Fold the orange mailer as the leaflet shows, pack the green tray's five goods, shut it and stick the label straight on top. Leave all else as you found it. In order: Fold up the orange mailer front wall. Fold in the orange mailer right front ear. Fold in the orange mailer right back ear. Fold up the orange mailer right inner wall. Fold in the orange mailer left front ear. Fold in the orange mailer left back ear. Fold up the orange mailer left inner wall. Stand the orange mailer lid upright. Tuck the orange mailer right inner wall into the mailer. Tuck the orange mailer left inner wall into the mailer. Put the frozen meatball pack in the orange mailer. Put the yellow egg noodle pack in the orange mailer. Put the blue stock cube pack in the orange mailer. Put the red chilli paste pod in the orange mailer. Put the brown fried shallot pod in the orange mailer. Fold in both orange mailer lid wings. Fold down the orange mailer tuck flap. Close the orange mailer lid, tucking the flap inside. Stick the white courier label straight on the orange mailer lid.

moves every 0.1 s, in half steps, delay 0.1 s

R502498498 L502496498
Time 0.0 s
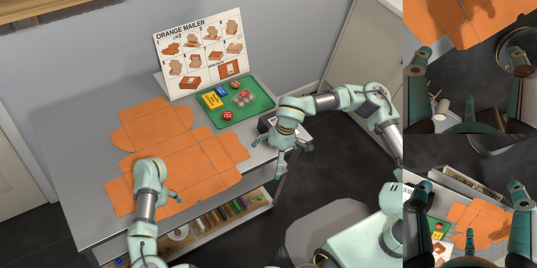C553 R575758431500600500411500455142t500418647i571541647m429541647e643708449 L476777388500600500589500546142t500582647i571459647m429459647e482722318

B501503500
B505511500
B511521501
B516531502
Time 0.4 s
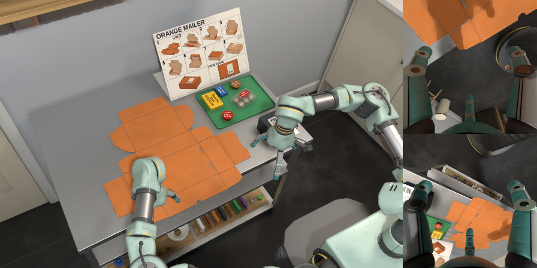C553 R572758430499600500411499455142t500418647i571541647m429541647e638708449 L472776388500600500589500546142t500582647i571459647m429459647e477722318

B520541502
B524549502
B527555502
B529558502
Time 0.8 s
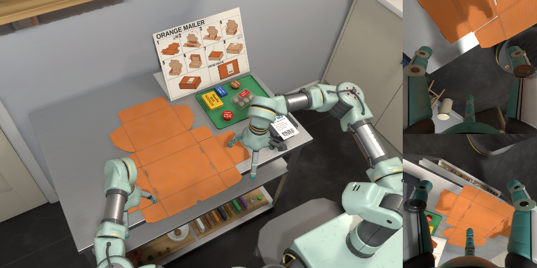C553 R548758430500600500411500454142t500418647i571541647m429541647e615708448 L449777387500600500589500546142t500582647i571459647m429459647e455722316

B530560502
B530560502
B529557502
B526553502
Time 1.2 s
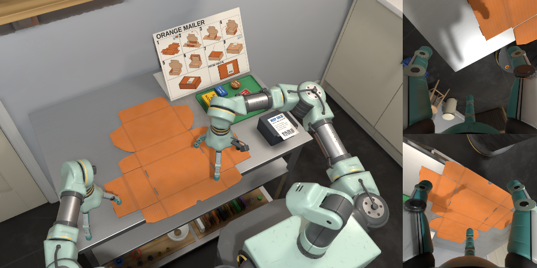C553 R515759429500600500411500454142t500418647i571541647m429541647e587708448 L417778385501600500588499547142t500582647i571459647m429459647e427722315

B523547503
B519539502
B515529501
B510519500
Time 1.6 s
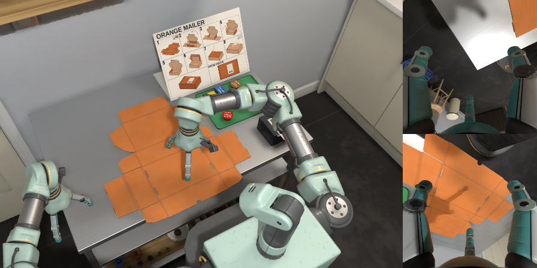C553 R498758428501600500412500453142t500418647i571541647m429541647e568708448 L400778384501600500588499547142t500582647i571459647m429459647e409722314

L508494501 B504509501
hold
R507496497
hold
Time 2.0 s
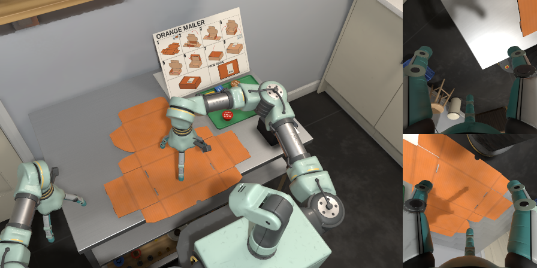C553 R498758428500600500412500453142t500418647i571541647m429541647e565708448 L399777384500600500588500547142t500582647i571459647m429459647e406721313

hold
hold
hold
hold
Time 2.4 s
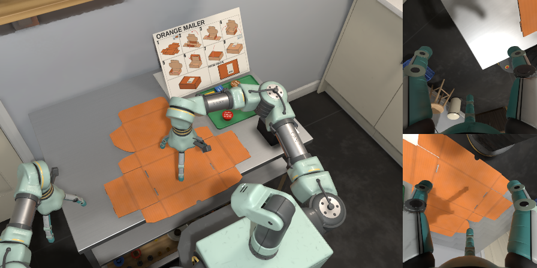C553 R497758428500600500412500453142t500418647i571541647m429541647e564708448 L398778384501600500588500547142t500582647i571459647m429459647e406722313

hold
hold
hold
hold
hold
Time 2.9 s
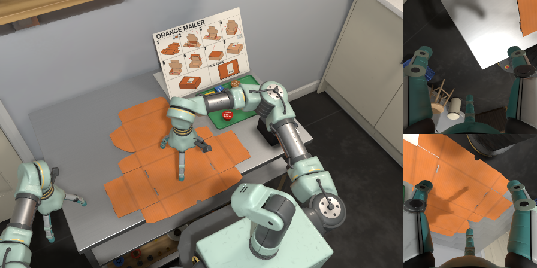C553 R497758428500600500412500453142t500418647i571541647m429541647e564708448 L399777384500600500588500547142t500582647i571459647m429459647e406722313

R502498498 L502498498
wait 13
R508504512t500502501i498499501m502499501 L523494517500486500500t500498501i497502501m503502501
R514512525500502502500t500508503i490494504m510494504 L542490534500470500500t500493502i491505503m509505503
R518518536500504502500t500505500i496498500m504498500 L558488550500458500500t500497501i496502502m504502502
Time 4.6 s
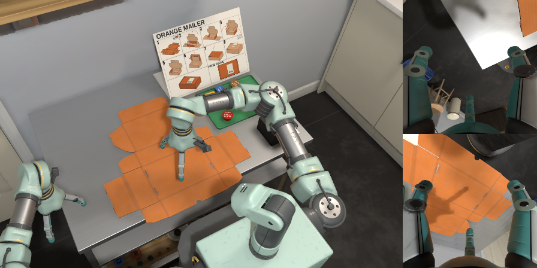C553 R497759429500600500412500453142t500419647i570540647m430540647e565709448 L400777385500600500586500551142t500581647i570460647m430460647e406722316

R519520538499506504500t500502499 L561486556500454500500t500491503i488507504m512507504
R519518538t500500498i501501498m499501498 L563488555500454500500t500500499i501500499m499500499
R519518538499504504500t500502499i499499499m501499499 L563488555500454500500t500493501i490506502m510506502
R519518538499504504500t500504499i497498499m503498499 L563488553500454500500t500503497i506497496m494497496
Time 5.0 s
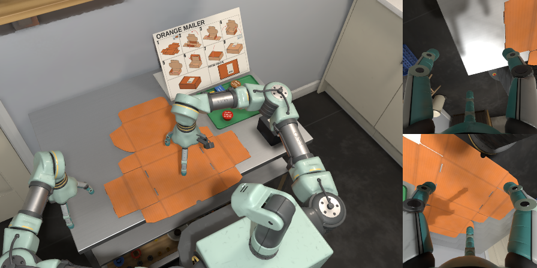C553 R500762435498600499411498455136t500424647i565538647m435538647e570712450 L410776394500600500570500571129t500575649i562464650m438464650e407722325

R519518538499504504500t500505500 L563488553500454500500t500499499i500500499m500500499
R519518538499504504500t500504500i497498499m503498499 L563486555500454500500t500489501i488507501m512507501
R517518538500504502500t500503500i496498500m504498500 L563488555500454500500t500498500i501499499m499499499
R519520538500506502500t500502500i495497500m505497500 L561488554500454500500t500495500i496502500m504502500
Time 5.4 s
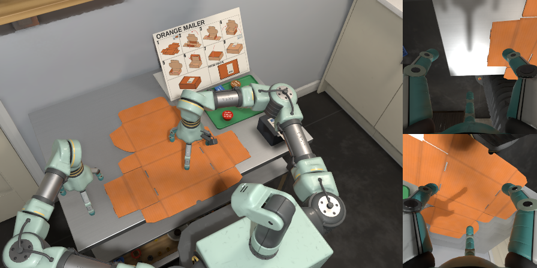C553 R503766442496600499410496457125t500430647i561535646m439535646e575714452 L420774403500600500549500587115t500568649i556468650m444468650e409723335

R517520538500506502500t500506500i495497500m505497500 L561488552500454500500t500503498i506497497m494497497
R520520536499504504500t500503500i495497500m505497500 L561488552502456500500t500497500i498501500m502501500
R519518538499504504500t500506500i495497500m505497500 L563486553502456500500t500501499i503498498m497498498
R519518538499504504500t500502500i495497500m505497500 L563488555500454502500t500497500i498501500m502501500
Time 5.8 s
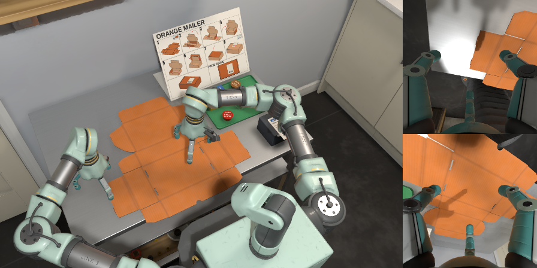C553 R505770448495600498408495460113t500434647i555532646m445532646e579717453 L430773412500600500524500597119t500568648i558467648m442467648e413723346

R519518538500504502500t500506500i495497500m505497500 L563488555500454502500t500500499i500500499m500500499
R519518538500504502500t500501501i495497501m505497501 L563488555500454500500t500497500i499501500m501501500
R518518536500504502500t500510501i485491500m515491500 L561488554500454500500t500492500i493504501m507504501
R517518538499506504500t500503500i496498500m504498500 L561488552500454500500t500499500i499500500m501500500
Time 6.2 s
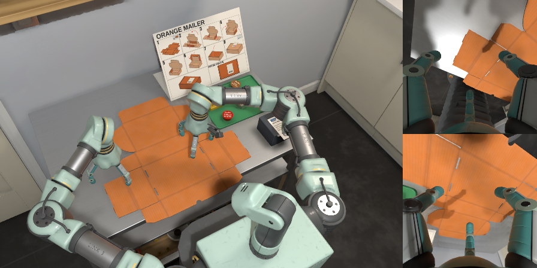C553 R508773455494600498408493462101t500439647i549528647m451528647e583720453 L440771422500600500498500600116t500566647i558467647m442467647e418723357

R518520536t500506499i497499499m503499499 L561490552500454500500t500494501i491505501m509505501e544514569
R517520538499504504500t500500499i497499500m503499500 L558494550502454500500t500502500i501499499m499499499
R517518538499504504500t500507500i486492498m514492498 L553500545502456500500t500497500i496503500m504503500
R517518538499504504500t500503500i499499500m501499500 L546508539500456500500t500502499i503499499m497499499
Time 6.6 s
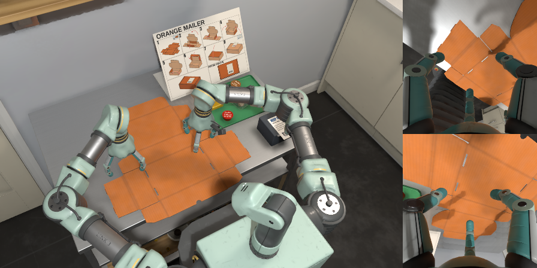C553 R511777462492600497407491465086t500445647i542525646m458525646e586722454 L450770430500600500471500596106t500562648i553470648m447470648e425725367

R518518536500506502500t500505500i500499500m500499500 L540514536500456500500t500496500i495503500m505503500
R518518536500504502500t500505500i504502501m496502501 L534520533500454500500t500501499i502499499m498499499
R517518538500504502500i498499499m502499499 L531524530502454500500t500500499e530514534
R517518538499504504500t500505500 L528528526502454500500i502499499m498499499
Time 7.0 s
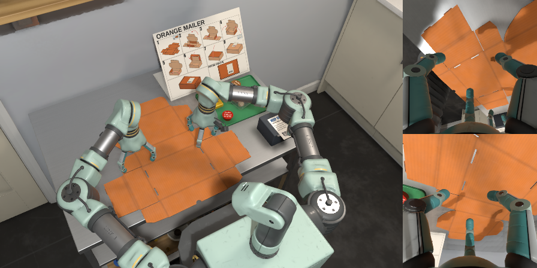C553 R514780469490599497406489467076t500452647i539522646m461522646e589725454 L457773438500600500445500583105t500561646i552470647m448470647e431728374

R518520536499506504500t500505498i496497495m504497495 L524532523500454500500t500499500
R518518536t500505497i497498496m503498496 L522534523500454500500t500495500i494503500m506503500
R516518536500504502500t500505495i496498494m504498494 L522536523500454500500t500499500i499500500m501500500e528520526
R515518537500504502500t500505494 L522536523502454500500t500496500i495503500m505502500e528520526
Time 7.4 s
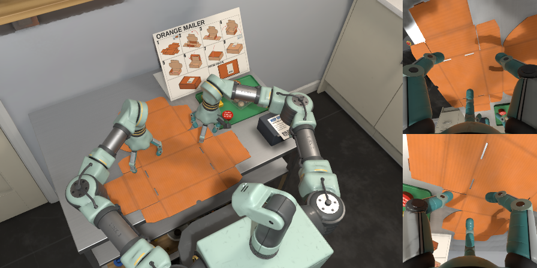C553 R517784476488599496405488470064t500459644i534519641m466519641e591727454 L461779442500600499424500565100t500558646i550471647m450471647e435732378

R516518536500504502500t500505494i496498494m504498494 L522536523502454500500t500502500i499500500m501500500e530524526
R518520536499504504500t500505494 L522536523502454500500t500498500i495503500m505503500e530528524
R518522536499504504500i496498494m504498494 L522536523500454500500t500501500i501500500m500501500e532524524
R517528538499506504500t500502497 L520536522500456500500t500499500m499500500e530520522
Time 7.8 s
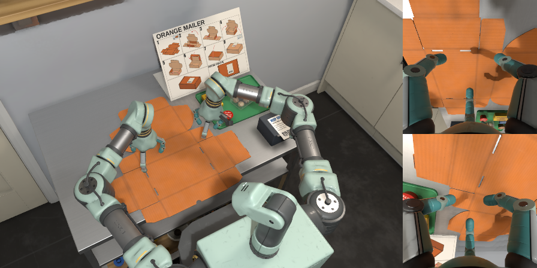C553 R519787481487599496405486472054t500465637i530517636m470517636e592730454 L464785446500600500411500546096t500558646i547473647m453472647e439736381

R516536536t500502498i497498498m503498498 L520534522500456500500t500499500i501499500m499499500e532520522
R513564529500504502500t500503497 L521534520502454500500e532520524
R508582520t500503498 L521532520502456500500e532520522
R506572511t500502500i496497498m504497498 L514524513502468500500
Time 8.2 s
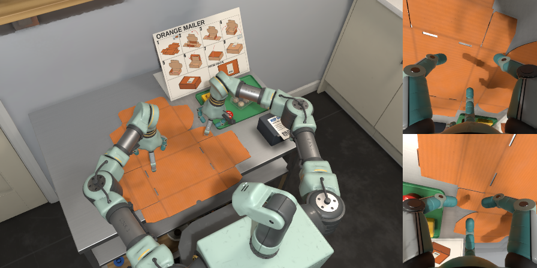C553 R522798488485599495405484475046t500468633i527515633m473515633e591735454 L468792450500600500402500518097t500557646i549472647m452472647e443739384

Rt500505499i491495496m509495496
Rt500500501i499499500m501499500
Rt500500499i503502502m497502502 L501498496500500500500
Rt500499500
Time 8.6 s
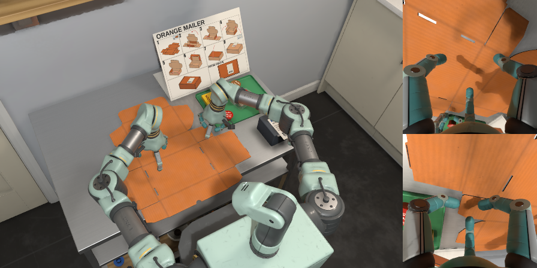C553 R522803489485599496405484475038t500470633i522512631m478512631e591738453 L469794451500600500401500511097t500557646i549472647m452472647e445740385

Ri503502501m497502501
hold
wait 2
R499494494 L499494496
L499492496
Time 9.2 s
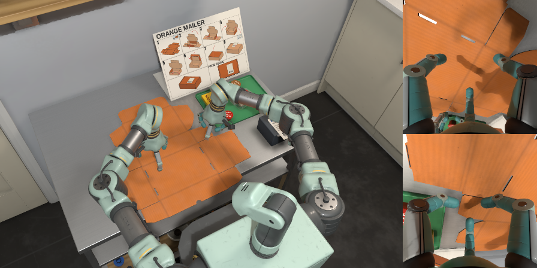C553 R522803489485599496405484475044t500470633i526515633m474515633e591738453 L469794451500600500401500511097t500557646i549472647m452472647e445740385

hold
hold
hold
R499508496
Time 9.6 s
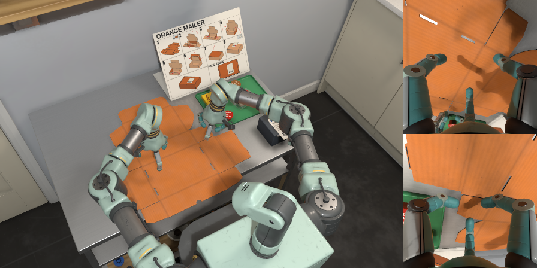C553 R522802488485599496405484475044t500470633i526515633m474515633e591738453 L469793451500600500401500511097t500557646i549472647m452472647e445739385

R497518493
R492524490
R484518487
R477510483
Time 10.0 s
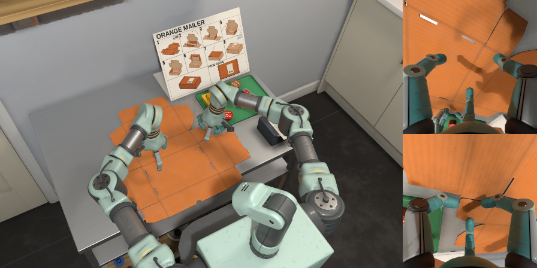C553 R521806487485599496405484475044t500470633i526515633m474515633e590740453 L469793451500600500401500511097t500557646i549472647m452472647e445739385

R471502480
R471494482
R476488485
R487478492
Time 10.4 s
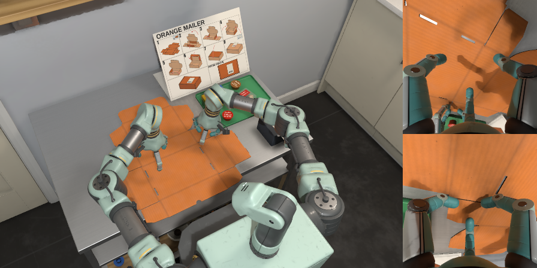C553 R516806485485599496405484475044t500470633i526515633m474515633e587741453 L469793451500600500401500511097t500557646i549472647m452472647e445739385

R499472496
R504474499 L501498496
hold
hold
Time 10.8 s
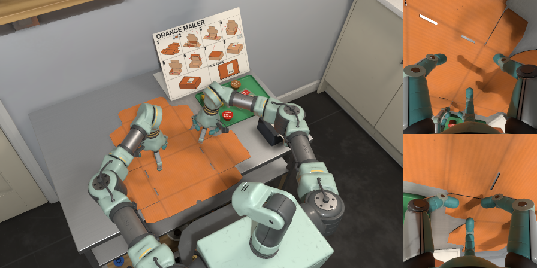C553 R516803485485599496405484475044t500470633i526515633m474515633e587739453 L469793451500600500401500511097t500557646i549472647m452472647e445739385

hold
hold
R511498504
R522498510
R534500517
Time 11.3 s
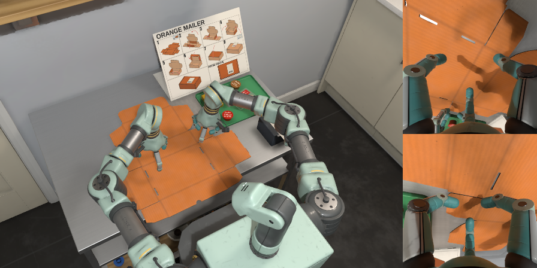C553 R518803486485599496405484475044t500470633i526515633m474515633e588739453 L469794451500600500401500511097t500557646i549472647m452472647e445739385

R534502517
R524506511
R513512505
R504516501
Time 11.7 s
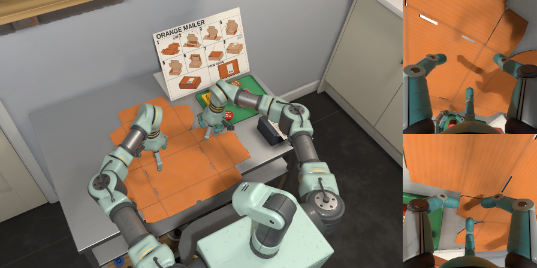C553 R522804488485599496405484475044t500470633i526515633m474515633e591739453 L469793451500600500401500511097t500557646i549472647m452472647e445739385

R500518498
hold
hold
hold
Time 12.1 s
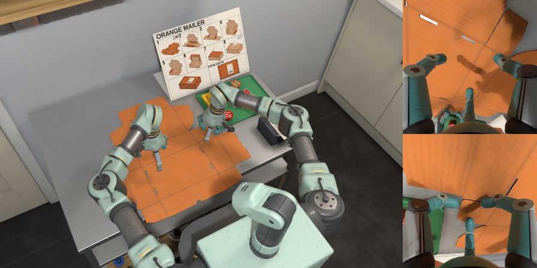C553 R522807488485599496405484475044t500470633i526515633m474515633e591741453 L469793451500600500401500511097t500557646i549472647m452472647e445739385

R501498496
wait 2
R500498498
hold
R500500498
R501502496
R501502496
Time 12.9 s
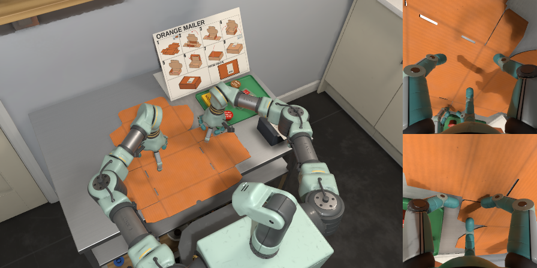C553 R522807488485599496405484475044t500470633i526515633m474515633e591741453 L469793451500600500401500511097t500557646i549472647m452472647e445739385

R501502496
R500500498
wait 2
R489500492t500499500
R480500488
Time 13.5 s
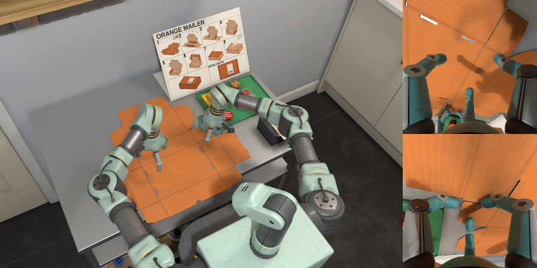C553 R522808488485599496404484475044t500470632i526515633m474515633e590741453 L469793451500600500401500511097t500557646i549472647m452472647e445739385

R471500482
R469500482t500499501
R467500482
R471496482
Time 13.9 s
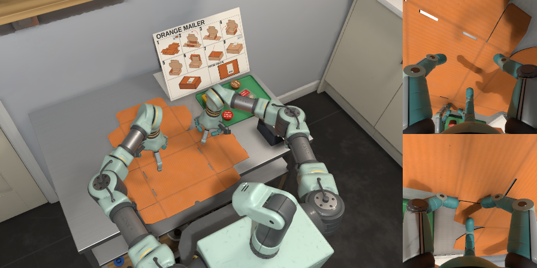C553 R517808486485599496404485475045t500469632i526515633m474515633e587741453 L469793451500600500401500511097t500557646i549472647m452472647e445739385

R482484488
R495472495t500500501
R502472498
R504480499t500501500
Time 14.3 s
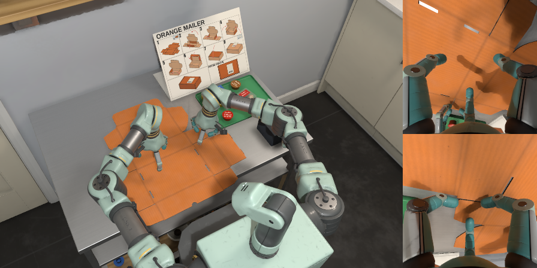C553 R515805485485599496405484475045t500469633i526515633m474515633e586740453 L469794451500600500401500511097t500557646i549472647m452472647e445739385

hold
hold
hold
R508460477502498500500 L495528495500488500500
R517428452502494498500 L493554495500478500500e505528497
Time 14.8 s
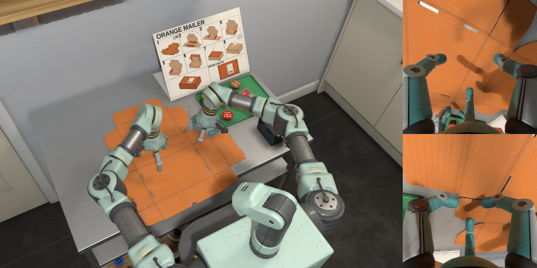C553 R515804485485599496405484475045t500470633i526515633m474515633e587739453 L469794451500600500401500511097t500557646i549472647m452472647e445740385

R519422420505482497500 L493562493500478498500e503534494
R517444397507470495500 L497548495
R512470382509462494500 L499536496
R510484380511458494500 L500532498502498500500
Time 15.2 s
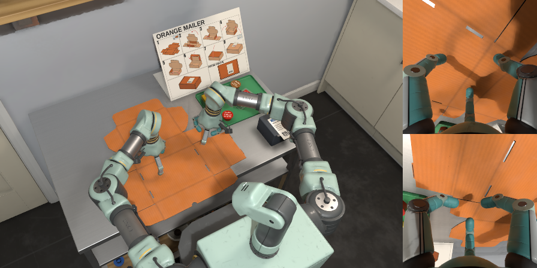C553 R518793470487599498409487461045t500470633i526515633m474515633e594733454 L468804450500600500400500500097t500557646i549472647m452472647e445745384

R508492379511456494500 L500528498
R507494379509456494500 L500532498m499500500
R506496381510456492500 L498532498
R506496381510456492500 L499532496
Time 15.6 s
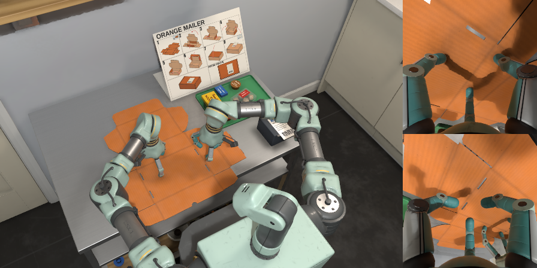C553 R520792450491600502421494439045t500470633i526515633m474515633e595731454 L468805451501600501400501500097t500557646i550472645m453472646e445746384

R506496383512456492500 Lt500499501i498499502m498500501
R506500383510456492500
R500510384509458494500 Li497499502m497500501
R491528388509462494500 L499532496t500498501i497499502
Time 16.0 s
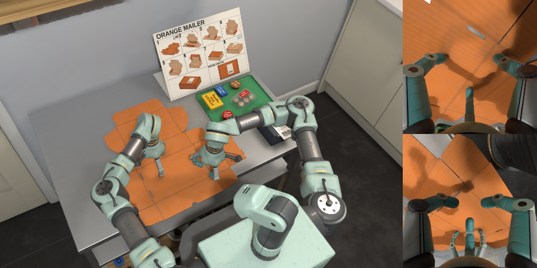C553 R521792433493600507437501423045t500470633i526515633m474515633e588729454 L468805451501600500400501500097t500557646i550472646m453472646e445746384

R477558408507472495500
R466580434 Li496499503
R470566464 Lm496500502
R481538484500498500500
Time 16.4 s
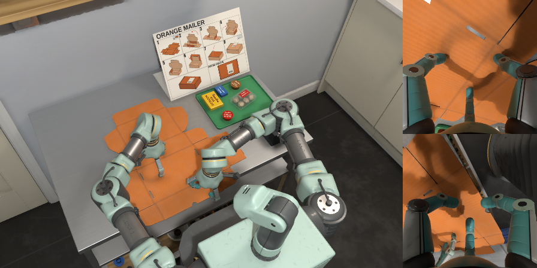C553 R517801418495599510449506414045t500470633i526515633m474515633e576736452 L468805451501600500400501500097t500557647i550472646m453472646e446745384

Li496499502
Lt500498500
Lm495499501
Li495499502
Lm495499500
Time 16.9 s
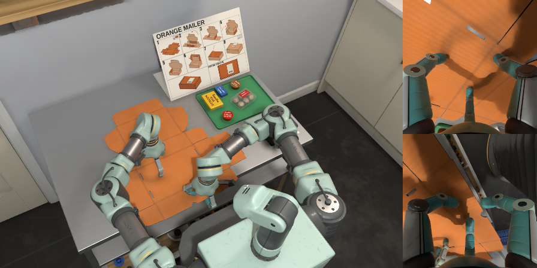C553 R515804417495599510450506414045t500470633i526515633m474515633e575737451 L468804451501600500400501500096t500556647i550472647m453472647e445746384

Lm494499500
R501500504
Lt500498500i495499501
hold
R500500502 Lm494499500
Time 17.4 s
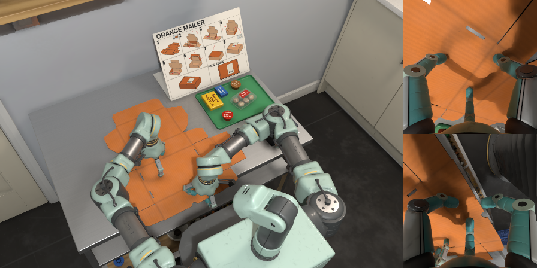C553 R515805417495599510450506414045t500470633i526515633m474515633e575738452 L468805451501600500400501500096t500556646i549472646m452472647e445746384

Li494499501m493499500
Lt500497500
Li494499502
R500500500506500501500 L500534498
R501500496519500506500 L500538498
R501500494533500510500 L500540498
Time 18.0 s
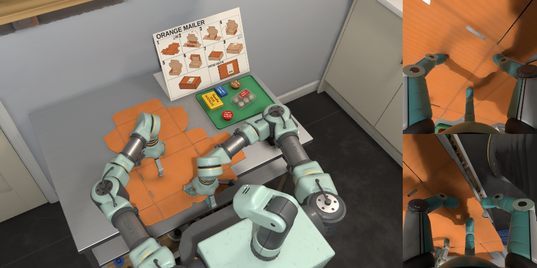C553 R515805417494599513449508414045t500470633i526515633m474515633e574737451 L468805451501600500400501500097t500556646i549472646m452472646e445746384

R501500492542502514500 Lt500497501i493499502m492500501
R501500492546502515500
R500502490546502513500e398444469
R500508490545502510500e367410448
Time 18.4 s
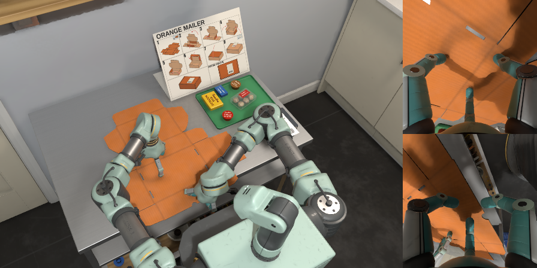C553 R516805416487592538447526419045t500470633i526515633m474515633e563733449 L468805451501600500400501500096t500556647i549472646m452472646e446746384

R499516494546504507500e336394418
R497518506545506500500e346420408
R487516526540508495500 Li492499502m491500500
R481502535530508493500
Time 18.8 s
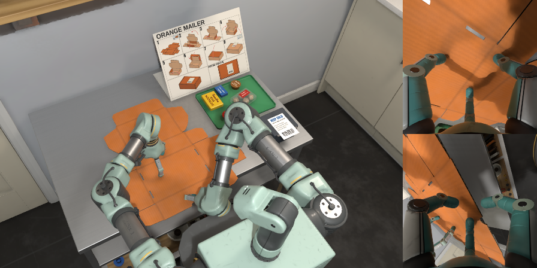C553 R515807417486579560445545429045t500470633i526515633m474515633e539719436 L468805450501600500400501501097t500556647i549471646m452472647e446746384

R484482532 Li492500502
R490460521
R493448515
R493444517494498501500 Lm492500501
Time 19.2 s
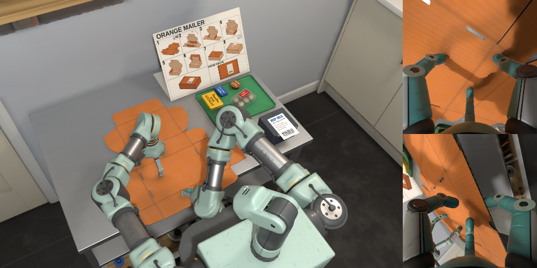C553 R513803421490575566445551434047t500470633i529517634m474515633e537714434 L468805451501600500400501500097t500556647i549471646m451472646e446746384

R489446526482496507500i496497498
R483450535470492511500i494495497
R479454545461490511500i492494497 Li492501502
R476460550464490509500i491494496
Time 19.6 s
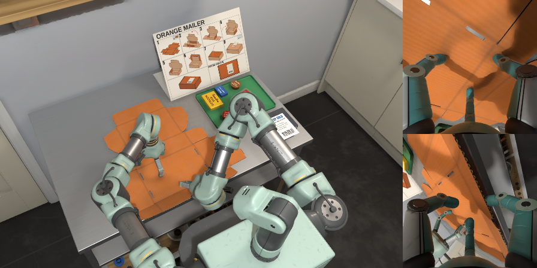C553 R510794426484584552445537425048t500470633i531518634m474515633e552709442 L468805451501600500400501500097t500556647i549471646m451472647e446746384

R471466556476494508500i491494496 Lm493499500
R467474557i491495496 Li492501502
R465482558i491495496
R464494560496498501500
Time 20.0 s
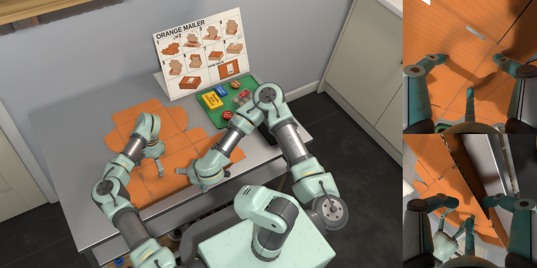C553 R505790435481587546446530421046t500470633i528516633m474515633e564708447 L468805451501600500400501500097t500556647i549472646m451472647e446746384

R464510562491496502500
R464524560489494502500i492496497e524524513 Lt500497500i491501502
R469534557487496502500e515524509
R472536550490498500500 Lm494498500
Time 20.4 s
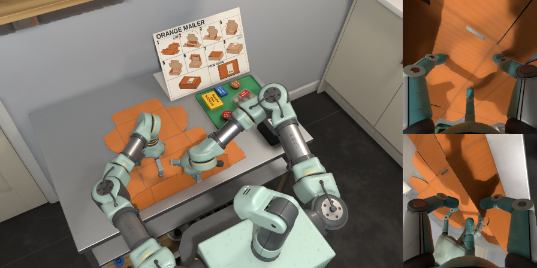C553 R500793443479589541448525419042t500470633i523514631m474515633e568711449 L468805451501600500400501500097t500556647i549472646m451472646e446746384

R478534539492500500500i497498500
R485528528494500501500
Ri499499502 Lm494498501
Ri499500504 Lm495498501
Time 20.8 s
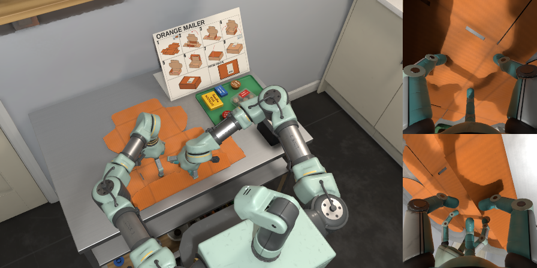C553 R498797447480591536448521417042t500470633i523512627m474515633e568714450 L468805451501600500400501500097t500557646i548471646m449473646e446746384

Ri500501506 Li493502502m497497501
R499494506i501502507
R507456493498500500500i501503507 Lm497496501
R520428479493502503500t500499500i503504507m499501500 Lm498496501
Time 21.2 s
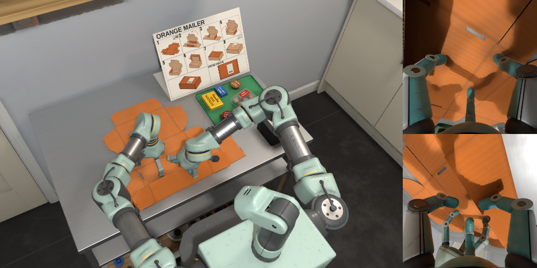C553 R498795446480591536448521417043t500470633i525513632m474515633e569713450 L468805451501600500400501500097t500557646i548471646m450473647e446746384

R536418470482506509500i503504504 Lt500496501
R551430467473512515500t500498501i503503503m498501501e591474513 Lm498496501
R560454475464514518500t500498501i503502502e607500516 Li493503502
R559474481462514519500t500498502i503501501m497501503
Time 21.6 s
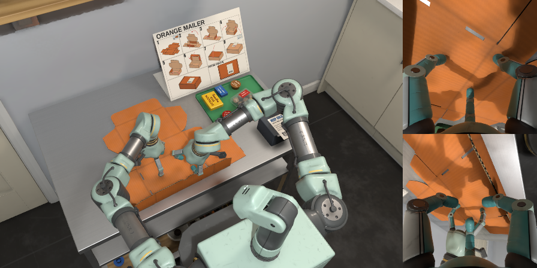C553 R505783441475593526443507418049t500468634i528518637m472516633e582707452 L468804451501600500400501499097t500556647i548471647m450472647e446746384

R556490484462514519500t500498501i502500499m498501502 Lt500497500m498496500
R556496486462516519500t500498502i502500500m497502503 Li493503502m499496500
R556500486462516519500
R555500488461516521500t500497503i502501503m497502503
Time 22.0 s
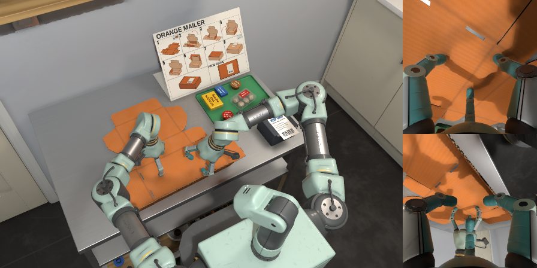C553 R514781438465594508436483425054t500466636i530518637m469518637e601714453 L468805451501600500400501499097t500556647i549471647m450472646e446745384

R553500488461514521500t500498502 Li493503502
R553500488463514522500t500497504i503501504m498501504
R554500486462514519500i502501502 Li493504502m500496501
R554502486462516519500t500496504i502501503m498501503
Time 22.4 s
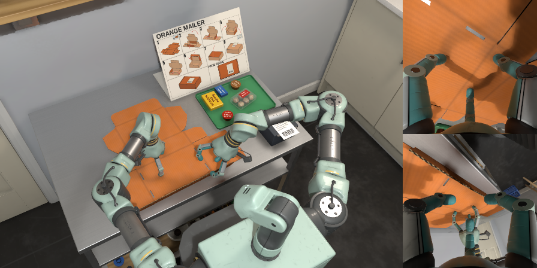C553 R524781434453587489434457438061t500462640i534519641m466519641e619722450 L468805451501600500400501499097t500556647i549472647m450472646e446745384

R554502486462516519500
R554502486464516520500t500497503i502501503m498501503
R554500486464514520500
R554500486461514521500t500497503i502502503m498501503 Lm500495501
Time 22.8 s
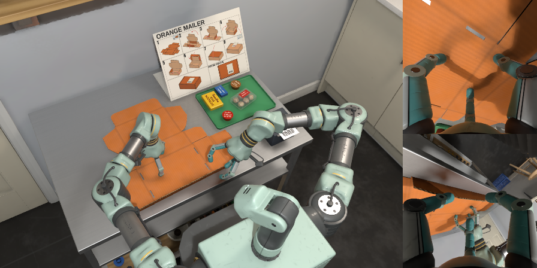C553 R533781431442578476435438456068t500458644i536521644m464521644e635729444 L468805451501600500400501499097t500556647i549472647m450472646e446746384

R551500487461514521500 Lm501495501
R545502490468514518500i501501502
R528500493480508510500
hold
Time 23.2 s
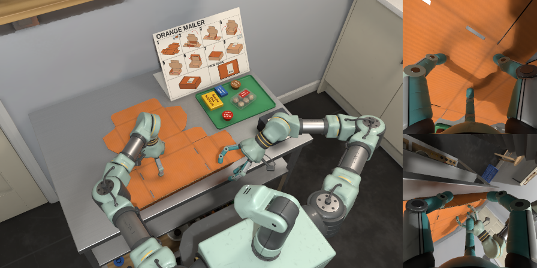C553 R540781430433568469439426471071t500456646i538522646m463521645e647733436 L468805451501600500400501499097t500556647i549472647m451472647e446746384

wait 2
Lm501495501
hold
Li492503502m502495501
Lt500496500
R496500499
hold
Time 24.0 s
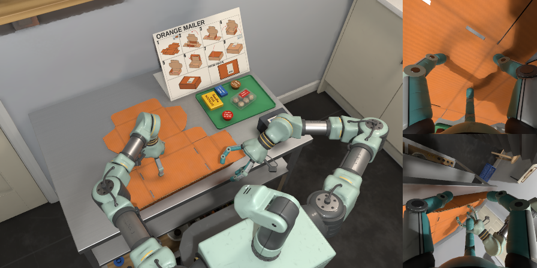C553 R540781429433567468439426472071t500456646i538522646m463521645e648733435 L468805451501600500400501499097t500556646i549472647m451472647e446746384

hold
hold
R493526515 Lm502494500
R486548532500498500500 L501542494
R476558552e465522522 Lt500496501i491504501m503494500
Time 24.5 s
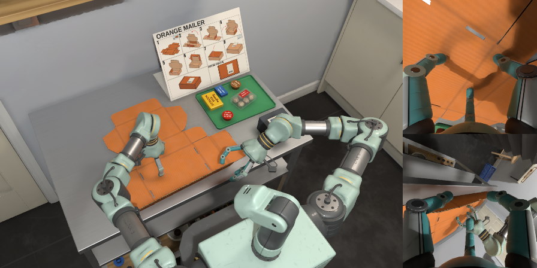C553 R539785431433567468440426472071t500456646i538522646m463521645e646735436 L468805451501600500400501499097t500556646i549472647m451472646e446746384

R466546563500496500500e452518530
R458524571500498500500 Lm503495501
R451506576
R442496570 Lm503496501
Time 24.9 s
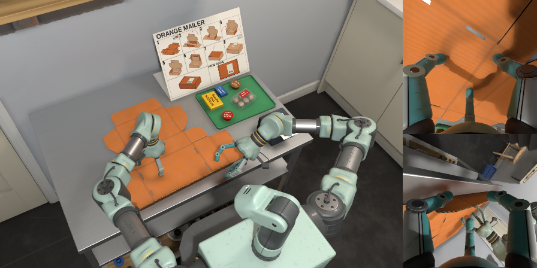C553 R535790441433567466440425471071t500456646i538522646m463521645e638738441 L468805451501600500400501499097t500556647i549472646m451471646e446746384

R431492562
R420490544
R414492524
R411494497 Li491504502
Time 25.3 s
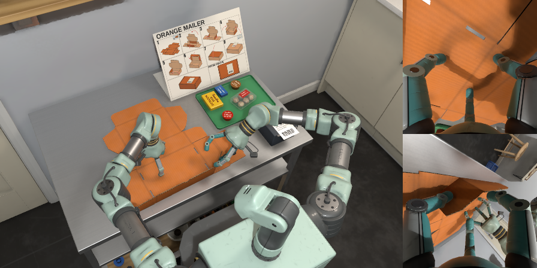C553 R522789451433567466440425471072t500456646i538522646m463521645e626739447 L468805451501600500400501499097t500556647i549472646m451471646e446746384

R415498474
R426502451t500501501 Lt500496500i490504502m503497501
R441504434
R462508420t500502500
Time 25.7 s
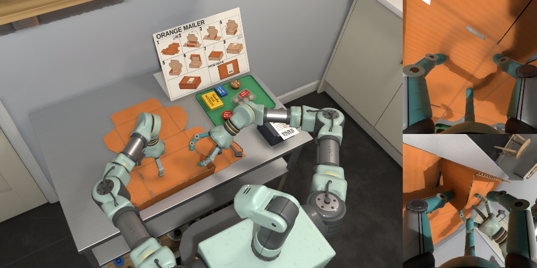C553 R510789446433567467440426471072t500456646i538522646m463521645e616739450 L468805451501600500400501499097t500556647i549472646m451471646e446746384

R481508417
R493506438 Li490504503m504497502
R498498469
R500472502 Lm504498502
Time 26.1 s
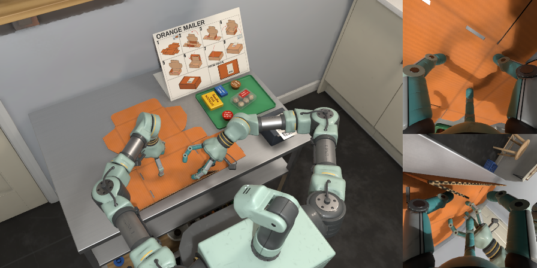C553 R507790434433567467440426471071t500457646i538522646m463521645e615739450 L468805451501600500400501499097t500556647i549472646m451471647e446746384

R498444522
R496420534 Lm504498501
R495416540500500498500t500501498i499499498m501499499
R499440549504500491500t500504499i494496499m506497499
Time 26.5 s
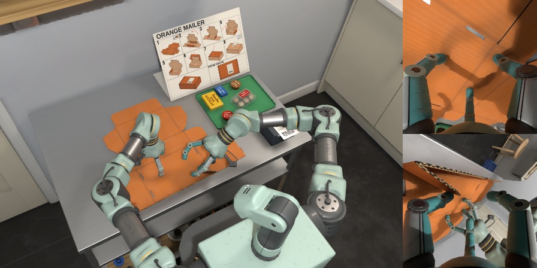C553 R506781437433567467440425471070t500457646i538522646m463521645e615734451 L468804451502600500400502499097t500556647i549472647m451471647e446746384

R503470558507500483500t500510498i487492497m513493497e478450508 Li489504501
R508494565510500478500t500517496i478487493m522488492e470452509 Lm504498500
R509504569513500474500t500517494i479488491m521488491e466460508
R509508571513500474500t500495496i507504495m494503495e460462507
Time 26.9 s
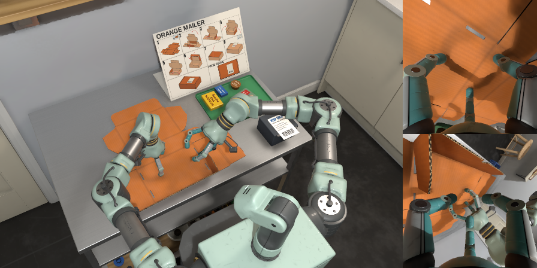C553 R508776447440574470434433468036t500471643i521512641m479512640e611726452 L468805451501600500400501499097t500556646i549472646m451472647e446746384

R509508571513500472500t500490497i511507495m488506496e456462506
R509508569513500472500t500491496m488507497e452462505
R511508571515500472500t500501494i502501495m497502496e450468505
R510516575516498470500t500503494
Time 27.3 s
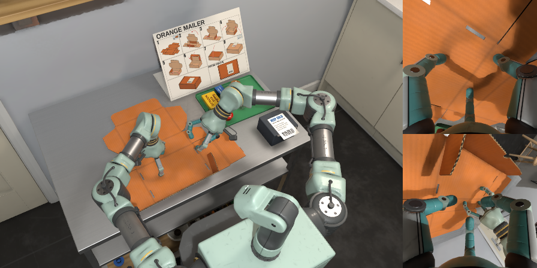C553 R510778459452584476424446463050t500466638i527516635m472516635e604720453 L468805451501600500400501499097t500556646i549472646m451472646e446746384

R511528583518498467500t500502497m502499499 Lt500496501m504499501
R508546589519494465500i499499499m502499499
R505560593521492463500t500504499i495497498m506496497 Lm505499501
R503576592521490463500t500500501i499499500m502499499
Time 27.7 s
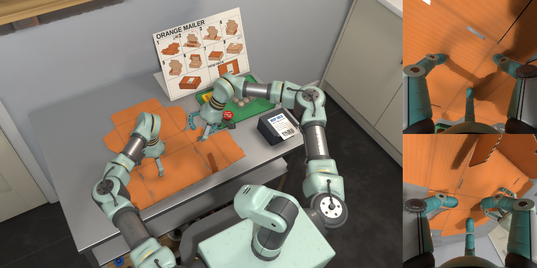C553 R512783473469594483417465457045t500468633i526515632m474515633e591718454 L468805451501600500400501499097t500556647i549472646m451472646e446746384

R500586587519490465500t500503499i495497498m504497498
R496598577515492472500t500500499i502501501m497502501
R490600561512494480500t500500499
R493576537508496489500t500499500 Lt500496500i488504502
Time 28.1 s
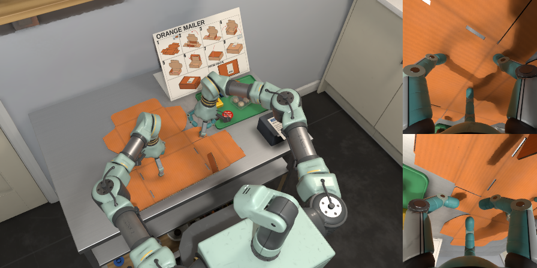C553 R513798487488599491415485450040t500471632i524513631m476514631e574725452 L468805451501600500400501499097t500556647i549472646m451472646e446746384

R495542517i502501501
hold
R498504502
hold
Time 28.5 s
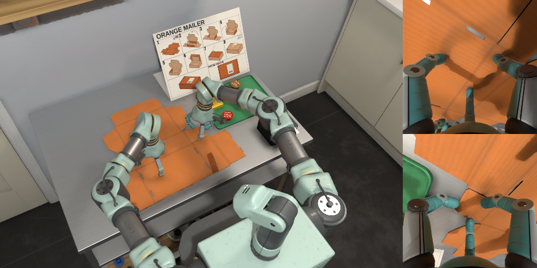C553 R512805491491599494415489448044t500470632i526515633m474515632e570728451 L468805451501600500400501499097t500556647i549472646m451472646e446746384

Lm506499501
hold
R500506498
R502518498 Lm506499502
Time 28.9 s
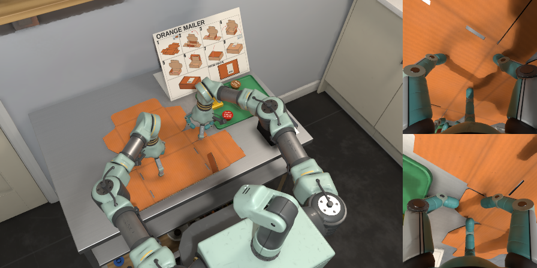C553 R512806491491599494415489448044t500470632i526515633m474515632e570729451 L468805451501600500400501499097t500556647i549472646m451472646e446746384

R501524496500502498500
R495518493
R487508492
R484504489
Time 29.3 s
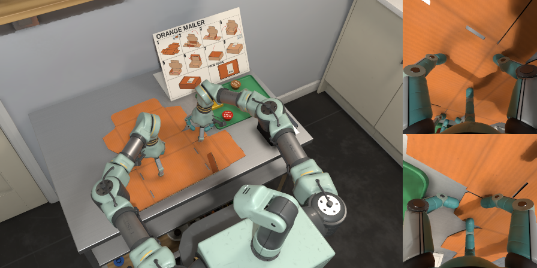C553 R512808490492600495414490449045t500469632i526514633m474515632e569730451 L468804451501600500400501499097t500556647i549472646m451472647e446746384

R485502491497500507500t500500501i500501500 Lm506500501
R491498492488498520500i497499499m502499500
R495494495480498533500t500505499i495497497m505497498
R498492498474498540500i495497498
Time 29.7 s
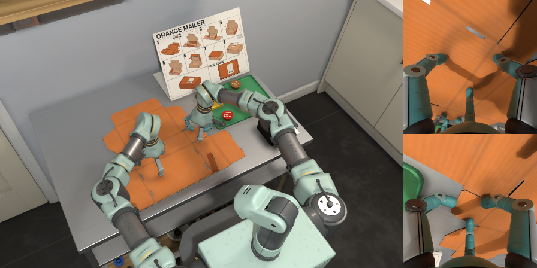C553 R511807489484598491416481450044t500466633i524514632m476514632e572731452 L468804451501600500400501499097t500556647i549472646m451472647e446746384

R498490498474500542500t500504500i502501501m498501501
R496490497476500538500t500504500 Li487503502m506499501
R496490497477500536500t500505500 Lm506499501
R498488498476498538500t500506499 Lm506499500
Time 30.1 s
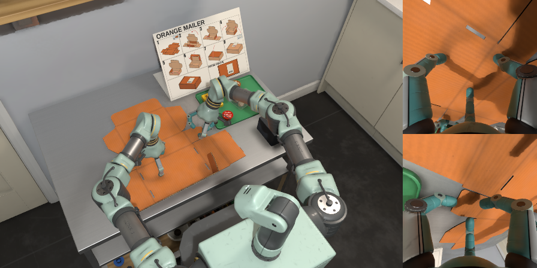C553 R512804490464591479422458454046t500466633i525514632m474515632e579735453 L468804451501600500400501499097t500556647i549472647m451472647e446746384

R496482497476498538500t500507498
R495476495479498535500t500507498
R487468492483500527500t500507498 L499540494
R480458486t500507499
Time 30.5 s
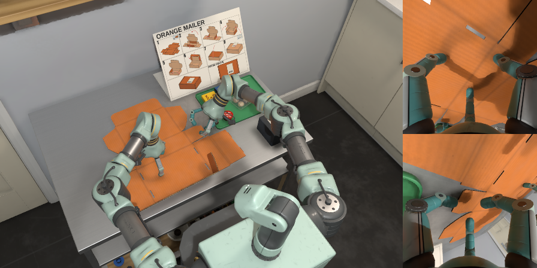C553 R512801490448580469431440459045t500468632i525515632m474515633e583739453 L468805451501600500400501499097t500556647i549472647m451472646e446746384

R476462485t500507499 Lm507499501
R478474486497498506500t500506500
Rt500504501 Li487502502
Rt500501503
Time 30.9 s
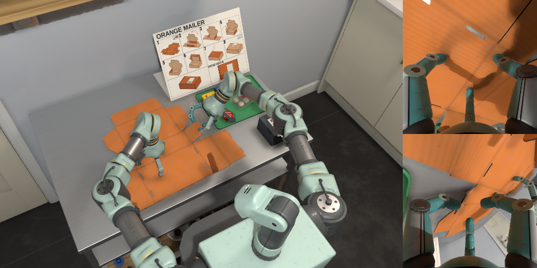C553 R510795489445578468433437460041t500475629i525515632m474515633e584737453 L468805451501600500400501499097t500556647i549472647m451472646e446746384

R489502492t500499504
Rt500497504 Li487502501
Rt500496505
R486502489498498500500t500495505
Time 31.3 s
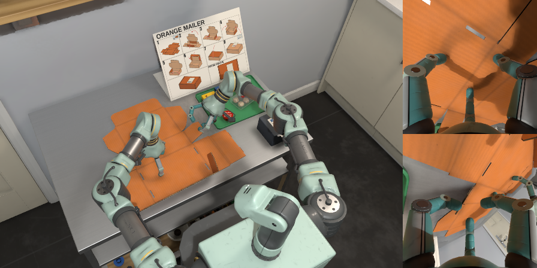C553 R510795489445577468434437460041t500474630i525515632m474515633e584737453 L468805451501600500400501499097t500556647i549472646m451472646e446746384

R469486480504498491500t500494505
R449468468510498481500t500495505 Li486502501
R427460454512498478500t500496505
R414468447512498480500t500496505 Lt500496501
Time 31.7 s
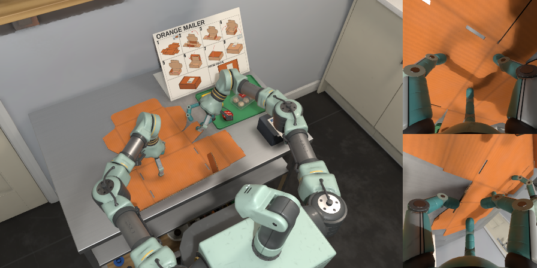C553 R506790486452583472429444457043t500472631i525515632m474515633e582731453 L468805451501600500400501499097t500556647i549472646m451472646e446746384

R413486445509500485500 Lm508498501
R416506448t500493506
R425526453503500494500t500492506 Lm508499501
R432536459503500494500t500496502
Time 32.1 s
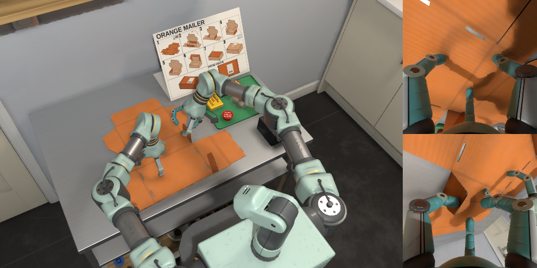C553 R491790477458587475425451455046t500466637i526515632m474515633e573728452 L468805451501600500400501500096t500555647i549471646m451471647e446745384

R442542465t500499500
R447546468t500500499 Li486504502
R458548474t500502498 Lt500498500
R467546480t500502498 Lm508500501
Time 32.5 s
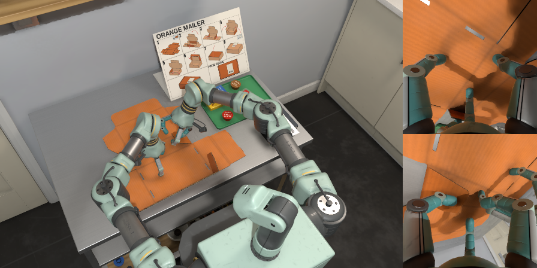C553 R483797472460588476424453455046t500466636i526515632m474515633e565732449 L468804451501600500400501500096t500555647i549471646m451471647e446745384

R480532488500500500500t500502498
R493512495t500502498
R509466508503500496500t500502498 Li486504501m507501501
R524424515505500493500 Lt500498500
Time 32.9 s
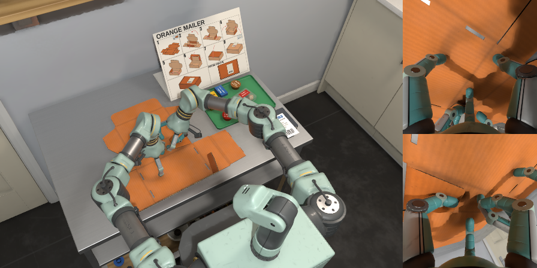C553 R481798472461589476424454454044t500469633i526515632m474515633e563734449 L468805451501600500400501499096t500556647i549472647m451471647e446746384

R542398524506500489500
R558400527509500485500
R581430534509500483500
R598462539510500481500
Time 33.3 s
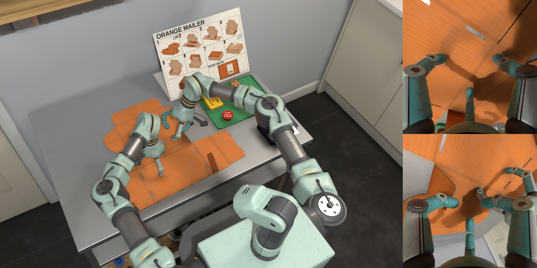C553 R490784476467592481421461452044t500470632i526515632m474515633e569721451 L468805451501600500400501500096t500556646i549472646m451472647e446746384

R614490542510500479500
R619502541510500479500
R620516531512500482500
R619530516510500481500
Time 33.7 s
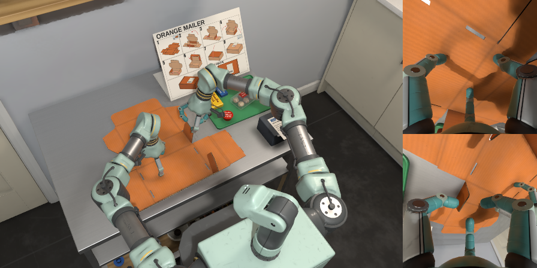C553 R510783482477596487417473450044t500470632i526515632m474515633e582716453 L468805451501600500400501500096t500556646i549472646m451472647e446746384

R618544502509500483500
R614552491509500485500
R612556487507500485500
R609560484507500487500
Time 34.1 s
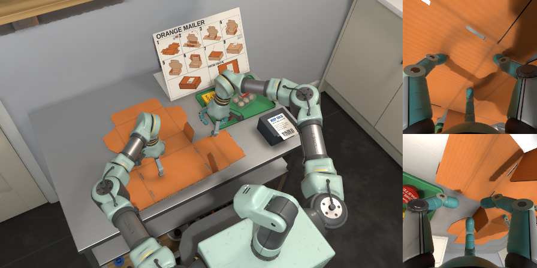C553 R530791482485599492415483449044t500470632i526515632m474515633e598716453 L468805451501600500400501500096t500556646i549472646m451472647e446746384

R594574479504500489500e566520496
R572584475503500493500e549530497 Lt500498501m508500500
R543566480
R518538489
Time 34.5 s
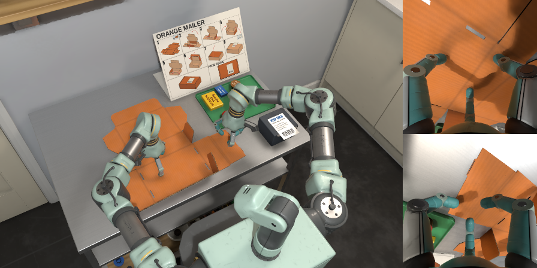C553 R543804478490599494415489449044t500470632i526515632m474515633e608720453 L468805451501600500400501500096t500557647i549472646m452472646e446746384

R503512496500500498500
R498502498
Lt500497500m507500501
hold
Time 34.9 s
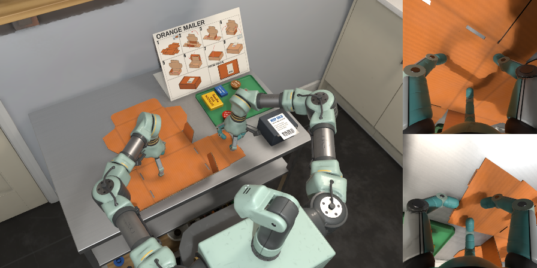C553 R544805478491599495415490449044t500470632i526515632m474515633e608721453 L468805451501600500400501500096t500557647i549472646m452472646e446745384

R498506500
R496518497
R495522495 L499542494m506500501
R489516492
R485508491 Lt500496501
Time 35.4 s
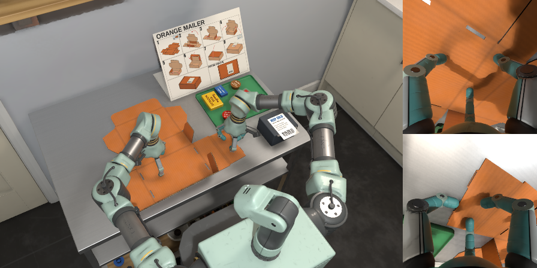C553 R544808477491599495415490449044t500470632i526515632m474515633e607723453 L468805451501600500400501500096t500557646i549472646m452472646e446746384

R481502490 Li486502502
R483500491497498507500 Lm506499502
R487496492488498520500t500502501
R493492495480498533500t500505500
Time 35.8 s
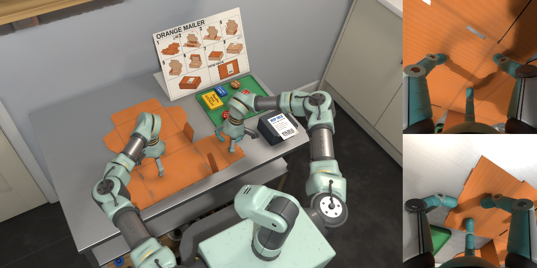C553 R542808476490599494415488449047t500465633i526515632m474515633e608723453 L468804451501600500400501500096t500557647i549472647m452472647e446746384

R496490497474500540500t500507500 Lt500496500m505499501
R496490499474500540500t500508499
R496492499476500538500t500509499
R494490497477500536500t500510498 Li486501501
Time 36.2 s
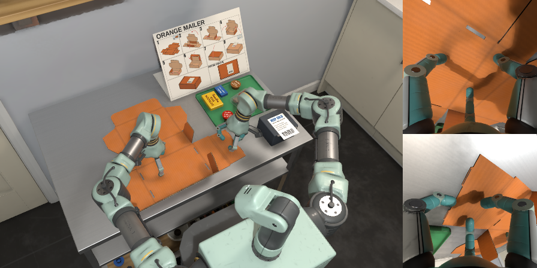C553 R542805477468593481420463453048t500465634i526515632m474515633e616728451 L468804451501600500400501500096t500557647i549472647m452472647e446746384

R494488497476498538500t500511497
R493482497476498538500t500512497 Li487501501
R491476494479498537500t500512497 Lm504498501
R483468491482498529500t500512497 Lt500495500
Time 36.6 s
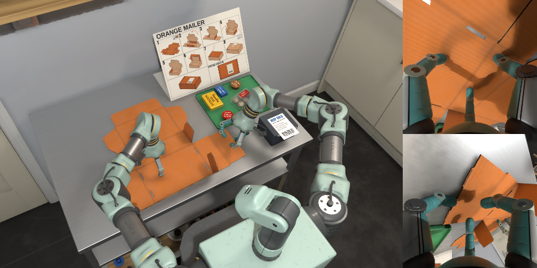C553 R543802477454584473428446457046t500466634i526515632m474515633e622733449 L468804451501600500400501500096t500557647i549472647m452472647e445746384

R476458485t500512496
R472462485t500512497
R472476485
Rt500504502 Lm503498500
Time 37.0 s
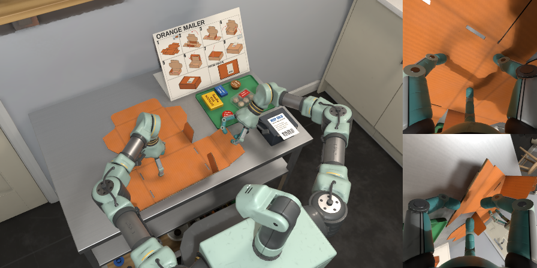C553 R542796476446578468433437460039t500477628i526515632m474515633e623733449 L468805451501600500400501500096t500556647i549472646m452472647e445746384

Rt500499504
R489504494t500495506 Li487501501
R491506494498500502500t500493507
Rt500491508
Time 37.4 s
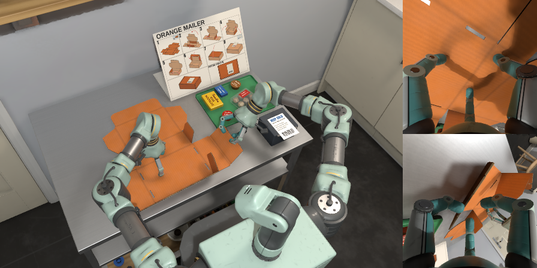C553 R541795476446577468434437460038t500479627i526515632m474515633e623733449 L468805451501600500400501500096t500556646i549472646m452472646e446746384

R489506494t500491508
Rt500491508 Lm503499501
Rt500492507 Li487501502
Rt500494506
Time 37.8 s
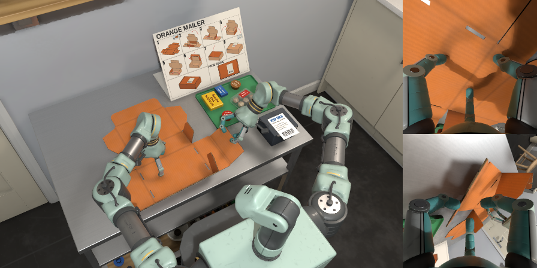C553 R542795476445577468433437461044t500470632i526515632m474515633e623732449 L468805451501600500400501500096t500556646i549472646m452472646e446746384

Rt500497505
Rt500501504 Lm503499502
Rt500505502
Rt500508501
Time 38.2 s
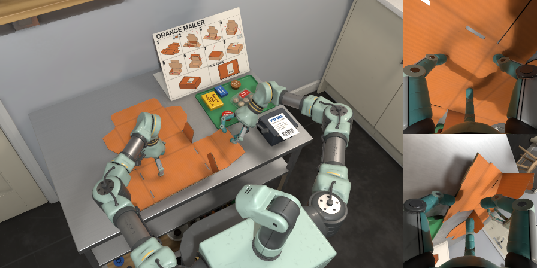C553 R542795476446578468433437460050t500461636i526515632m474515633e623732449 L468805451501600500400501500096t500556646i549472646m452472646e445746384

R480500488t500510499 Li487501502
R465484479503498494500t500511499
R443466467509498483500t500511498 Lm502498501
R421458453512498480500t500510499
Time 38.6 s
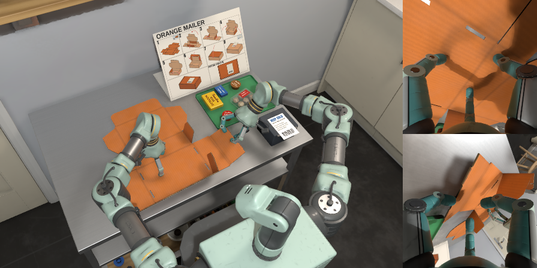C553 R541794476448580470431440460046t500467634i526515632m474515633e622729449 L468805451501600500400501500096t500556646i549472646m452472647e445746384

R410468446510498481500i501501500
R431490458503498494500t500499503 Lt500496501
R458506476494500509500t500494504i502501500m499501500
R482516488488500522500t500492503 Lm502499501
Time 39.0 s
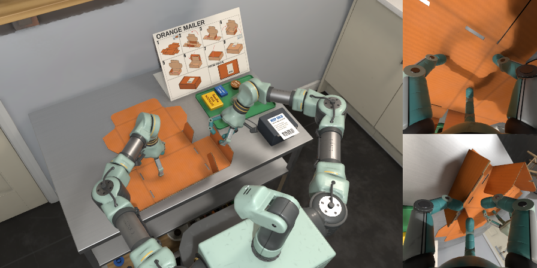C553 R528788468456586474427448456040t500477631i526515632m474515633e615725451 L468804451501600500400501500096t500555647i548471646m452471647e446746384

R491520494485500526500t500490504m499501500 L501542494t500498501
R494520497491500515500t500492503i502501501m498501501 Li487503502
R498522500498500502500t500495502 Lt500498500m501499501
R500526502506500491500t500496503i502501503m497501503 Lm501499501
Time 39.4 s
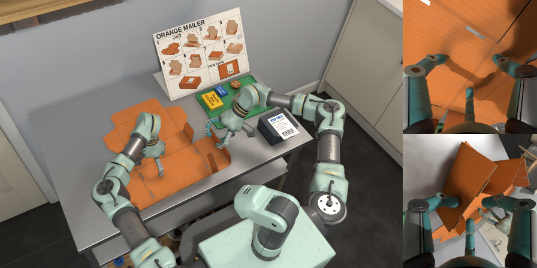C553 R527791467447578468433438460050t500466635i528516633m472516633e617731451 L468804451501600500400501500096t500555647i549472647m452472647e446746384

R500526502508500487500t500497504i503502504m497501504 Lt500498500
R498512500508500487500t500494505m498501503 Li488502502m501499501
R494492497507500487500t500497503i502501503m498501503
R493478497506500489500t500494504i501501503e485466505
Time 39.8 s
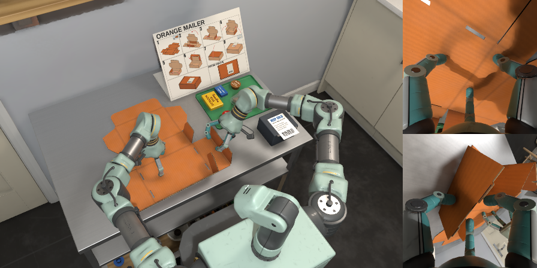C553 R528795468452583472429444457059t500460640i531518637m469518637e615730451 L468804451501600500400501500096t500556647i548472647m452472647e446746384

R489468494506500489500t500500501i501501503m498501503 Lt500498500
R472446485t500500501i502501503m498502503
R452424473t500505498m498501503 Lm500499501
R429416458500500498500t500506497m499501502 Li488502501
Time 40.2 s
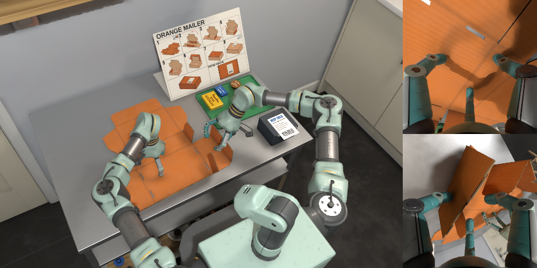C553 R526789466457586474426450456065t500456642i534520641m466519640e612723452 L468804451501600500400501500096t500556647i548472647m452472647e446746384

R408424446t500507496
R396450438t500506497
R398474438t500505499i501500501 Lm500498500
R449492470
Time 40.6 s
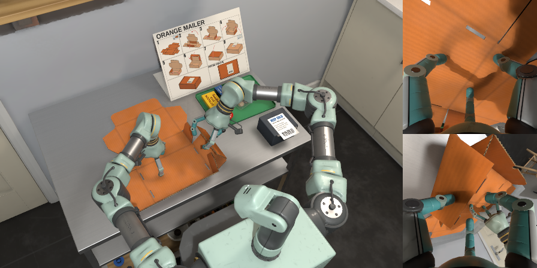C553 R511777458457587475426450455062t500463638i534520641m465520642e601717453 L468805451501600500400501500096t500556646i548472646m452473647e446746384

R513498508t500501502i501501502m499500501
R565502543497500504500t500499502 Li488501502m500498501
R589506556497500506500t500497504i501501502m498501502
R595510559494500509500t500497504 Li489502502
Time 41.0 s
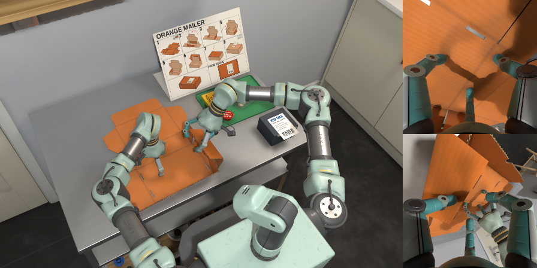C553 R512776458457586474426450456062t500465640i536521643m464520643e606718453 L468805451501600500400501500096t500556646i548472646m452472646e446745384

R593510556494500509500t500497504 L499536494
R579490543500500498500t500498502 L494500491
R558462527510500481500t500497503i501501502m499501502 L488454488
R520438504518500469500t500496502 L483410483502498500500
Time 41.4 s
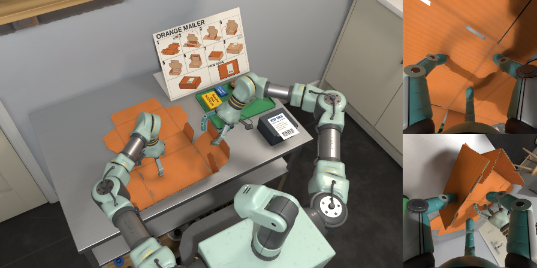C553 R529776468456586474426449456068t500460645i537521645m463521644e616718451 L467804450501600499400501500092t500554647i542472648m451471647e444745384

R485430481523500464500t500494502i503501502m498501502 L484370477505496497500t500499500i498502500m502501500
R449444458523500464500i502501501 L488378455507490485500i506500499m502502500
R421468444523500464500t500496500i503501500m498501500 L491406437509482475500t500498500i506500499m501502500
R402494437520500467500t500497500i502501500m498501500e358446500 L493442428511476465500t500499500i502501499
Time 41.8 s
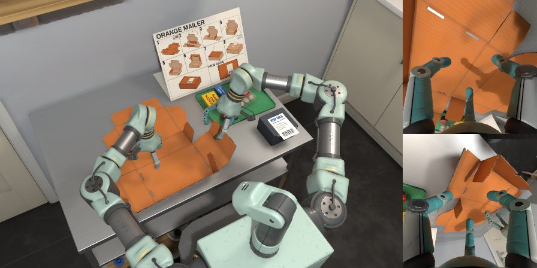C553 R523767464475596485418471451075t500454647i539523647m461523646e605705451 L465785445507600503400507495090t500553647i543474648m453472647e435736378

R393512433518500469500t500497500i503502500m497502500e347462493 L494466424511472461500t500496500i493505499m506504500
R391522433517500473500t500497500i503502500m497502500e342472484 L496480424511472461500t500498500i500501499m503502499
R393530431517500475500t500497500m497502500 L500486423511472461500t500497500i501500500m503502500
R408548440514500478500i502501500 L502488423513474462500t500497500i499501500m503502500
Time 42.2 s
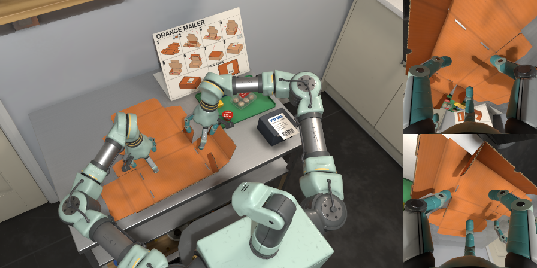C553 R506770454492600495415490449082t500451647i543525646m458524646e580699449 L465780433527595512406529481083t500550647i542476647m456475647e424744363

R426572449512500482500 L503490421513472462500i499501500
R453598469t500499500 L502490423511472461500t500496499i495503499m505503499e474580399
R477614483 L502490425511472461500t500498500i499501500m502501500e483582397
R495622495 L504490425511474461500t500497500i496502500m504502500
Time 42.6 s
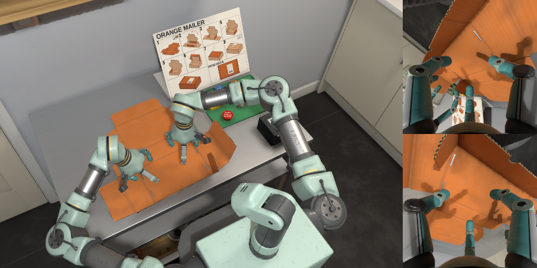C553 R495785447501600500414500449085t500449647i543525647m457525646e563705447 L466779420545586525419551469075t500546646i539478646m460477646e419757345

R502620498 L507492422511474461500t500492500i490505499m509505499
R505596497 L513496411511474461500t500498500i498501500m502501500
R503566496 L521502398511474463500i502499500
R502542498 L535514389509480471500
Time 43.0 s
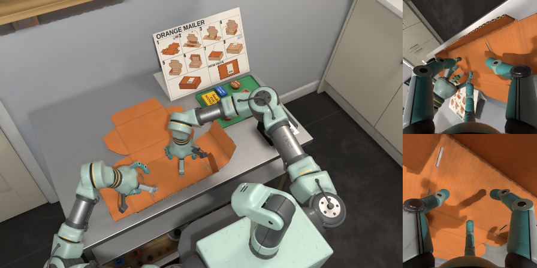C553 R495801447500600499414500449085t500449647i543525647m457525646e561717448 L467778409556574537436567463065t500542646i534480646m465479646e418770325

R502532500 L549524389m498499500
R504530499 L544522417503496493500
R506536499m499501501 L529514455
R506538501i500501501
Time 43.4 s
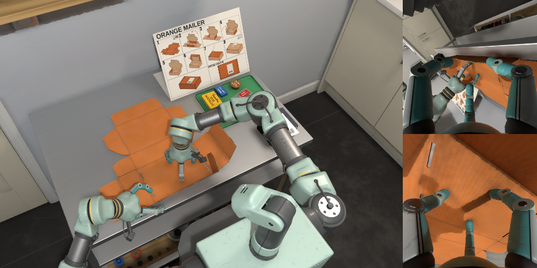C553 R495805447499600500414499449085t500449646i544524646m457525646e561719448 L473781392560567544445574461071t500544646i537478646m462478647e421776308

R506538501
Ri500502502
Rm498502502
Ri500503502
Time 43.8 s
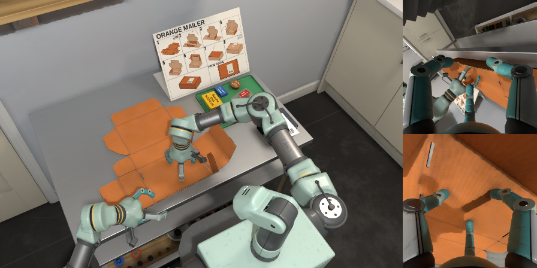C553 R495805447499600500414499449085t500449646i545524645m457524646e560719448 L474781391560567544446575462071t500544646i537478646m462478647e421776307

R506538499500498498500
Rt500501501i499503503m497503502
Ri499504503
L501500506
Rt500501501m496503502 L501502506
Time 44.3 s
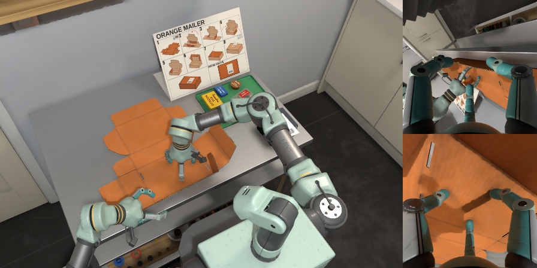C553 R495804447499600500414499449085t500449646i544524646m457524646e560719448 L474781391560567544446575462071t500544646i537478646m462478647e421776308

Rm496504502
Ri500505503 L501500504
Ri500505502
hold
Ri500506502m495505501
L499504504
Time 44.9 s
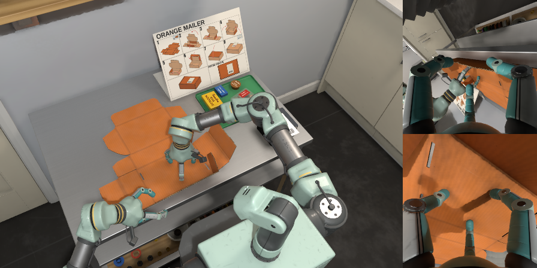C553 R495804447499600500414499449085t500449647i544524647m457524647e561719448 L474782392560567544445574462071t500544646i537478646m462478647e421777308

R506538499 L494526511
Ri500506502m494505501 L488550522
L478554541
Ri500507502m494505501 L469542557
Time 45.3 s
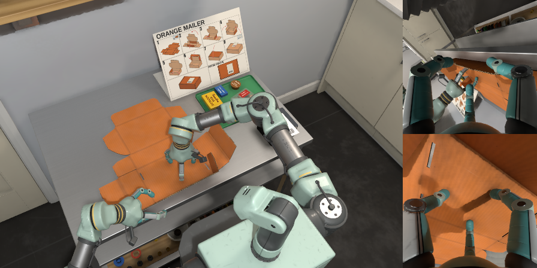C553 R495804447499600500414499449085t500449647i544525647m457525647e561719448 L472789396561567544446575462071t500544646i537478646m462478647e423779308

L460520570
Rm494506501 L459506578
R504536499m493506501 L466494583
L480490586
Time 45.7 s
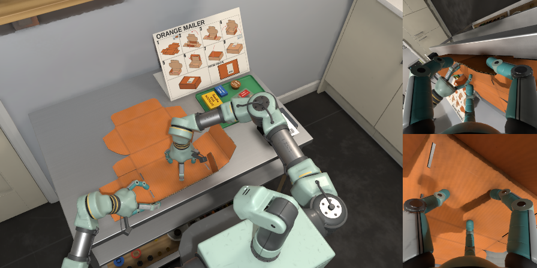C553 R495804447499600500414499449085t500450647i544525647m457525647e561719448 L466790407561567543446575462071t500544646i537478646m462478647e423779318

L502490588
L523492586
Rt500500499i501507501 L545494576
Rm492506500 L562498561
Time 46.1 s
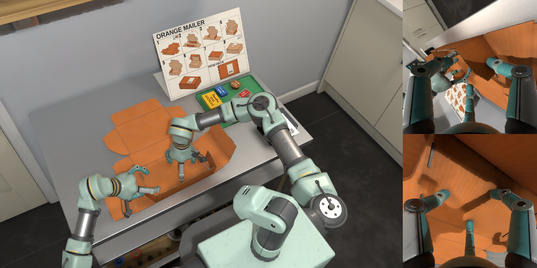C553 R495804447499600499414499449085t500450647i544525647m457525647e561719448 L468789421561567543446574461072t500544646i537478646m462478647e425778332

L576502539e537524554
R504536499t500499501 L584504518
Rt500499501 L587508494
Rm491506501 L579510478
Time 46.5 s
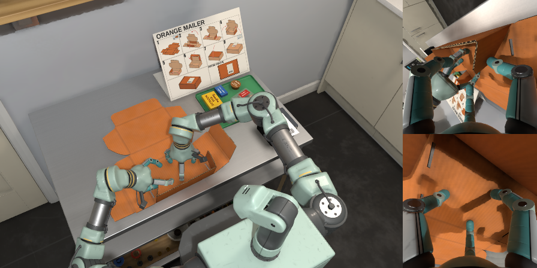C553 R495805447499600499414499448085t500450646i544525646m457525646e561719448 L481789425560567544445574461072t500544646i537478646m462478647e431782339

Ri501507502 L555508478t500499499
L529498487
Rt500498501 L500470502
Rm490506501 L481442513
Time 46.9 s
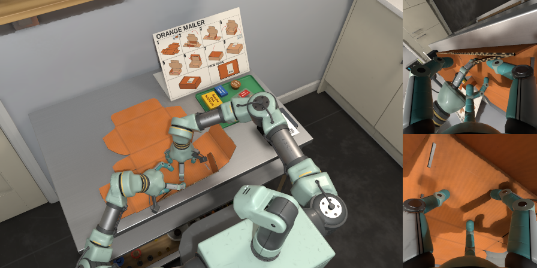C553 R495804447499600499414499448085t500450646i544526646m457525646e561719448 L488788423560567544445574462071t500543646i537478646m462478647e432784339

L470418519
L465416522498500500500t500497498i498501497m502502497
Rm490506502 L457440520493500507500t500495499i495503499m505503499
Rt500497501 L447472523489500514500t500490498i488507497m512507497
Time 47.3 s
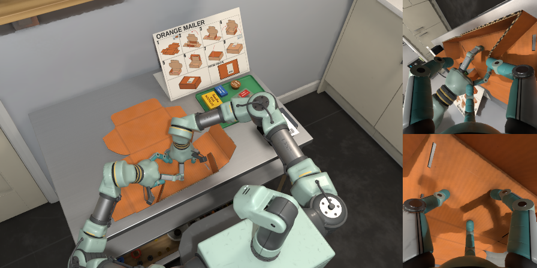C553 R495804447499600500414499448085t500450647i544525646m457525646e560719448 L482776426559569542444573460063t500540644i534480645m465480645e428775345

L439494523484500521500t500483495i479512493m521512493
Rm489507501 L434504524483500523500t500484494i480512492m521512492
L433506522481500525500t500505496i506497495m494497495
L433508522483500525500t500507496i507496493m494496493
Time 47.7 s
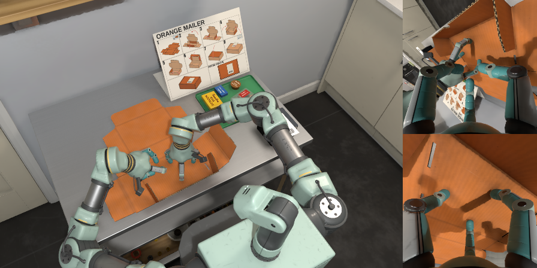C553 R495804447499600500414499448085t500450647i544525646m457525647e561719448 L472777429551578536436562455029t500526639i518490638m482490638e424765350

Rt500497500 L433508522483500525500t500507495i511493496m489493496
Rm488507501 L432510524483500525500t500498494i503498496m497498496
L426516527481500527500
L419526530478502530500t500500499i499501499m501501499
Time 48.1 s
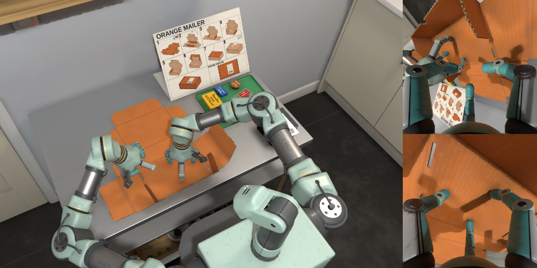C553 R495804447499600500414499448085t500450647i544525646m457525647e561719448 L460779432539588528428547449046t500531633i527484633m473484633e422754354

Rt500496501 L416542535478504532500t500500499i498501499m502501499
Rt500496500m487508500 L416560537477506534500t500497499i495503498m505503498
L417576539477508534500t500500501i499501499m501501499
L421586540480510533500t500499500i501499500m499499500
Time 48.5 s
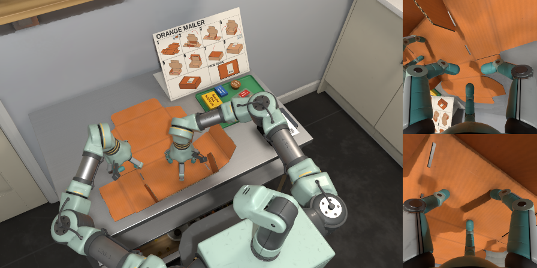C553 R495804447499600499414499448085t500449646i544525646m456525647e561719448 L444790439520597513419524447041t500530633i524486632m476486632e424746362

L432596538483510527500
L447598535488508520500i502499501
L467574524
Rt500496501i502508502
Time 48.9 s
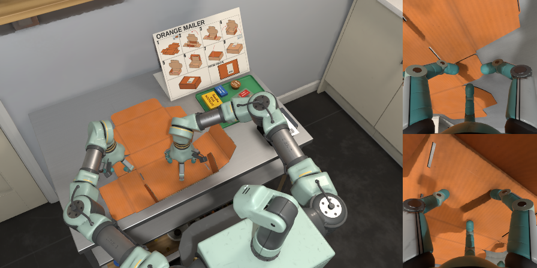C553 R495804447499600499414499448087t500449646i544525646m455526646e561719448 L436803444510599506415512449044t500530632i526485632m474485632e431747370

hold
L500504502
hold
Rm491506501
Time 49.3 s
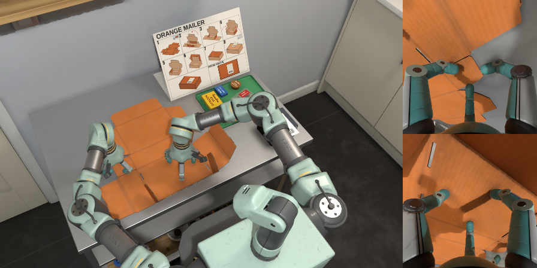C553 R495804447499600499414499448088t500449647i544525647m453527647e561719448 L435805444509599506414511450044t500530632i526485633m474485632e431748371

L502508500500498502500
Rm492505501 L504520501
R504538499m493505501 L508526501
L511518504
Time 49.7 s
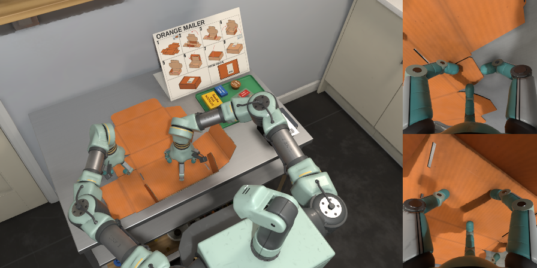C553 R495804447499600499414499448088t500449647i544525647m453527647e561719448 L435808444508599506415510449044t500530632i526485633m474485632e432749371

Rt500502500i497500500m501500500 L515508509
Rt500506500i492496500m507496500 L517504509
Rt500508499i490495499m509495499 L515502509503500493500t500501501
Rt500507500i491496500 L509496506510500479500t500501501i499500500m500501500
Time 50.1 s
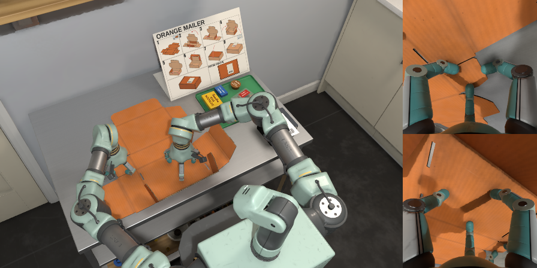C553 R495805447499600500414499448088t500448646i544524646m454526646e560719448 L437808445509599506415510449045t500532632i526485632m474485632e433750372

Rt500507500i493497501m507497501 L506494503518500467500t500497500i496502499m503502499
Rt500505500i494498501m506498501 L502490500524500460500t500495499i495503498m505503498
Rt500504500i495499501m504498501 L500490500526500460500t500496500i501499501m499499501
Rt500503500i496500501m503499501 L500490500524500462500t500496500i503498501
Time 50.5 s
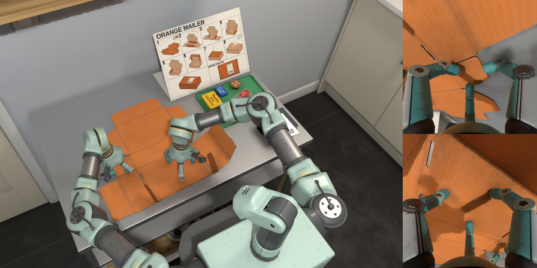C553 R495805447499600500414499449087t500448646i545524645m454526646e560719448 L437806445527595517419532451041t500533633i523487631m477487631e429753366

Ri497500501 L502490500521500463500t500495499
Rt500502501m502500501 L502488500522502461500
Ri498501502 L504482501523502464500t500494499
L506476503521502465500t500494499
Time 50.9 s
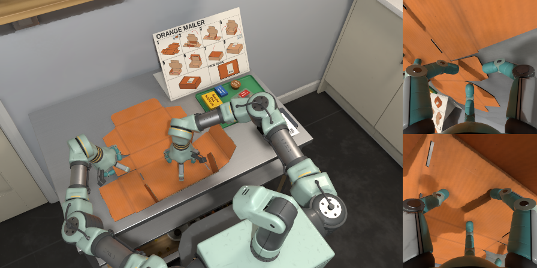C553 R495805447499600500414500449088t500448646i545524645m454526646e560719448 L437803445544585527427552456046t500533633i526485633m474485633e427756361

Rm501500501 L511468506517500473500t500494499
L519458510t500493499
Rt500503500i497501501m502500501 L522460512
L520472512503502494500t500493500
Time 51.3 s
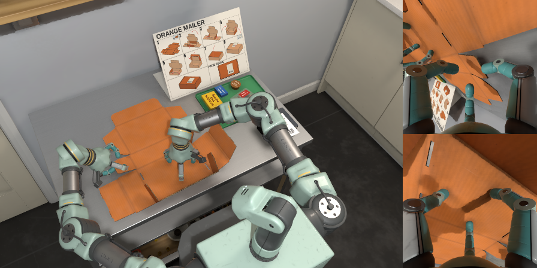C553 R495805447499600500414500449088t500448646i545524645m454526646e560719448 L438796445553578533433563460043t500528631i526485633m474485633e426757359

L517490509
Lt500498502
Lt500501503
Rt500502501 Lt500503504
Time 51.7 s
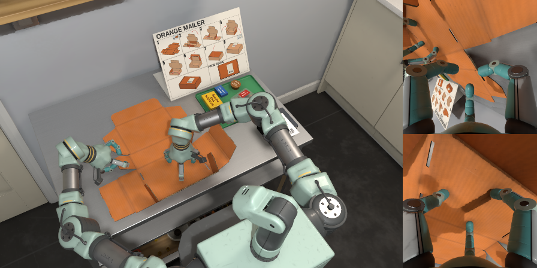C553 R495805447499600501414500449088t500449646i545524645m454526645e560719448 L438795446554577533434563460041t500524630i526485633m474485633e426756359

Ri498501502m503499501 L513502507500500500500t500504504
L530486516494500509500t500505505e512498521
Rt500501501 L549468530488500518500t500505505e517478538
L571460542486502522500t500505505e528468556
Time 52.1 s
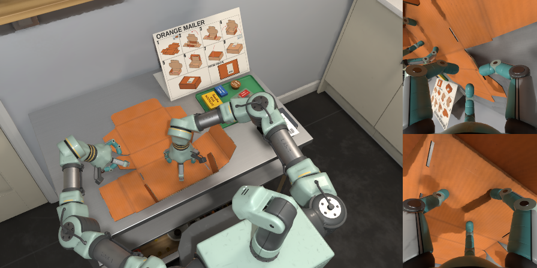C553 R495805447500600501414500449088t500448646i545524645m454526645e560719448 L441791448549582531430558458043t500527631i526485633m474485633e426755361

Rt500502500 L584466550486502520500
Ri497501502m504499501 L586486553489500514500t500506505
Rt500502500 L584504550
L575526545497500506500t500508506
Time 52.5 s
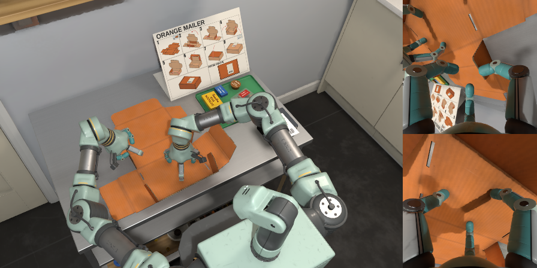C553 R495805447499600500414499449088t500449646i545524645m454527645e560719448 L455789456542587525426549455046t500532635i526485633m474485633e433750371

Ri498500502m503498501 L566534541497500506500t500504502
Rt500501501 L558542535t500501500
L553548532t500500499
L544550527t500499499
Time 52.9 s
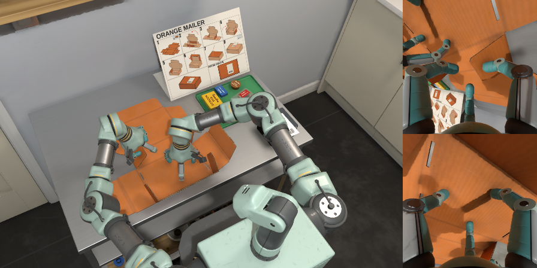C553 R495805447499600500414499449088t500449646i545524645m454526646e560719448 L464795461540588524424547454047t500534635i526485633m474485633e440752377

L533546520t500498498
L520532512t500498498
L507510505t500498498
Rm502499501 L493466497497500504500t500498499
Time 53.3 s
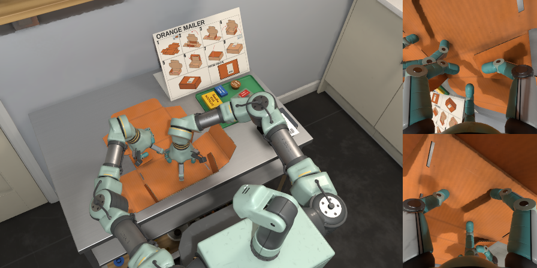C553 R495805447499600500414500449088t500449646i545524645m454526646e560719448 L467801463540588524424547454045t500532633i525486632m474485633e444755379

L480422486495500507500
L462396475493500513500
L449400460491500515500
L432430442491500517500
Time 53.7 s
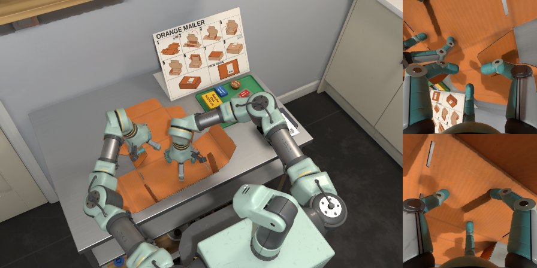C553 R495805447499600500414500449088t500449646i545524645m454526646e560719448 L462787460535591522422541453044t500530633i526485633m474485633e438746378

L418464428488500518500
L410490418486500518500
L411502412486500518500
L420516406486500518500e446500431
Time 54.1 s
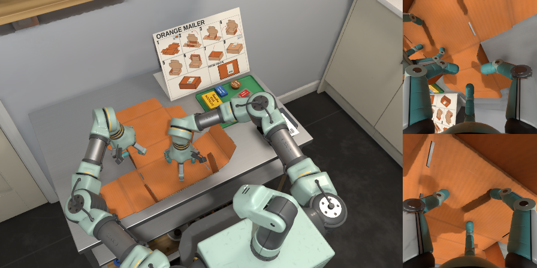C553 R495805447499600500414500449088t500449646i545524645m454526646e560719448 L448783447525596516418529450044t500530633i526485633m474485633e428741369

L433530400489500516500
L449544395489500514500
L459550393491500515500
L466556390489500514500
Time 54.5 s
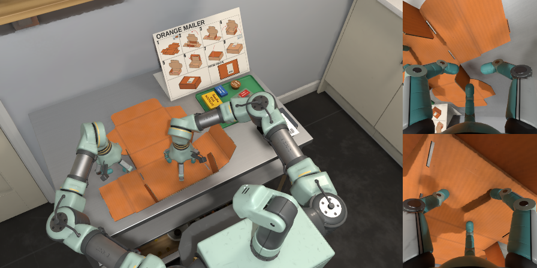C553 R495805447499600500414500449088t500449646i545524645m454526646e560719448 L437790427515598510416518449044t500530633i526485633m474485633e419744355

L469560392492500513500
L479574405492500511500
L490584423
L499566453
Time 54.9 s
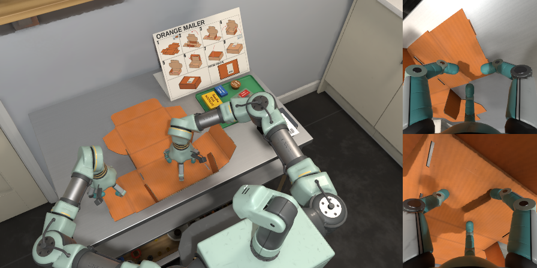C553 R495805447499600500414500449088t500449646i545524645m454526646e560719448 L433801412509599507415511448044t500530633i526485633m474485633e414749341

L502536478
hold
hold
hold
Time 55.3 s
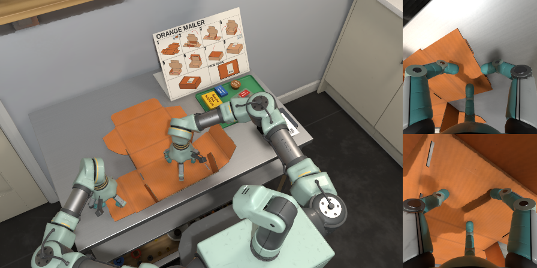C553 R495805447499600500414500449088t500449646i545524645m454526646e560719448 L433805410509599506415511448044t500530633i526485633m474485633e414752338

L500512500498502502500
R508538500 L498524500
L504524503496502499500
L509514508498500500500
L516502511
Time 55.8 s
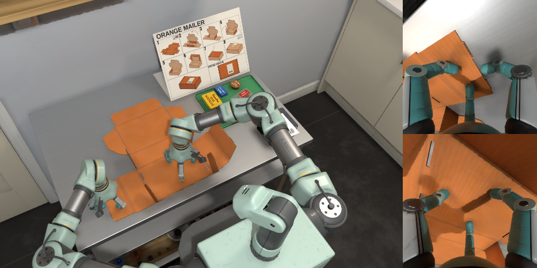C553 R495805447499600500414500449088t500449646i545524645m454526646e560719448 L433808409509600505415510449044t500530632i526485633m474485633e414753339

L518502512500500498500
L515498509507500487500
L509494506515502472500
L504490503521502463500
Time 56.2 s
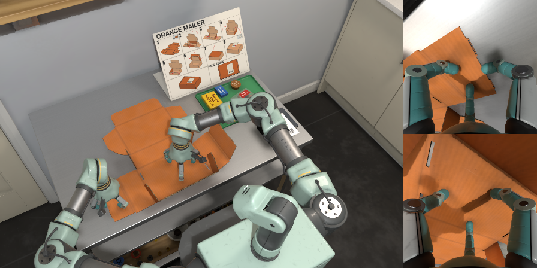C553 R495805447499600500414500449088t500448646i545524645m454526646e560719448 L435808411514599508415516449046t500533633i526485633m474485633e415754338

L502488502524500458500
L500490502524500460500t500496500
Rm503499501 L502490502523500464500t500495500
L502488502523500464500t500494499
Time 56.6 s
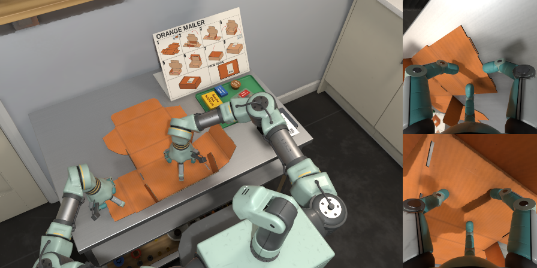C553 R495805447499600500414500449088t500448646i545524645m454526646e560719448 L434805410532593518421537452047t500534633i526485633m474485633e414758330

L502484502523500464500t500493499
L504478503521500463500
L507472505520502467500t500493499
L515464509515502476500t500492498
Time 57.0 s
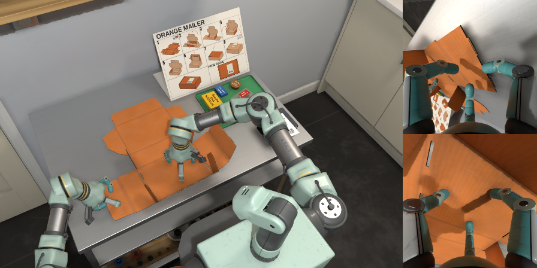C553 R495805447500600500414500449088t500448646i545523645m454526645e560719448 L434802410548583529430556457046t500533634i526485633m474485633e414760324

L522460514
L522468514t500492498
Ri497501501
hold
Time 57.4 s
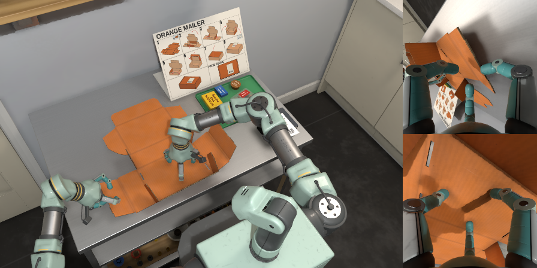C553 R495805447500600500414500449088t500448646i545523645m454526646e560719448 L435796411554578532433563460043t500528631i526485633m474485633e413760324

hold
Lt500499503
Ri498501502 Lt500501503
Lt500502504
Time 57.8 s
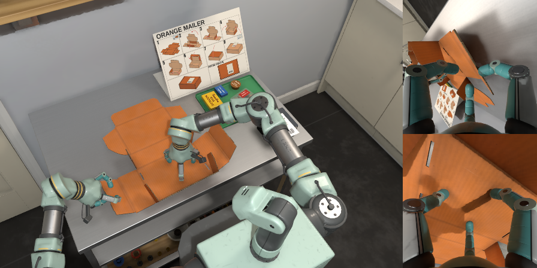C553 R495805447500600501414500449088t500448646i545524645m454526646e560719448 L435795411554578532434563460041t500525630i526485633m474485633e413760324

L522492514497500504500t500503504
L540472526491500515500t500503505
L564460540486502522500t500503504
L582460550486502522500t500502504
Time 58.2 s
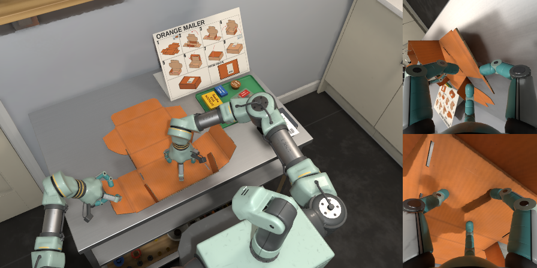C553 R495805447500600501414500449088t500448646i545523645m454526646e560719448 L437793412550581530431559458043t500528631i526485633m474485633e413757328

L578478549492502513500t500504505i501500500m499500500
L555500535503502496500
L529514520509500483500t500508506i501499500
L513522508515500476500t500510506
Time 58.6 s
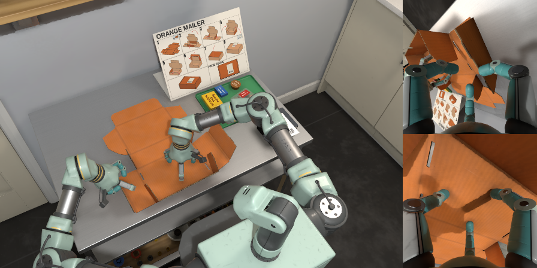C553 R495805447499600500414500449088t500449646i545524645m454527646e560719448 L448789419547584527428554457046t500531635i527485633m473485633e415757336

L507518505512500480500t500507503i502499501m498499501
L504522501505500493500
Rm502499501 L502524500497500506500t500503502i503499503m497498503
L500528500492500513500t500501501
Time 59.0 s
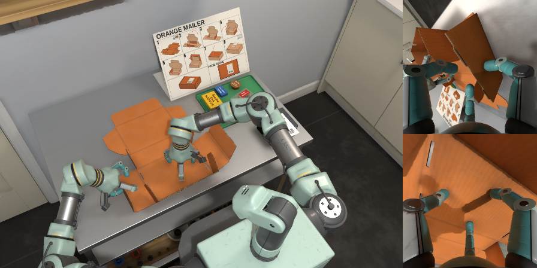C553 R495805447500600500414500449088t500449646i545524645m454526646e560719448 L449792419553579531432561459053t500539638i528484633m472484634e416761333

L502516502492500513500t500502502i502498503m497498503
L504500503492500513500t500500501
L507482505494500511500t500501502i502499503m498499503
L509472506494500511500t500498499
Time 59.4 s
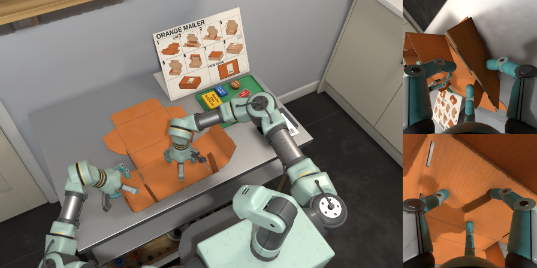C553 R495805447500600500414500449088t500449646i545524645m454526645e560719448 L449795419547584527428554456059t500541640i531482637m469482637e416759335

L520456514494500509500t500499500i503498504m497498504
L538432525t500496499
L562418540t500495498
L582420552t500493498
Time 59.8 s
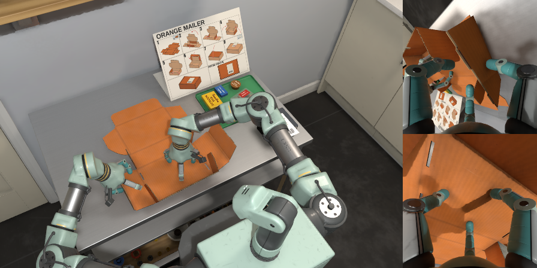C553 R495805447500600500414500449088t500449646i545524645m454526645e560719448 L454785422543587525426549455064t500540640i534480641m465480641e416754342

L599440559t500493498
L608466565e547498594
L575486547t500497500i500500501m500500501
L513496508t500499501
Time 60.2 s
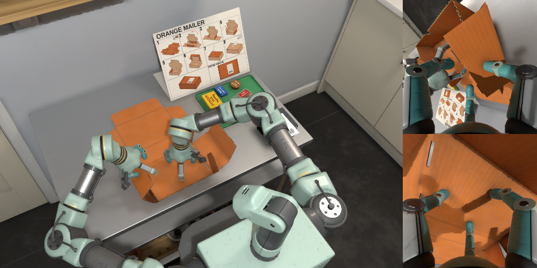C553 R495805447500600500414500449088t500449646i545524645m454526645e560719448 L468777431542587525425549455061t500535638i534480641m465480642e422752357

L450498472502500498500t500500503i501500502m499500502
L416502450503500494500t500502503
L405508443503500493500t500504504i501500502m499499502
L405512443506500489500t500504504
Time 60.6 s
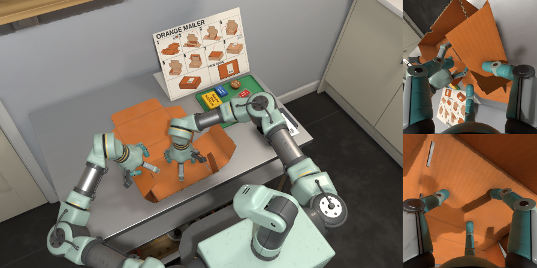C553 R495805447500600500414500449088t500449646i545524645m454526645e560719448 L461777427543586526426551455062t500535641i536479643m464479644e418752347

L413498455500500498500t500502501i499500499m501500499
L430470474492500513500
L453448510482502529500i499501501m502501501
L479442547476502538500t500494496i491505498m509505498
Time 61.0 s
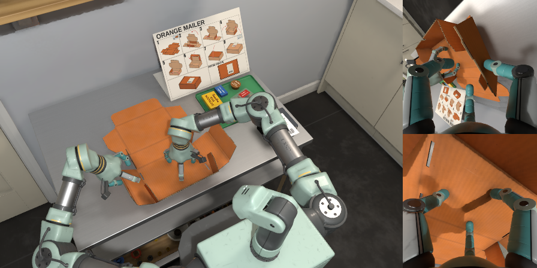C553 R495805447500600500414500449088t500449646i545524645m454526645e560719448 L446774420541588524424547454063t500538642i535480643m465479643e414746342

L495458580474500542500t500498495i496502494m504502494
L503482604474500542500i498501494m501501494
L502510618476500540500t500501496i501500494m499500494
L503528625478500539500i499501495m501501495
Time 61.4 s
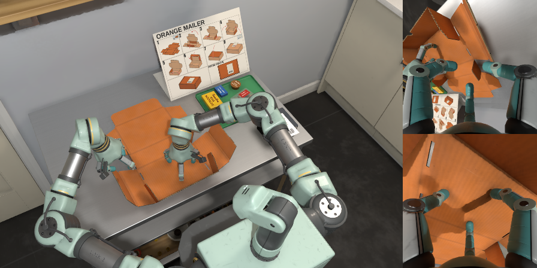C553 R495805447500600500414500449088t500449646i545524645m454526645e560719448 L445770435519598510416521450054t500535637i530482637m469482638e422731363

L506550617481500535500t500499498i497502495m503502495
L513574602484500530500t500498498
L517576572490500521500t500497498
L513554541t500498501i496502498m504503498
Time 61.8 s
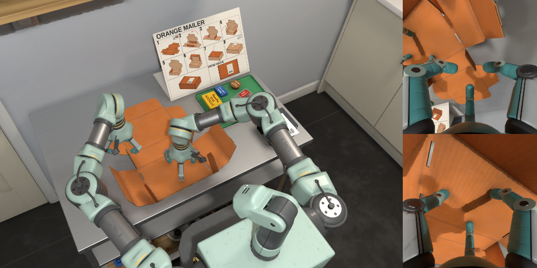C553 R495805447500600500414500449088t500449646i545524645m454526645e560719448 L446779451504600500414503449049t500533634i527484633m472484633e440728383

L505526517499500506500t500501501i500500501m501500500
Lt500500499i499501500m501501500
Li502499501m498499501
Lt500499498
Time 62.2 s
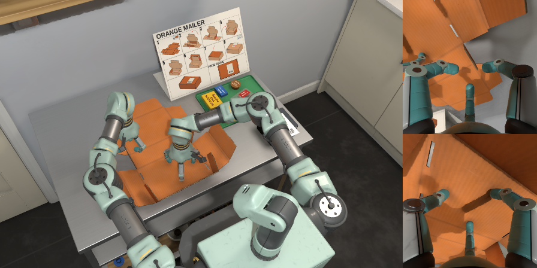C553 R495805447500600500414500449088t500449646i545524645m454526645e560719448 L447783454500600499414499449046t500532634i526485632m474485632e443729385

Lm499499500
L502500500
L502508500i498501499m502501499
L502524500t500496499i494503497m506503497
L500540500t500500501i499501500m501500500
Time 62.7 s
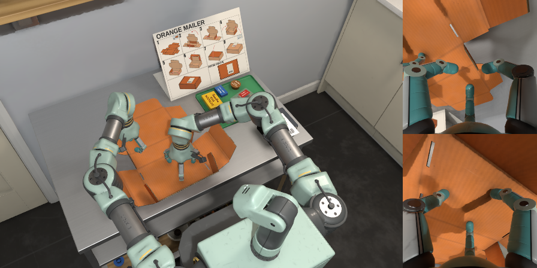C553 R495805447500600500414500449088t500449646i545524645m454526645e560719448 L447785454500600499414499449044t500531632i525485632m475485632e443730385

L500550500500498500500t500495498i493504497m506504497
L500552500t500499500i499501501m501501501
L502552500t500496500i499501501m501501501
L502542500t500495499i497502499m503502499
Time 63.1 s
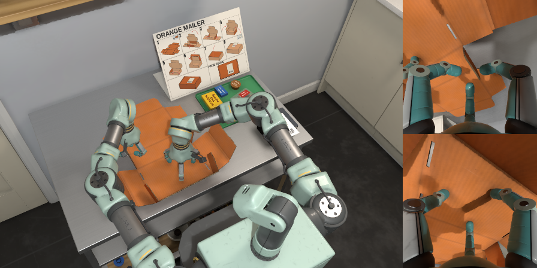C553 R495805447500600500414500449088t500449646i545524645m454526645e560719448 L447794454500600499414499448036t500527632i522487632m477487632e443735385

L502526500t500498500i500500501m500500501
Lt500497499i495502499m505502499
Lt500501501i502499502m499499502
Lt500496501i497502501m503502501
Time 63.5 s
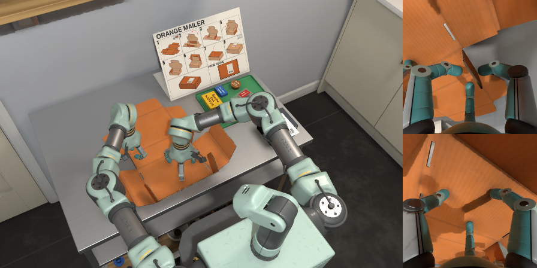C553 R495805447500600500414500449088t500449646i545524645m454526645e560719448 L447797454500600499414499448031t500524632i520489631m480488631e444737385

Li497502501m503502501
Lt500496500
Lt500496500i496502500m504502500
Lt500496500i496502500m504502500
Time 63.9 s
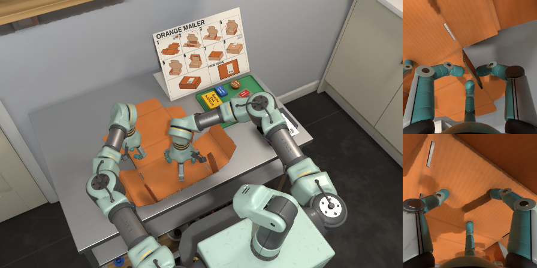C553 R495805447500600500414500449088t500449646i545524645m454526645e560719448 L447797454500600499414499448023t500520632i517491632m483490632e444737385

Li496502500m504502500
Lt500496500i496502500m504502500
Lt500496500i496502500m504503500
Lt500496500i496502500m504503500
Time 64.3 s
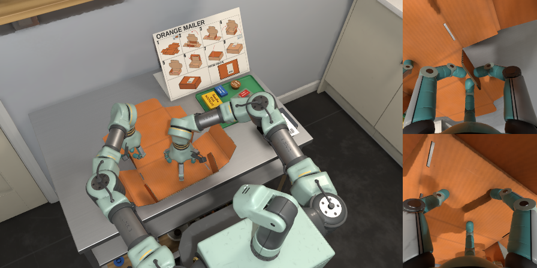C553 R495805447500600500414500449088t500449646i545524645m454526645e560719448 L447797454500600499414499448013t500515633i512493633m488493633e444737385

Lt500496500i496503500m504503500
Lt500496500i496503500m504502500
Lt500495500i496503500m504502500
Lt500501500i499500500m505503500
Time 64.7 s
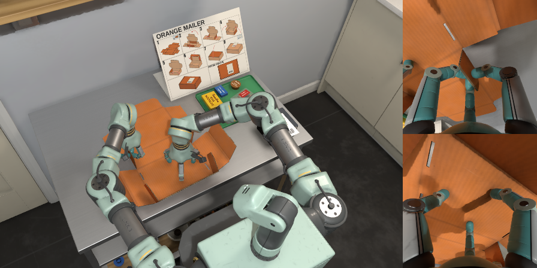C553 R495805447500600500414500449088t500449646i545524645m454526645e560719448 L447796454500600499414499448004t500511633i508495634m492495633e444737385

Lt500499499i499501499m501501499
Lt500493495i491506493m508505493
Lt500486490i484510485m515509485
L502500502t500483487i480512479m519512479
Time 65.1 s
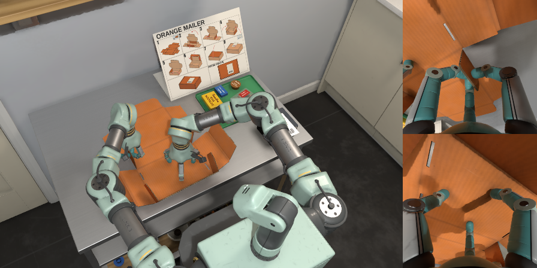C553 R495805447500600500414500449088t500449646i545524645m454526645e560719448 L447797454500600499414499448002t500511632i507496633m494495633e444737385

hold
Li481512481m518512481
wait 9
L501498496504500503500
L506496489511500506500
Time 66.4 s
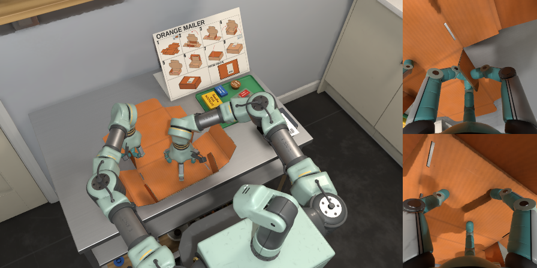C553 R495805447500600500414500449088t500449646i545524645m454526645e560719448 L447797454499600500414499448000t500510632i506495632m495495632e444737384

L512492480518500512500
L518488471525500517500
L523488464531500520500
L528492459535500521500e441514436
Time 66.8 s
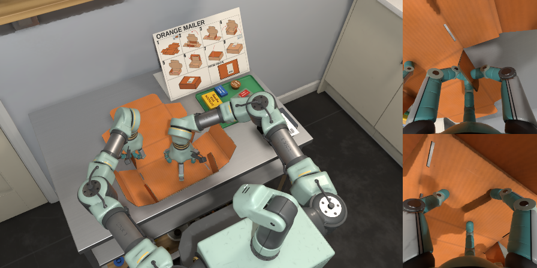C553 R495805447500600500414500449088t500449646i545524645m454526645e560719448 L449795452492599511414499448000t500510632i505495632m495495632e434740376

L531498453535500521500e448506441
L534504449531500518500e458500451
L534512447e470490466
L534520449500500500500e485492483
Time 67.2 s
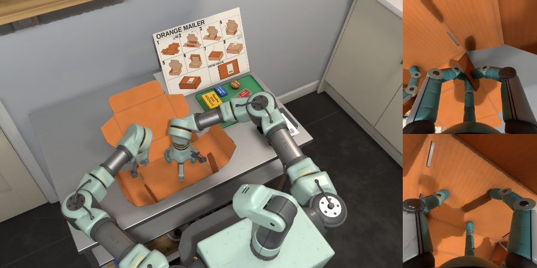C553 R495805447500600500414500449088t500449646i545524645m454526645e560719448 L453793446480593531414499448000t500510632i505495632m494495632e426740367

L531528453483500491500e495494495
L529534457476500485500
L526538460472500485500
L523542464474500485500t500484488
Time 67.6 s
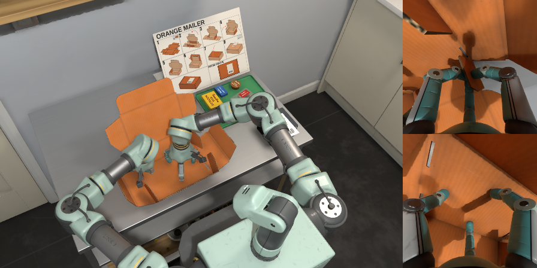C553 R495805447500600500414500449088t500449646i545524645m454526645e560719448 L458797437485596525414500448000t500510632i504495632m494495632e426739366

L519538473478500488500
hold
hold
hold
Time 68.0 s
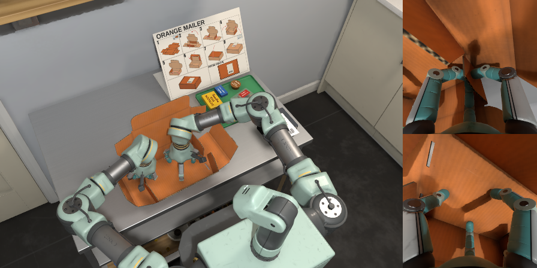C553 R495805447500600500414500449088t500449646i545524645m454526645e560719448 L460800435489598517414500448000t500510632i504495632m494495632e426740367

L505512493
hold
L505514493
L505522493493500497500
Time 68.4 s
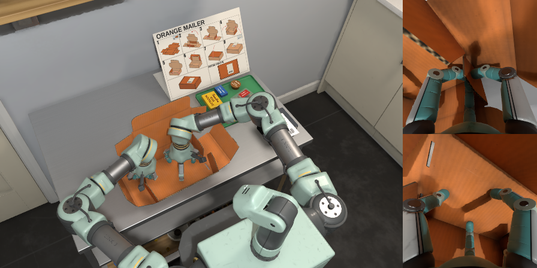C553 R495805447500600500414500449088t500449646i545524645m454526645e560719448 L460800434490598517414500448000t500510632i504495632m494495632e426740367

L508534491491500496500
L508544491487500493500
L506554491487500493500
L506560491485500493500
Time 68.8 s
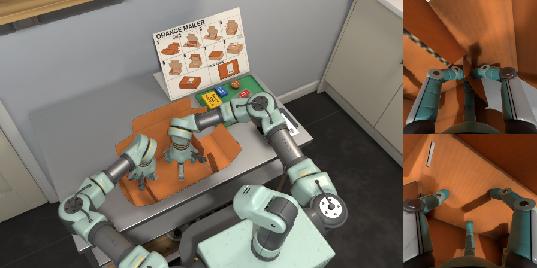C553 R495805447499600500414500449088t500449646i545524645m454526646e560719448 L460802434491599514415500448001t500510631i504495631m494495632e427741368

L506566491487502493500
L505564493487502493500
R506530499 L505564493487502493500
R506494499 L505554493t500485490
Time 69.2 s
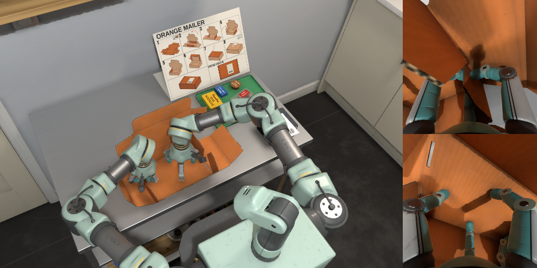C553 R495805447500600500414500449088t500449646i545524645m454526646e560719448 L460807434495599509415500448001t500510630i504494631m493494632e429745369

R506452499
R504408499 L503538493
R502372500
R510364500500500502500
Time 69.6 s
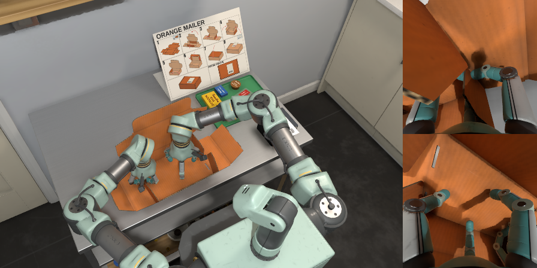C553 R496793447500600500414500448084t500450647i543525647m456525646e562711447 L461809434496600507415500448001t500510630i504495631m493495631e429745369

R523372506495500505500t500502500i498499500m503499500 L503536493496500501500
R554396518489500514500t500504500i495497500m506497500 L503536493490500508500
R586422530486500522500t500503500i497499500m503499500 L503536493485500517500
R611446537482500529500t500505499i494496499m506496499 L503536493481500525500
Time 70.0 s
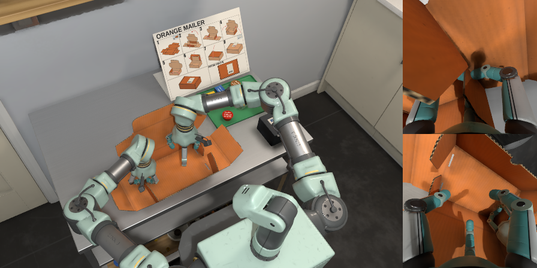C553 R503775449493600496415492449077t500453647i540523647m460523646e575701449 L461809434492600504415496448001t500510630i504495630m493495631e430743371

R620456541480498531500t500513498i485492497m514491497 L503536493478500528500i483512483
R623464539480498533500t500502500i497498500m503498500 L503534493478500528500
R623470539480498531500t500507499i492495497m508495498e671526491 L501536492478500530500m520512483
R624484536481500527500t500497498i505503498m496503499e656534483 L500536492480498531500
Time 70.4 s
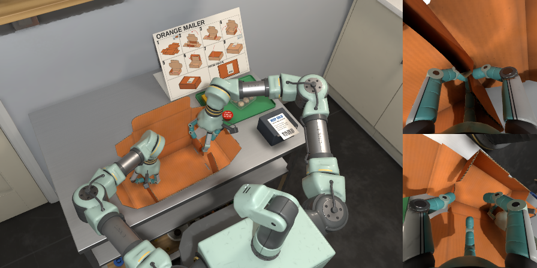C553 R520769455477596487418474450061t500460646i532518646m467519645e606705451 L461808434480598496416480449000t500512632i504496630m493496630e437739378

R626498534479500523500t500501499i500500499m501500499e641536474 L500536492480498531500t500482488
R626514532480500519500t500498498i505503499m496503499e626548471 L498536489485498524500
R625524530483500515500t500502500i498499499m502499499e612546466
R623532527483500513500t500500498i501501498m498501498e598542464
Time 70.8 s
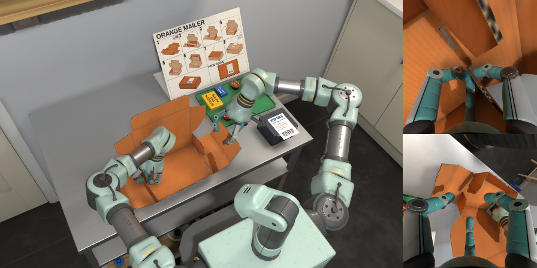C553 R541768460464590476423457453062t500460644i534519644m467519644e628712446 L461808434468594487420466451001t500514634i504498630m493498630e443736384

R616540524486500512500t500503499i496498499m504498499
R590566517488500508500t500499498i502501499m498501499
R553590508491500504500t500502500i497498499m503498499
R511612494496500501500t500498499i503502499m497501499
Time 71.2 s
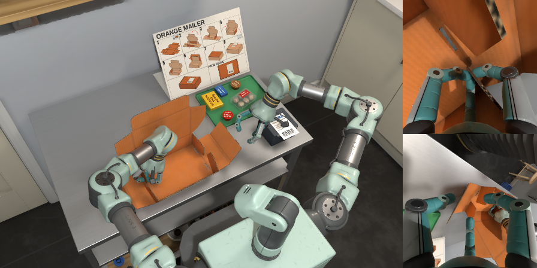C553 R559776464458585469426448457060t500462642i532519642m468519642e640719441 L461808434467594487420465451001t500514634i504498630m493498630e443737384

R481610482
R475578481i503502500
R482540488m499501500
hold
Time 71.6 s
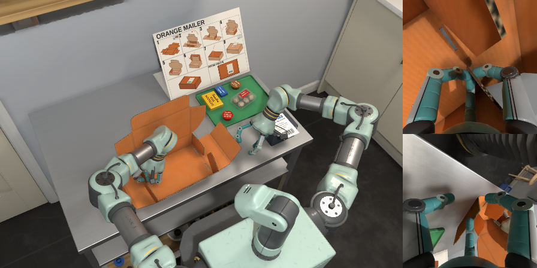C553 R558793462458585468426447458063t500460642i534520641m466519642e638725442 L461808434467594487420465451001t500514634i504498630m493498630e443736384

hold
hold
R484502489501500504500t500499502i501501502m498501502
R470504478504500511500t500497504i503502504m496503504
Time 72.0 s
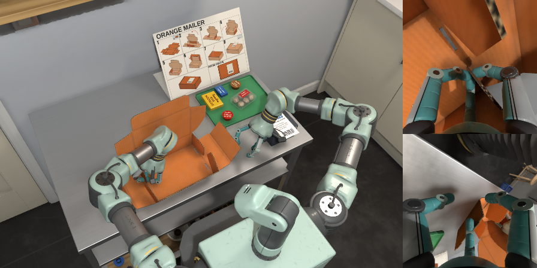C553 R558794462458585468426447458064t500460642i534520642m466520642e638725442 L461808434467594487420465451001t500514634i504498630m493498630e443736384

R459506470506500513500m497503504 L496538489
R457504468509500516500t500497503i502501503m498502503
R463500471511504516500
R468498474515506519500t500497501i502501501m498501501
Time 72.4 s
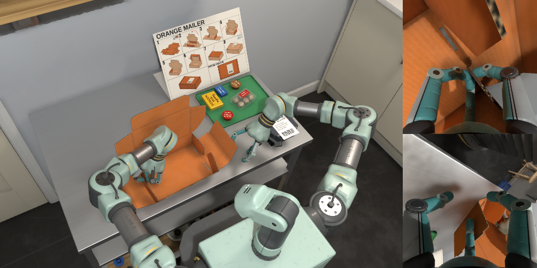C553 R551795457451582472430443456072t500456646i538522646m461522646e640728441 L461808434467594487420465451001t500514634i504498630m493498630e443736384

R472496476517510519500
R474496477519510520500t500496500i503502500m496503501
R474496477517514519500m496504501
R472496476517516517500t500497500i503502500m495505500
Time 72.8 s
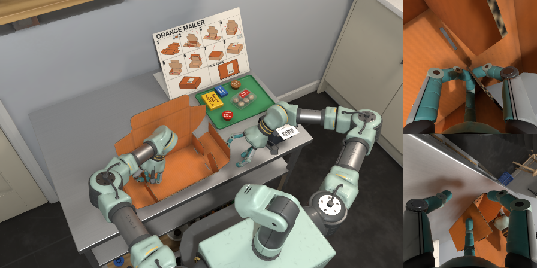C553 R547794454441579483434440454077t500453647i540523646m460522647e645729438 L461808434467593487420465451001t500514634i504498630m493498630e443737384

R472496476517518515500t500497500i504502500m494506500
R470496474518520514500t500497500i504502500m494506500
R467496471519520510500t500496500i504502500m493506500
R463496469519522506500t500496500i504502500m493505500
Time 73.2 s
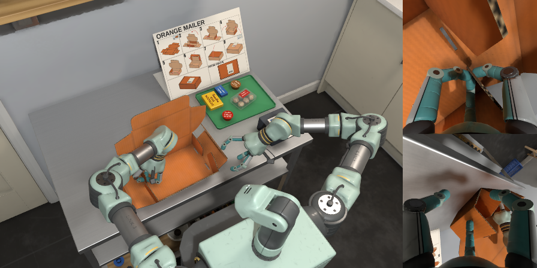C553 R542793450432574500434440455089t500449647i544526646m453527647e647730436 L461808434467593487420465451001t500514634i504498630m493498630e443737384

R461496468518522501500t500495500i504502500m493505500
R459494470518522499500t500496500i504502500m494504500
R451488477523508498500t500497500e461532523
R446482482529492497500t500501500i499500500m502500500e454528526
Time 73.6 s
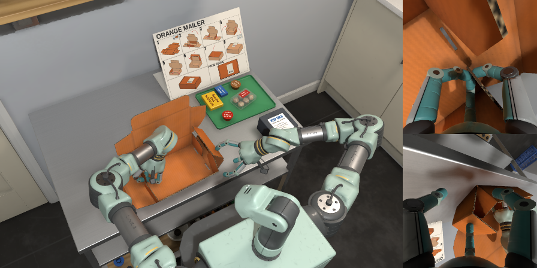C553 R537793446433573514430443456100t500444647i548528646m446531647e643734439 L461808434467594487420465451001t500514634i504498630m493498630e443737384

R453484491527484499500i499499500m504498500e464524520
R466490496522484500500t500504500i496498500m508496500e473518511
R477496502516488501500i495497500m505498501e487520504
R483496503514490501500t500510499i486492499m514493500e489516502
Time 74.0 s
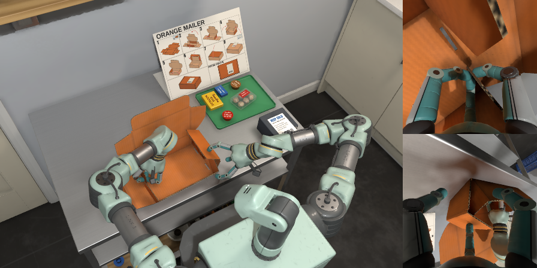C553 R530791444432571519433451444095t500446647i547527646m449529646e638738441 L461808434467594487420465451001t500514634i504498630m493498630e443736384

R483498503514490501500t500519498i476486496m524487498e494520501
R483498505514490501500t500520497i474485494m527486496e489516502
R483498505514490501500t500497501i504503501m502500500e492518500
R483498505514492501500t500492502i512507503m496504501e494520501
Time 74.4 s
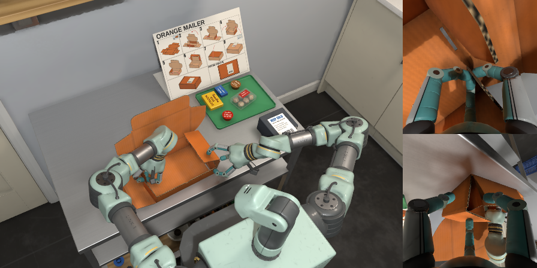C553 R527790445430568521438456435052t500464645i526515644m469517645e637741442 L461808434467594487420465451001t500514634i504498630m493498630e443736384

R483498505514492503500i516509504m492506502e492516500
R481498505512492502500t500501498i504502499m498502500e492520500
R481498505514490503500t500505499i494496498m506497499e492516500
R481498505512490500500t500506499i489494498m509495498e490520500
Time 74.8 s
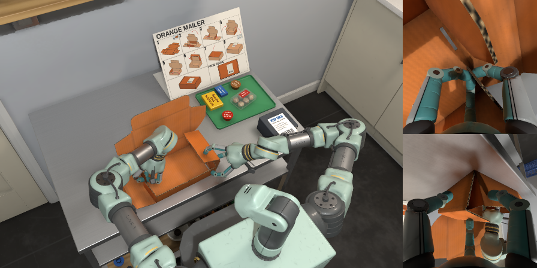C553 R525790446428566522441460430073t500457646i540522646m461522647e635744442 L461808434467594487420465451001t500514634i504498630m493498630e443737384

R479502502501492496500i490495498m509495498e480510506
R475506501489492492500e471502513
R472510499480492488500 L494538489502500502500
R470510498476492485500 L494538489505500495500
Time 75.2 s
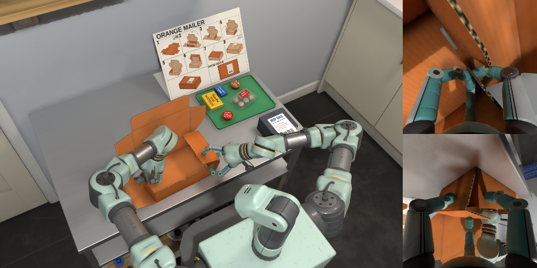C553 R522790446429567518444461427060t500462645i534517644m467518645e632744443 L461808434467594487420465451001t500514634i504498630m493498630e443737384

R471512501472496478500t500501499i496501500m502499499 L494538489508500489500
R477514504469500472500 L494538489508500487500
R483514505466502467500i495502500m500497500 L496538489508500487500
R487516506466502465500t500501500 L496538489508500487500
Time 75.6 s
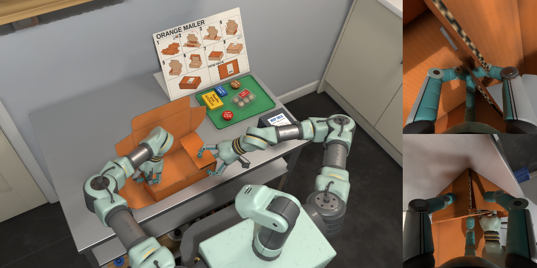C553 R519793445437578505441456432059t500462645i535517644m469519644e624741447 L461808434475596492418474449000t500513633i504498630m494498630e438739380

R489516506464502465500i494501500m499496500 L496536489506500491500
R489516506466502465500
R493512503474502475500t500502500i493499500m501497500
R498510502i491499499m503497500
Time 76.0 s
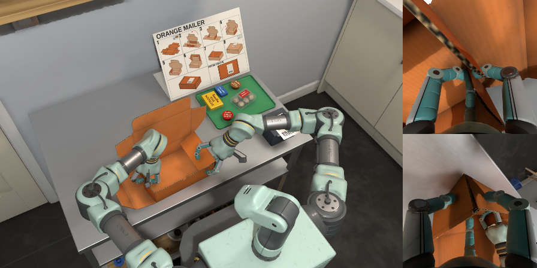C553 R518795446453588488432456441060t500462645i535518644m468517644e614737451 L461809434481598496416482448000t500513632i504497630m494497630e435740377

R500508498493502495500t500503499i490498498m504497499
R502508498t500504499i489497498m505496498
R505508497t500504499i489496498m507495498
R505508497498504498500t500505499i489495498m508494498
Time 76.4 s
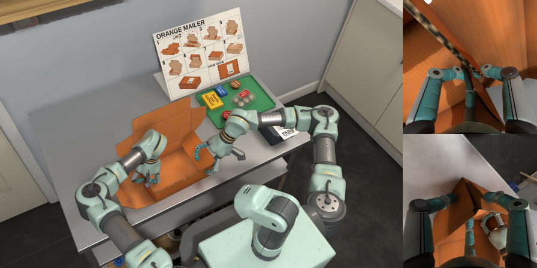C553 R519796445456588484431456443057t500464644i532518644m469518644e614737451 L461809434481598497416482448000t500513632i504497630m494497630e435740377

R507510497496504497500t500505499i489495498m509493498
R506510499t500506499i490494498m509492497
R506512499i490493497m509491496
R509512498496502497500t500506499i489492497m510489496
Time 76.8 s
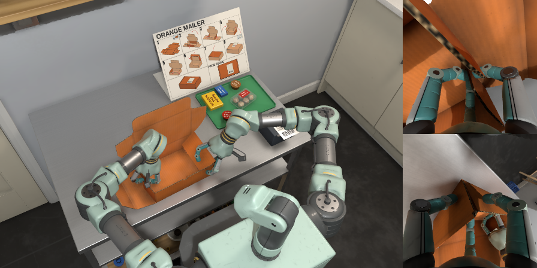C553 R519796445456588484430455444053t500466644i530518644m471518644e615738451 L461809434481598497416482448000t500513632i504497630m494497630e435740377

R509512498t500506498i489491496m511488495
R511512496494504497500t500507498i488491496m512488495
R509512498m512487494
R509510498496504499500t500506497i489493494m510489494
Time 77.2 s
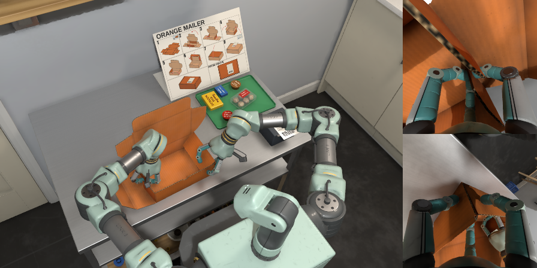C553 R520797444456588482430454446042t500470643i525514643m475515643e615739450 L461809434481598497416482448000t500513632i504497630m494497630e435740377

R509508498496502499500t500506497i489493494
R509508498496502499500t500506496i489493493m508492494
Rm509492493
Rt500505496i490493493m511491492
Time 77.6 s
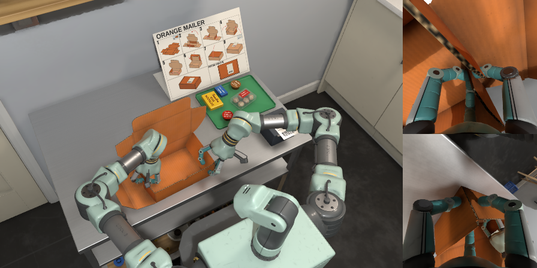C553 R521798443456588481429453447035t500474640i522512640m477513641e616739450 L461809434481598497416482448000t500513632i504497630m494497630e435740377

Rt500506496i490493493m512490491
R506502501t500509493i487492482m514488481
Rt500513487i482489479m518486478
Rt500515484i483491482m515485481
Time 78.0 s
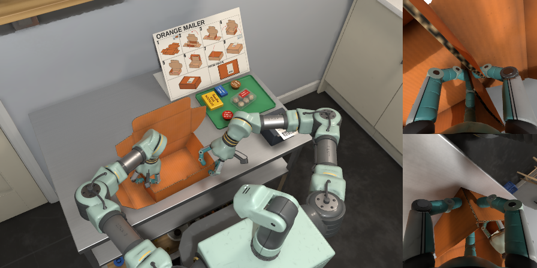C553 R521799443456588481429453447029t500476637i520508634m483513635e616740450 L461809434481598497416482448000t500513632i504497630m494497630e435740377

Rt500515485i485494488m511485487
Rt500515488i486495490m510484488
Rt500514491i486495490m511483487
R501500504504496499500t500509497i490498494m507484490
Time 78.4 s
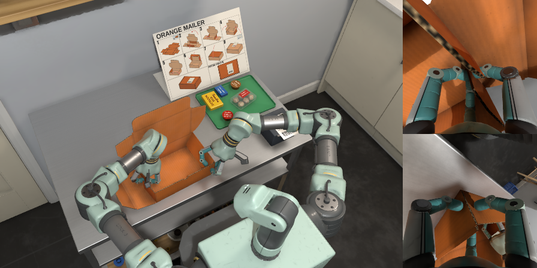C553 R522799443457588481429454447025t500478630i517507631m484514632e617740450 L461809434481598497417482448000t500513632i504497630m494497630e435740377

R501508504511484498500t500505499i493500496m504485492e489490504
R502518502517472497500t500504500i495501498m502486493e485488505
R502526502521466496500t500502500i498501498m501487494
R502534502523464496500t500501501i500501500m502488496
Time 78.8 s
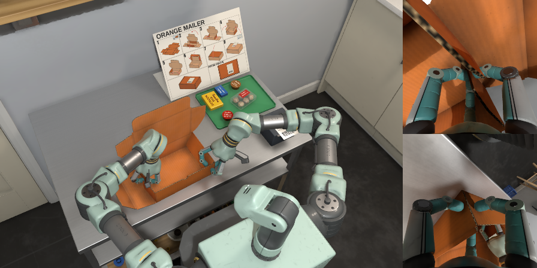C553 R522800443459590482435458437025t500479630i516509630m482514631e615737451 L461809434481598497417482448000t500513633i504497630m494497630e436740377

R502540502522464494500t500500501i501500500m502490497
R504536501517470495500m501491498
Ri502501501
R504516501505492497500i499499499m502492498
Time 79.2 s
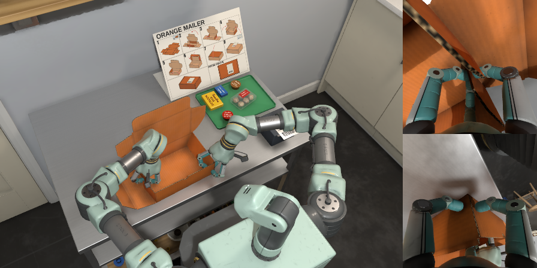C553 R522804443464592486448468421027t500478630i516509630m480514631e612737451 L461809434481598497417482448000t500513632i504497630m494497630e436740377

hold
Ri499499499
hold
Rt500503500i498499499m505491497
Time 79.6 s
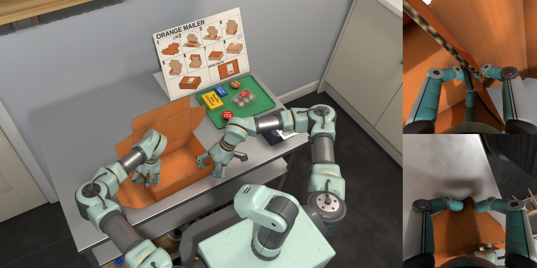C553 R522805443465593487450469419028t500478630i516509629m480514631e612737451 L461809434481598497417482448000t500513632i504497630m494497630e436740377

R504512501t500507498i492495495m512487492
R504516501t500511495i486493488m517483487
R504518501t500511496i486493488
R504518501t500509497i486492488m515486489
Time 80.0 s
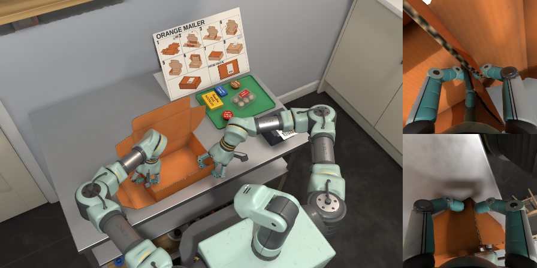C553 R523805443465593487450469419022t500480629i514510627m482509630e612737451 L461809434481598497417482448000t500513632i504497630m494497630e436740377

Ri487490488m514489491
R502516502t500507498i487490487
R502516502t500507499i487489487m513490492
Ri487489486
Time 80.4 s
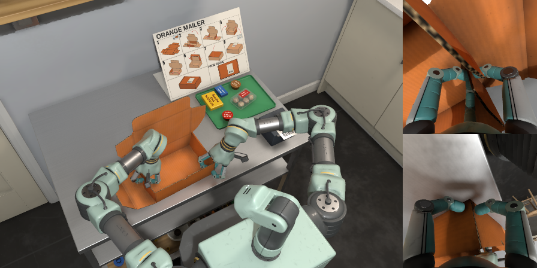C553 R523806443465593487450470419021t500481629i512511626m483509630e612738451 L461809434481598497417482448000t500513632i504497630m494497630e436740377

hold
Rt500506500i487488485m512490492
hold
Ri488488484m511491493
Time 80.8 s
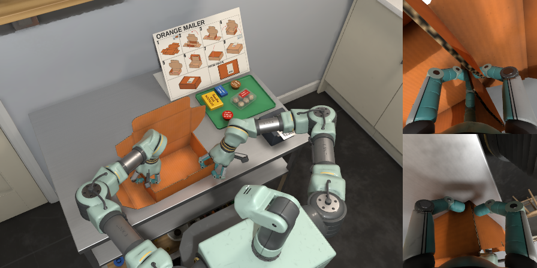C553 R523806443465593487450470419020t500481629i511510625m483509630e612738451 L461809434481598497417482448000t500513632i504497630m494497630e436740377

hold
hold
R499506506
R501504506
R501502506
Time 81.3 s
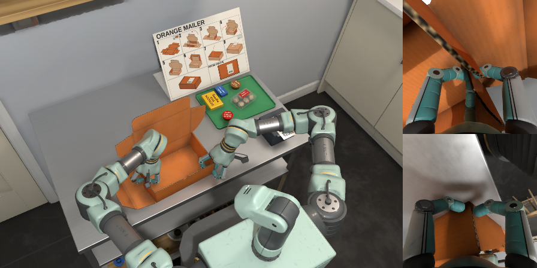C553 R523807443465593487449470419019t500481630i511509623m483509630e612738451 L461809434481598497417482448000t500513632i504497630m494497630e436740377

R503500507
R505498507
R505496507
Rt500505499i488491488
Rm513492492
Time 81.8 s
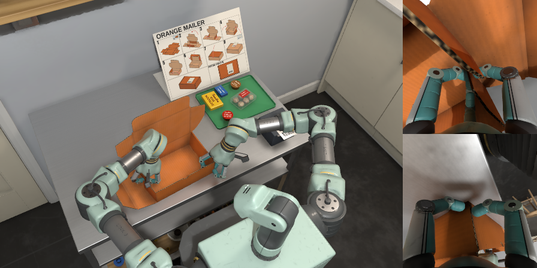C553 R524806444466593487449470419018t500481632i510505622m482508631e613738451 L461809434481598497417482448000t500513632i504497630m494497630e436740377

hold
Rt500506497i489494489
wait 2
Rm512491492 L496528489506502503500
L496518487517504505500
R502498502 L496508487526504505500
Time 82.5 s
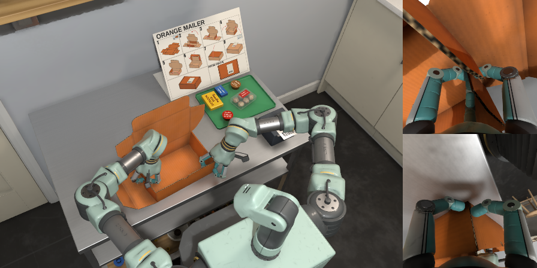C553 R524806444466593486449470419017t500481632i510505622m483509632e613738451 L461808434480598501416484448000t500512633i504497630m494497631e434740376

L496502489528504505500t500486491i487508488m515508488
L498502489520502504500t500496497i495504496m506504496
Lt500502500i501501499m500501499
Lt500504499i502500499m498500499
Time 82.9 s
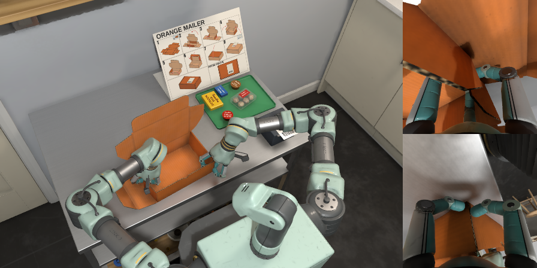C553 R524806444466593487449470419016t500481632i508504621m483508632e613737451 L461808434480597513416490447002t500513633i505496631m492496632e430742371

Ri491495490 Lt500504499i503499499m498499499
Ri492496492 L499504496t500505500i505498500m497498499
Lt500512500i515493502m490494500
Lt500513500i519492503m490494501
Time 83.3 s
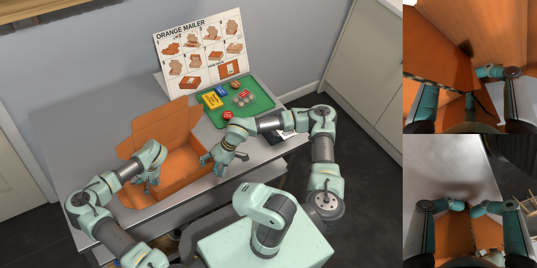C553 R524806444466593487449470419015t500481632i508504620m483508632e613737451 L461808434479597514416489447011t500518632i507494629m488494631e430742371

Rt500507496 Lt500512501i519491504m492495502
Lt500508502i517492504
Lt500501501i506497504
Rm511491492 Lt500502501i499501501m504501498
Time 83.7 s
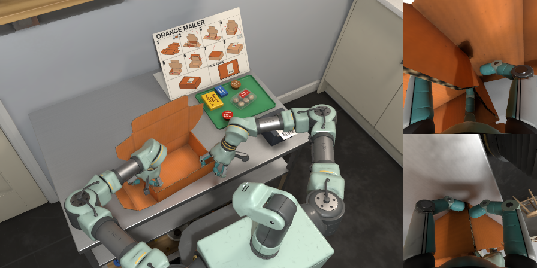C553 R524806444466593487449470419015t500481632i508504620m483508632e613737451 L460807434479597514416489447034t500529633i520489630m481490632e430742371

Lt500494498i489506495m512506492
Lt500488494i482510489m519510486
L499500496502502502500t500484491i481511487m517510487
L499460496502514500500t500490495i492505496m505503497
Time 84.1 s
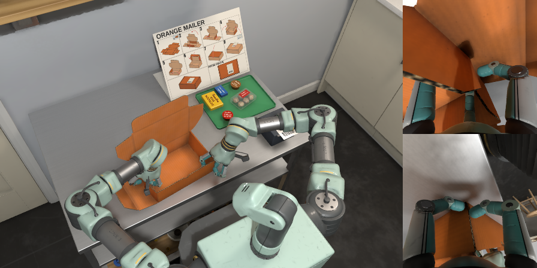C553 R524806444466593487449470420015t500481632i508504620m483507632e613737451 L461808433479597514415489448004t500516626i508498623m494499623e430742371

L500412492503528496500t500498501i500498503m498497504
L503374494503538494500t500503504i498499504m503499505
Rt500514495i487495491m517488490 L511368498501540492500i500499503m501500504
Ri488495492 L535394517502538488500t500501500i502500500m498500500
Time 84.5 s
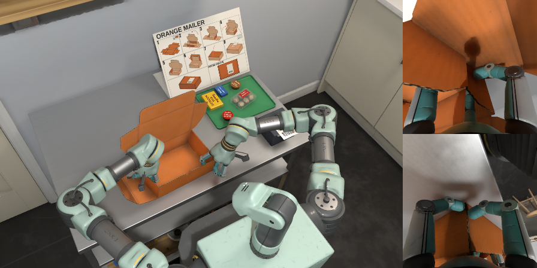C553 R524806444465593487449469419011t500483632i505501618m485507632e613737451 L461792433484597518407492463007t500518630i508495629m494497628e426732368

Ri489496493 L562428538503532486500t500496498i500502497m499501497
Rm517488488 L587460555501526482500t500495498i501501498m498499498
L598480565501522482500t500501504i505497505m495496506
Rt500512493 L608492565501522482500t500495500i501504501m500499503
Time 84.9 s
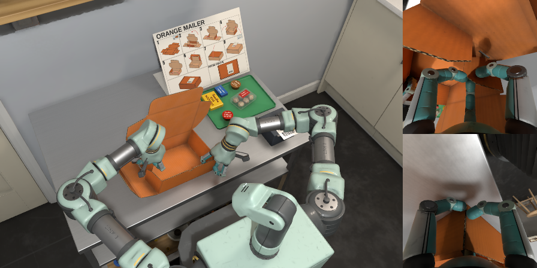C553 R524806444465593487449469420009t500484634i504501619m484505634e614737451 L473782441496598521402500479009t500517630i509494628m491496627e431728374

Rm518489486 L601494568501520482500t500493497i493505496m508504497
L600492566501518482500t500486491i484510487m517509487
L598492565501518482500t500499503i502499504m499499504
L600492566503518482500t500500505i500498505m500498505
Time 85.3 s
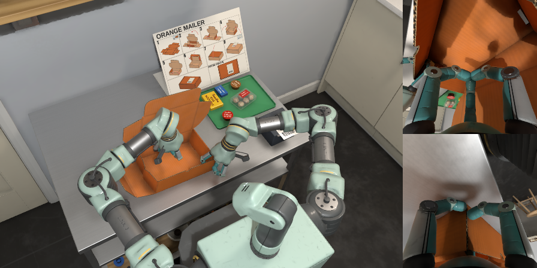C553 R524806444465593487449470420008t500484634i503502620m484505634e614737451 L491782452508598521401510490000t500510628i507498628m494499628e443730385

L600498566503518482500t500499504i500499505m501499504
L598518563503514486500t500496501i497501502m503501501
L591540558502510490500t500495500i496502500m503501500
L564540539t500495500
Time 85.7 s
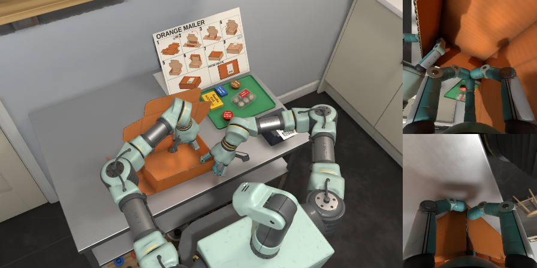C553 R524806444465593487449470420008t500484634i503502620m484505634e613737451 L508784463518596520402519499000t500509633i507496634m494497633e457734393

L535524519t500499499i498501498
L509506504t500497498i495503497m505503497
hold
Lt500497498i495503497
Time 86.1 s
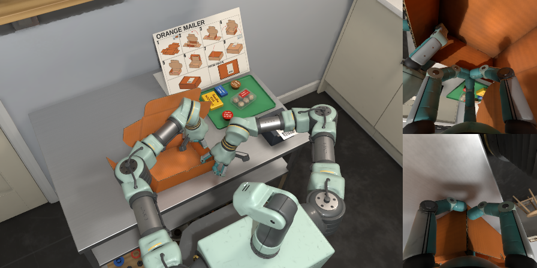C553 R524806444465593487449470420008t500484634i503502620m484505634e613737451 L512787466519596520402520500000t500508633i507496634m494497634e462736395

hold
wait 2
L499496494
L498494491
hold
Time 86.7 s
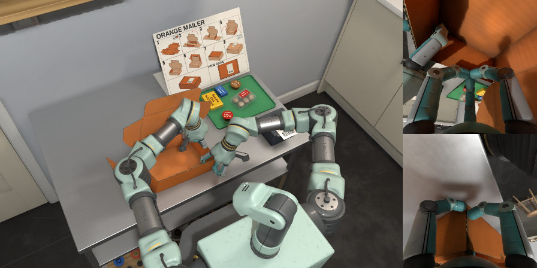C553 R524806444465593487449470420008t500485634i503502620m484505634e613737451 L512787465519596520402520500000t500508633i507496634m494497634e461736395

Rt499512492
hold
L500498498
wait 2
R499500496501500496500 L494498501
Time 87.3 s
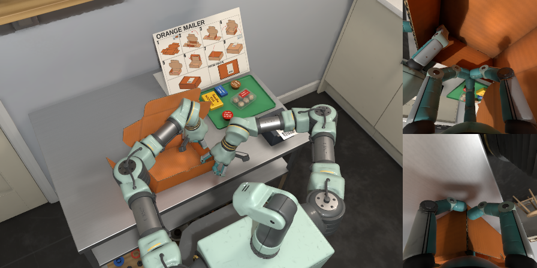C553 R524806444465593487449470420008t500485633i503502620m484505634e613737451 L512787465519596520402520500000t500508633i507496634m494497634e461736395

R499500496504500491500 L489498504
R497500495507500487500 L486496508
R497500495507500485500 L486496508
R497500495507500485500
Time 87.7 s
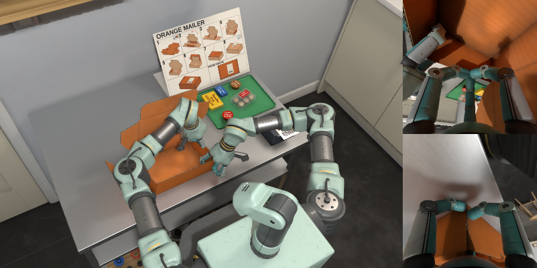C553 R524806444471595490447476419008t500485633i503503620m484505634e610735452 L510787467519596520402520500000t500508633i507496634m494497634e461735395

R497500495507500487500 Lt500498498m505502497
R499500496507500487500
R499500496507500487500
hold
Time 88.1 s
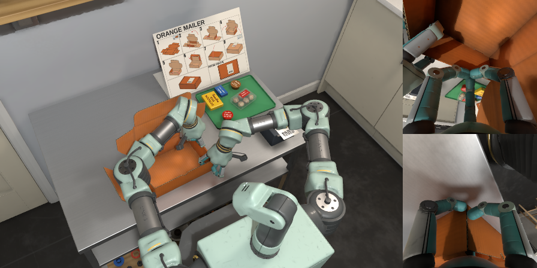C553 R524806444479598495445484418008t500485633i503503620m484505634e605733453 L510787467519596520402520500000t500509633i507497634m494497634e461735395

hold
hold
Rt499512492i492494492m518490486 L500500498
L500510498
L498520498
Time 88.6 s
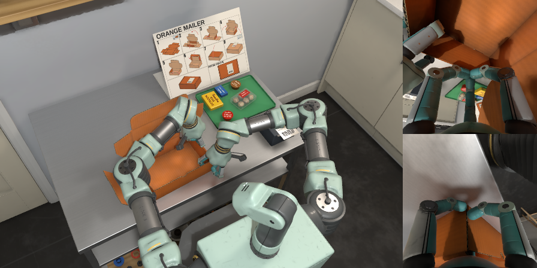C553 R524806444480598496445485418008t500485633i503502620m484505634e604733453 L510787467519596520402520500000t500509633i507497634m494497634e462735395

L498530498
L496534497500498500500
R498500498 L496544497
L496552497
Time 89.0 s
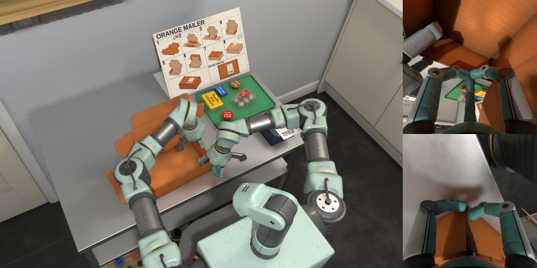C553 R524806444480598496445486418007t500485633i503502619m485503634e604733453 L510789467520596521402520500000t500508632i506497631m493497632e462737395

L496552497m505502498
L496548497498498502500i497502500m505502499
Rt499512491m518493487
hold
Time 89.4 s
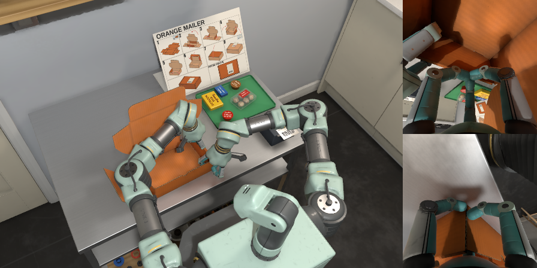C553 R524806444480598496445486418007t500485633i503502619m485503634e604733453 L510790467520595522402521500000t500507630i505496629m493496631e462738395

hold
L496544497t500500501
hold
hold
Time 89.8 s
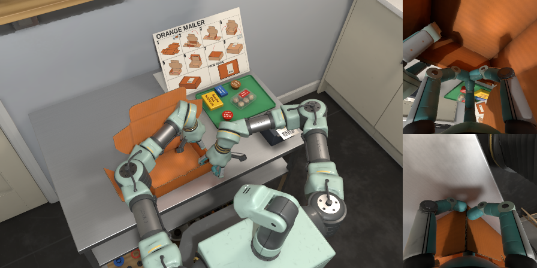C553 R524806444480598496445486418007t500485633i503502619m485503634e604733453 L510790467520595522402521499000t500507630i505496629m493496631e462738395

Rt500506496i496497496m510496494 L491500494495498503500t500502502i499502502m503502501
Rt500500501i499500500m501500500 L482462486493496505500t500504502i502500502m500500501
Rt500498500i501500500m499501500 L458442466486492510500t500515503i513494503m489493502
Rt500497500i502501500m497501499 L436432441481488515500t500506501i506496501m494496501
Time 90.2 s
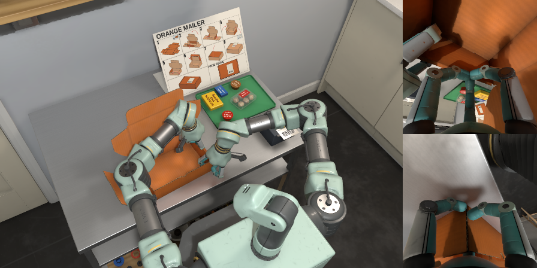C553 R524807444480598496445485418008t500484633i503503619m485504634e604733453 L508789466518596519402519497002t500510632i507496632m492496632e460734394

Rt500496500i503501501m496502500 L416442419476484520500t500511500i511493501m489493501
Rt500492500i509505505m492506500 L407456409472482521500t500502499i504498500m496498500
Ri511506509m493508499 L401466410474480520500t500508500i508495500m492495500
R500490498t500498499i509505509m499505499 L399474412477478516500i506497500
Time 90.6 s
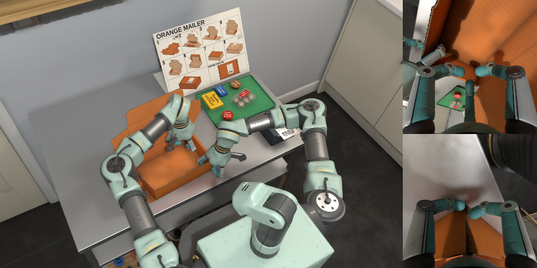C553 R524807444480598495445485418021t500478633i509505622m479507634e604733453 L494780454507600508401507487025t500521632i517490632m483490633e450724390

R498456502495498507500t500496499i511506507m498504499 L394478413484474511500t500504500i504498500m496498500
R495416503491498515500t500498500i508504505m500502500 L394480413491472506500
R493390505488498520500t500494501i509505503m496503500 L392480413495468503500
R489388504488500520500t500498500i505503502m499502500e531460498 L392480414498468500500
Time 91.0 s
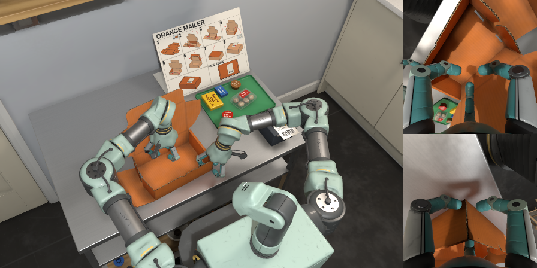C553 R523796445474596491447478418036t500473633i522512632m477513633e608729453 L474776438500600499405500470035t500526632i522487632m478487633e436720379

R477408504490506510500t500494501i507504502m495503501 L391482418503470493500
R465434504494510501500t500498500i503502501m498501500 L392486423507472485500
R455460504498516489500t500494503i506504504m494503504 L401492432513478474500
R448474504503520484500 L411496443517484466500
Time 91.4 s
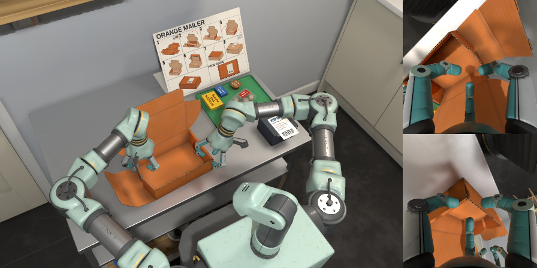C553 R519784446470595488445473421046t500469633i527515633m473515633e606723453 L458774427505600502410505456035t500526632i522487632m478487633e421722361

R444484506504522480500t500495505i506503506m494504506 L420498450519488463500
R444486506506522481500t500497503i503502503m497502503 L427500456522490461500
R444488506504522480500t500494507i505502506m495503506 L429504458524492462500
R446488506506522481500t500498503i501501502m499501502 L429514456524492460500
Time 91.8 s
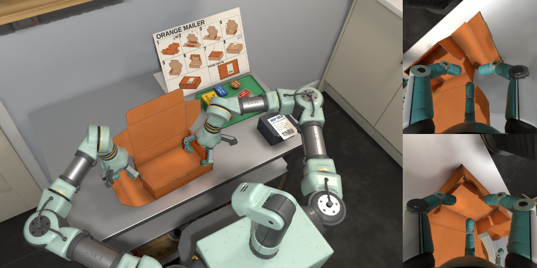C553 R509782447480598494432482429061t500462640i533519640m466519640e591718454 L444774418528595516419532452035t500526632i522487632m478487633e411731341

R446488506504522480500t500495507i505503507m496503507 L425528453524494460500
R444488508506522481500t500499500i501501502m499501502 L426542451524496460500
R444492508504524480500t500493503i505503504m495503504 L433568455523498464500
R444502506506522481500t500497502i501501502m499501502 L444590461520498469500
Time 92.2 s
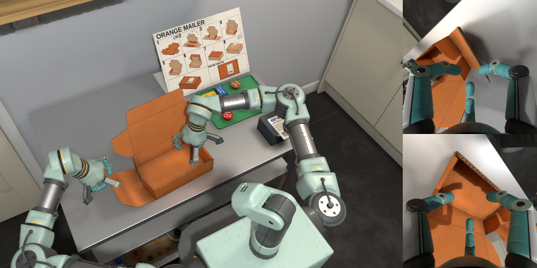C553 R501780448490599497423490437068t500459644i537521644m463521645e575714452 L433779412546584527429554455035t500526632i522487632m478487633e408740324

R451536501503518482500t500494503i504502502m496502502 L462612473514500478500
R458574496503514486500t500497501 L479616484510500488500
R467608492i502501500 L491586492505500495500
R477620492 L499546496
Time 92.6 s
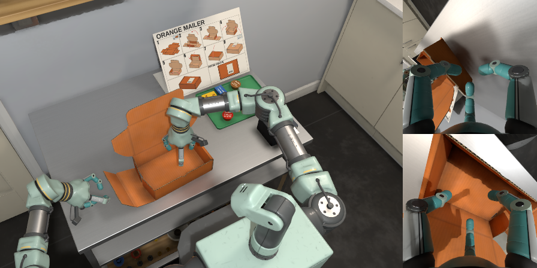C553 R492790449500600499416500446078t500452647i541524647m460523647e562719448 L427799408557575534437566460035t500526632i522487632m478487633e409750319

R487598492
R497568493
R501542496
R502532498
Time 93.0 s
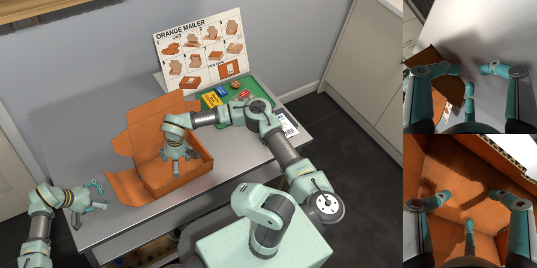C553 R490803448501600499416500446079t500452647i541524646m459524647e559728447 L427801408557575535437566460035t500526632i522487632m478487633e410750319

R502528498
R504536499m498501501
R504536499500500498500m498502501
hold
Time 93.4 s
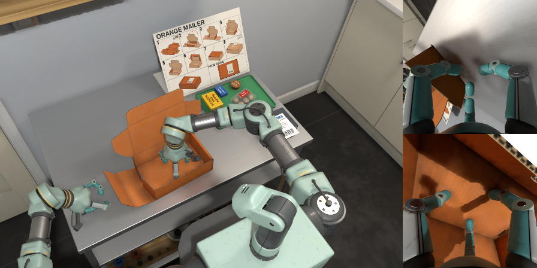C553 R489805448499600500416500446079t500452646i542523645m460522646e558729447 L427800407556575535437566460035t500526632i522487632m478487633e410750319

R506536499i500502502m497503501
hold
R506536499i499502503
Rm496504502
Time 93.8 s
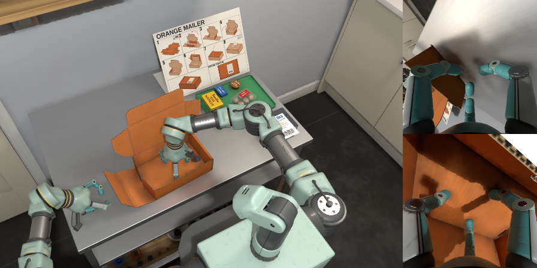C553 R489805448499600500416500446079t500452646i542523645m460522646e558729447 L427800408556575535437566460035t500526632i522487632m478487633e410751319

Rt500501501
Ri499503503m495504502 L502498502
Rm495505502 L503500505
Rm494505502 L503500507
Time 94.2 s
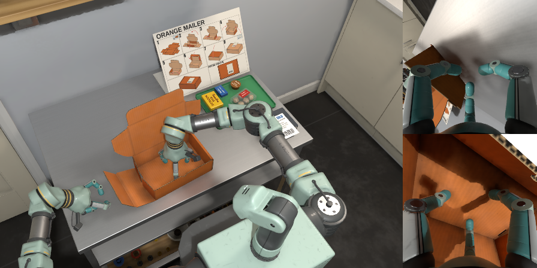C553 R489804448499600500416499446079t500452647i542523646m460523646e558729447 L427800408556575535437566460035t500526632i522487632m478487633e410751319

hold
Rm494506502
Rm493506502
Ri499504503
hold
Ri499504502m492507501 L507498505
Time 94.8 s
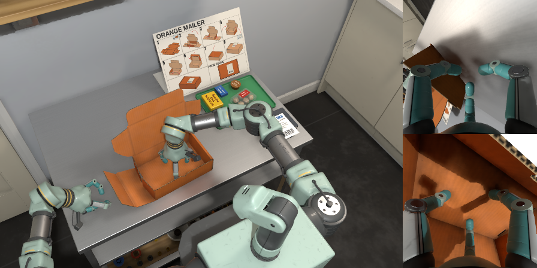C553 R490804448499600499416499446078t500452647i542523647m460523647e558729447 L427801408556575535437566460035t500526632i522487632m478487633e410751320

R504536499 L522498514500498498500
Rm491507501 L538498524
Ri499504502 L547498529503498496500
Rm491508501 L553492532503498496500
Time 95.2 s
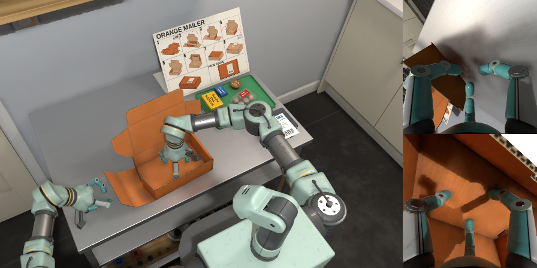C553 R490804448499600499416499446078t500452647i542523647m460523646e558729447 L431800410557574535437567460035t500526632i522487632m478487633e410752321

Ri499505502m490508501 L556482537503498494500
L560472540503500493500
L558464539
Rm489509501 L554462537503500496500
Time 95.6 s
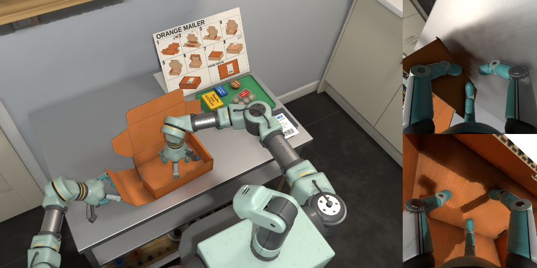C553 R490804448499600499416499446078t500452647i542524647m460523646e558729447 L440797416559572537440570461035t500526632i522488632m478487633e411754326

L551462534502500498500
L553468534503500496500
Rm489509501 L558474537505500493500
Ri499505501m489509501 L563482542506500489500m500499500
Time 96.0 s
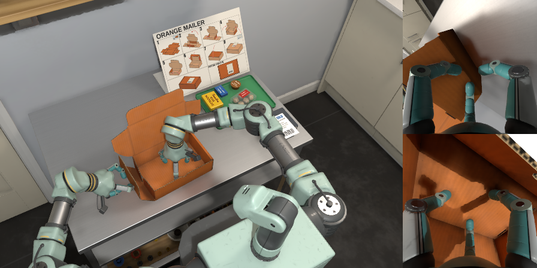C553 R490804448499600499416499446079t500452647i542524647m459524646e558729447 L449791422560570538441571462035t500526632i522488632m478488632e412754330

L571492546509500485500
Rm489508501 L567502545
L553512534500500500500i501499501
Rt500499500 L534518523492500513500m499500501
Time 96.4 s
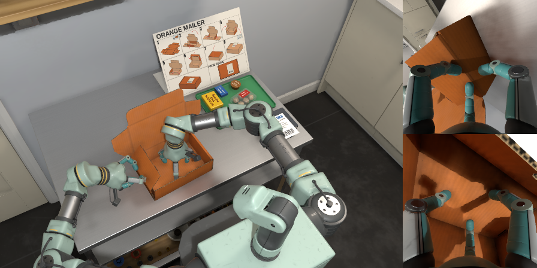C553 R490804448499600500416499446080t500452647i542524646m459524646e558729447 L460790429564565541446576464034t500526632i522489631m479488631e415757336

Ri499506502 L527526517486500520500
R504534499 L529534518481502525500i501496504m498497504
L528540515478502530500m497497505
Rt500501500i500507502 L526548513473502536500i501495507m497496506
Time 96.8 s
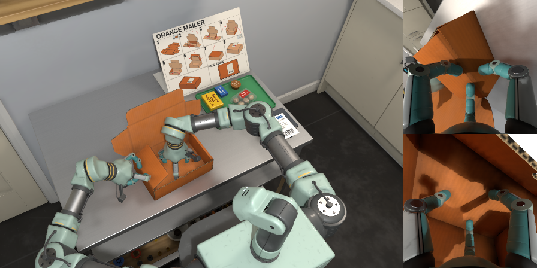C553 R489804448499600500416499446081t500451647i541523646m457524646e558730447 L461790430557573537439568460034t500526632i523490628m479489628e416753342

Rm491508501 L522552510472500540500i500494507m496496507
Ri500507502 L519558510473500538500i501494509m496496508
Rm492507501 L517566507476502530500m494495510
Ri501507502m493507501 L515574507481502523500i504494511m493494511
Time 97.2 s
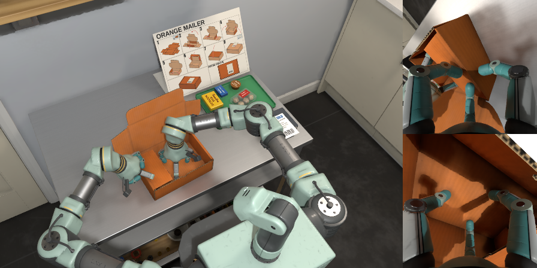C553 R490804448499600500416499446081t500452646i540524646m456525647e559730447 L462792431541587528427549453031t500526632i520489626m481490627e417746350

Li505493512m492493512
R499504508498500500500m495506501 L499504508498500500500t500501500i505495511m493494510
Ri503507502 L497504507499500496500i507495512m492493511
Ri504507502m496505501 Li509495512m491492511
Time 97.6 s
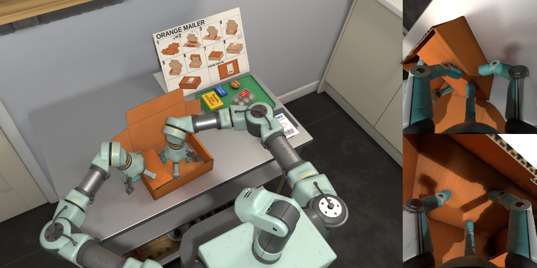C553 R490804448498600499416498446082t500453646i540525647m455527647e559730447 L462791431536590525424544452030t500526632i518488628m481490628e417744351

Rm497502500 Li509495510m489491510
Ri501504500m497501500 L506516499i508496508m489495507
R503508496t500501500i502502500m495500500 Lt500499500i507499506m492498504
R501514496t500509499i491494498m509492499 L503514494504500491500m495500502
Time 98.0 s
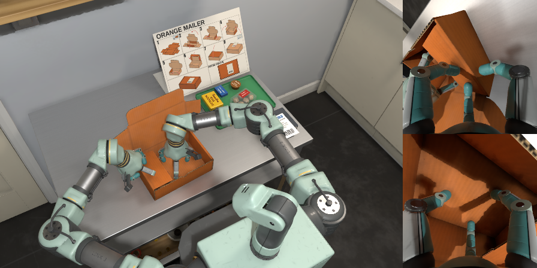C553 R490804449498600499416498446086t500452647i543527648m454529647e559729448 L462790433537589526425545452041t500526632i521483634m475481637e417744351

R502522498t500516497i482488495m519486496 L503510493512500478500m497502501
R502524498t500517497i477486495m524484495 L502506490518500467500i507501504m498503500
Rt500509499i485491497m518489497 L502502490524500462500i507502503m499505499
Rt500501501i500499501m503498500 L502498490524500460500i505504500m502505498
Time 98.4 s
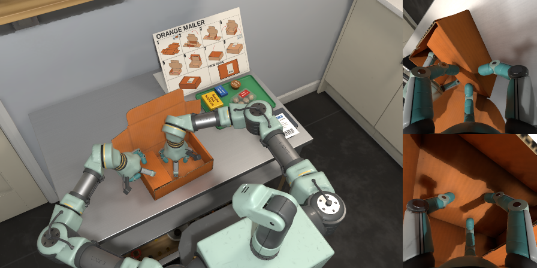C553 R490805449500600501415500447047t500462644i524514643m474515643e559729447 L463790432551580533433561457043t500526632i525483638m472484637e416750345

Rt500488503i518510503m484509503 L500494492526500460500i509500502m496499501
Rt500487503i519511503m483510503 L499494494520500471500t500497499i500501500m502500500
Rt500487503i520512503m482511503 L498496498511498484500i497501499m503500499
Rt500488502i517510502m485510502
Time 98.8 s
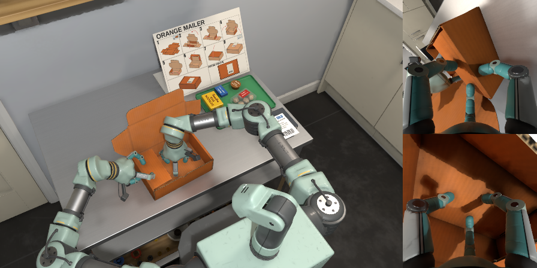C553 R489805449500600501416500446065t500457646i534519645m466519645e558729447 L463789431563565541445576465045t500525632i530483638m472484637e416757337

Rt500488501i515509501m487508501 Li497502498
Rt500488501i513508501m489507501 Li498502498m501501499
Rt500487501 Lt500498499m501501498
Ri508505501 Lt500496499i497502496m502501496
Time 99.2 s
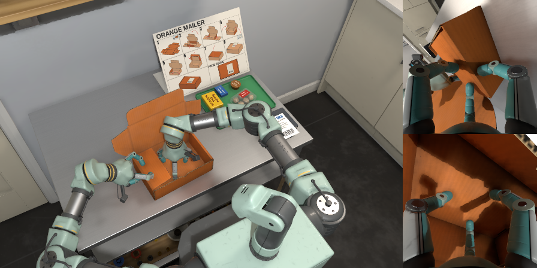C553 R489804448499600500416499446083t500454646i544525646m456526646e558729447 L463789431564564542446577465039t500524632i526485636m475486635e416758337

Rt500489501i507504501m495503500
Rt500489501i506504501m496502500 Lt500495499i497502495m503501497
Ri505503501m497501500 Lt500496500
Ri504503502m499500501
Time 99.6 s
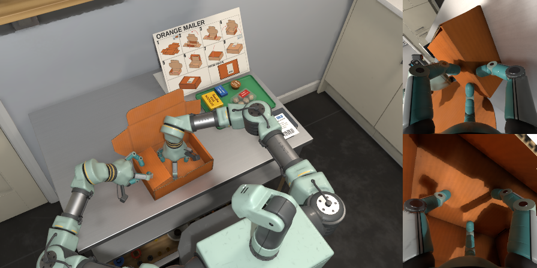C553 R489804449499600500416499446088t500451646i545526646m453527646e558729447 L462789431564564542446577465032t500520631i522487631m478487631e416758337

Ri503502502m501500501 L506498501
Rt500492501i502502502m502499501
Rt500494500
R510526500t500495500i501502501m504498500 L508502501498502502500t500499500i502499501m499500501
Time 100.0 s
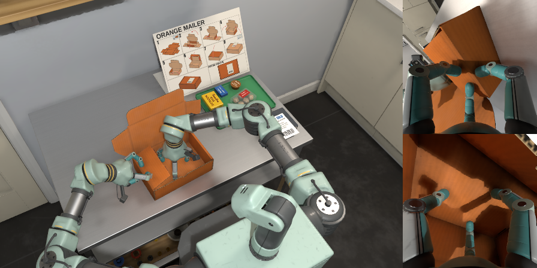C553 R488804448499600499416499446089t500448647i545525647m453527647e558729447 L462789431564564542446577465030t500519631i522487630m479487630e416758337

R510530500t500496501 L510512502494502509500m498499501
R510534500t500497501i500501501m506498500 L512520502489502514500t500500501i503499502
Rt500498501i499501501m506497500 L513528505486500518500t500501501m497499501
Ri498500501m506497500 L513532505483500523500i503499502
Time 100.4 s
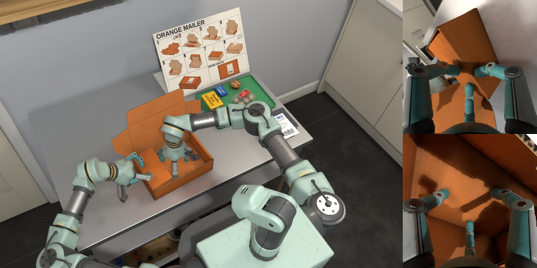C553 R489804448499600499416499446088t500448647i545526647m455526647e558729447 L463791431560570539441572462032t500518630i523485631m478486631e416756339

Rt500499501m507497500 L513534505480500531500t500502502
Ri497500500m507497500 L511534504475500536500t500501502
Rt500501500 L509534504472500540500t500499501i499503499m501503500
Ri496499500m507496500 L507536503475500536500t500497500i497504498m503504499
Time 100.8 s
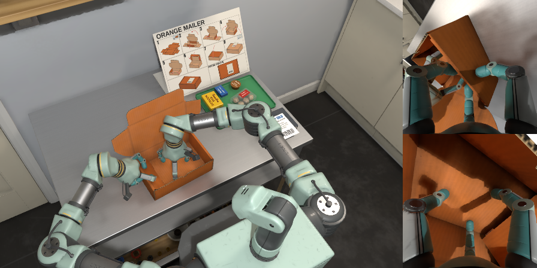C553 R489804448499600500416499446087t500449647i545526646m456526646e558729447 L463796431545584530430555454037t500521631i525484632m476484631e417751347

Rt500501500i495499501m508496500 L506540501480500529500
Rt500502500i494498501 L506536499486500520500
Rt500503501i493498501m508495500
Ri493497501m508495500 L504518499i500503500
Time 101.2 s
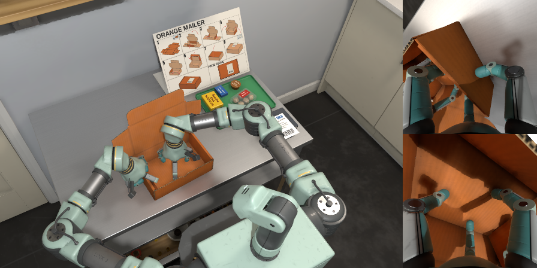C553 R489804449499600500416499446086t500449646i545526646m457526646e558729447 L463800431533591523423540450033t500520630i522484630m479484631e419747352

Rt500504501i492497501 L503514496
Ri491496501m507495500 L501514496
L499512496
Rt500505500i490495501 L499512496498500498500
Ri489494501 L497510495
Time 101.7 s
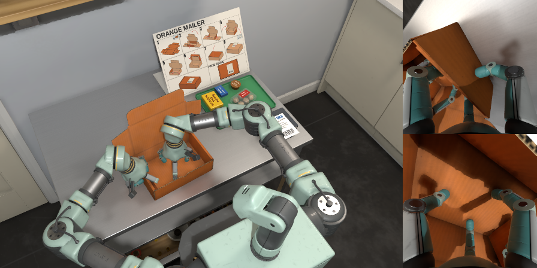C553 R489804449499600500416499446084t500450647i545527646m460524646e558729447 L463800431533592522423540451033t500519630i522484630m479484631e419747352

Rt500506500 L495510493
Ri488493501
L495508493
Rt500507501i487492501m504497501 L493508493
Ri486491501 L491508492
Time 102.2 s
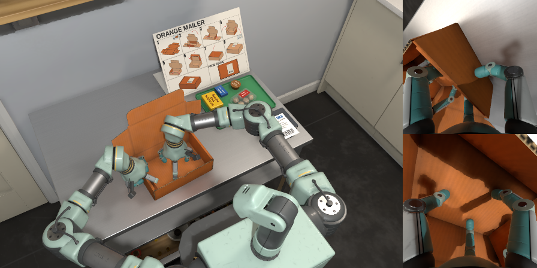C553 R489804449499600499416499446083t500450647i545527647m460523646e558729447 L463800430534591522423541451033t500518631i522483631m478483631e418748352

Ri486491500m503497501 L491508492
Rt500508500i485490499 L491506492500498498500i500505500
Ri485489499m502497500 L489506492t500499500i499505500m502506499
Lt500498500i498506499m503506499
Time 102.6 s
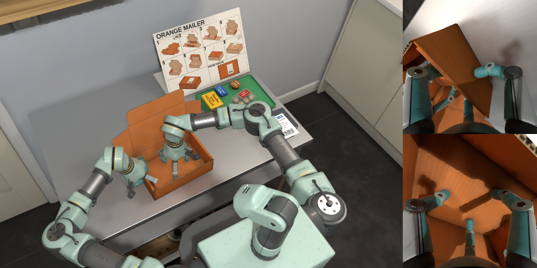C553 R489804449499600499416499446081t500450647i542525647m461523647e558729447 L463800430534591523423541451033t500517631i521483631m478483631e418748351

Rt500508500m501497500 L489506492t500498499i498507498m504507498
Rt500508500 Lt500497499i497508498m505508497
Rt500509500
R500500500500500500500i491492499m500497500 L500500500500500500500
Lm506508497
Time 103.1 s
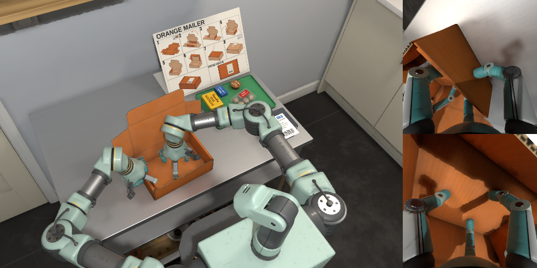C553 R489804449499600499416499446076t500452647i537522647m460524647e558729447 L463800430535591523424542451032t500516631i521482631m478482632e418748351

Rm500497500
Ri505503501 Li497507497
Rt500502500i509507501m498499501
R502500498t500500499i509507501m498500501
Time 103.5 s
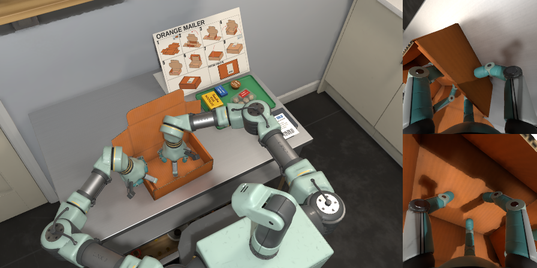C553 R489804449499600500416499446070t500458647i536520647m460522647e557729447 L463800430535591523423542451031t500518631i521483631m479483632e418748351

Rt500498499i508506500m498501500
Rt500496500i506504500
Rt500495500i505504500m497502500
Rm497503500 L496502497
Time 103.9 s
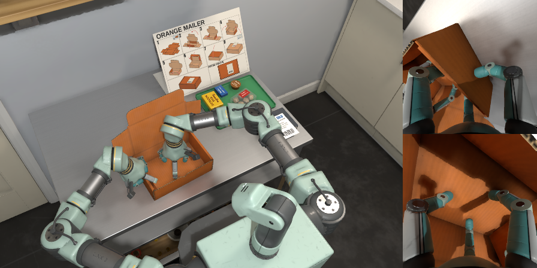C553 R489804449499600500416499446078t500454646i542524646m459522646e558729447 L463800430535591523423542451031t500518631i521483631m479483632e418748351

Rt500497500i503502500 L491502496500500498500
hold
hold
Ri501500500 L494502497t500495498i496507497m506508496
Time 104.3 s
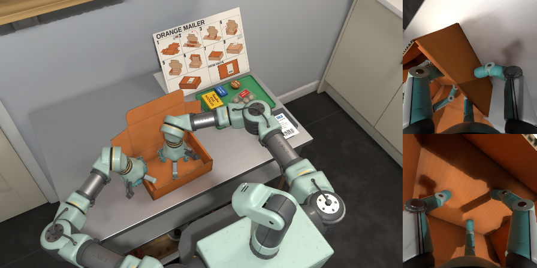C553 R489804449499600499416499446082t500452646i544526646m458524646e558729447 L462800430535591523424542451031t500518631i521484631m479483632e418748350

Ri500499500 Li495507497
Lt500494497i494508496m507509495
Ri499498501m499500501
Lt500493497i493509495m508510494
Ri498498501m500500501
Ri498498500 Lt500492496i492509494m510510493
R502508498 L496502497
R502516498i497497500 L495500495t500491495i491510493m511511492
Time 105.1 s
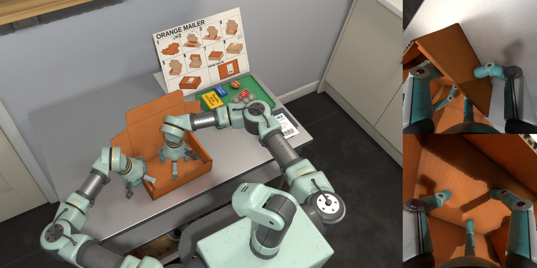C553 R488804449499600499416499446082t500452646i543525647m458525647e558729447 L462800430535591523423542451030t500517631i520484631m480483631e418748350

R504524499m500499500
R504530501i497498500 Lt500490495i489511493m511512492
Lt500489494i488512492m512513491
Ri496498500m501500500
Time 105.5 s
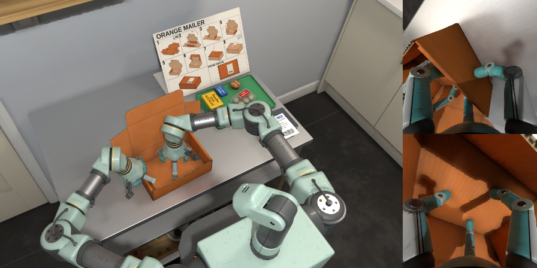C553 R488804449498600500416498446082t500452646i543524646m458524646e558729447 L462800430535591523423542451029t500517631i519484631m481484631e418748350

R506530501 Lt500488493i488513490m513513490
Rt500501501i495499501
Lt500487492i488514490m513514490
Lt500486491i487514489m513515489
Ri494498501
Rt500500501 L494502497t500485490i487515488m513516488
Ri493498501m502499501 L496508499495498507500t500488493i490513491m510514491
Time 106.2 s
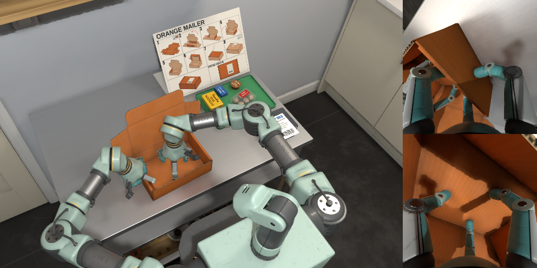C553 R488804449499600500416499446082t500452646i543524646m458524646e557729447 L462800430535591523423542451027t500517631i517484631m483484631e418748350

L498518502486500520500t500490494i494512493m507513493
L501530504480500531500t500492495i496511495m504512495
Rt500501501i492498501 L501540506475500536500t500493496i498510497m502511497
L500542508478500532500t500494498i499507499m502508498
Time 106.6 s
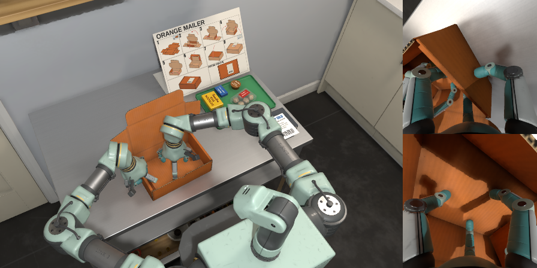C553 R488804449499600500416499446082t500452647i543524646m457524646e557729447 L462801430520597514418524448026t500518630i516484629m485484629e421743358

Rm503500501 Li500507500
Rt500501501i492498501 Lt500494499i501507500m499507500
Lm498507501
Ri491498501 Lt500494498i502507500
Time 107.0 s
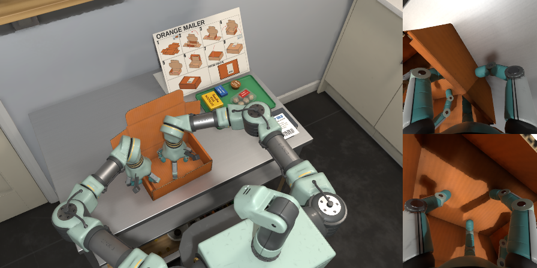C553 R488804449499600500416499446081t500452647i543524646m458524647e557729447 L462803431513599510416516448027t500519631i516483629m486483628e423741363

Lm497507501
Rm503500501 L496518497t500492497i499508499m499509500
Ri490498501 Lt500487493i492512494m506512495
Rm504500501 L495518495t500483490i487515490m511515491
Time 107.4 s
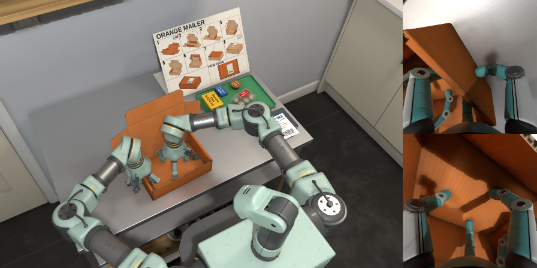C553 R488804449499600500416499446081t500452647i543524647m458524647e557729447 L462804431513599509416516448028t500520632i516483629m486483628e424741363

hold
Lt500483490
Ri489498500 L495516495i491514492
hold
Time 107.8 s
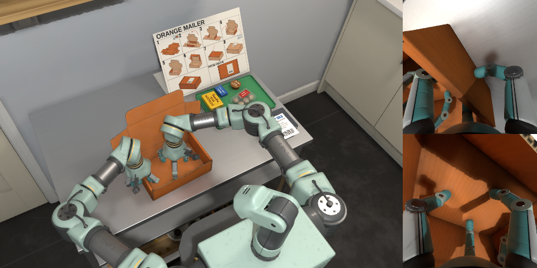C553 R488804449499600499416499446081t500452647i543524647m458524647e557729447 L461804431513599509416516448018t500516630i510486626m490486626e423742363

Rm504499500 L496512497t500486492i495511494m506512494
hold
Ri488499500
hold
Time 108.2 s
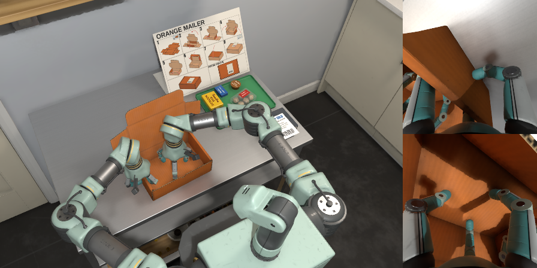C553 R488804449499600499416499446081t500452647i543524647m458524647e557729447 L460805430513599509416516448011t500514628i509489625m492489625e423742362

Rm505500500
hold
Ri487499500
Rt500501500
Ri487499499
Rm506500500
L500506498503500493500
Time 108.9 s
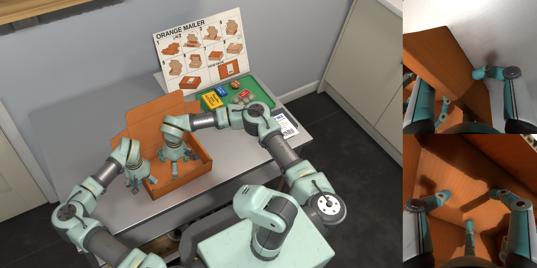C553 R488804449499600499416499446079t500452647i539524646m458524646e557729447 L460805430513599509416516448011t500513628i509489625m492489625e423742362

L498506498510500481500
L498504498518500471500t500486494i493509496m508510495
Ri493499500 L496502497521500465500
L496506497520500469500
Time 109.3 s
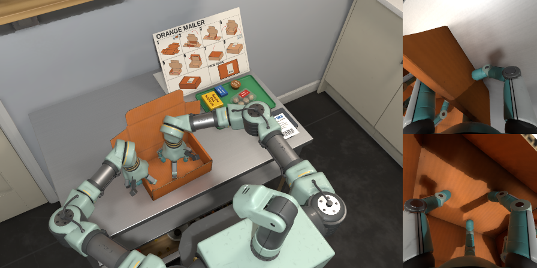C553 R488804449499600500416499446078t500452646i538524646m458524646e557729447 L460805430523596515418527449010t500512628i508489626m493489627e420746356

Ri494499501 L496516497t500486493i493511492m508511491
Ri495499501 L496526497508500487500
Ri496498501m506499500 L496536497507500487500
L496538497
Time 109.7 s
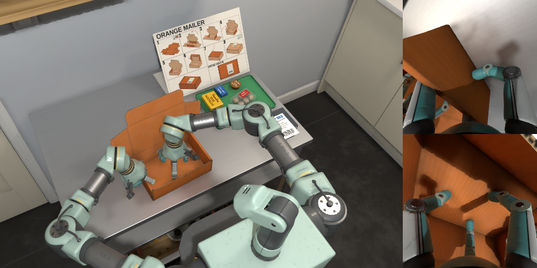C553 R488804449499600500416499446078t500453646i538525646m458525646e557729447 L461804431529594519420535450011t500514628i507488626m493489627e419748354

Ri497498501 L496538497
Rt500499501i498497502
Ri499497502
Ri500497502m504498501
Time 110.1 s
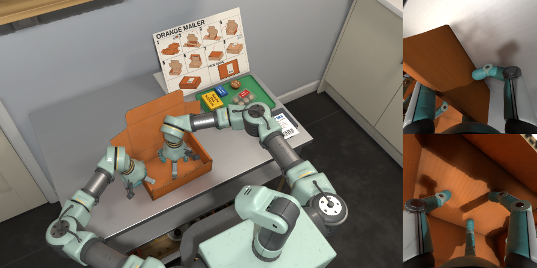C553 R488804449499600500416499446077t500453646i538525646m460524646e557730446 L461805431529594519420535450011t500514627i507488626m493489627e420748354

Rm502499501
Ri501497502
Ri502498501m501499500
Ri503498501 L497538495
Ri504498501m500499500 L499546496
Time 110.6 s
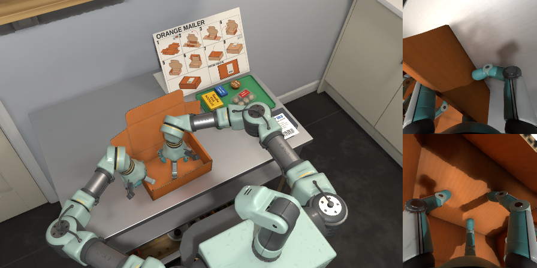C553 R488804449499600500416499446076t500452647i538524646m461524647e557730446 L461805431529594519420535450011t500513627i507488626m493489627e420748354

Rm499499500 L499550494
Ri505498501 L499552494
Ri506498501m498499500
hold
Ri507498502m497499501
Ri508498502
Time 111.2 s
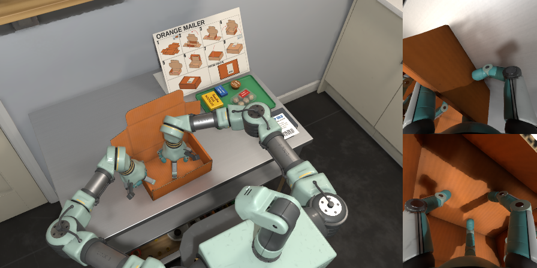C553 R488804449499600500416499446077t500452647i538524646m461524646e556730446 L461805431529594519420535450011t500513627i507488626m493488627e420748354

Ri509498502
Rm496500501
Ri510498501
Ri511498501m495500500 L499536496504500491500
Ri512498501m494500500 L498512498501500496500i493510493m508510492
Rt500499500 L498500498498500498500t500488496i495509495m506509494
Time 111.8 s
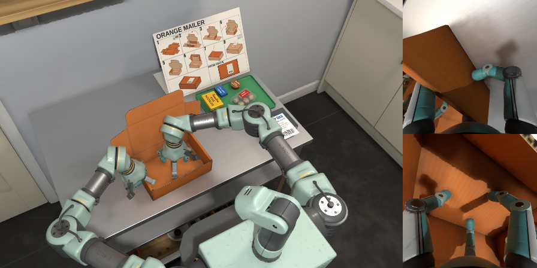C553 R488804449499600500416499446077t500452647i539524646m460524646e556730446 L460805430527595518420533450011t500513627i507488626m493488627e420747355

Ri512498502 L500500498501500496500t500499501i502504501m498504500
Rm494501501 Lt500510504i511499505m489499504
Ri511500501 Lt500514505i514497505m486497505
Rt500501501i511500502 Lt500513504i515498505m484497505
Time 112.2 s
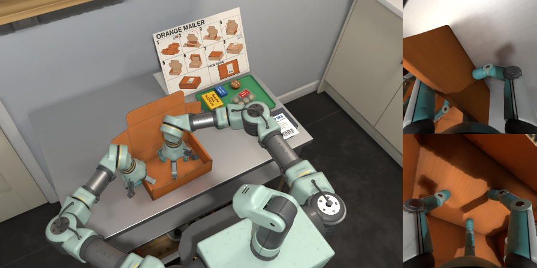C553 R488804449499600499415499447078t500451646i541522646m460523646e557729447 L461805430527595517420532450024t500520631i515487630m486487630e420747355

Rm493501502 Lt500506501i512498503m488498503
Ri512501502 Lt500501500i509501502m491500502
Rm493502501 Lm494501501
Lm497502501
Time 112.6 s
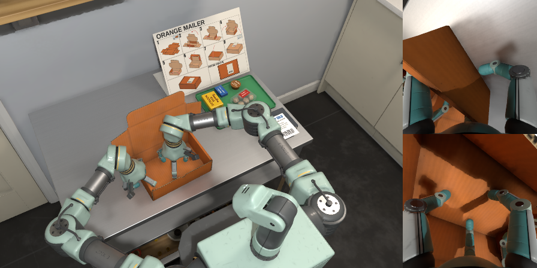C553 R488804449499600499416499447079t500452647i541523647m459523647e557729447 L461805430528594518420534450042t500526633i527486633m473485634e420747354

Ri512502501 Li500501500m499502500
Li499501500m501502500
Ri513502501m494502501 Lt500503500i499500500m500500499
R507504497 L494486497503500494500m501500499
R509462496i513503501 L493466497508500487500
R507418493502500498500m494502500 L493436497511500486500t500503500i502499499m498498499
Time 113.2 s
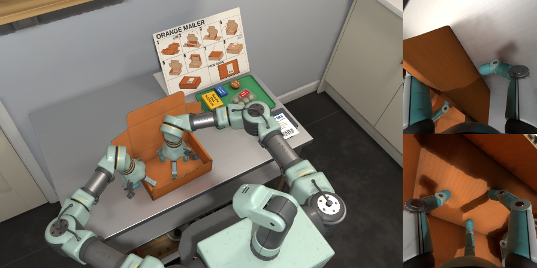C553 R488804449499600499416499446082t500452647i545523647m457524647e558729447 L460804430530594519421535450043t500528633i526486633m473486633e419747353

R505378493i500501500m499501500 L497408495508500489500t500501499i500499499m500499499
R510362490i492499499m504499499 L500394490502502498500t500504501i503497502m497497502
R518364493502500498500t500499499i495502499m500502499 L497398485497506507500t500503502i500499500m501499500
R540382503t500505499i495500499m508497499 L490414478493512515500t500505505i505497505m496497506
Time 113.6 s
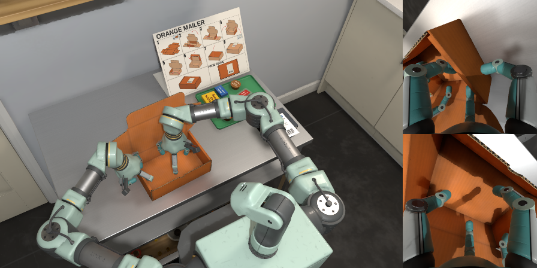C553 R489786448500600501416500446086t500452647i547525647m455525647e560715447 L459790430534591522422541452048t500531633i528484634m472484633e416740350

R569408513t500498500i497500500m501500500 L481432470490518522500t500504504i502499502m498499502
R599436523i497499500 L474446463489522526500t500506506i506497507m494497507
R619458527t500497500i497499500m499500500 L473454458486526530500i502499503m498499503
R629472530t500498500i500500499m498501500 L472460454486528530500t500504505i505497507m495497507
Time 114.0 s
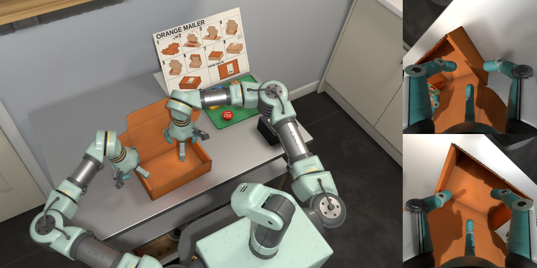C553 R503771451500600501416501447083t500451647i543525647m457525647e574706450 L455778424523596513412526460061t500538640i533481640m467481640e415729351

R631480531m499501500 L470462454486528532500i502498503m498499503
R631482531t500498500i502501500m498501500 L467464451488530530500t500505505i505497506m495497506
R629482530t500499500i501500500m499500500 L465464447489532528500t500502502i502499502m498499502
R629482530t500497500i502501500m498501500 L461466438492536523500t500506503i505497503m495497503
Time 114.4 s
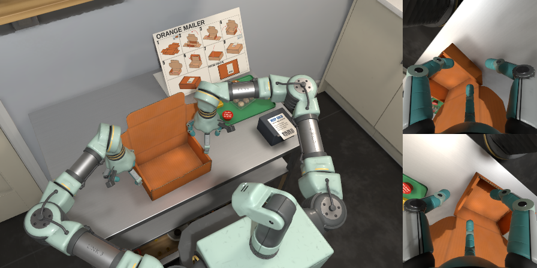C553 R525767456500600501416501446086t500449647i544525646m456525647e595704451 L449772416507600504403508475071t500543646i538478645m462478645e415718350

R629484530t500499500i501500500m499501500 L458468429495540515500t500501501i500500501m500500501
R629488530t500497500i503502500m497502500 L454470420496544509500t500507501i505497501m495497501
R629492530t500499500i501501500m499501500 L453472416497546504500t500501500i501500500m499499500
R629494530t500496500i503502500m496502500 L451472415498548502500t500507500i506497500m494497500
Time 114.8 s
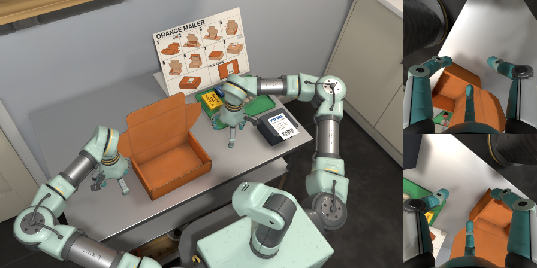C553 R544766461500600501416501446090t500447647i546526646m454526647e616703448 L442768405500600501400500496078t500547647i541477647m459477647e411712339

R629496530t500499500i501500500m499500500 L451474415500548500500t500501500i501499500m499499500
R631496531t500496500i504502500m496502500 L451474415500548500500t500506500i506496500m494497500
R631498531t500499500i501501500m499500500 L453474416500548500500t500501500i501499500m499499500
R629496528t500495500i504503500m496503500 L453474414500548502500t500507500i506497500m494496500
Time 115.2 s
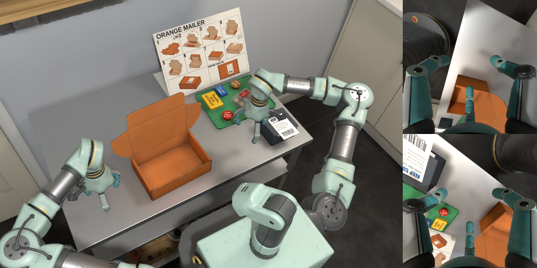C553 R568765467500600501416500446097t500444647i549528646m451528647e634706442 L432763389500600501404500527089t500552647i545474647m455474647e408710323

R629498530m497502500e580508454 L451474413500550502500t500501500i501500500m499499500
R603498524e560506462 L451474413500550502500t500507500i506497500m494497500
R563498514e532506480 L451474415498550500500
Re507502495 L462480432498538500500i504497500m496498500
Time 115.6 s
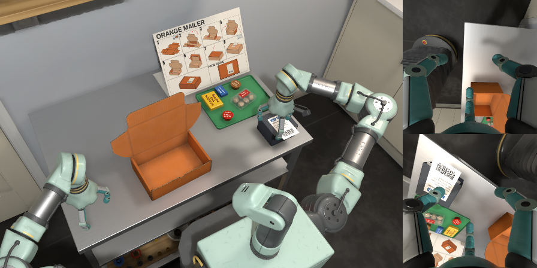C553 R586765471500600501416500446103t500440647i551530646m449530647e646707435 L424759375500600501415499553100t500559647i550472647m450471647e408710307

L475488459498524500500
hold
hold
hold
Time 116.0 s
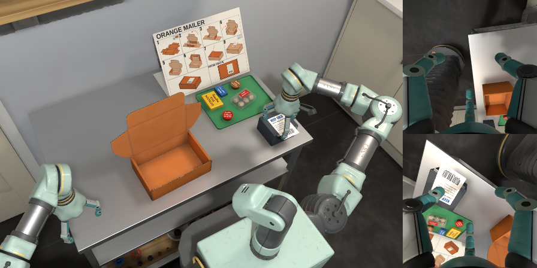C553 R586765472500600501416501446103t500440647i551530646m449530647e647707434 L421758370500600500421500562103t500560647i551470647m449471647e408710302

hold
hold
hold
R503496496
R505496497 L501498496
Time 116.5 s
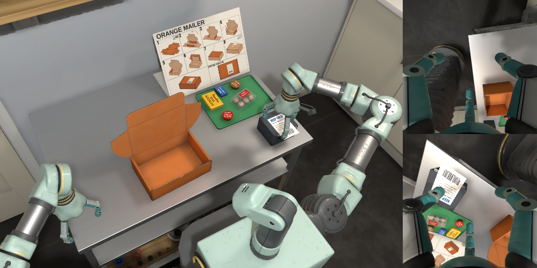C553 R586765471500600501416501446103t500440647i551530646m449530647e647707434 L421758370500600500421500562103t500560647i551470647m449471647e408710302

hold
hold
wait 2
Lt500501500i501500500m499499500
Lt500506501i505497501m495497501
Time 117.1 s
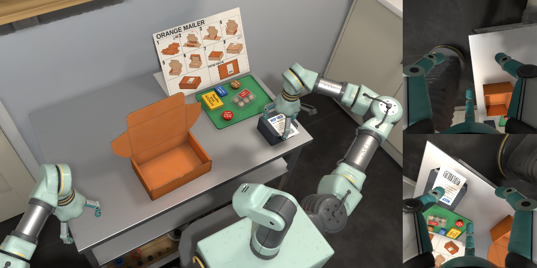C553 R587765471500600501416501446103t500440647i551530646m449530647e647707434 L421758370500600500421500562104t500560647i552470647m448470647e408710302

Lt500513501i512493501m488493501
Lt500517500i516491500m484491500
Lt500515499i514492499m486492499
hold
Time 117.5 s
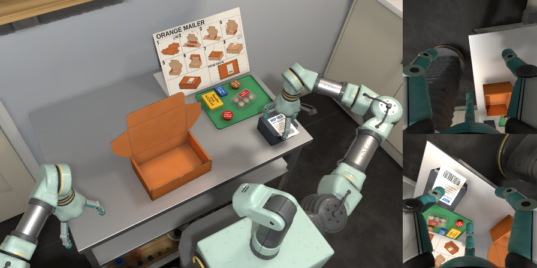C553 R587765471500600501416501446103t500440647i551530646m449530647e647707434 L421758370500600500421500562141t500578647i568461647m432461647e408710302

Lt500504499
hold
hold
Rt500499500i501500500m499501500
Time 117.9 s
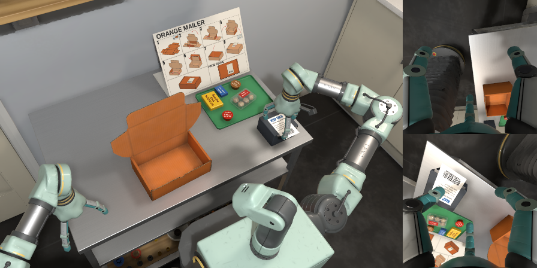C553 R587765471500600501416501446103t500440647i551530646m448530647e647707434 L421758370500600500421500562142t500582646i571459647m429459647e408710302

Rt500494501i505503501m495503501
Rt500489501i512507501m488507501
Rt500484500i516509500m484509500
Rt500486499i514508499m486508499
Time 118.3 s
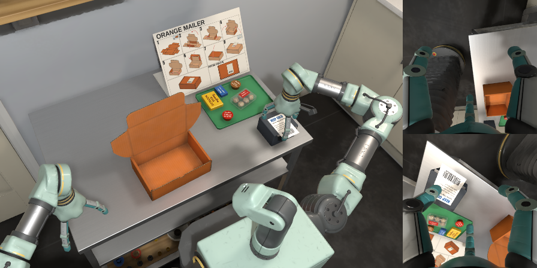C553 R587765471500600501416501446129t500429648i563536647m437536648e647707434 L421758370500600500421500562142t500582646i571459647m429459647e408710302

hold
Rt500494499
Rt500497500
hold
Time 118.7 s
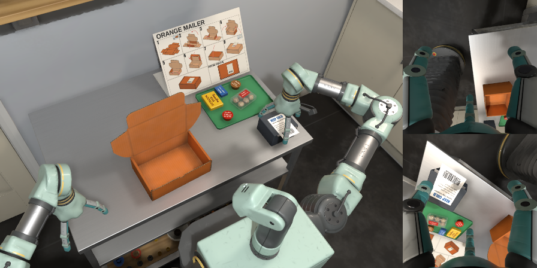C553 R587765471500600501416501446142t500418646i571541646m429541647e647707434 L421758370500600500421500562142t500582646i571459647m429459647e408710302

B502497503
B509489514
R502498500 B519478531
B528468546
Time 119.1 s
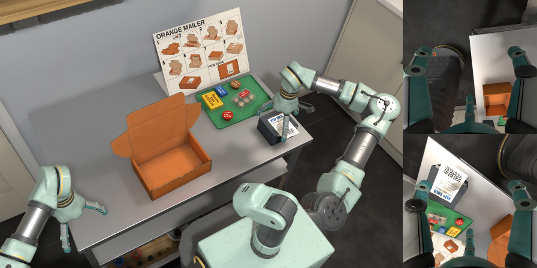C553 R582764477500600502418501443142t500418647i571541646m429541647e644707444 L421758368500600501419500558142t500582646i571459647m429459647e411710301

B534461556
B538457560
B536459559
B531465551
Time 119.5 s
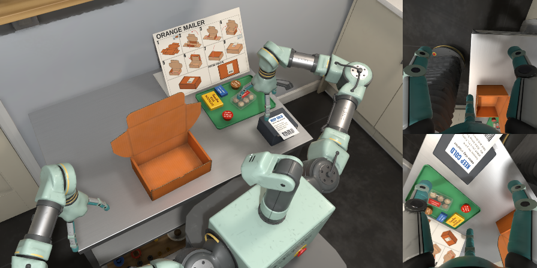C553 R565765504500600501429501430142t500418647i571541646m429541647e631707480 L424758370500600499410500544142t500582646i571459647m429459647e425710300

B522475537
B512486520
hold
hold
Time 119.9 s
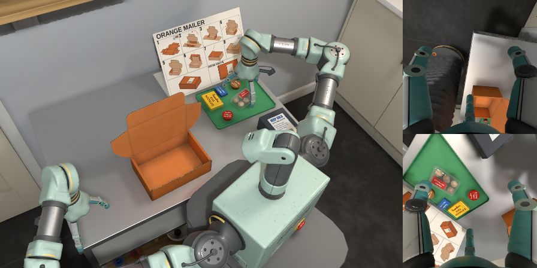C553 R555765513500600501434501425142t500418647i571541646m429541647e623707494 L424758369500600500407500537142t500582646i571459647m429459647e431710299

hold
hold
hold
hold
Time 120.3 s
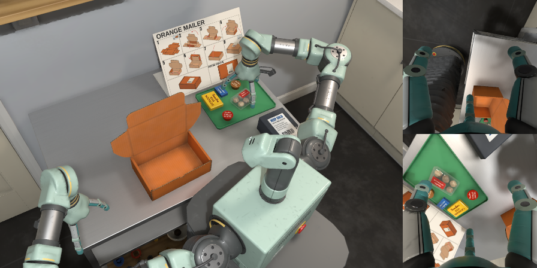C553 R555765512500600501434501425142t500418647i571541646m429541647e623707493 L424758368500600500407500537142t500582646i571459647m429459647e431710299

hold
hold
hold
hold
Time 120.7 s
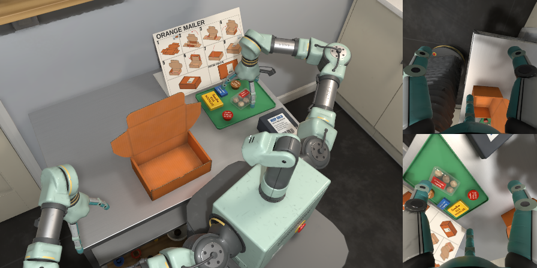C553 R555765512500600501434501425142t500418647i571541646m429541647e623707493 L424758368500600500407500537142t500582646i571459647m429459647e431710299

hold
R506510513500502500500t500502500i499499500m502499500
R509522526500506500500t500506502i492495503m508496503
R513532539500508500500t500503500i497498500m503499500
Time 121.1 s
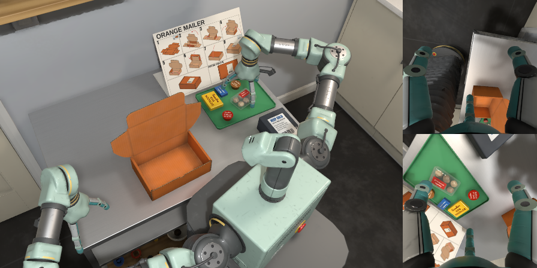C553 R556766514500600501433501426142t500420647i569540647m431540647e623708494 L424758369500600500407500537142t500582646i571459647m429459647e431710299

R514534543500508500500t500503499i496498499m503498499
R514534543500508500500t500502499i498499499
R514534543500508500500t500503499i497498499m502498499
R514534543500508500500t500504500i497498500m504498500
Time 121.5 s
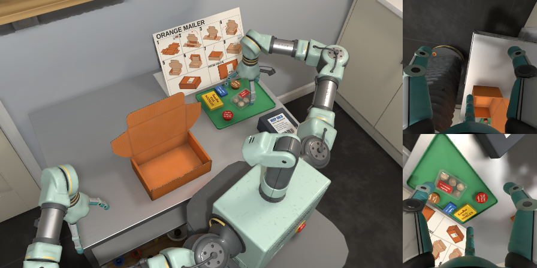C553 R558772521500600500430501429134t500424647i564537647m435537647e623711494 L424758369500600500407500537142t500582646i571459647m429459647e431710299

R514534543500508500500t500504500i496498500m504497500
R514534543500508500500t500504500i496498500m504498500
R515534541500508500500t500503500i496498500m504498500
R515534541502508502500t500503500i496498500m504498500
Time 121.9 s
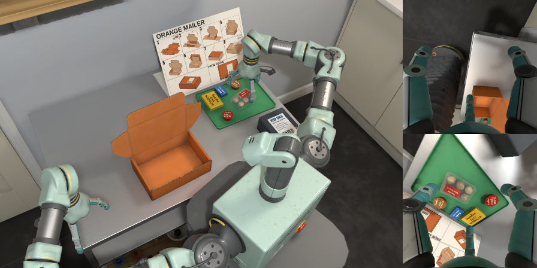C553 R560779529501600500426500432123t500429647i559534647m440535647e622713495 L424758369500600500407500537142t500582646i571459647m429459647e431710299

R515534541502508502500t500504500i495497500m504498500
R512534543500508500500m504498500
R513532541500508500500t500503500m503498500
R509522528t500503500
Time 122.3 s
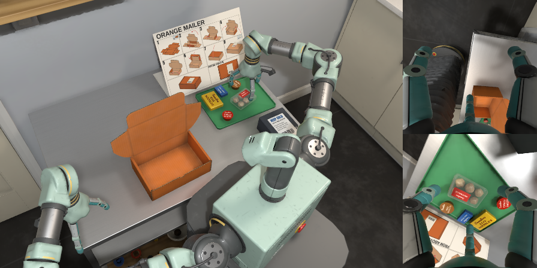C553 R562785536500600500423500436113t500434647i555532646m445532647e619716496 L424758369500600500407500537142t500582646i571459647m429459647e431710299

Rt500503500
Rt500504501i492496501m508496501
Rt500509501i486492501m514492501
Rt500501500i501501500m499501500
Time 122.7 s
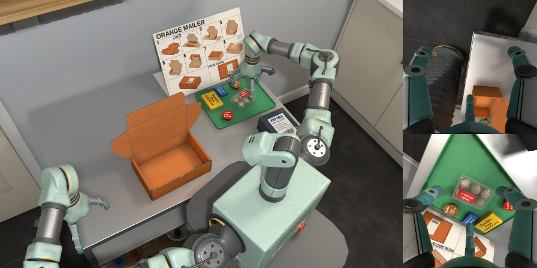C553 R563786538500600500423500437099t500439648i548528647m451528647e619717496 L424758369500600500407500537142t500582646i571459647m429459647e431710299

Rt500498499
R502518498500498500500t500497499i507504499m493504499
R506554499500494500500
R508576500500494500500t500502500i500499500m501499500
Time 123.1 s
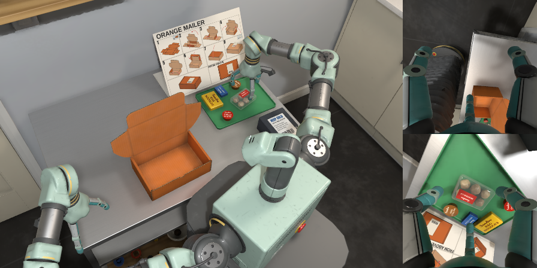C553 R563789538500600500423500436107t500438647i553531647m447531647e619718497 L424758368500600500407500537142t500582646i571459647m429459647e431710299

R508570500
R504552499t500504500i498499500m502499500
R502538498t500508500i492496500m507496500
R500528498t500502500i497499500m503498500
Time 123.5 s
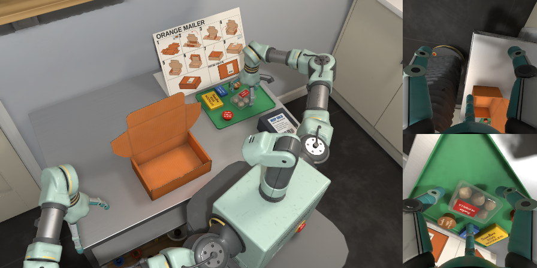C553 R564800538500600500424500434100t500443647i551529647m449529647e618723497 L424758369500600500407500537142t500582646i571459647m429459647e431710299

R500516498t500506500i491495500m509495500
Rt500496500i503502500m497502500
Rm496502500
Rt500504500i494497500m506497500
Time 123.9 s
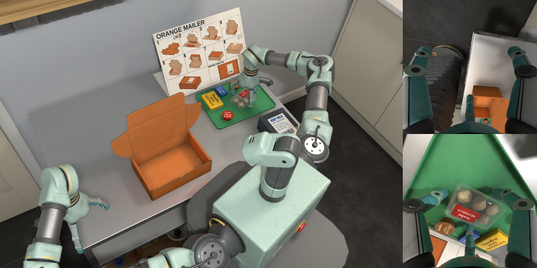C553 R564803538500600500424500435098t500443647i549528647m451528647e618724497 L424758369500600500407500537142t500582646i571459647m429459647e431710299

Rt500512500i490494500m510494500
Rt500512500
Rt500511500m498501500
Rt500501499i495498499m505498499
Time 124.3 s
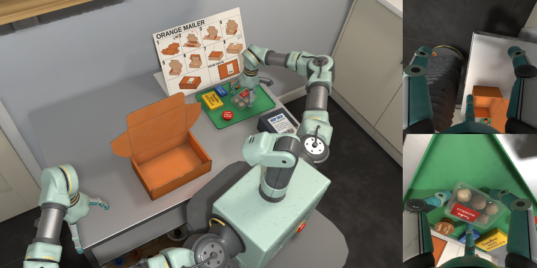C553 R564803538500600500424500435081t500453647i542524647m457524647e618724497 L424758369500600500407500537142t500582646i571459647m429459647e431710299

Rt500505499i488494498m513493498
Rt500508498i483490496m522488495
Rt500510498i482492496
Rm519491496
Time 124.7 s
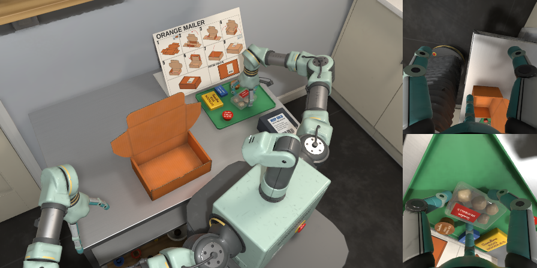C553 R564803538500600500424500435077t500455646i541521646m458523646e618724497 L424758369500600500407500537142t500582646i571459647m429459647e431710299

Ri482494497
R502486498
R502468498i482495497
R502450498
R500440498e503470496
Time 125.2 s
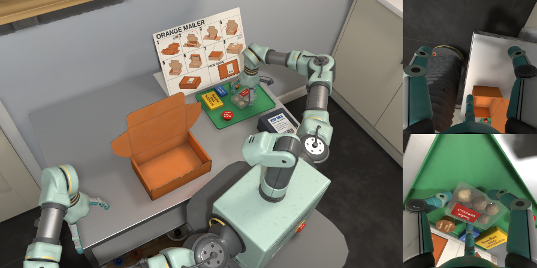C553 R564798538500600500424500435077t500455646i541522646m458523646e619722497 L424758369500600500407500537142t500582646i571459647m429459647e431710299

R500446498
hold
hold
R500494498
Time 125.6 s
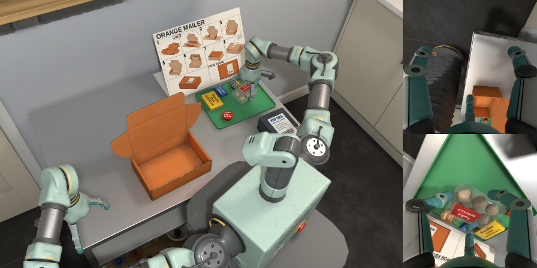C553 R564793538500600500424500435077t500455646i541522646m458523646e619719497 L424758369500600500407500537142t500582646i571459647m429459647e431710299

Ri481495497
hold
R501492494500498500500
R494468477500488500500
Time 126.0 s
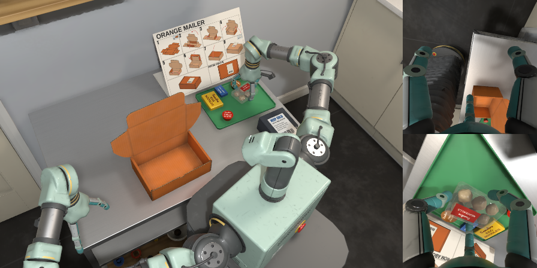C553 R564792538500600500425500434077t500455646i540522646m458523646e619719497 L424758369500600500407500537142t500582646i571459647m429459647e431710299

R487446453500478500500
R475442426500466500500i481495497m520492497
R471454407500458500500
R466468398500454500500
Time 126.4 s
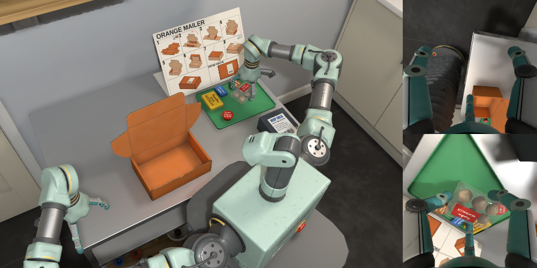C553 R560785528500600500436500423077t500455646i540523646m458523647e622716495 L424758369500600500407500537142t500582646i571459647m429459647e431710299

R467474394500452500500
R465476394500452500500
R467478394498452500500m521492496
R465476394498452500500
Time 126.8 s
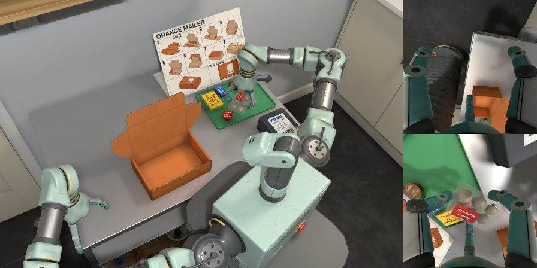C553 R554781511500600501460501408077t500455646i540523646m458523647e623714495 L424758369500600500407500537142t500582646i571459647m429459647e431710299

R465476394498452500500e475476505
R465478394500452500500
R463478393500452500500
R451480393498452502500
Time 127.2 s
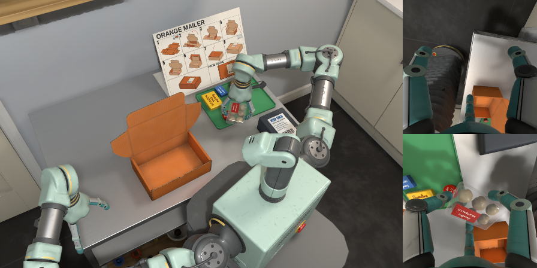C553 R547777491500600501490501400077t500456646i540523646m458523647e618710496 L424758368500600500407500537142t500582646i571459647m429459647e431710299

R436482394498454502500
R417488401498460500500
R401492410500466500500t500508499m522493496
R390494416498470500500e353478505
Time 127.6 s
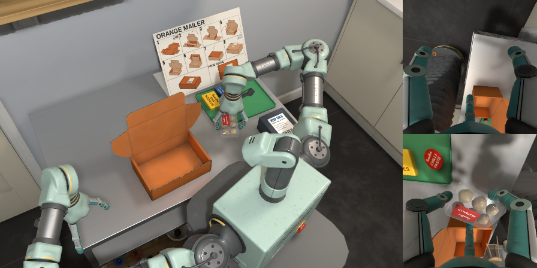C553 R533776475500600501514501401077t500456646i540523646m458524647e601706498 L424758369500600500407500537142t500582646i571459647m429459647e431710299

R385496421498474502500e350482494
R384496425500476502500
R384498425500476502500
R382496425500476502500
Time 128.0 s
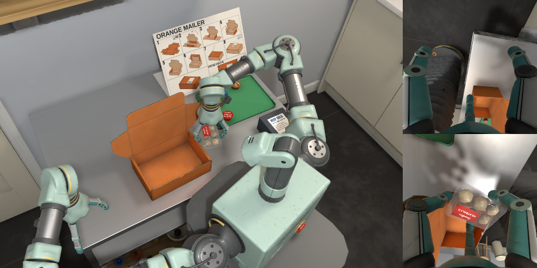C553 R513776463500600500528500404077t500456646i540523647m458524647e576703497 L424758368500600500407500537142t500582646i571459647m429459647e431710299

R382498425500476502500
R382498425500476502500t500507499i480495496m520493496
R383498427500474502500
R383500427500474500500
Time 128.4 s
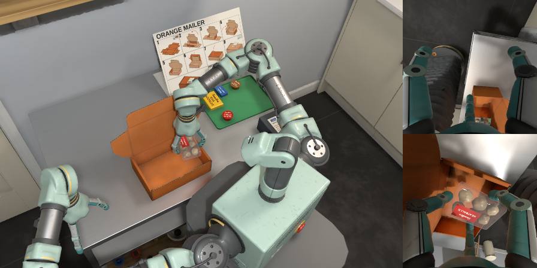C553 R492776451500600500541500409077t500456646i540524647m458524647e553703489 L424758368500600500407500537142t500582646i571459647m429459647e431710299

R389508428500476500500
R404536437500480502500t500506499
R424570451500484502500
R455604471i480495496
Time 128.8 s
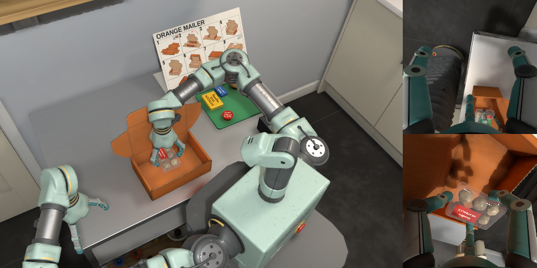C553 R476783441501600500552500414077t500456646i540524647m458524647e535707479 L424758368500600500407500537142t500582646i571459647m429459647e431710299

R480618486m521493496
R496600497
R504568499
R504542501500500502500
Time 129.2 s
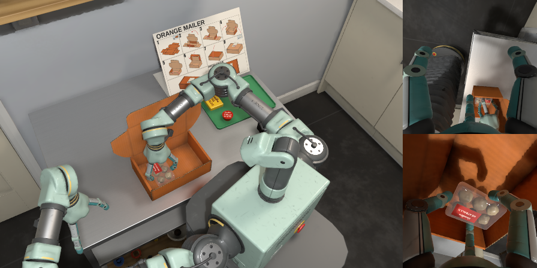C553 R474798440501600500552500415077t500456646i540524647m458524647e530719477 L424758369500600500407500537142t500582646i571459647m429459647e431710299

R504530499
R502520500
R502508500i480496496
hold
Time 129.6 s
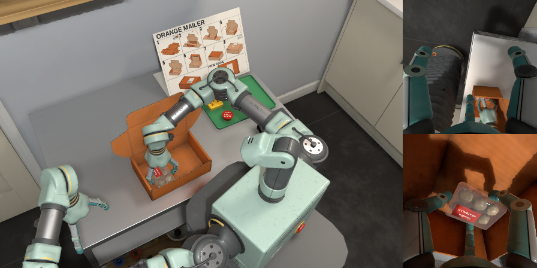C553 R474803440500600500553500415077t500456646i540524647m458524647e530722477 L424758368500600500407500537142t500582646i571459647m429459647e431710299

hold
hold
Rm521494496
hold
R504498503t499505499
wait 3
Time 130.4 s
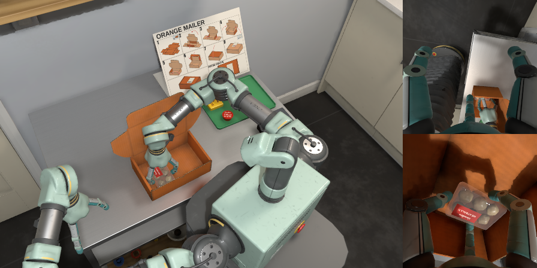C553 R474803440500600500553500415077t500455646i541523647m458524647e530722478 L424758368500600500407500537142t500582646i571459647m429459647e431710299

Rt500504500i486495498m516495498
Rt500501500i495499500m505498500
Rt500499500i501501500m499500500
Rt500498500i501502500m498501500
Rt500497500i502502500m498502500
Rt500496500i503502500m497502500
Rt500488500i510505500m491506500
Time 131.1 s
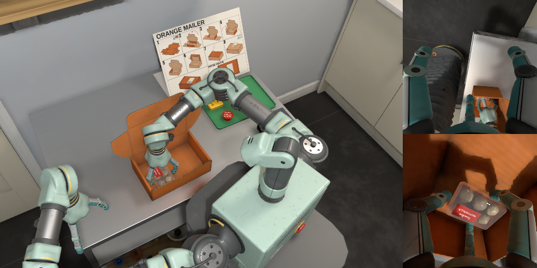C553 R474803440500600500553500415083t500453646i543525647m455525647e530722478 L424758368500600500407500537142t500582646i571459647m429459647e431710299

Ri508504500m493504500
Rm496502500
Rt500496501
R502490498t500497501
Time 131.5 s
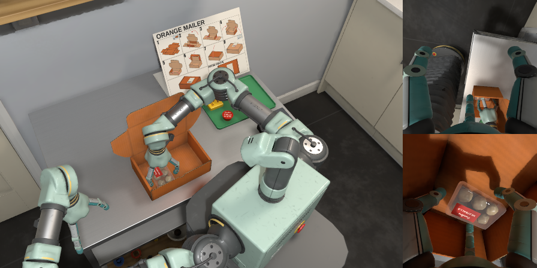C553 R474803440500600500553500415101t500442646i551529647m448529647e530722478 L424758368500600500407500537142t500582646i571459647m429459647e431710299

R502452498t500498500
R504406501t500500499
R515374507t500501500
R532370516t500502500i499500500
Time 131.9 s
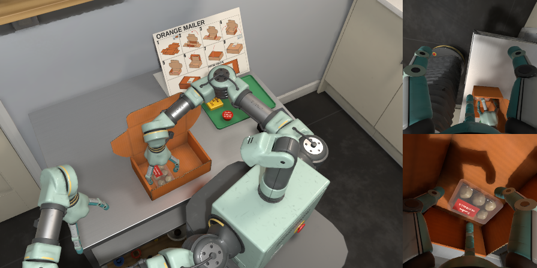C553 R474794440500600500552500415103t500440646i551529647m448529647e532714478 L424758368500600500407500537142t500582646i571459647m429459647e431710299

R561394534i500500499m501500500
R588426551t500501500i500500499m500501500
R610460565t500504500i495497500m505498500
R621480570t500501500i500500501m501499500
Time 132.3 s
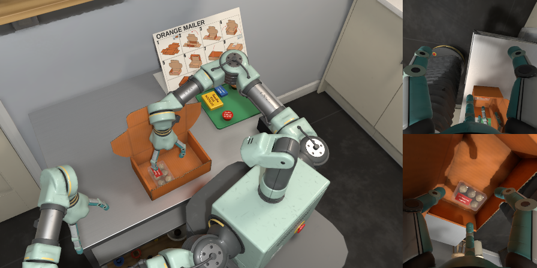C553 R484777446500600500553500415101t500442647i550529646m449530647e545704485 L424758368500600500407500537142t500582646i571459647m429459647e431710299

R625494572t500503500i496497501m504498500
R625496572500502500500t500499500i501501500m499500500
R625498572e634494544
R625498572t500499500i502501500m499500500
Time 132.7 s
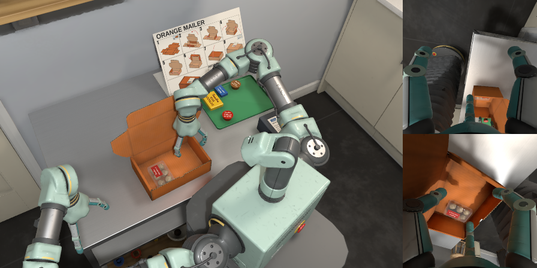C553 R505776458499600500552500415096t500444647i548528647m451528647e567703495 L424758368500600500407500537142t500582646i571459647m429459647e431710299

R623498570i501500500
R623500572
R620500578500502498500
R612502586
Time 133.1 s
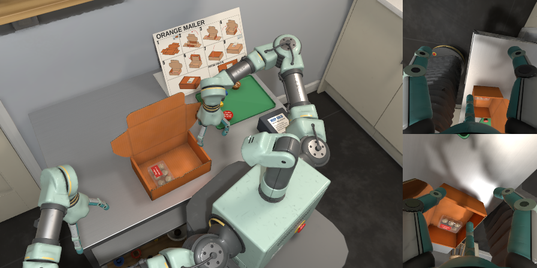C553 R528776472499600500552500414098t500443647i549528647m450528647e592704498 L424758368500600500407500537142t500582646i571459647m429459647e431710299

R587504602
R555510616
R517514627500502498500
R487520632m500501500
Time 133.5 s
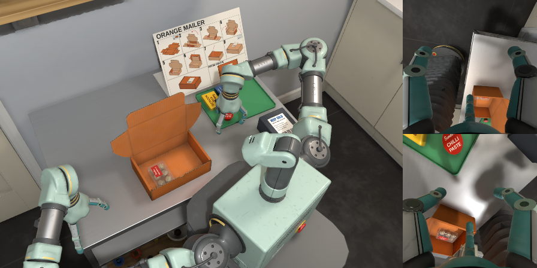C553 R539778488499600500551500414098t500443647i549528647m450528647e608707498 L424758368500600500407500537142t500582646i571459647m429459647e431710299

R469520633e460504507
R461520633502502500500t500499500i501501500m499501500
R457520632
R457520632
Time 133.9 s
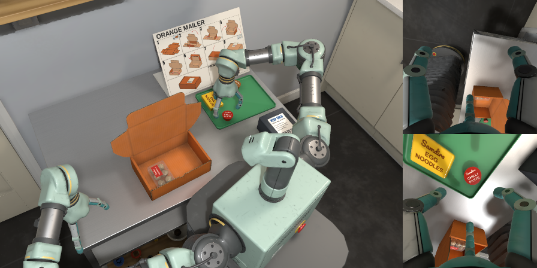C553 R534781510500600499550499413099t500443647i550529647m450529647e601708499 L424758369500600500407500537142t500582646i571459647m429459647e431710299

R457520632502502500500t500499500
R458518624
R472512586
R483506546
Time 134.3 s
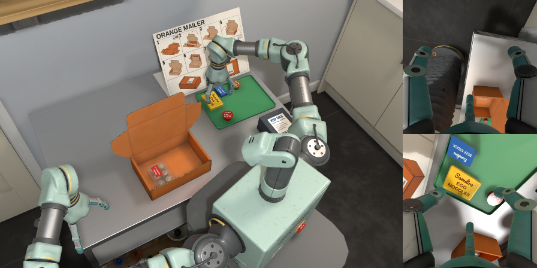C553 R526785534501600499549499413100t500442647i550529647m450529647e587712500 L424758369500600500407500537142t500582646i571459647m429459647e431710299

hold
hold
hold
hold
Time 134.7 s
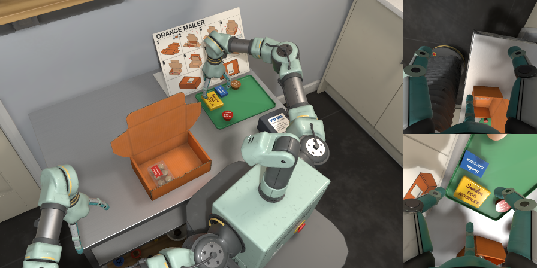C553 R526786535500600500549499413100t500442647i550529647m450529647e585712500 L424758368500600500407500537142t500582646i571459647m429459647e431710299

hold
hold
R500498498
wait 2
R501518496500504500500t500503500i498499500m502499500
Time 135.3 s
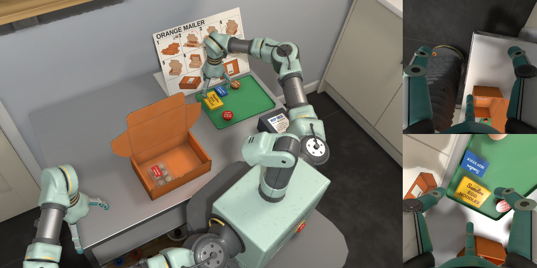C553 R525786536500600500549500413100t500442647i550529647m450529647e585712500 L424758368500600500407500537142t500582646i571459647m429459647e431710299

R501540496t500507500i493496500m507496500
R501558496500506500500t500502500i498499500m502499500
R503562496500506500500t500506500i493496500m507496500
R502554498t500498500i499499500m501499500
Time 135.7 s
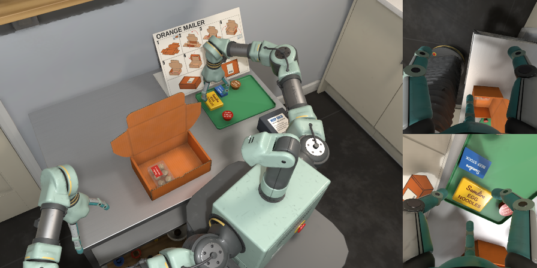C553 R525794535501600500546499411091t500446647i546527647m454527647e584717500 L424758368500600500407500537142t500582646i571459647m429459647e431710299

R502544498t500503500i493496499m507496499
R502538498t500499500i502501500m498501500
R502532498
R502522498
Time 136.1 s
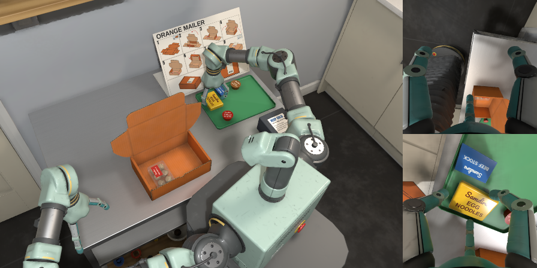C553 R525801535501600500546499411087t500447647i544525647m456526647e583721501 L424758368500600500407500537142t500582646i571459647m429459647e431710299

hold
hold
Rt500504500i497498500m503497500
Rt500512500i490494500m510493500
Rt500512500
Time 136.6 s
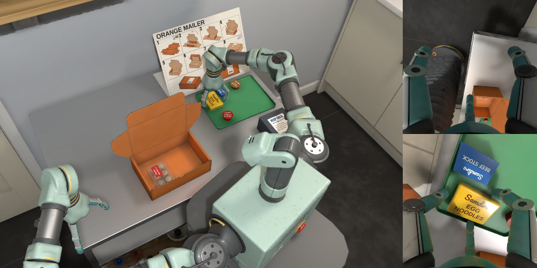C553 R525803535500600500546500411085t500449647i544525647m457525647e583722501 L424758368500600500407500537142t500582646i571459647m429459647e431710299

Rt500512500i490494500m510494500
Rt500501499i496498499m504498499
Rt500506498i489494497m511494497
R502498498t500511497i482491495m518491495
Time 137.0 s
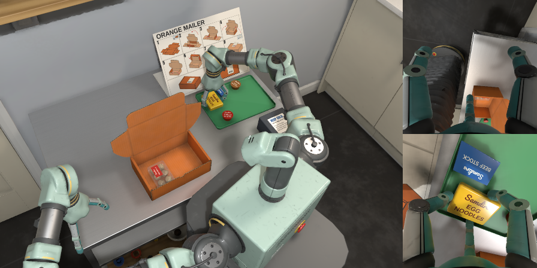C553 R525803535500600500546500411073t500456647i540522647m462521647e583722501 L424758368500600500407500537142t500582646i571459647m429459647e431710299

Rt500513497m518491495
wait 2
R502494498
R502478498
R502458498
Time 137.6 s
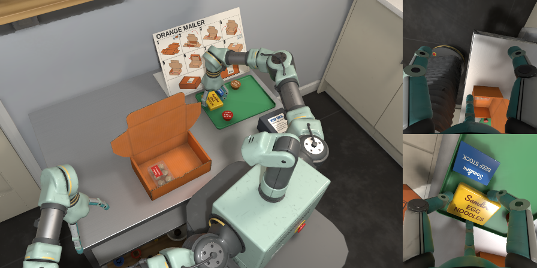C553 R525802535501600500546499411071t500458646i539522646m462521646e583722501 L424758369500600500407500537142t500582646i571459647m429459647e431710299

R500444498
R500440498
R502456498
hold
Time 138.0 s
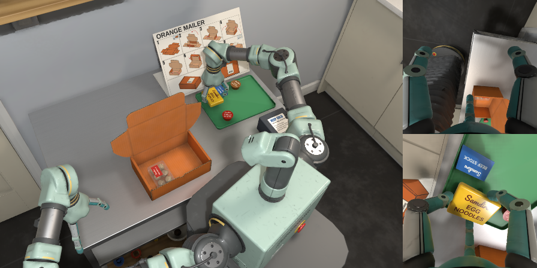C553 R525795535500600500546500411071t500458646i539522646m462521646e584717500 L424758368500600500407500537142t500582646i571459647m429459647e431710299

hold
hold
Ri482492496m518492495
hold
R505482485
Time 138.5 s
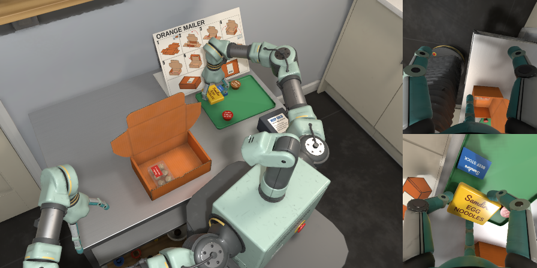C553 R525793535500600500546500411071t500458646i539522646m462521646e584717500 L424758369500600500407500537142t500582646i571459647m429459647e431710299

R513454464
R522438435500498502500
R534442407
R540458387500496500500
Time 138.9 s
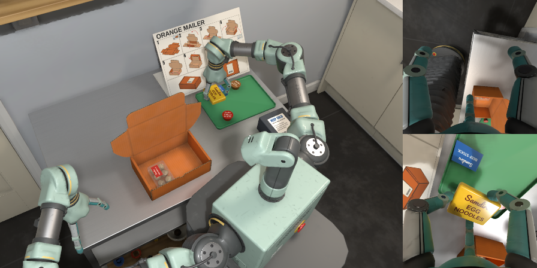C553 R528785527500600500546500411071t500458646i539522646m462521646e592711500 L424758369500600500407500537142t500582646i571459647m429459647e431710299

R543468378e567474492
R544474376500496500500e559476491
R544474376t500511498m519493496e551484491
R542474374498496500500e544490492
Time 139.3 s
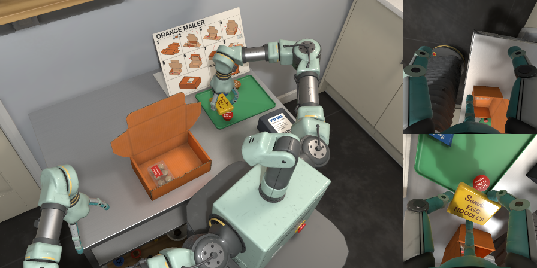C553 R535781506500600501548501412071t500458646i539522646m463521646e604707498 L424758368500600500407500537142t500582646i571459647m429459647e431710299

R540474373e534490492
R526476375498496500500
R503478376
R467482386498496500500
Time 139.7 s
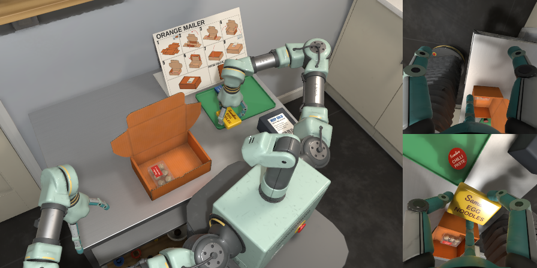C553 R539777485499600501550501413071t500458646i539522646m463521646e608705497 L424758368500600500407500537142t500582646i571459647m429459647e431710299

R431488402i481493496
R406494417
R392496425498498500500
R389498428
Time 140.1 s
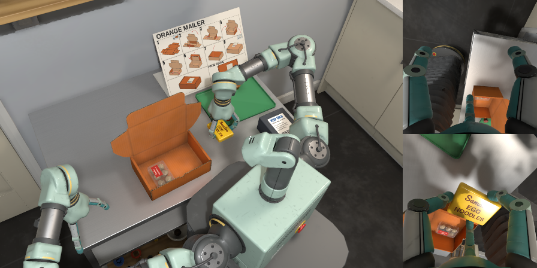C553 R525776471500600500551500414071t500458646i539522646m462521646e589703498 L424758369500600500407500537142t500582646i571459647m429459647e431710299

R389498428500498500500e356492477
R391500431500498500500e363494470
R391506431500496502500
R402526439
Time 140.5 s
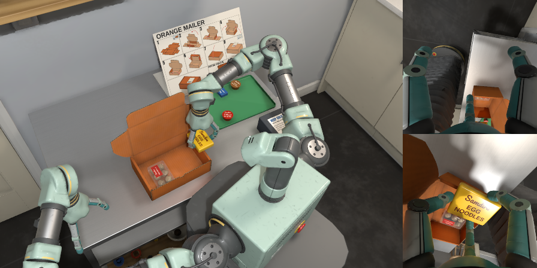C553 R506776459501600500552500414071t500458646i539522646m462521646e565702494 L424758368500600500407500537142t500582646i571459647m429459647e431710299

R422560451
R449592468
R475614483
R493608495
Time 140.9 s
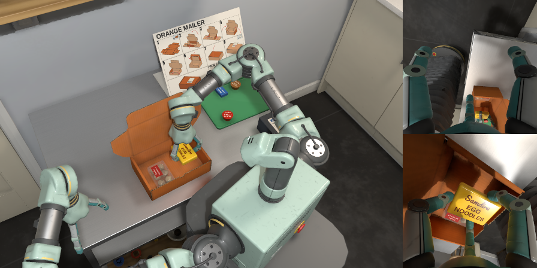C553 R495789452501600500553500415071t500458646i539522646m462521646e551711490 L424758368500600500407500537142t500582646i571459647m429459647e431710299

R500580498
R502552500
R502536498
R502526498
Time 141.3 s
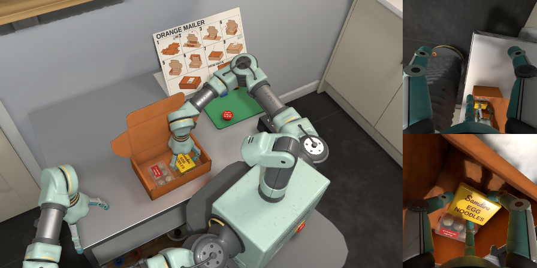C553 R495802452500600500553500415071t500458646i539522646m462521646e549719491 L424758368500600500407500537142t500582646i571459647m429459647e431710299

hold
R504504501
hold
hold
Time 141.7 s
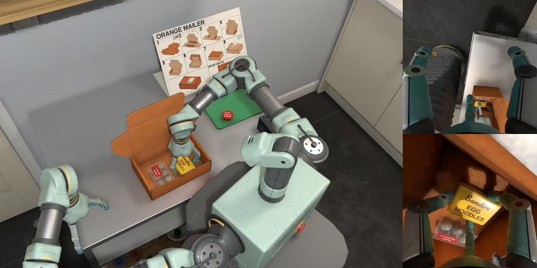C553 R495803452500600500553500415071t500458646i539522646m462521646e549721491 L424758368500600500407500537142t500582646i571459647m429459647e431710299

hold
hold
R504496501
hold
Ri481494496m520493495
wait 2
Rt500505499i490496498m510496498
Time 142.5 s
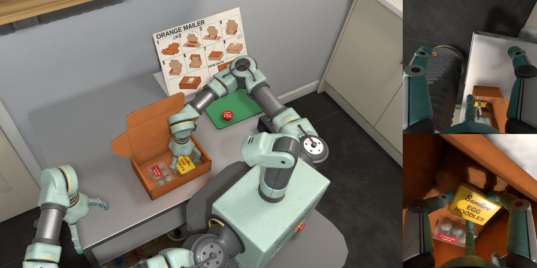C553 R495803452500600500553500415074t500457646i540523646m461522647e550721491 L424758368500600500407500537142t500582646i571459647m429459647e431710299

Rt500499500i500499500m500499500
Rt500498500i501500500m499500500
Rt500497500i502501500m498501500
Rt500497500i503502500m497502500
Rt500492500i506504500m494504500
Rt500491500i507504500m493505500
Ri504503500
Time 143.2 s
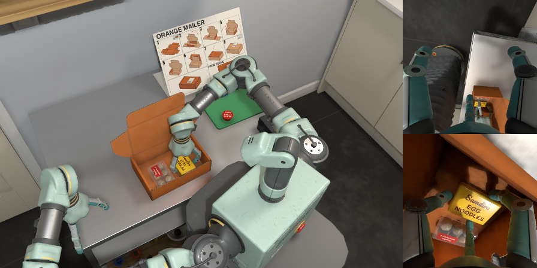C553 R495803452500600500553500415087t500449646i546526646m456525647e550721491 L424758368500600500407500537142t500582646i571459647m429459647e431710299

hold
hold
R502474500
R502434500
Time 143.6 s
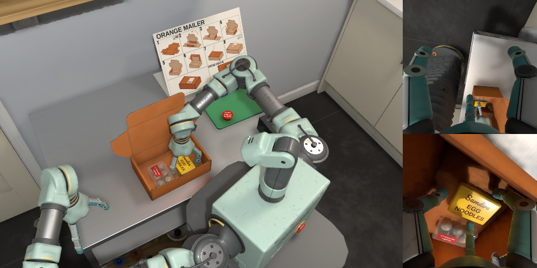C553 R495801452500600500553500415093t500446646i547527646m453527647e550720491 L424758368500600500407500537142t500582646i571459647m429459647e431710299

R507394503i500499500m500499500
R515374505500502500500
R537382517500508500500t500503500i497498500m502499500
R565406531500516500500t500507500i491495500m509496500
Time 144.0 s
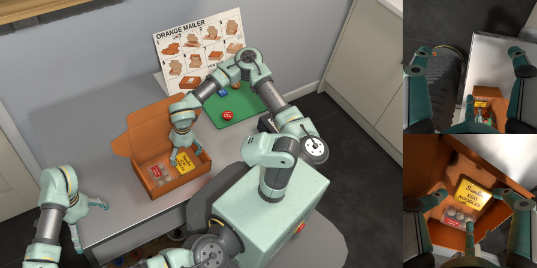C553 R497784453499600500552500414091t500447646i547527646m453527647e554708491 L424758368500600500407500537142t500582646i571459647m429459647e431710299

R593438546500522498500t500501500i499500500m501500500e602458529
R610464555500524500500t500506500i493496500m507496500e620478533
R619484559500526498500t500503500i498499500m502499500e627492530
R621494559500528500500t500504500i494497499m506496499e634502525
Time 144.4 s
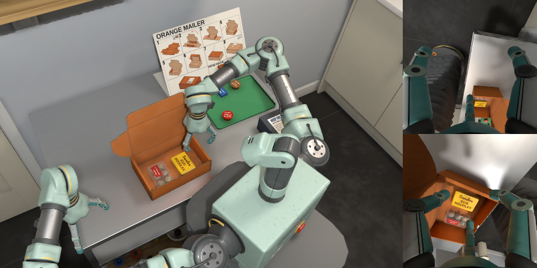C553 R516776463500600500538501407077t500453646i540523646m460523647e573703496 L424758368500600500407500537142t500582646i571459647m429459647e431710299

R621498559498528498500t500502500i498499500m502498500
R619498561500528500500t500504500i495497500m504497500
R613500568500528498500t500508499i491495499m509495499
R603504580500530500500t500501500i498499500m502499500
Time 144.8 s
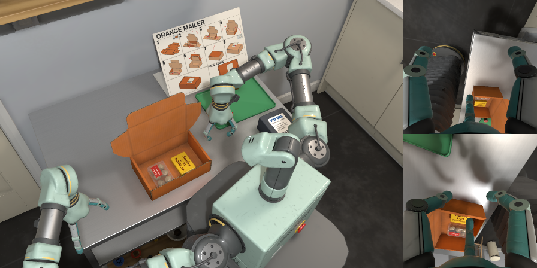C553 R533776472500600500524500403066t500458646i535520646m464520646e597705499 L424758368500600500407500537142t500582646i571459647m429459647e431710299

R582508595500534500500t500504500i495497499m506497499
R554512612500536500500t500499501i504502501m497502501
R526516621500536498500
R505518627500534498500
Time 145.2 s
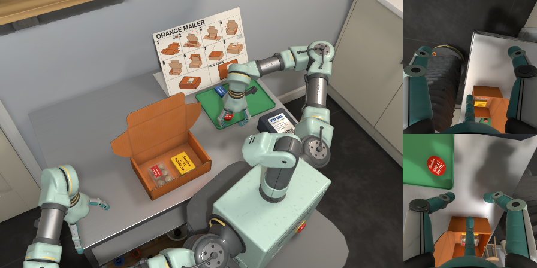C553 R544778490499600499504500400065t500459646i535520646m465520647e613709497 L424758368500600500407500537142t500582646i571459647m429459647e431710299

R492520629500534498500t500498500m498501500
R488520630502534500500t500499500e468508508
R486518630502534500500e455504510
R484518629502532500500
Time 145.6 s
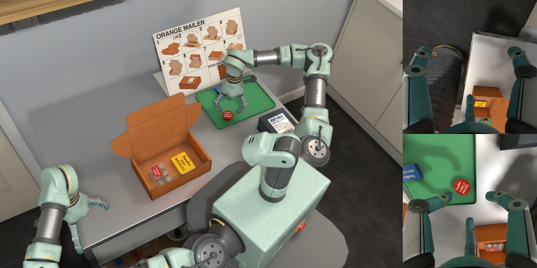C553 R542782511500600499485499401068t500458647i536521647m464521647e610711498 L424758369500600500407500537142t500582646i571459647m429459647e431710299

R484518629502532500500t500499500i501501500m499501500
R484518629502534500500
R484518629502534500500
R484518629502534500500
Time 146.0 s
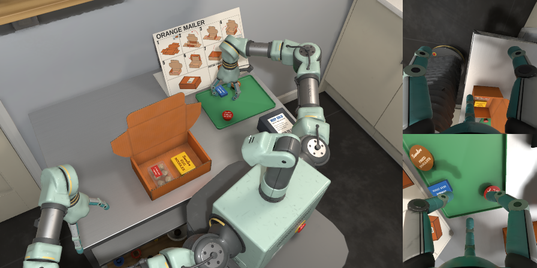C553 R539785533500600499466499406070t500457647i537521647m463522647e600713500 L424758369500600500407500537142t500582646i571459647m429459647e431710299

R486516605504528501500
R492508564
hold
hold
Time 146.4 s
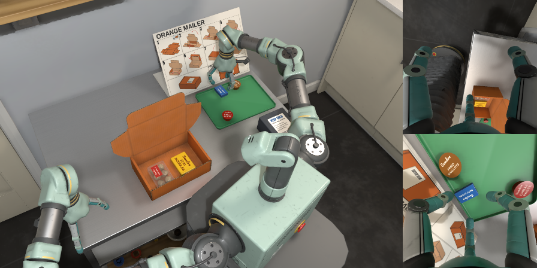C553 R537788547500600500455500411070t500457647i537522647m463522647e590716501 L424758369500600500407500537142t500582646i571459647m429459647e431710299

hold
R502498498
R502498500500500500500
hold
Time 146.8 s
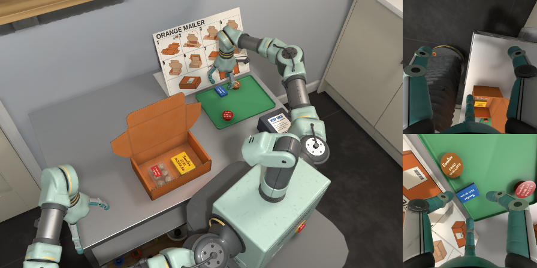C553 R538788547500600500455500411070t500457647i537522647m463522647e590716501 L424758368500600500407500537142t500582646i571459647m429459647e431710299

R502518498t500502500i497498500m503498500
R503556494500498500500t500506499i492495498m508495498
R505576495500496500500t500502500i497498500m503498500
R505570497i501500500m499500500
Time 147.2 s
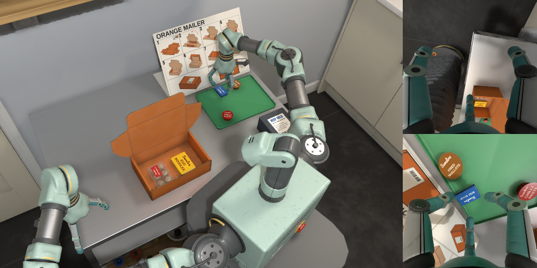C553 R538795547500600500456500410059t500461646i532518646m468518646e589720501 L424758368500600500407500537142t500582646i571459647m429459647e431710299

R502552498t500500501i502501501m498501501
R500540498
R501528496t500501500
R503516496
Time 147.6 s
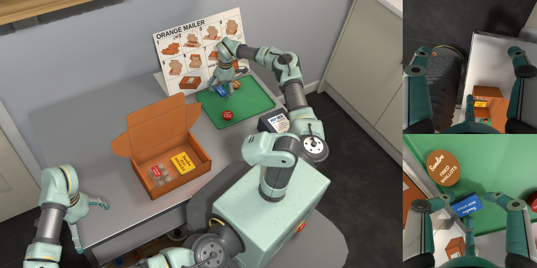C553 R538803547500600500456500410063t500461647i534519647m466520647e588725501 L424758369500600500407500537142t500582646i571459647m429459647e431710299

hold
hold
Rt500509500i493496500m507496500
Rt500512500i490494500m510494500
Rt500512500i489494500m510494500
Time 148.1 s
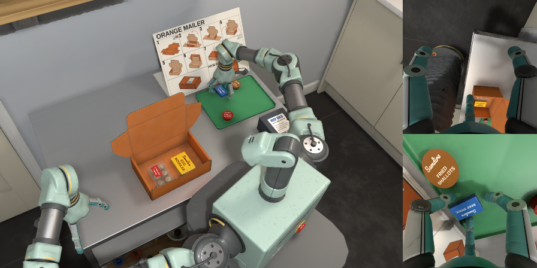C553 R538804547500600500456500410055t500465647i531518647m469518647e589726501 L424758368500600500407500537142t500582646i571459647m429459647e431710299

Rt500512500i489494500m511494500
Rt500502500i495497500m503498500
Rt500503499i497498499m504498499
Rt500508496i491494495m510494495
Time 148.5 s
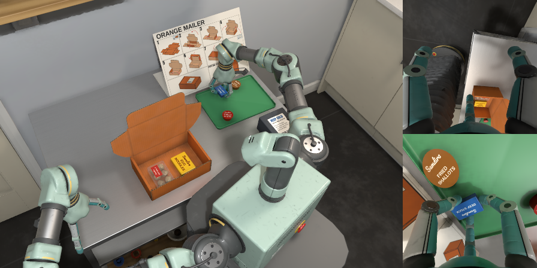C553 R538804547500600500456500410040t500473647i523514647m475515647e589725501 L424758368500600500407500537142t500582646i571459647m429459647e431710299

Rt500513494i485491492m516490492
Rt500514494i484491492m518489492
Rt500509496i490494495m512492495
R500486498t500509497i490495496
R500468498
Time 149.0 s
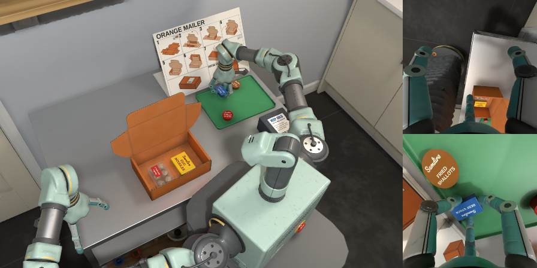C553 R538804547500600500456500410037t500474646i522513646m476514646e589725501 L424758369500600500407500537142t500582646i571459647m429459647e431710299

R500450498
R502440498
R502448498
R502466498
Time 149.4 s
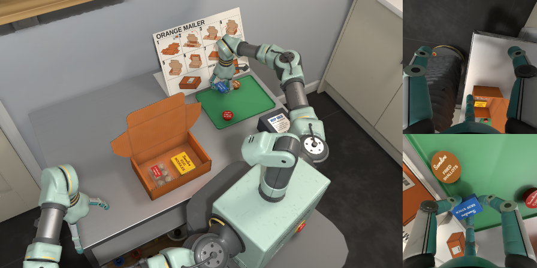C553 R538796547500600500456500410037t500474646i522513646m476514646e590721501 L424758369500600500407500537142t500582646i571459647m429459647e431710299

hold
hold
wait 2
Rm511491495
hold
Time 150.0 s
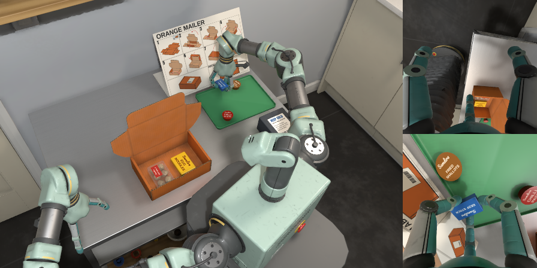C553 R538794547500600500456500410037t500474646i522513646m476514646e590720501 L424758369500600500407500537142t500582646i571459647m429459647e431710299

R501496496
hold
hold
hold
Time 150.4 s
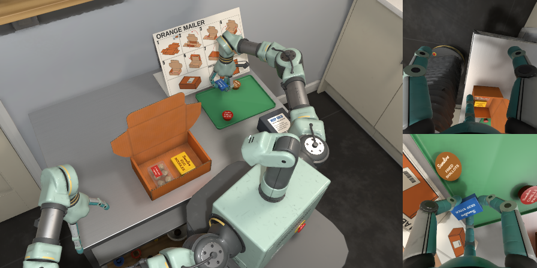C553 R538794547500600500456500410037t500474647i522513646m476514646e590720501 L424758369500600500407500537142t500582646i571459647m429459647e431710299

R504466478
R507438454
R511432419
R514448391500502500500
R515466375t500511496m512491495
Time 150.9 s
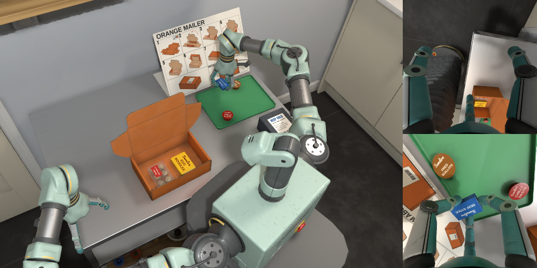C553 R539785536500600500456500410037t500474647i522513646m476514646e599714500 L424758368500600500407500537142t500582646i571459647m429459647e431710299

R516474371t500512495i488493495m514490494
R515476368t500514495i486492494m515489493
R517478367m516489493e545486490
R517476367498502500500m516489492e530486491
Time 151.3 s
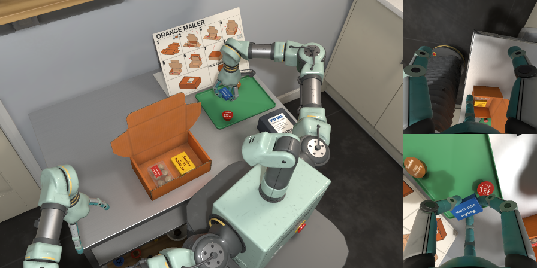C553 R541782517500600501455501411037t500474646i522513646m476514646e609711498 L424758369500600500407500537142t500582646i571459647m429459647e431710299

R517478367e526486493
R517478367
R513478368
R500480370
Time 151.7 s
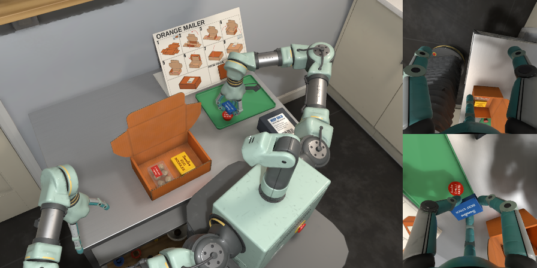C553 R543778495500600501454501411037t500474646i522513646m476514646e613709497 L424758368500600500407500537142t500582646i571459647m429459647e431710299

R481482374498502500500
R450486389
R422490404
R399494418e360484506
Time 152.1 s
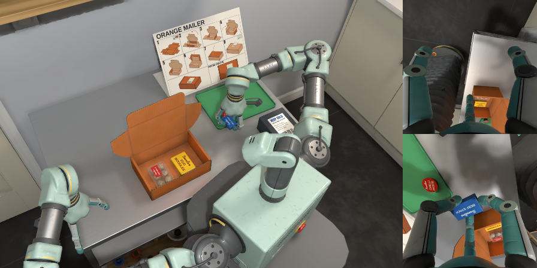C553 R537776473500600501454501411037t500474646i522513646m476514646e601707499 L424758368500600500407500537142t500582646i571459647m429459647e431710299

R390498426t500510496i491495497m511491495
R387498430
R387498432500502502500
R389498432
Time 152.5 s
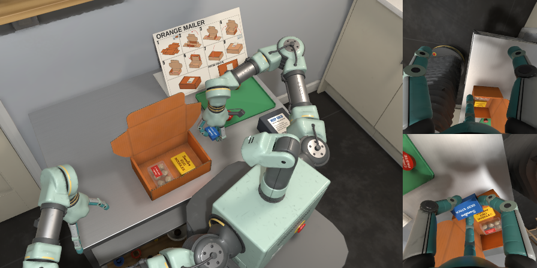C553 R520776463501600500454501411037t500474646i522513646m475514646e577706498 L424758368500600500407500537142t500582646i571459647m429459647e431710299

R390504435
R399526440
R412552449
R444586465m512490495
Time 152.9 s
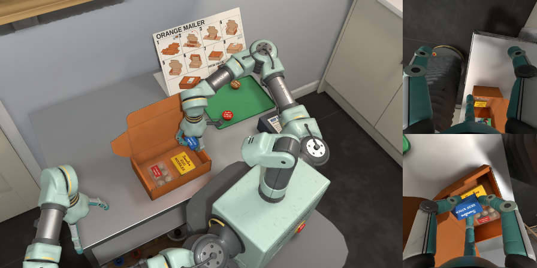C553 R502778453501600500453501412037t500474646i522513646m475514646e556708492 L424758368500600500407500537142t500582646i571459647m429459647e431710299

R473604483t500511496i490494496m513490494
R495592495t500513495i488493494m514489493e480558498
R502566500t500514494i486492493m516488492
R502542500i486492494
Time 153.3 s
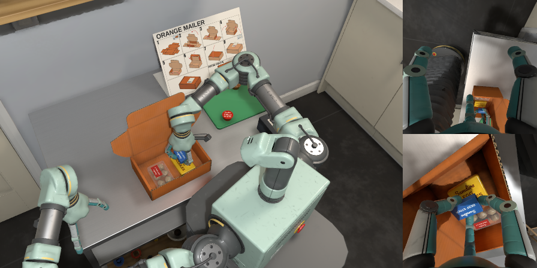C553 R496794449501600500453500412037t500474646i522513646m475513646e550718491 L424758368500600500407500537142t500582646i571459647m429459647e431710299

R502530498t500510496i493495497m512491495
R502520498
hold
hold
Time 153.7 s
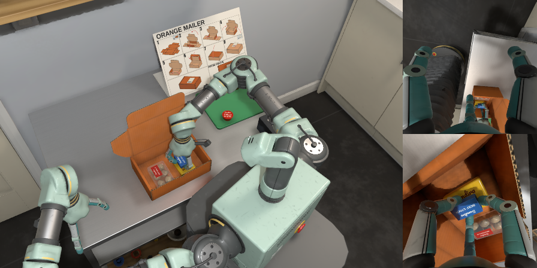C553 R496799449500600500453500412037t500474646i522513646m475513646e550721491 L424758368500600500407500537142t500582646i571459647m429459647e431710299

hold
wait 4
R504498503
hold
hold
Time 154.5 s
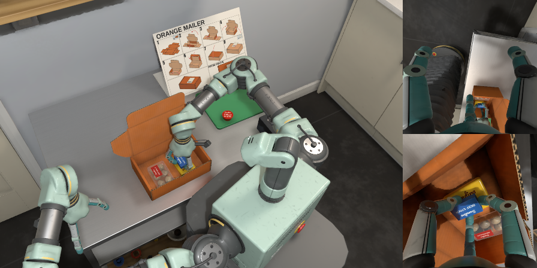C553 R496799450500600500453500412037t500474646i522513646m475513646e550721491 L424758368500600500407500537142t500582646i571459647m429459647e431710299

hold
Rt500508497i495496498m509493496
Rt500503499i498499499m503498499
Rt500499500i501500500m499500500
Rt500498500i502501500m498501500
Rt500497500i503502500m497501500
Rt500496500i503502500m496502500
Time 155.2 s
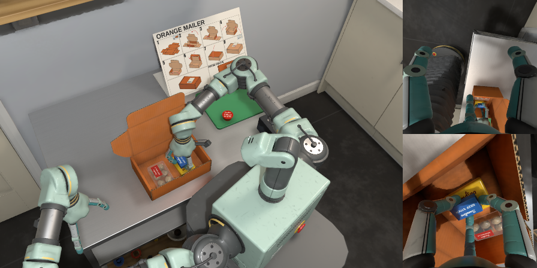C553 R496799450500600500453500412042t500471647i524514646m473515646e550721491 L424758368500600500407500537142t500582646i571459647m429459647e431710299

Rt500490500i509506500m491505500
hold
Ri507504500m494504500
hold
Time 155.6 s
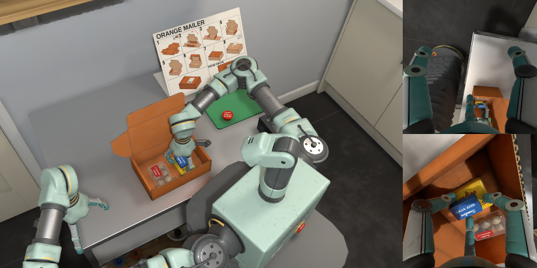C553 R496799450500600500453500412061t500461647i533519646m465519646e550721491 L424758368500600500407500537142t500582646i571459647m429459647e431710299

R502490498t500499500m500501500
R502452498m501500500
R506408501
R522382512500498500500
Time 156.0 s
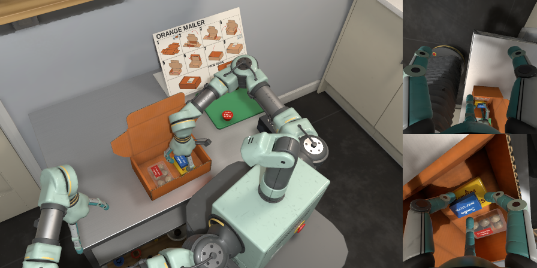C553 R496793450500600500453500412063t500461647i534519646m465520646e551717491 L424758368500600500407500537142t500582646i571459647m429459647e431710299

R544382525500494500500t500499500i501501500
R573412542500490500500
R599446559500486500500t500499500m499500500
R615474569500484500500t500499500
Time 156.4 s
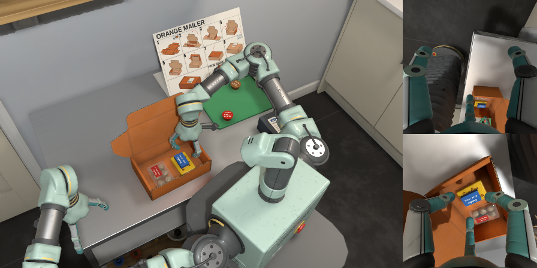C553 R506777456500600500457500410064t500460647i535520646m465520646e564707495 L424758368500600500407500537142t500582646i571459647m429459647e431710299

R621490572500482500500t500499500i501501500m499501500
R623496572500482498500t500499500
R620498574500482498500t500498500i502501500m499501500e646502513
R615500579500480498500t500499500e646502503
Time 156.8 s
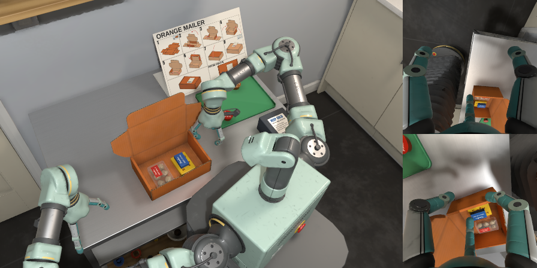C553 R526776468500600500467500406067t500459647i536521646m465521646e588706499 L424758368500600500407500537142t500582646i571459647m429459647e431710299

R606506587500478500500t500498500m498501500e640506494
R587516602500472500500t500499500
R564524616500466500500t500498500i501501500
R535532625500462498500t500499500
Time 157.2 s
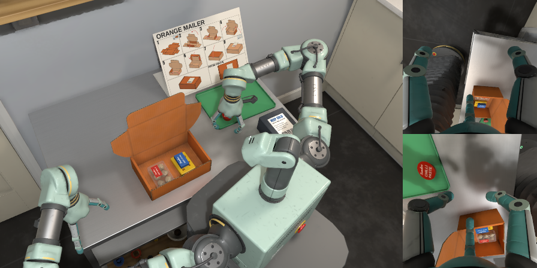C553 R541779484499600500481500402070t500457646i537521646m463522646e610708497 L424758368500600500407500537142t500582646i571459647m429459647e431710299

R514536629500460498500t500499500i502501500m499501500
R502540631502458498500t500499500
R497540626502458500500
R497528589502470500500m499500500
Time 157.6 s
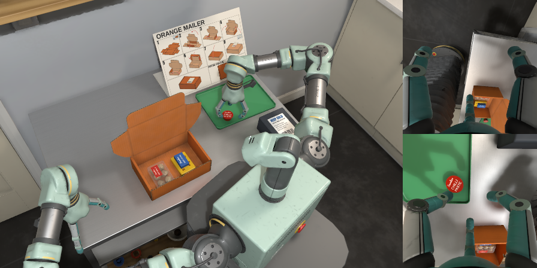C553 R543786508500600499507499400072t500456646i538522646m462522646e611711498 L424758369500600500407500537142t500582646i571459647m429459647e431710299

hold
R499502514
hold
hold
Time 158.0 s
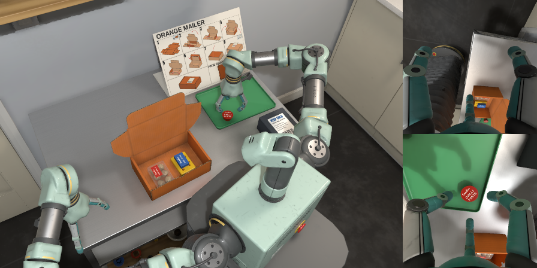C553 R543787512500600500512500401072t500456646i538522646m462522646e610712498 L424758369500600500407500537142t500582646i571459647m429459647e431710299

hold
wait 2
R499498496
hold
hold
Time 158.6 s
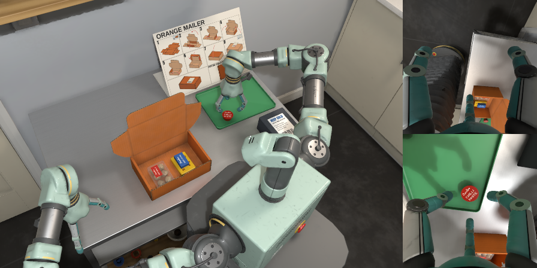C553 R542787512500600500512500401072t500456646i538522646m462522646e610712498 L424758368500600500407500537142t500582646i571459647m429459647e431710299

hold
hold
R500516498500494500500t500502500i498499500m503498500
R501536496500490500500t500506499i493496499m507496499
R501552496500486500500t500502500i498499500m502499500
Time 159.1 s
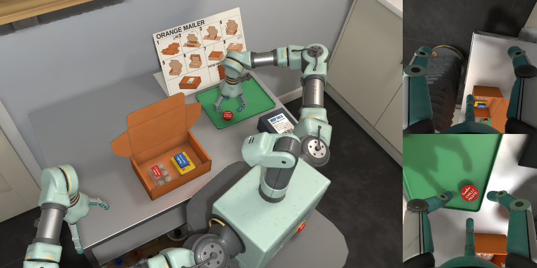C553 R542791511500600500515500401064t500459646i535520646m466520646e609713498 L424758368500600500407500537142t500582646i571459647m429459647e431710299

R501556496500486500500t500506499i493496499m507496499
R501550496t500500501i501500501m499501501
R503542496m500500501
R503538496t500499501i502501501
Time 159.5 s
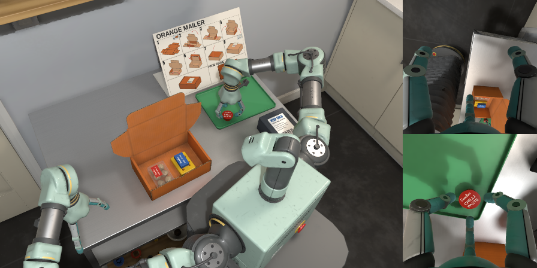C553 R542799511500600500520500402062t500460647i534519646m467519647e608718499 L424758369500600500407500537142t500582646i571459647m429459647e431710299

R502532498
R502524498
hold
hold
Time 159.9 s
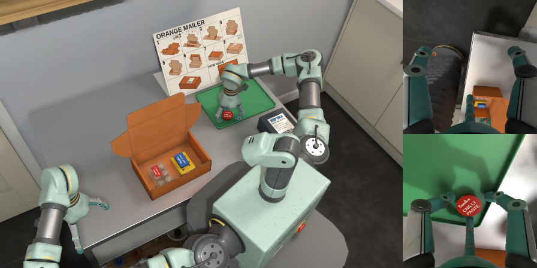C553 R542804511500600500520500402063t500461647i535520646m466519647e607720500 L424758369500600500407500537142t500582646i571459647m429459647e431710299

Rt500505500i496498500m504498500
Rt500513500i490494500m511494500
Rt500513500i490494500m511494500
Rt500513500i490494500m511493500
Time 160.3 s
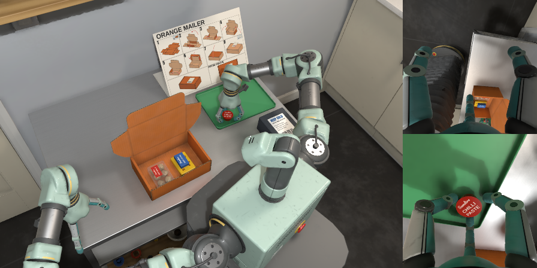C553 R542804511500600500520500402044t500471647i527516647m474515647e607720500 L424758368500600500407500537142t500582646i571459647m429459647e431710299

Rt500506500m505497500
Rt500503498i496498498m504497498
Rt500508496i490494495m511493494
Rt500513494i484491492m517490491
Rt500514495i484491493m517490492
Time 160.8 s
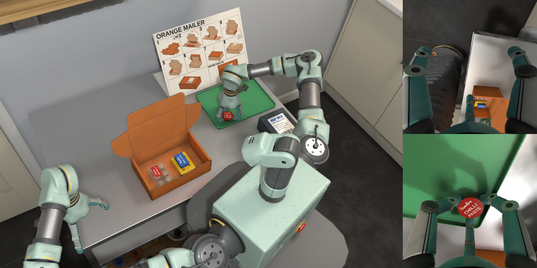C553 R542804511500600500520500402038t500474647i525514646m477513647e607720500 L424758369500600500407500537142t500582646i571459647m429459647e431710299

Rt500513494
R500494500e494494501
R500478500t500513495e496482499
R500458500
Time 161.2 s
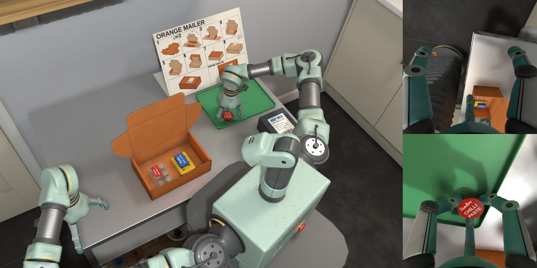C553 R542803511500600500520500402037t500475646i524514646m477513646e607719500 L424758369500600500407500537142t500582646i571459647m429459647e431710299

R502444498
R503440496
R502456498
hold
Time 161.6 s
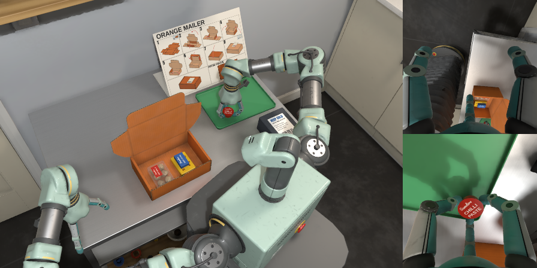C553 R542794511500600500520500402037t500475646i524514646m477513646e609715499 L424758368500600500407500537142t500582646i571459647m429459647e431710299

hold
hold
hold
hold
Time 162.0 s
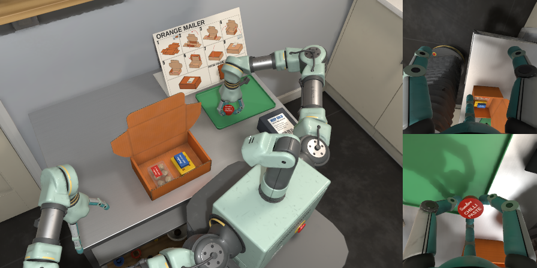C553 R542794511500600500520500402037t500475646i524514646m477513646e609714499 L424758369500600500407500537142t500582646i571459647m429459647e431710299

R502464478500508500500
R504434456500516500500
R506422426500528500500
R508436404500536500500
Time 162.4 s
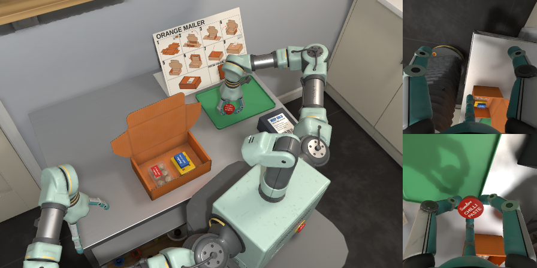C553 R542786505500600500512500401037t500475646i524514646m477513646e611711498 L424758369500600500407500537142t500582646i571459647m429459647e431710299

R510450392500542500500
R507458387500546500500
R491462386500544500500
R468468388498542500500
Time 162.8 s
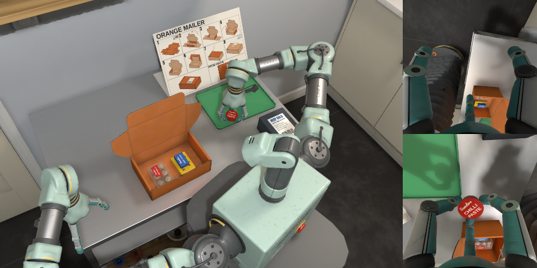C553 R543778487500600501487501401037t500475646i524514646m477513646e612709497 L424758368500600500407500537142t500582646i571459647m429459647e431710299

R438476399498534500500e404478510
R413486412498526500500e376478509
R396492425498518500500
R388498434500514500500
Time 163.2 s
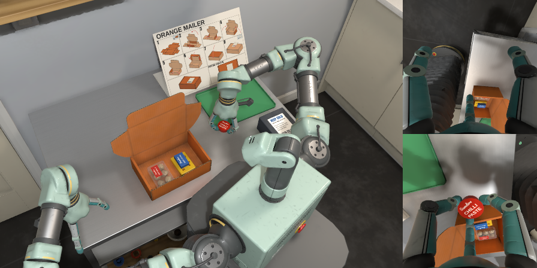C553 R530776472500600500471500404037t500475646i524514646m477513646e594705499 L424758369500600500407500537142t500582646i571459647m429459647e431710299

R386498438500512502500
R383498439500510502500
R383498439500510502500
R383498439500512502500
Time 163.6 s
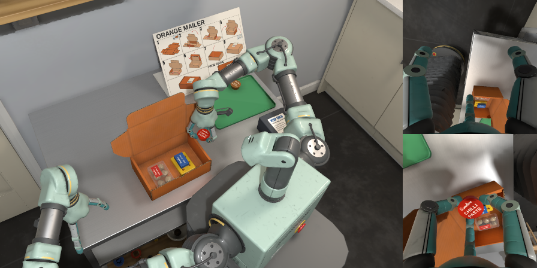C553 R510776462500600500465501406037t500475646i524514646m477513646e570705496 L424758368500600500407500537142t500582646i571459647m429459647e431710299

R385498440500512502500
R385496440500512502500
R385496440500510502500
R385500440500510502500
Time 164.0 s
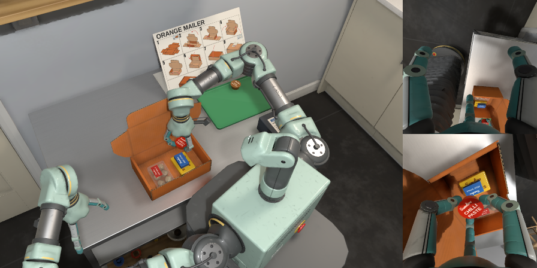C553 R487776451500600500458500409037t500475646i524514646m477513646e549706488 L424758368500600500407500537142t500582646i571459647m429459647e431710299

R391516443500510502500
R402536449500510500500
R432572463
R463594479500504502500
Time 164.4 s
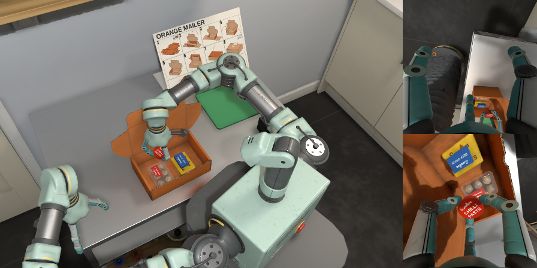C553 R472783443501600500453501412037t500475646i524514646m477513646e533710478 L424758368500600500407500537142t500582646i571459647m429459647e431710299

R489588492
R500564498
R502542500
R502532500
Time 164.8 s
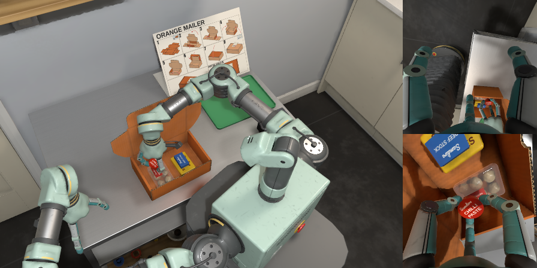C553 R471794442500600500453500412037t500475646i524514646m477513646e530720477 L424758369500600500407500537142t500582646i571459647m429459647e431710299

R502520500
hold
hold
hold
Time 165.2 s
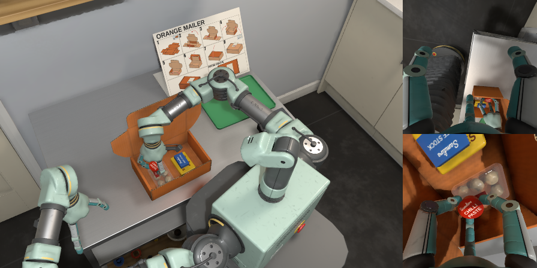C553 R471797442500600500453500412037t500475646i524514646m477513646e530721477 L424758368500600500407500537142t500582646i571459647m429459647e431710299

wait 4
R504496501
hold
Ri484491493m517491492
hold
hold
Rt500506498i492495497m509495497
Rt500499500i499500500m500499500
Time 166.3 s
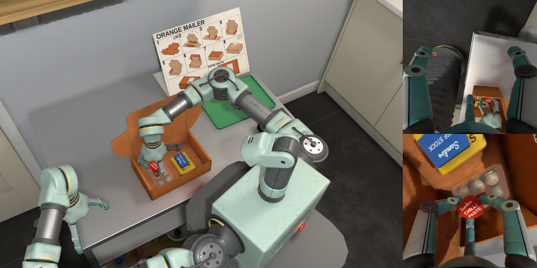C553 R471797443500600500453500412038t500474646i525514646m477514646e530721478 L424758368500600500407500537142t500582646i571459647m429459647e431710299

Rt500499500i501501500m499501500
Rt500498500i502502500m498501500
Rt500497500i503502500m497502500
Rt500491500i507504500m493504500
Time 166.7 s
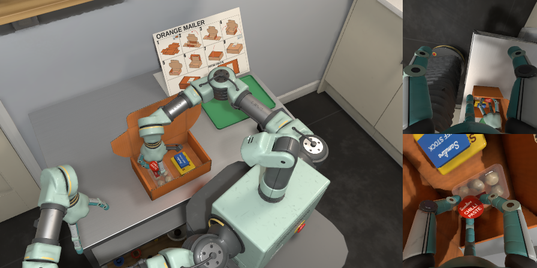C553 R471797443500600500453500412043t500472647i527515646m475515647e530721478 L424758368500600500407500537142t500582646i571459647m429459647e431710299

Rt500489500i509505500m490505500
Rt500491500i506503500m492504500
hold
hold
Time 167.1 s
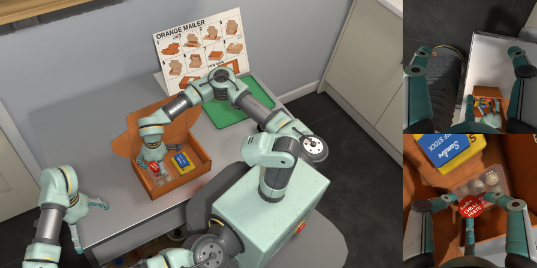C553 R471797443500600500453500412063t500461647i535520646m466519647e530721478 L424758368500600500407500537142t500582646i571459647m429459647e431710299

R504474501
R504430501
R519396508e517426505
R543388518
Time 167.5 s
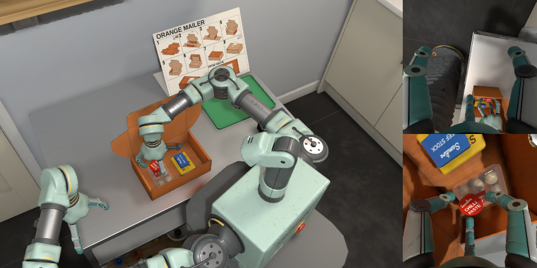C553 R471788443500600500453500412064t500460647i535520646m465520647e531715478 L424758368500600500407500537142t500582646i571459647m429459647e431710299

R575410534t500499500i501501500
R601442550
R617470559
R625488560
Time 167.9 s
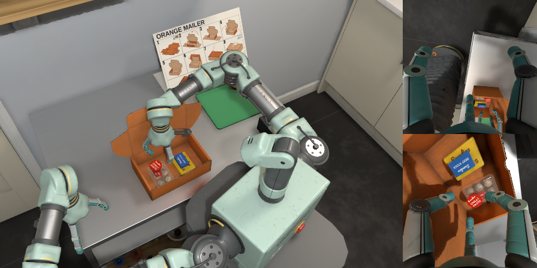C553 R483777448499600500453500412065t500459647i535520646m465520647e546706486 L424758368500600500407500537142t500582646i571459647m429459647e431710299

R627494561m499501500
R627496561
R627498561
R627498563
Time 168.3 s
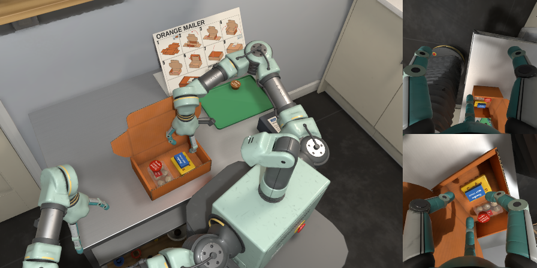C553 R504776459499600500453500412066t500459647i536520646m464521647e567706495 L424758368500600500407500537142t500582646i571459647m429459647e431710299

R629498563t500499500
R627498563
R624500564e645506509
R621500572e645508499
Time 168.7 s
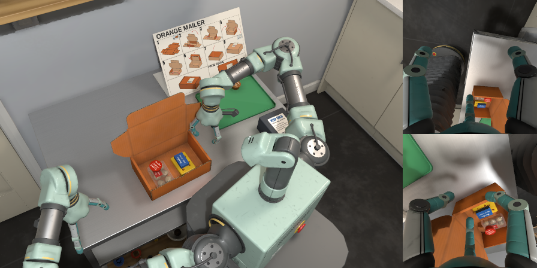C553 R525776469499600500453499412067t500458647i536520646m464521647e591707499 L424758368500600500407500537142t500582646i571459647m429459647e431710299

R608502584t500499500i501501500m499500500e634510491
R591506599e617512485
R568512613
R546514625
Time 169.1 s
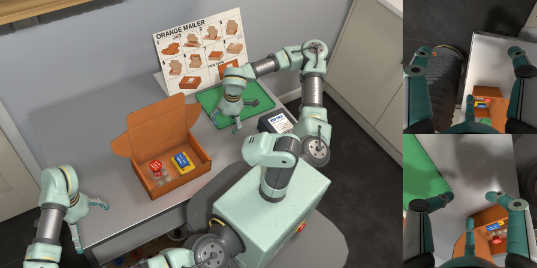C553 R542777484499600499453499412068t500458647i536521646m464521647e613709497 L424758368500600500407500537142t500582646i571459647m429459647e431710299

R530516632t500499500i501500500m499501500
R521516636
R517516637
R517516637
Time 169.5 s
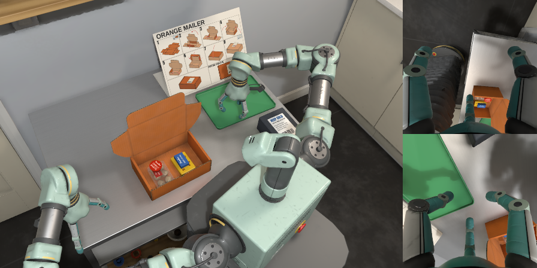C553 R547780506500600499453499412069t500457647i537521646m463521647e617711496 L424758369500600500407500537142t500582646i571459647m429459647e431710299

R517516636i501501500
R517516636
R515516635
R515518635
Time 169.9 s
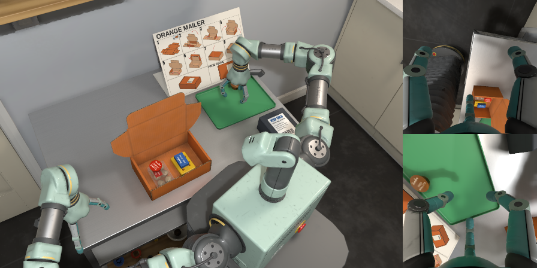C553 R550783529500600499453499412070t500457647i537522646m463521647e611713498 L424758369500600500407500537142t500582646i571459647m429459647e431710299

R514516631t500499500m499501500
R514514623
R512512608
R509508573
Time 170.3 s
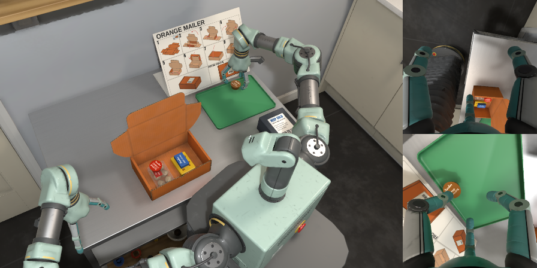C553 R553787553500600499453499412071t500456647i538522646m462522647e599716500 L424758369500600500407500537142t500582646i571459647m429459647e431710299

hold
hold
hold
hold
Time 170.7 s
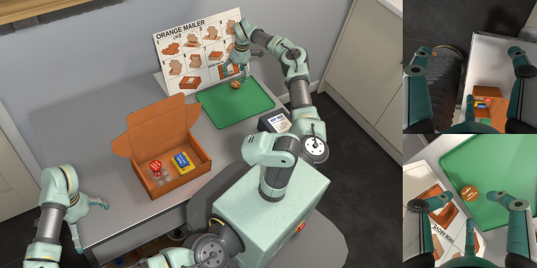C553 R554787558500600499453499412071t500456647i538522646m462522647e594718501 L424758369500600500407500537142t500582646i571459647m429459647e431710299

hold
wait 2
R499496496
hold
hold
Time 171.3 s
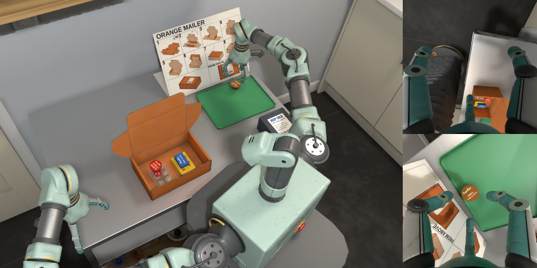C553 R553787558500600500453500412071t500456647i538522646m462522647e594718501 L424758369500600500407500537142t500582646i571459647m429459647e431710299

hold
R501518496t500501500i499500500m501499500
R499536496i500500501
R499554494t500504499i495497499m506497499
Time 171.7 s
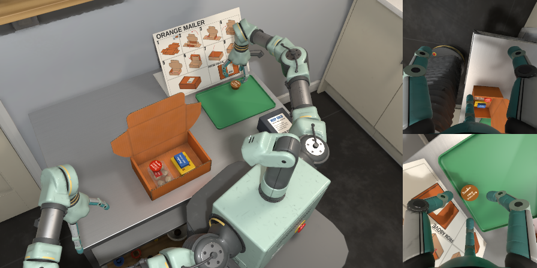C553 R553790558500600500453500412071t500457647i537522646m463522647e594719501 L424758368500600500407500537142t500582646i571459647m429459647e431710299

R499556496t500503500i498498500m502498500
R501550496t500504500i495497499m505497499
R501542496t500502500i499500500m500499500
R503536496t500503500i495498500m505497500
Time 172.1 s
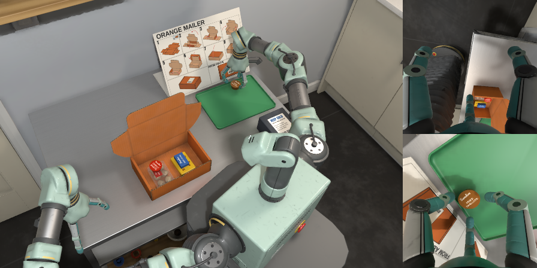C553 R553800557500600500453500412061t500461646i533519646m467519646e593724501 L424758369500600500407500537142t500582646i571459647m429459647e431710299

R502532498t500500501i501500500m499501500
R502522498t500499500
Rt500499500
Ri501501501
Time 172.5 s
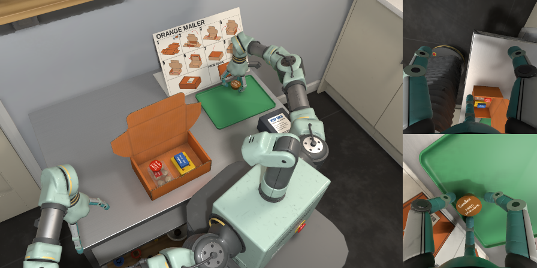C553 R553803557500600500453500412062t500461647i534519646m466520646e592727501 L424758369500600500407500537142t500582646i571459647m429459647e431710299

Rt500504500i497499500m503498500
Rt500512500i490495500m510494500
R503498496t500512500i490494500
Rt500512500i490494500m510494500
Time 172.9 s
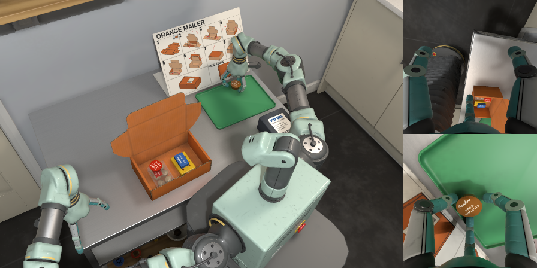C553 R553804557500600500453500412045t500471647i527516646m473515646e592727501 L424758369500600500407500537142t500582646i571459647m429459647e431710299

Rt500505500i491495500m508495500
Rt500502499i497498499m502499499
Rt500507497i491495496m508495496
Rt500512495i486492493m514492493
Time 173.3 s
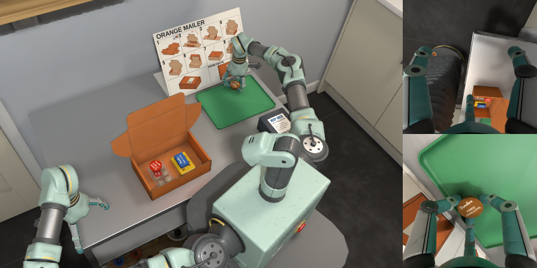C553 R553804557500600500453500412040t500473647i524514647m475514646e592727501 L424758368500600500407500537142t500582646i571459647m429459647e431710299

Rt500513494i484490492m516491492
Rt500513495i485491493m516492493
R500494498
R500478498m515492494
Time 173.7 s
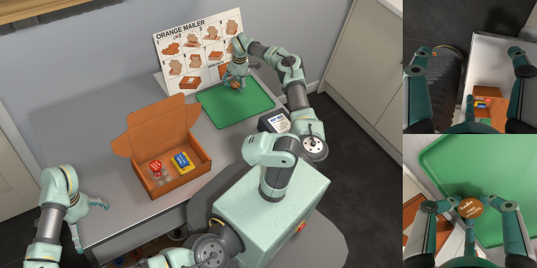C553 R553804557500600500453500412038t500474646i524514646m476513646e592727501 L424758369500600500407500537142t500582646i571459647m429459647e431710299

R500458498
R501444496
R503440496
R503456496
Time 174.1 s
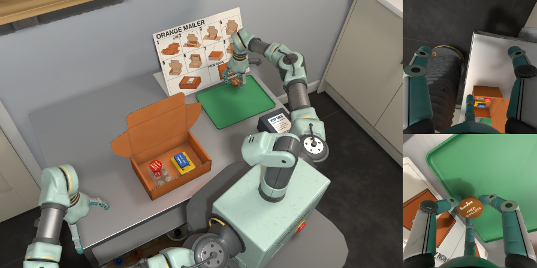C553 R553796557500600500453500412038t500474646i524514646m476513646e594723501 L424758369500600500407500537142t500582646i571459647m429459647e431710299

hold
hold
R500496498
hold
hold
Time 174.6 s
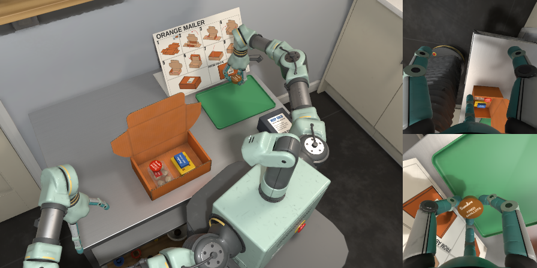C553 R553794557500600500453500412038t500474646i524514646m476513646e594721501 L424758369500600500407500537142t500582646i571459647m429459647e431710299

R499466475500498500500
R496440448500492500500
R492434413500488500500e565446490
R491452386500482500500
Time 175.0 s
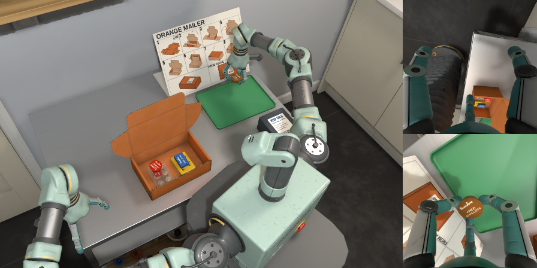C553 R552786549500600500457500410038t500474646i524514646m476513646e601716500 L424758369500600500407500537142t500582646i571459647m429459647e431710299

R490468370500480500500
R489478366500480500500
R487480365498480500500
R487480365498480500500
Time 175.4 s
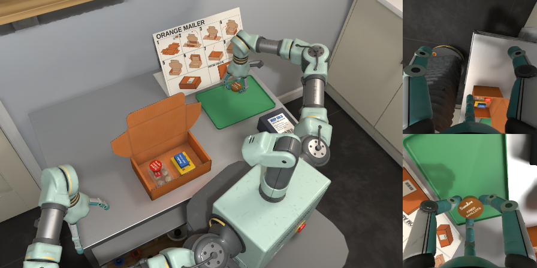C553 R550783529500600501466501406038t500474646i524514646m476513646e612712498 L424758368500600500407500537142t500582646i571459647m429459647e431710299

R489480364498478500500
R489478364498478500500
R489480364498478500500
R487480365498478500500e494484499
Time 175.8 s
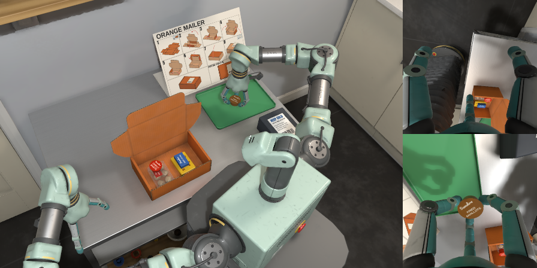C553 R547779507500600501478501402038t500474646i524514646m476513646e616710496 L424758368500600500407500537142t500582646i571459647m429459647e431710299

R485480365498478500500e484480501
R480480366498480500500
R465482373498480500500
R447486382498482500500
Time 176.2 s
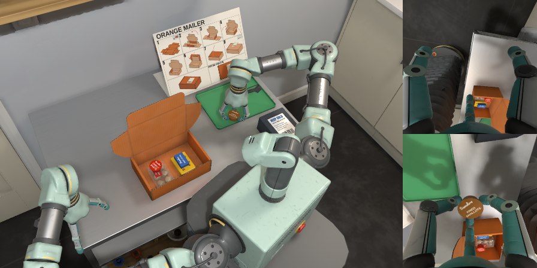C553 R542776482500600501492501400038t500474646i524514646m476513646e612707497 L424758368500600500407500537142t500582646i571459647m429459647e431710299

R424492396498484500500
R406494407500486502500
R396496415500486502500
R391498420498488502500e350486488
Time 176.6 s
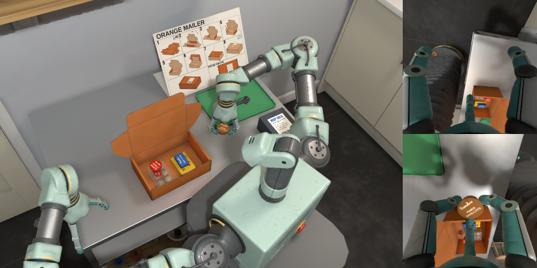C553 R529776469500600501499501400038t500474646i524514646m476513646e591704498 L424758369500600500407500537142t500582646i571459647m429459647e431710299

R390498422498488500500i485490493m515493494e353488480
R390498422498488502500
R390498422500488502500
R390498422500488502500
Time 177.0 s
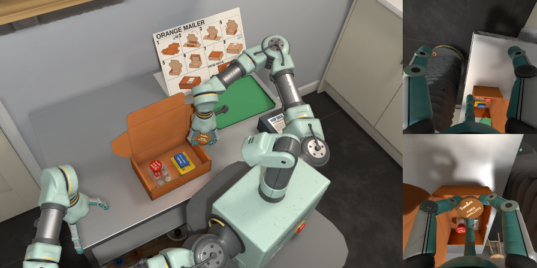C553 R510776456501600500506500400038t500474646i524514646m477514646e567702495 L424758368500600500407500537142t500582646i571459647m429459647e431710299

R390498422500488502500
R392500425500488502500
R396514427500488502500
R405536433500488502500
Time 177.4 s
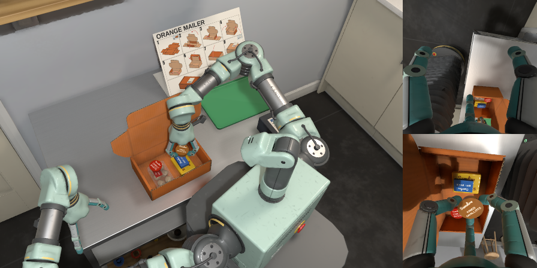C553 R491776443501600500513500401038t500474646i524514646m477514646e546703485 L424758368500600500407500537142t500582646i571459647m429459647e431710299

R434570453
R464596473
R490590490
R498564498
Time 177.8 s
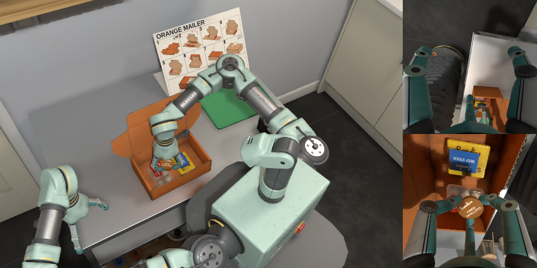C553 R482791437500600500517500401038t500474646i524514646m477514646e535713480 L424758368500600500407500537142t500582646i571459647m429459647e431710299

R502542500
R502530498
R502520498
Ri484491492m514492494
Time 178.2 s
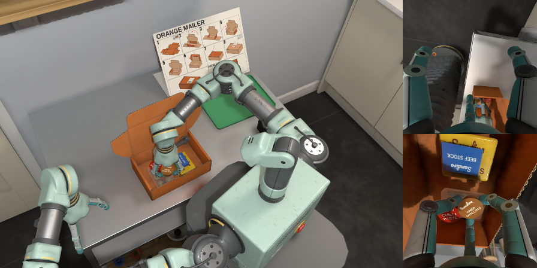C553 R482796437500600500517500401038t500474646i524514646m477514646e534718480 L424758368500600500407500537142t500582646i571459647m429459647e431710299

hold
R504498501
hold
hold
hold
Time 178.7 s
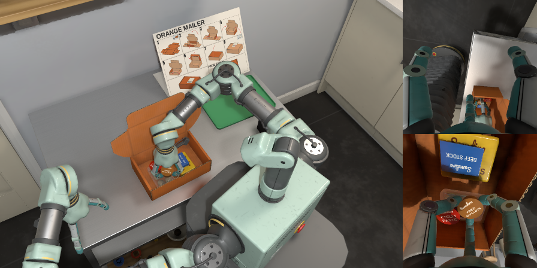C553 R482797437500600500517500401038t500474646i524514646m476513646e534718480 L424758368500600500407500537142t500582646i571459647m429459647e431710299

hold
R504496503
hold
hold
R504498501
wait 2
Rt500506498i492495497m508496497
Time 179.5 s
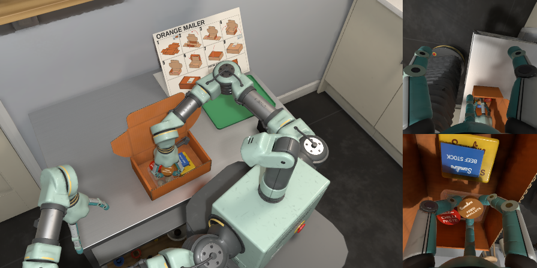C553 R482797437500600500517500401039t500474646i525514646m476514646e535718481 L424758368500600500407500537142t500582646i571459647m429459647e431710299

Rt500501500i499500500m501500500
Rt500499500i501501500m499501500
Rt500497500i502501500m498501500
Rt500496500i503501500m497501500
Rt500491500i507504500m493504500
Rt500490500i508505500m492505500
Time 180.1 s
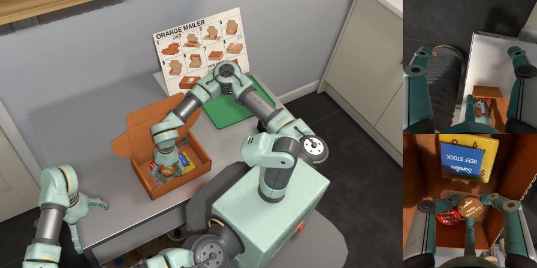C553 R482797437500600500517500401052t500466646i530517646m471517646e535718481 L424758368500600500407500537142t500582646i571459647m429459647e431710299

Rt500492500
hold
Rt500498500
R502476498
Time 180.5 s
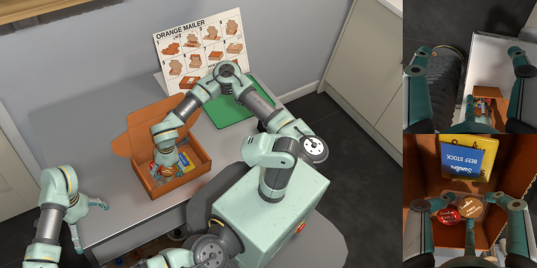C553 R482797437500600500517500401063t500460646i534520646m466520646e535718481 L424758368500600500407500537142t500582646i571459647m429459647e431710299

R502438498
R502402500m499500500
R504382501
R521392506500496500500i501500500
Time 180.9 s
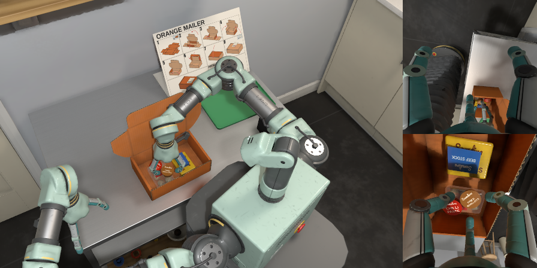C553 R482784438500600500517500401064t500460646i534520646m465520646e536709481 L424758368500600500407500537142t500582646i571459647m429459647e431710299

R552416516500488500500
R580440527500482498500
R595454534500476498500
R599458537500476500500t500499500m499501500
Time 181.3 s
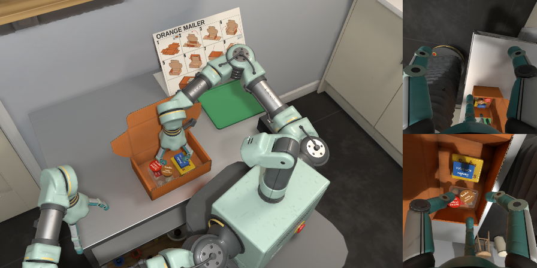C553 R492772441500600500525500403065t500460646i535520646m465520646e546701485 L424758368500600500407500537142t500582646i571459647m429459647e431710299

R601458537500476500500e595464536
R584466530500480500500
R554478518
R523490506
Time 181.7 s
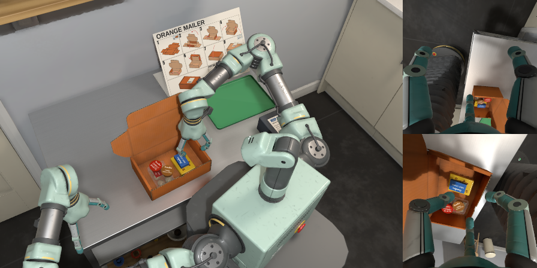C553 R506767446499600500536501407066t500459646i535520646m464520646e560696490 L424758368500600500407500537142t500582646i571459647m429459647e431710299

hold
hold
hold
B499501499
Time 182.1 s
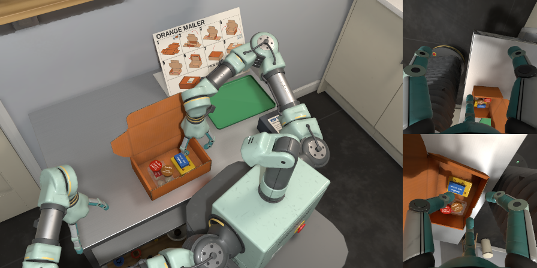C553 R507766446500600500537500407066t500459646i535520646m464520646e561695490 L424758368500600500407500537142t500582646i571459647m429459647e431710299

B494507490
B485519473
B476532456
B471540446
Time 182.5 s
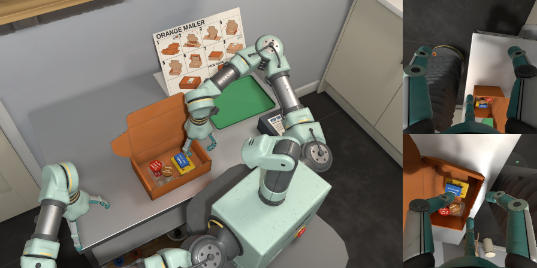C553 R513767440500600500528500404066t500459646i535520646m464520646e568695481 L424757370500600500411500546142t500582646i571459647m429459647e425710299

B469542443
B472538448
B479528461
R504502511498500500500 B489515479
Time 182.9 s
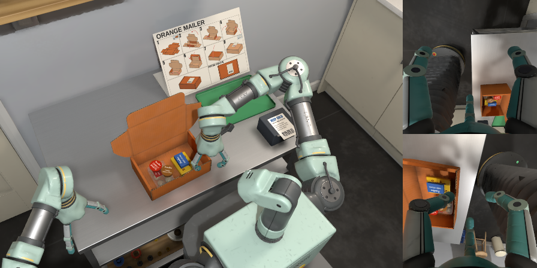C553 R519766427500600501516501401066t500459646i535520646m464520646e582695459 L421758368500600501417500556142t500582646i571459647m429459647e414710301

R506502511
hold
hold
hold
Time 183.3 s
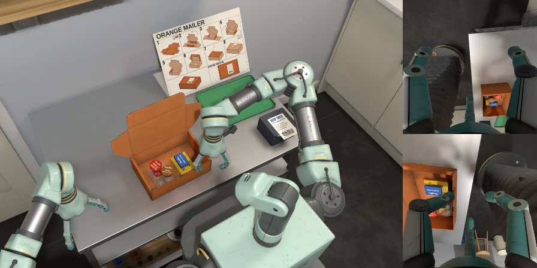C553 R521767429500600500515500401066t500459646i535520646m464520646e583696458 L422758372500600499418500557142t500582646i571459647m429459647e413710302

hold
hold
hold
hold
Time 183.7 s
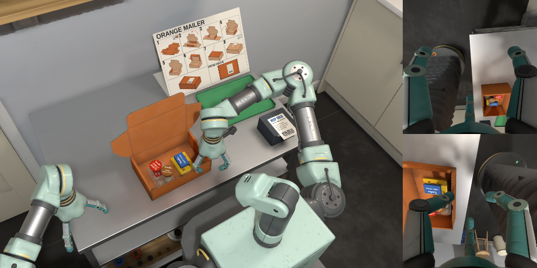C553 R520766427500600500515500401066t500459646i535520646m464520646e582695458 L422758370500600500418500557142t500582646i571459647m429459647e413710301

hold
hold
hold
hold
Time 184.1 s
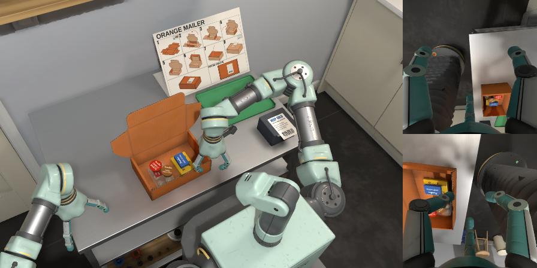C553 R520766427500600500515500401066t500459646i535520646m464520646e583695458 L422758370500600500418500557142t500582646i571459647m429459647e413710301

R502494500 L502492498
R504482501e500486500 L504480501e499484506
R504466501e500470500 L504464501e499468506
R502448498e500454500 L504448501e499452506
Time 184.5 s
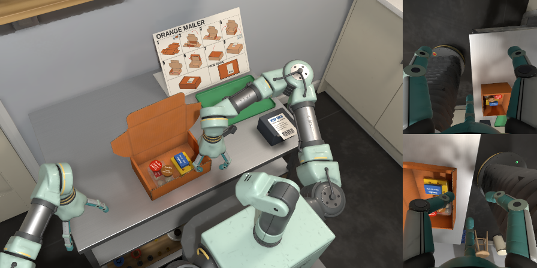C553 R520764428500600500515500401066t500459646i535520646m464520646e583693458 L422755370500600500418500557142t500582646i571459647m429459647e413708301

R502440498e498446500 L502438498e499446504
R502434498e498442500 L502434498e499442506
R502434498e500442500 L502434498e499440506
R502440500e498444500 L502440500e499442504
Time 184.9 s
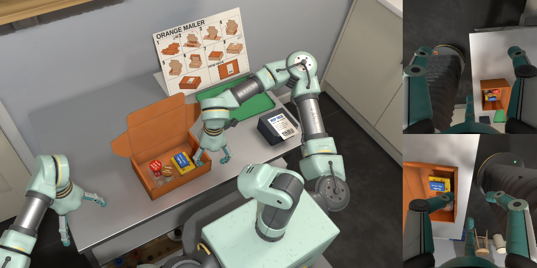C553 R520754427500600500515500401066t500459646i535520646m464520646e583683457 L422745370500600500418500557142t500582646i571459647m429459647e413699302

R504444501e498448500 L504444501e499444504
R504448501e498450500 L504446499e499446504
R504448499e498452502 L504446499e499448504
R502446498e498448502 L502444498e499446504
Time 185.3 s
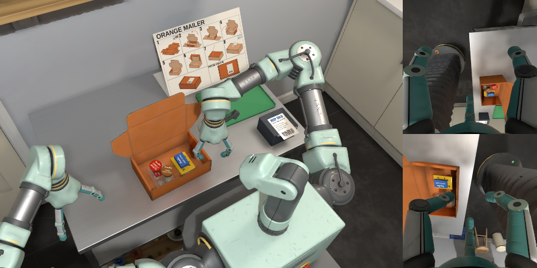C553 R520745428500600500515500401066t500459646i535520646m464520646e583674457 L422736370500600500418500557142t500582646i571459647m429459647e413689302

R502444498e498446502 L502442498e499444504
R502444498e498446502 L502444498e499444504
R504452499e495452503 L502452498e499448504
R504468499e495466503 L504466499e499462504
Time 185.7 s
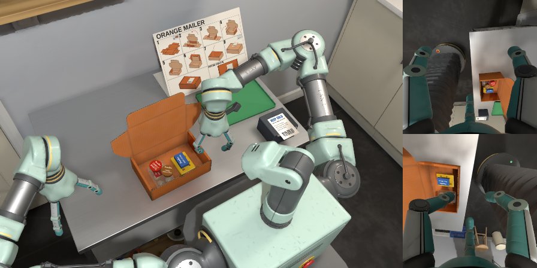C553 R520736427500600500515500401066t500459646i535520646m464520646e583665457 L422727370500600500418500557142t500582646i571459647m429459647e413680301

hold
R502494498
hold
hold
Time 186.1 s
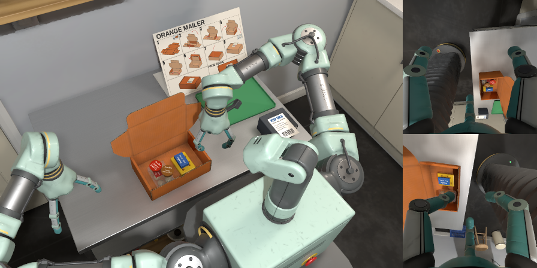C553 R520734427500600500515500401066t500459646i535520646m464520646e582663458 L422726370500600500418500557142t500582646i571459647m429459647e413678301

hold
hold
R507500516500494500500 L506500509500504500500t500497500i497502500m502501500
R511506530500486500500 L508506520500508500500t500494502i493504503m507504503
R512510543500482500500t500504500i495497500m504498500 L511510529500512500500t500496500i498501500m503501500
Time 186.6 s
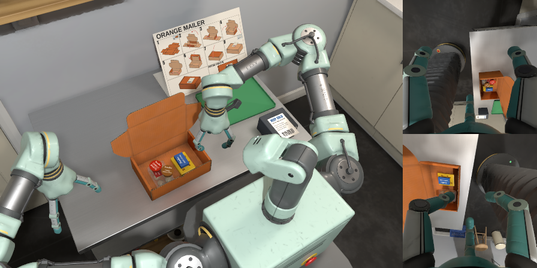C553 R520734428500600500516500401066t500459646i535520646m464520646e584663458 L422726371500600500419500558142t500580646i569460647m430460647e412678303

R513510547500480500500t500502500i498499500m502499500 L511510530500514500500t500496502i495503502m505503502
R513510547500480500500t500504499i495497499m505497499 L511508529500514500500t500488503i484509504m516509504
R514510545500480500500t500501500i500500501m501499500 L511510529500514500500t500497500i499501499m501501499
R514510545500480500500t500503500i496498500m503498500 L511510527500514500500t500500498i502499497m498499497
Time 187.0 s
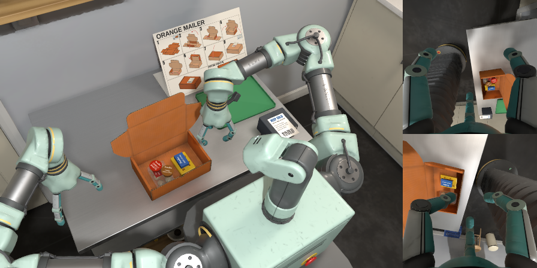C553 R522737437500600500529500404058t500463646i531518646m468518646e588665459 L423728377500600500424501565120t500570649i558467650m442466650e412677308

R514510545500480500500t500499501i500500501m499500501 L513510529502514500500t500503497i506497496m495497496
R513510547502480502500t500500501i501500500m500500501 L513510529502514500500t500499499i500500498m500500498
R513510547502480502500t500501500i500500499 L513510529500512500500t500495499i497501499m503502499
R513510547502480502500t500501500i501500500m501500500 L511510529500512502500t500493500i496502500m504502500
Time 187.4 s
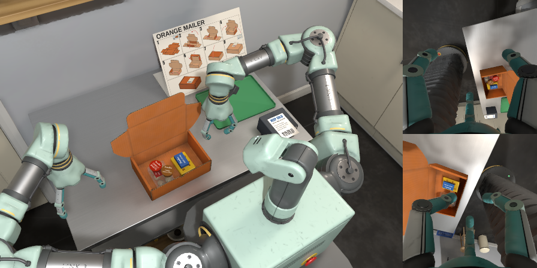C553 R524739444500600500539500408058t500463647i531518647m468518647e592666459 L425730381500600500429500570128t500572647i562464647m438464647e412677313

R511510547500480500500t500501500i499500500 L511510529500512502500t500495500i496502500m504503500
R512510545500480500500t500504499i495497499m505497499 L511510529500514500500i496503500m505503500
R512508545500480500500t500502500i499499500m502499500 L511510529500514500500t500495500i496503500
R514508545502478500500t500504499i496498499m504498499 L511510529500514500500t500499500i496503500m505502500
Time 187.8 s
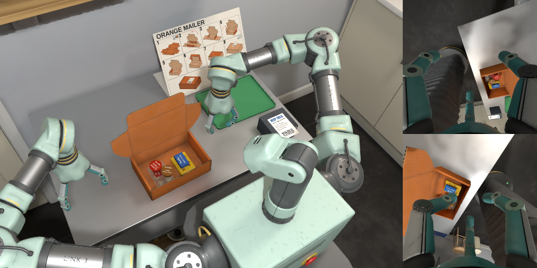C553 R526741452500600500549500413052t500466646i529516646m470517646e595667460 L426733386500600500434500575115t500566647i557467647m444468646e411677318

R513510547502480500500t500500501i500501500m500500501 L511510529502514500500t500495500i495502500m505503500
R513510547500480500500i500501500 L511510530502514500500t500498500i495502500m505503500
R512510545500480500500t500500501i501500501m500500501 L511510529502514500500t500494500i495502500m505503500
R512510545500480500500t500501500i500500501 L511510529500514500500t500498500i496503500m504502500
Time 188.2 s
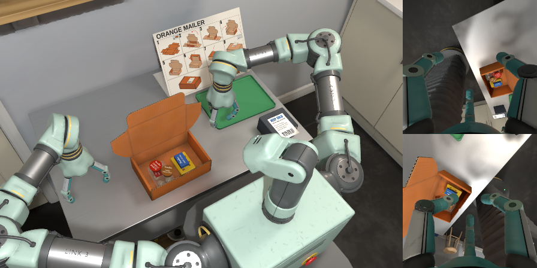C553 R527743460500600500559500420051t500466647i528517646m471517647e597669460 L428735391500600500441500580104t500561647i552470646m449471646e412678323

R512510545502480500500t500502500i499499501m501499500 L511510529500514500500t500494500i496503500m505503500
R512510545500480502500t500501499 L511510529500512500500t500498500i496503500
R510510545500480502500t500502500m501499500 L511510529500512500500t500494500i495503500m505503500
R508510542499480504500t500501500i499499500m501499500 L513510529500514500500t500498500i495503500
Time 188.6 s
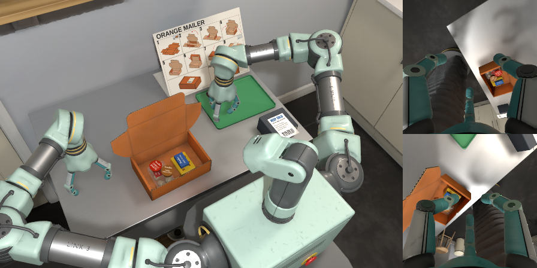C553 R529745469499600499570500428048t500468647i528516647m472516647e598670461 L429737397500600500448500585092t500556647i546473646m455474646e412678328

R503508539499480506500t500501500i499499500m502499500 L511510529500514500500t500494500i495502500m505503500
R499506536499482508500t500501500 L511512529500514500500t500501500m503502500
R494504533498482510500i499499499m502499499 L511512529502512500500t500492500i488507499m512507499
R491504529498484512500t500501500i499500500m501500500 L511512529502514500500t500497500i497502500m503502500
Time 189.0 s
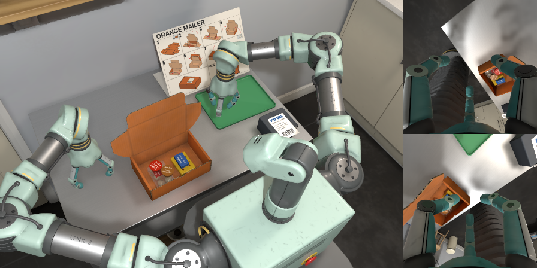C553 R529747475497600498576502435045t500469647i527515647m474515647e599672461 L431739401500600499454501589083t500553647i542475646m459476646e413679334

R487504524495484513500t500501500i499500500m501499500 L511510529502514500500t500492500i496503500m503502500
R486502522495486513500i499500500m501500500 L511510527500514500500
R484500519495488515500t500501500 L511510529500512500500t500495500i496502500m503502500
R483500517493488515500i499499500 L509510528500512500500t500495500i497502500
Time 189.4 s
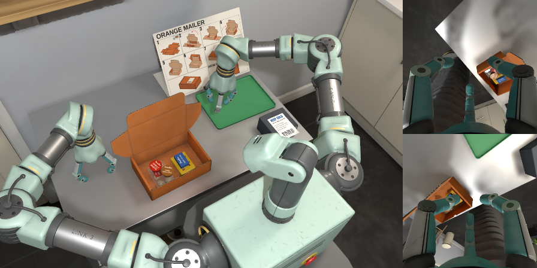C553 R526747479490599495582506442043t500470647i526515647m475515647e599676462 L432742406500600500461500592070t500545647i536479646m463479646e414679339

R481502515493488515500t500501500m501499500 L509510528500514500500t500495500i496502500m504502500
R479500514493490517500 L509510528502514500500t500495500i497502500m504502500
R479500512493490517500t500501500 L511512530502516500500t500495500i496502500m504502500
R480500510493490517500i499500500 L510510534504516499500t500495500i496502500m504502500
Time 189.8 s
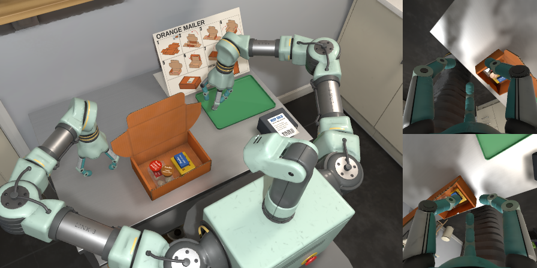C553 R522748482480597489585512448041t500472647i525514647m476514647e599679462 L434744412500600500469500595058t500538647i532482646m468482646e415680344

R478500510495490517500t500501500m501500500 L509510538505516495500t500496499i496502499m504502499
R478500510495490517500 L508510542508518491500t500488496i485509495m515509495
R478500510493490517500t500501500 L508512546512520488500t500495500i496502500m503502500
R478500510493490517500i499499500 L506510554517524483500i499501501m501501501
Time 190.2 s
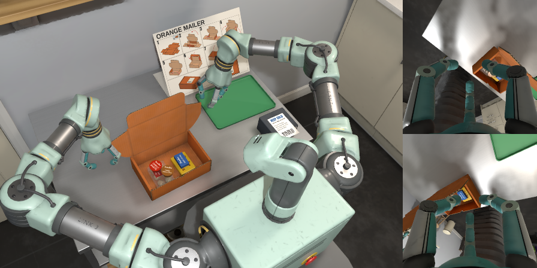C553 R519748484473595485586517452040t500472647i524514646m476514647e598683463 L435746418504600503478498598039t500529645i523487644m477487644e417683348

R478500510493490517500t500501500m501499500 L503508562523524478500t500500502i502499503m498499503
R478500510493490517500 L500506563526524472500t500496499i494503499m506503499
R478500510493490517500t500501500 L500504563526524470500t500497500i499501500m501501500
R476500510493490517500i499500500 L499504561528524469500t500497499i496502499m504502499
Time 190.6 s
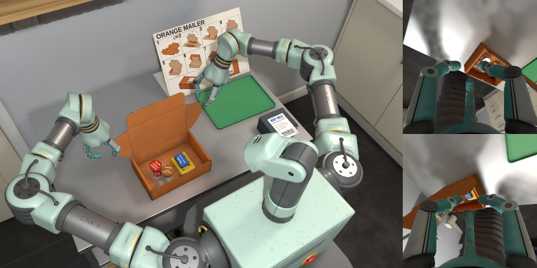C553 R514749486465591479587523456037t500473647i523513646m477513647e596687463 L436748429518598513491489599035t500527646i521487646m478487646e417689351

R478498510493490517500t500501500 L499502561528524469500t500493498i493504497m507504497
R478500510493490515500 L499504559528524469500t500499500i499500500m501500500
R478502508495492515500 L501506557526522470500t500497500i496503499m504502499
R478514500496494511500i500499500 L508518544518516479500t500503502i505497503m495497503
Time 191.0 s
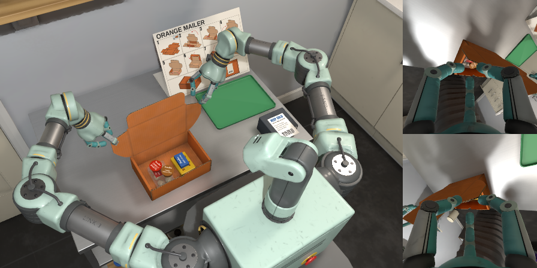C553 R510749488458587473587530460036t500474647i523513646m477513646e593691464 L436749440538590523502474597027t500523645i518489644m482489644e419695356

R477526492 L517528530i504498502m496498502
R479538484 L525536519505502497500
R477542479 L528540513
R477542479 L526542511
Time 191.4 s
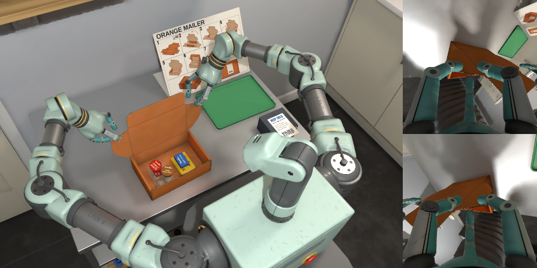C553 R506754487455585471586532462036t500474647i523513646m477513646e590695464 L439754446546585526505468595034t500525647i521488647m478488646e421701360

R479540482 L524542511
R484528487 L519530508
hold
hold
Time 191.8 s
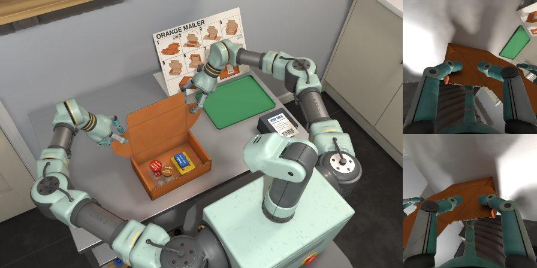C553 R502760485455585471586532461036t500474647i523513646m477513646e587698463 L442760448545585527504468595034t500525647i522488647m478487646e423704361

hold
hold
hold
hold
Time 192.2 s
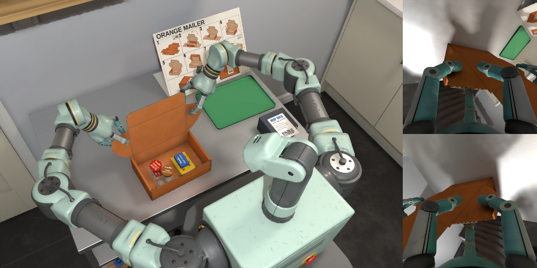C553 R502761485455585471586532461036t500474647i523513646m477513646e588698463 L442761448545585527504468595034t500525647i522488647m478487646e423704361

hold
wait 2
R503496494496512497500 L503496494498488498500
R505496493494526497500 L501496492495474495500
R509496494491536494500 L502496490493464495500
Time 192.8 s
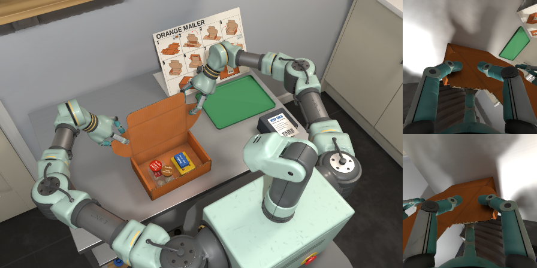C553 R503761485454585473583530454036t500474647i523513646m477513646e589698463 L442760447544585529496470595034t500525647i522488647m478487646e422704360

R510496492491540496500 L502496488491460494500
R509496494491540496500 L502496488491460494500
R507498493491540496500 L502498490491460492500
R507498493491540494500 L502498490491460492500
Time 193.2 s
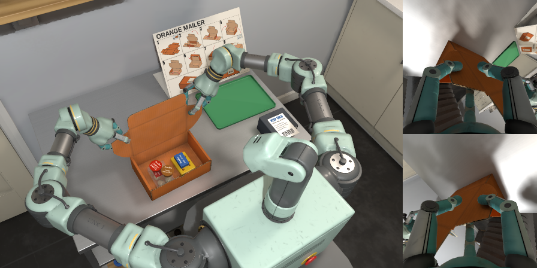C553 R504760484451584478573526436036t500474647i523512646m477513647e594698464 L442760446541585534476475594035t500525647i522488647m478487647e420705355

R507498493491540494500i499501500e514492501 L502498490491458492500
R508498491493542497500e518488499 L506498489495458495500i500498500e490498478
R508498487496544497500m501499500 L508498487496456497500e490498478
R507496485498544500500i498502501 L510496488498456500500
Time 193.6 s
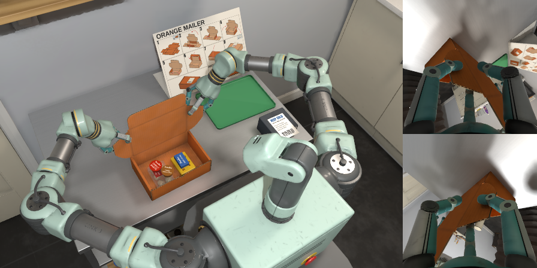C553 R505761483449585489553521418037t500474647i524511646m477515647e599696464 L442761445533585540451479584036t500525647i523489646m478485647e418705351

R507496483500546500500m501498500 L512496488500454500500i500497500m500503500
R505496483500546500500i497503500m501497500 L514496488500454500500
R505498483500546500500 L514496488500454500500i499496500
R505496483500546500500i496503499m501497499 L512496488500454500500i498496500m500504499
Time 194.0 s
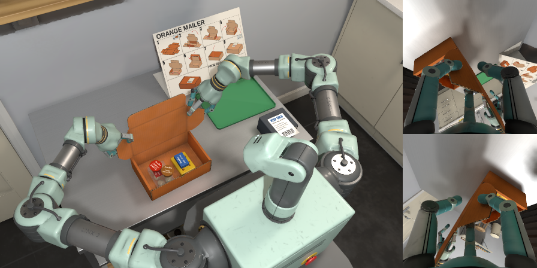C553 R506761481448585502531521407036t500474647i524512647m478514647e603693463 L444760443521585547431479569037t500525647i524488647m478486647e416705346

R503498482500546500500i496503499 L514498488500454500500i497496500
R501496482498546500500 L514496490500454500500m500504499
R501496482498546500500 L514496492500454498500i497497500
R499496484498546502500i497503500 L515496495500454498500
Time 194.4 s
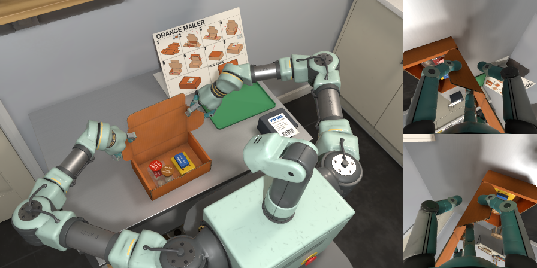C553 R506761479450585515506521402036t500474647i522513647m478512646e604691463 L445760442508586551415479549036t500525647i523487647m477487647e416705345

R499496484498546502500 L515496495500454498500
R497496483498546502500 L517496495500454498500
R497496483498546502500 L515498495500454498500i497498500
R497496483498546502500m501499500e467498502 L515498495500456498500
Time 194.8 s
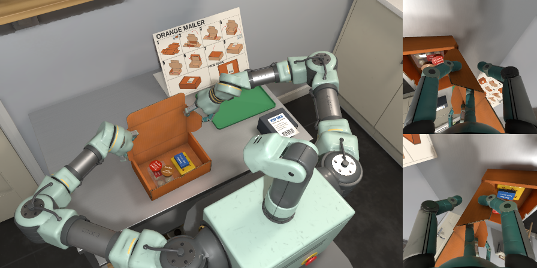C553 R506760478454585525484520403035t500474647i522514647m478512646e601691463 L447760441497585552406480528036t500525647i523486647m477488646e417706348

R497498483498546502500i498501499m500501500 L515498495501456496500m501502500
R495498485493546503500 L517498497501454492500m502502500
R495498485491546506500 L516498499502454488500
R493498484488546510500 L516498499505454487500
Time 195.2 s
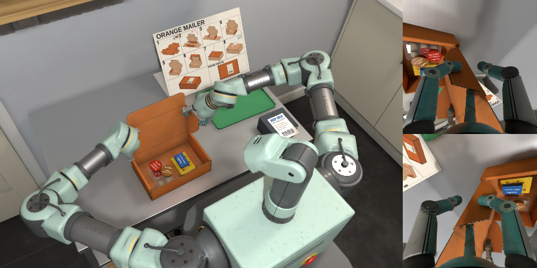C553 R505760475461585534456515412035t500474647i521513646m478513646e596691464 L450760441487586550401485500035t500525647i522487647m477488647e419707352

R493498484488546510500 L514498501505454487500i498499500m502501499e513506527
R492496486488546510500i499501500 L514498501505454485500m502501499
R492496486488546510500 L514496501505454485500
R492498486490546512500 L516496501507454485500m502500499
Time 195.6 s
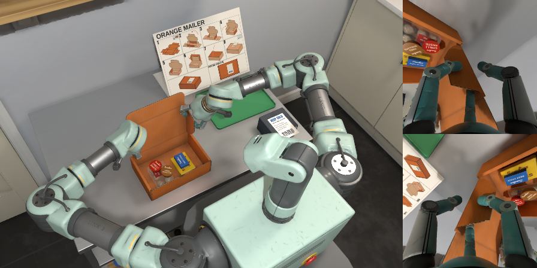C553 R504760474465586538436507424035t500474647i522513646m478513646e592694464 L451760441482586548403492477035t500525647i522487647m477488647e421708356

R492496488490546512500e472510499 L514496503507454485500
R490496488490546512500i499502500e470508498 L515496505507454485500i499498499m502500499
R490496490490546512500 L513496505507454485500e516494532
R490496490491546515500 L515496505509454485500i499497499e516492532
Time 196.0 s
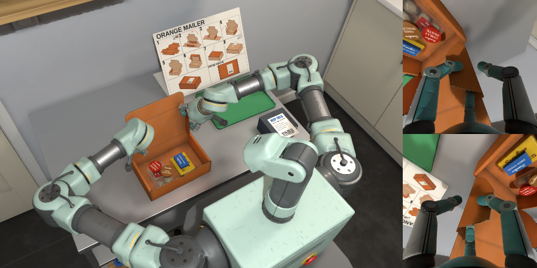C553 R503760472469586541418498443035t500474647i521511646m478514646e588695463 L453760442477586546412502452034t500525647i521489646m478487646e423710360

R489496492492540513500i500503501m500498500 L511496504508460487500i500496500
R497496495497516506500i501504501 L506496501505484495500
R502496500503490496500m500497500 L498496498499510504500i501495501m501503499
R509494504508470491500i502505501m500496500 L493494495496530511500
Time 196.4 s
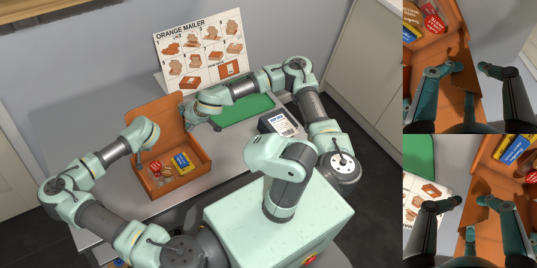C553 R501760472471585543411493454035t500474647i521511646m477515647e585696463 L454760443474585545419507441034t500525647i521489645m478486647e424709362

R511494506510460490500i502505501 L491494494493540513500i501494501
R511494506510458490500i502505501m501496499 L489494494493542515500i501495501m500504499
R511496508510458490500 L489494494493542515500
R511496506510458490500i501504501 L489494492495542515500
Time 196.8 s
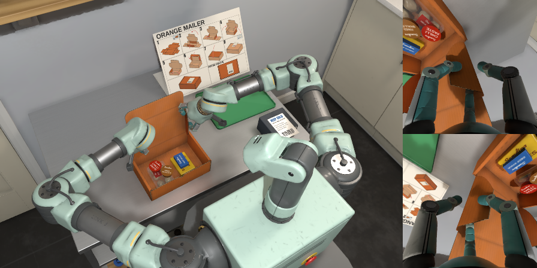C553 R503760473466585540426503432036t500474647i523514647m478513647e590695464 L452760442478585548407496464035t500525647i522486646m478487646e422707359

R511494506510456490500e524486502 L489494492495542513500i500497501m500503500
R513494507510456488500 L489494492495542513500i500498501
R511490508510458488500 L489490494493544513500
R513488508510458490500i500502500 L487488492493544513500i500499500
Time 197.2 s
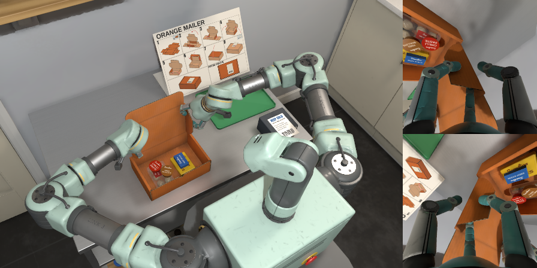C553 R505759475463585536446512417037t500474647i523515647m478512647e594692464 L450759441484585550401488489036t500525647i523485647m478488646e420705355

R513482507510458492500i500501500 L487482492495544513500i499500500m500502500
R515466505509456494500 L488466488496542511500
R520450504507456493500i499500500m500498499 L488450486498542510500i499501500
R522438502507456495500i499499499 L489438484499544508500
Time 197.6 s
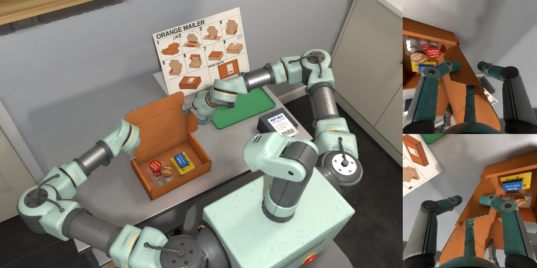C553 R506755476458585531467518407037t500474647i524515647m477512647e599688463 L448755440490586551402482511036t500525647i523485647m477488647e417701350

R520436502507458495500i498499499m501498499e538458493 L489438482499542508500i499501499m501501499e488458467
R514452501504470499500i498499499e523468494 L494454487499530504500e490468478
R508474500502484498500i499499500m501501500e507486497 L498474491500516502500m500499500
Ri500499500e498498500 Li500501500m500498500
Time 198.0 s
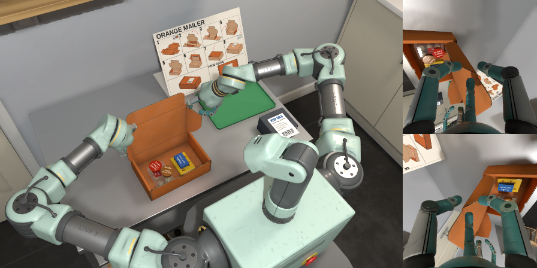C553 R509747476454585526485521403035t500474647i522514646m478511646e605682462 L447747438497585552407479530034t500525647i522486646m478489646e415695346

Rm500502501
hold
hold
R506490501490510500500t500499500i501500500m499501500 L485458491505510493500
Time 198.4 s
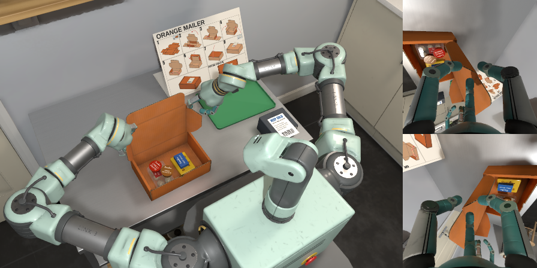C553 R509747476455585525486521403035t500474647i522513647m478513647e605682462 L447747438497586552407479530035t500525647i522487647m478487646e415695345

R511484506479520502500t500497500i502501500m498501500 L472424489508522487500t500501500i501500500m499500500
R515478509469528502500 L467404490512530480500
R515476509467530502500t500497500i503501500m498501500 L478412498513536476500
R515476509465530502500i502501500m498501500 L493426507513536474500
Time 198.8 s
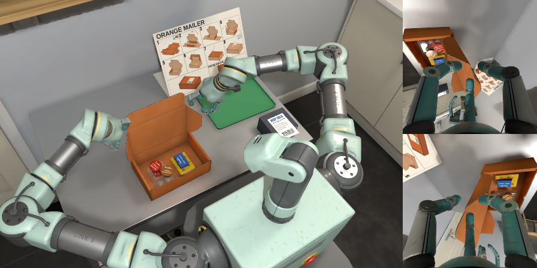C553 R511744477457589518470505405041t500471647i525514647m476514647e606682462 L443733437516582555412487545036t500526647i523487647m477487646e413692338

R514478511467530502500t500498500i502501500m498501500 L501438516515538474500
R512478510467530502500 L512448523515536476500
R511480508467530502500t500498500i502501500m498501500 L521454528515538476500
R507480505467530502500 L534462533515538476500
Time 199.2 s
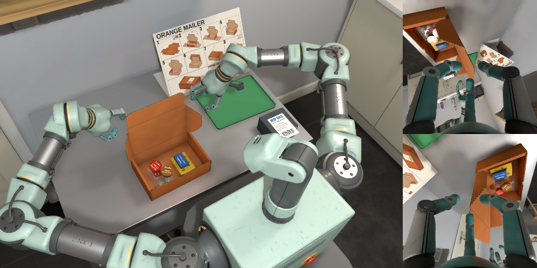C553 R513741479458591508454486412045t500469647i526515647m474515647e607682462 L445724441539573556422495562036t500526647i523487647m477487646e413693338

R507482503467530502500t500498500i502501500m498501500 L545470541515538474500t500501500i501499500m499499500
R504484503467530502500 L560482550515536474500
R504484501465532502500t500498500i502501500m498501500 L572490558515536474500
R500486500465532502500 L582498564513536476500
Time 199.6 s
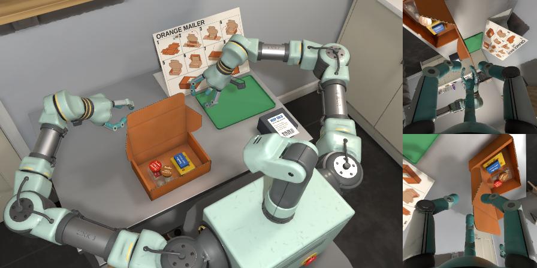C553 R513739479458591499442472424049t500467647i528516647m472516647e607683462 L454721448558563551434499575038t500527647i524486647m476486646e416698349

R500486500467530502500t500498500i502501500m498501500 L582504564513534476500
R498488498467530502500 L568518549509524483500
R496486497467530502500t500498500i502501500m498501500 L549536532t500499500i499501500
R497488495467530502500 L535546517m501501500
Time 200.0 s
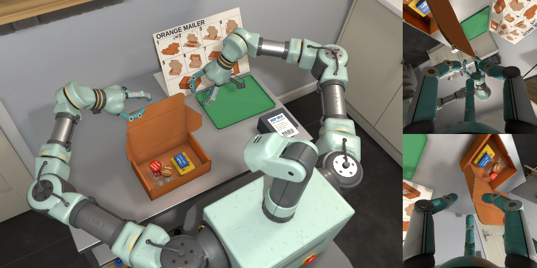C553 R513737480455589488429456445054t500465647i530517647m470517647e606684462 L467725458572554544447501585038t500527647i523487647m476486646e423703361

R495488495467530502500t500498500i502501500m497502500 L526552511i499500500m500500501
R495488495467530502500t500498500 L526554511t500496499i495503499m504503499
R494488497467532502500t500497500i502501500e489508502 L524552513t500496500i496502500m503502500
R494488497467532502500i502501500 L519536510t500495500i496502500m505502500
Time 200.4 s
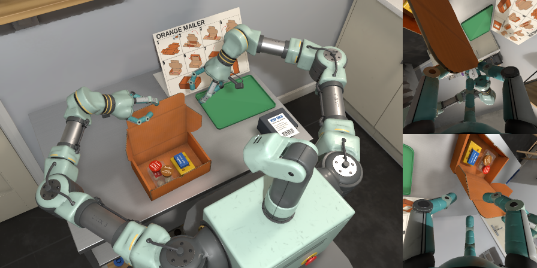C553 R512735479451585479421447468059t500462647i532518647m467519647e606686463 L471734460572553544447501585030t500523646i520489646m479488646e425709363

R496488497469530502500 Lt500496500i496502500m504502500
R499492496477520502500 L504504501t500495500i496502500m504502500
L498498500t500495500i496502500m504503500
L498498500t500496500i496502500m504502500
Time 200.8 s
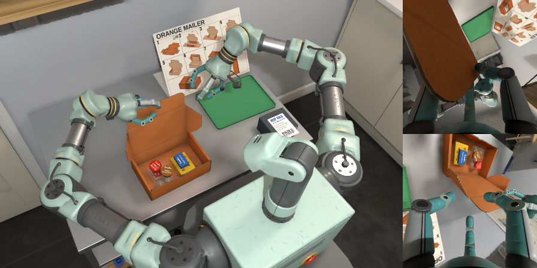C553 R511734479448582475419443484061t500461647i533519647m467519647e606687463 L471736461572553544447501585020t500517646i516491647m484491647e426710364

Lt500495500i496503500m504502500
Lt500495500i496503500m504502500
Lt500495500i496503500m504502500
Lt500495500i496502500m504503500
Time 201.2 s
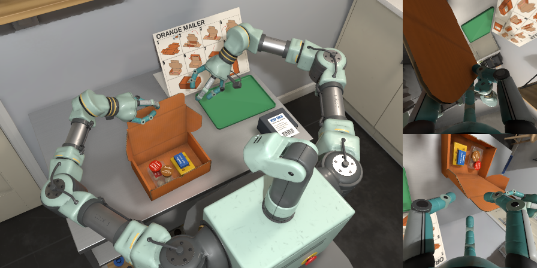C553 R511734479448582475419443484061t500461647i533519647m467519647e606687463 L471736461572553544447501585010t500512647i512494647m488493647e426710364

L503498496504500501500t500495500i495502500m504503500
L507500487513500508500t500501500i499500500m504503500
L512506478526500515500m505503499
L518508469533500520500t500489494i488508492m512507492
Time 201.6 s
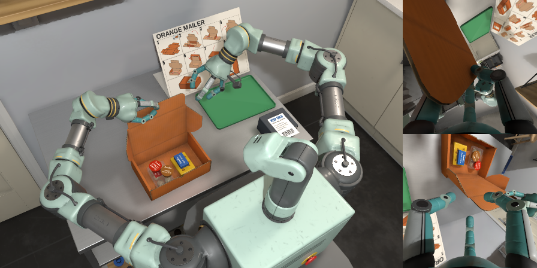C553 R511734479448582475419443484061t500461647i533519647m467519647e606687463 L472736460570553547447494585006t500512647i509494647m491495647e424711362

L521510465536500523500t500478488i477514483m521512484
L521508465538500524500t500471481i471518474m526516476
L521510465540500524500t500473482i473518476
L518512467540500524500t500475483i473518475m527516475
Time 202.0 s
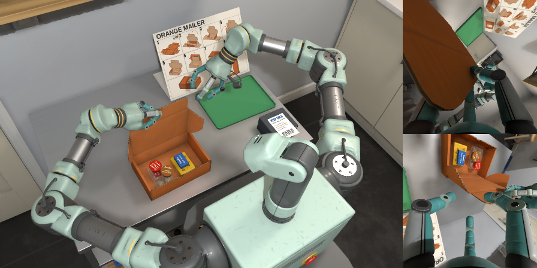C553 R511734479448582475419443484061t500461647i533519647m467519647e606687463 L475738455562550560450466580000t500509646i504495645m494496645e421715352

L518514467538500525500
L518516467538500525500i474518476
L521518465538500525500
L521520465538500524500
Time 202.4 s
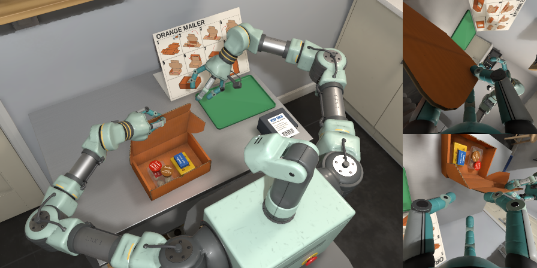C553 R511734479448582475419443484061t500461647i533519647m467519647e606687463 L478739450556543571457442569000t500509646i504494644m494496645e418719344

L518520467538500524500m527516476
L515520474536500523500e500530465
L512520482533500520500
L506518489522500514500
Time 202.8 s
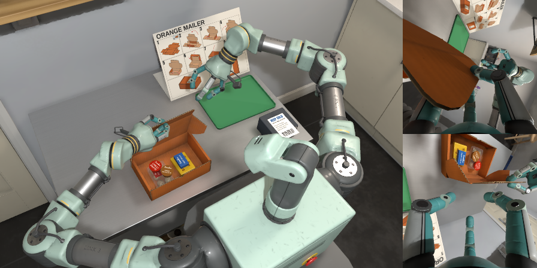C553 R511734479448582475419443484061t500461647i533519647m467519647e606688463 L480741446552535578465425557000t500510646i503494644m493497645e418724338

hold
R500496498
hold
hold
hold
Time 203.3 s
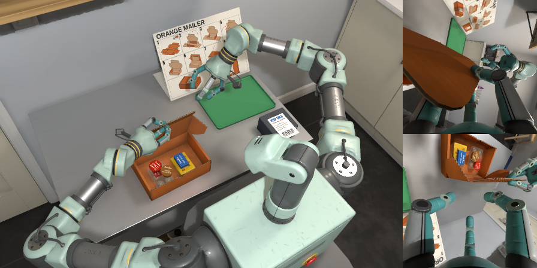C553 R511734478448582475419443484061t500461647i533519647m467519647e605687463 L481741445551532580468421552000t500510647i503495644m493498645e418725336

L503514496509498508500
L505520493520498514500
L506526489527498517500
L506530489529498520500t500473482
L506532489531498520500
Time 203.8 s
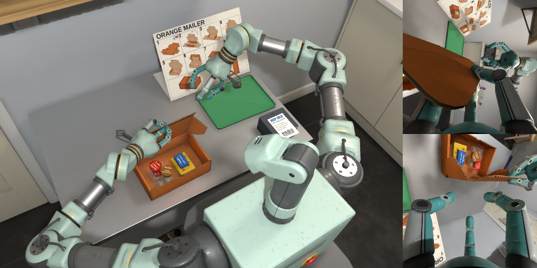C553 R511734478448582475419443484061t500461647i533519647m467519647e605687463 L482742444549526583474413543000t500511647i502495644m493499645e420731333

L506534491530498522500
L503536496532498522500
L500538500534498523500
L497540504534498523500
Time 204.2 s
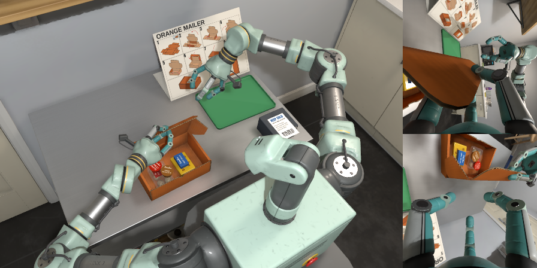C553 R511734478448582475419443484061t500461647i533519647m467519647e605687463 L483745442546513588487403521000t500511647i502496643m492499645e424740328

L497540506536498523500i477516478
L497536506536498523500
L497534504536498525500
L497532506536498525500e526534501
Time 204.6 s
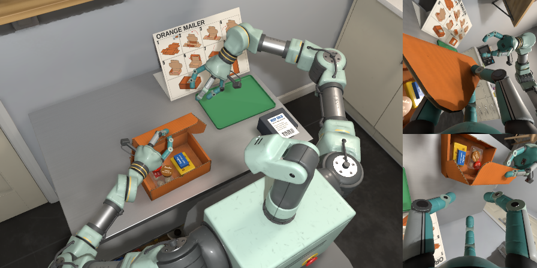C553 R511734479448582475419443484061t500461647i533519647m467519647e605687463 L482750443545499589500400499000t500511647i503497644m493498645e429748326

L494532509538498524500e519522510
L492532511538498524500e515516519
L492532513538498524500e514514525
L492530513536498525500e513510529
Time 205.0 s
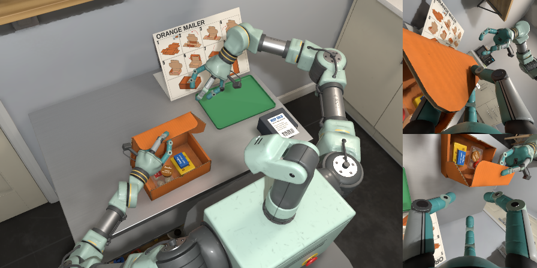C553 R511734479448582475419443484061t500461647i533519647m467519647e605687463 L482754444546485588514404477000t500510647i503497644m493498645e432752327

L492530513536498523500e514508535
R500498498 L490526512534498523500
L489524514533500520500
L488522518531500520500
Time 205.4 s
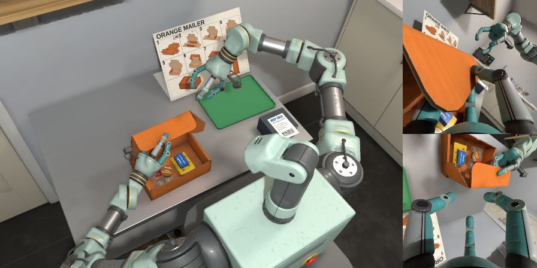C553 R511734479448582475419443484061t500461647i533519647m467519647e605687463 L480757446548473583526414457000t500510646i503497644m494498645e434753332

L486522518531500520500
L486522518531498520500
L486522518531498520500i475516477e521504553
L486520520529498520500e524502557
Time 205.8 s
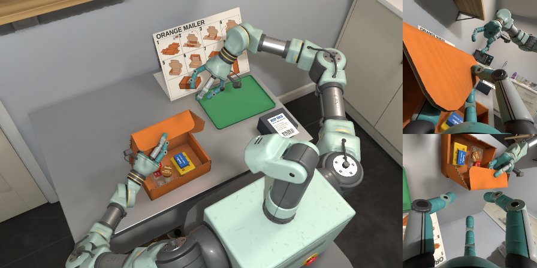C553 R511734479448582475419443484061t500461647i533519647m467519647e605687463 L479759449551465578534425443000t500510646i503497644m494498645e437755339

L486518518525500519500t500475485i477514480m525513479
L492510509509500508500t500480489i483511487m519510486
L501500496489500494500t500486493i489507492m513506491
L506492489473498483500t500495498i496503498m504503498
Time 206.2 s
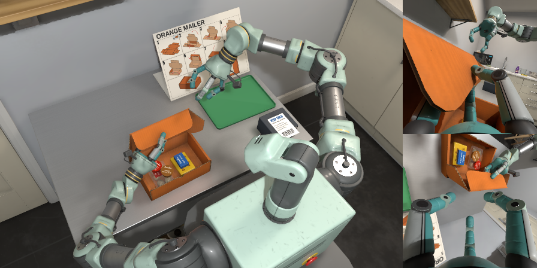C553 R511734479448582475419443484061t500461647i533519647m467519647e605687463 L478760451555459573540436435000t500510647i504497644m494497645e439754343

L507488485465498479500t500501500i499500500m499500500
L509486483463498479500t500502500i500500499m498500500
L509484483463500479500t500498499i499501499m501500499
L509484483463500479500t500499499i500500499m501499499
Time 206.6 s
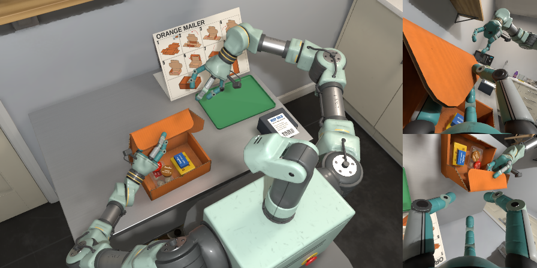C553 R511734479448582475419443484061t500461647i533519647m467519647e606687463 L479759449550468580532421448004t500514648i505496645m491497646e434752336

L509482483463500479500t500501499i502499500m498498500
L511482484463500479500t500502498
L511482484465500479500i502499500m498498500
L508480487466500477500t500502498i506497501m496496501
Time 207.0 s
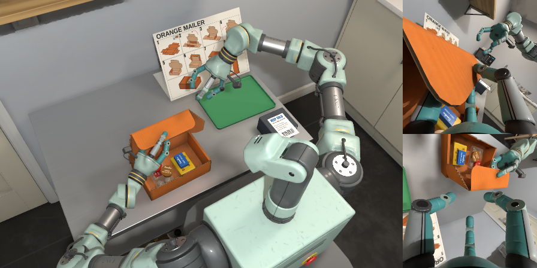C553 R511734479448582475419443484061t500461647i533519647m467519647e606687463 L480756447546479586521408467008t500517647i507495645m490496645e431750331

L506478491464500477500t500503499i508496501m495496501
L503476494464500477500t500504499i509495501m494496501
L501476496464500477500t500504499i507496501m494496500
L503476496464500477500t500505499i506497501m495496500
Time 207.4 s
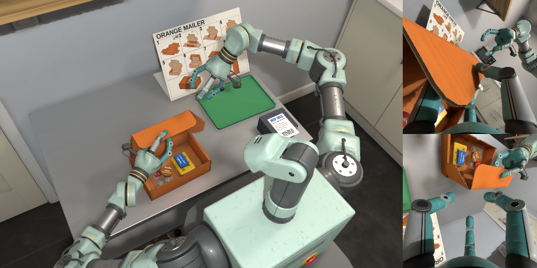C553 R511734479448582475419443484061t500461647i533519647m467519647e606687463 L481754446544492589508401487022t500522646i515491646m485492646e430749327

L503474496464500477500t500506500i506497501m494496501
L503474494464500477500t500503501m495497501
L503476494465500479500
L503482496476500485500t500498501e496494509
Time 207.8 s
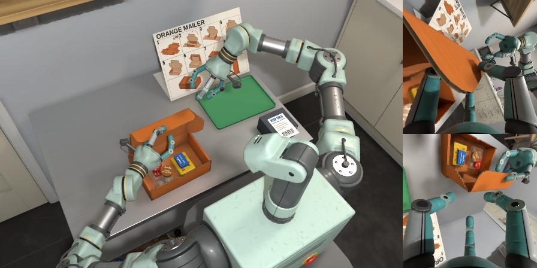C553 R511734479448582475419443484061t500461647i533519647m467519647e606687463 L481750445544505590495400508035t500528646i521488647m479487647e431751326

Le492490511
hold
L501496496498500500500
hold
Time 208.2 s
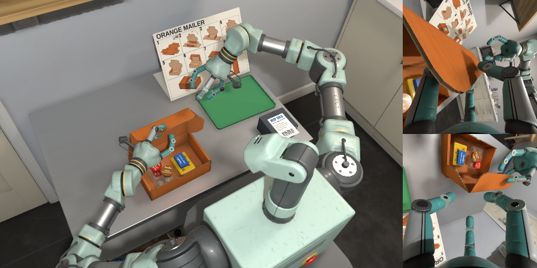C553 R511734479448582475419443484061t500461647i533519647m467519647e606688463 L481749445545510589490402516035t500526647i522487647m478487647e430750327

hold
L502498498
hold
L505496493t500502500i502499500m499500500
L516482456495500495500
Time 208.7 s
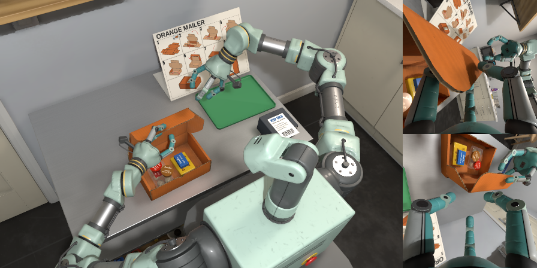C553 R511734479448582475419443484061t500461647i533519647m467519647e606688463 L481749445545511589490402516036t500526647i522487647m477487647e430750327

L525468421487500492500m499499500
L517464422481492482500
L500468447476486475500t500501500i501499500m499499500
L484474475475480471500
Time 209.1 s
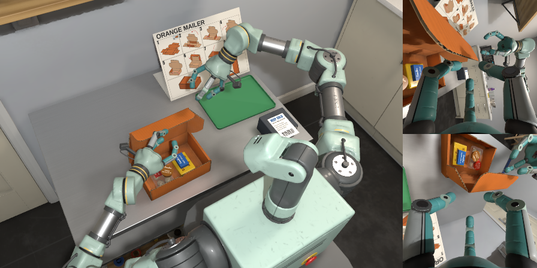C553 R511734478448582475419443484061t500461647i533519647m467519647e606688463 L483745434543515589481405525039t500528647i524486647m476486647e433754319

L476476487475476469500t500501500i501499500m499500500
L474478489473474469500
L474478489473474469500t500501500i501500500m499499500
L474478487475476469500
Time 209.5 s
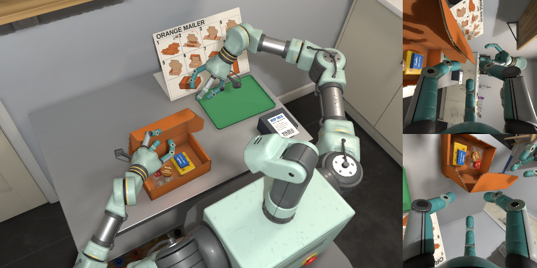C553 R511734479448582474419443484061t500461647i533519647m467519647e605688463 L479741433533522592461415535041t500529647i525485647m476486647e436757319

L474478487475476469500t500501500i501500500m499499500
L474478487475476469500
L474476489473476469500t500501500i501499500m499500500
L476478489473476469500
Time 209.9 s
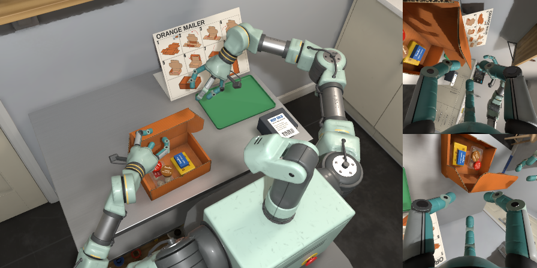C553 R511734479448582475419443484061t500461647i533519647m467519647e606688463 L474738431526531592441429540043t500530647i526485647m475485647e436757321

L476476489473476469500t500501500i501499500m499500500
L476476489473476469500e480472531
L474476489473476470500t500501500m499499500
L474478489473476470500i501500500
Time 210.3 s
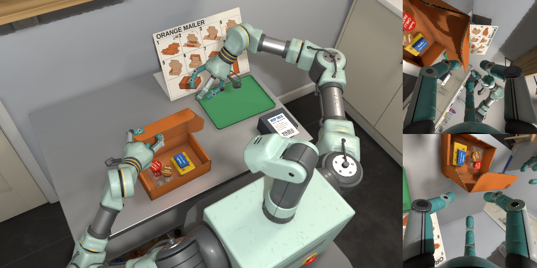C553 R511734479448582475419443484061t500461647i533519647m467519647e606687463 L469735429519541589424448540045t500531647i527485647m474485647e433753326

L474480489475476471500t500501500i501499500m499499500
L475480491475476469500
L477482494473474469500t500501500i501499500m499499500
L478484498473476469500
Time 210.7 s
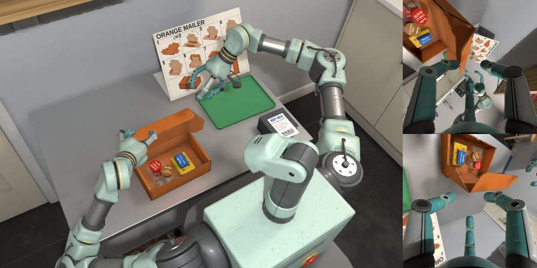C553 R511734479448582475419443484061t500461647i533519647m467519647e606687463 L464732428515552584410471533048t500532647i528484647m473484647e430748331

L478486498473476469500t500501500m499500500
L478488500473476469500t500501500
L478488500473476469500t500501500i501500500m499500500
L479490502473476469500t500501500e484464530
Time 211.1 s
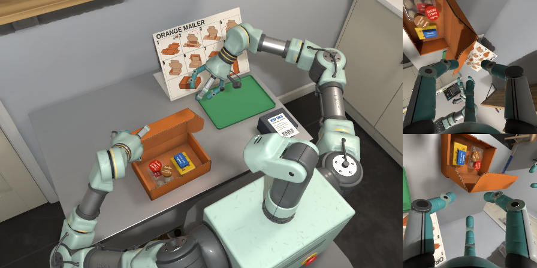C553 R511734479448582475419443484061t500461647i533519647m467519647e606687463 L461731428514561578404490525049t500533647i528483647m472484647e428743337

L479492504473476469500t500501500m499499500e479458525
L479494504475476471500i501499499m499499499e476452518
L478496506475476471500t500501499i501499499m499499499e479454516
L480496506475476469500t500501500e486462520
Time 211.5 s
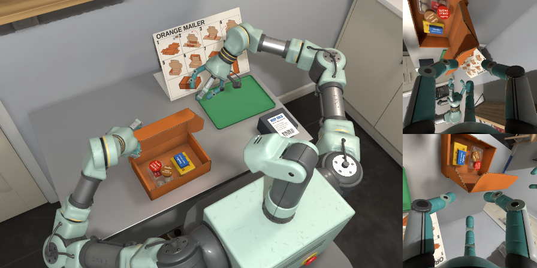C553 R511734479448582475419443484061t500461647i533519647m467519647e606688463 L457731429515570570401511511051t500534647i529483646m471483647e424736340

L480496508473476469500t500501500i501499500m498499500e495472528
L482498509473476469500t500501500e500478531
L482500511473476469500t500501500i501499500
L482500511475476469500i501500500
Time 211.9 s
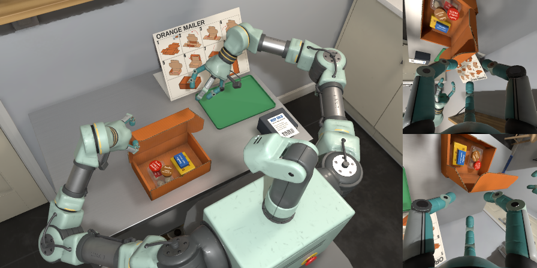C553 R511734479448582475419443484061t500461647i533519647m467519647e606687463 L453731431520577560405531492054t500535647i530482646m469482647e423731344

L482500511475476469500t500501500i502500500
L482500511475476469500i501500500m499500500
L482502511473476469500t500501500i501499500
L481502513473476470500t500501500
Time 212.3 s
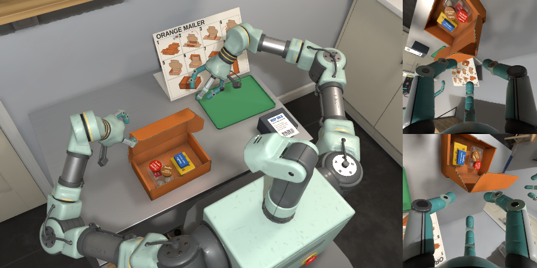C553 R511734479448582475419443484061t500461647i533519647m467519647e606687463 L450732433527581551415545473056t500536647i531482646m469482647e424729349

L481502513473476470500t500501500i501499500m499499500
L483502513473476469500t500501500
L483502513475476469500t500501500m499499500
L482504511475474469500t500501500i501500500
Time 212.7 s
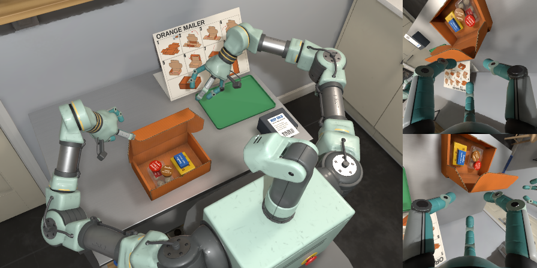C553 R511734479448582475419443484061t500461647i533519647m467519647e606687463 L448733435534583544427553457058t500537647i532481646m468481647e425726353

L482502511475476469500t500501500m499499500e500478520
L482504511473476469500t500501500
L482502511475476471500i501499500
L486500508483482481500
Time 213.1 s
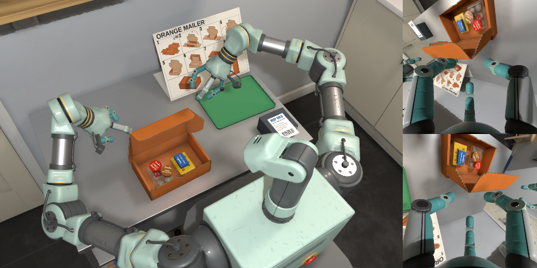C553 R511734479448582475419443484061t500461647i533519647m467519647e606687463 L444734437545582536446556437060t500538647i533481646m467481647e425723356

L493500503492490490500
hold
hold
hold
R485512483504506491500 L522510504494494509500
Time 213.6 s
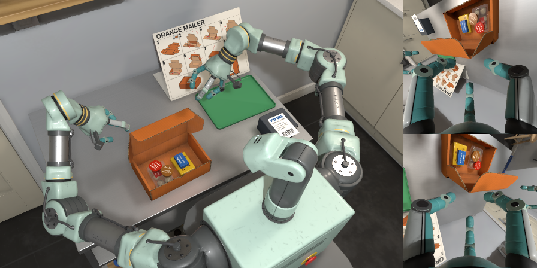C553 R511734479448582475419443484061t500461647i533519647m467519647e606687463 L444734437546582535449556435061t500538647i533481646m467481647e425722357

R469526468510512481500 L542526512486490518500
R458540455513512474500 L559540519481488523500e518494534
R457546457515508474500 L557546519483492523500e516490534
R468554465511492484500 L544554512491508517500e510492522
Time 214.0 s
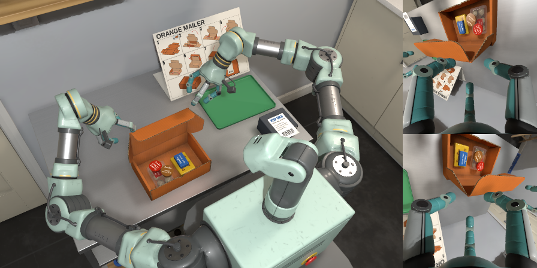C553 R506740474457589482412455485061t500461647i533519647m467519647e599685463 L451740440534589530448545428061t500538647i533481646m467481647e427722361

R478558476505476495500 L531560506499524506500e508508510
R488554486496470509500 L520554504507532493500
R491542492490470521500 L513542505514530482500
R493530493485476528500 L509530504517526473500
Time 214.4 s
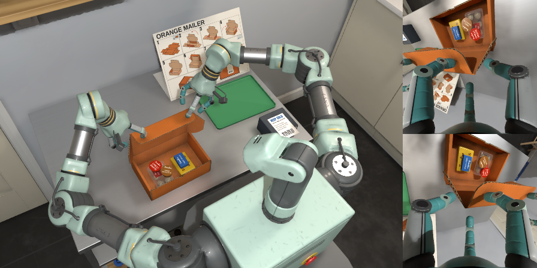C553 R502749470459588476416453473061t500461647i533519647m467519647e594691464 L455749441539588526438546437061t500538647i533480646m467481647e428725361

R493522495480480531500 L509522504518520467500
R493520495478482532500 L507518503519518465500
R493522497476482532500t500501500 L507520505517518465500
R491534496474480528500i499500500 L507534505513520464500
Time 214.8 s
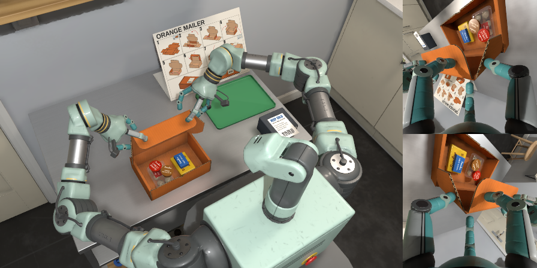C553 R501753469448576461429436471062t500461647i534520647m467519647e596701463 L457753442558576529442564449061t500539647i533480646m467481647e430731359

R491544496474480521500 L507544505508522467500
R491538494481484515500i498499499 L507538505504516476500i500501500
L506522503
Ri497498499
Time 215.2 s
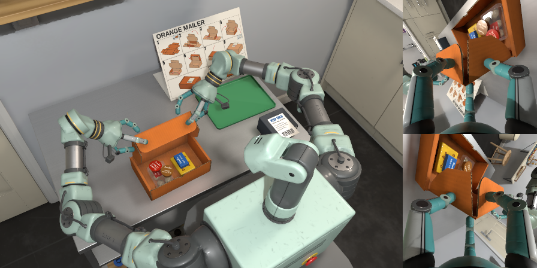C553 R500758469446566448438427473062t500461647i535521646m467519647e591709462 L458758443571565525448574457062t500539646i534480646m467481647e433733361

Rt500501500i497498500 Lt500499500i499502500
R499502496500500500500i497497500 L504502499500500500500
hold
Ri497497500
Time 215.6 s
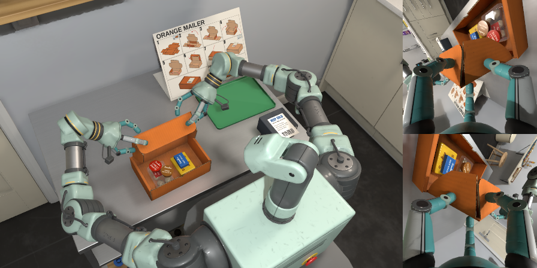C553 R500758469446565447439426473061t500462647i534521646m467519647e591709462 L458758443572565525448574457061t500538646i534480646m467481647e433733361

Li499503501
Lt500500501
R502504488507500505500t500499500i497496500 L510504492507500505500
R511510474520500512500 L519510477520500512500
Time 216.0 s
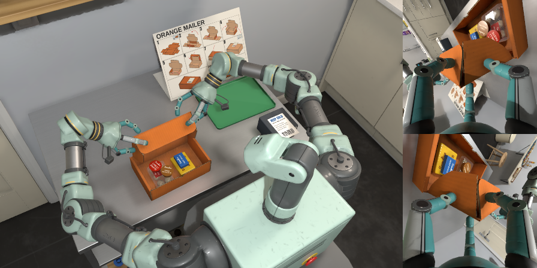C553 R500758469446565447438426473061t500462646i534520646m467519647e591709462 L458758443572565525448574457061t500538647i534480647m467481647e433734361

R522516461533500520500 L527518462533500520500
R525520452540500526500 L532522457540500524500i498503499
R527526452541500528500i496495500 L533526455542500526500e512576415
R525528454541502528500 L531528457544500527500
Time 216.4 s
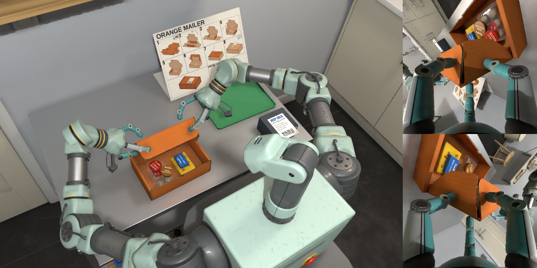C553 R503761463439567458446426459062t500461646i534520647m467519647e606712461 L461761438565567536440574470061t500538647i534480647m467481647e432744348

R523532455541502528500 L530532461544500527500
R522534457544502527500 L527534462544500527500
R522536459544500527500 L527536462542500526500t500499500
R520538461541500528500t500502500i496495499 L525538462542500526500
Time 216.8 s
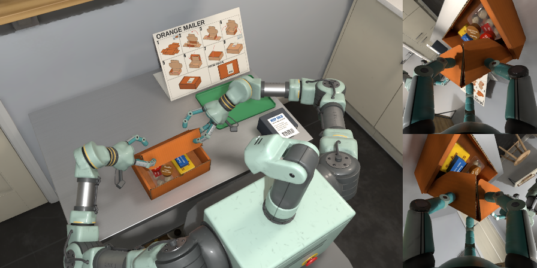C553 R507766457429566475457431442062t500460646i534519647m467519647e618716458 L465766432555565552429569488061t500539647i534481647m467481647e436755333

R519542463541500528500 L525542466542500524500i498502499
R517544465541500528500 L522544468544500525500t500498499
R514536470534500523500 L517536475537500521500t500497499i498501499
R508520479521498516500t500503500 L511522484
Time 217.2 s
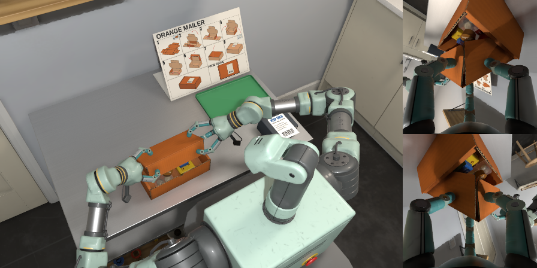C553 R510774453419558490466441426061t500460647i533519647m467519647e626722453 L468773427546558567419559504061t500540647i533482646m467481647e443764319

L507506493511500506500i499500500
Rt500504500 Lt500496499
Rt500505500i498497500 Li500500501
Ri499497500
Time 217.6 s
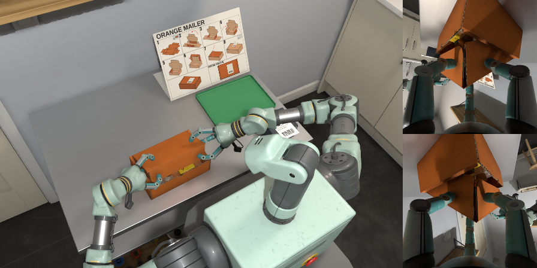C553 R510775451417555493470445422061t500460647i532518647m467519647e627724452 L469775425543555572417555508061t500540647i532481646m467481647e445765317

Rt500505499 Li500500501
R499498496t500505499 Lt500496499
R499500496502500500500 L505500497502500500500t500495500i501500500
R501512492511500506500t500505499i500498499 L507512493511500506500
R505526487522500514500t500505499 L510524488520500512500
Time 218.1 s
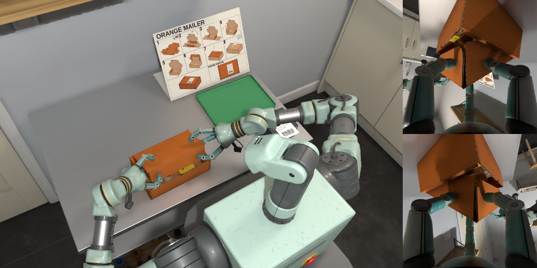C553 R511776451417555494470445422060t500461647i532518647m467519647e628725451 L469776425543555572417555508061t500539647i533481647m467481647e445766316

R507538483529500520500 L513536486529500518500
R508538481529502518500t500505499 L513538484529498520500t500496499
R507526483520508502500i500498500 L513526486511494516500
R507510485507514485500 L510510488490486512500
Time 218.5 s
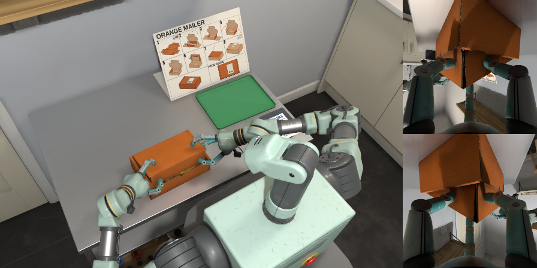C553 R512781449412548502474455415060t500462647i533519646m467519647e632737444 L470781423538548579412545515061t500538647i534480647m467481647e452770308

R506498489495520471500 L508496489472480509500
R506494491490524466500 L506492489464476507500
R506492489489526463500i500498501 L506492489462476505500t500499500
R508492487488524465500t500501500i500500501 L507490487463476503500e452468552
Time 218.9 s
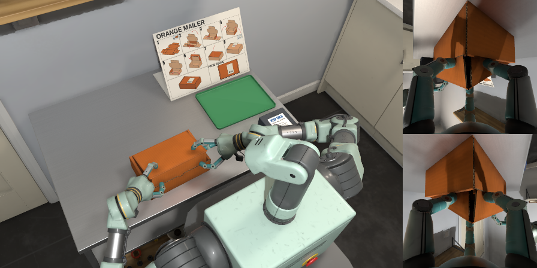C553 R513782448421561510458459419058t500465646i533518646m467519647e629739444 L471782422526561575409541499059t500536646i534481647m467481647e451770312

R510492488484522464500t500499500i500501501 L507492485462478499500t500501500e425442555
R512494488480520468500t500497500i500502500 L503494482462480495500e417430553
R514498488470516474500 L499498482464484485500t500502500e437442541
R516502489465510483500t500498501 L498500479470490476500t500502500
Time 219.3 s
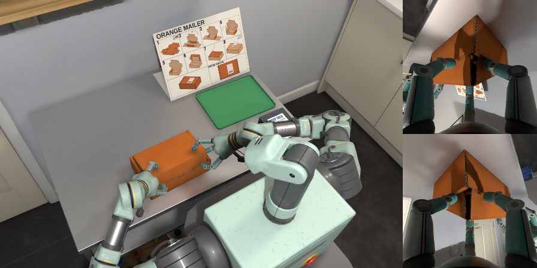C553 R515782446437577511439460431060t500463646i533519647m466520647e622737448 L472782419519577561411540477061t500537646i534481647m466480647e439761320

R518504491458504494500 L498504479478496465500
R518506493458498504500t500499500i501500500m501499499 L497506481485502461500m500501500
R518506493457496512500t500499500m502498499 L499508484492506456500m501502500
R515506495458494517500 L499506486496506457500
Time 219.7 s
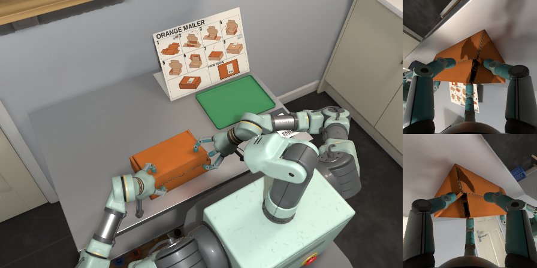C553 R518783444438579495438448441063t500462647i533519647m464521647e625736447 L472783416532578553420552471063t500538646i534481647m465479647e438759319

R515508497458494517500m504497499 L499508484496506455500
R513508496460494517500 L499508486498506459500
R511514498471496511500m504497499 L498514487498504469500t500501500m503502499
R507522497 L500520492
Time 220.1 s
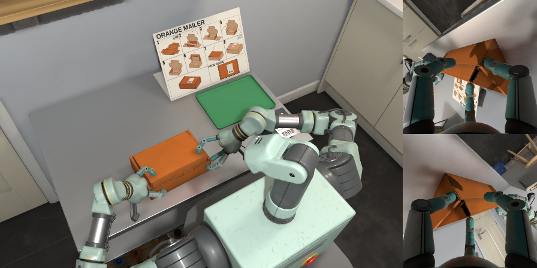C553 R520785443431568474446429455062t500461647i534519647m466520647e629737445 L472785413554568550436571472062t500538646i534481647m465480647e440761316

R503526496 L501528494
R503530494m503497499 L503530496m502502500
R503530494 L503530496
R503528496 L503528496
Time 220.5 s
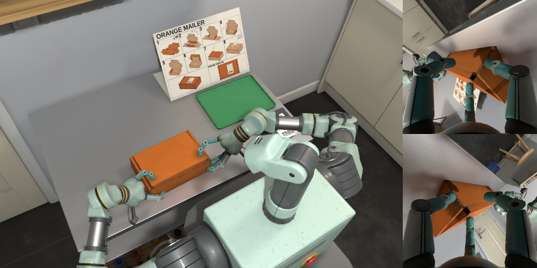C553 R520790443431567472447427456061t500461647i534519647m467520646e629739443 L472790413556567549438573472061t500539646i534481647m467481647e442763314

R501520496 L503520496
R500504498m501498500 L500504498
R504472499 L499472496
R510442500m501497501 L494442491
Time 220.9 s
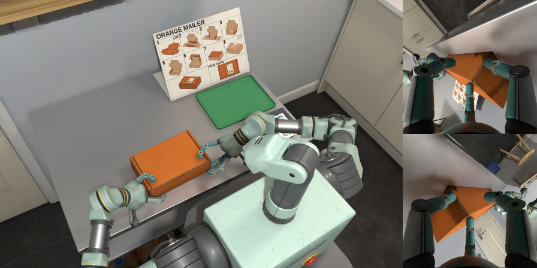C553 R521792443431567472447427456061t500461647i534519647m467520646e629740443 L472792413556567550437573472062t500539646i534481647m467480647e442763314

R525420507m500499501 L481420480m500501500
R543418510m499501501 L470418466m499499500
R554422514m498502500 L461422456
R558428515500500502500 L462428454
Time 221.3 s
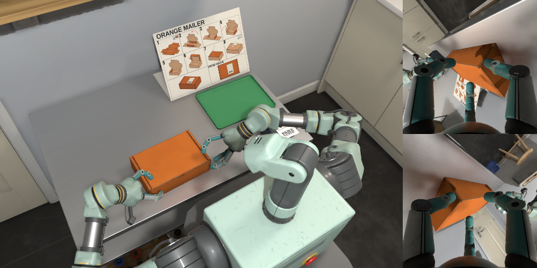C553 R525781444431567473447428456061t500461647i534519647m467518647e635732444 L469780409555567549437573472061t500539646i534481647m467482647e436757311

R543448510m499501500 L472448466
hold
hold
hold
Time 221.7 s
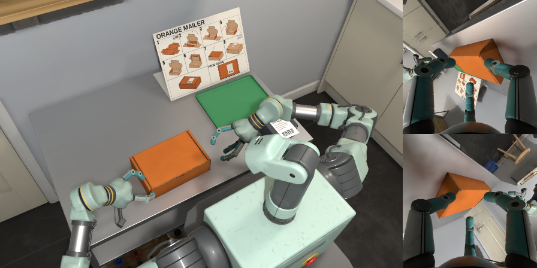C553 R532773446431567473447427456062t500461647i534519647m466519647e640728443 L464773404555567549437573472061t500539646i534481647m467481647e433753308

hold
hold
R512494500513498505500
R526492505529496509500i499500500m501500500
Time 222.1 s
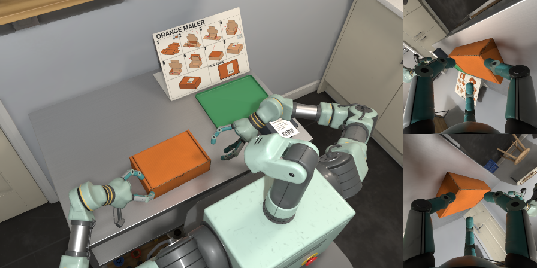C553 R532773446430567473448427455062t500461647i534519647m466519647e641728443 L464773404556567549437573472061t500539646i534481647m467481647e433753308

R535490507540494516500
R537490507546492517500
R538490505546492517500
R538490505546492517500t500501500i498499500m501499500
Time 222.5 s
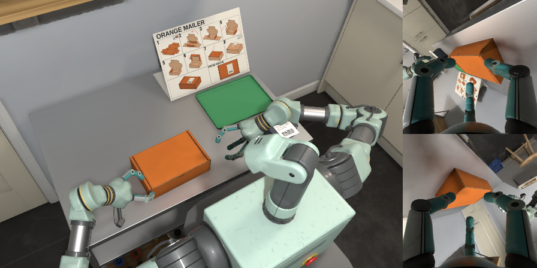C553 R538771448425565487456436437061t500461647i533519647m467519647e649724439 L464773404556567549437573472061t500539646i534481647m467481647e433753308

R537492507546492517500i499500500
R537492507546492517500i499499500
R537490507546492517500t500501500
R537490507546492517500t500502500i498499500m502499500
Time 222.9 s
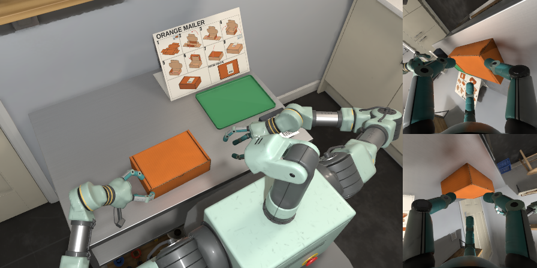C553 R544770450420560500464452420059t500462647i532518647m468519647e657719433 L464773404556567549437573472061t500539646i534481647m467481647e433753308

R537490507546492517500t500501500i500500499m501500500
R538492505546492517500t500501500i499499500m502499500
R538492505546492517500i501500500m500500499
R535492507543492518500i500500501m500499500
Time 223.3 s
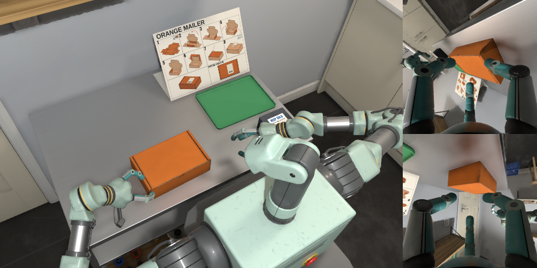C553 R549769451415552509471469409056t500464647i531518646m469518647e664713429 L464773404556567549437573472061t500539646i534481647m467481647e433753308

R535492507543492518500m499500500
R537492507546492517500t500501500i498499500m501500500e521492473
R537492507546492517500i499500500m501500500e522498472
R537494507546492517500i498499499
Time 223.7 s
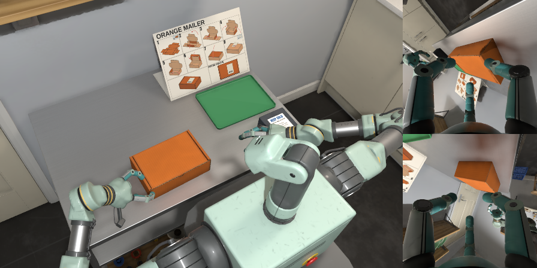C553 R556768454409538518478494403055t500464647i530517647m469518646e668710424 L464773404556567549437573472061t500539646i534481647m467481647e433753308

R537492507546492517500i500500499
R537494507546494515500t500501500i499499500
R539494507546494515500i501500500
R541494508546494513500i499500500
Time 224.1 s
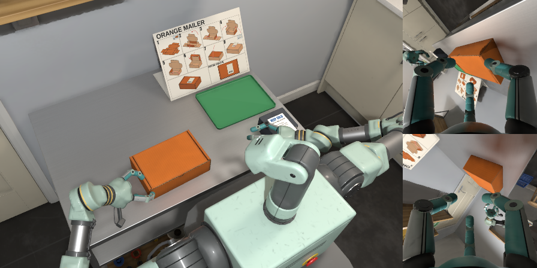C553 R561767455406526522482515403054t500465647i530517646m469518646e670709422 L464773404556567549437573472061t500539646i534481647m467481647e433753308

R543496508547494511500m501499500
R543496508547496511500m500500501
R543498508547498509500t500504499i496497499m504497499
R545500509550498507500t500502500i499499500m502499500
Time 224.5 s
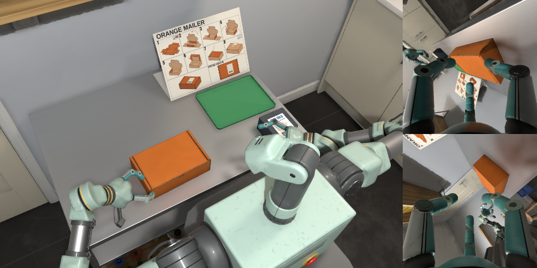C553 R569766457404512524483543411051t500466647i529517646m470517647e670708421 L464773404556567549437573472061t500539646i534481647m467481647e433753308

R547502509550500503500t500504499i496498499m505498499
R549502509549502501500t500500501i500500501m501500500
R551504510547506497500
R553508508546508492500t500499500
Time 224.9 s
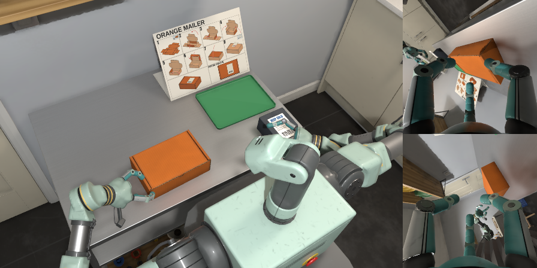C553 R576766459404505527482563425046t500469647i527515646m473516646e671708420 L464773404556567549437573472061t500539646i534481647m467481647e433753308

R555512508545512488500t500501500
R556514506542518483500i499500500
R554518506537522478500t500505499i495497498m504497499
R550520503531526475500t500502500i498499500m501499501
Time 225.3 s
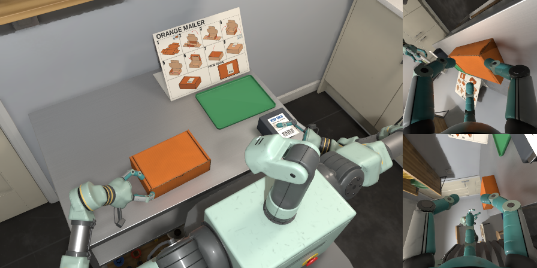C553 R585769461406504535483581445046t500469647i527516647m473516646e671705420 L464773404556567549437573472061t500539646i534481647m467481647e433753308

R546522503526530472500t500503499i496498499m503498499
R545524500522532470500t500499500i501500500m499501500
R543524500520534469500t500500501m500500501
R541526500518534469500t500499501i501500501m499501501
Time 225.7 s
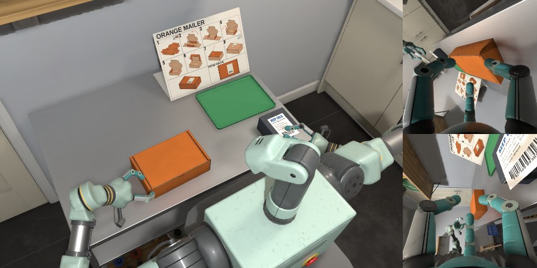C553 R594774462417513554490592461042t500471646i525514646m475515646e671702421 L464773404556567549437573472061t500539646i534481647m467481647e433753308

R541526500516534470500t500503499i496498499m504498499
R539526499516536470500t500502500i499500501m502499500
R539526499516536470500t500504499i497499499m504498499
R539526499516536468500t500500501i500500501m500500501
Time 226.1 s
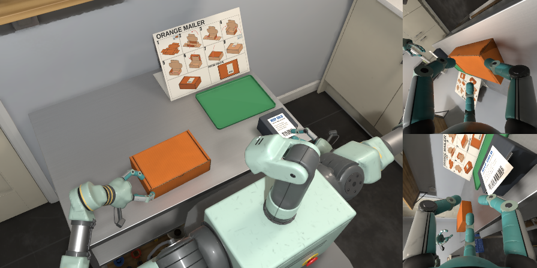C553 R602779463432521571499596471037t500474646i523513646m477514646e672703420 L464773404556567549437573472061t500539646i534481647m467481647e433753308

R539526499516536468500
R537526499514534470500t500499500
R527518499510524479500
hold
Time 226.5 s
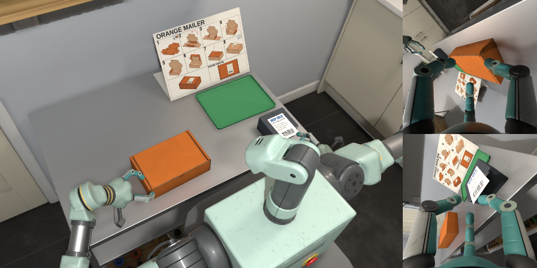C553 R608783464449524583510597478038t500473647i523513647m477514647e673709416 L464773404556567549437573472061t500539646i534481647m467481647e433753308

hold
hold
hold
hold
hold
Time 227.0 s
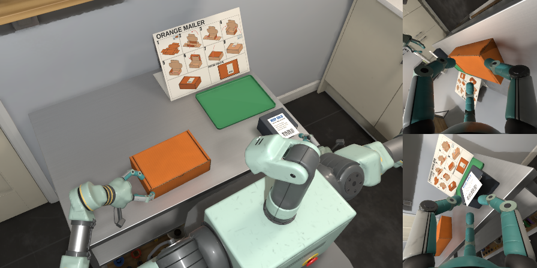C553 R609784464453524585512597479038t500473646i523513647m477514647e673709415 L464773404556567549437573472061t500539646i534481647m467481647e433753308

R498496500
hold
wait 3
R495510505504500501500t500502500i496498499m504498499
R489526514506500503500t500505498i492495497m508495497
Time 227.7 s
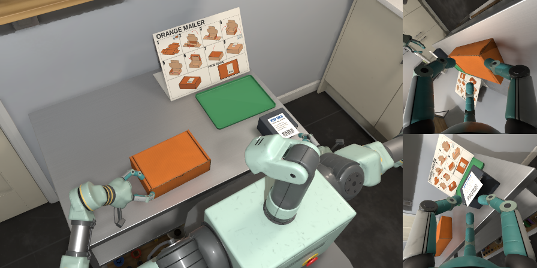C553 R609784464453524585512597479038t500473646i523513647m477514647e673710415 L464773404556567549437573472061t500539646i534481647m467481647e433753308

R485536524509500504500t500502500i497498499m503498499
R484536530509500504500t500505499i494496498m506496498
R481528535507500503500t500499501i501500501m499500501
R478520539t500503499i496498499m504498499
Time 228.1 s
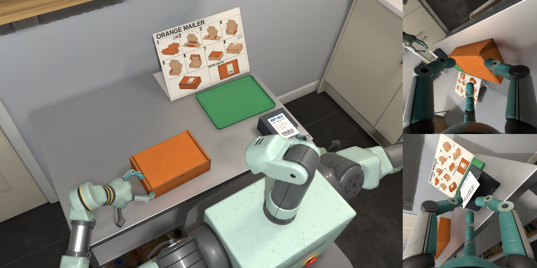C553 R606789468452519586510598483025t500478646i517509645m483510645e673721410 L464773404556567549437573472061t500539646i534481647m467481647e433754308

R476510542t500499501i503502502m497502502
R476504540502500500500
R483498527
R491496515
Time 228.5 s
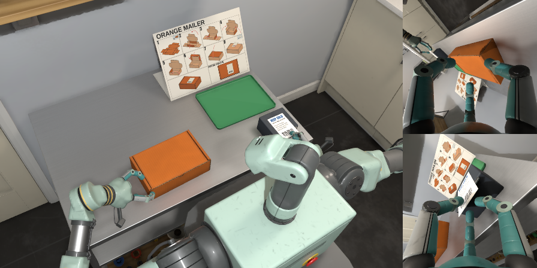C553 R602792476452517586509598485028t500477646i519511647m481511647e671726410 L464773404556567549437573472061t500539646i534481647m467481647e433753308

R497496504
Rt500504500i496498500m504498500
Rt500505500m505497500
Rt500505500
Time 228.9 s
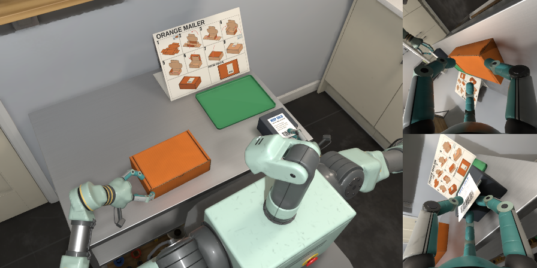C553 R602791477452517586509599485025t500479647i518510647m482511647e671726411 L464773404556567549437573472061t500539646i534481647m467481647e433753308

Rt500503499i495497498m504497498
Rt500508497i489494495m510494495
R500494498t500504500i496498500m504498500
R500492498
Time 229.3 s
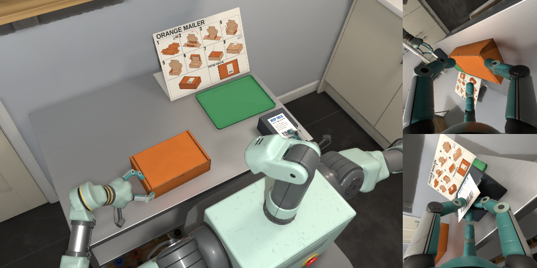C553 R602791477452517586509598485009t500486645i510506644m490506644e671726411 L464773404556567549437573472061t500539646i534481647m467481647e433753308

Rt500496501i500500502m500500502
Ri497498501m503498501
Rm504498500
Ri496497500m504497500
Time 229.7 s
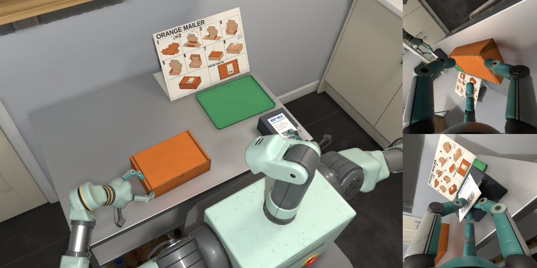C553 R602791477452517586509598485009t500483646i509505647m491505647e671726411 L464773404556567549437573472061t500539646i534481647m467481647e433753308

Ri495497500m505497500
R500494498t500508496i489494493m510494493
R500486498t500503500i496499499m503499499
R500478498t500503501m503500500
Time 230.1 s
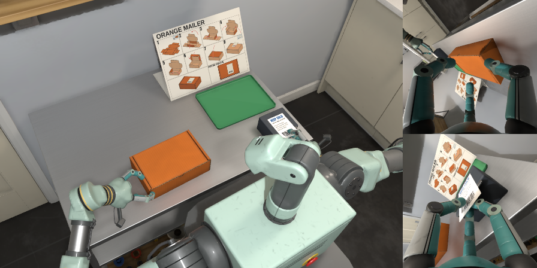C553 R602791477452517586509598485001t500486645i506501646m494501646e671725411 L464773404556567549437573472061t500539646i534481647m467481647e433753308

R501472496t500502500i492497496m508498496
R501468496t500513493i478489485m522489485
R501466494t500522486i468482472m533482472
R501466494t500522486i467483471m533483471
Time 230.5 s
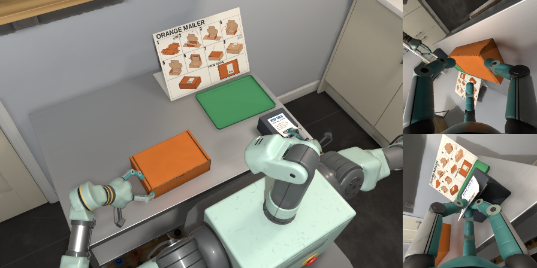C553 R602787477452517586509598485000t500489645i505500646m494500646e672721413 L464773404556567549437573472061t500539646i534481647m467481647e433753308

R501458492
R503448493
R504440491
R504440491
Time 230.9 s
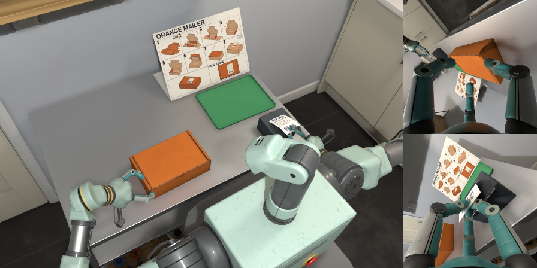C553 R602780476452518586509598485000t500489644i505500646m495500646e672712416 L464773404556567549437573472061t500539646i534481647m467481647e433753308

R501458492
R501476494
hold
hold
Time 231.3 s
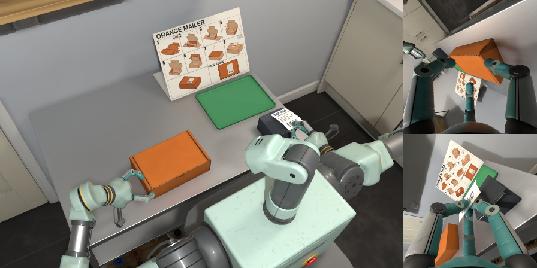C553 R602773475452517586509598485000t500489644i505500646m495500646e672706419 L464773404556567549437573472061t500539646i534481647m467481647e433753308

hold
R462488519493500497500 L496494511500512510500i499500500m501500500
R421480540485498491500 L492490523502524521500
R386472554480494488500 L489488535503534527500t500497500i495503499m505503499
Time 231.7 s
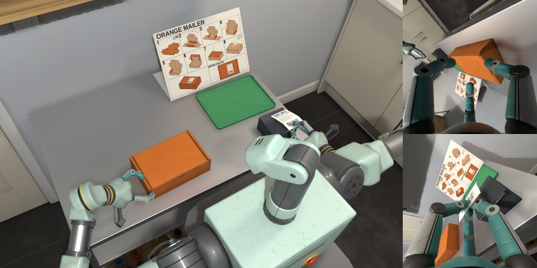C553 R598772478453521586511598482000t500489644i505500646m495500646e672708419 L464772406555569547433570476061t500539646i533481647m467481647e431752311

R374470552478492488500 L489488537503536529500t500498500i499501500m501501500
R367470534479492490500 L489486537502536531500t500496500i495503499m505503499
R363474513483492491500 L489486535502536531500t500499500i500499500m499500500
R361480484489494494500 L489486535502536531500t500497499i496502499m504502499
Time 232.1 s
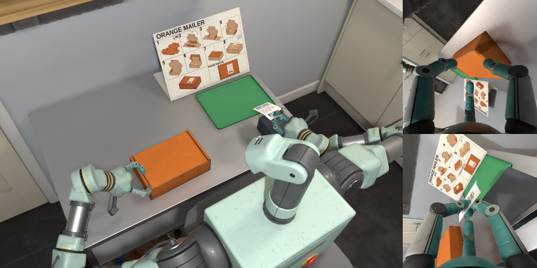C553 R579769485452533582517595472000t500489644i505500646m495500646e667720421 L462771411552577538420559490054t500536646i530483646m471483646e426745323

R362488464493494495500 L491486535502538531500t500500501i500500501m500500501
R366494446 L491486537502536531500t500500501i501500501m499499501
R371496441 L491486537502536531500i501500501m499499501
R374496435 L491486537502536531500t500499500
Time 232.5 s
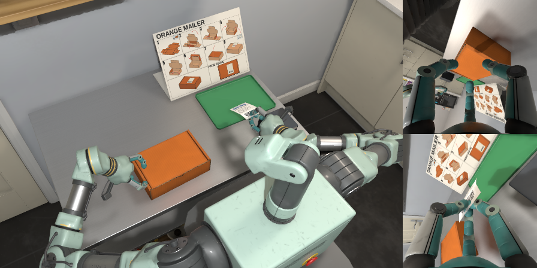C553 R557768480451537579520593468000t500489644i505500646m495500646e652742424 L460770418545585528411544509053t500535647i530483647m470483647e423737335

R374496434 L491486535502536531500i498501500m501501500
R375498432 L491486535502538531500t500498500i499500500
R377498430 L491486535502538531500i498501500
R377498428 L493486537502536531500t500498500i499500500
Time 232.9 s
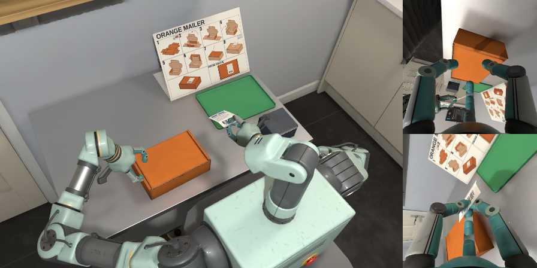C553 R535768469451537579520593468000t500489644i505500646m495500646e630761422 L458768424534592521408527530051t500534647i529483647m471483647e423729346

R380496426 L491486535502536531500i498501500m501501500
R380496424 L493486535502536531500t500499500i499500500
R382496425 L491486535502536531500t500499500i499501500
R382498423 L495488536502536531500t500499500m501500500
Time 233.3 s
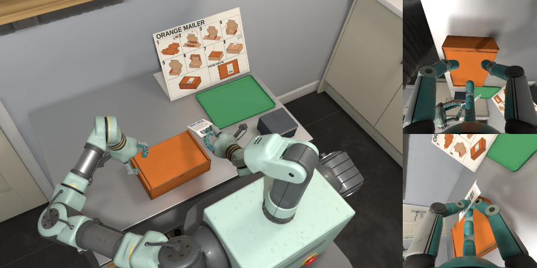C553 R515768457451537579520593468000t500489644i505500646m495500646e605774415 L457766430522596516414511549048t500532647i527484647m472484647e424721355

R386504424 L493488535502536531500i499501500m501500500
R404528427 L497488538502538531500t500495498i494503498m506503498
R429550436 L499488538502538531500t500498500i499501500m502501500
R460556452 L504490542502538531500t500497499i496502499m504502499
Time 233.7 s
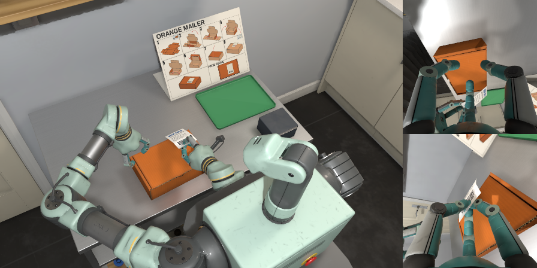C553 R495772444451538579520593469000t500489644i505500646m495500646e587778407 L455765437506599514427494569040t500529646i524486646m475486646e426714363

R487546471 L513494547502536531500t500500501i501499501m500500501
R501536482 L534504557503532527500
R508532489 L557514566502528523500
R508532489 L582526570501518516500i501500500e572494583
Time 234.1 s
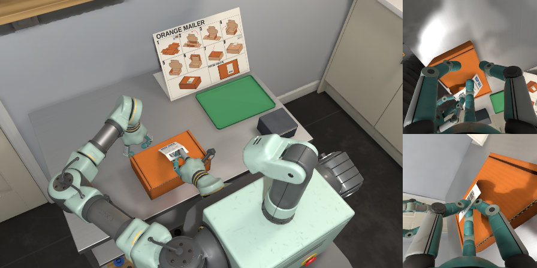C553 R493779440451537579520593469000t500489644i505500646m495500646e588779404 L458765446493599516444483581041t500529647i524486647m475486647e432710374

R508530491 L599536570e586510585
R507520493 L609540569e592508583
L606540565e594508575
L577526545
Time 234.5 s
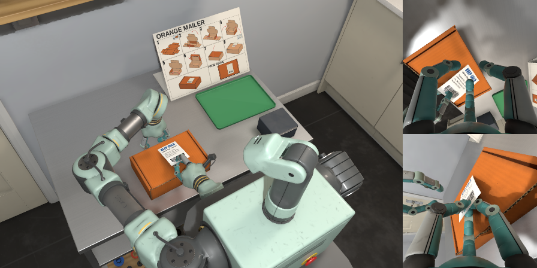C553 R494784439451537579520593469000t500489644i505500646m495500646e590780403 L475772458490598515448481583041t500529647i525486647m475486647e447711387

hold
hold
L502498498
hold
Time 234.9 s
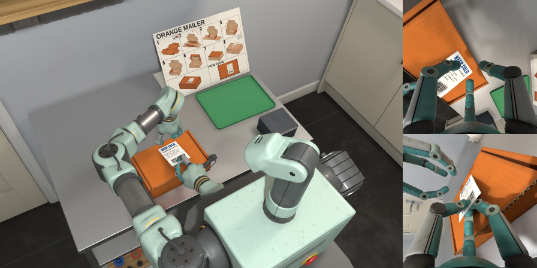C553 R494784439451537579520593468000t500489644i505500646m495500646e590780403 L480774461489598516448481583041t500529647i525486647m475486647e452711391

hold
L503528496502502498500
L505556495
L505566493
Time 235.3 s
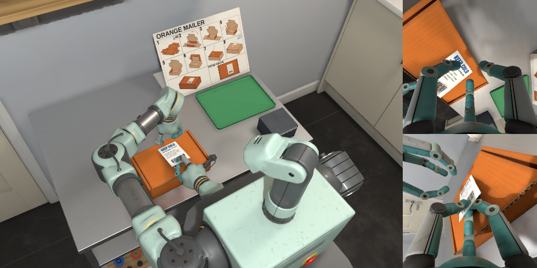C553 R494784439451537579520593468000t500489644i505500646m495500646e590780403 L481778461490598517448481583041t500529647i525486647m475486647e452714390

L503554494
L503540496
L500532498
L500522498
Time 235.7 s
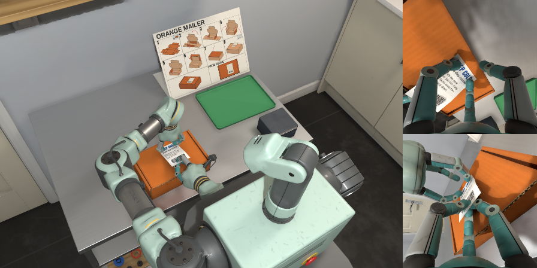C553 R494784439451537579520593468000t500489644i505500646m495500646e590779403 L481785461491598517448481583041t500529647i525486646m476486646e453719389

Ri468484471
Lm499499501
Li500498502m498498501
hold
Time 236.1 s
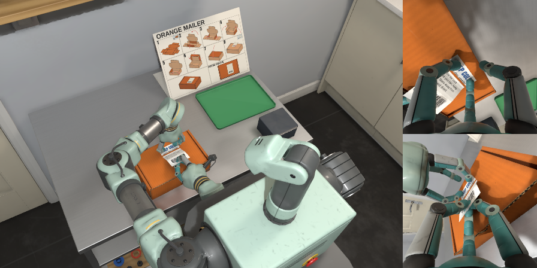C553 R494784439451537579520593468000t500489644i505500646m495500646e590779403 L481785461491598517448481583040t500529647i525487645m476487646e453719390

Lm498498502
Li500497503m498498502
Li501497503m498497502
Rt500511494i482491488m518491488
Rt500499500i499500500m501500500 Li501497503m498497502
Rt500499500i501501500m499501500
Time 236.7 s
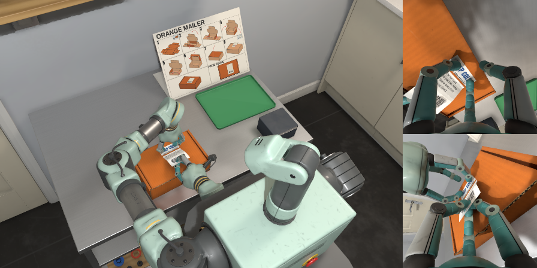C553 R494784439451537579520593469000t500489645i505500647m495500647e590779403 L481785461491598517448481583040t500529647i524486646m476486646e454719390

Rt500498500i502501500m498501500
Rt500497500i503502499m498501499 Li502496503m497497502
Rt500491500i511506499m491505499
Rt500487501i518511499m487509499 L500520498
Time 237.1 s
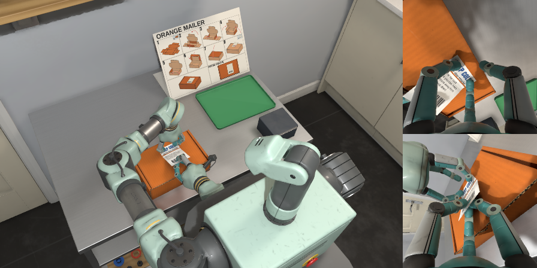C553 R494784439451537579520593469004t500485645i507502646m492502647e590779403 L481785461491598517448481583040t500529647i524486646m475486646e454719390

Rt500491501i519512499m486510499 Lm497497503
Rt500497501i518510500m491507500
Rt500502501i513507500m497503501 Li505498504
Rt500502501 Lm498495502
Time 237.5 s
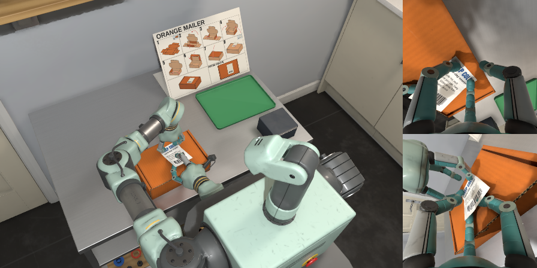C553 R494784439451537578520593469035t500475646i522514645m478512646e590779403 L481785461491598517448481583040t500529647i522484646m475488647e454719390

Ri507502501m501499500 Lm498494502
Ri505500502 Li507499503m498493501
Ri504499502
Ri503498502m501500500 Li508500503m498492501
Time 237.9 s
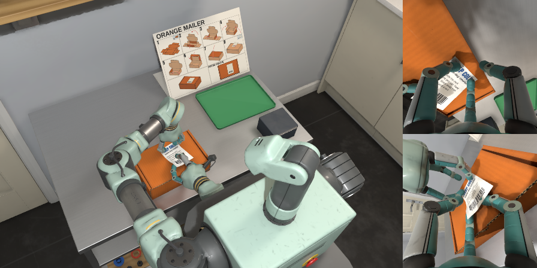C553 R494783438451537579520593469035t500477647i525516645m479512646e590779403 L481785461491598517448481583040t500529647i522484646m475488647e454719390

Ri502497502
Ri496497501 Li509500503m498492501
Ri494497500 Li509500503
R500500502i494498499
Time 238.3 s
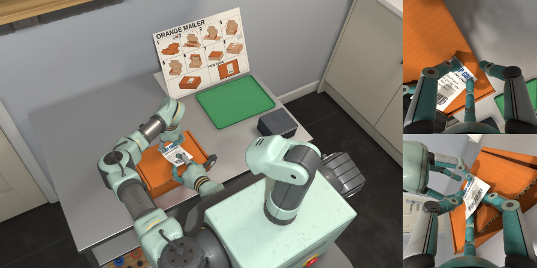C553 R494783439451537579520593469034t500477647i525513647m480512646e590779403 L481785461490598516448481583041t500529647i523485646m476486646e454719390

R498502502 Li509501503
hold
Li510501504m497494502
R500498500
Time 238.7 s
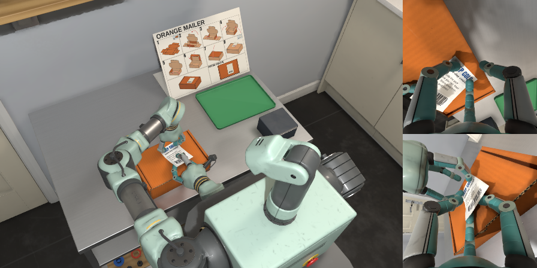C553 R494784439451537579520593469031t500477647i521512646m480512646e590779403 L482785461491598516448481583041t500529647i523485646m476485646e454719390

Li511501504
hold
Lm496494502
R496498499 Li512501503
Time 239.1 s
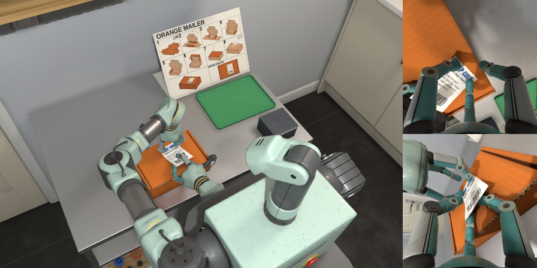C553 R494784439451537579520593469031t500477647i521512646m480512646e590779403 L482785461491598516448481583041t500529647i523485646m476485646e454719390

R494498499
R490500498
R490500498 Li512501504
R491500496 Li512501504
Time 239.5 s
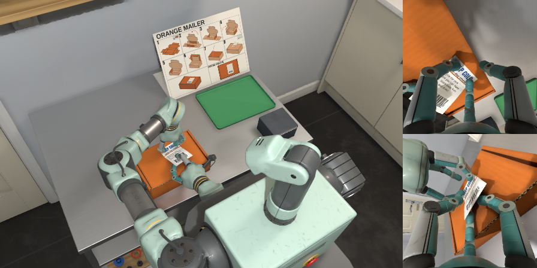C553 R493784439451537579520593469031t500477647i521512646m480512646e589779403 L482785461491598516448481583041t500529647i524485646m476485646e454719390

R491498496 Li513501504m495494503
hold
R496498499
Lm494494502
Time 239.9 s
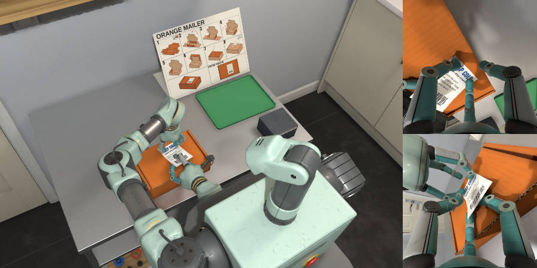C553 R492784438451537579520593469031t500477647i521512646m480512646e588779403 L482785461491598517448481583040t500529647i524486646m477486647e454719390

Lm493494502
Li513501504
Li514501504m493494502
R504498503 Lm493494502
R511498508
R518498512
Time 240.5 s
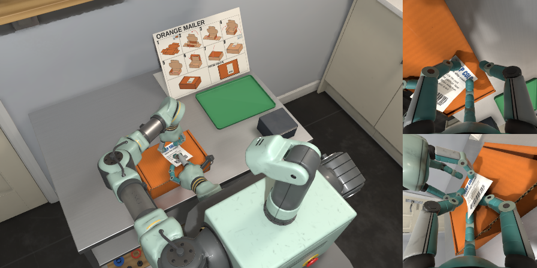C553 R492784439451537579520593469031t500477647i521512646m480512646e588779403 L482785461491598516448481583040t500529647i524486646m476486646e454719390

R522500514 Li515500504
R518500512 L494516497m493494503
L494510497
L496502497i515499504
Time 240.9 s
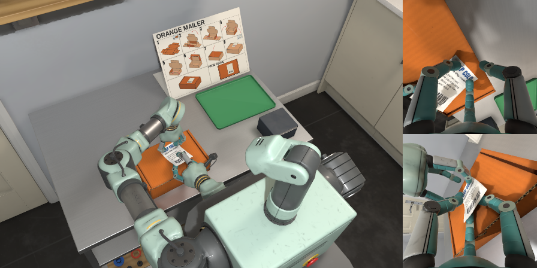C553 R495784441451537579520593469031t500477647i521512646m480512646e591779405 L482785461491598516448481583041t500529647i524487647m475485647e454718390

L496494497i514498503m493495502
L501488496m493497502
L501482496i509498501m495498501
L503480496i504499500m499501500
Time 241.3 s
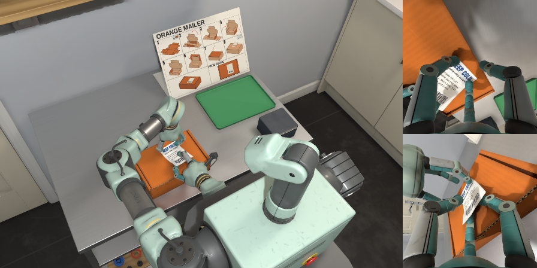C553 R495784441451538579520593468031t500477647i521512646m480512646e591779405 L481784461490598516448481583053t500529647i536487649m469481649e453717390

Li492499498m505504498
L503490496i488499498m506504498
Li489499498m505503498
Li493500499
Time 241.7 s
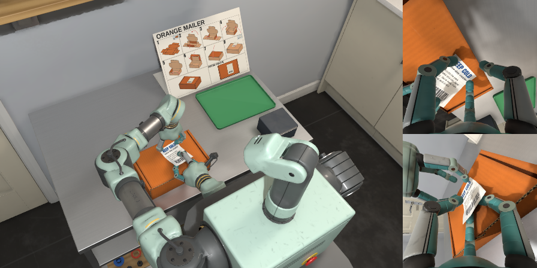C553 R495784441451537579520593469031t500477647i521512646m480512646e592779404 L482782461490598517448481583046t500529647i530485648m473484647e453716390

hold
hold
hold
R503496496
hold
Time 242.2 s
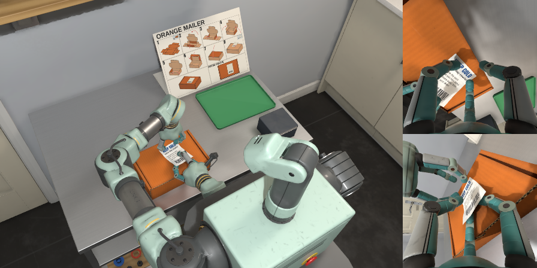C553 R495784441451537579520593468031t500477647i521512646m480512646e592779404 L482782461490598517448481583042t500529647i525485647m475485646e453716390

hold
hold
Re496496509
Re496492524
Re493486535
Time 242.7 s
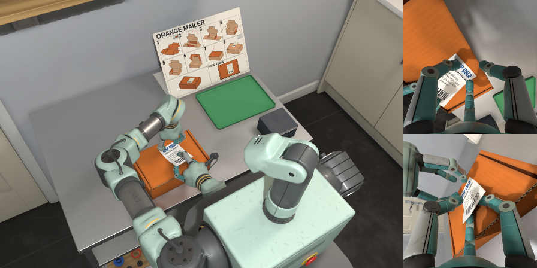C553 R496784441451537579520593468031t500477647i521512646m480512646e592779405 L482782461490598517448481583042t500529647i525485647m475485646e453716390

R500498498500502500500e493484539
R499498496500504500500e486488522
R495498495500508500500
R493498493500510500500
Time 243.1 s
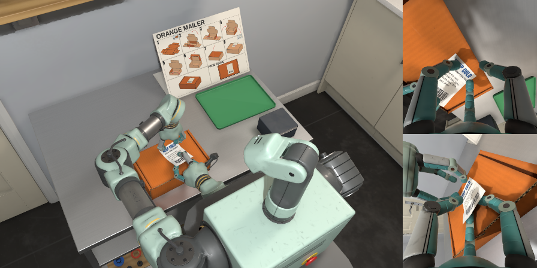C553 R495784441453537580519593468031t500477647i521512646m480512646e590777409 L482782461490598517448481583042t500529647i525485647m475485646e453716390

R492496490500510500500
R491496492500512500500
R491498492500512500500
R493498493500512500500
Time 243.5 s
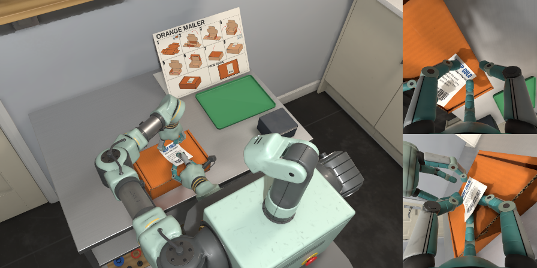C553 R494784440458538583517593467031t500477647i521512646m480512646e585778405 L482782461490598517448481583042t500529647i525485647m475485646e453716390

R493498493500510500500e473500491
Re480498500
hold
hold
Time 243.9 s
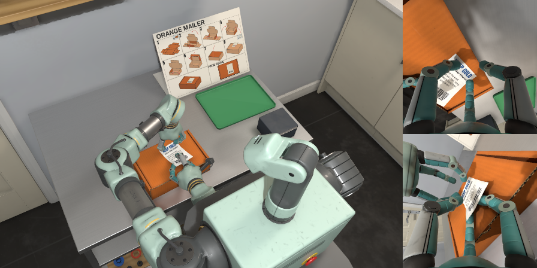C553 R493784439462538584516593466031t500477647i521512646m480512646e582779404 L482782461490598517448481583042t500529647i525485647m475485646e453716390

R500498498
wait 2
R510498502500486500500 L466496477
R519500506500472500500 L431496456
R529502509500460500500 L402496439
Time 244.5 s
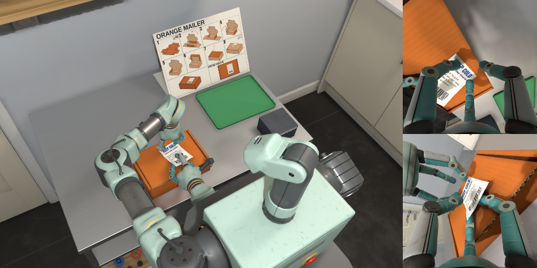C553 R494784439456538582518593467031t500477647i521512646m480512646e586778407 L477782458490598517448480583042t500529647i525485647m475485646e449716387

R529504508500458500500t500505500i497498500m503498500 L402496437
R522502504500468500500t500506500i496498500m504498500 L429506454
Rt500506500i496498500m504498500 L464516475
R504496501t500506500i496498500m504498500 L489526492
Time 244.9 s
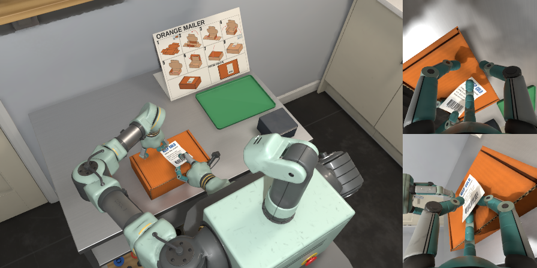C553 R497785440442538572524593471024t500482647i518510646m482510646e598772418 L464782451491598517448480583042t500529647i525485647m475485646e438716378

R502492502t500506500i496498500m504498500 L498526498
Rt500506500i496498500m504498500 L500520498
Rt500506500i496498500m504498500
Rt500506500i496498500m504498500
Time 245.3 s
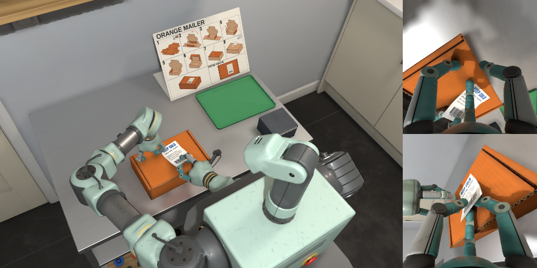C553 R497784440441538571524593471012t500489647i514508647m486508647e598772419 L464785450490598517448480583041t500529647i525486646m475486646e439718378

Rt500506499i496498500m504498500
Rt500503499i496498500m505497500
Rt500501499i495497500m505497500 Li501498501m501500501
Ri495496499m505496499
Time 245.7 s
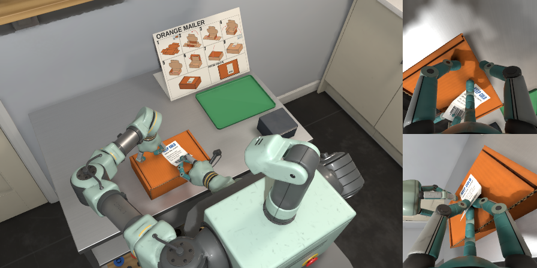C553 R497784440441538571524593471005t500492647i510507647m490506647e598772419 L464785450490598517448481583041t500529647i525487646m475486646e439718378

Ri495496499m501499499
Rt500507497i494496496m508495495
Rt500517490i483489487m519489486 Lm500500501
Rt500525483i473483476m528483476 Li500498502
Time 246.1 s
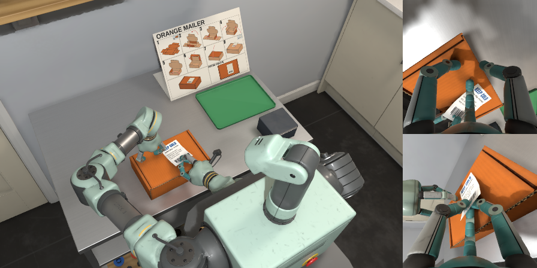C553 R497784441441538572524593471000t500492647i506505647m493505647e598772419 L464785450491598517448481584041t500529647i525486646m475486646e439718378

Rt500527481i472482474m530482473
R498496498500502500500t500525482i472482474 Li500497502m500499501
R496494497500504500500t500525483
R493492497500506500500
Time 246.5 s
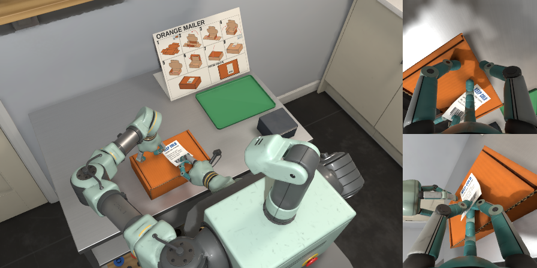C553 R497784440441538572524593471000t500494646i505504645m495504645e597772419 L464785450491598517448481583041t500529647i525486646m475486647e439718378

R493492495500508500500
R491492494500510500500
R493492495500510500500
R491490494500510500500
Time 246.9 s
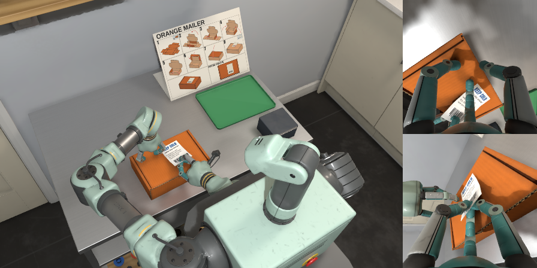C553 R496783440445538575523593470000t500494646i505504645m495504645e594774415 L464785450491598517448481583041t500529647i525486646m475485647e439718378

R493490495500510500500
Li501497502
R496494497 Lm500500501
Li501496502
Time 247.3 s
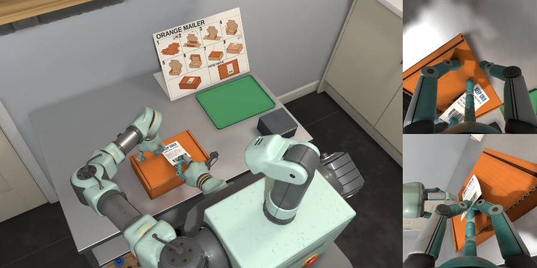C553 R495782439448538577521593469000t500494646i505504645m495504645e591776413 L464785450491598517448481583041t500529647i525486647m475485647e439718378

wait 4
Li501496501
R500498502
hold
hold
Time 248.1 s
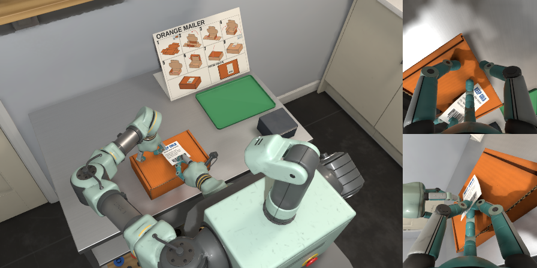C553 R495781439449538577521593469000t500494646i505504645m495504645e590776413 L464785450491598517448481584042t500529647i525486647m475485647e439718378

hold
R500502500t500523485i474484478m526483478 L506488499
R502504498t500517490i481487485m520487485 L511468504
R502506498t500513493i485490490m515490490 L532462516m499500500
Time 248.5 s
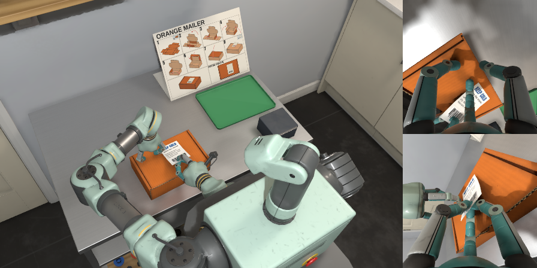C553 R494782440449538577521593469000t500494646i505504646m495504646e590776413 L465783451491598517448481584043t500529647i525483648m475485648e439717378

R503506496t500511494i489492492m512492492 L550466528i500501500m500500499
R503506496t500509495i491494494m510493494 L565480535i500503499
R503506496t500508496i493495495m508494495 L568490539
Rt500507497i494495496m507495496 L568496539
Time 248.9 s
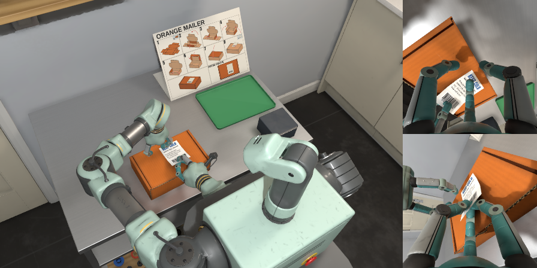C553 R495783440449538577521593469000t500493647i506505646m494505646e591776412 L475780457490598517448481583042t500529647i525485647m475486647e445715385

Rt500506497i495496496m506495496 L564498539e561506544
R500500498t500506497i495496497m505496497 L546498525e545508531
Rt500505497i496496497 Le527508517
Ri496496498m504496498 L508496501
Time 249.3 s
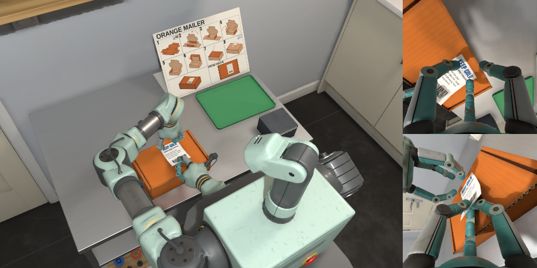C553 R495784440449538577521593469000t500492647i506505646m494505646e591776412 L482780461490598517448481583042t500529647i525485647m475486647e453715390

Rt500505498
Ri496497498
hold
L500504498
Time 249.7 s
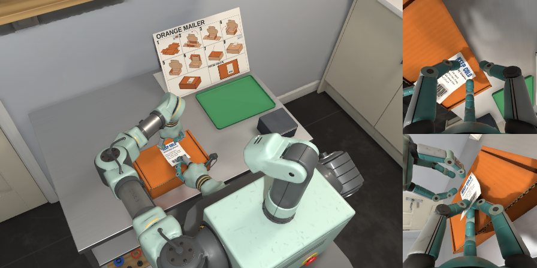C553 R495784439449538577521593469000t500492647i506505646m494505647e591776412 L482780461490598517448481583042t500529647i525485647m475486647e453715390

Ri497497498 L500514498
L500522498
L500526498
L500528498
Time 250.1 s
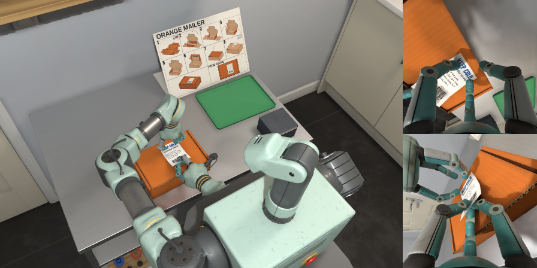C553 R495784439449538577521593469000t500492647i507505646m494505647e591776412 L482783461491598517448481583042t500529647i525485647m475486647e453717390

L500530498
L500524498
L500520498
R500498498 Li500499501
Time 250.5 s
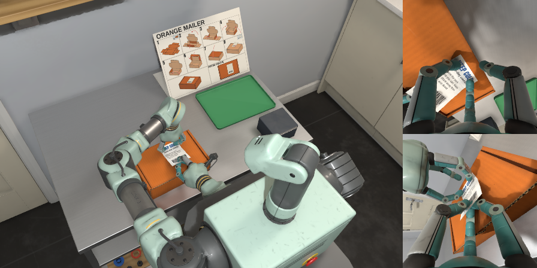C553 R495784439449538577521593469000t500492647i507505647m494505647e591775413 L482785461491598517448481583041t500529647i525487645m476487645e454719390

Li499498502
L498518498m499498502
hold
Li499497503
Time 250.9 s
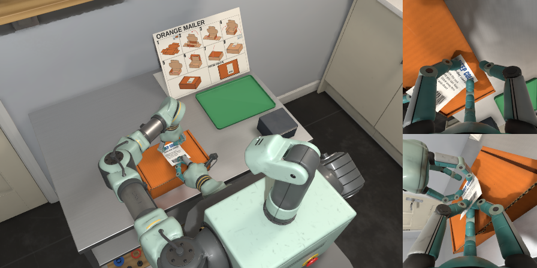C553 R495784439449538577521593469000t500492647i507505647m494505647e591775413 L482785461491598517448481583041t500529647i525487646m476487646e454719390

hold
Rt500504498i497498498m503497498 Lm498497503
Rt500501499i499499499m501499499 Li499496503
Rt500499500i501500500m499500500
Rt500498500i502501500m498501500
Rt500497500i503502500m497502500 Li499496502
Rt500496500i504502500m496502500 Li500495502
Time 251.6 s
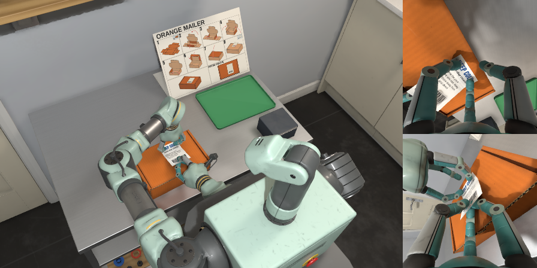C553 R495784439449538577521593469004t500490648i508506647m492506647e591775413 L482785461491598517448481583041t500529647i525487647m476486647e454719390

Rt500491500i510505500m491504500 Lm498497501
Rt500493499i511505500m493503500
Ri512504500 Li500495502m497496501
Ri511503501m498500500
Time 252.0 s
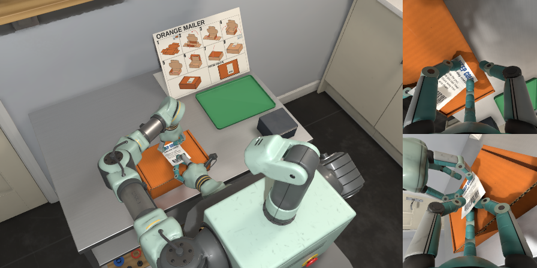C553 R494784439448538577521593469020t500482647i514511645m485510647e591775413 L482785461491598517448481583041t500529647i524486646m475486647e454719390

Ri509501501
Ri508500501
Li503496503m499496502
Ri506500502 Lm500495502
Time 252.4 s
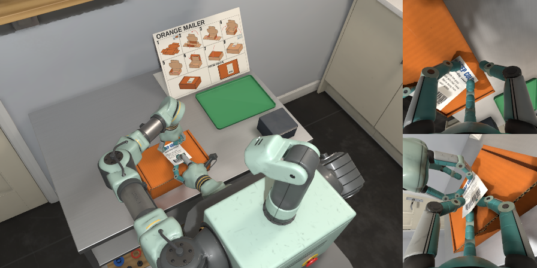C553 R494784439448538577521593469023t500481647i519511645m484509647e591775413 L482785461490598517448481583041t500529647i523485646m474487647e454719390

Ri505500502
Ri504499502 Li504497503
Ri498499501 Li504497502m500495501
Ri494498500
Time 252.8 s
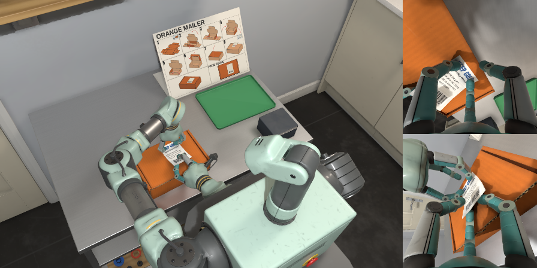C553 R495784439449538577521593469025t500481647i522511647m484509647e591775413 L482785461490598517448481583041t500529647i524485646m475487647e454719390

Lm499494501
R501498496i496499499
R504498491 Li504497503
R505498487 Lm499494501
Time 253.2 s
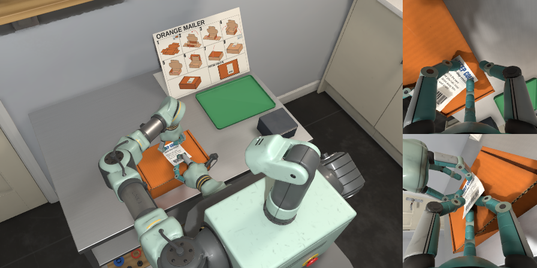C553 R495784439449538577521593469021t500481647i516509647m484509647e591776412 L482785461490598517448481583041t500529647i524485646m475487646e455719390

R505498487 Lm499493501
hold
hold
Li505497503
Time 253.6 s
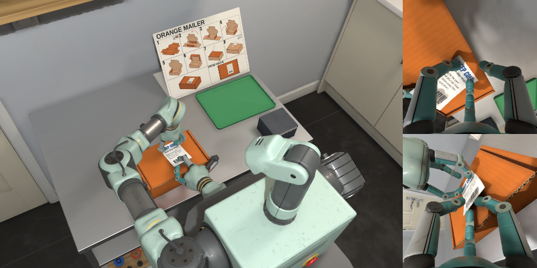C553 R496784437449538577521593469021t500481647i516509647m484509647e591776411 L482785461490598517448481583041t500529647i524485646m475486646e455719390

Lm499494502
R500500500
hold
hold
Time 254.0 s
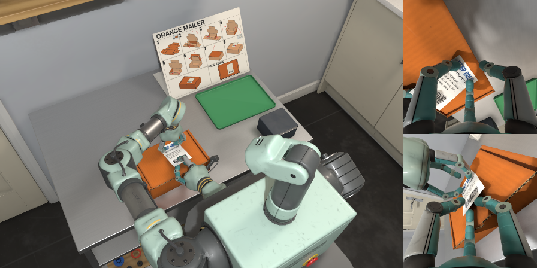C553 R496784437449538577521593469021t500481647i516509647m484509647e591776411 L482785461490598517448481583041t500529647i524485646m476486646e455719390

R505498493 Li505497504
R509496485 Lm498494502
R512494478 Li506497504
R515492476t500498500i502501500m498501500
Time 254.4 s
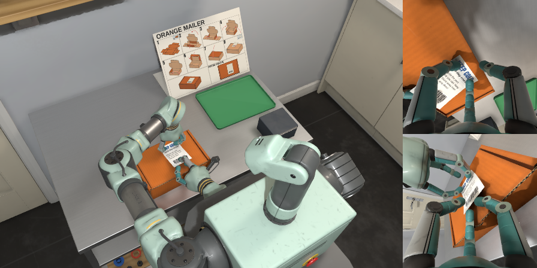C553 R497783435449538577521593469021t500481647i516509647m484509647e592777410 L482785461490598517448481583041t500529647i524486647m476485647e455719390

R522486470500502500500
R530480469500500500500t500498500m498501500
R534478482496490497500i501501500e535494517 Lm498494502
R534482502495476495500 Li507497503
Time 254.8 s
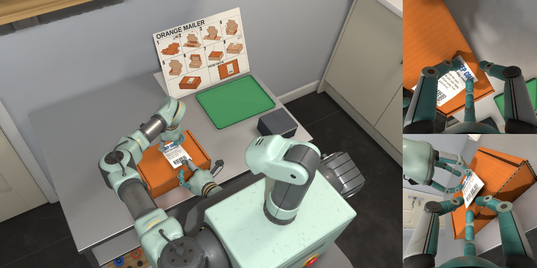C553 R501781430448538576522592469025t500479647i518510647m482510647e595778407 L482785461490598517448481583041t500529647i524486647m475486647e455719390

R530486522493464493500
R529490530494460491500 Lm497494501
R526492533494458491500 Li507497503
R524492533493458493500 Li507497503
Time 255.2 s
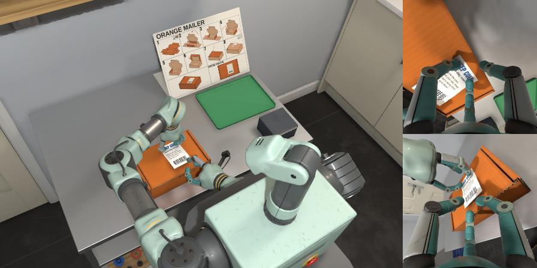C553 R506779435433544560534590472026t500479647i518511647m482510647e607769423 L482785461490598516448481583041t500529647i524486646m476485646e455719390

R522492535493458493500
R522492535493458493500
R523494539494458491500 Li508497503
R526500544492460490500
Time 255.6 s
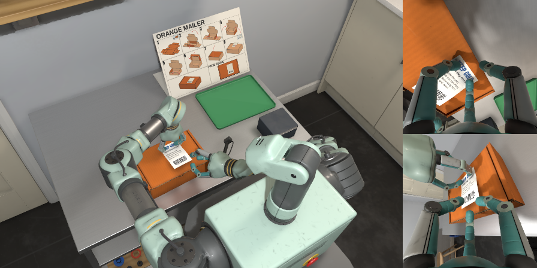C553 R509778439424548544543588477026t500479647i518511647m482510647e619752438 L482785461490598516448481583041t500529647i524486646m476485646e455719390

R530512559493470493500 Lm496495502
R528524566496482497500
R521532551498492500500 Li508497504
R509534526
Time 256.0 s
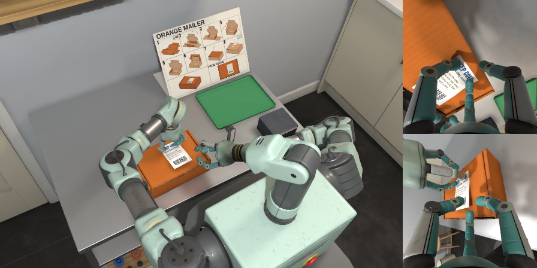C553 R514782449421552532548586481026t500479647i518511647m482510647e628740443 L482785461490598516448481583041t500529647i525486646m476485646e455719390

R503534507 Lm495495503
R500532500 L497518495
R498524498
Ri501505502m499504501 L499518496m494495502
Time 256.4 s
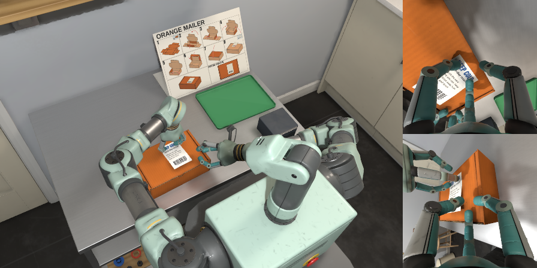C553 R515786450420551532548586482022t500479647i517504645m483505645e629741442 L482785461490598517448481583041t500529647i525486647m476486647e455719390

Ri503507502m498506501 L505518487
Ri503508503m497507502 L511518476i508496503
Ri504509503m497508502 L517518466e485500491
R496512499i503513504m496509503 L522518461i507492503m494493502
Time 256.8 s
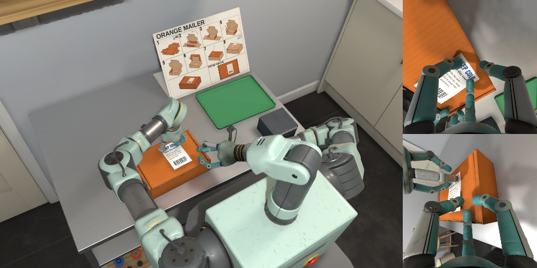C553 R515786450420551531548586481022t500479647i517503644m483503645e629741442 L483785460490598518449480583040t500529647i526492647m475488646e453719389

Ri504514504m496510503 L522518459i508491503
Ri506513505m495511503 L524518458i506488503m495491502
Ri506514505m496512503 L522518457i506486503
Ri506515505m496513503 L522518457i505486503m495490503
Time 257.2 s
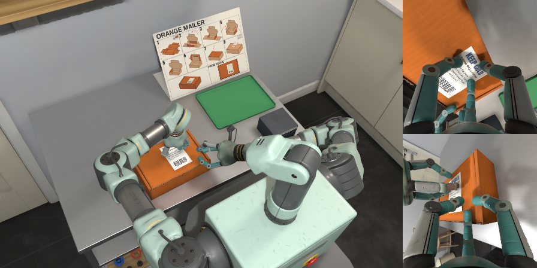C553 R515786450420551531548586481023t500479647i517504645m482505646e629741442 L487785454490598518449479583041t500529647i527492647m474488646e451718388

Ri507516505m496513503 L524518458i504485503
Ri507517505m496514503 L524518458i504484503m496490503
Ri507518504m497515502 L524518458i505486503
Ri507519504m497515502 L524520458i505486502m497490502
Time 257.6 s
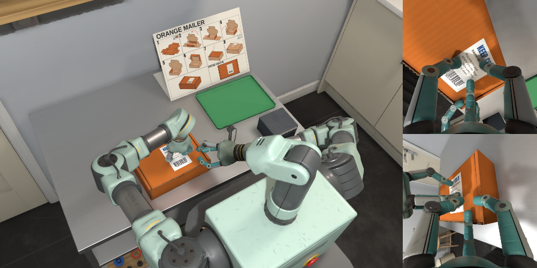C553 R514785450420551531547586482024t500479647i517506645m481507647e629741442 L490785449490598518449479583042t500529647i526488647m474485647e449718387

Ri508520504m497516502 L524520460i504485502e497506495
Ri508520504 L522512461e496494499
Ri508521504 L510474467e486468499
R500514500t500499500i509522504m496515501 L495434475t500503500i507486502m494490502
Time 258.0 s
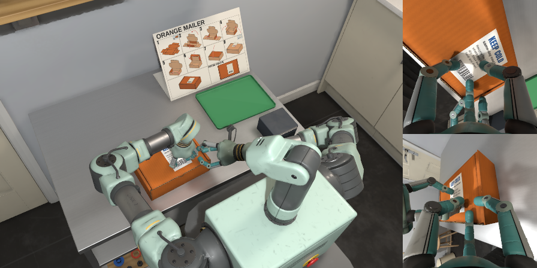C553 R514785450420551531547586482024t500479647i517507646m482509647e629741443 L494785443490598517449480583047t500529647i526480647m473481648e448716387

R505482505m496516501 L468410478m496496500
R513448508t500496500i513524504m494517501 L442412471t500504500i502505499m498504499
R525440517i514522503m494513501 L426434460t500503500i499510498m500506498
R536444525t500496500i511517501m496499500 L419452454t500505500i500508499m498504499
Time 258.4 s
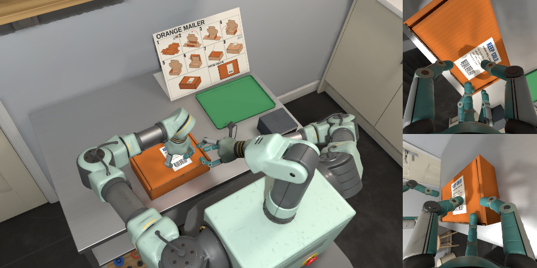C553 R516778453420552531548585481052t500475647i528530649m476526648e631736445 L484771438490598517448480583055t500533647i531480647m470481647e440706382

R541462528t500496500i500492498m499491499 L417462452i501503499
R545472531t500495500i496488498m498491499 L415466453t500504500i502500500m497499500
R545478533t500496500i496487498m499494499 L415468453t500504500i503499500m497498500
R544480535t500495500i501493499m497499500 L415468453
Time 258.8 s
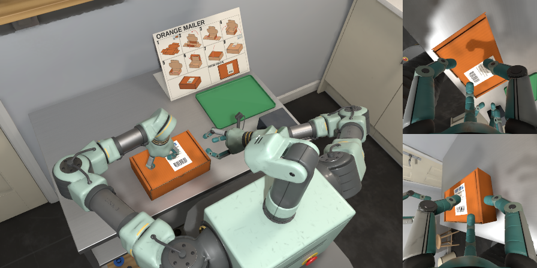C553 R523774457420552532548586481047t500471647i526521647m474516647e638728445 L472766432490598517448480583060t500538647i533481647m467481647e429702371

R544482535 L415468453t500504500i504498500m496498500
R543482532m498501500 L415470453
R530486522 L415468453t500505500i505497500m495497500
L421470457
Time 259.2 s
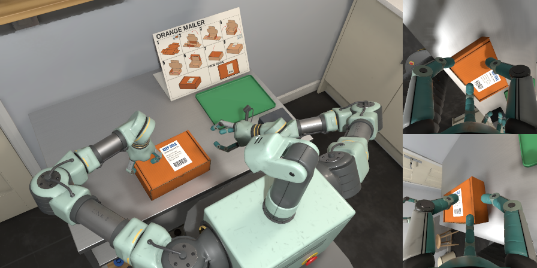C553 R530771463420552531548586481050t500467647i529517647m472517647e645721443 L456761424491598517448480583071t500543647i537478647m462478647e421698359

L443478469
L469488482
hold
hold
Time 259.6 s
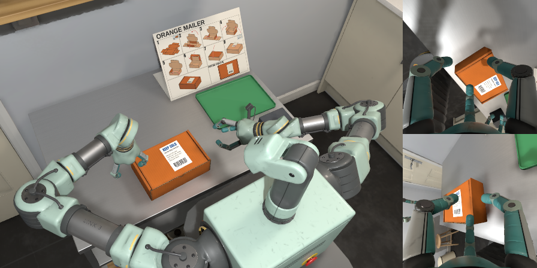C553 R531771463420552532548586481050t500467647i529517647m471517647e645721443 L451759421491598517448481583074t500545647i539477647m461477647e418696352

hold
L500498498
hold
hold
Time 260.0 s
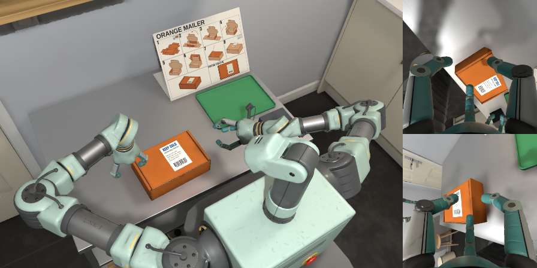C553 R531771464420552532548586481050t500467647i529517647m471517647e645721443 L451759421490598517448481583074t500545647i539477647m461477647e418696352

R501496496
R501498496
R501498496
hold
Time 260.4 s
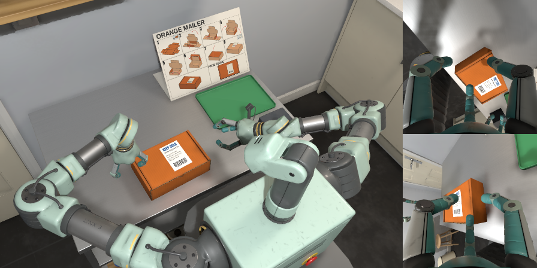C553 R531771463420552532548586481050t500467647i529517647m471517647e645721443 L451759421490598517448481583074t500545647i539477647m461477647e418696352

hold
hold
hold
hold
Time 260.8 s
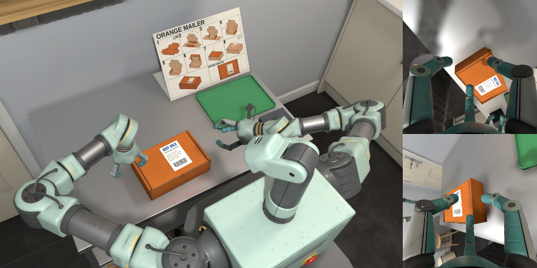C553 R531771463420552532548586481050t500467647i529517647m471517647e645721443 L451759421490598517448481583074t500545647i539477647m461477647e418696352

done
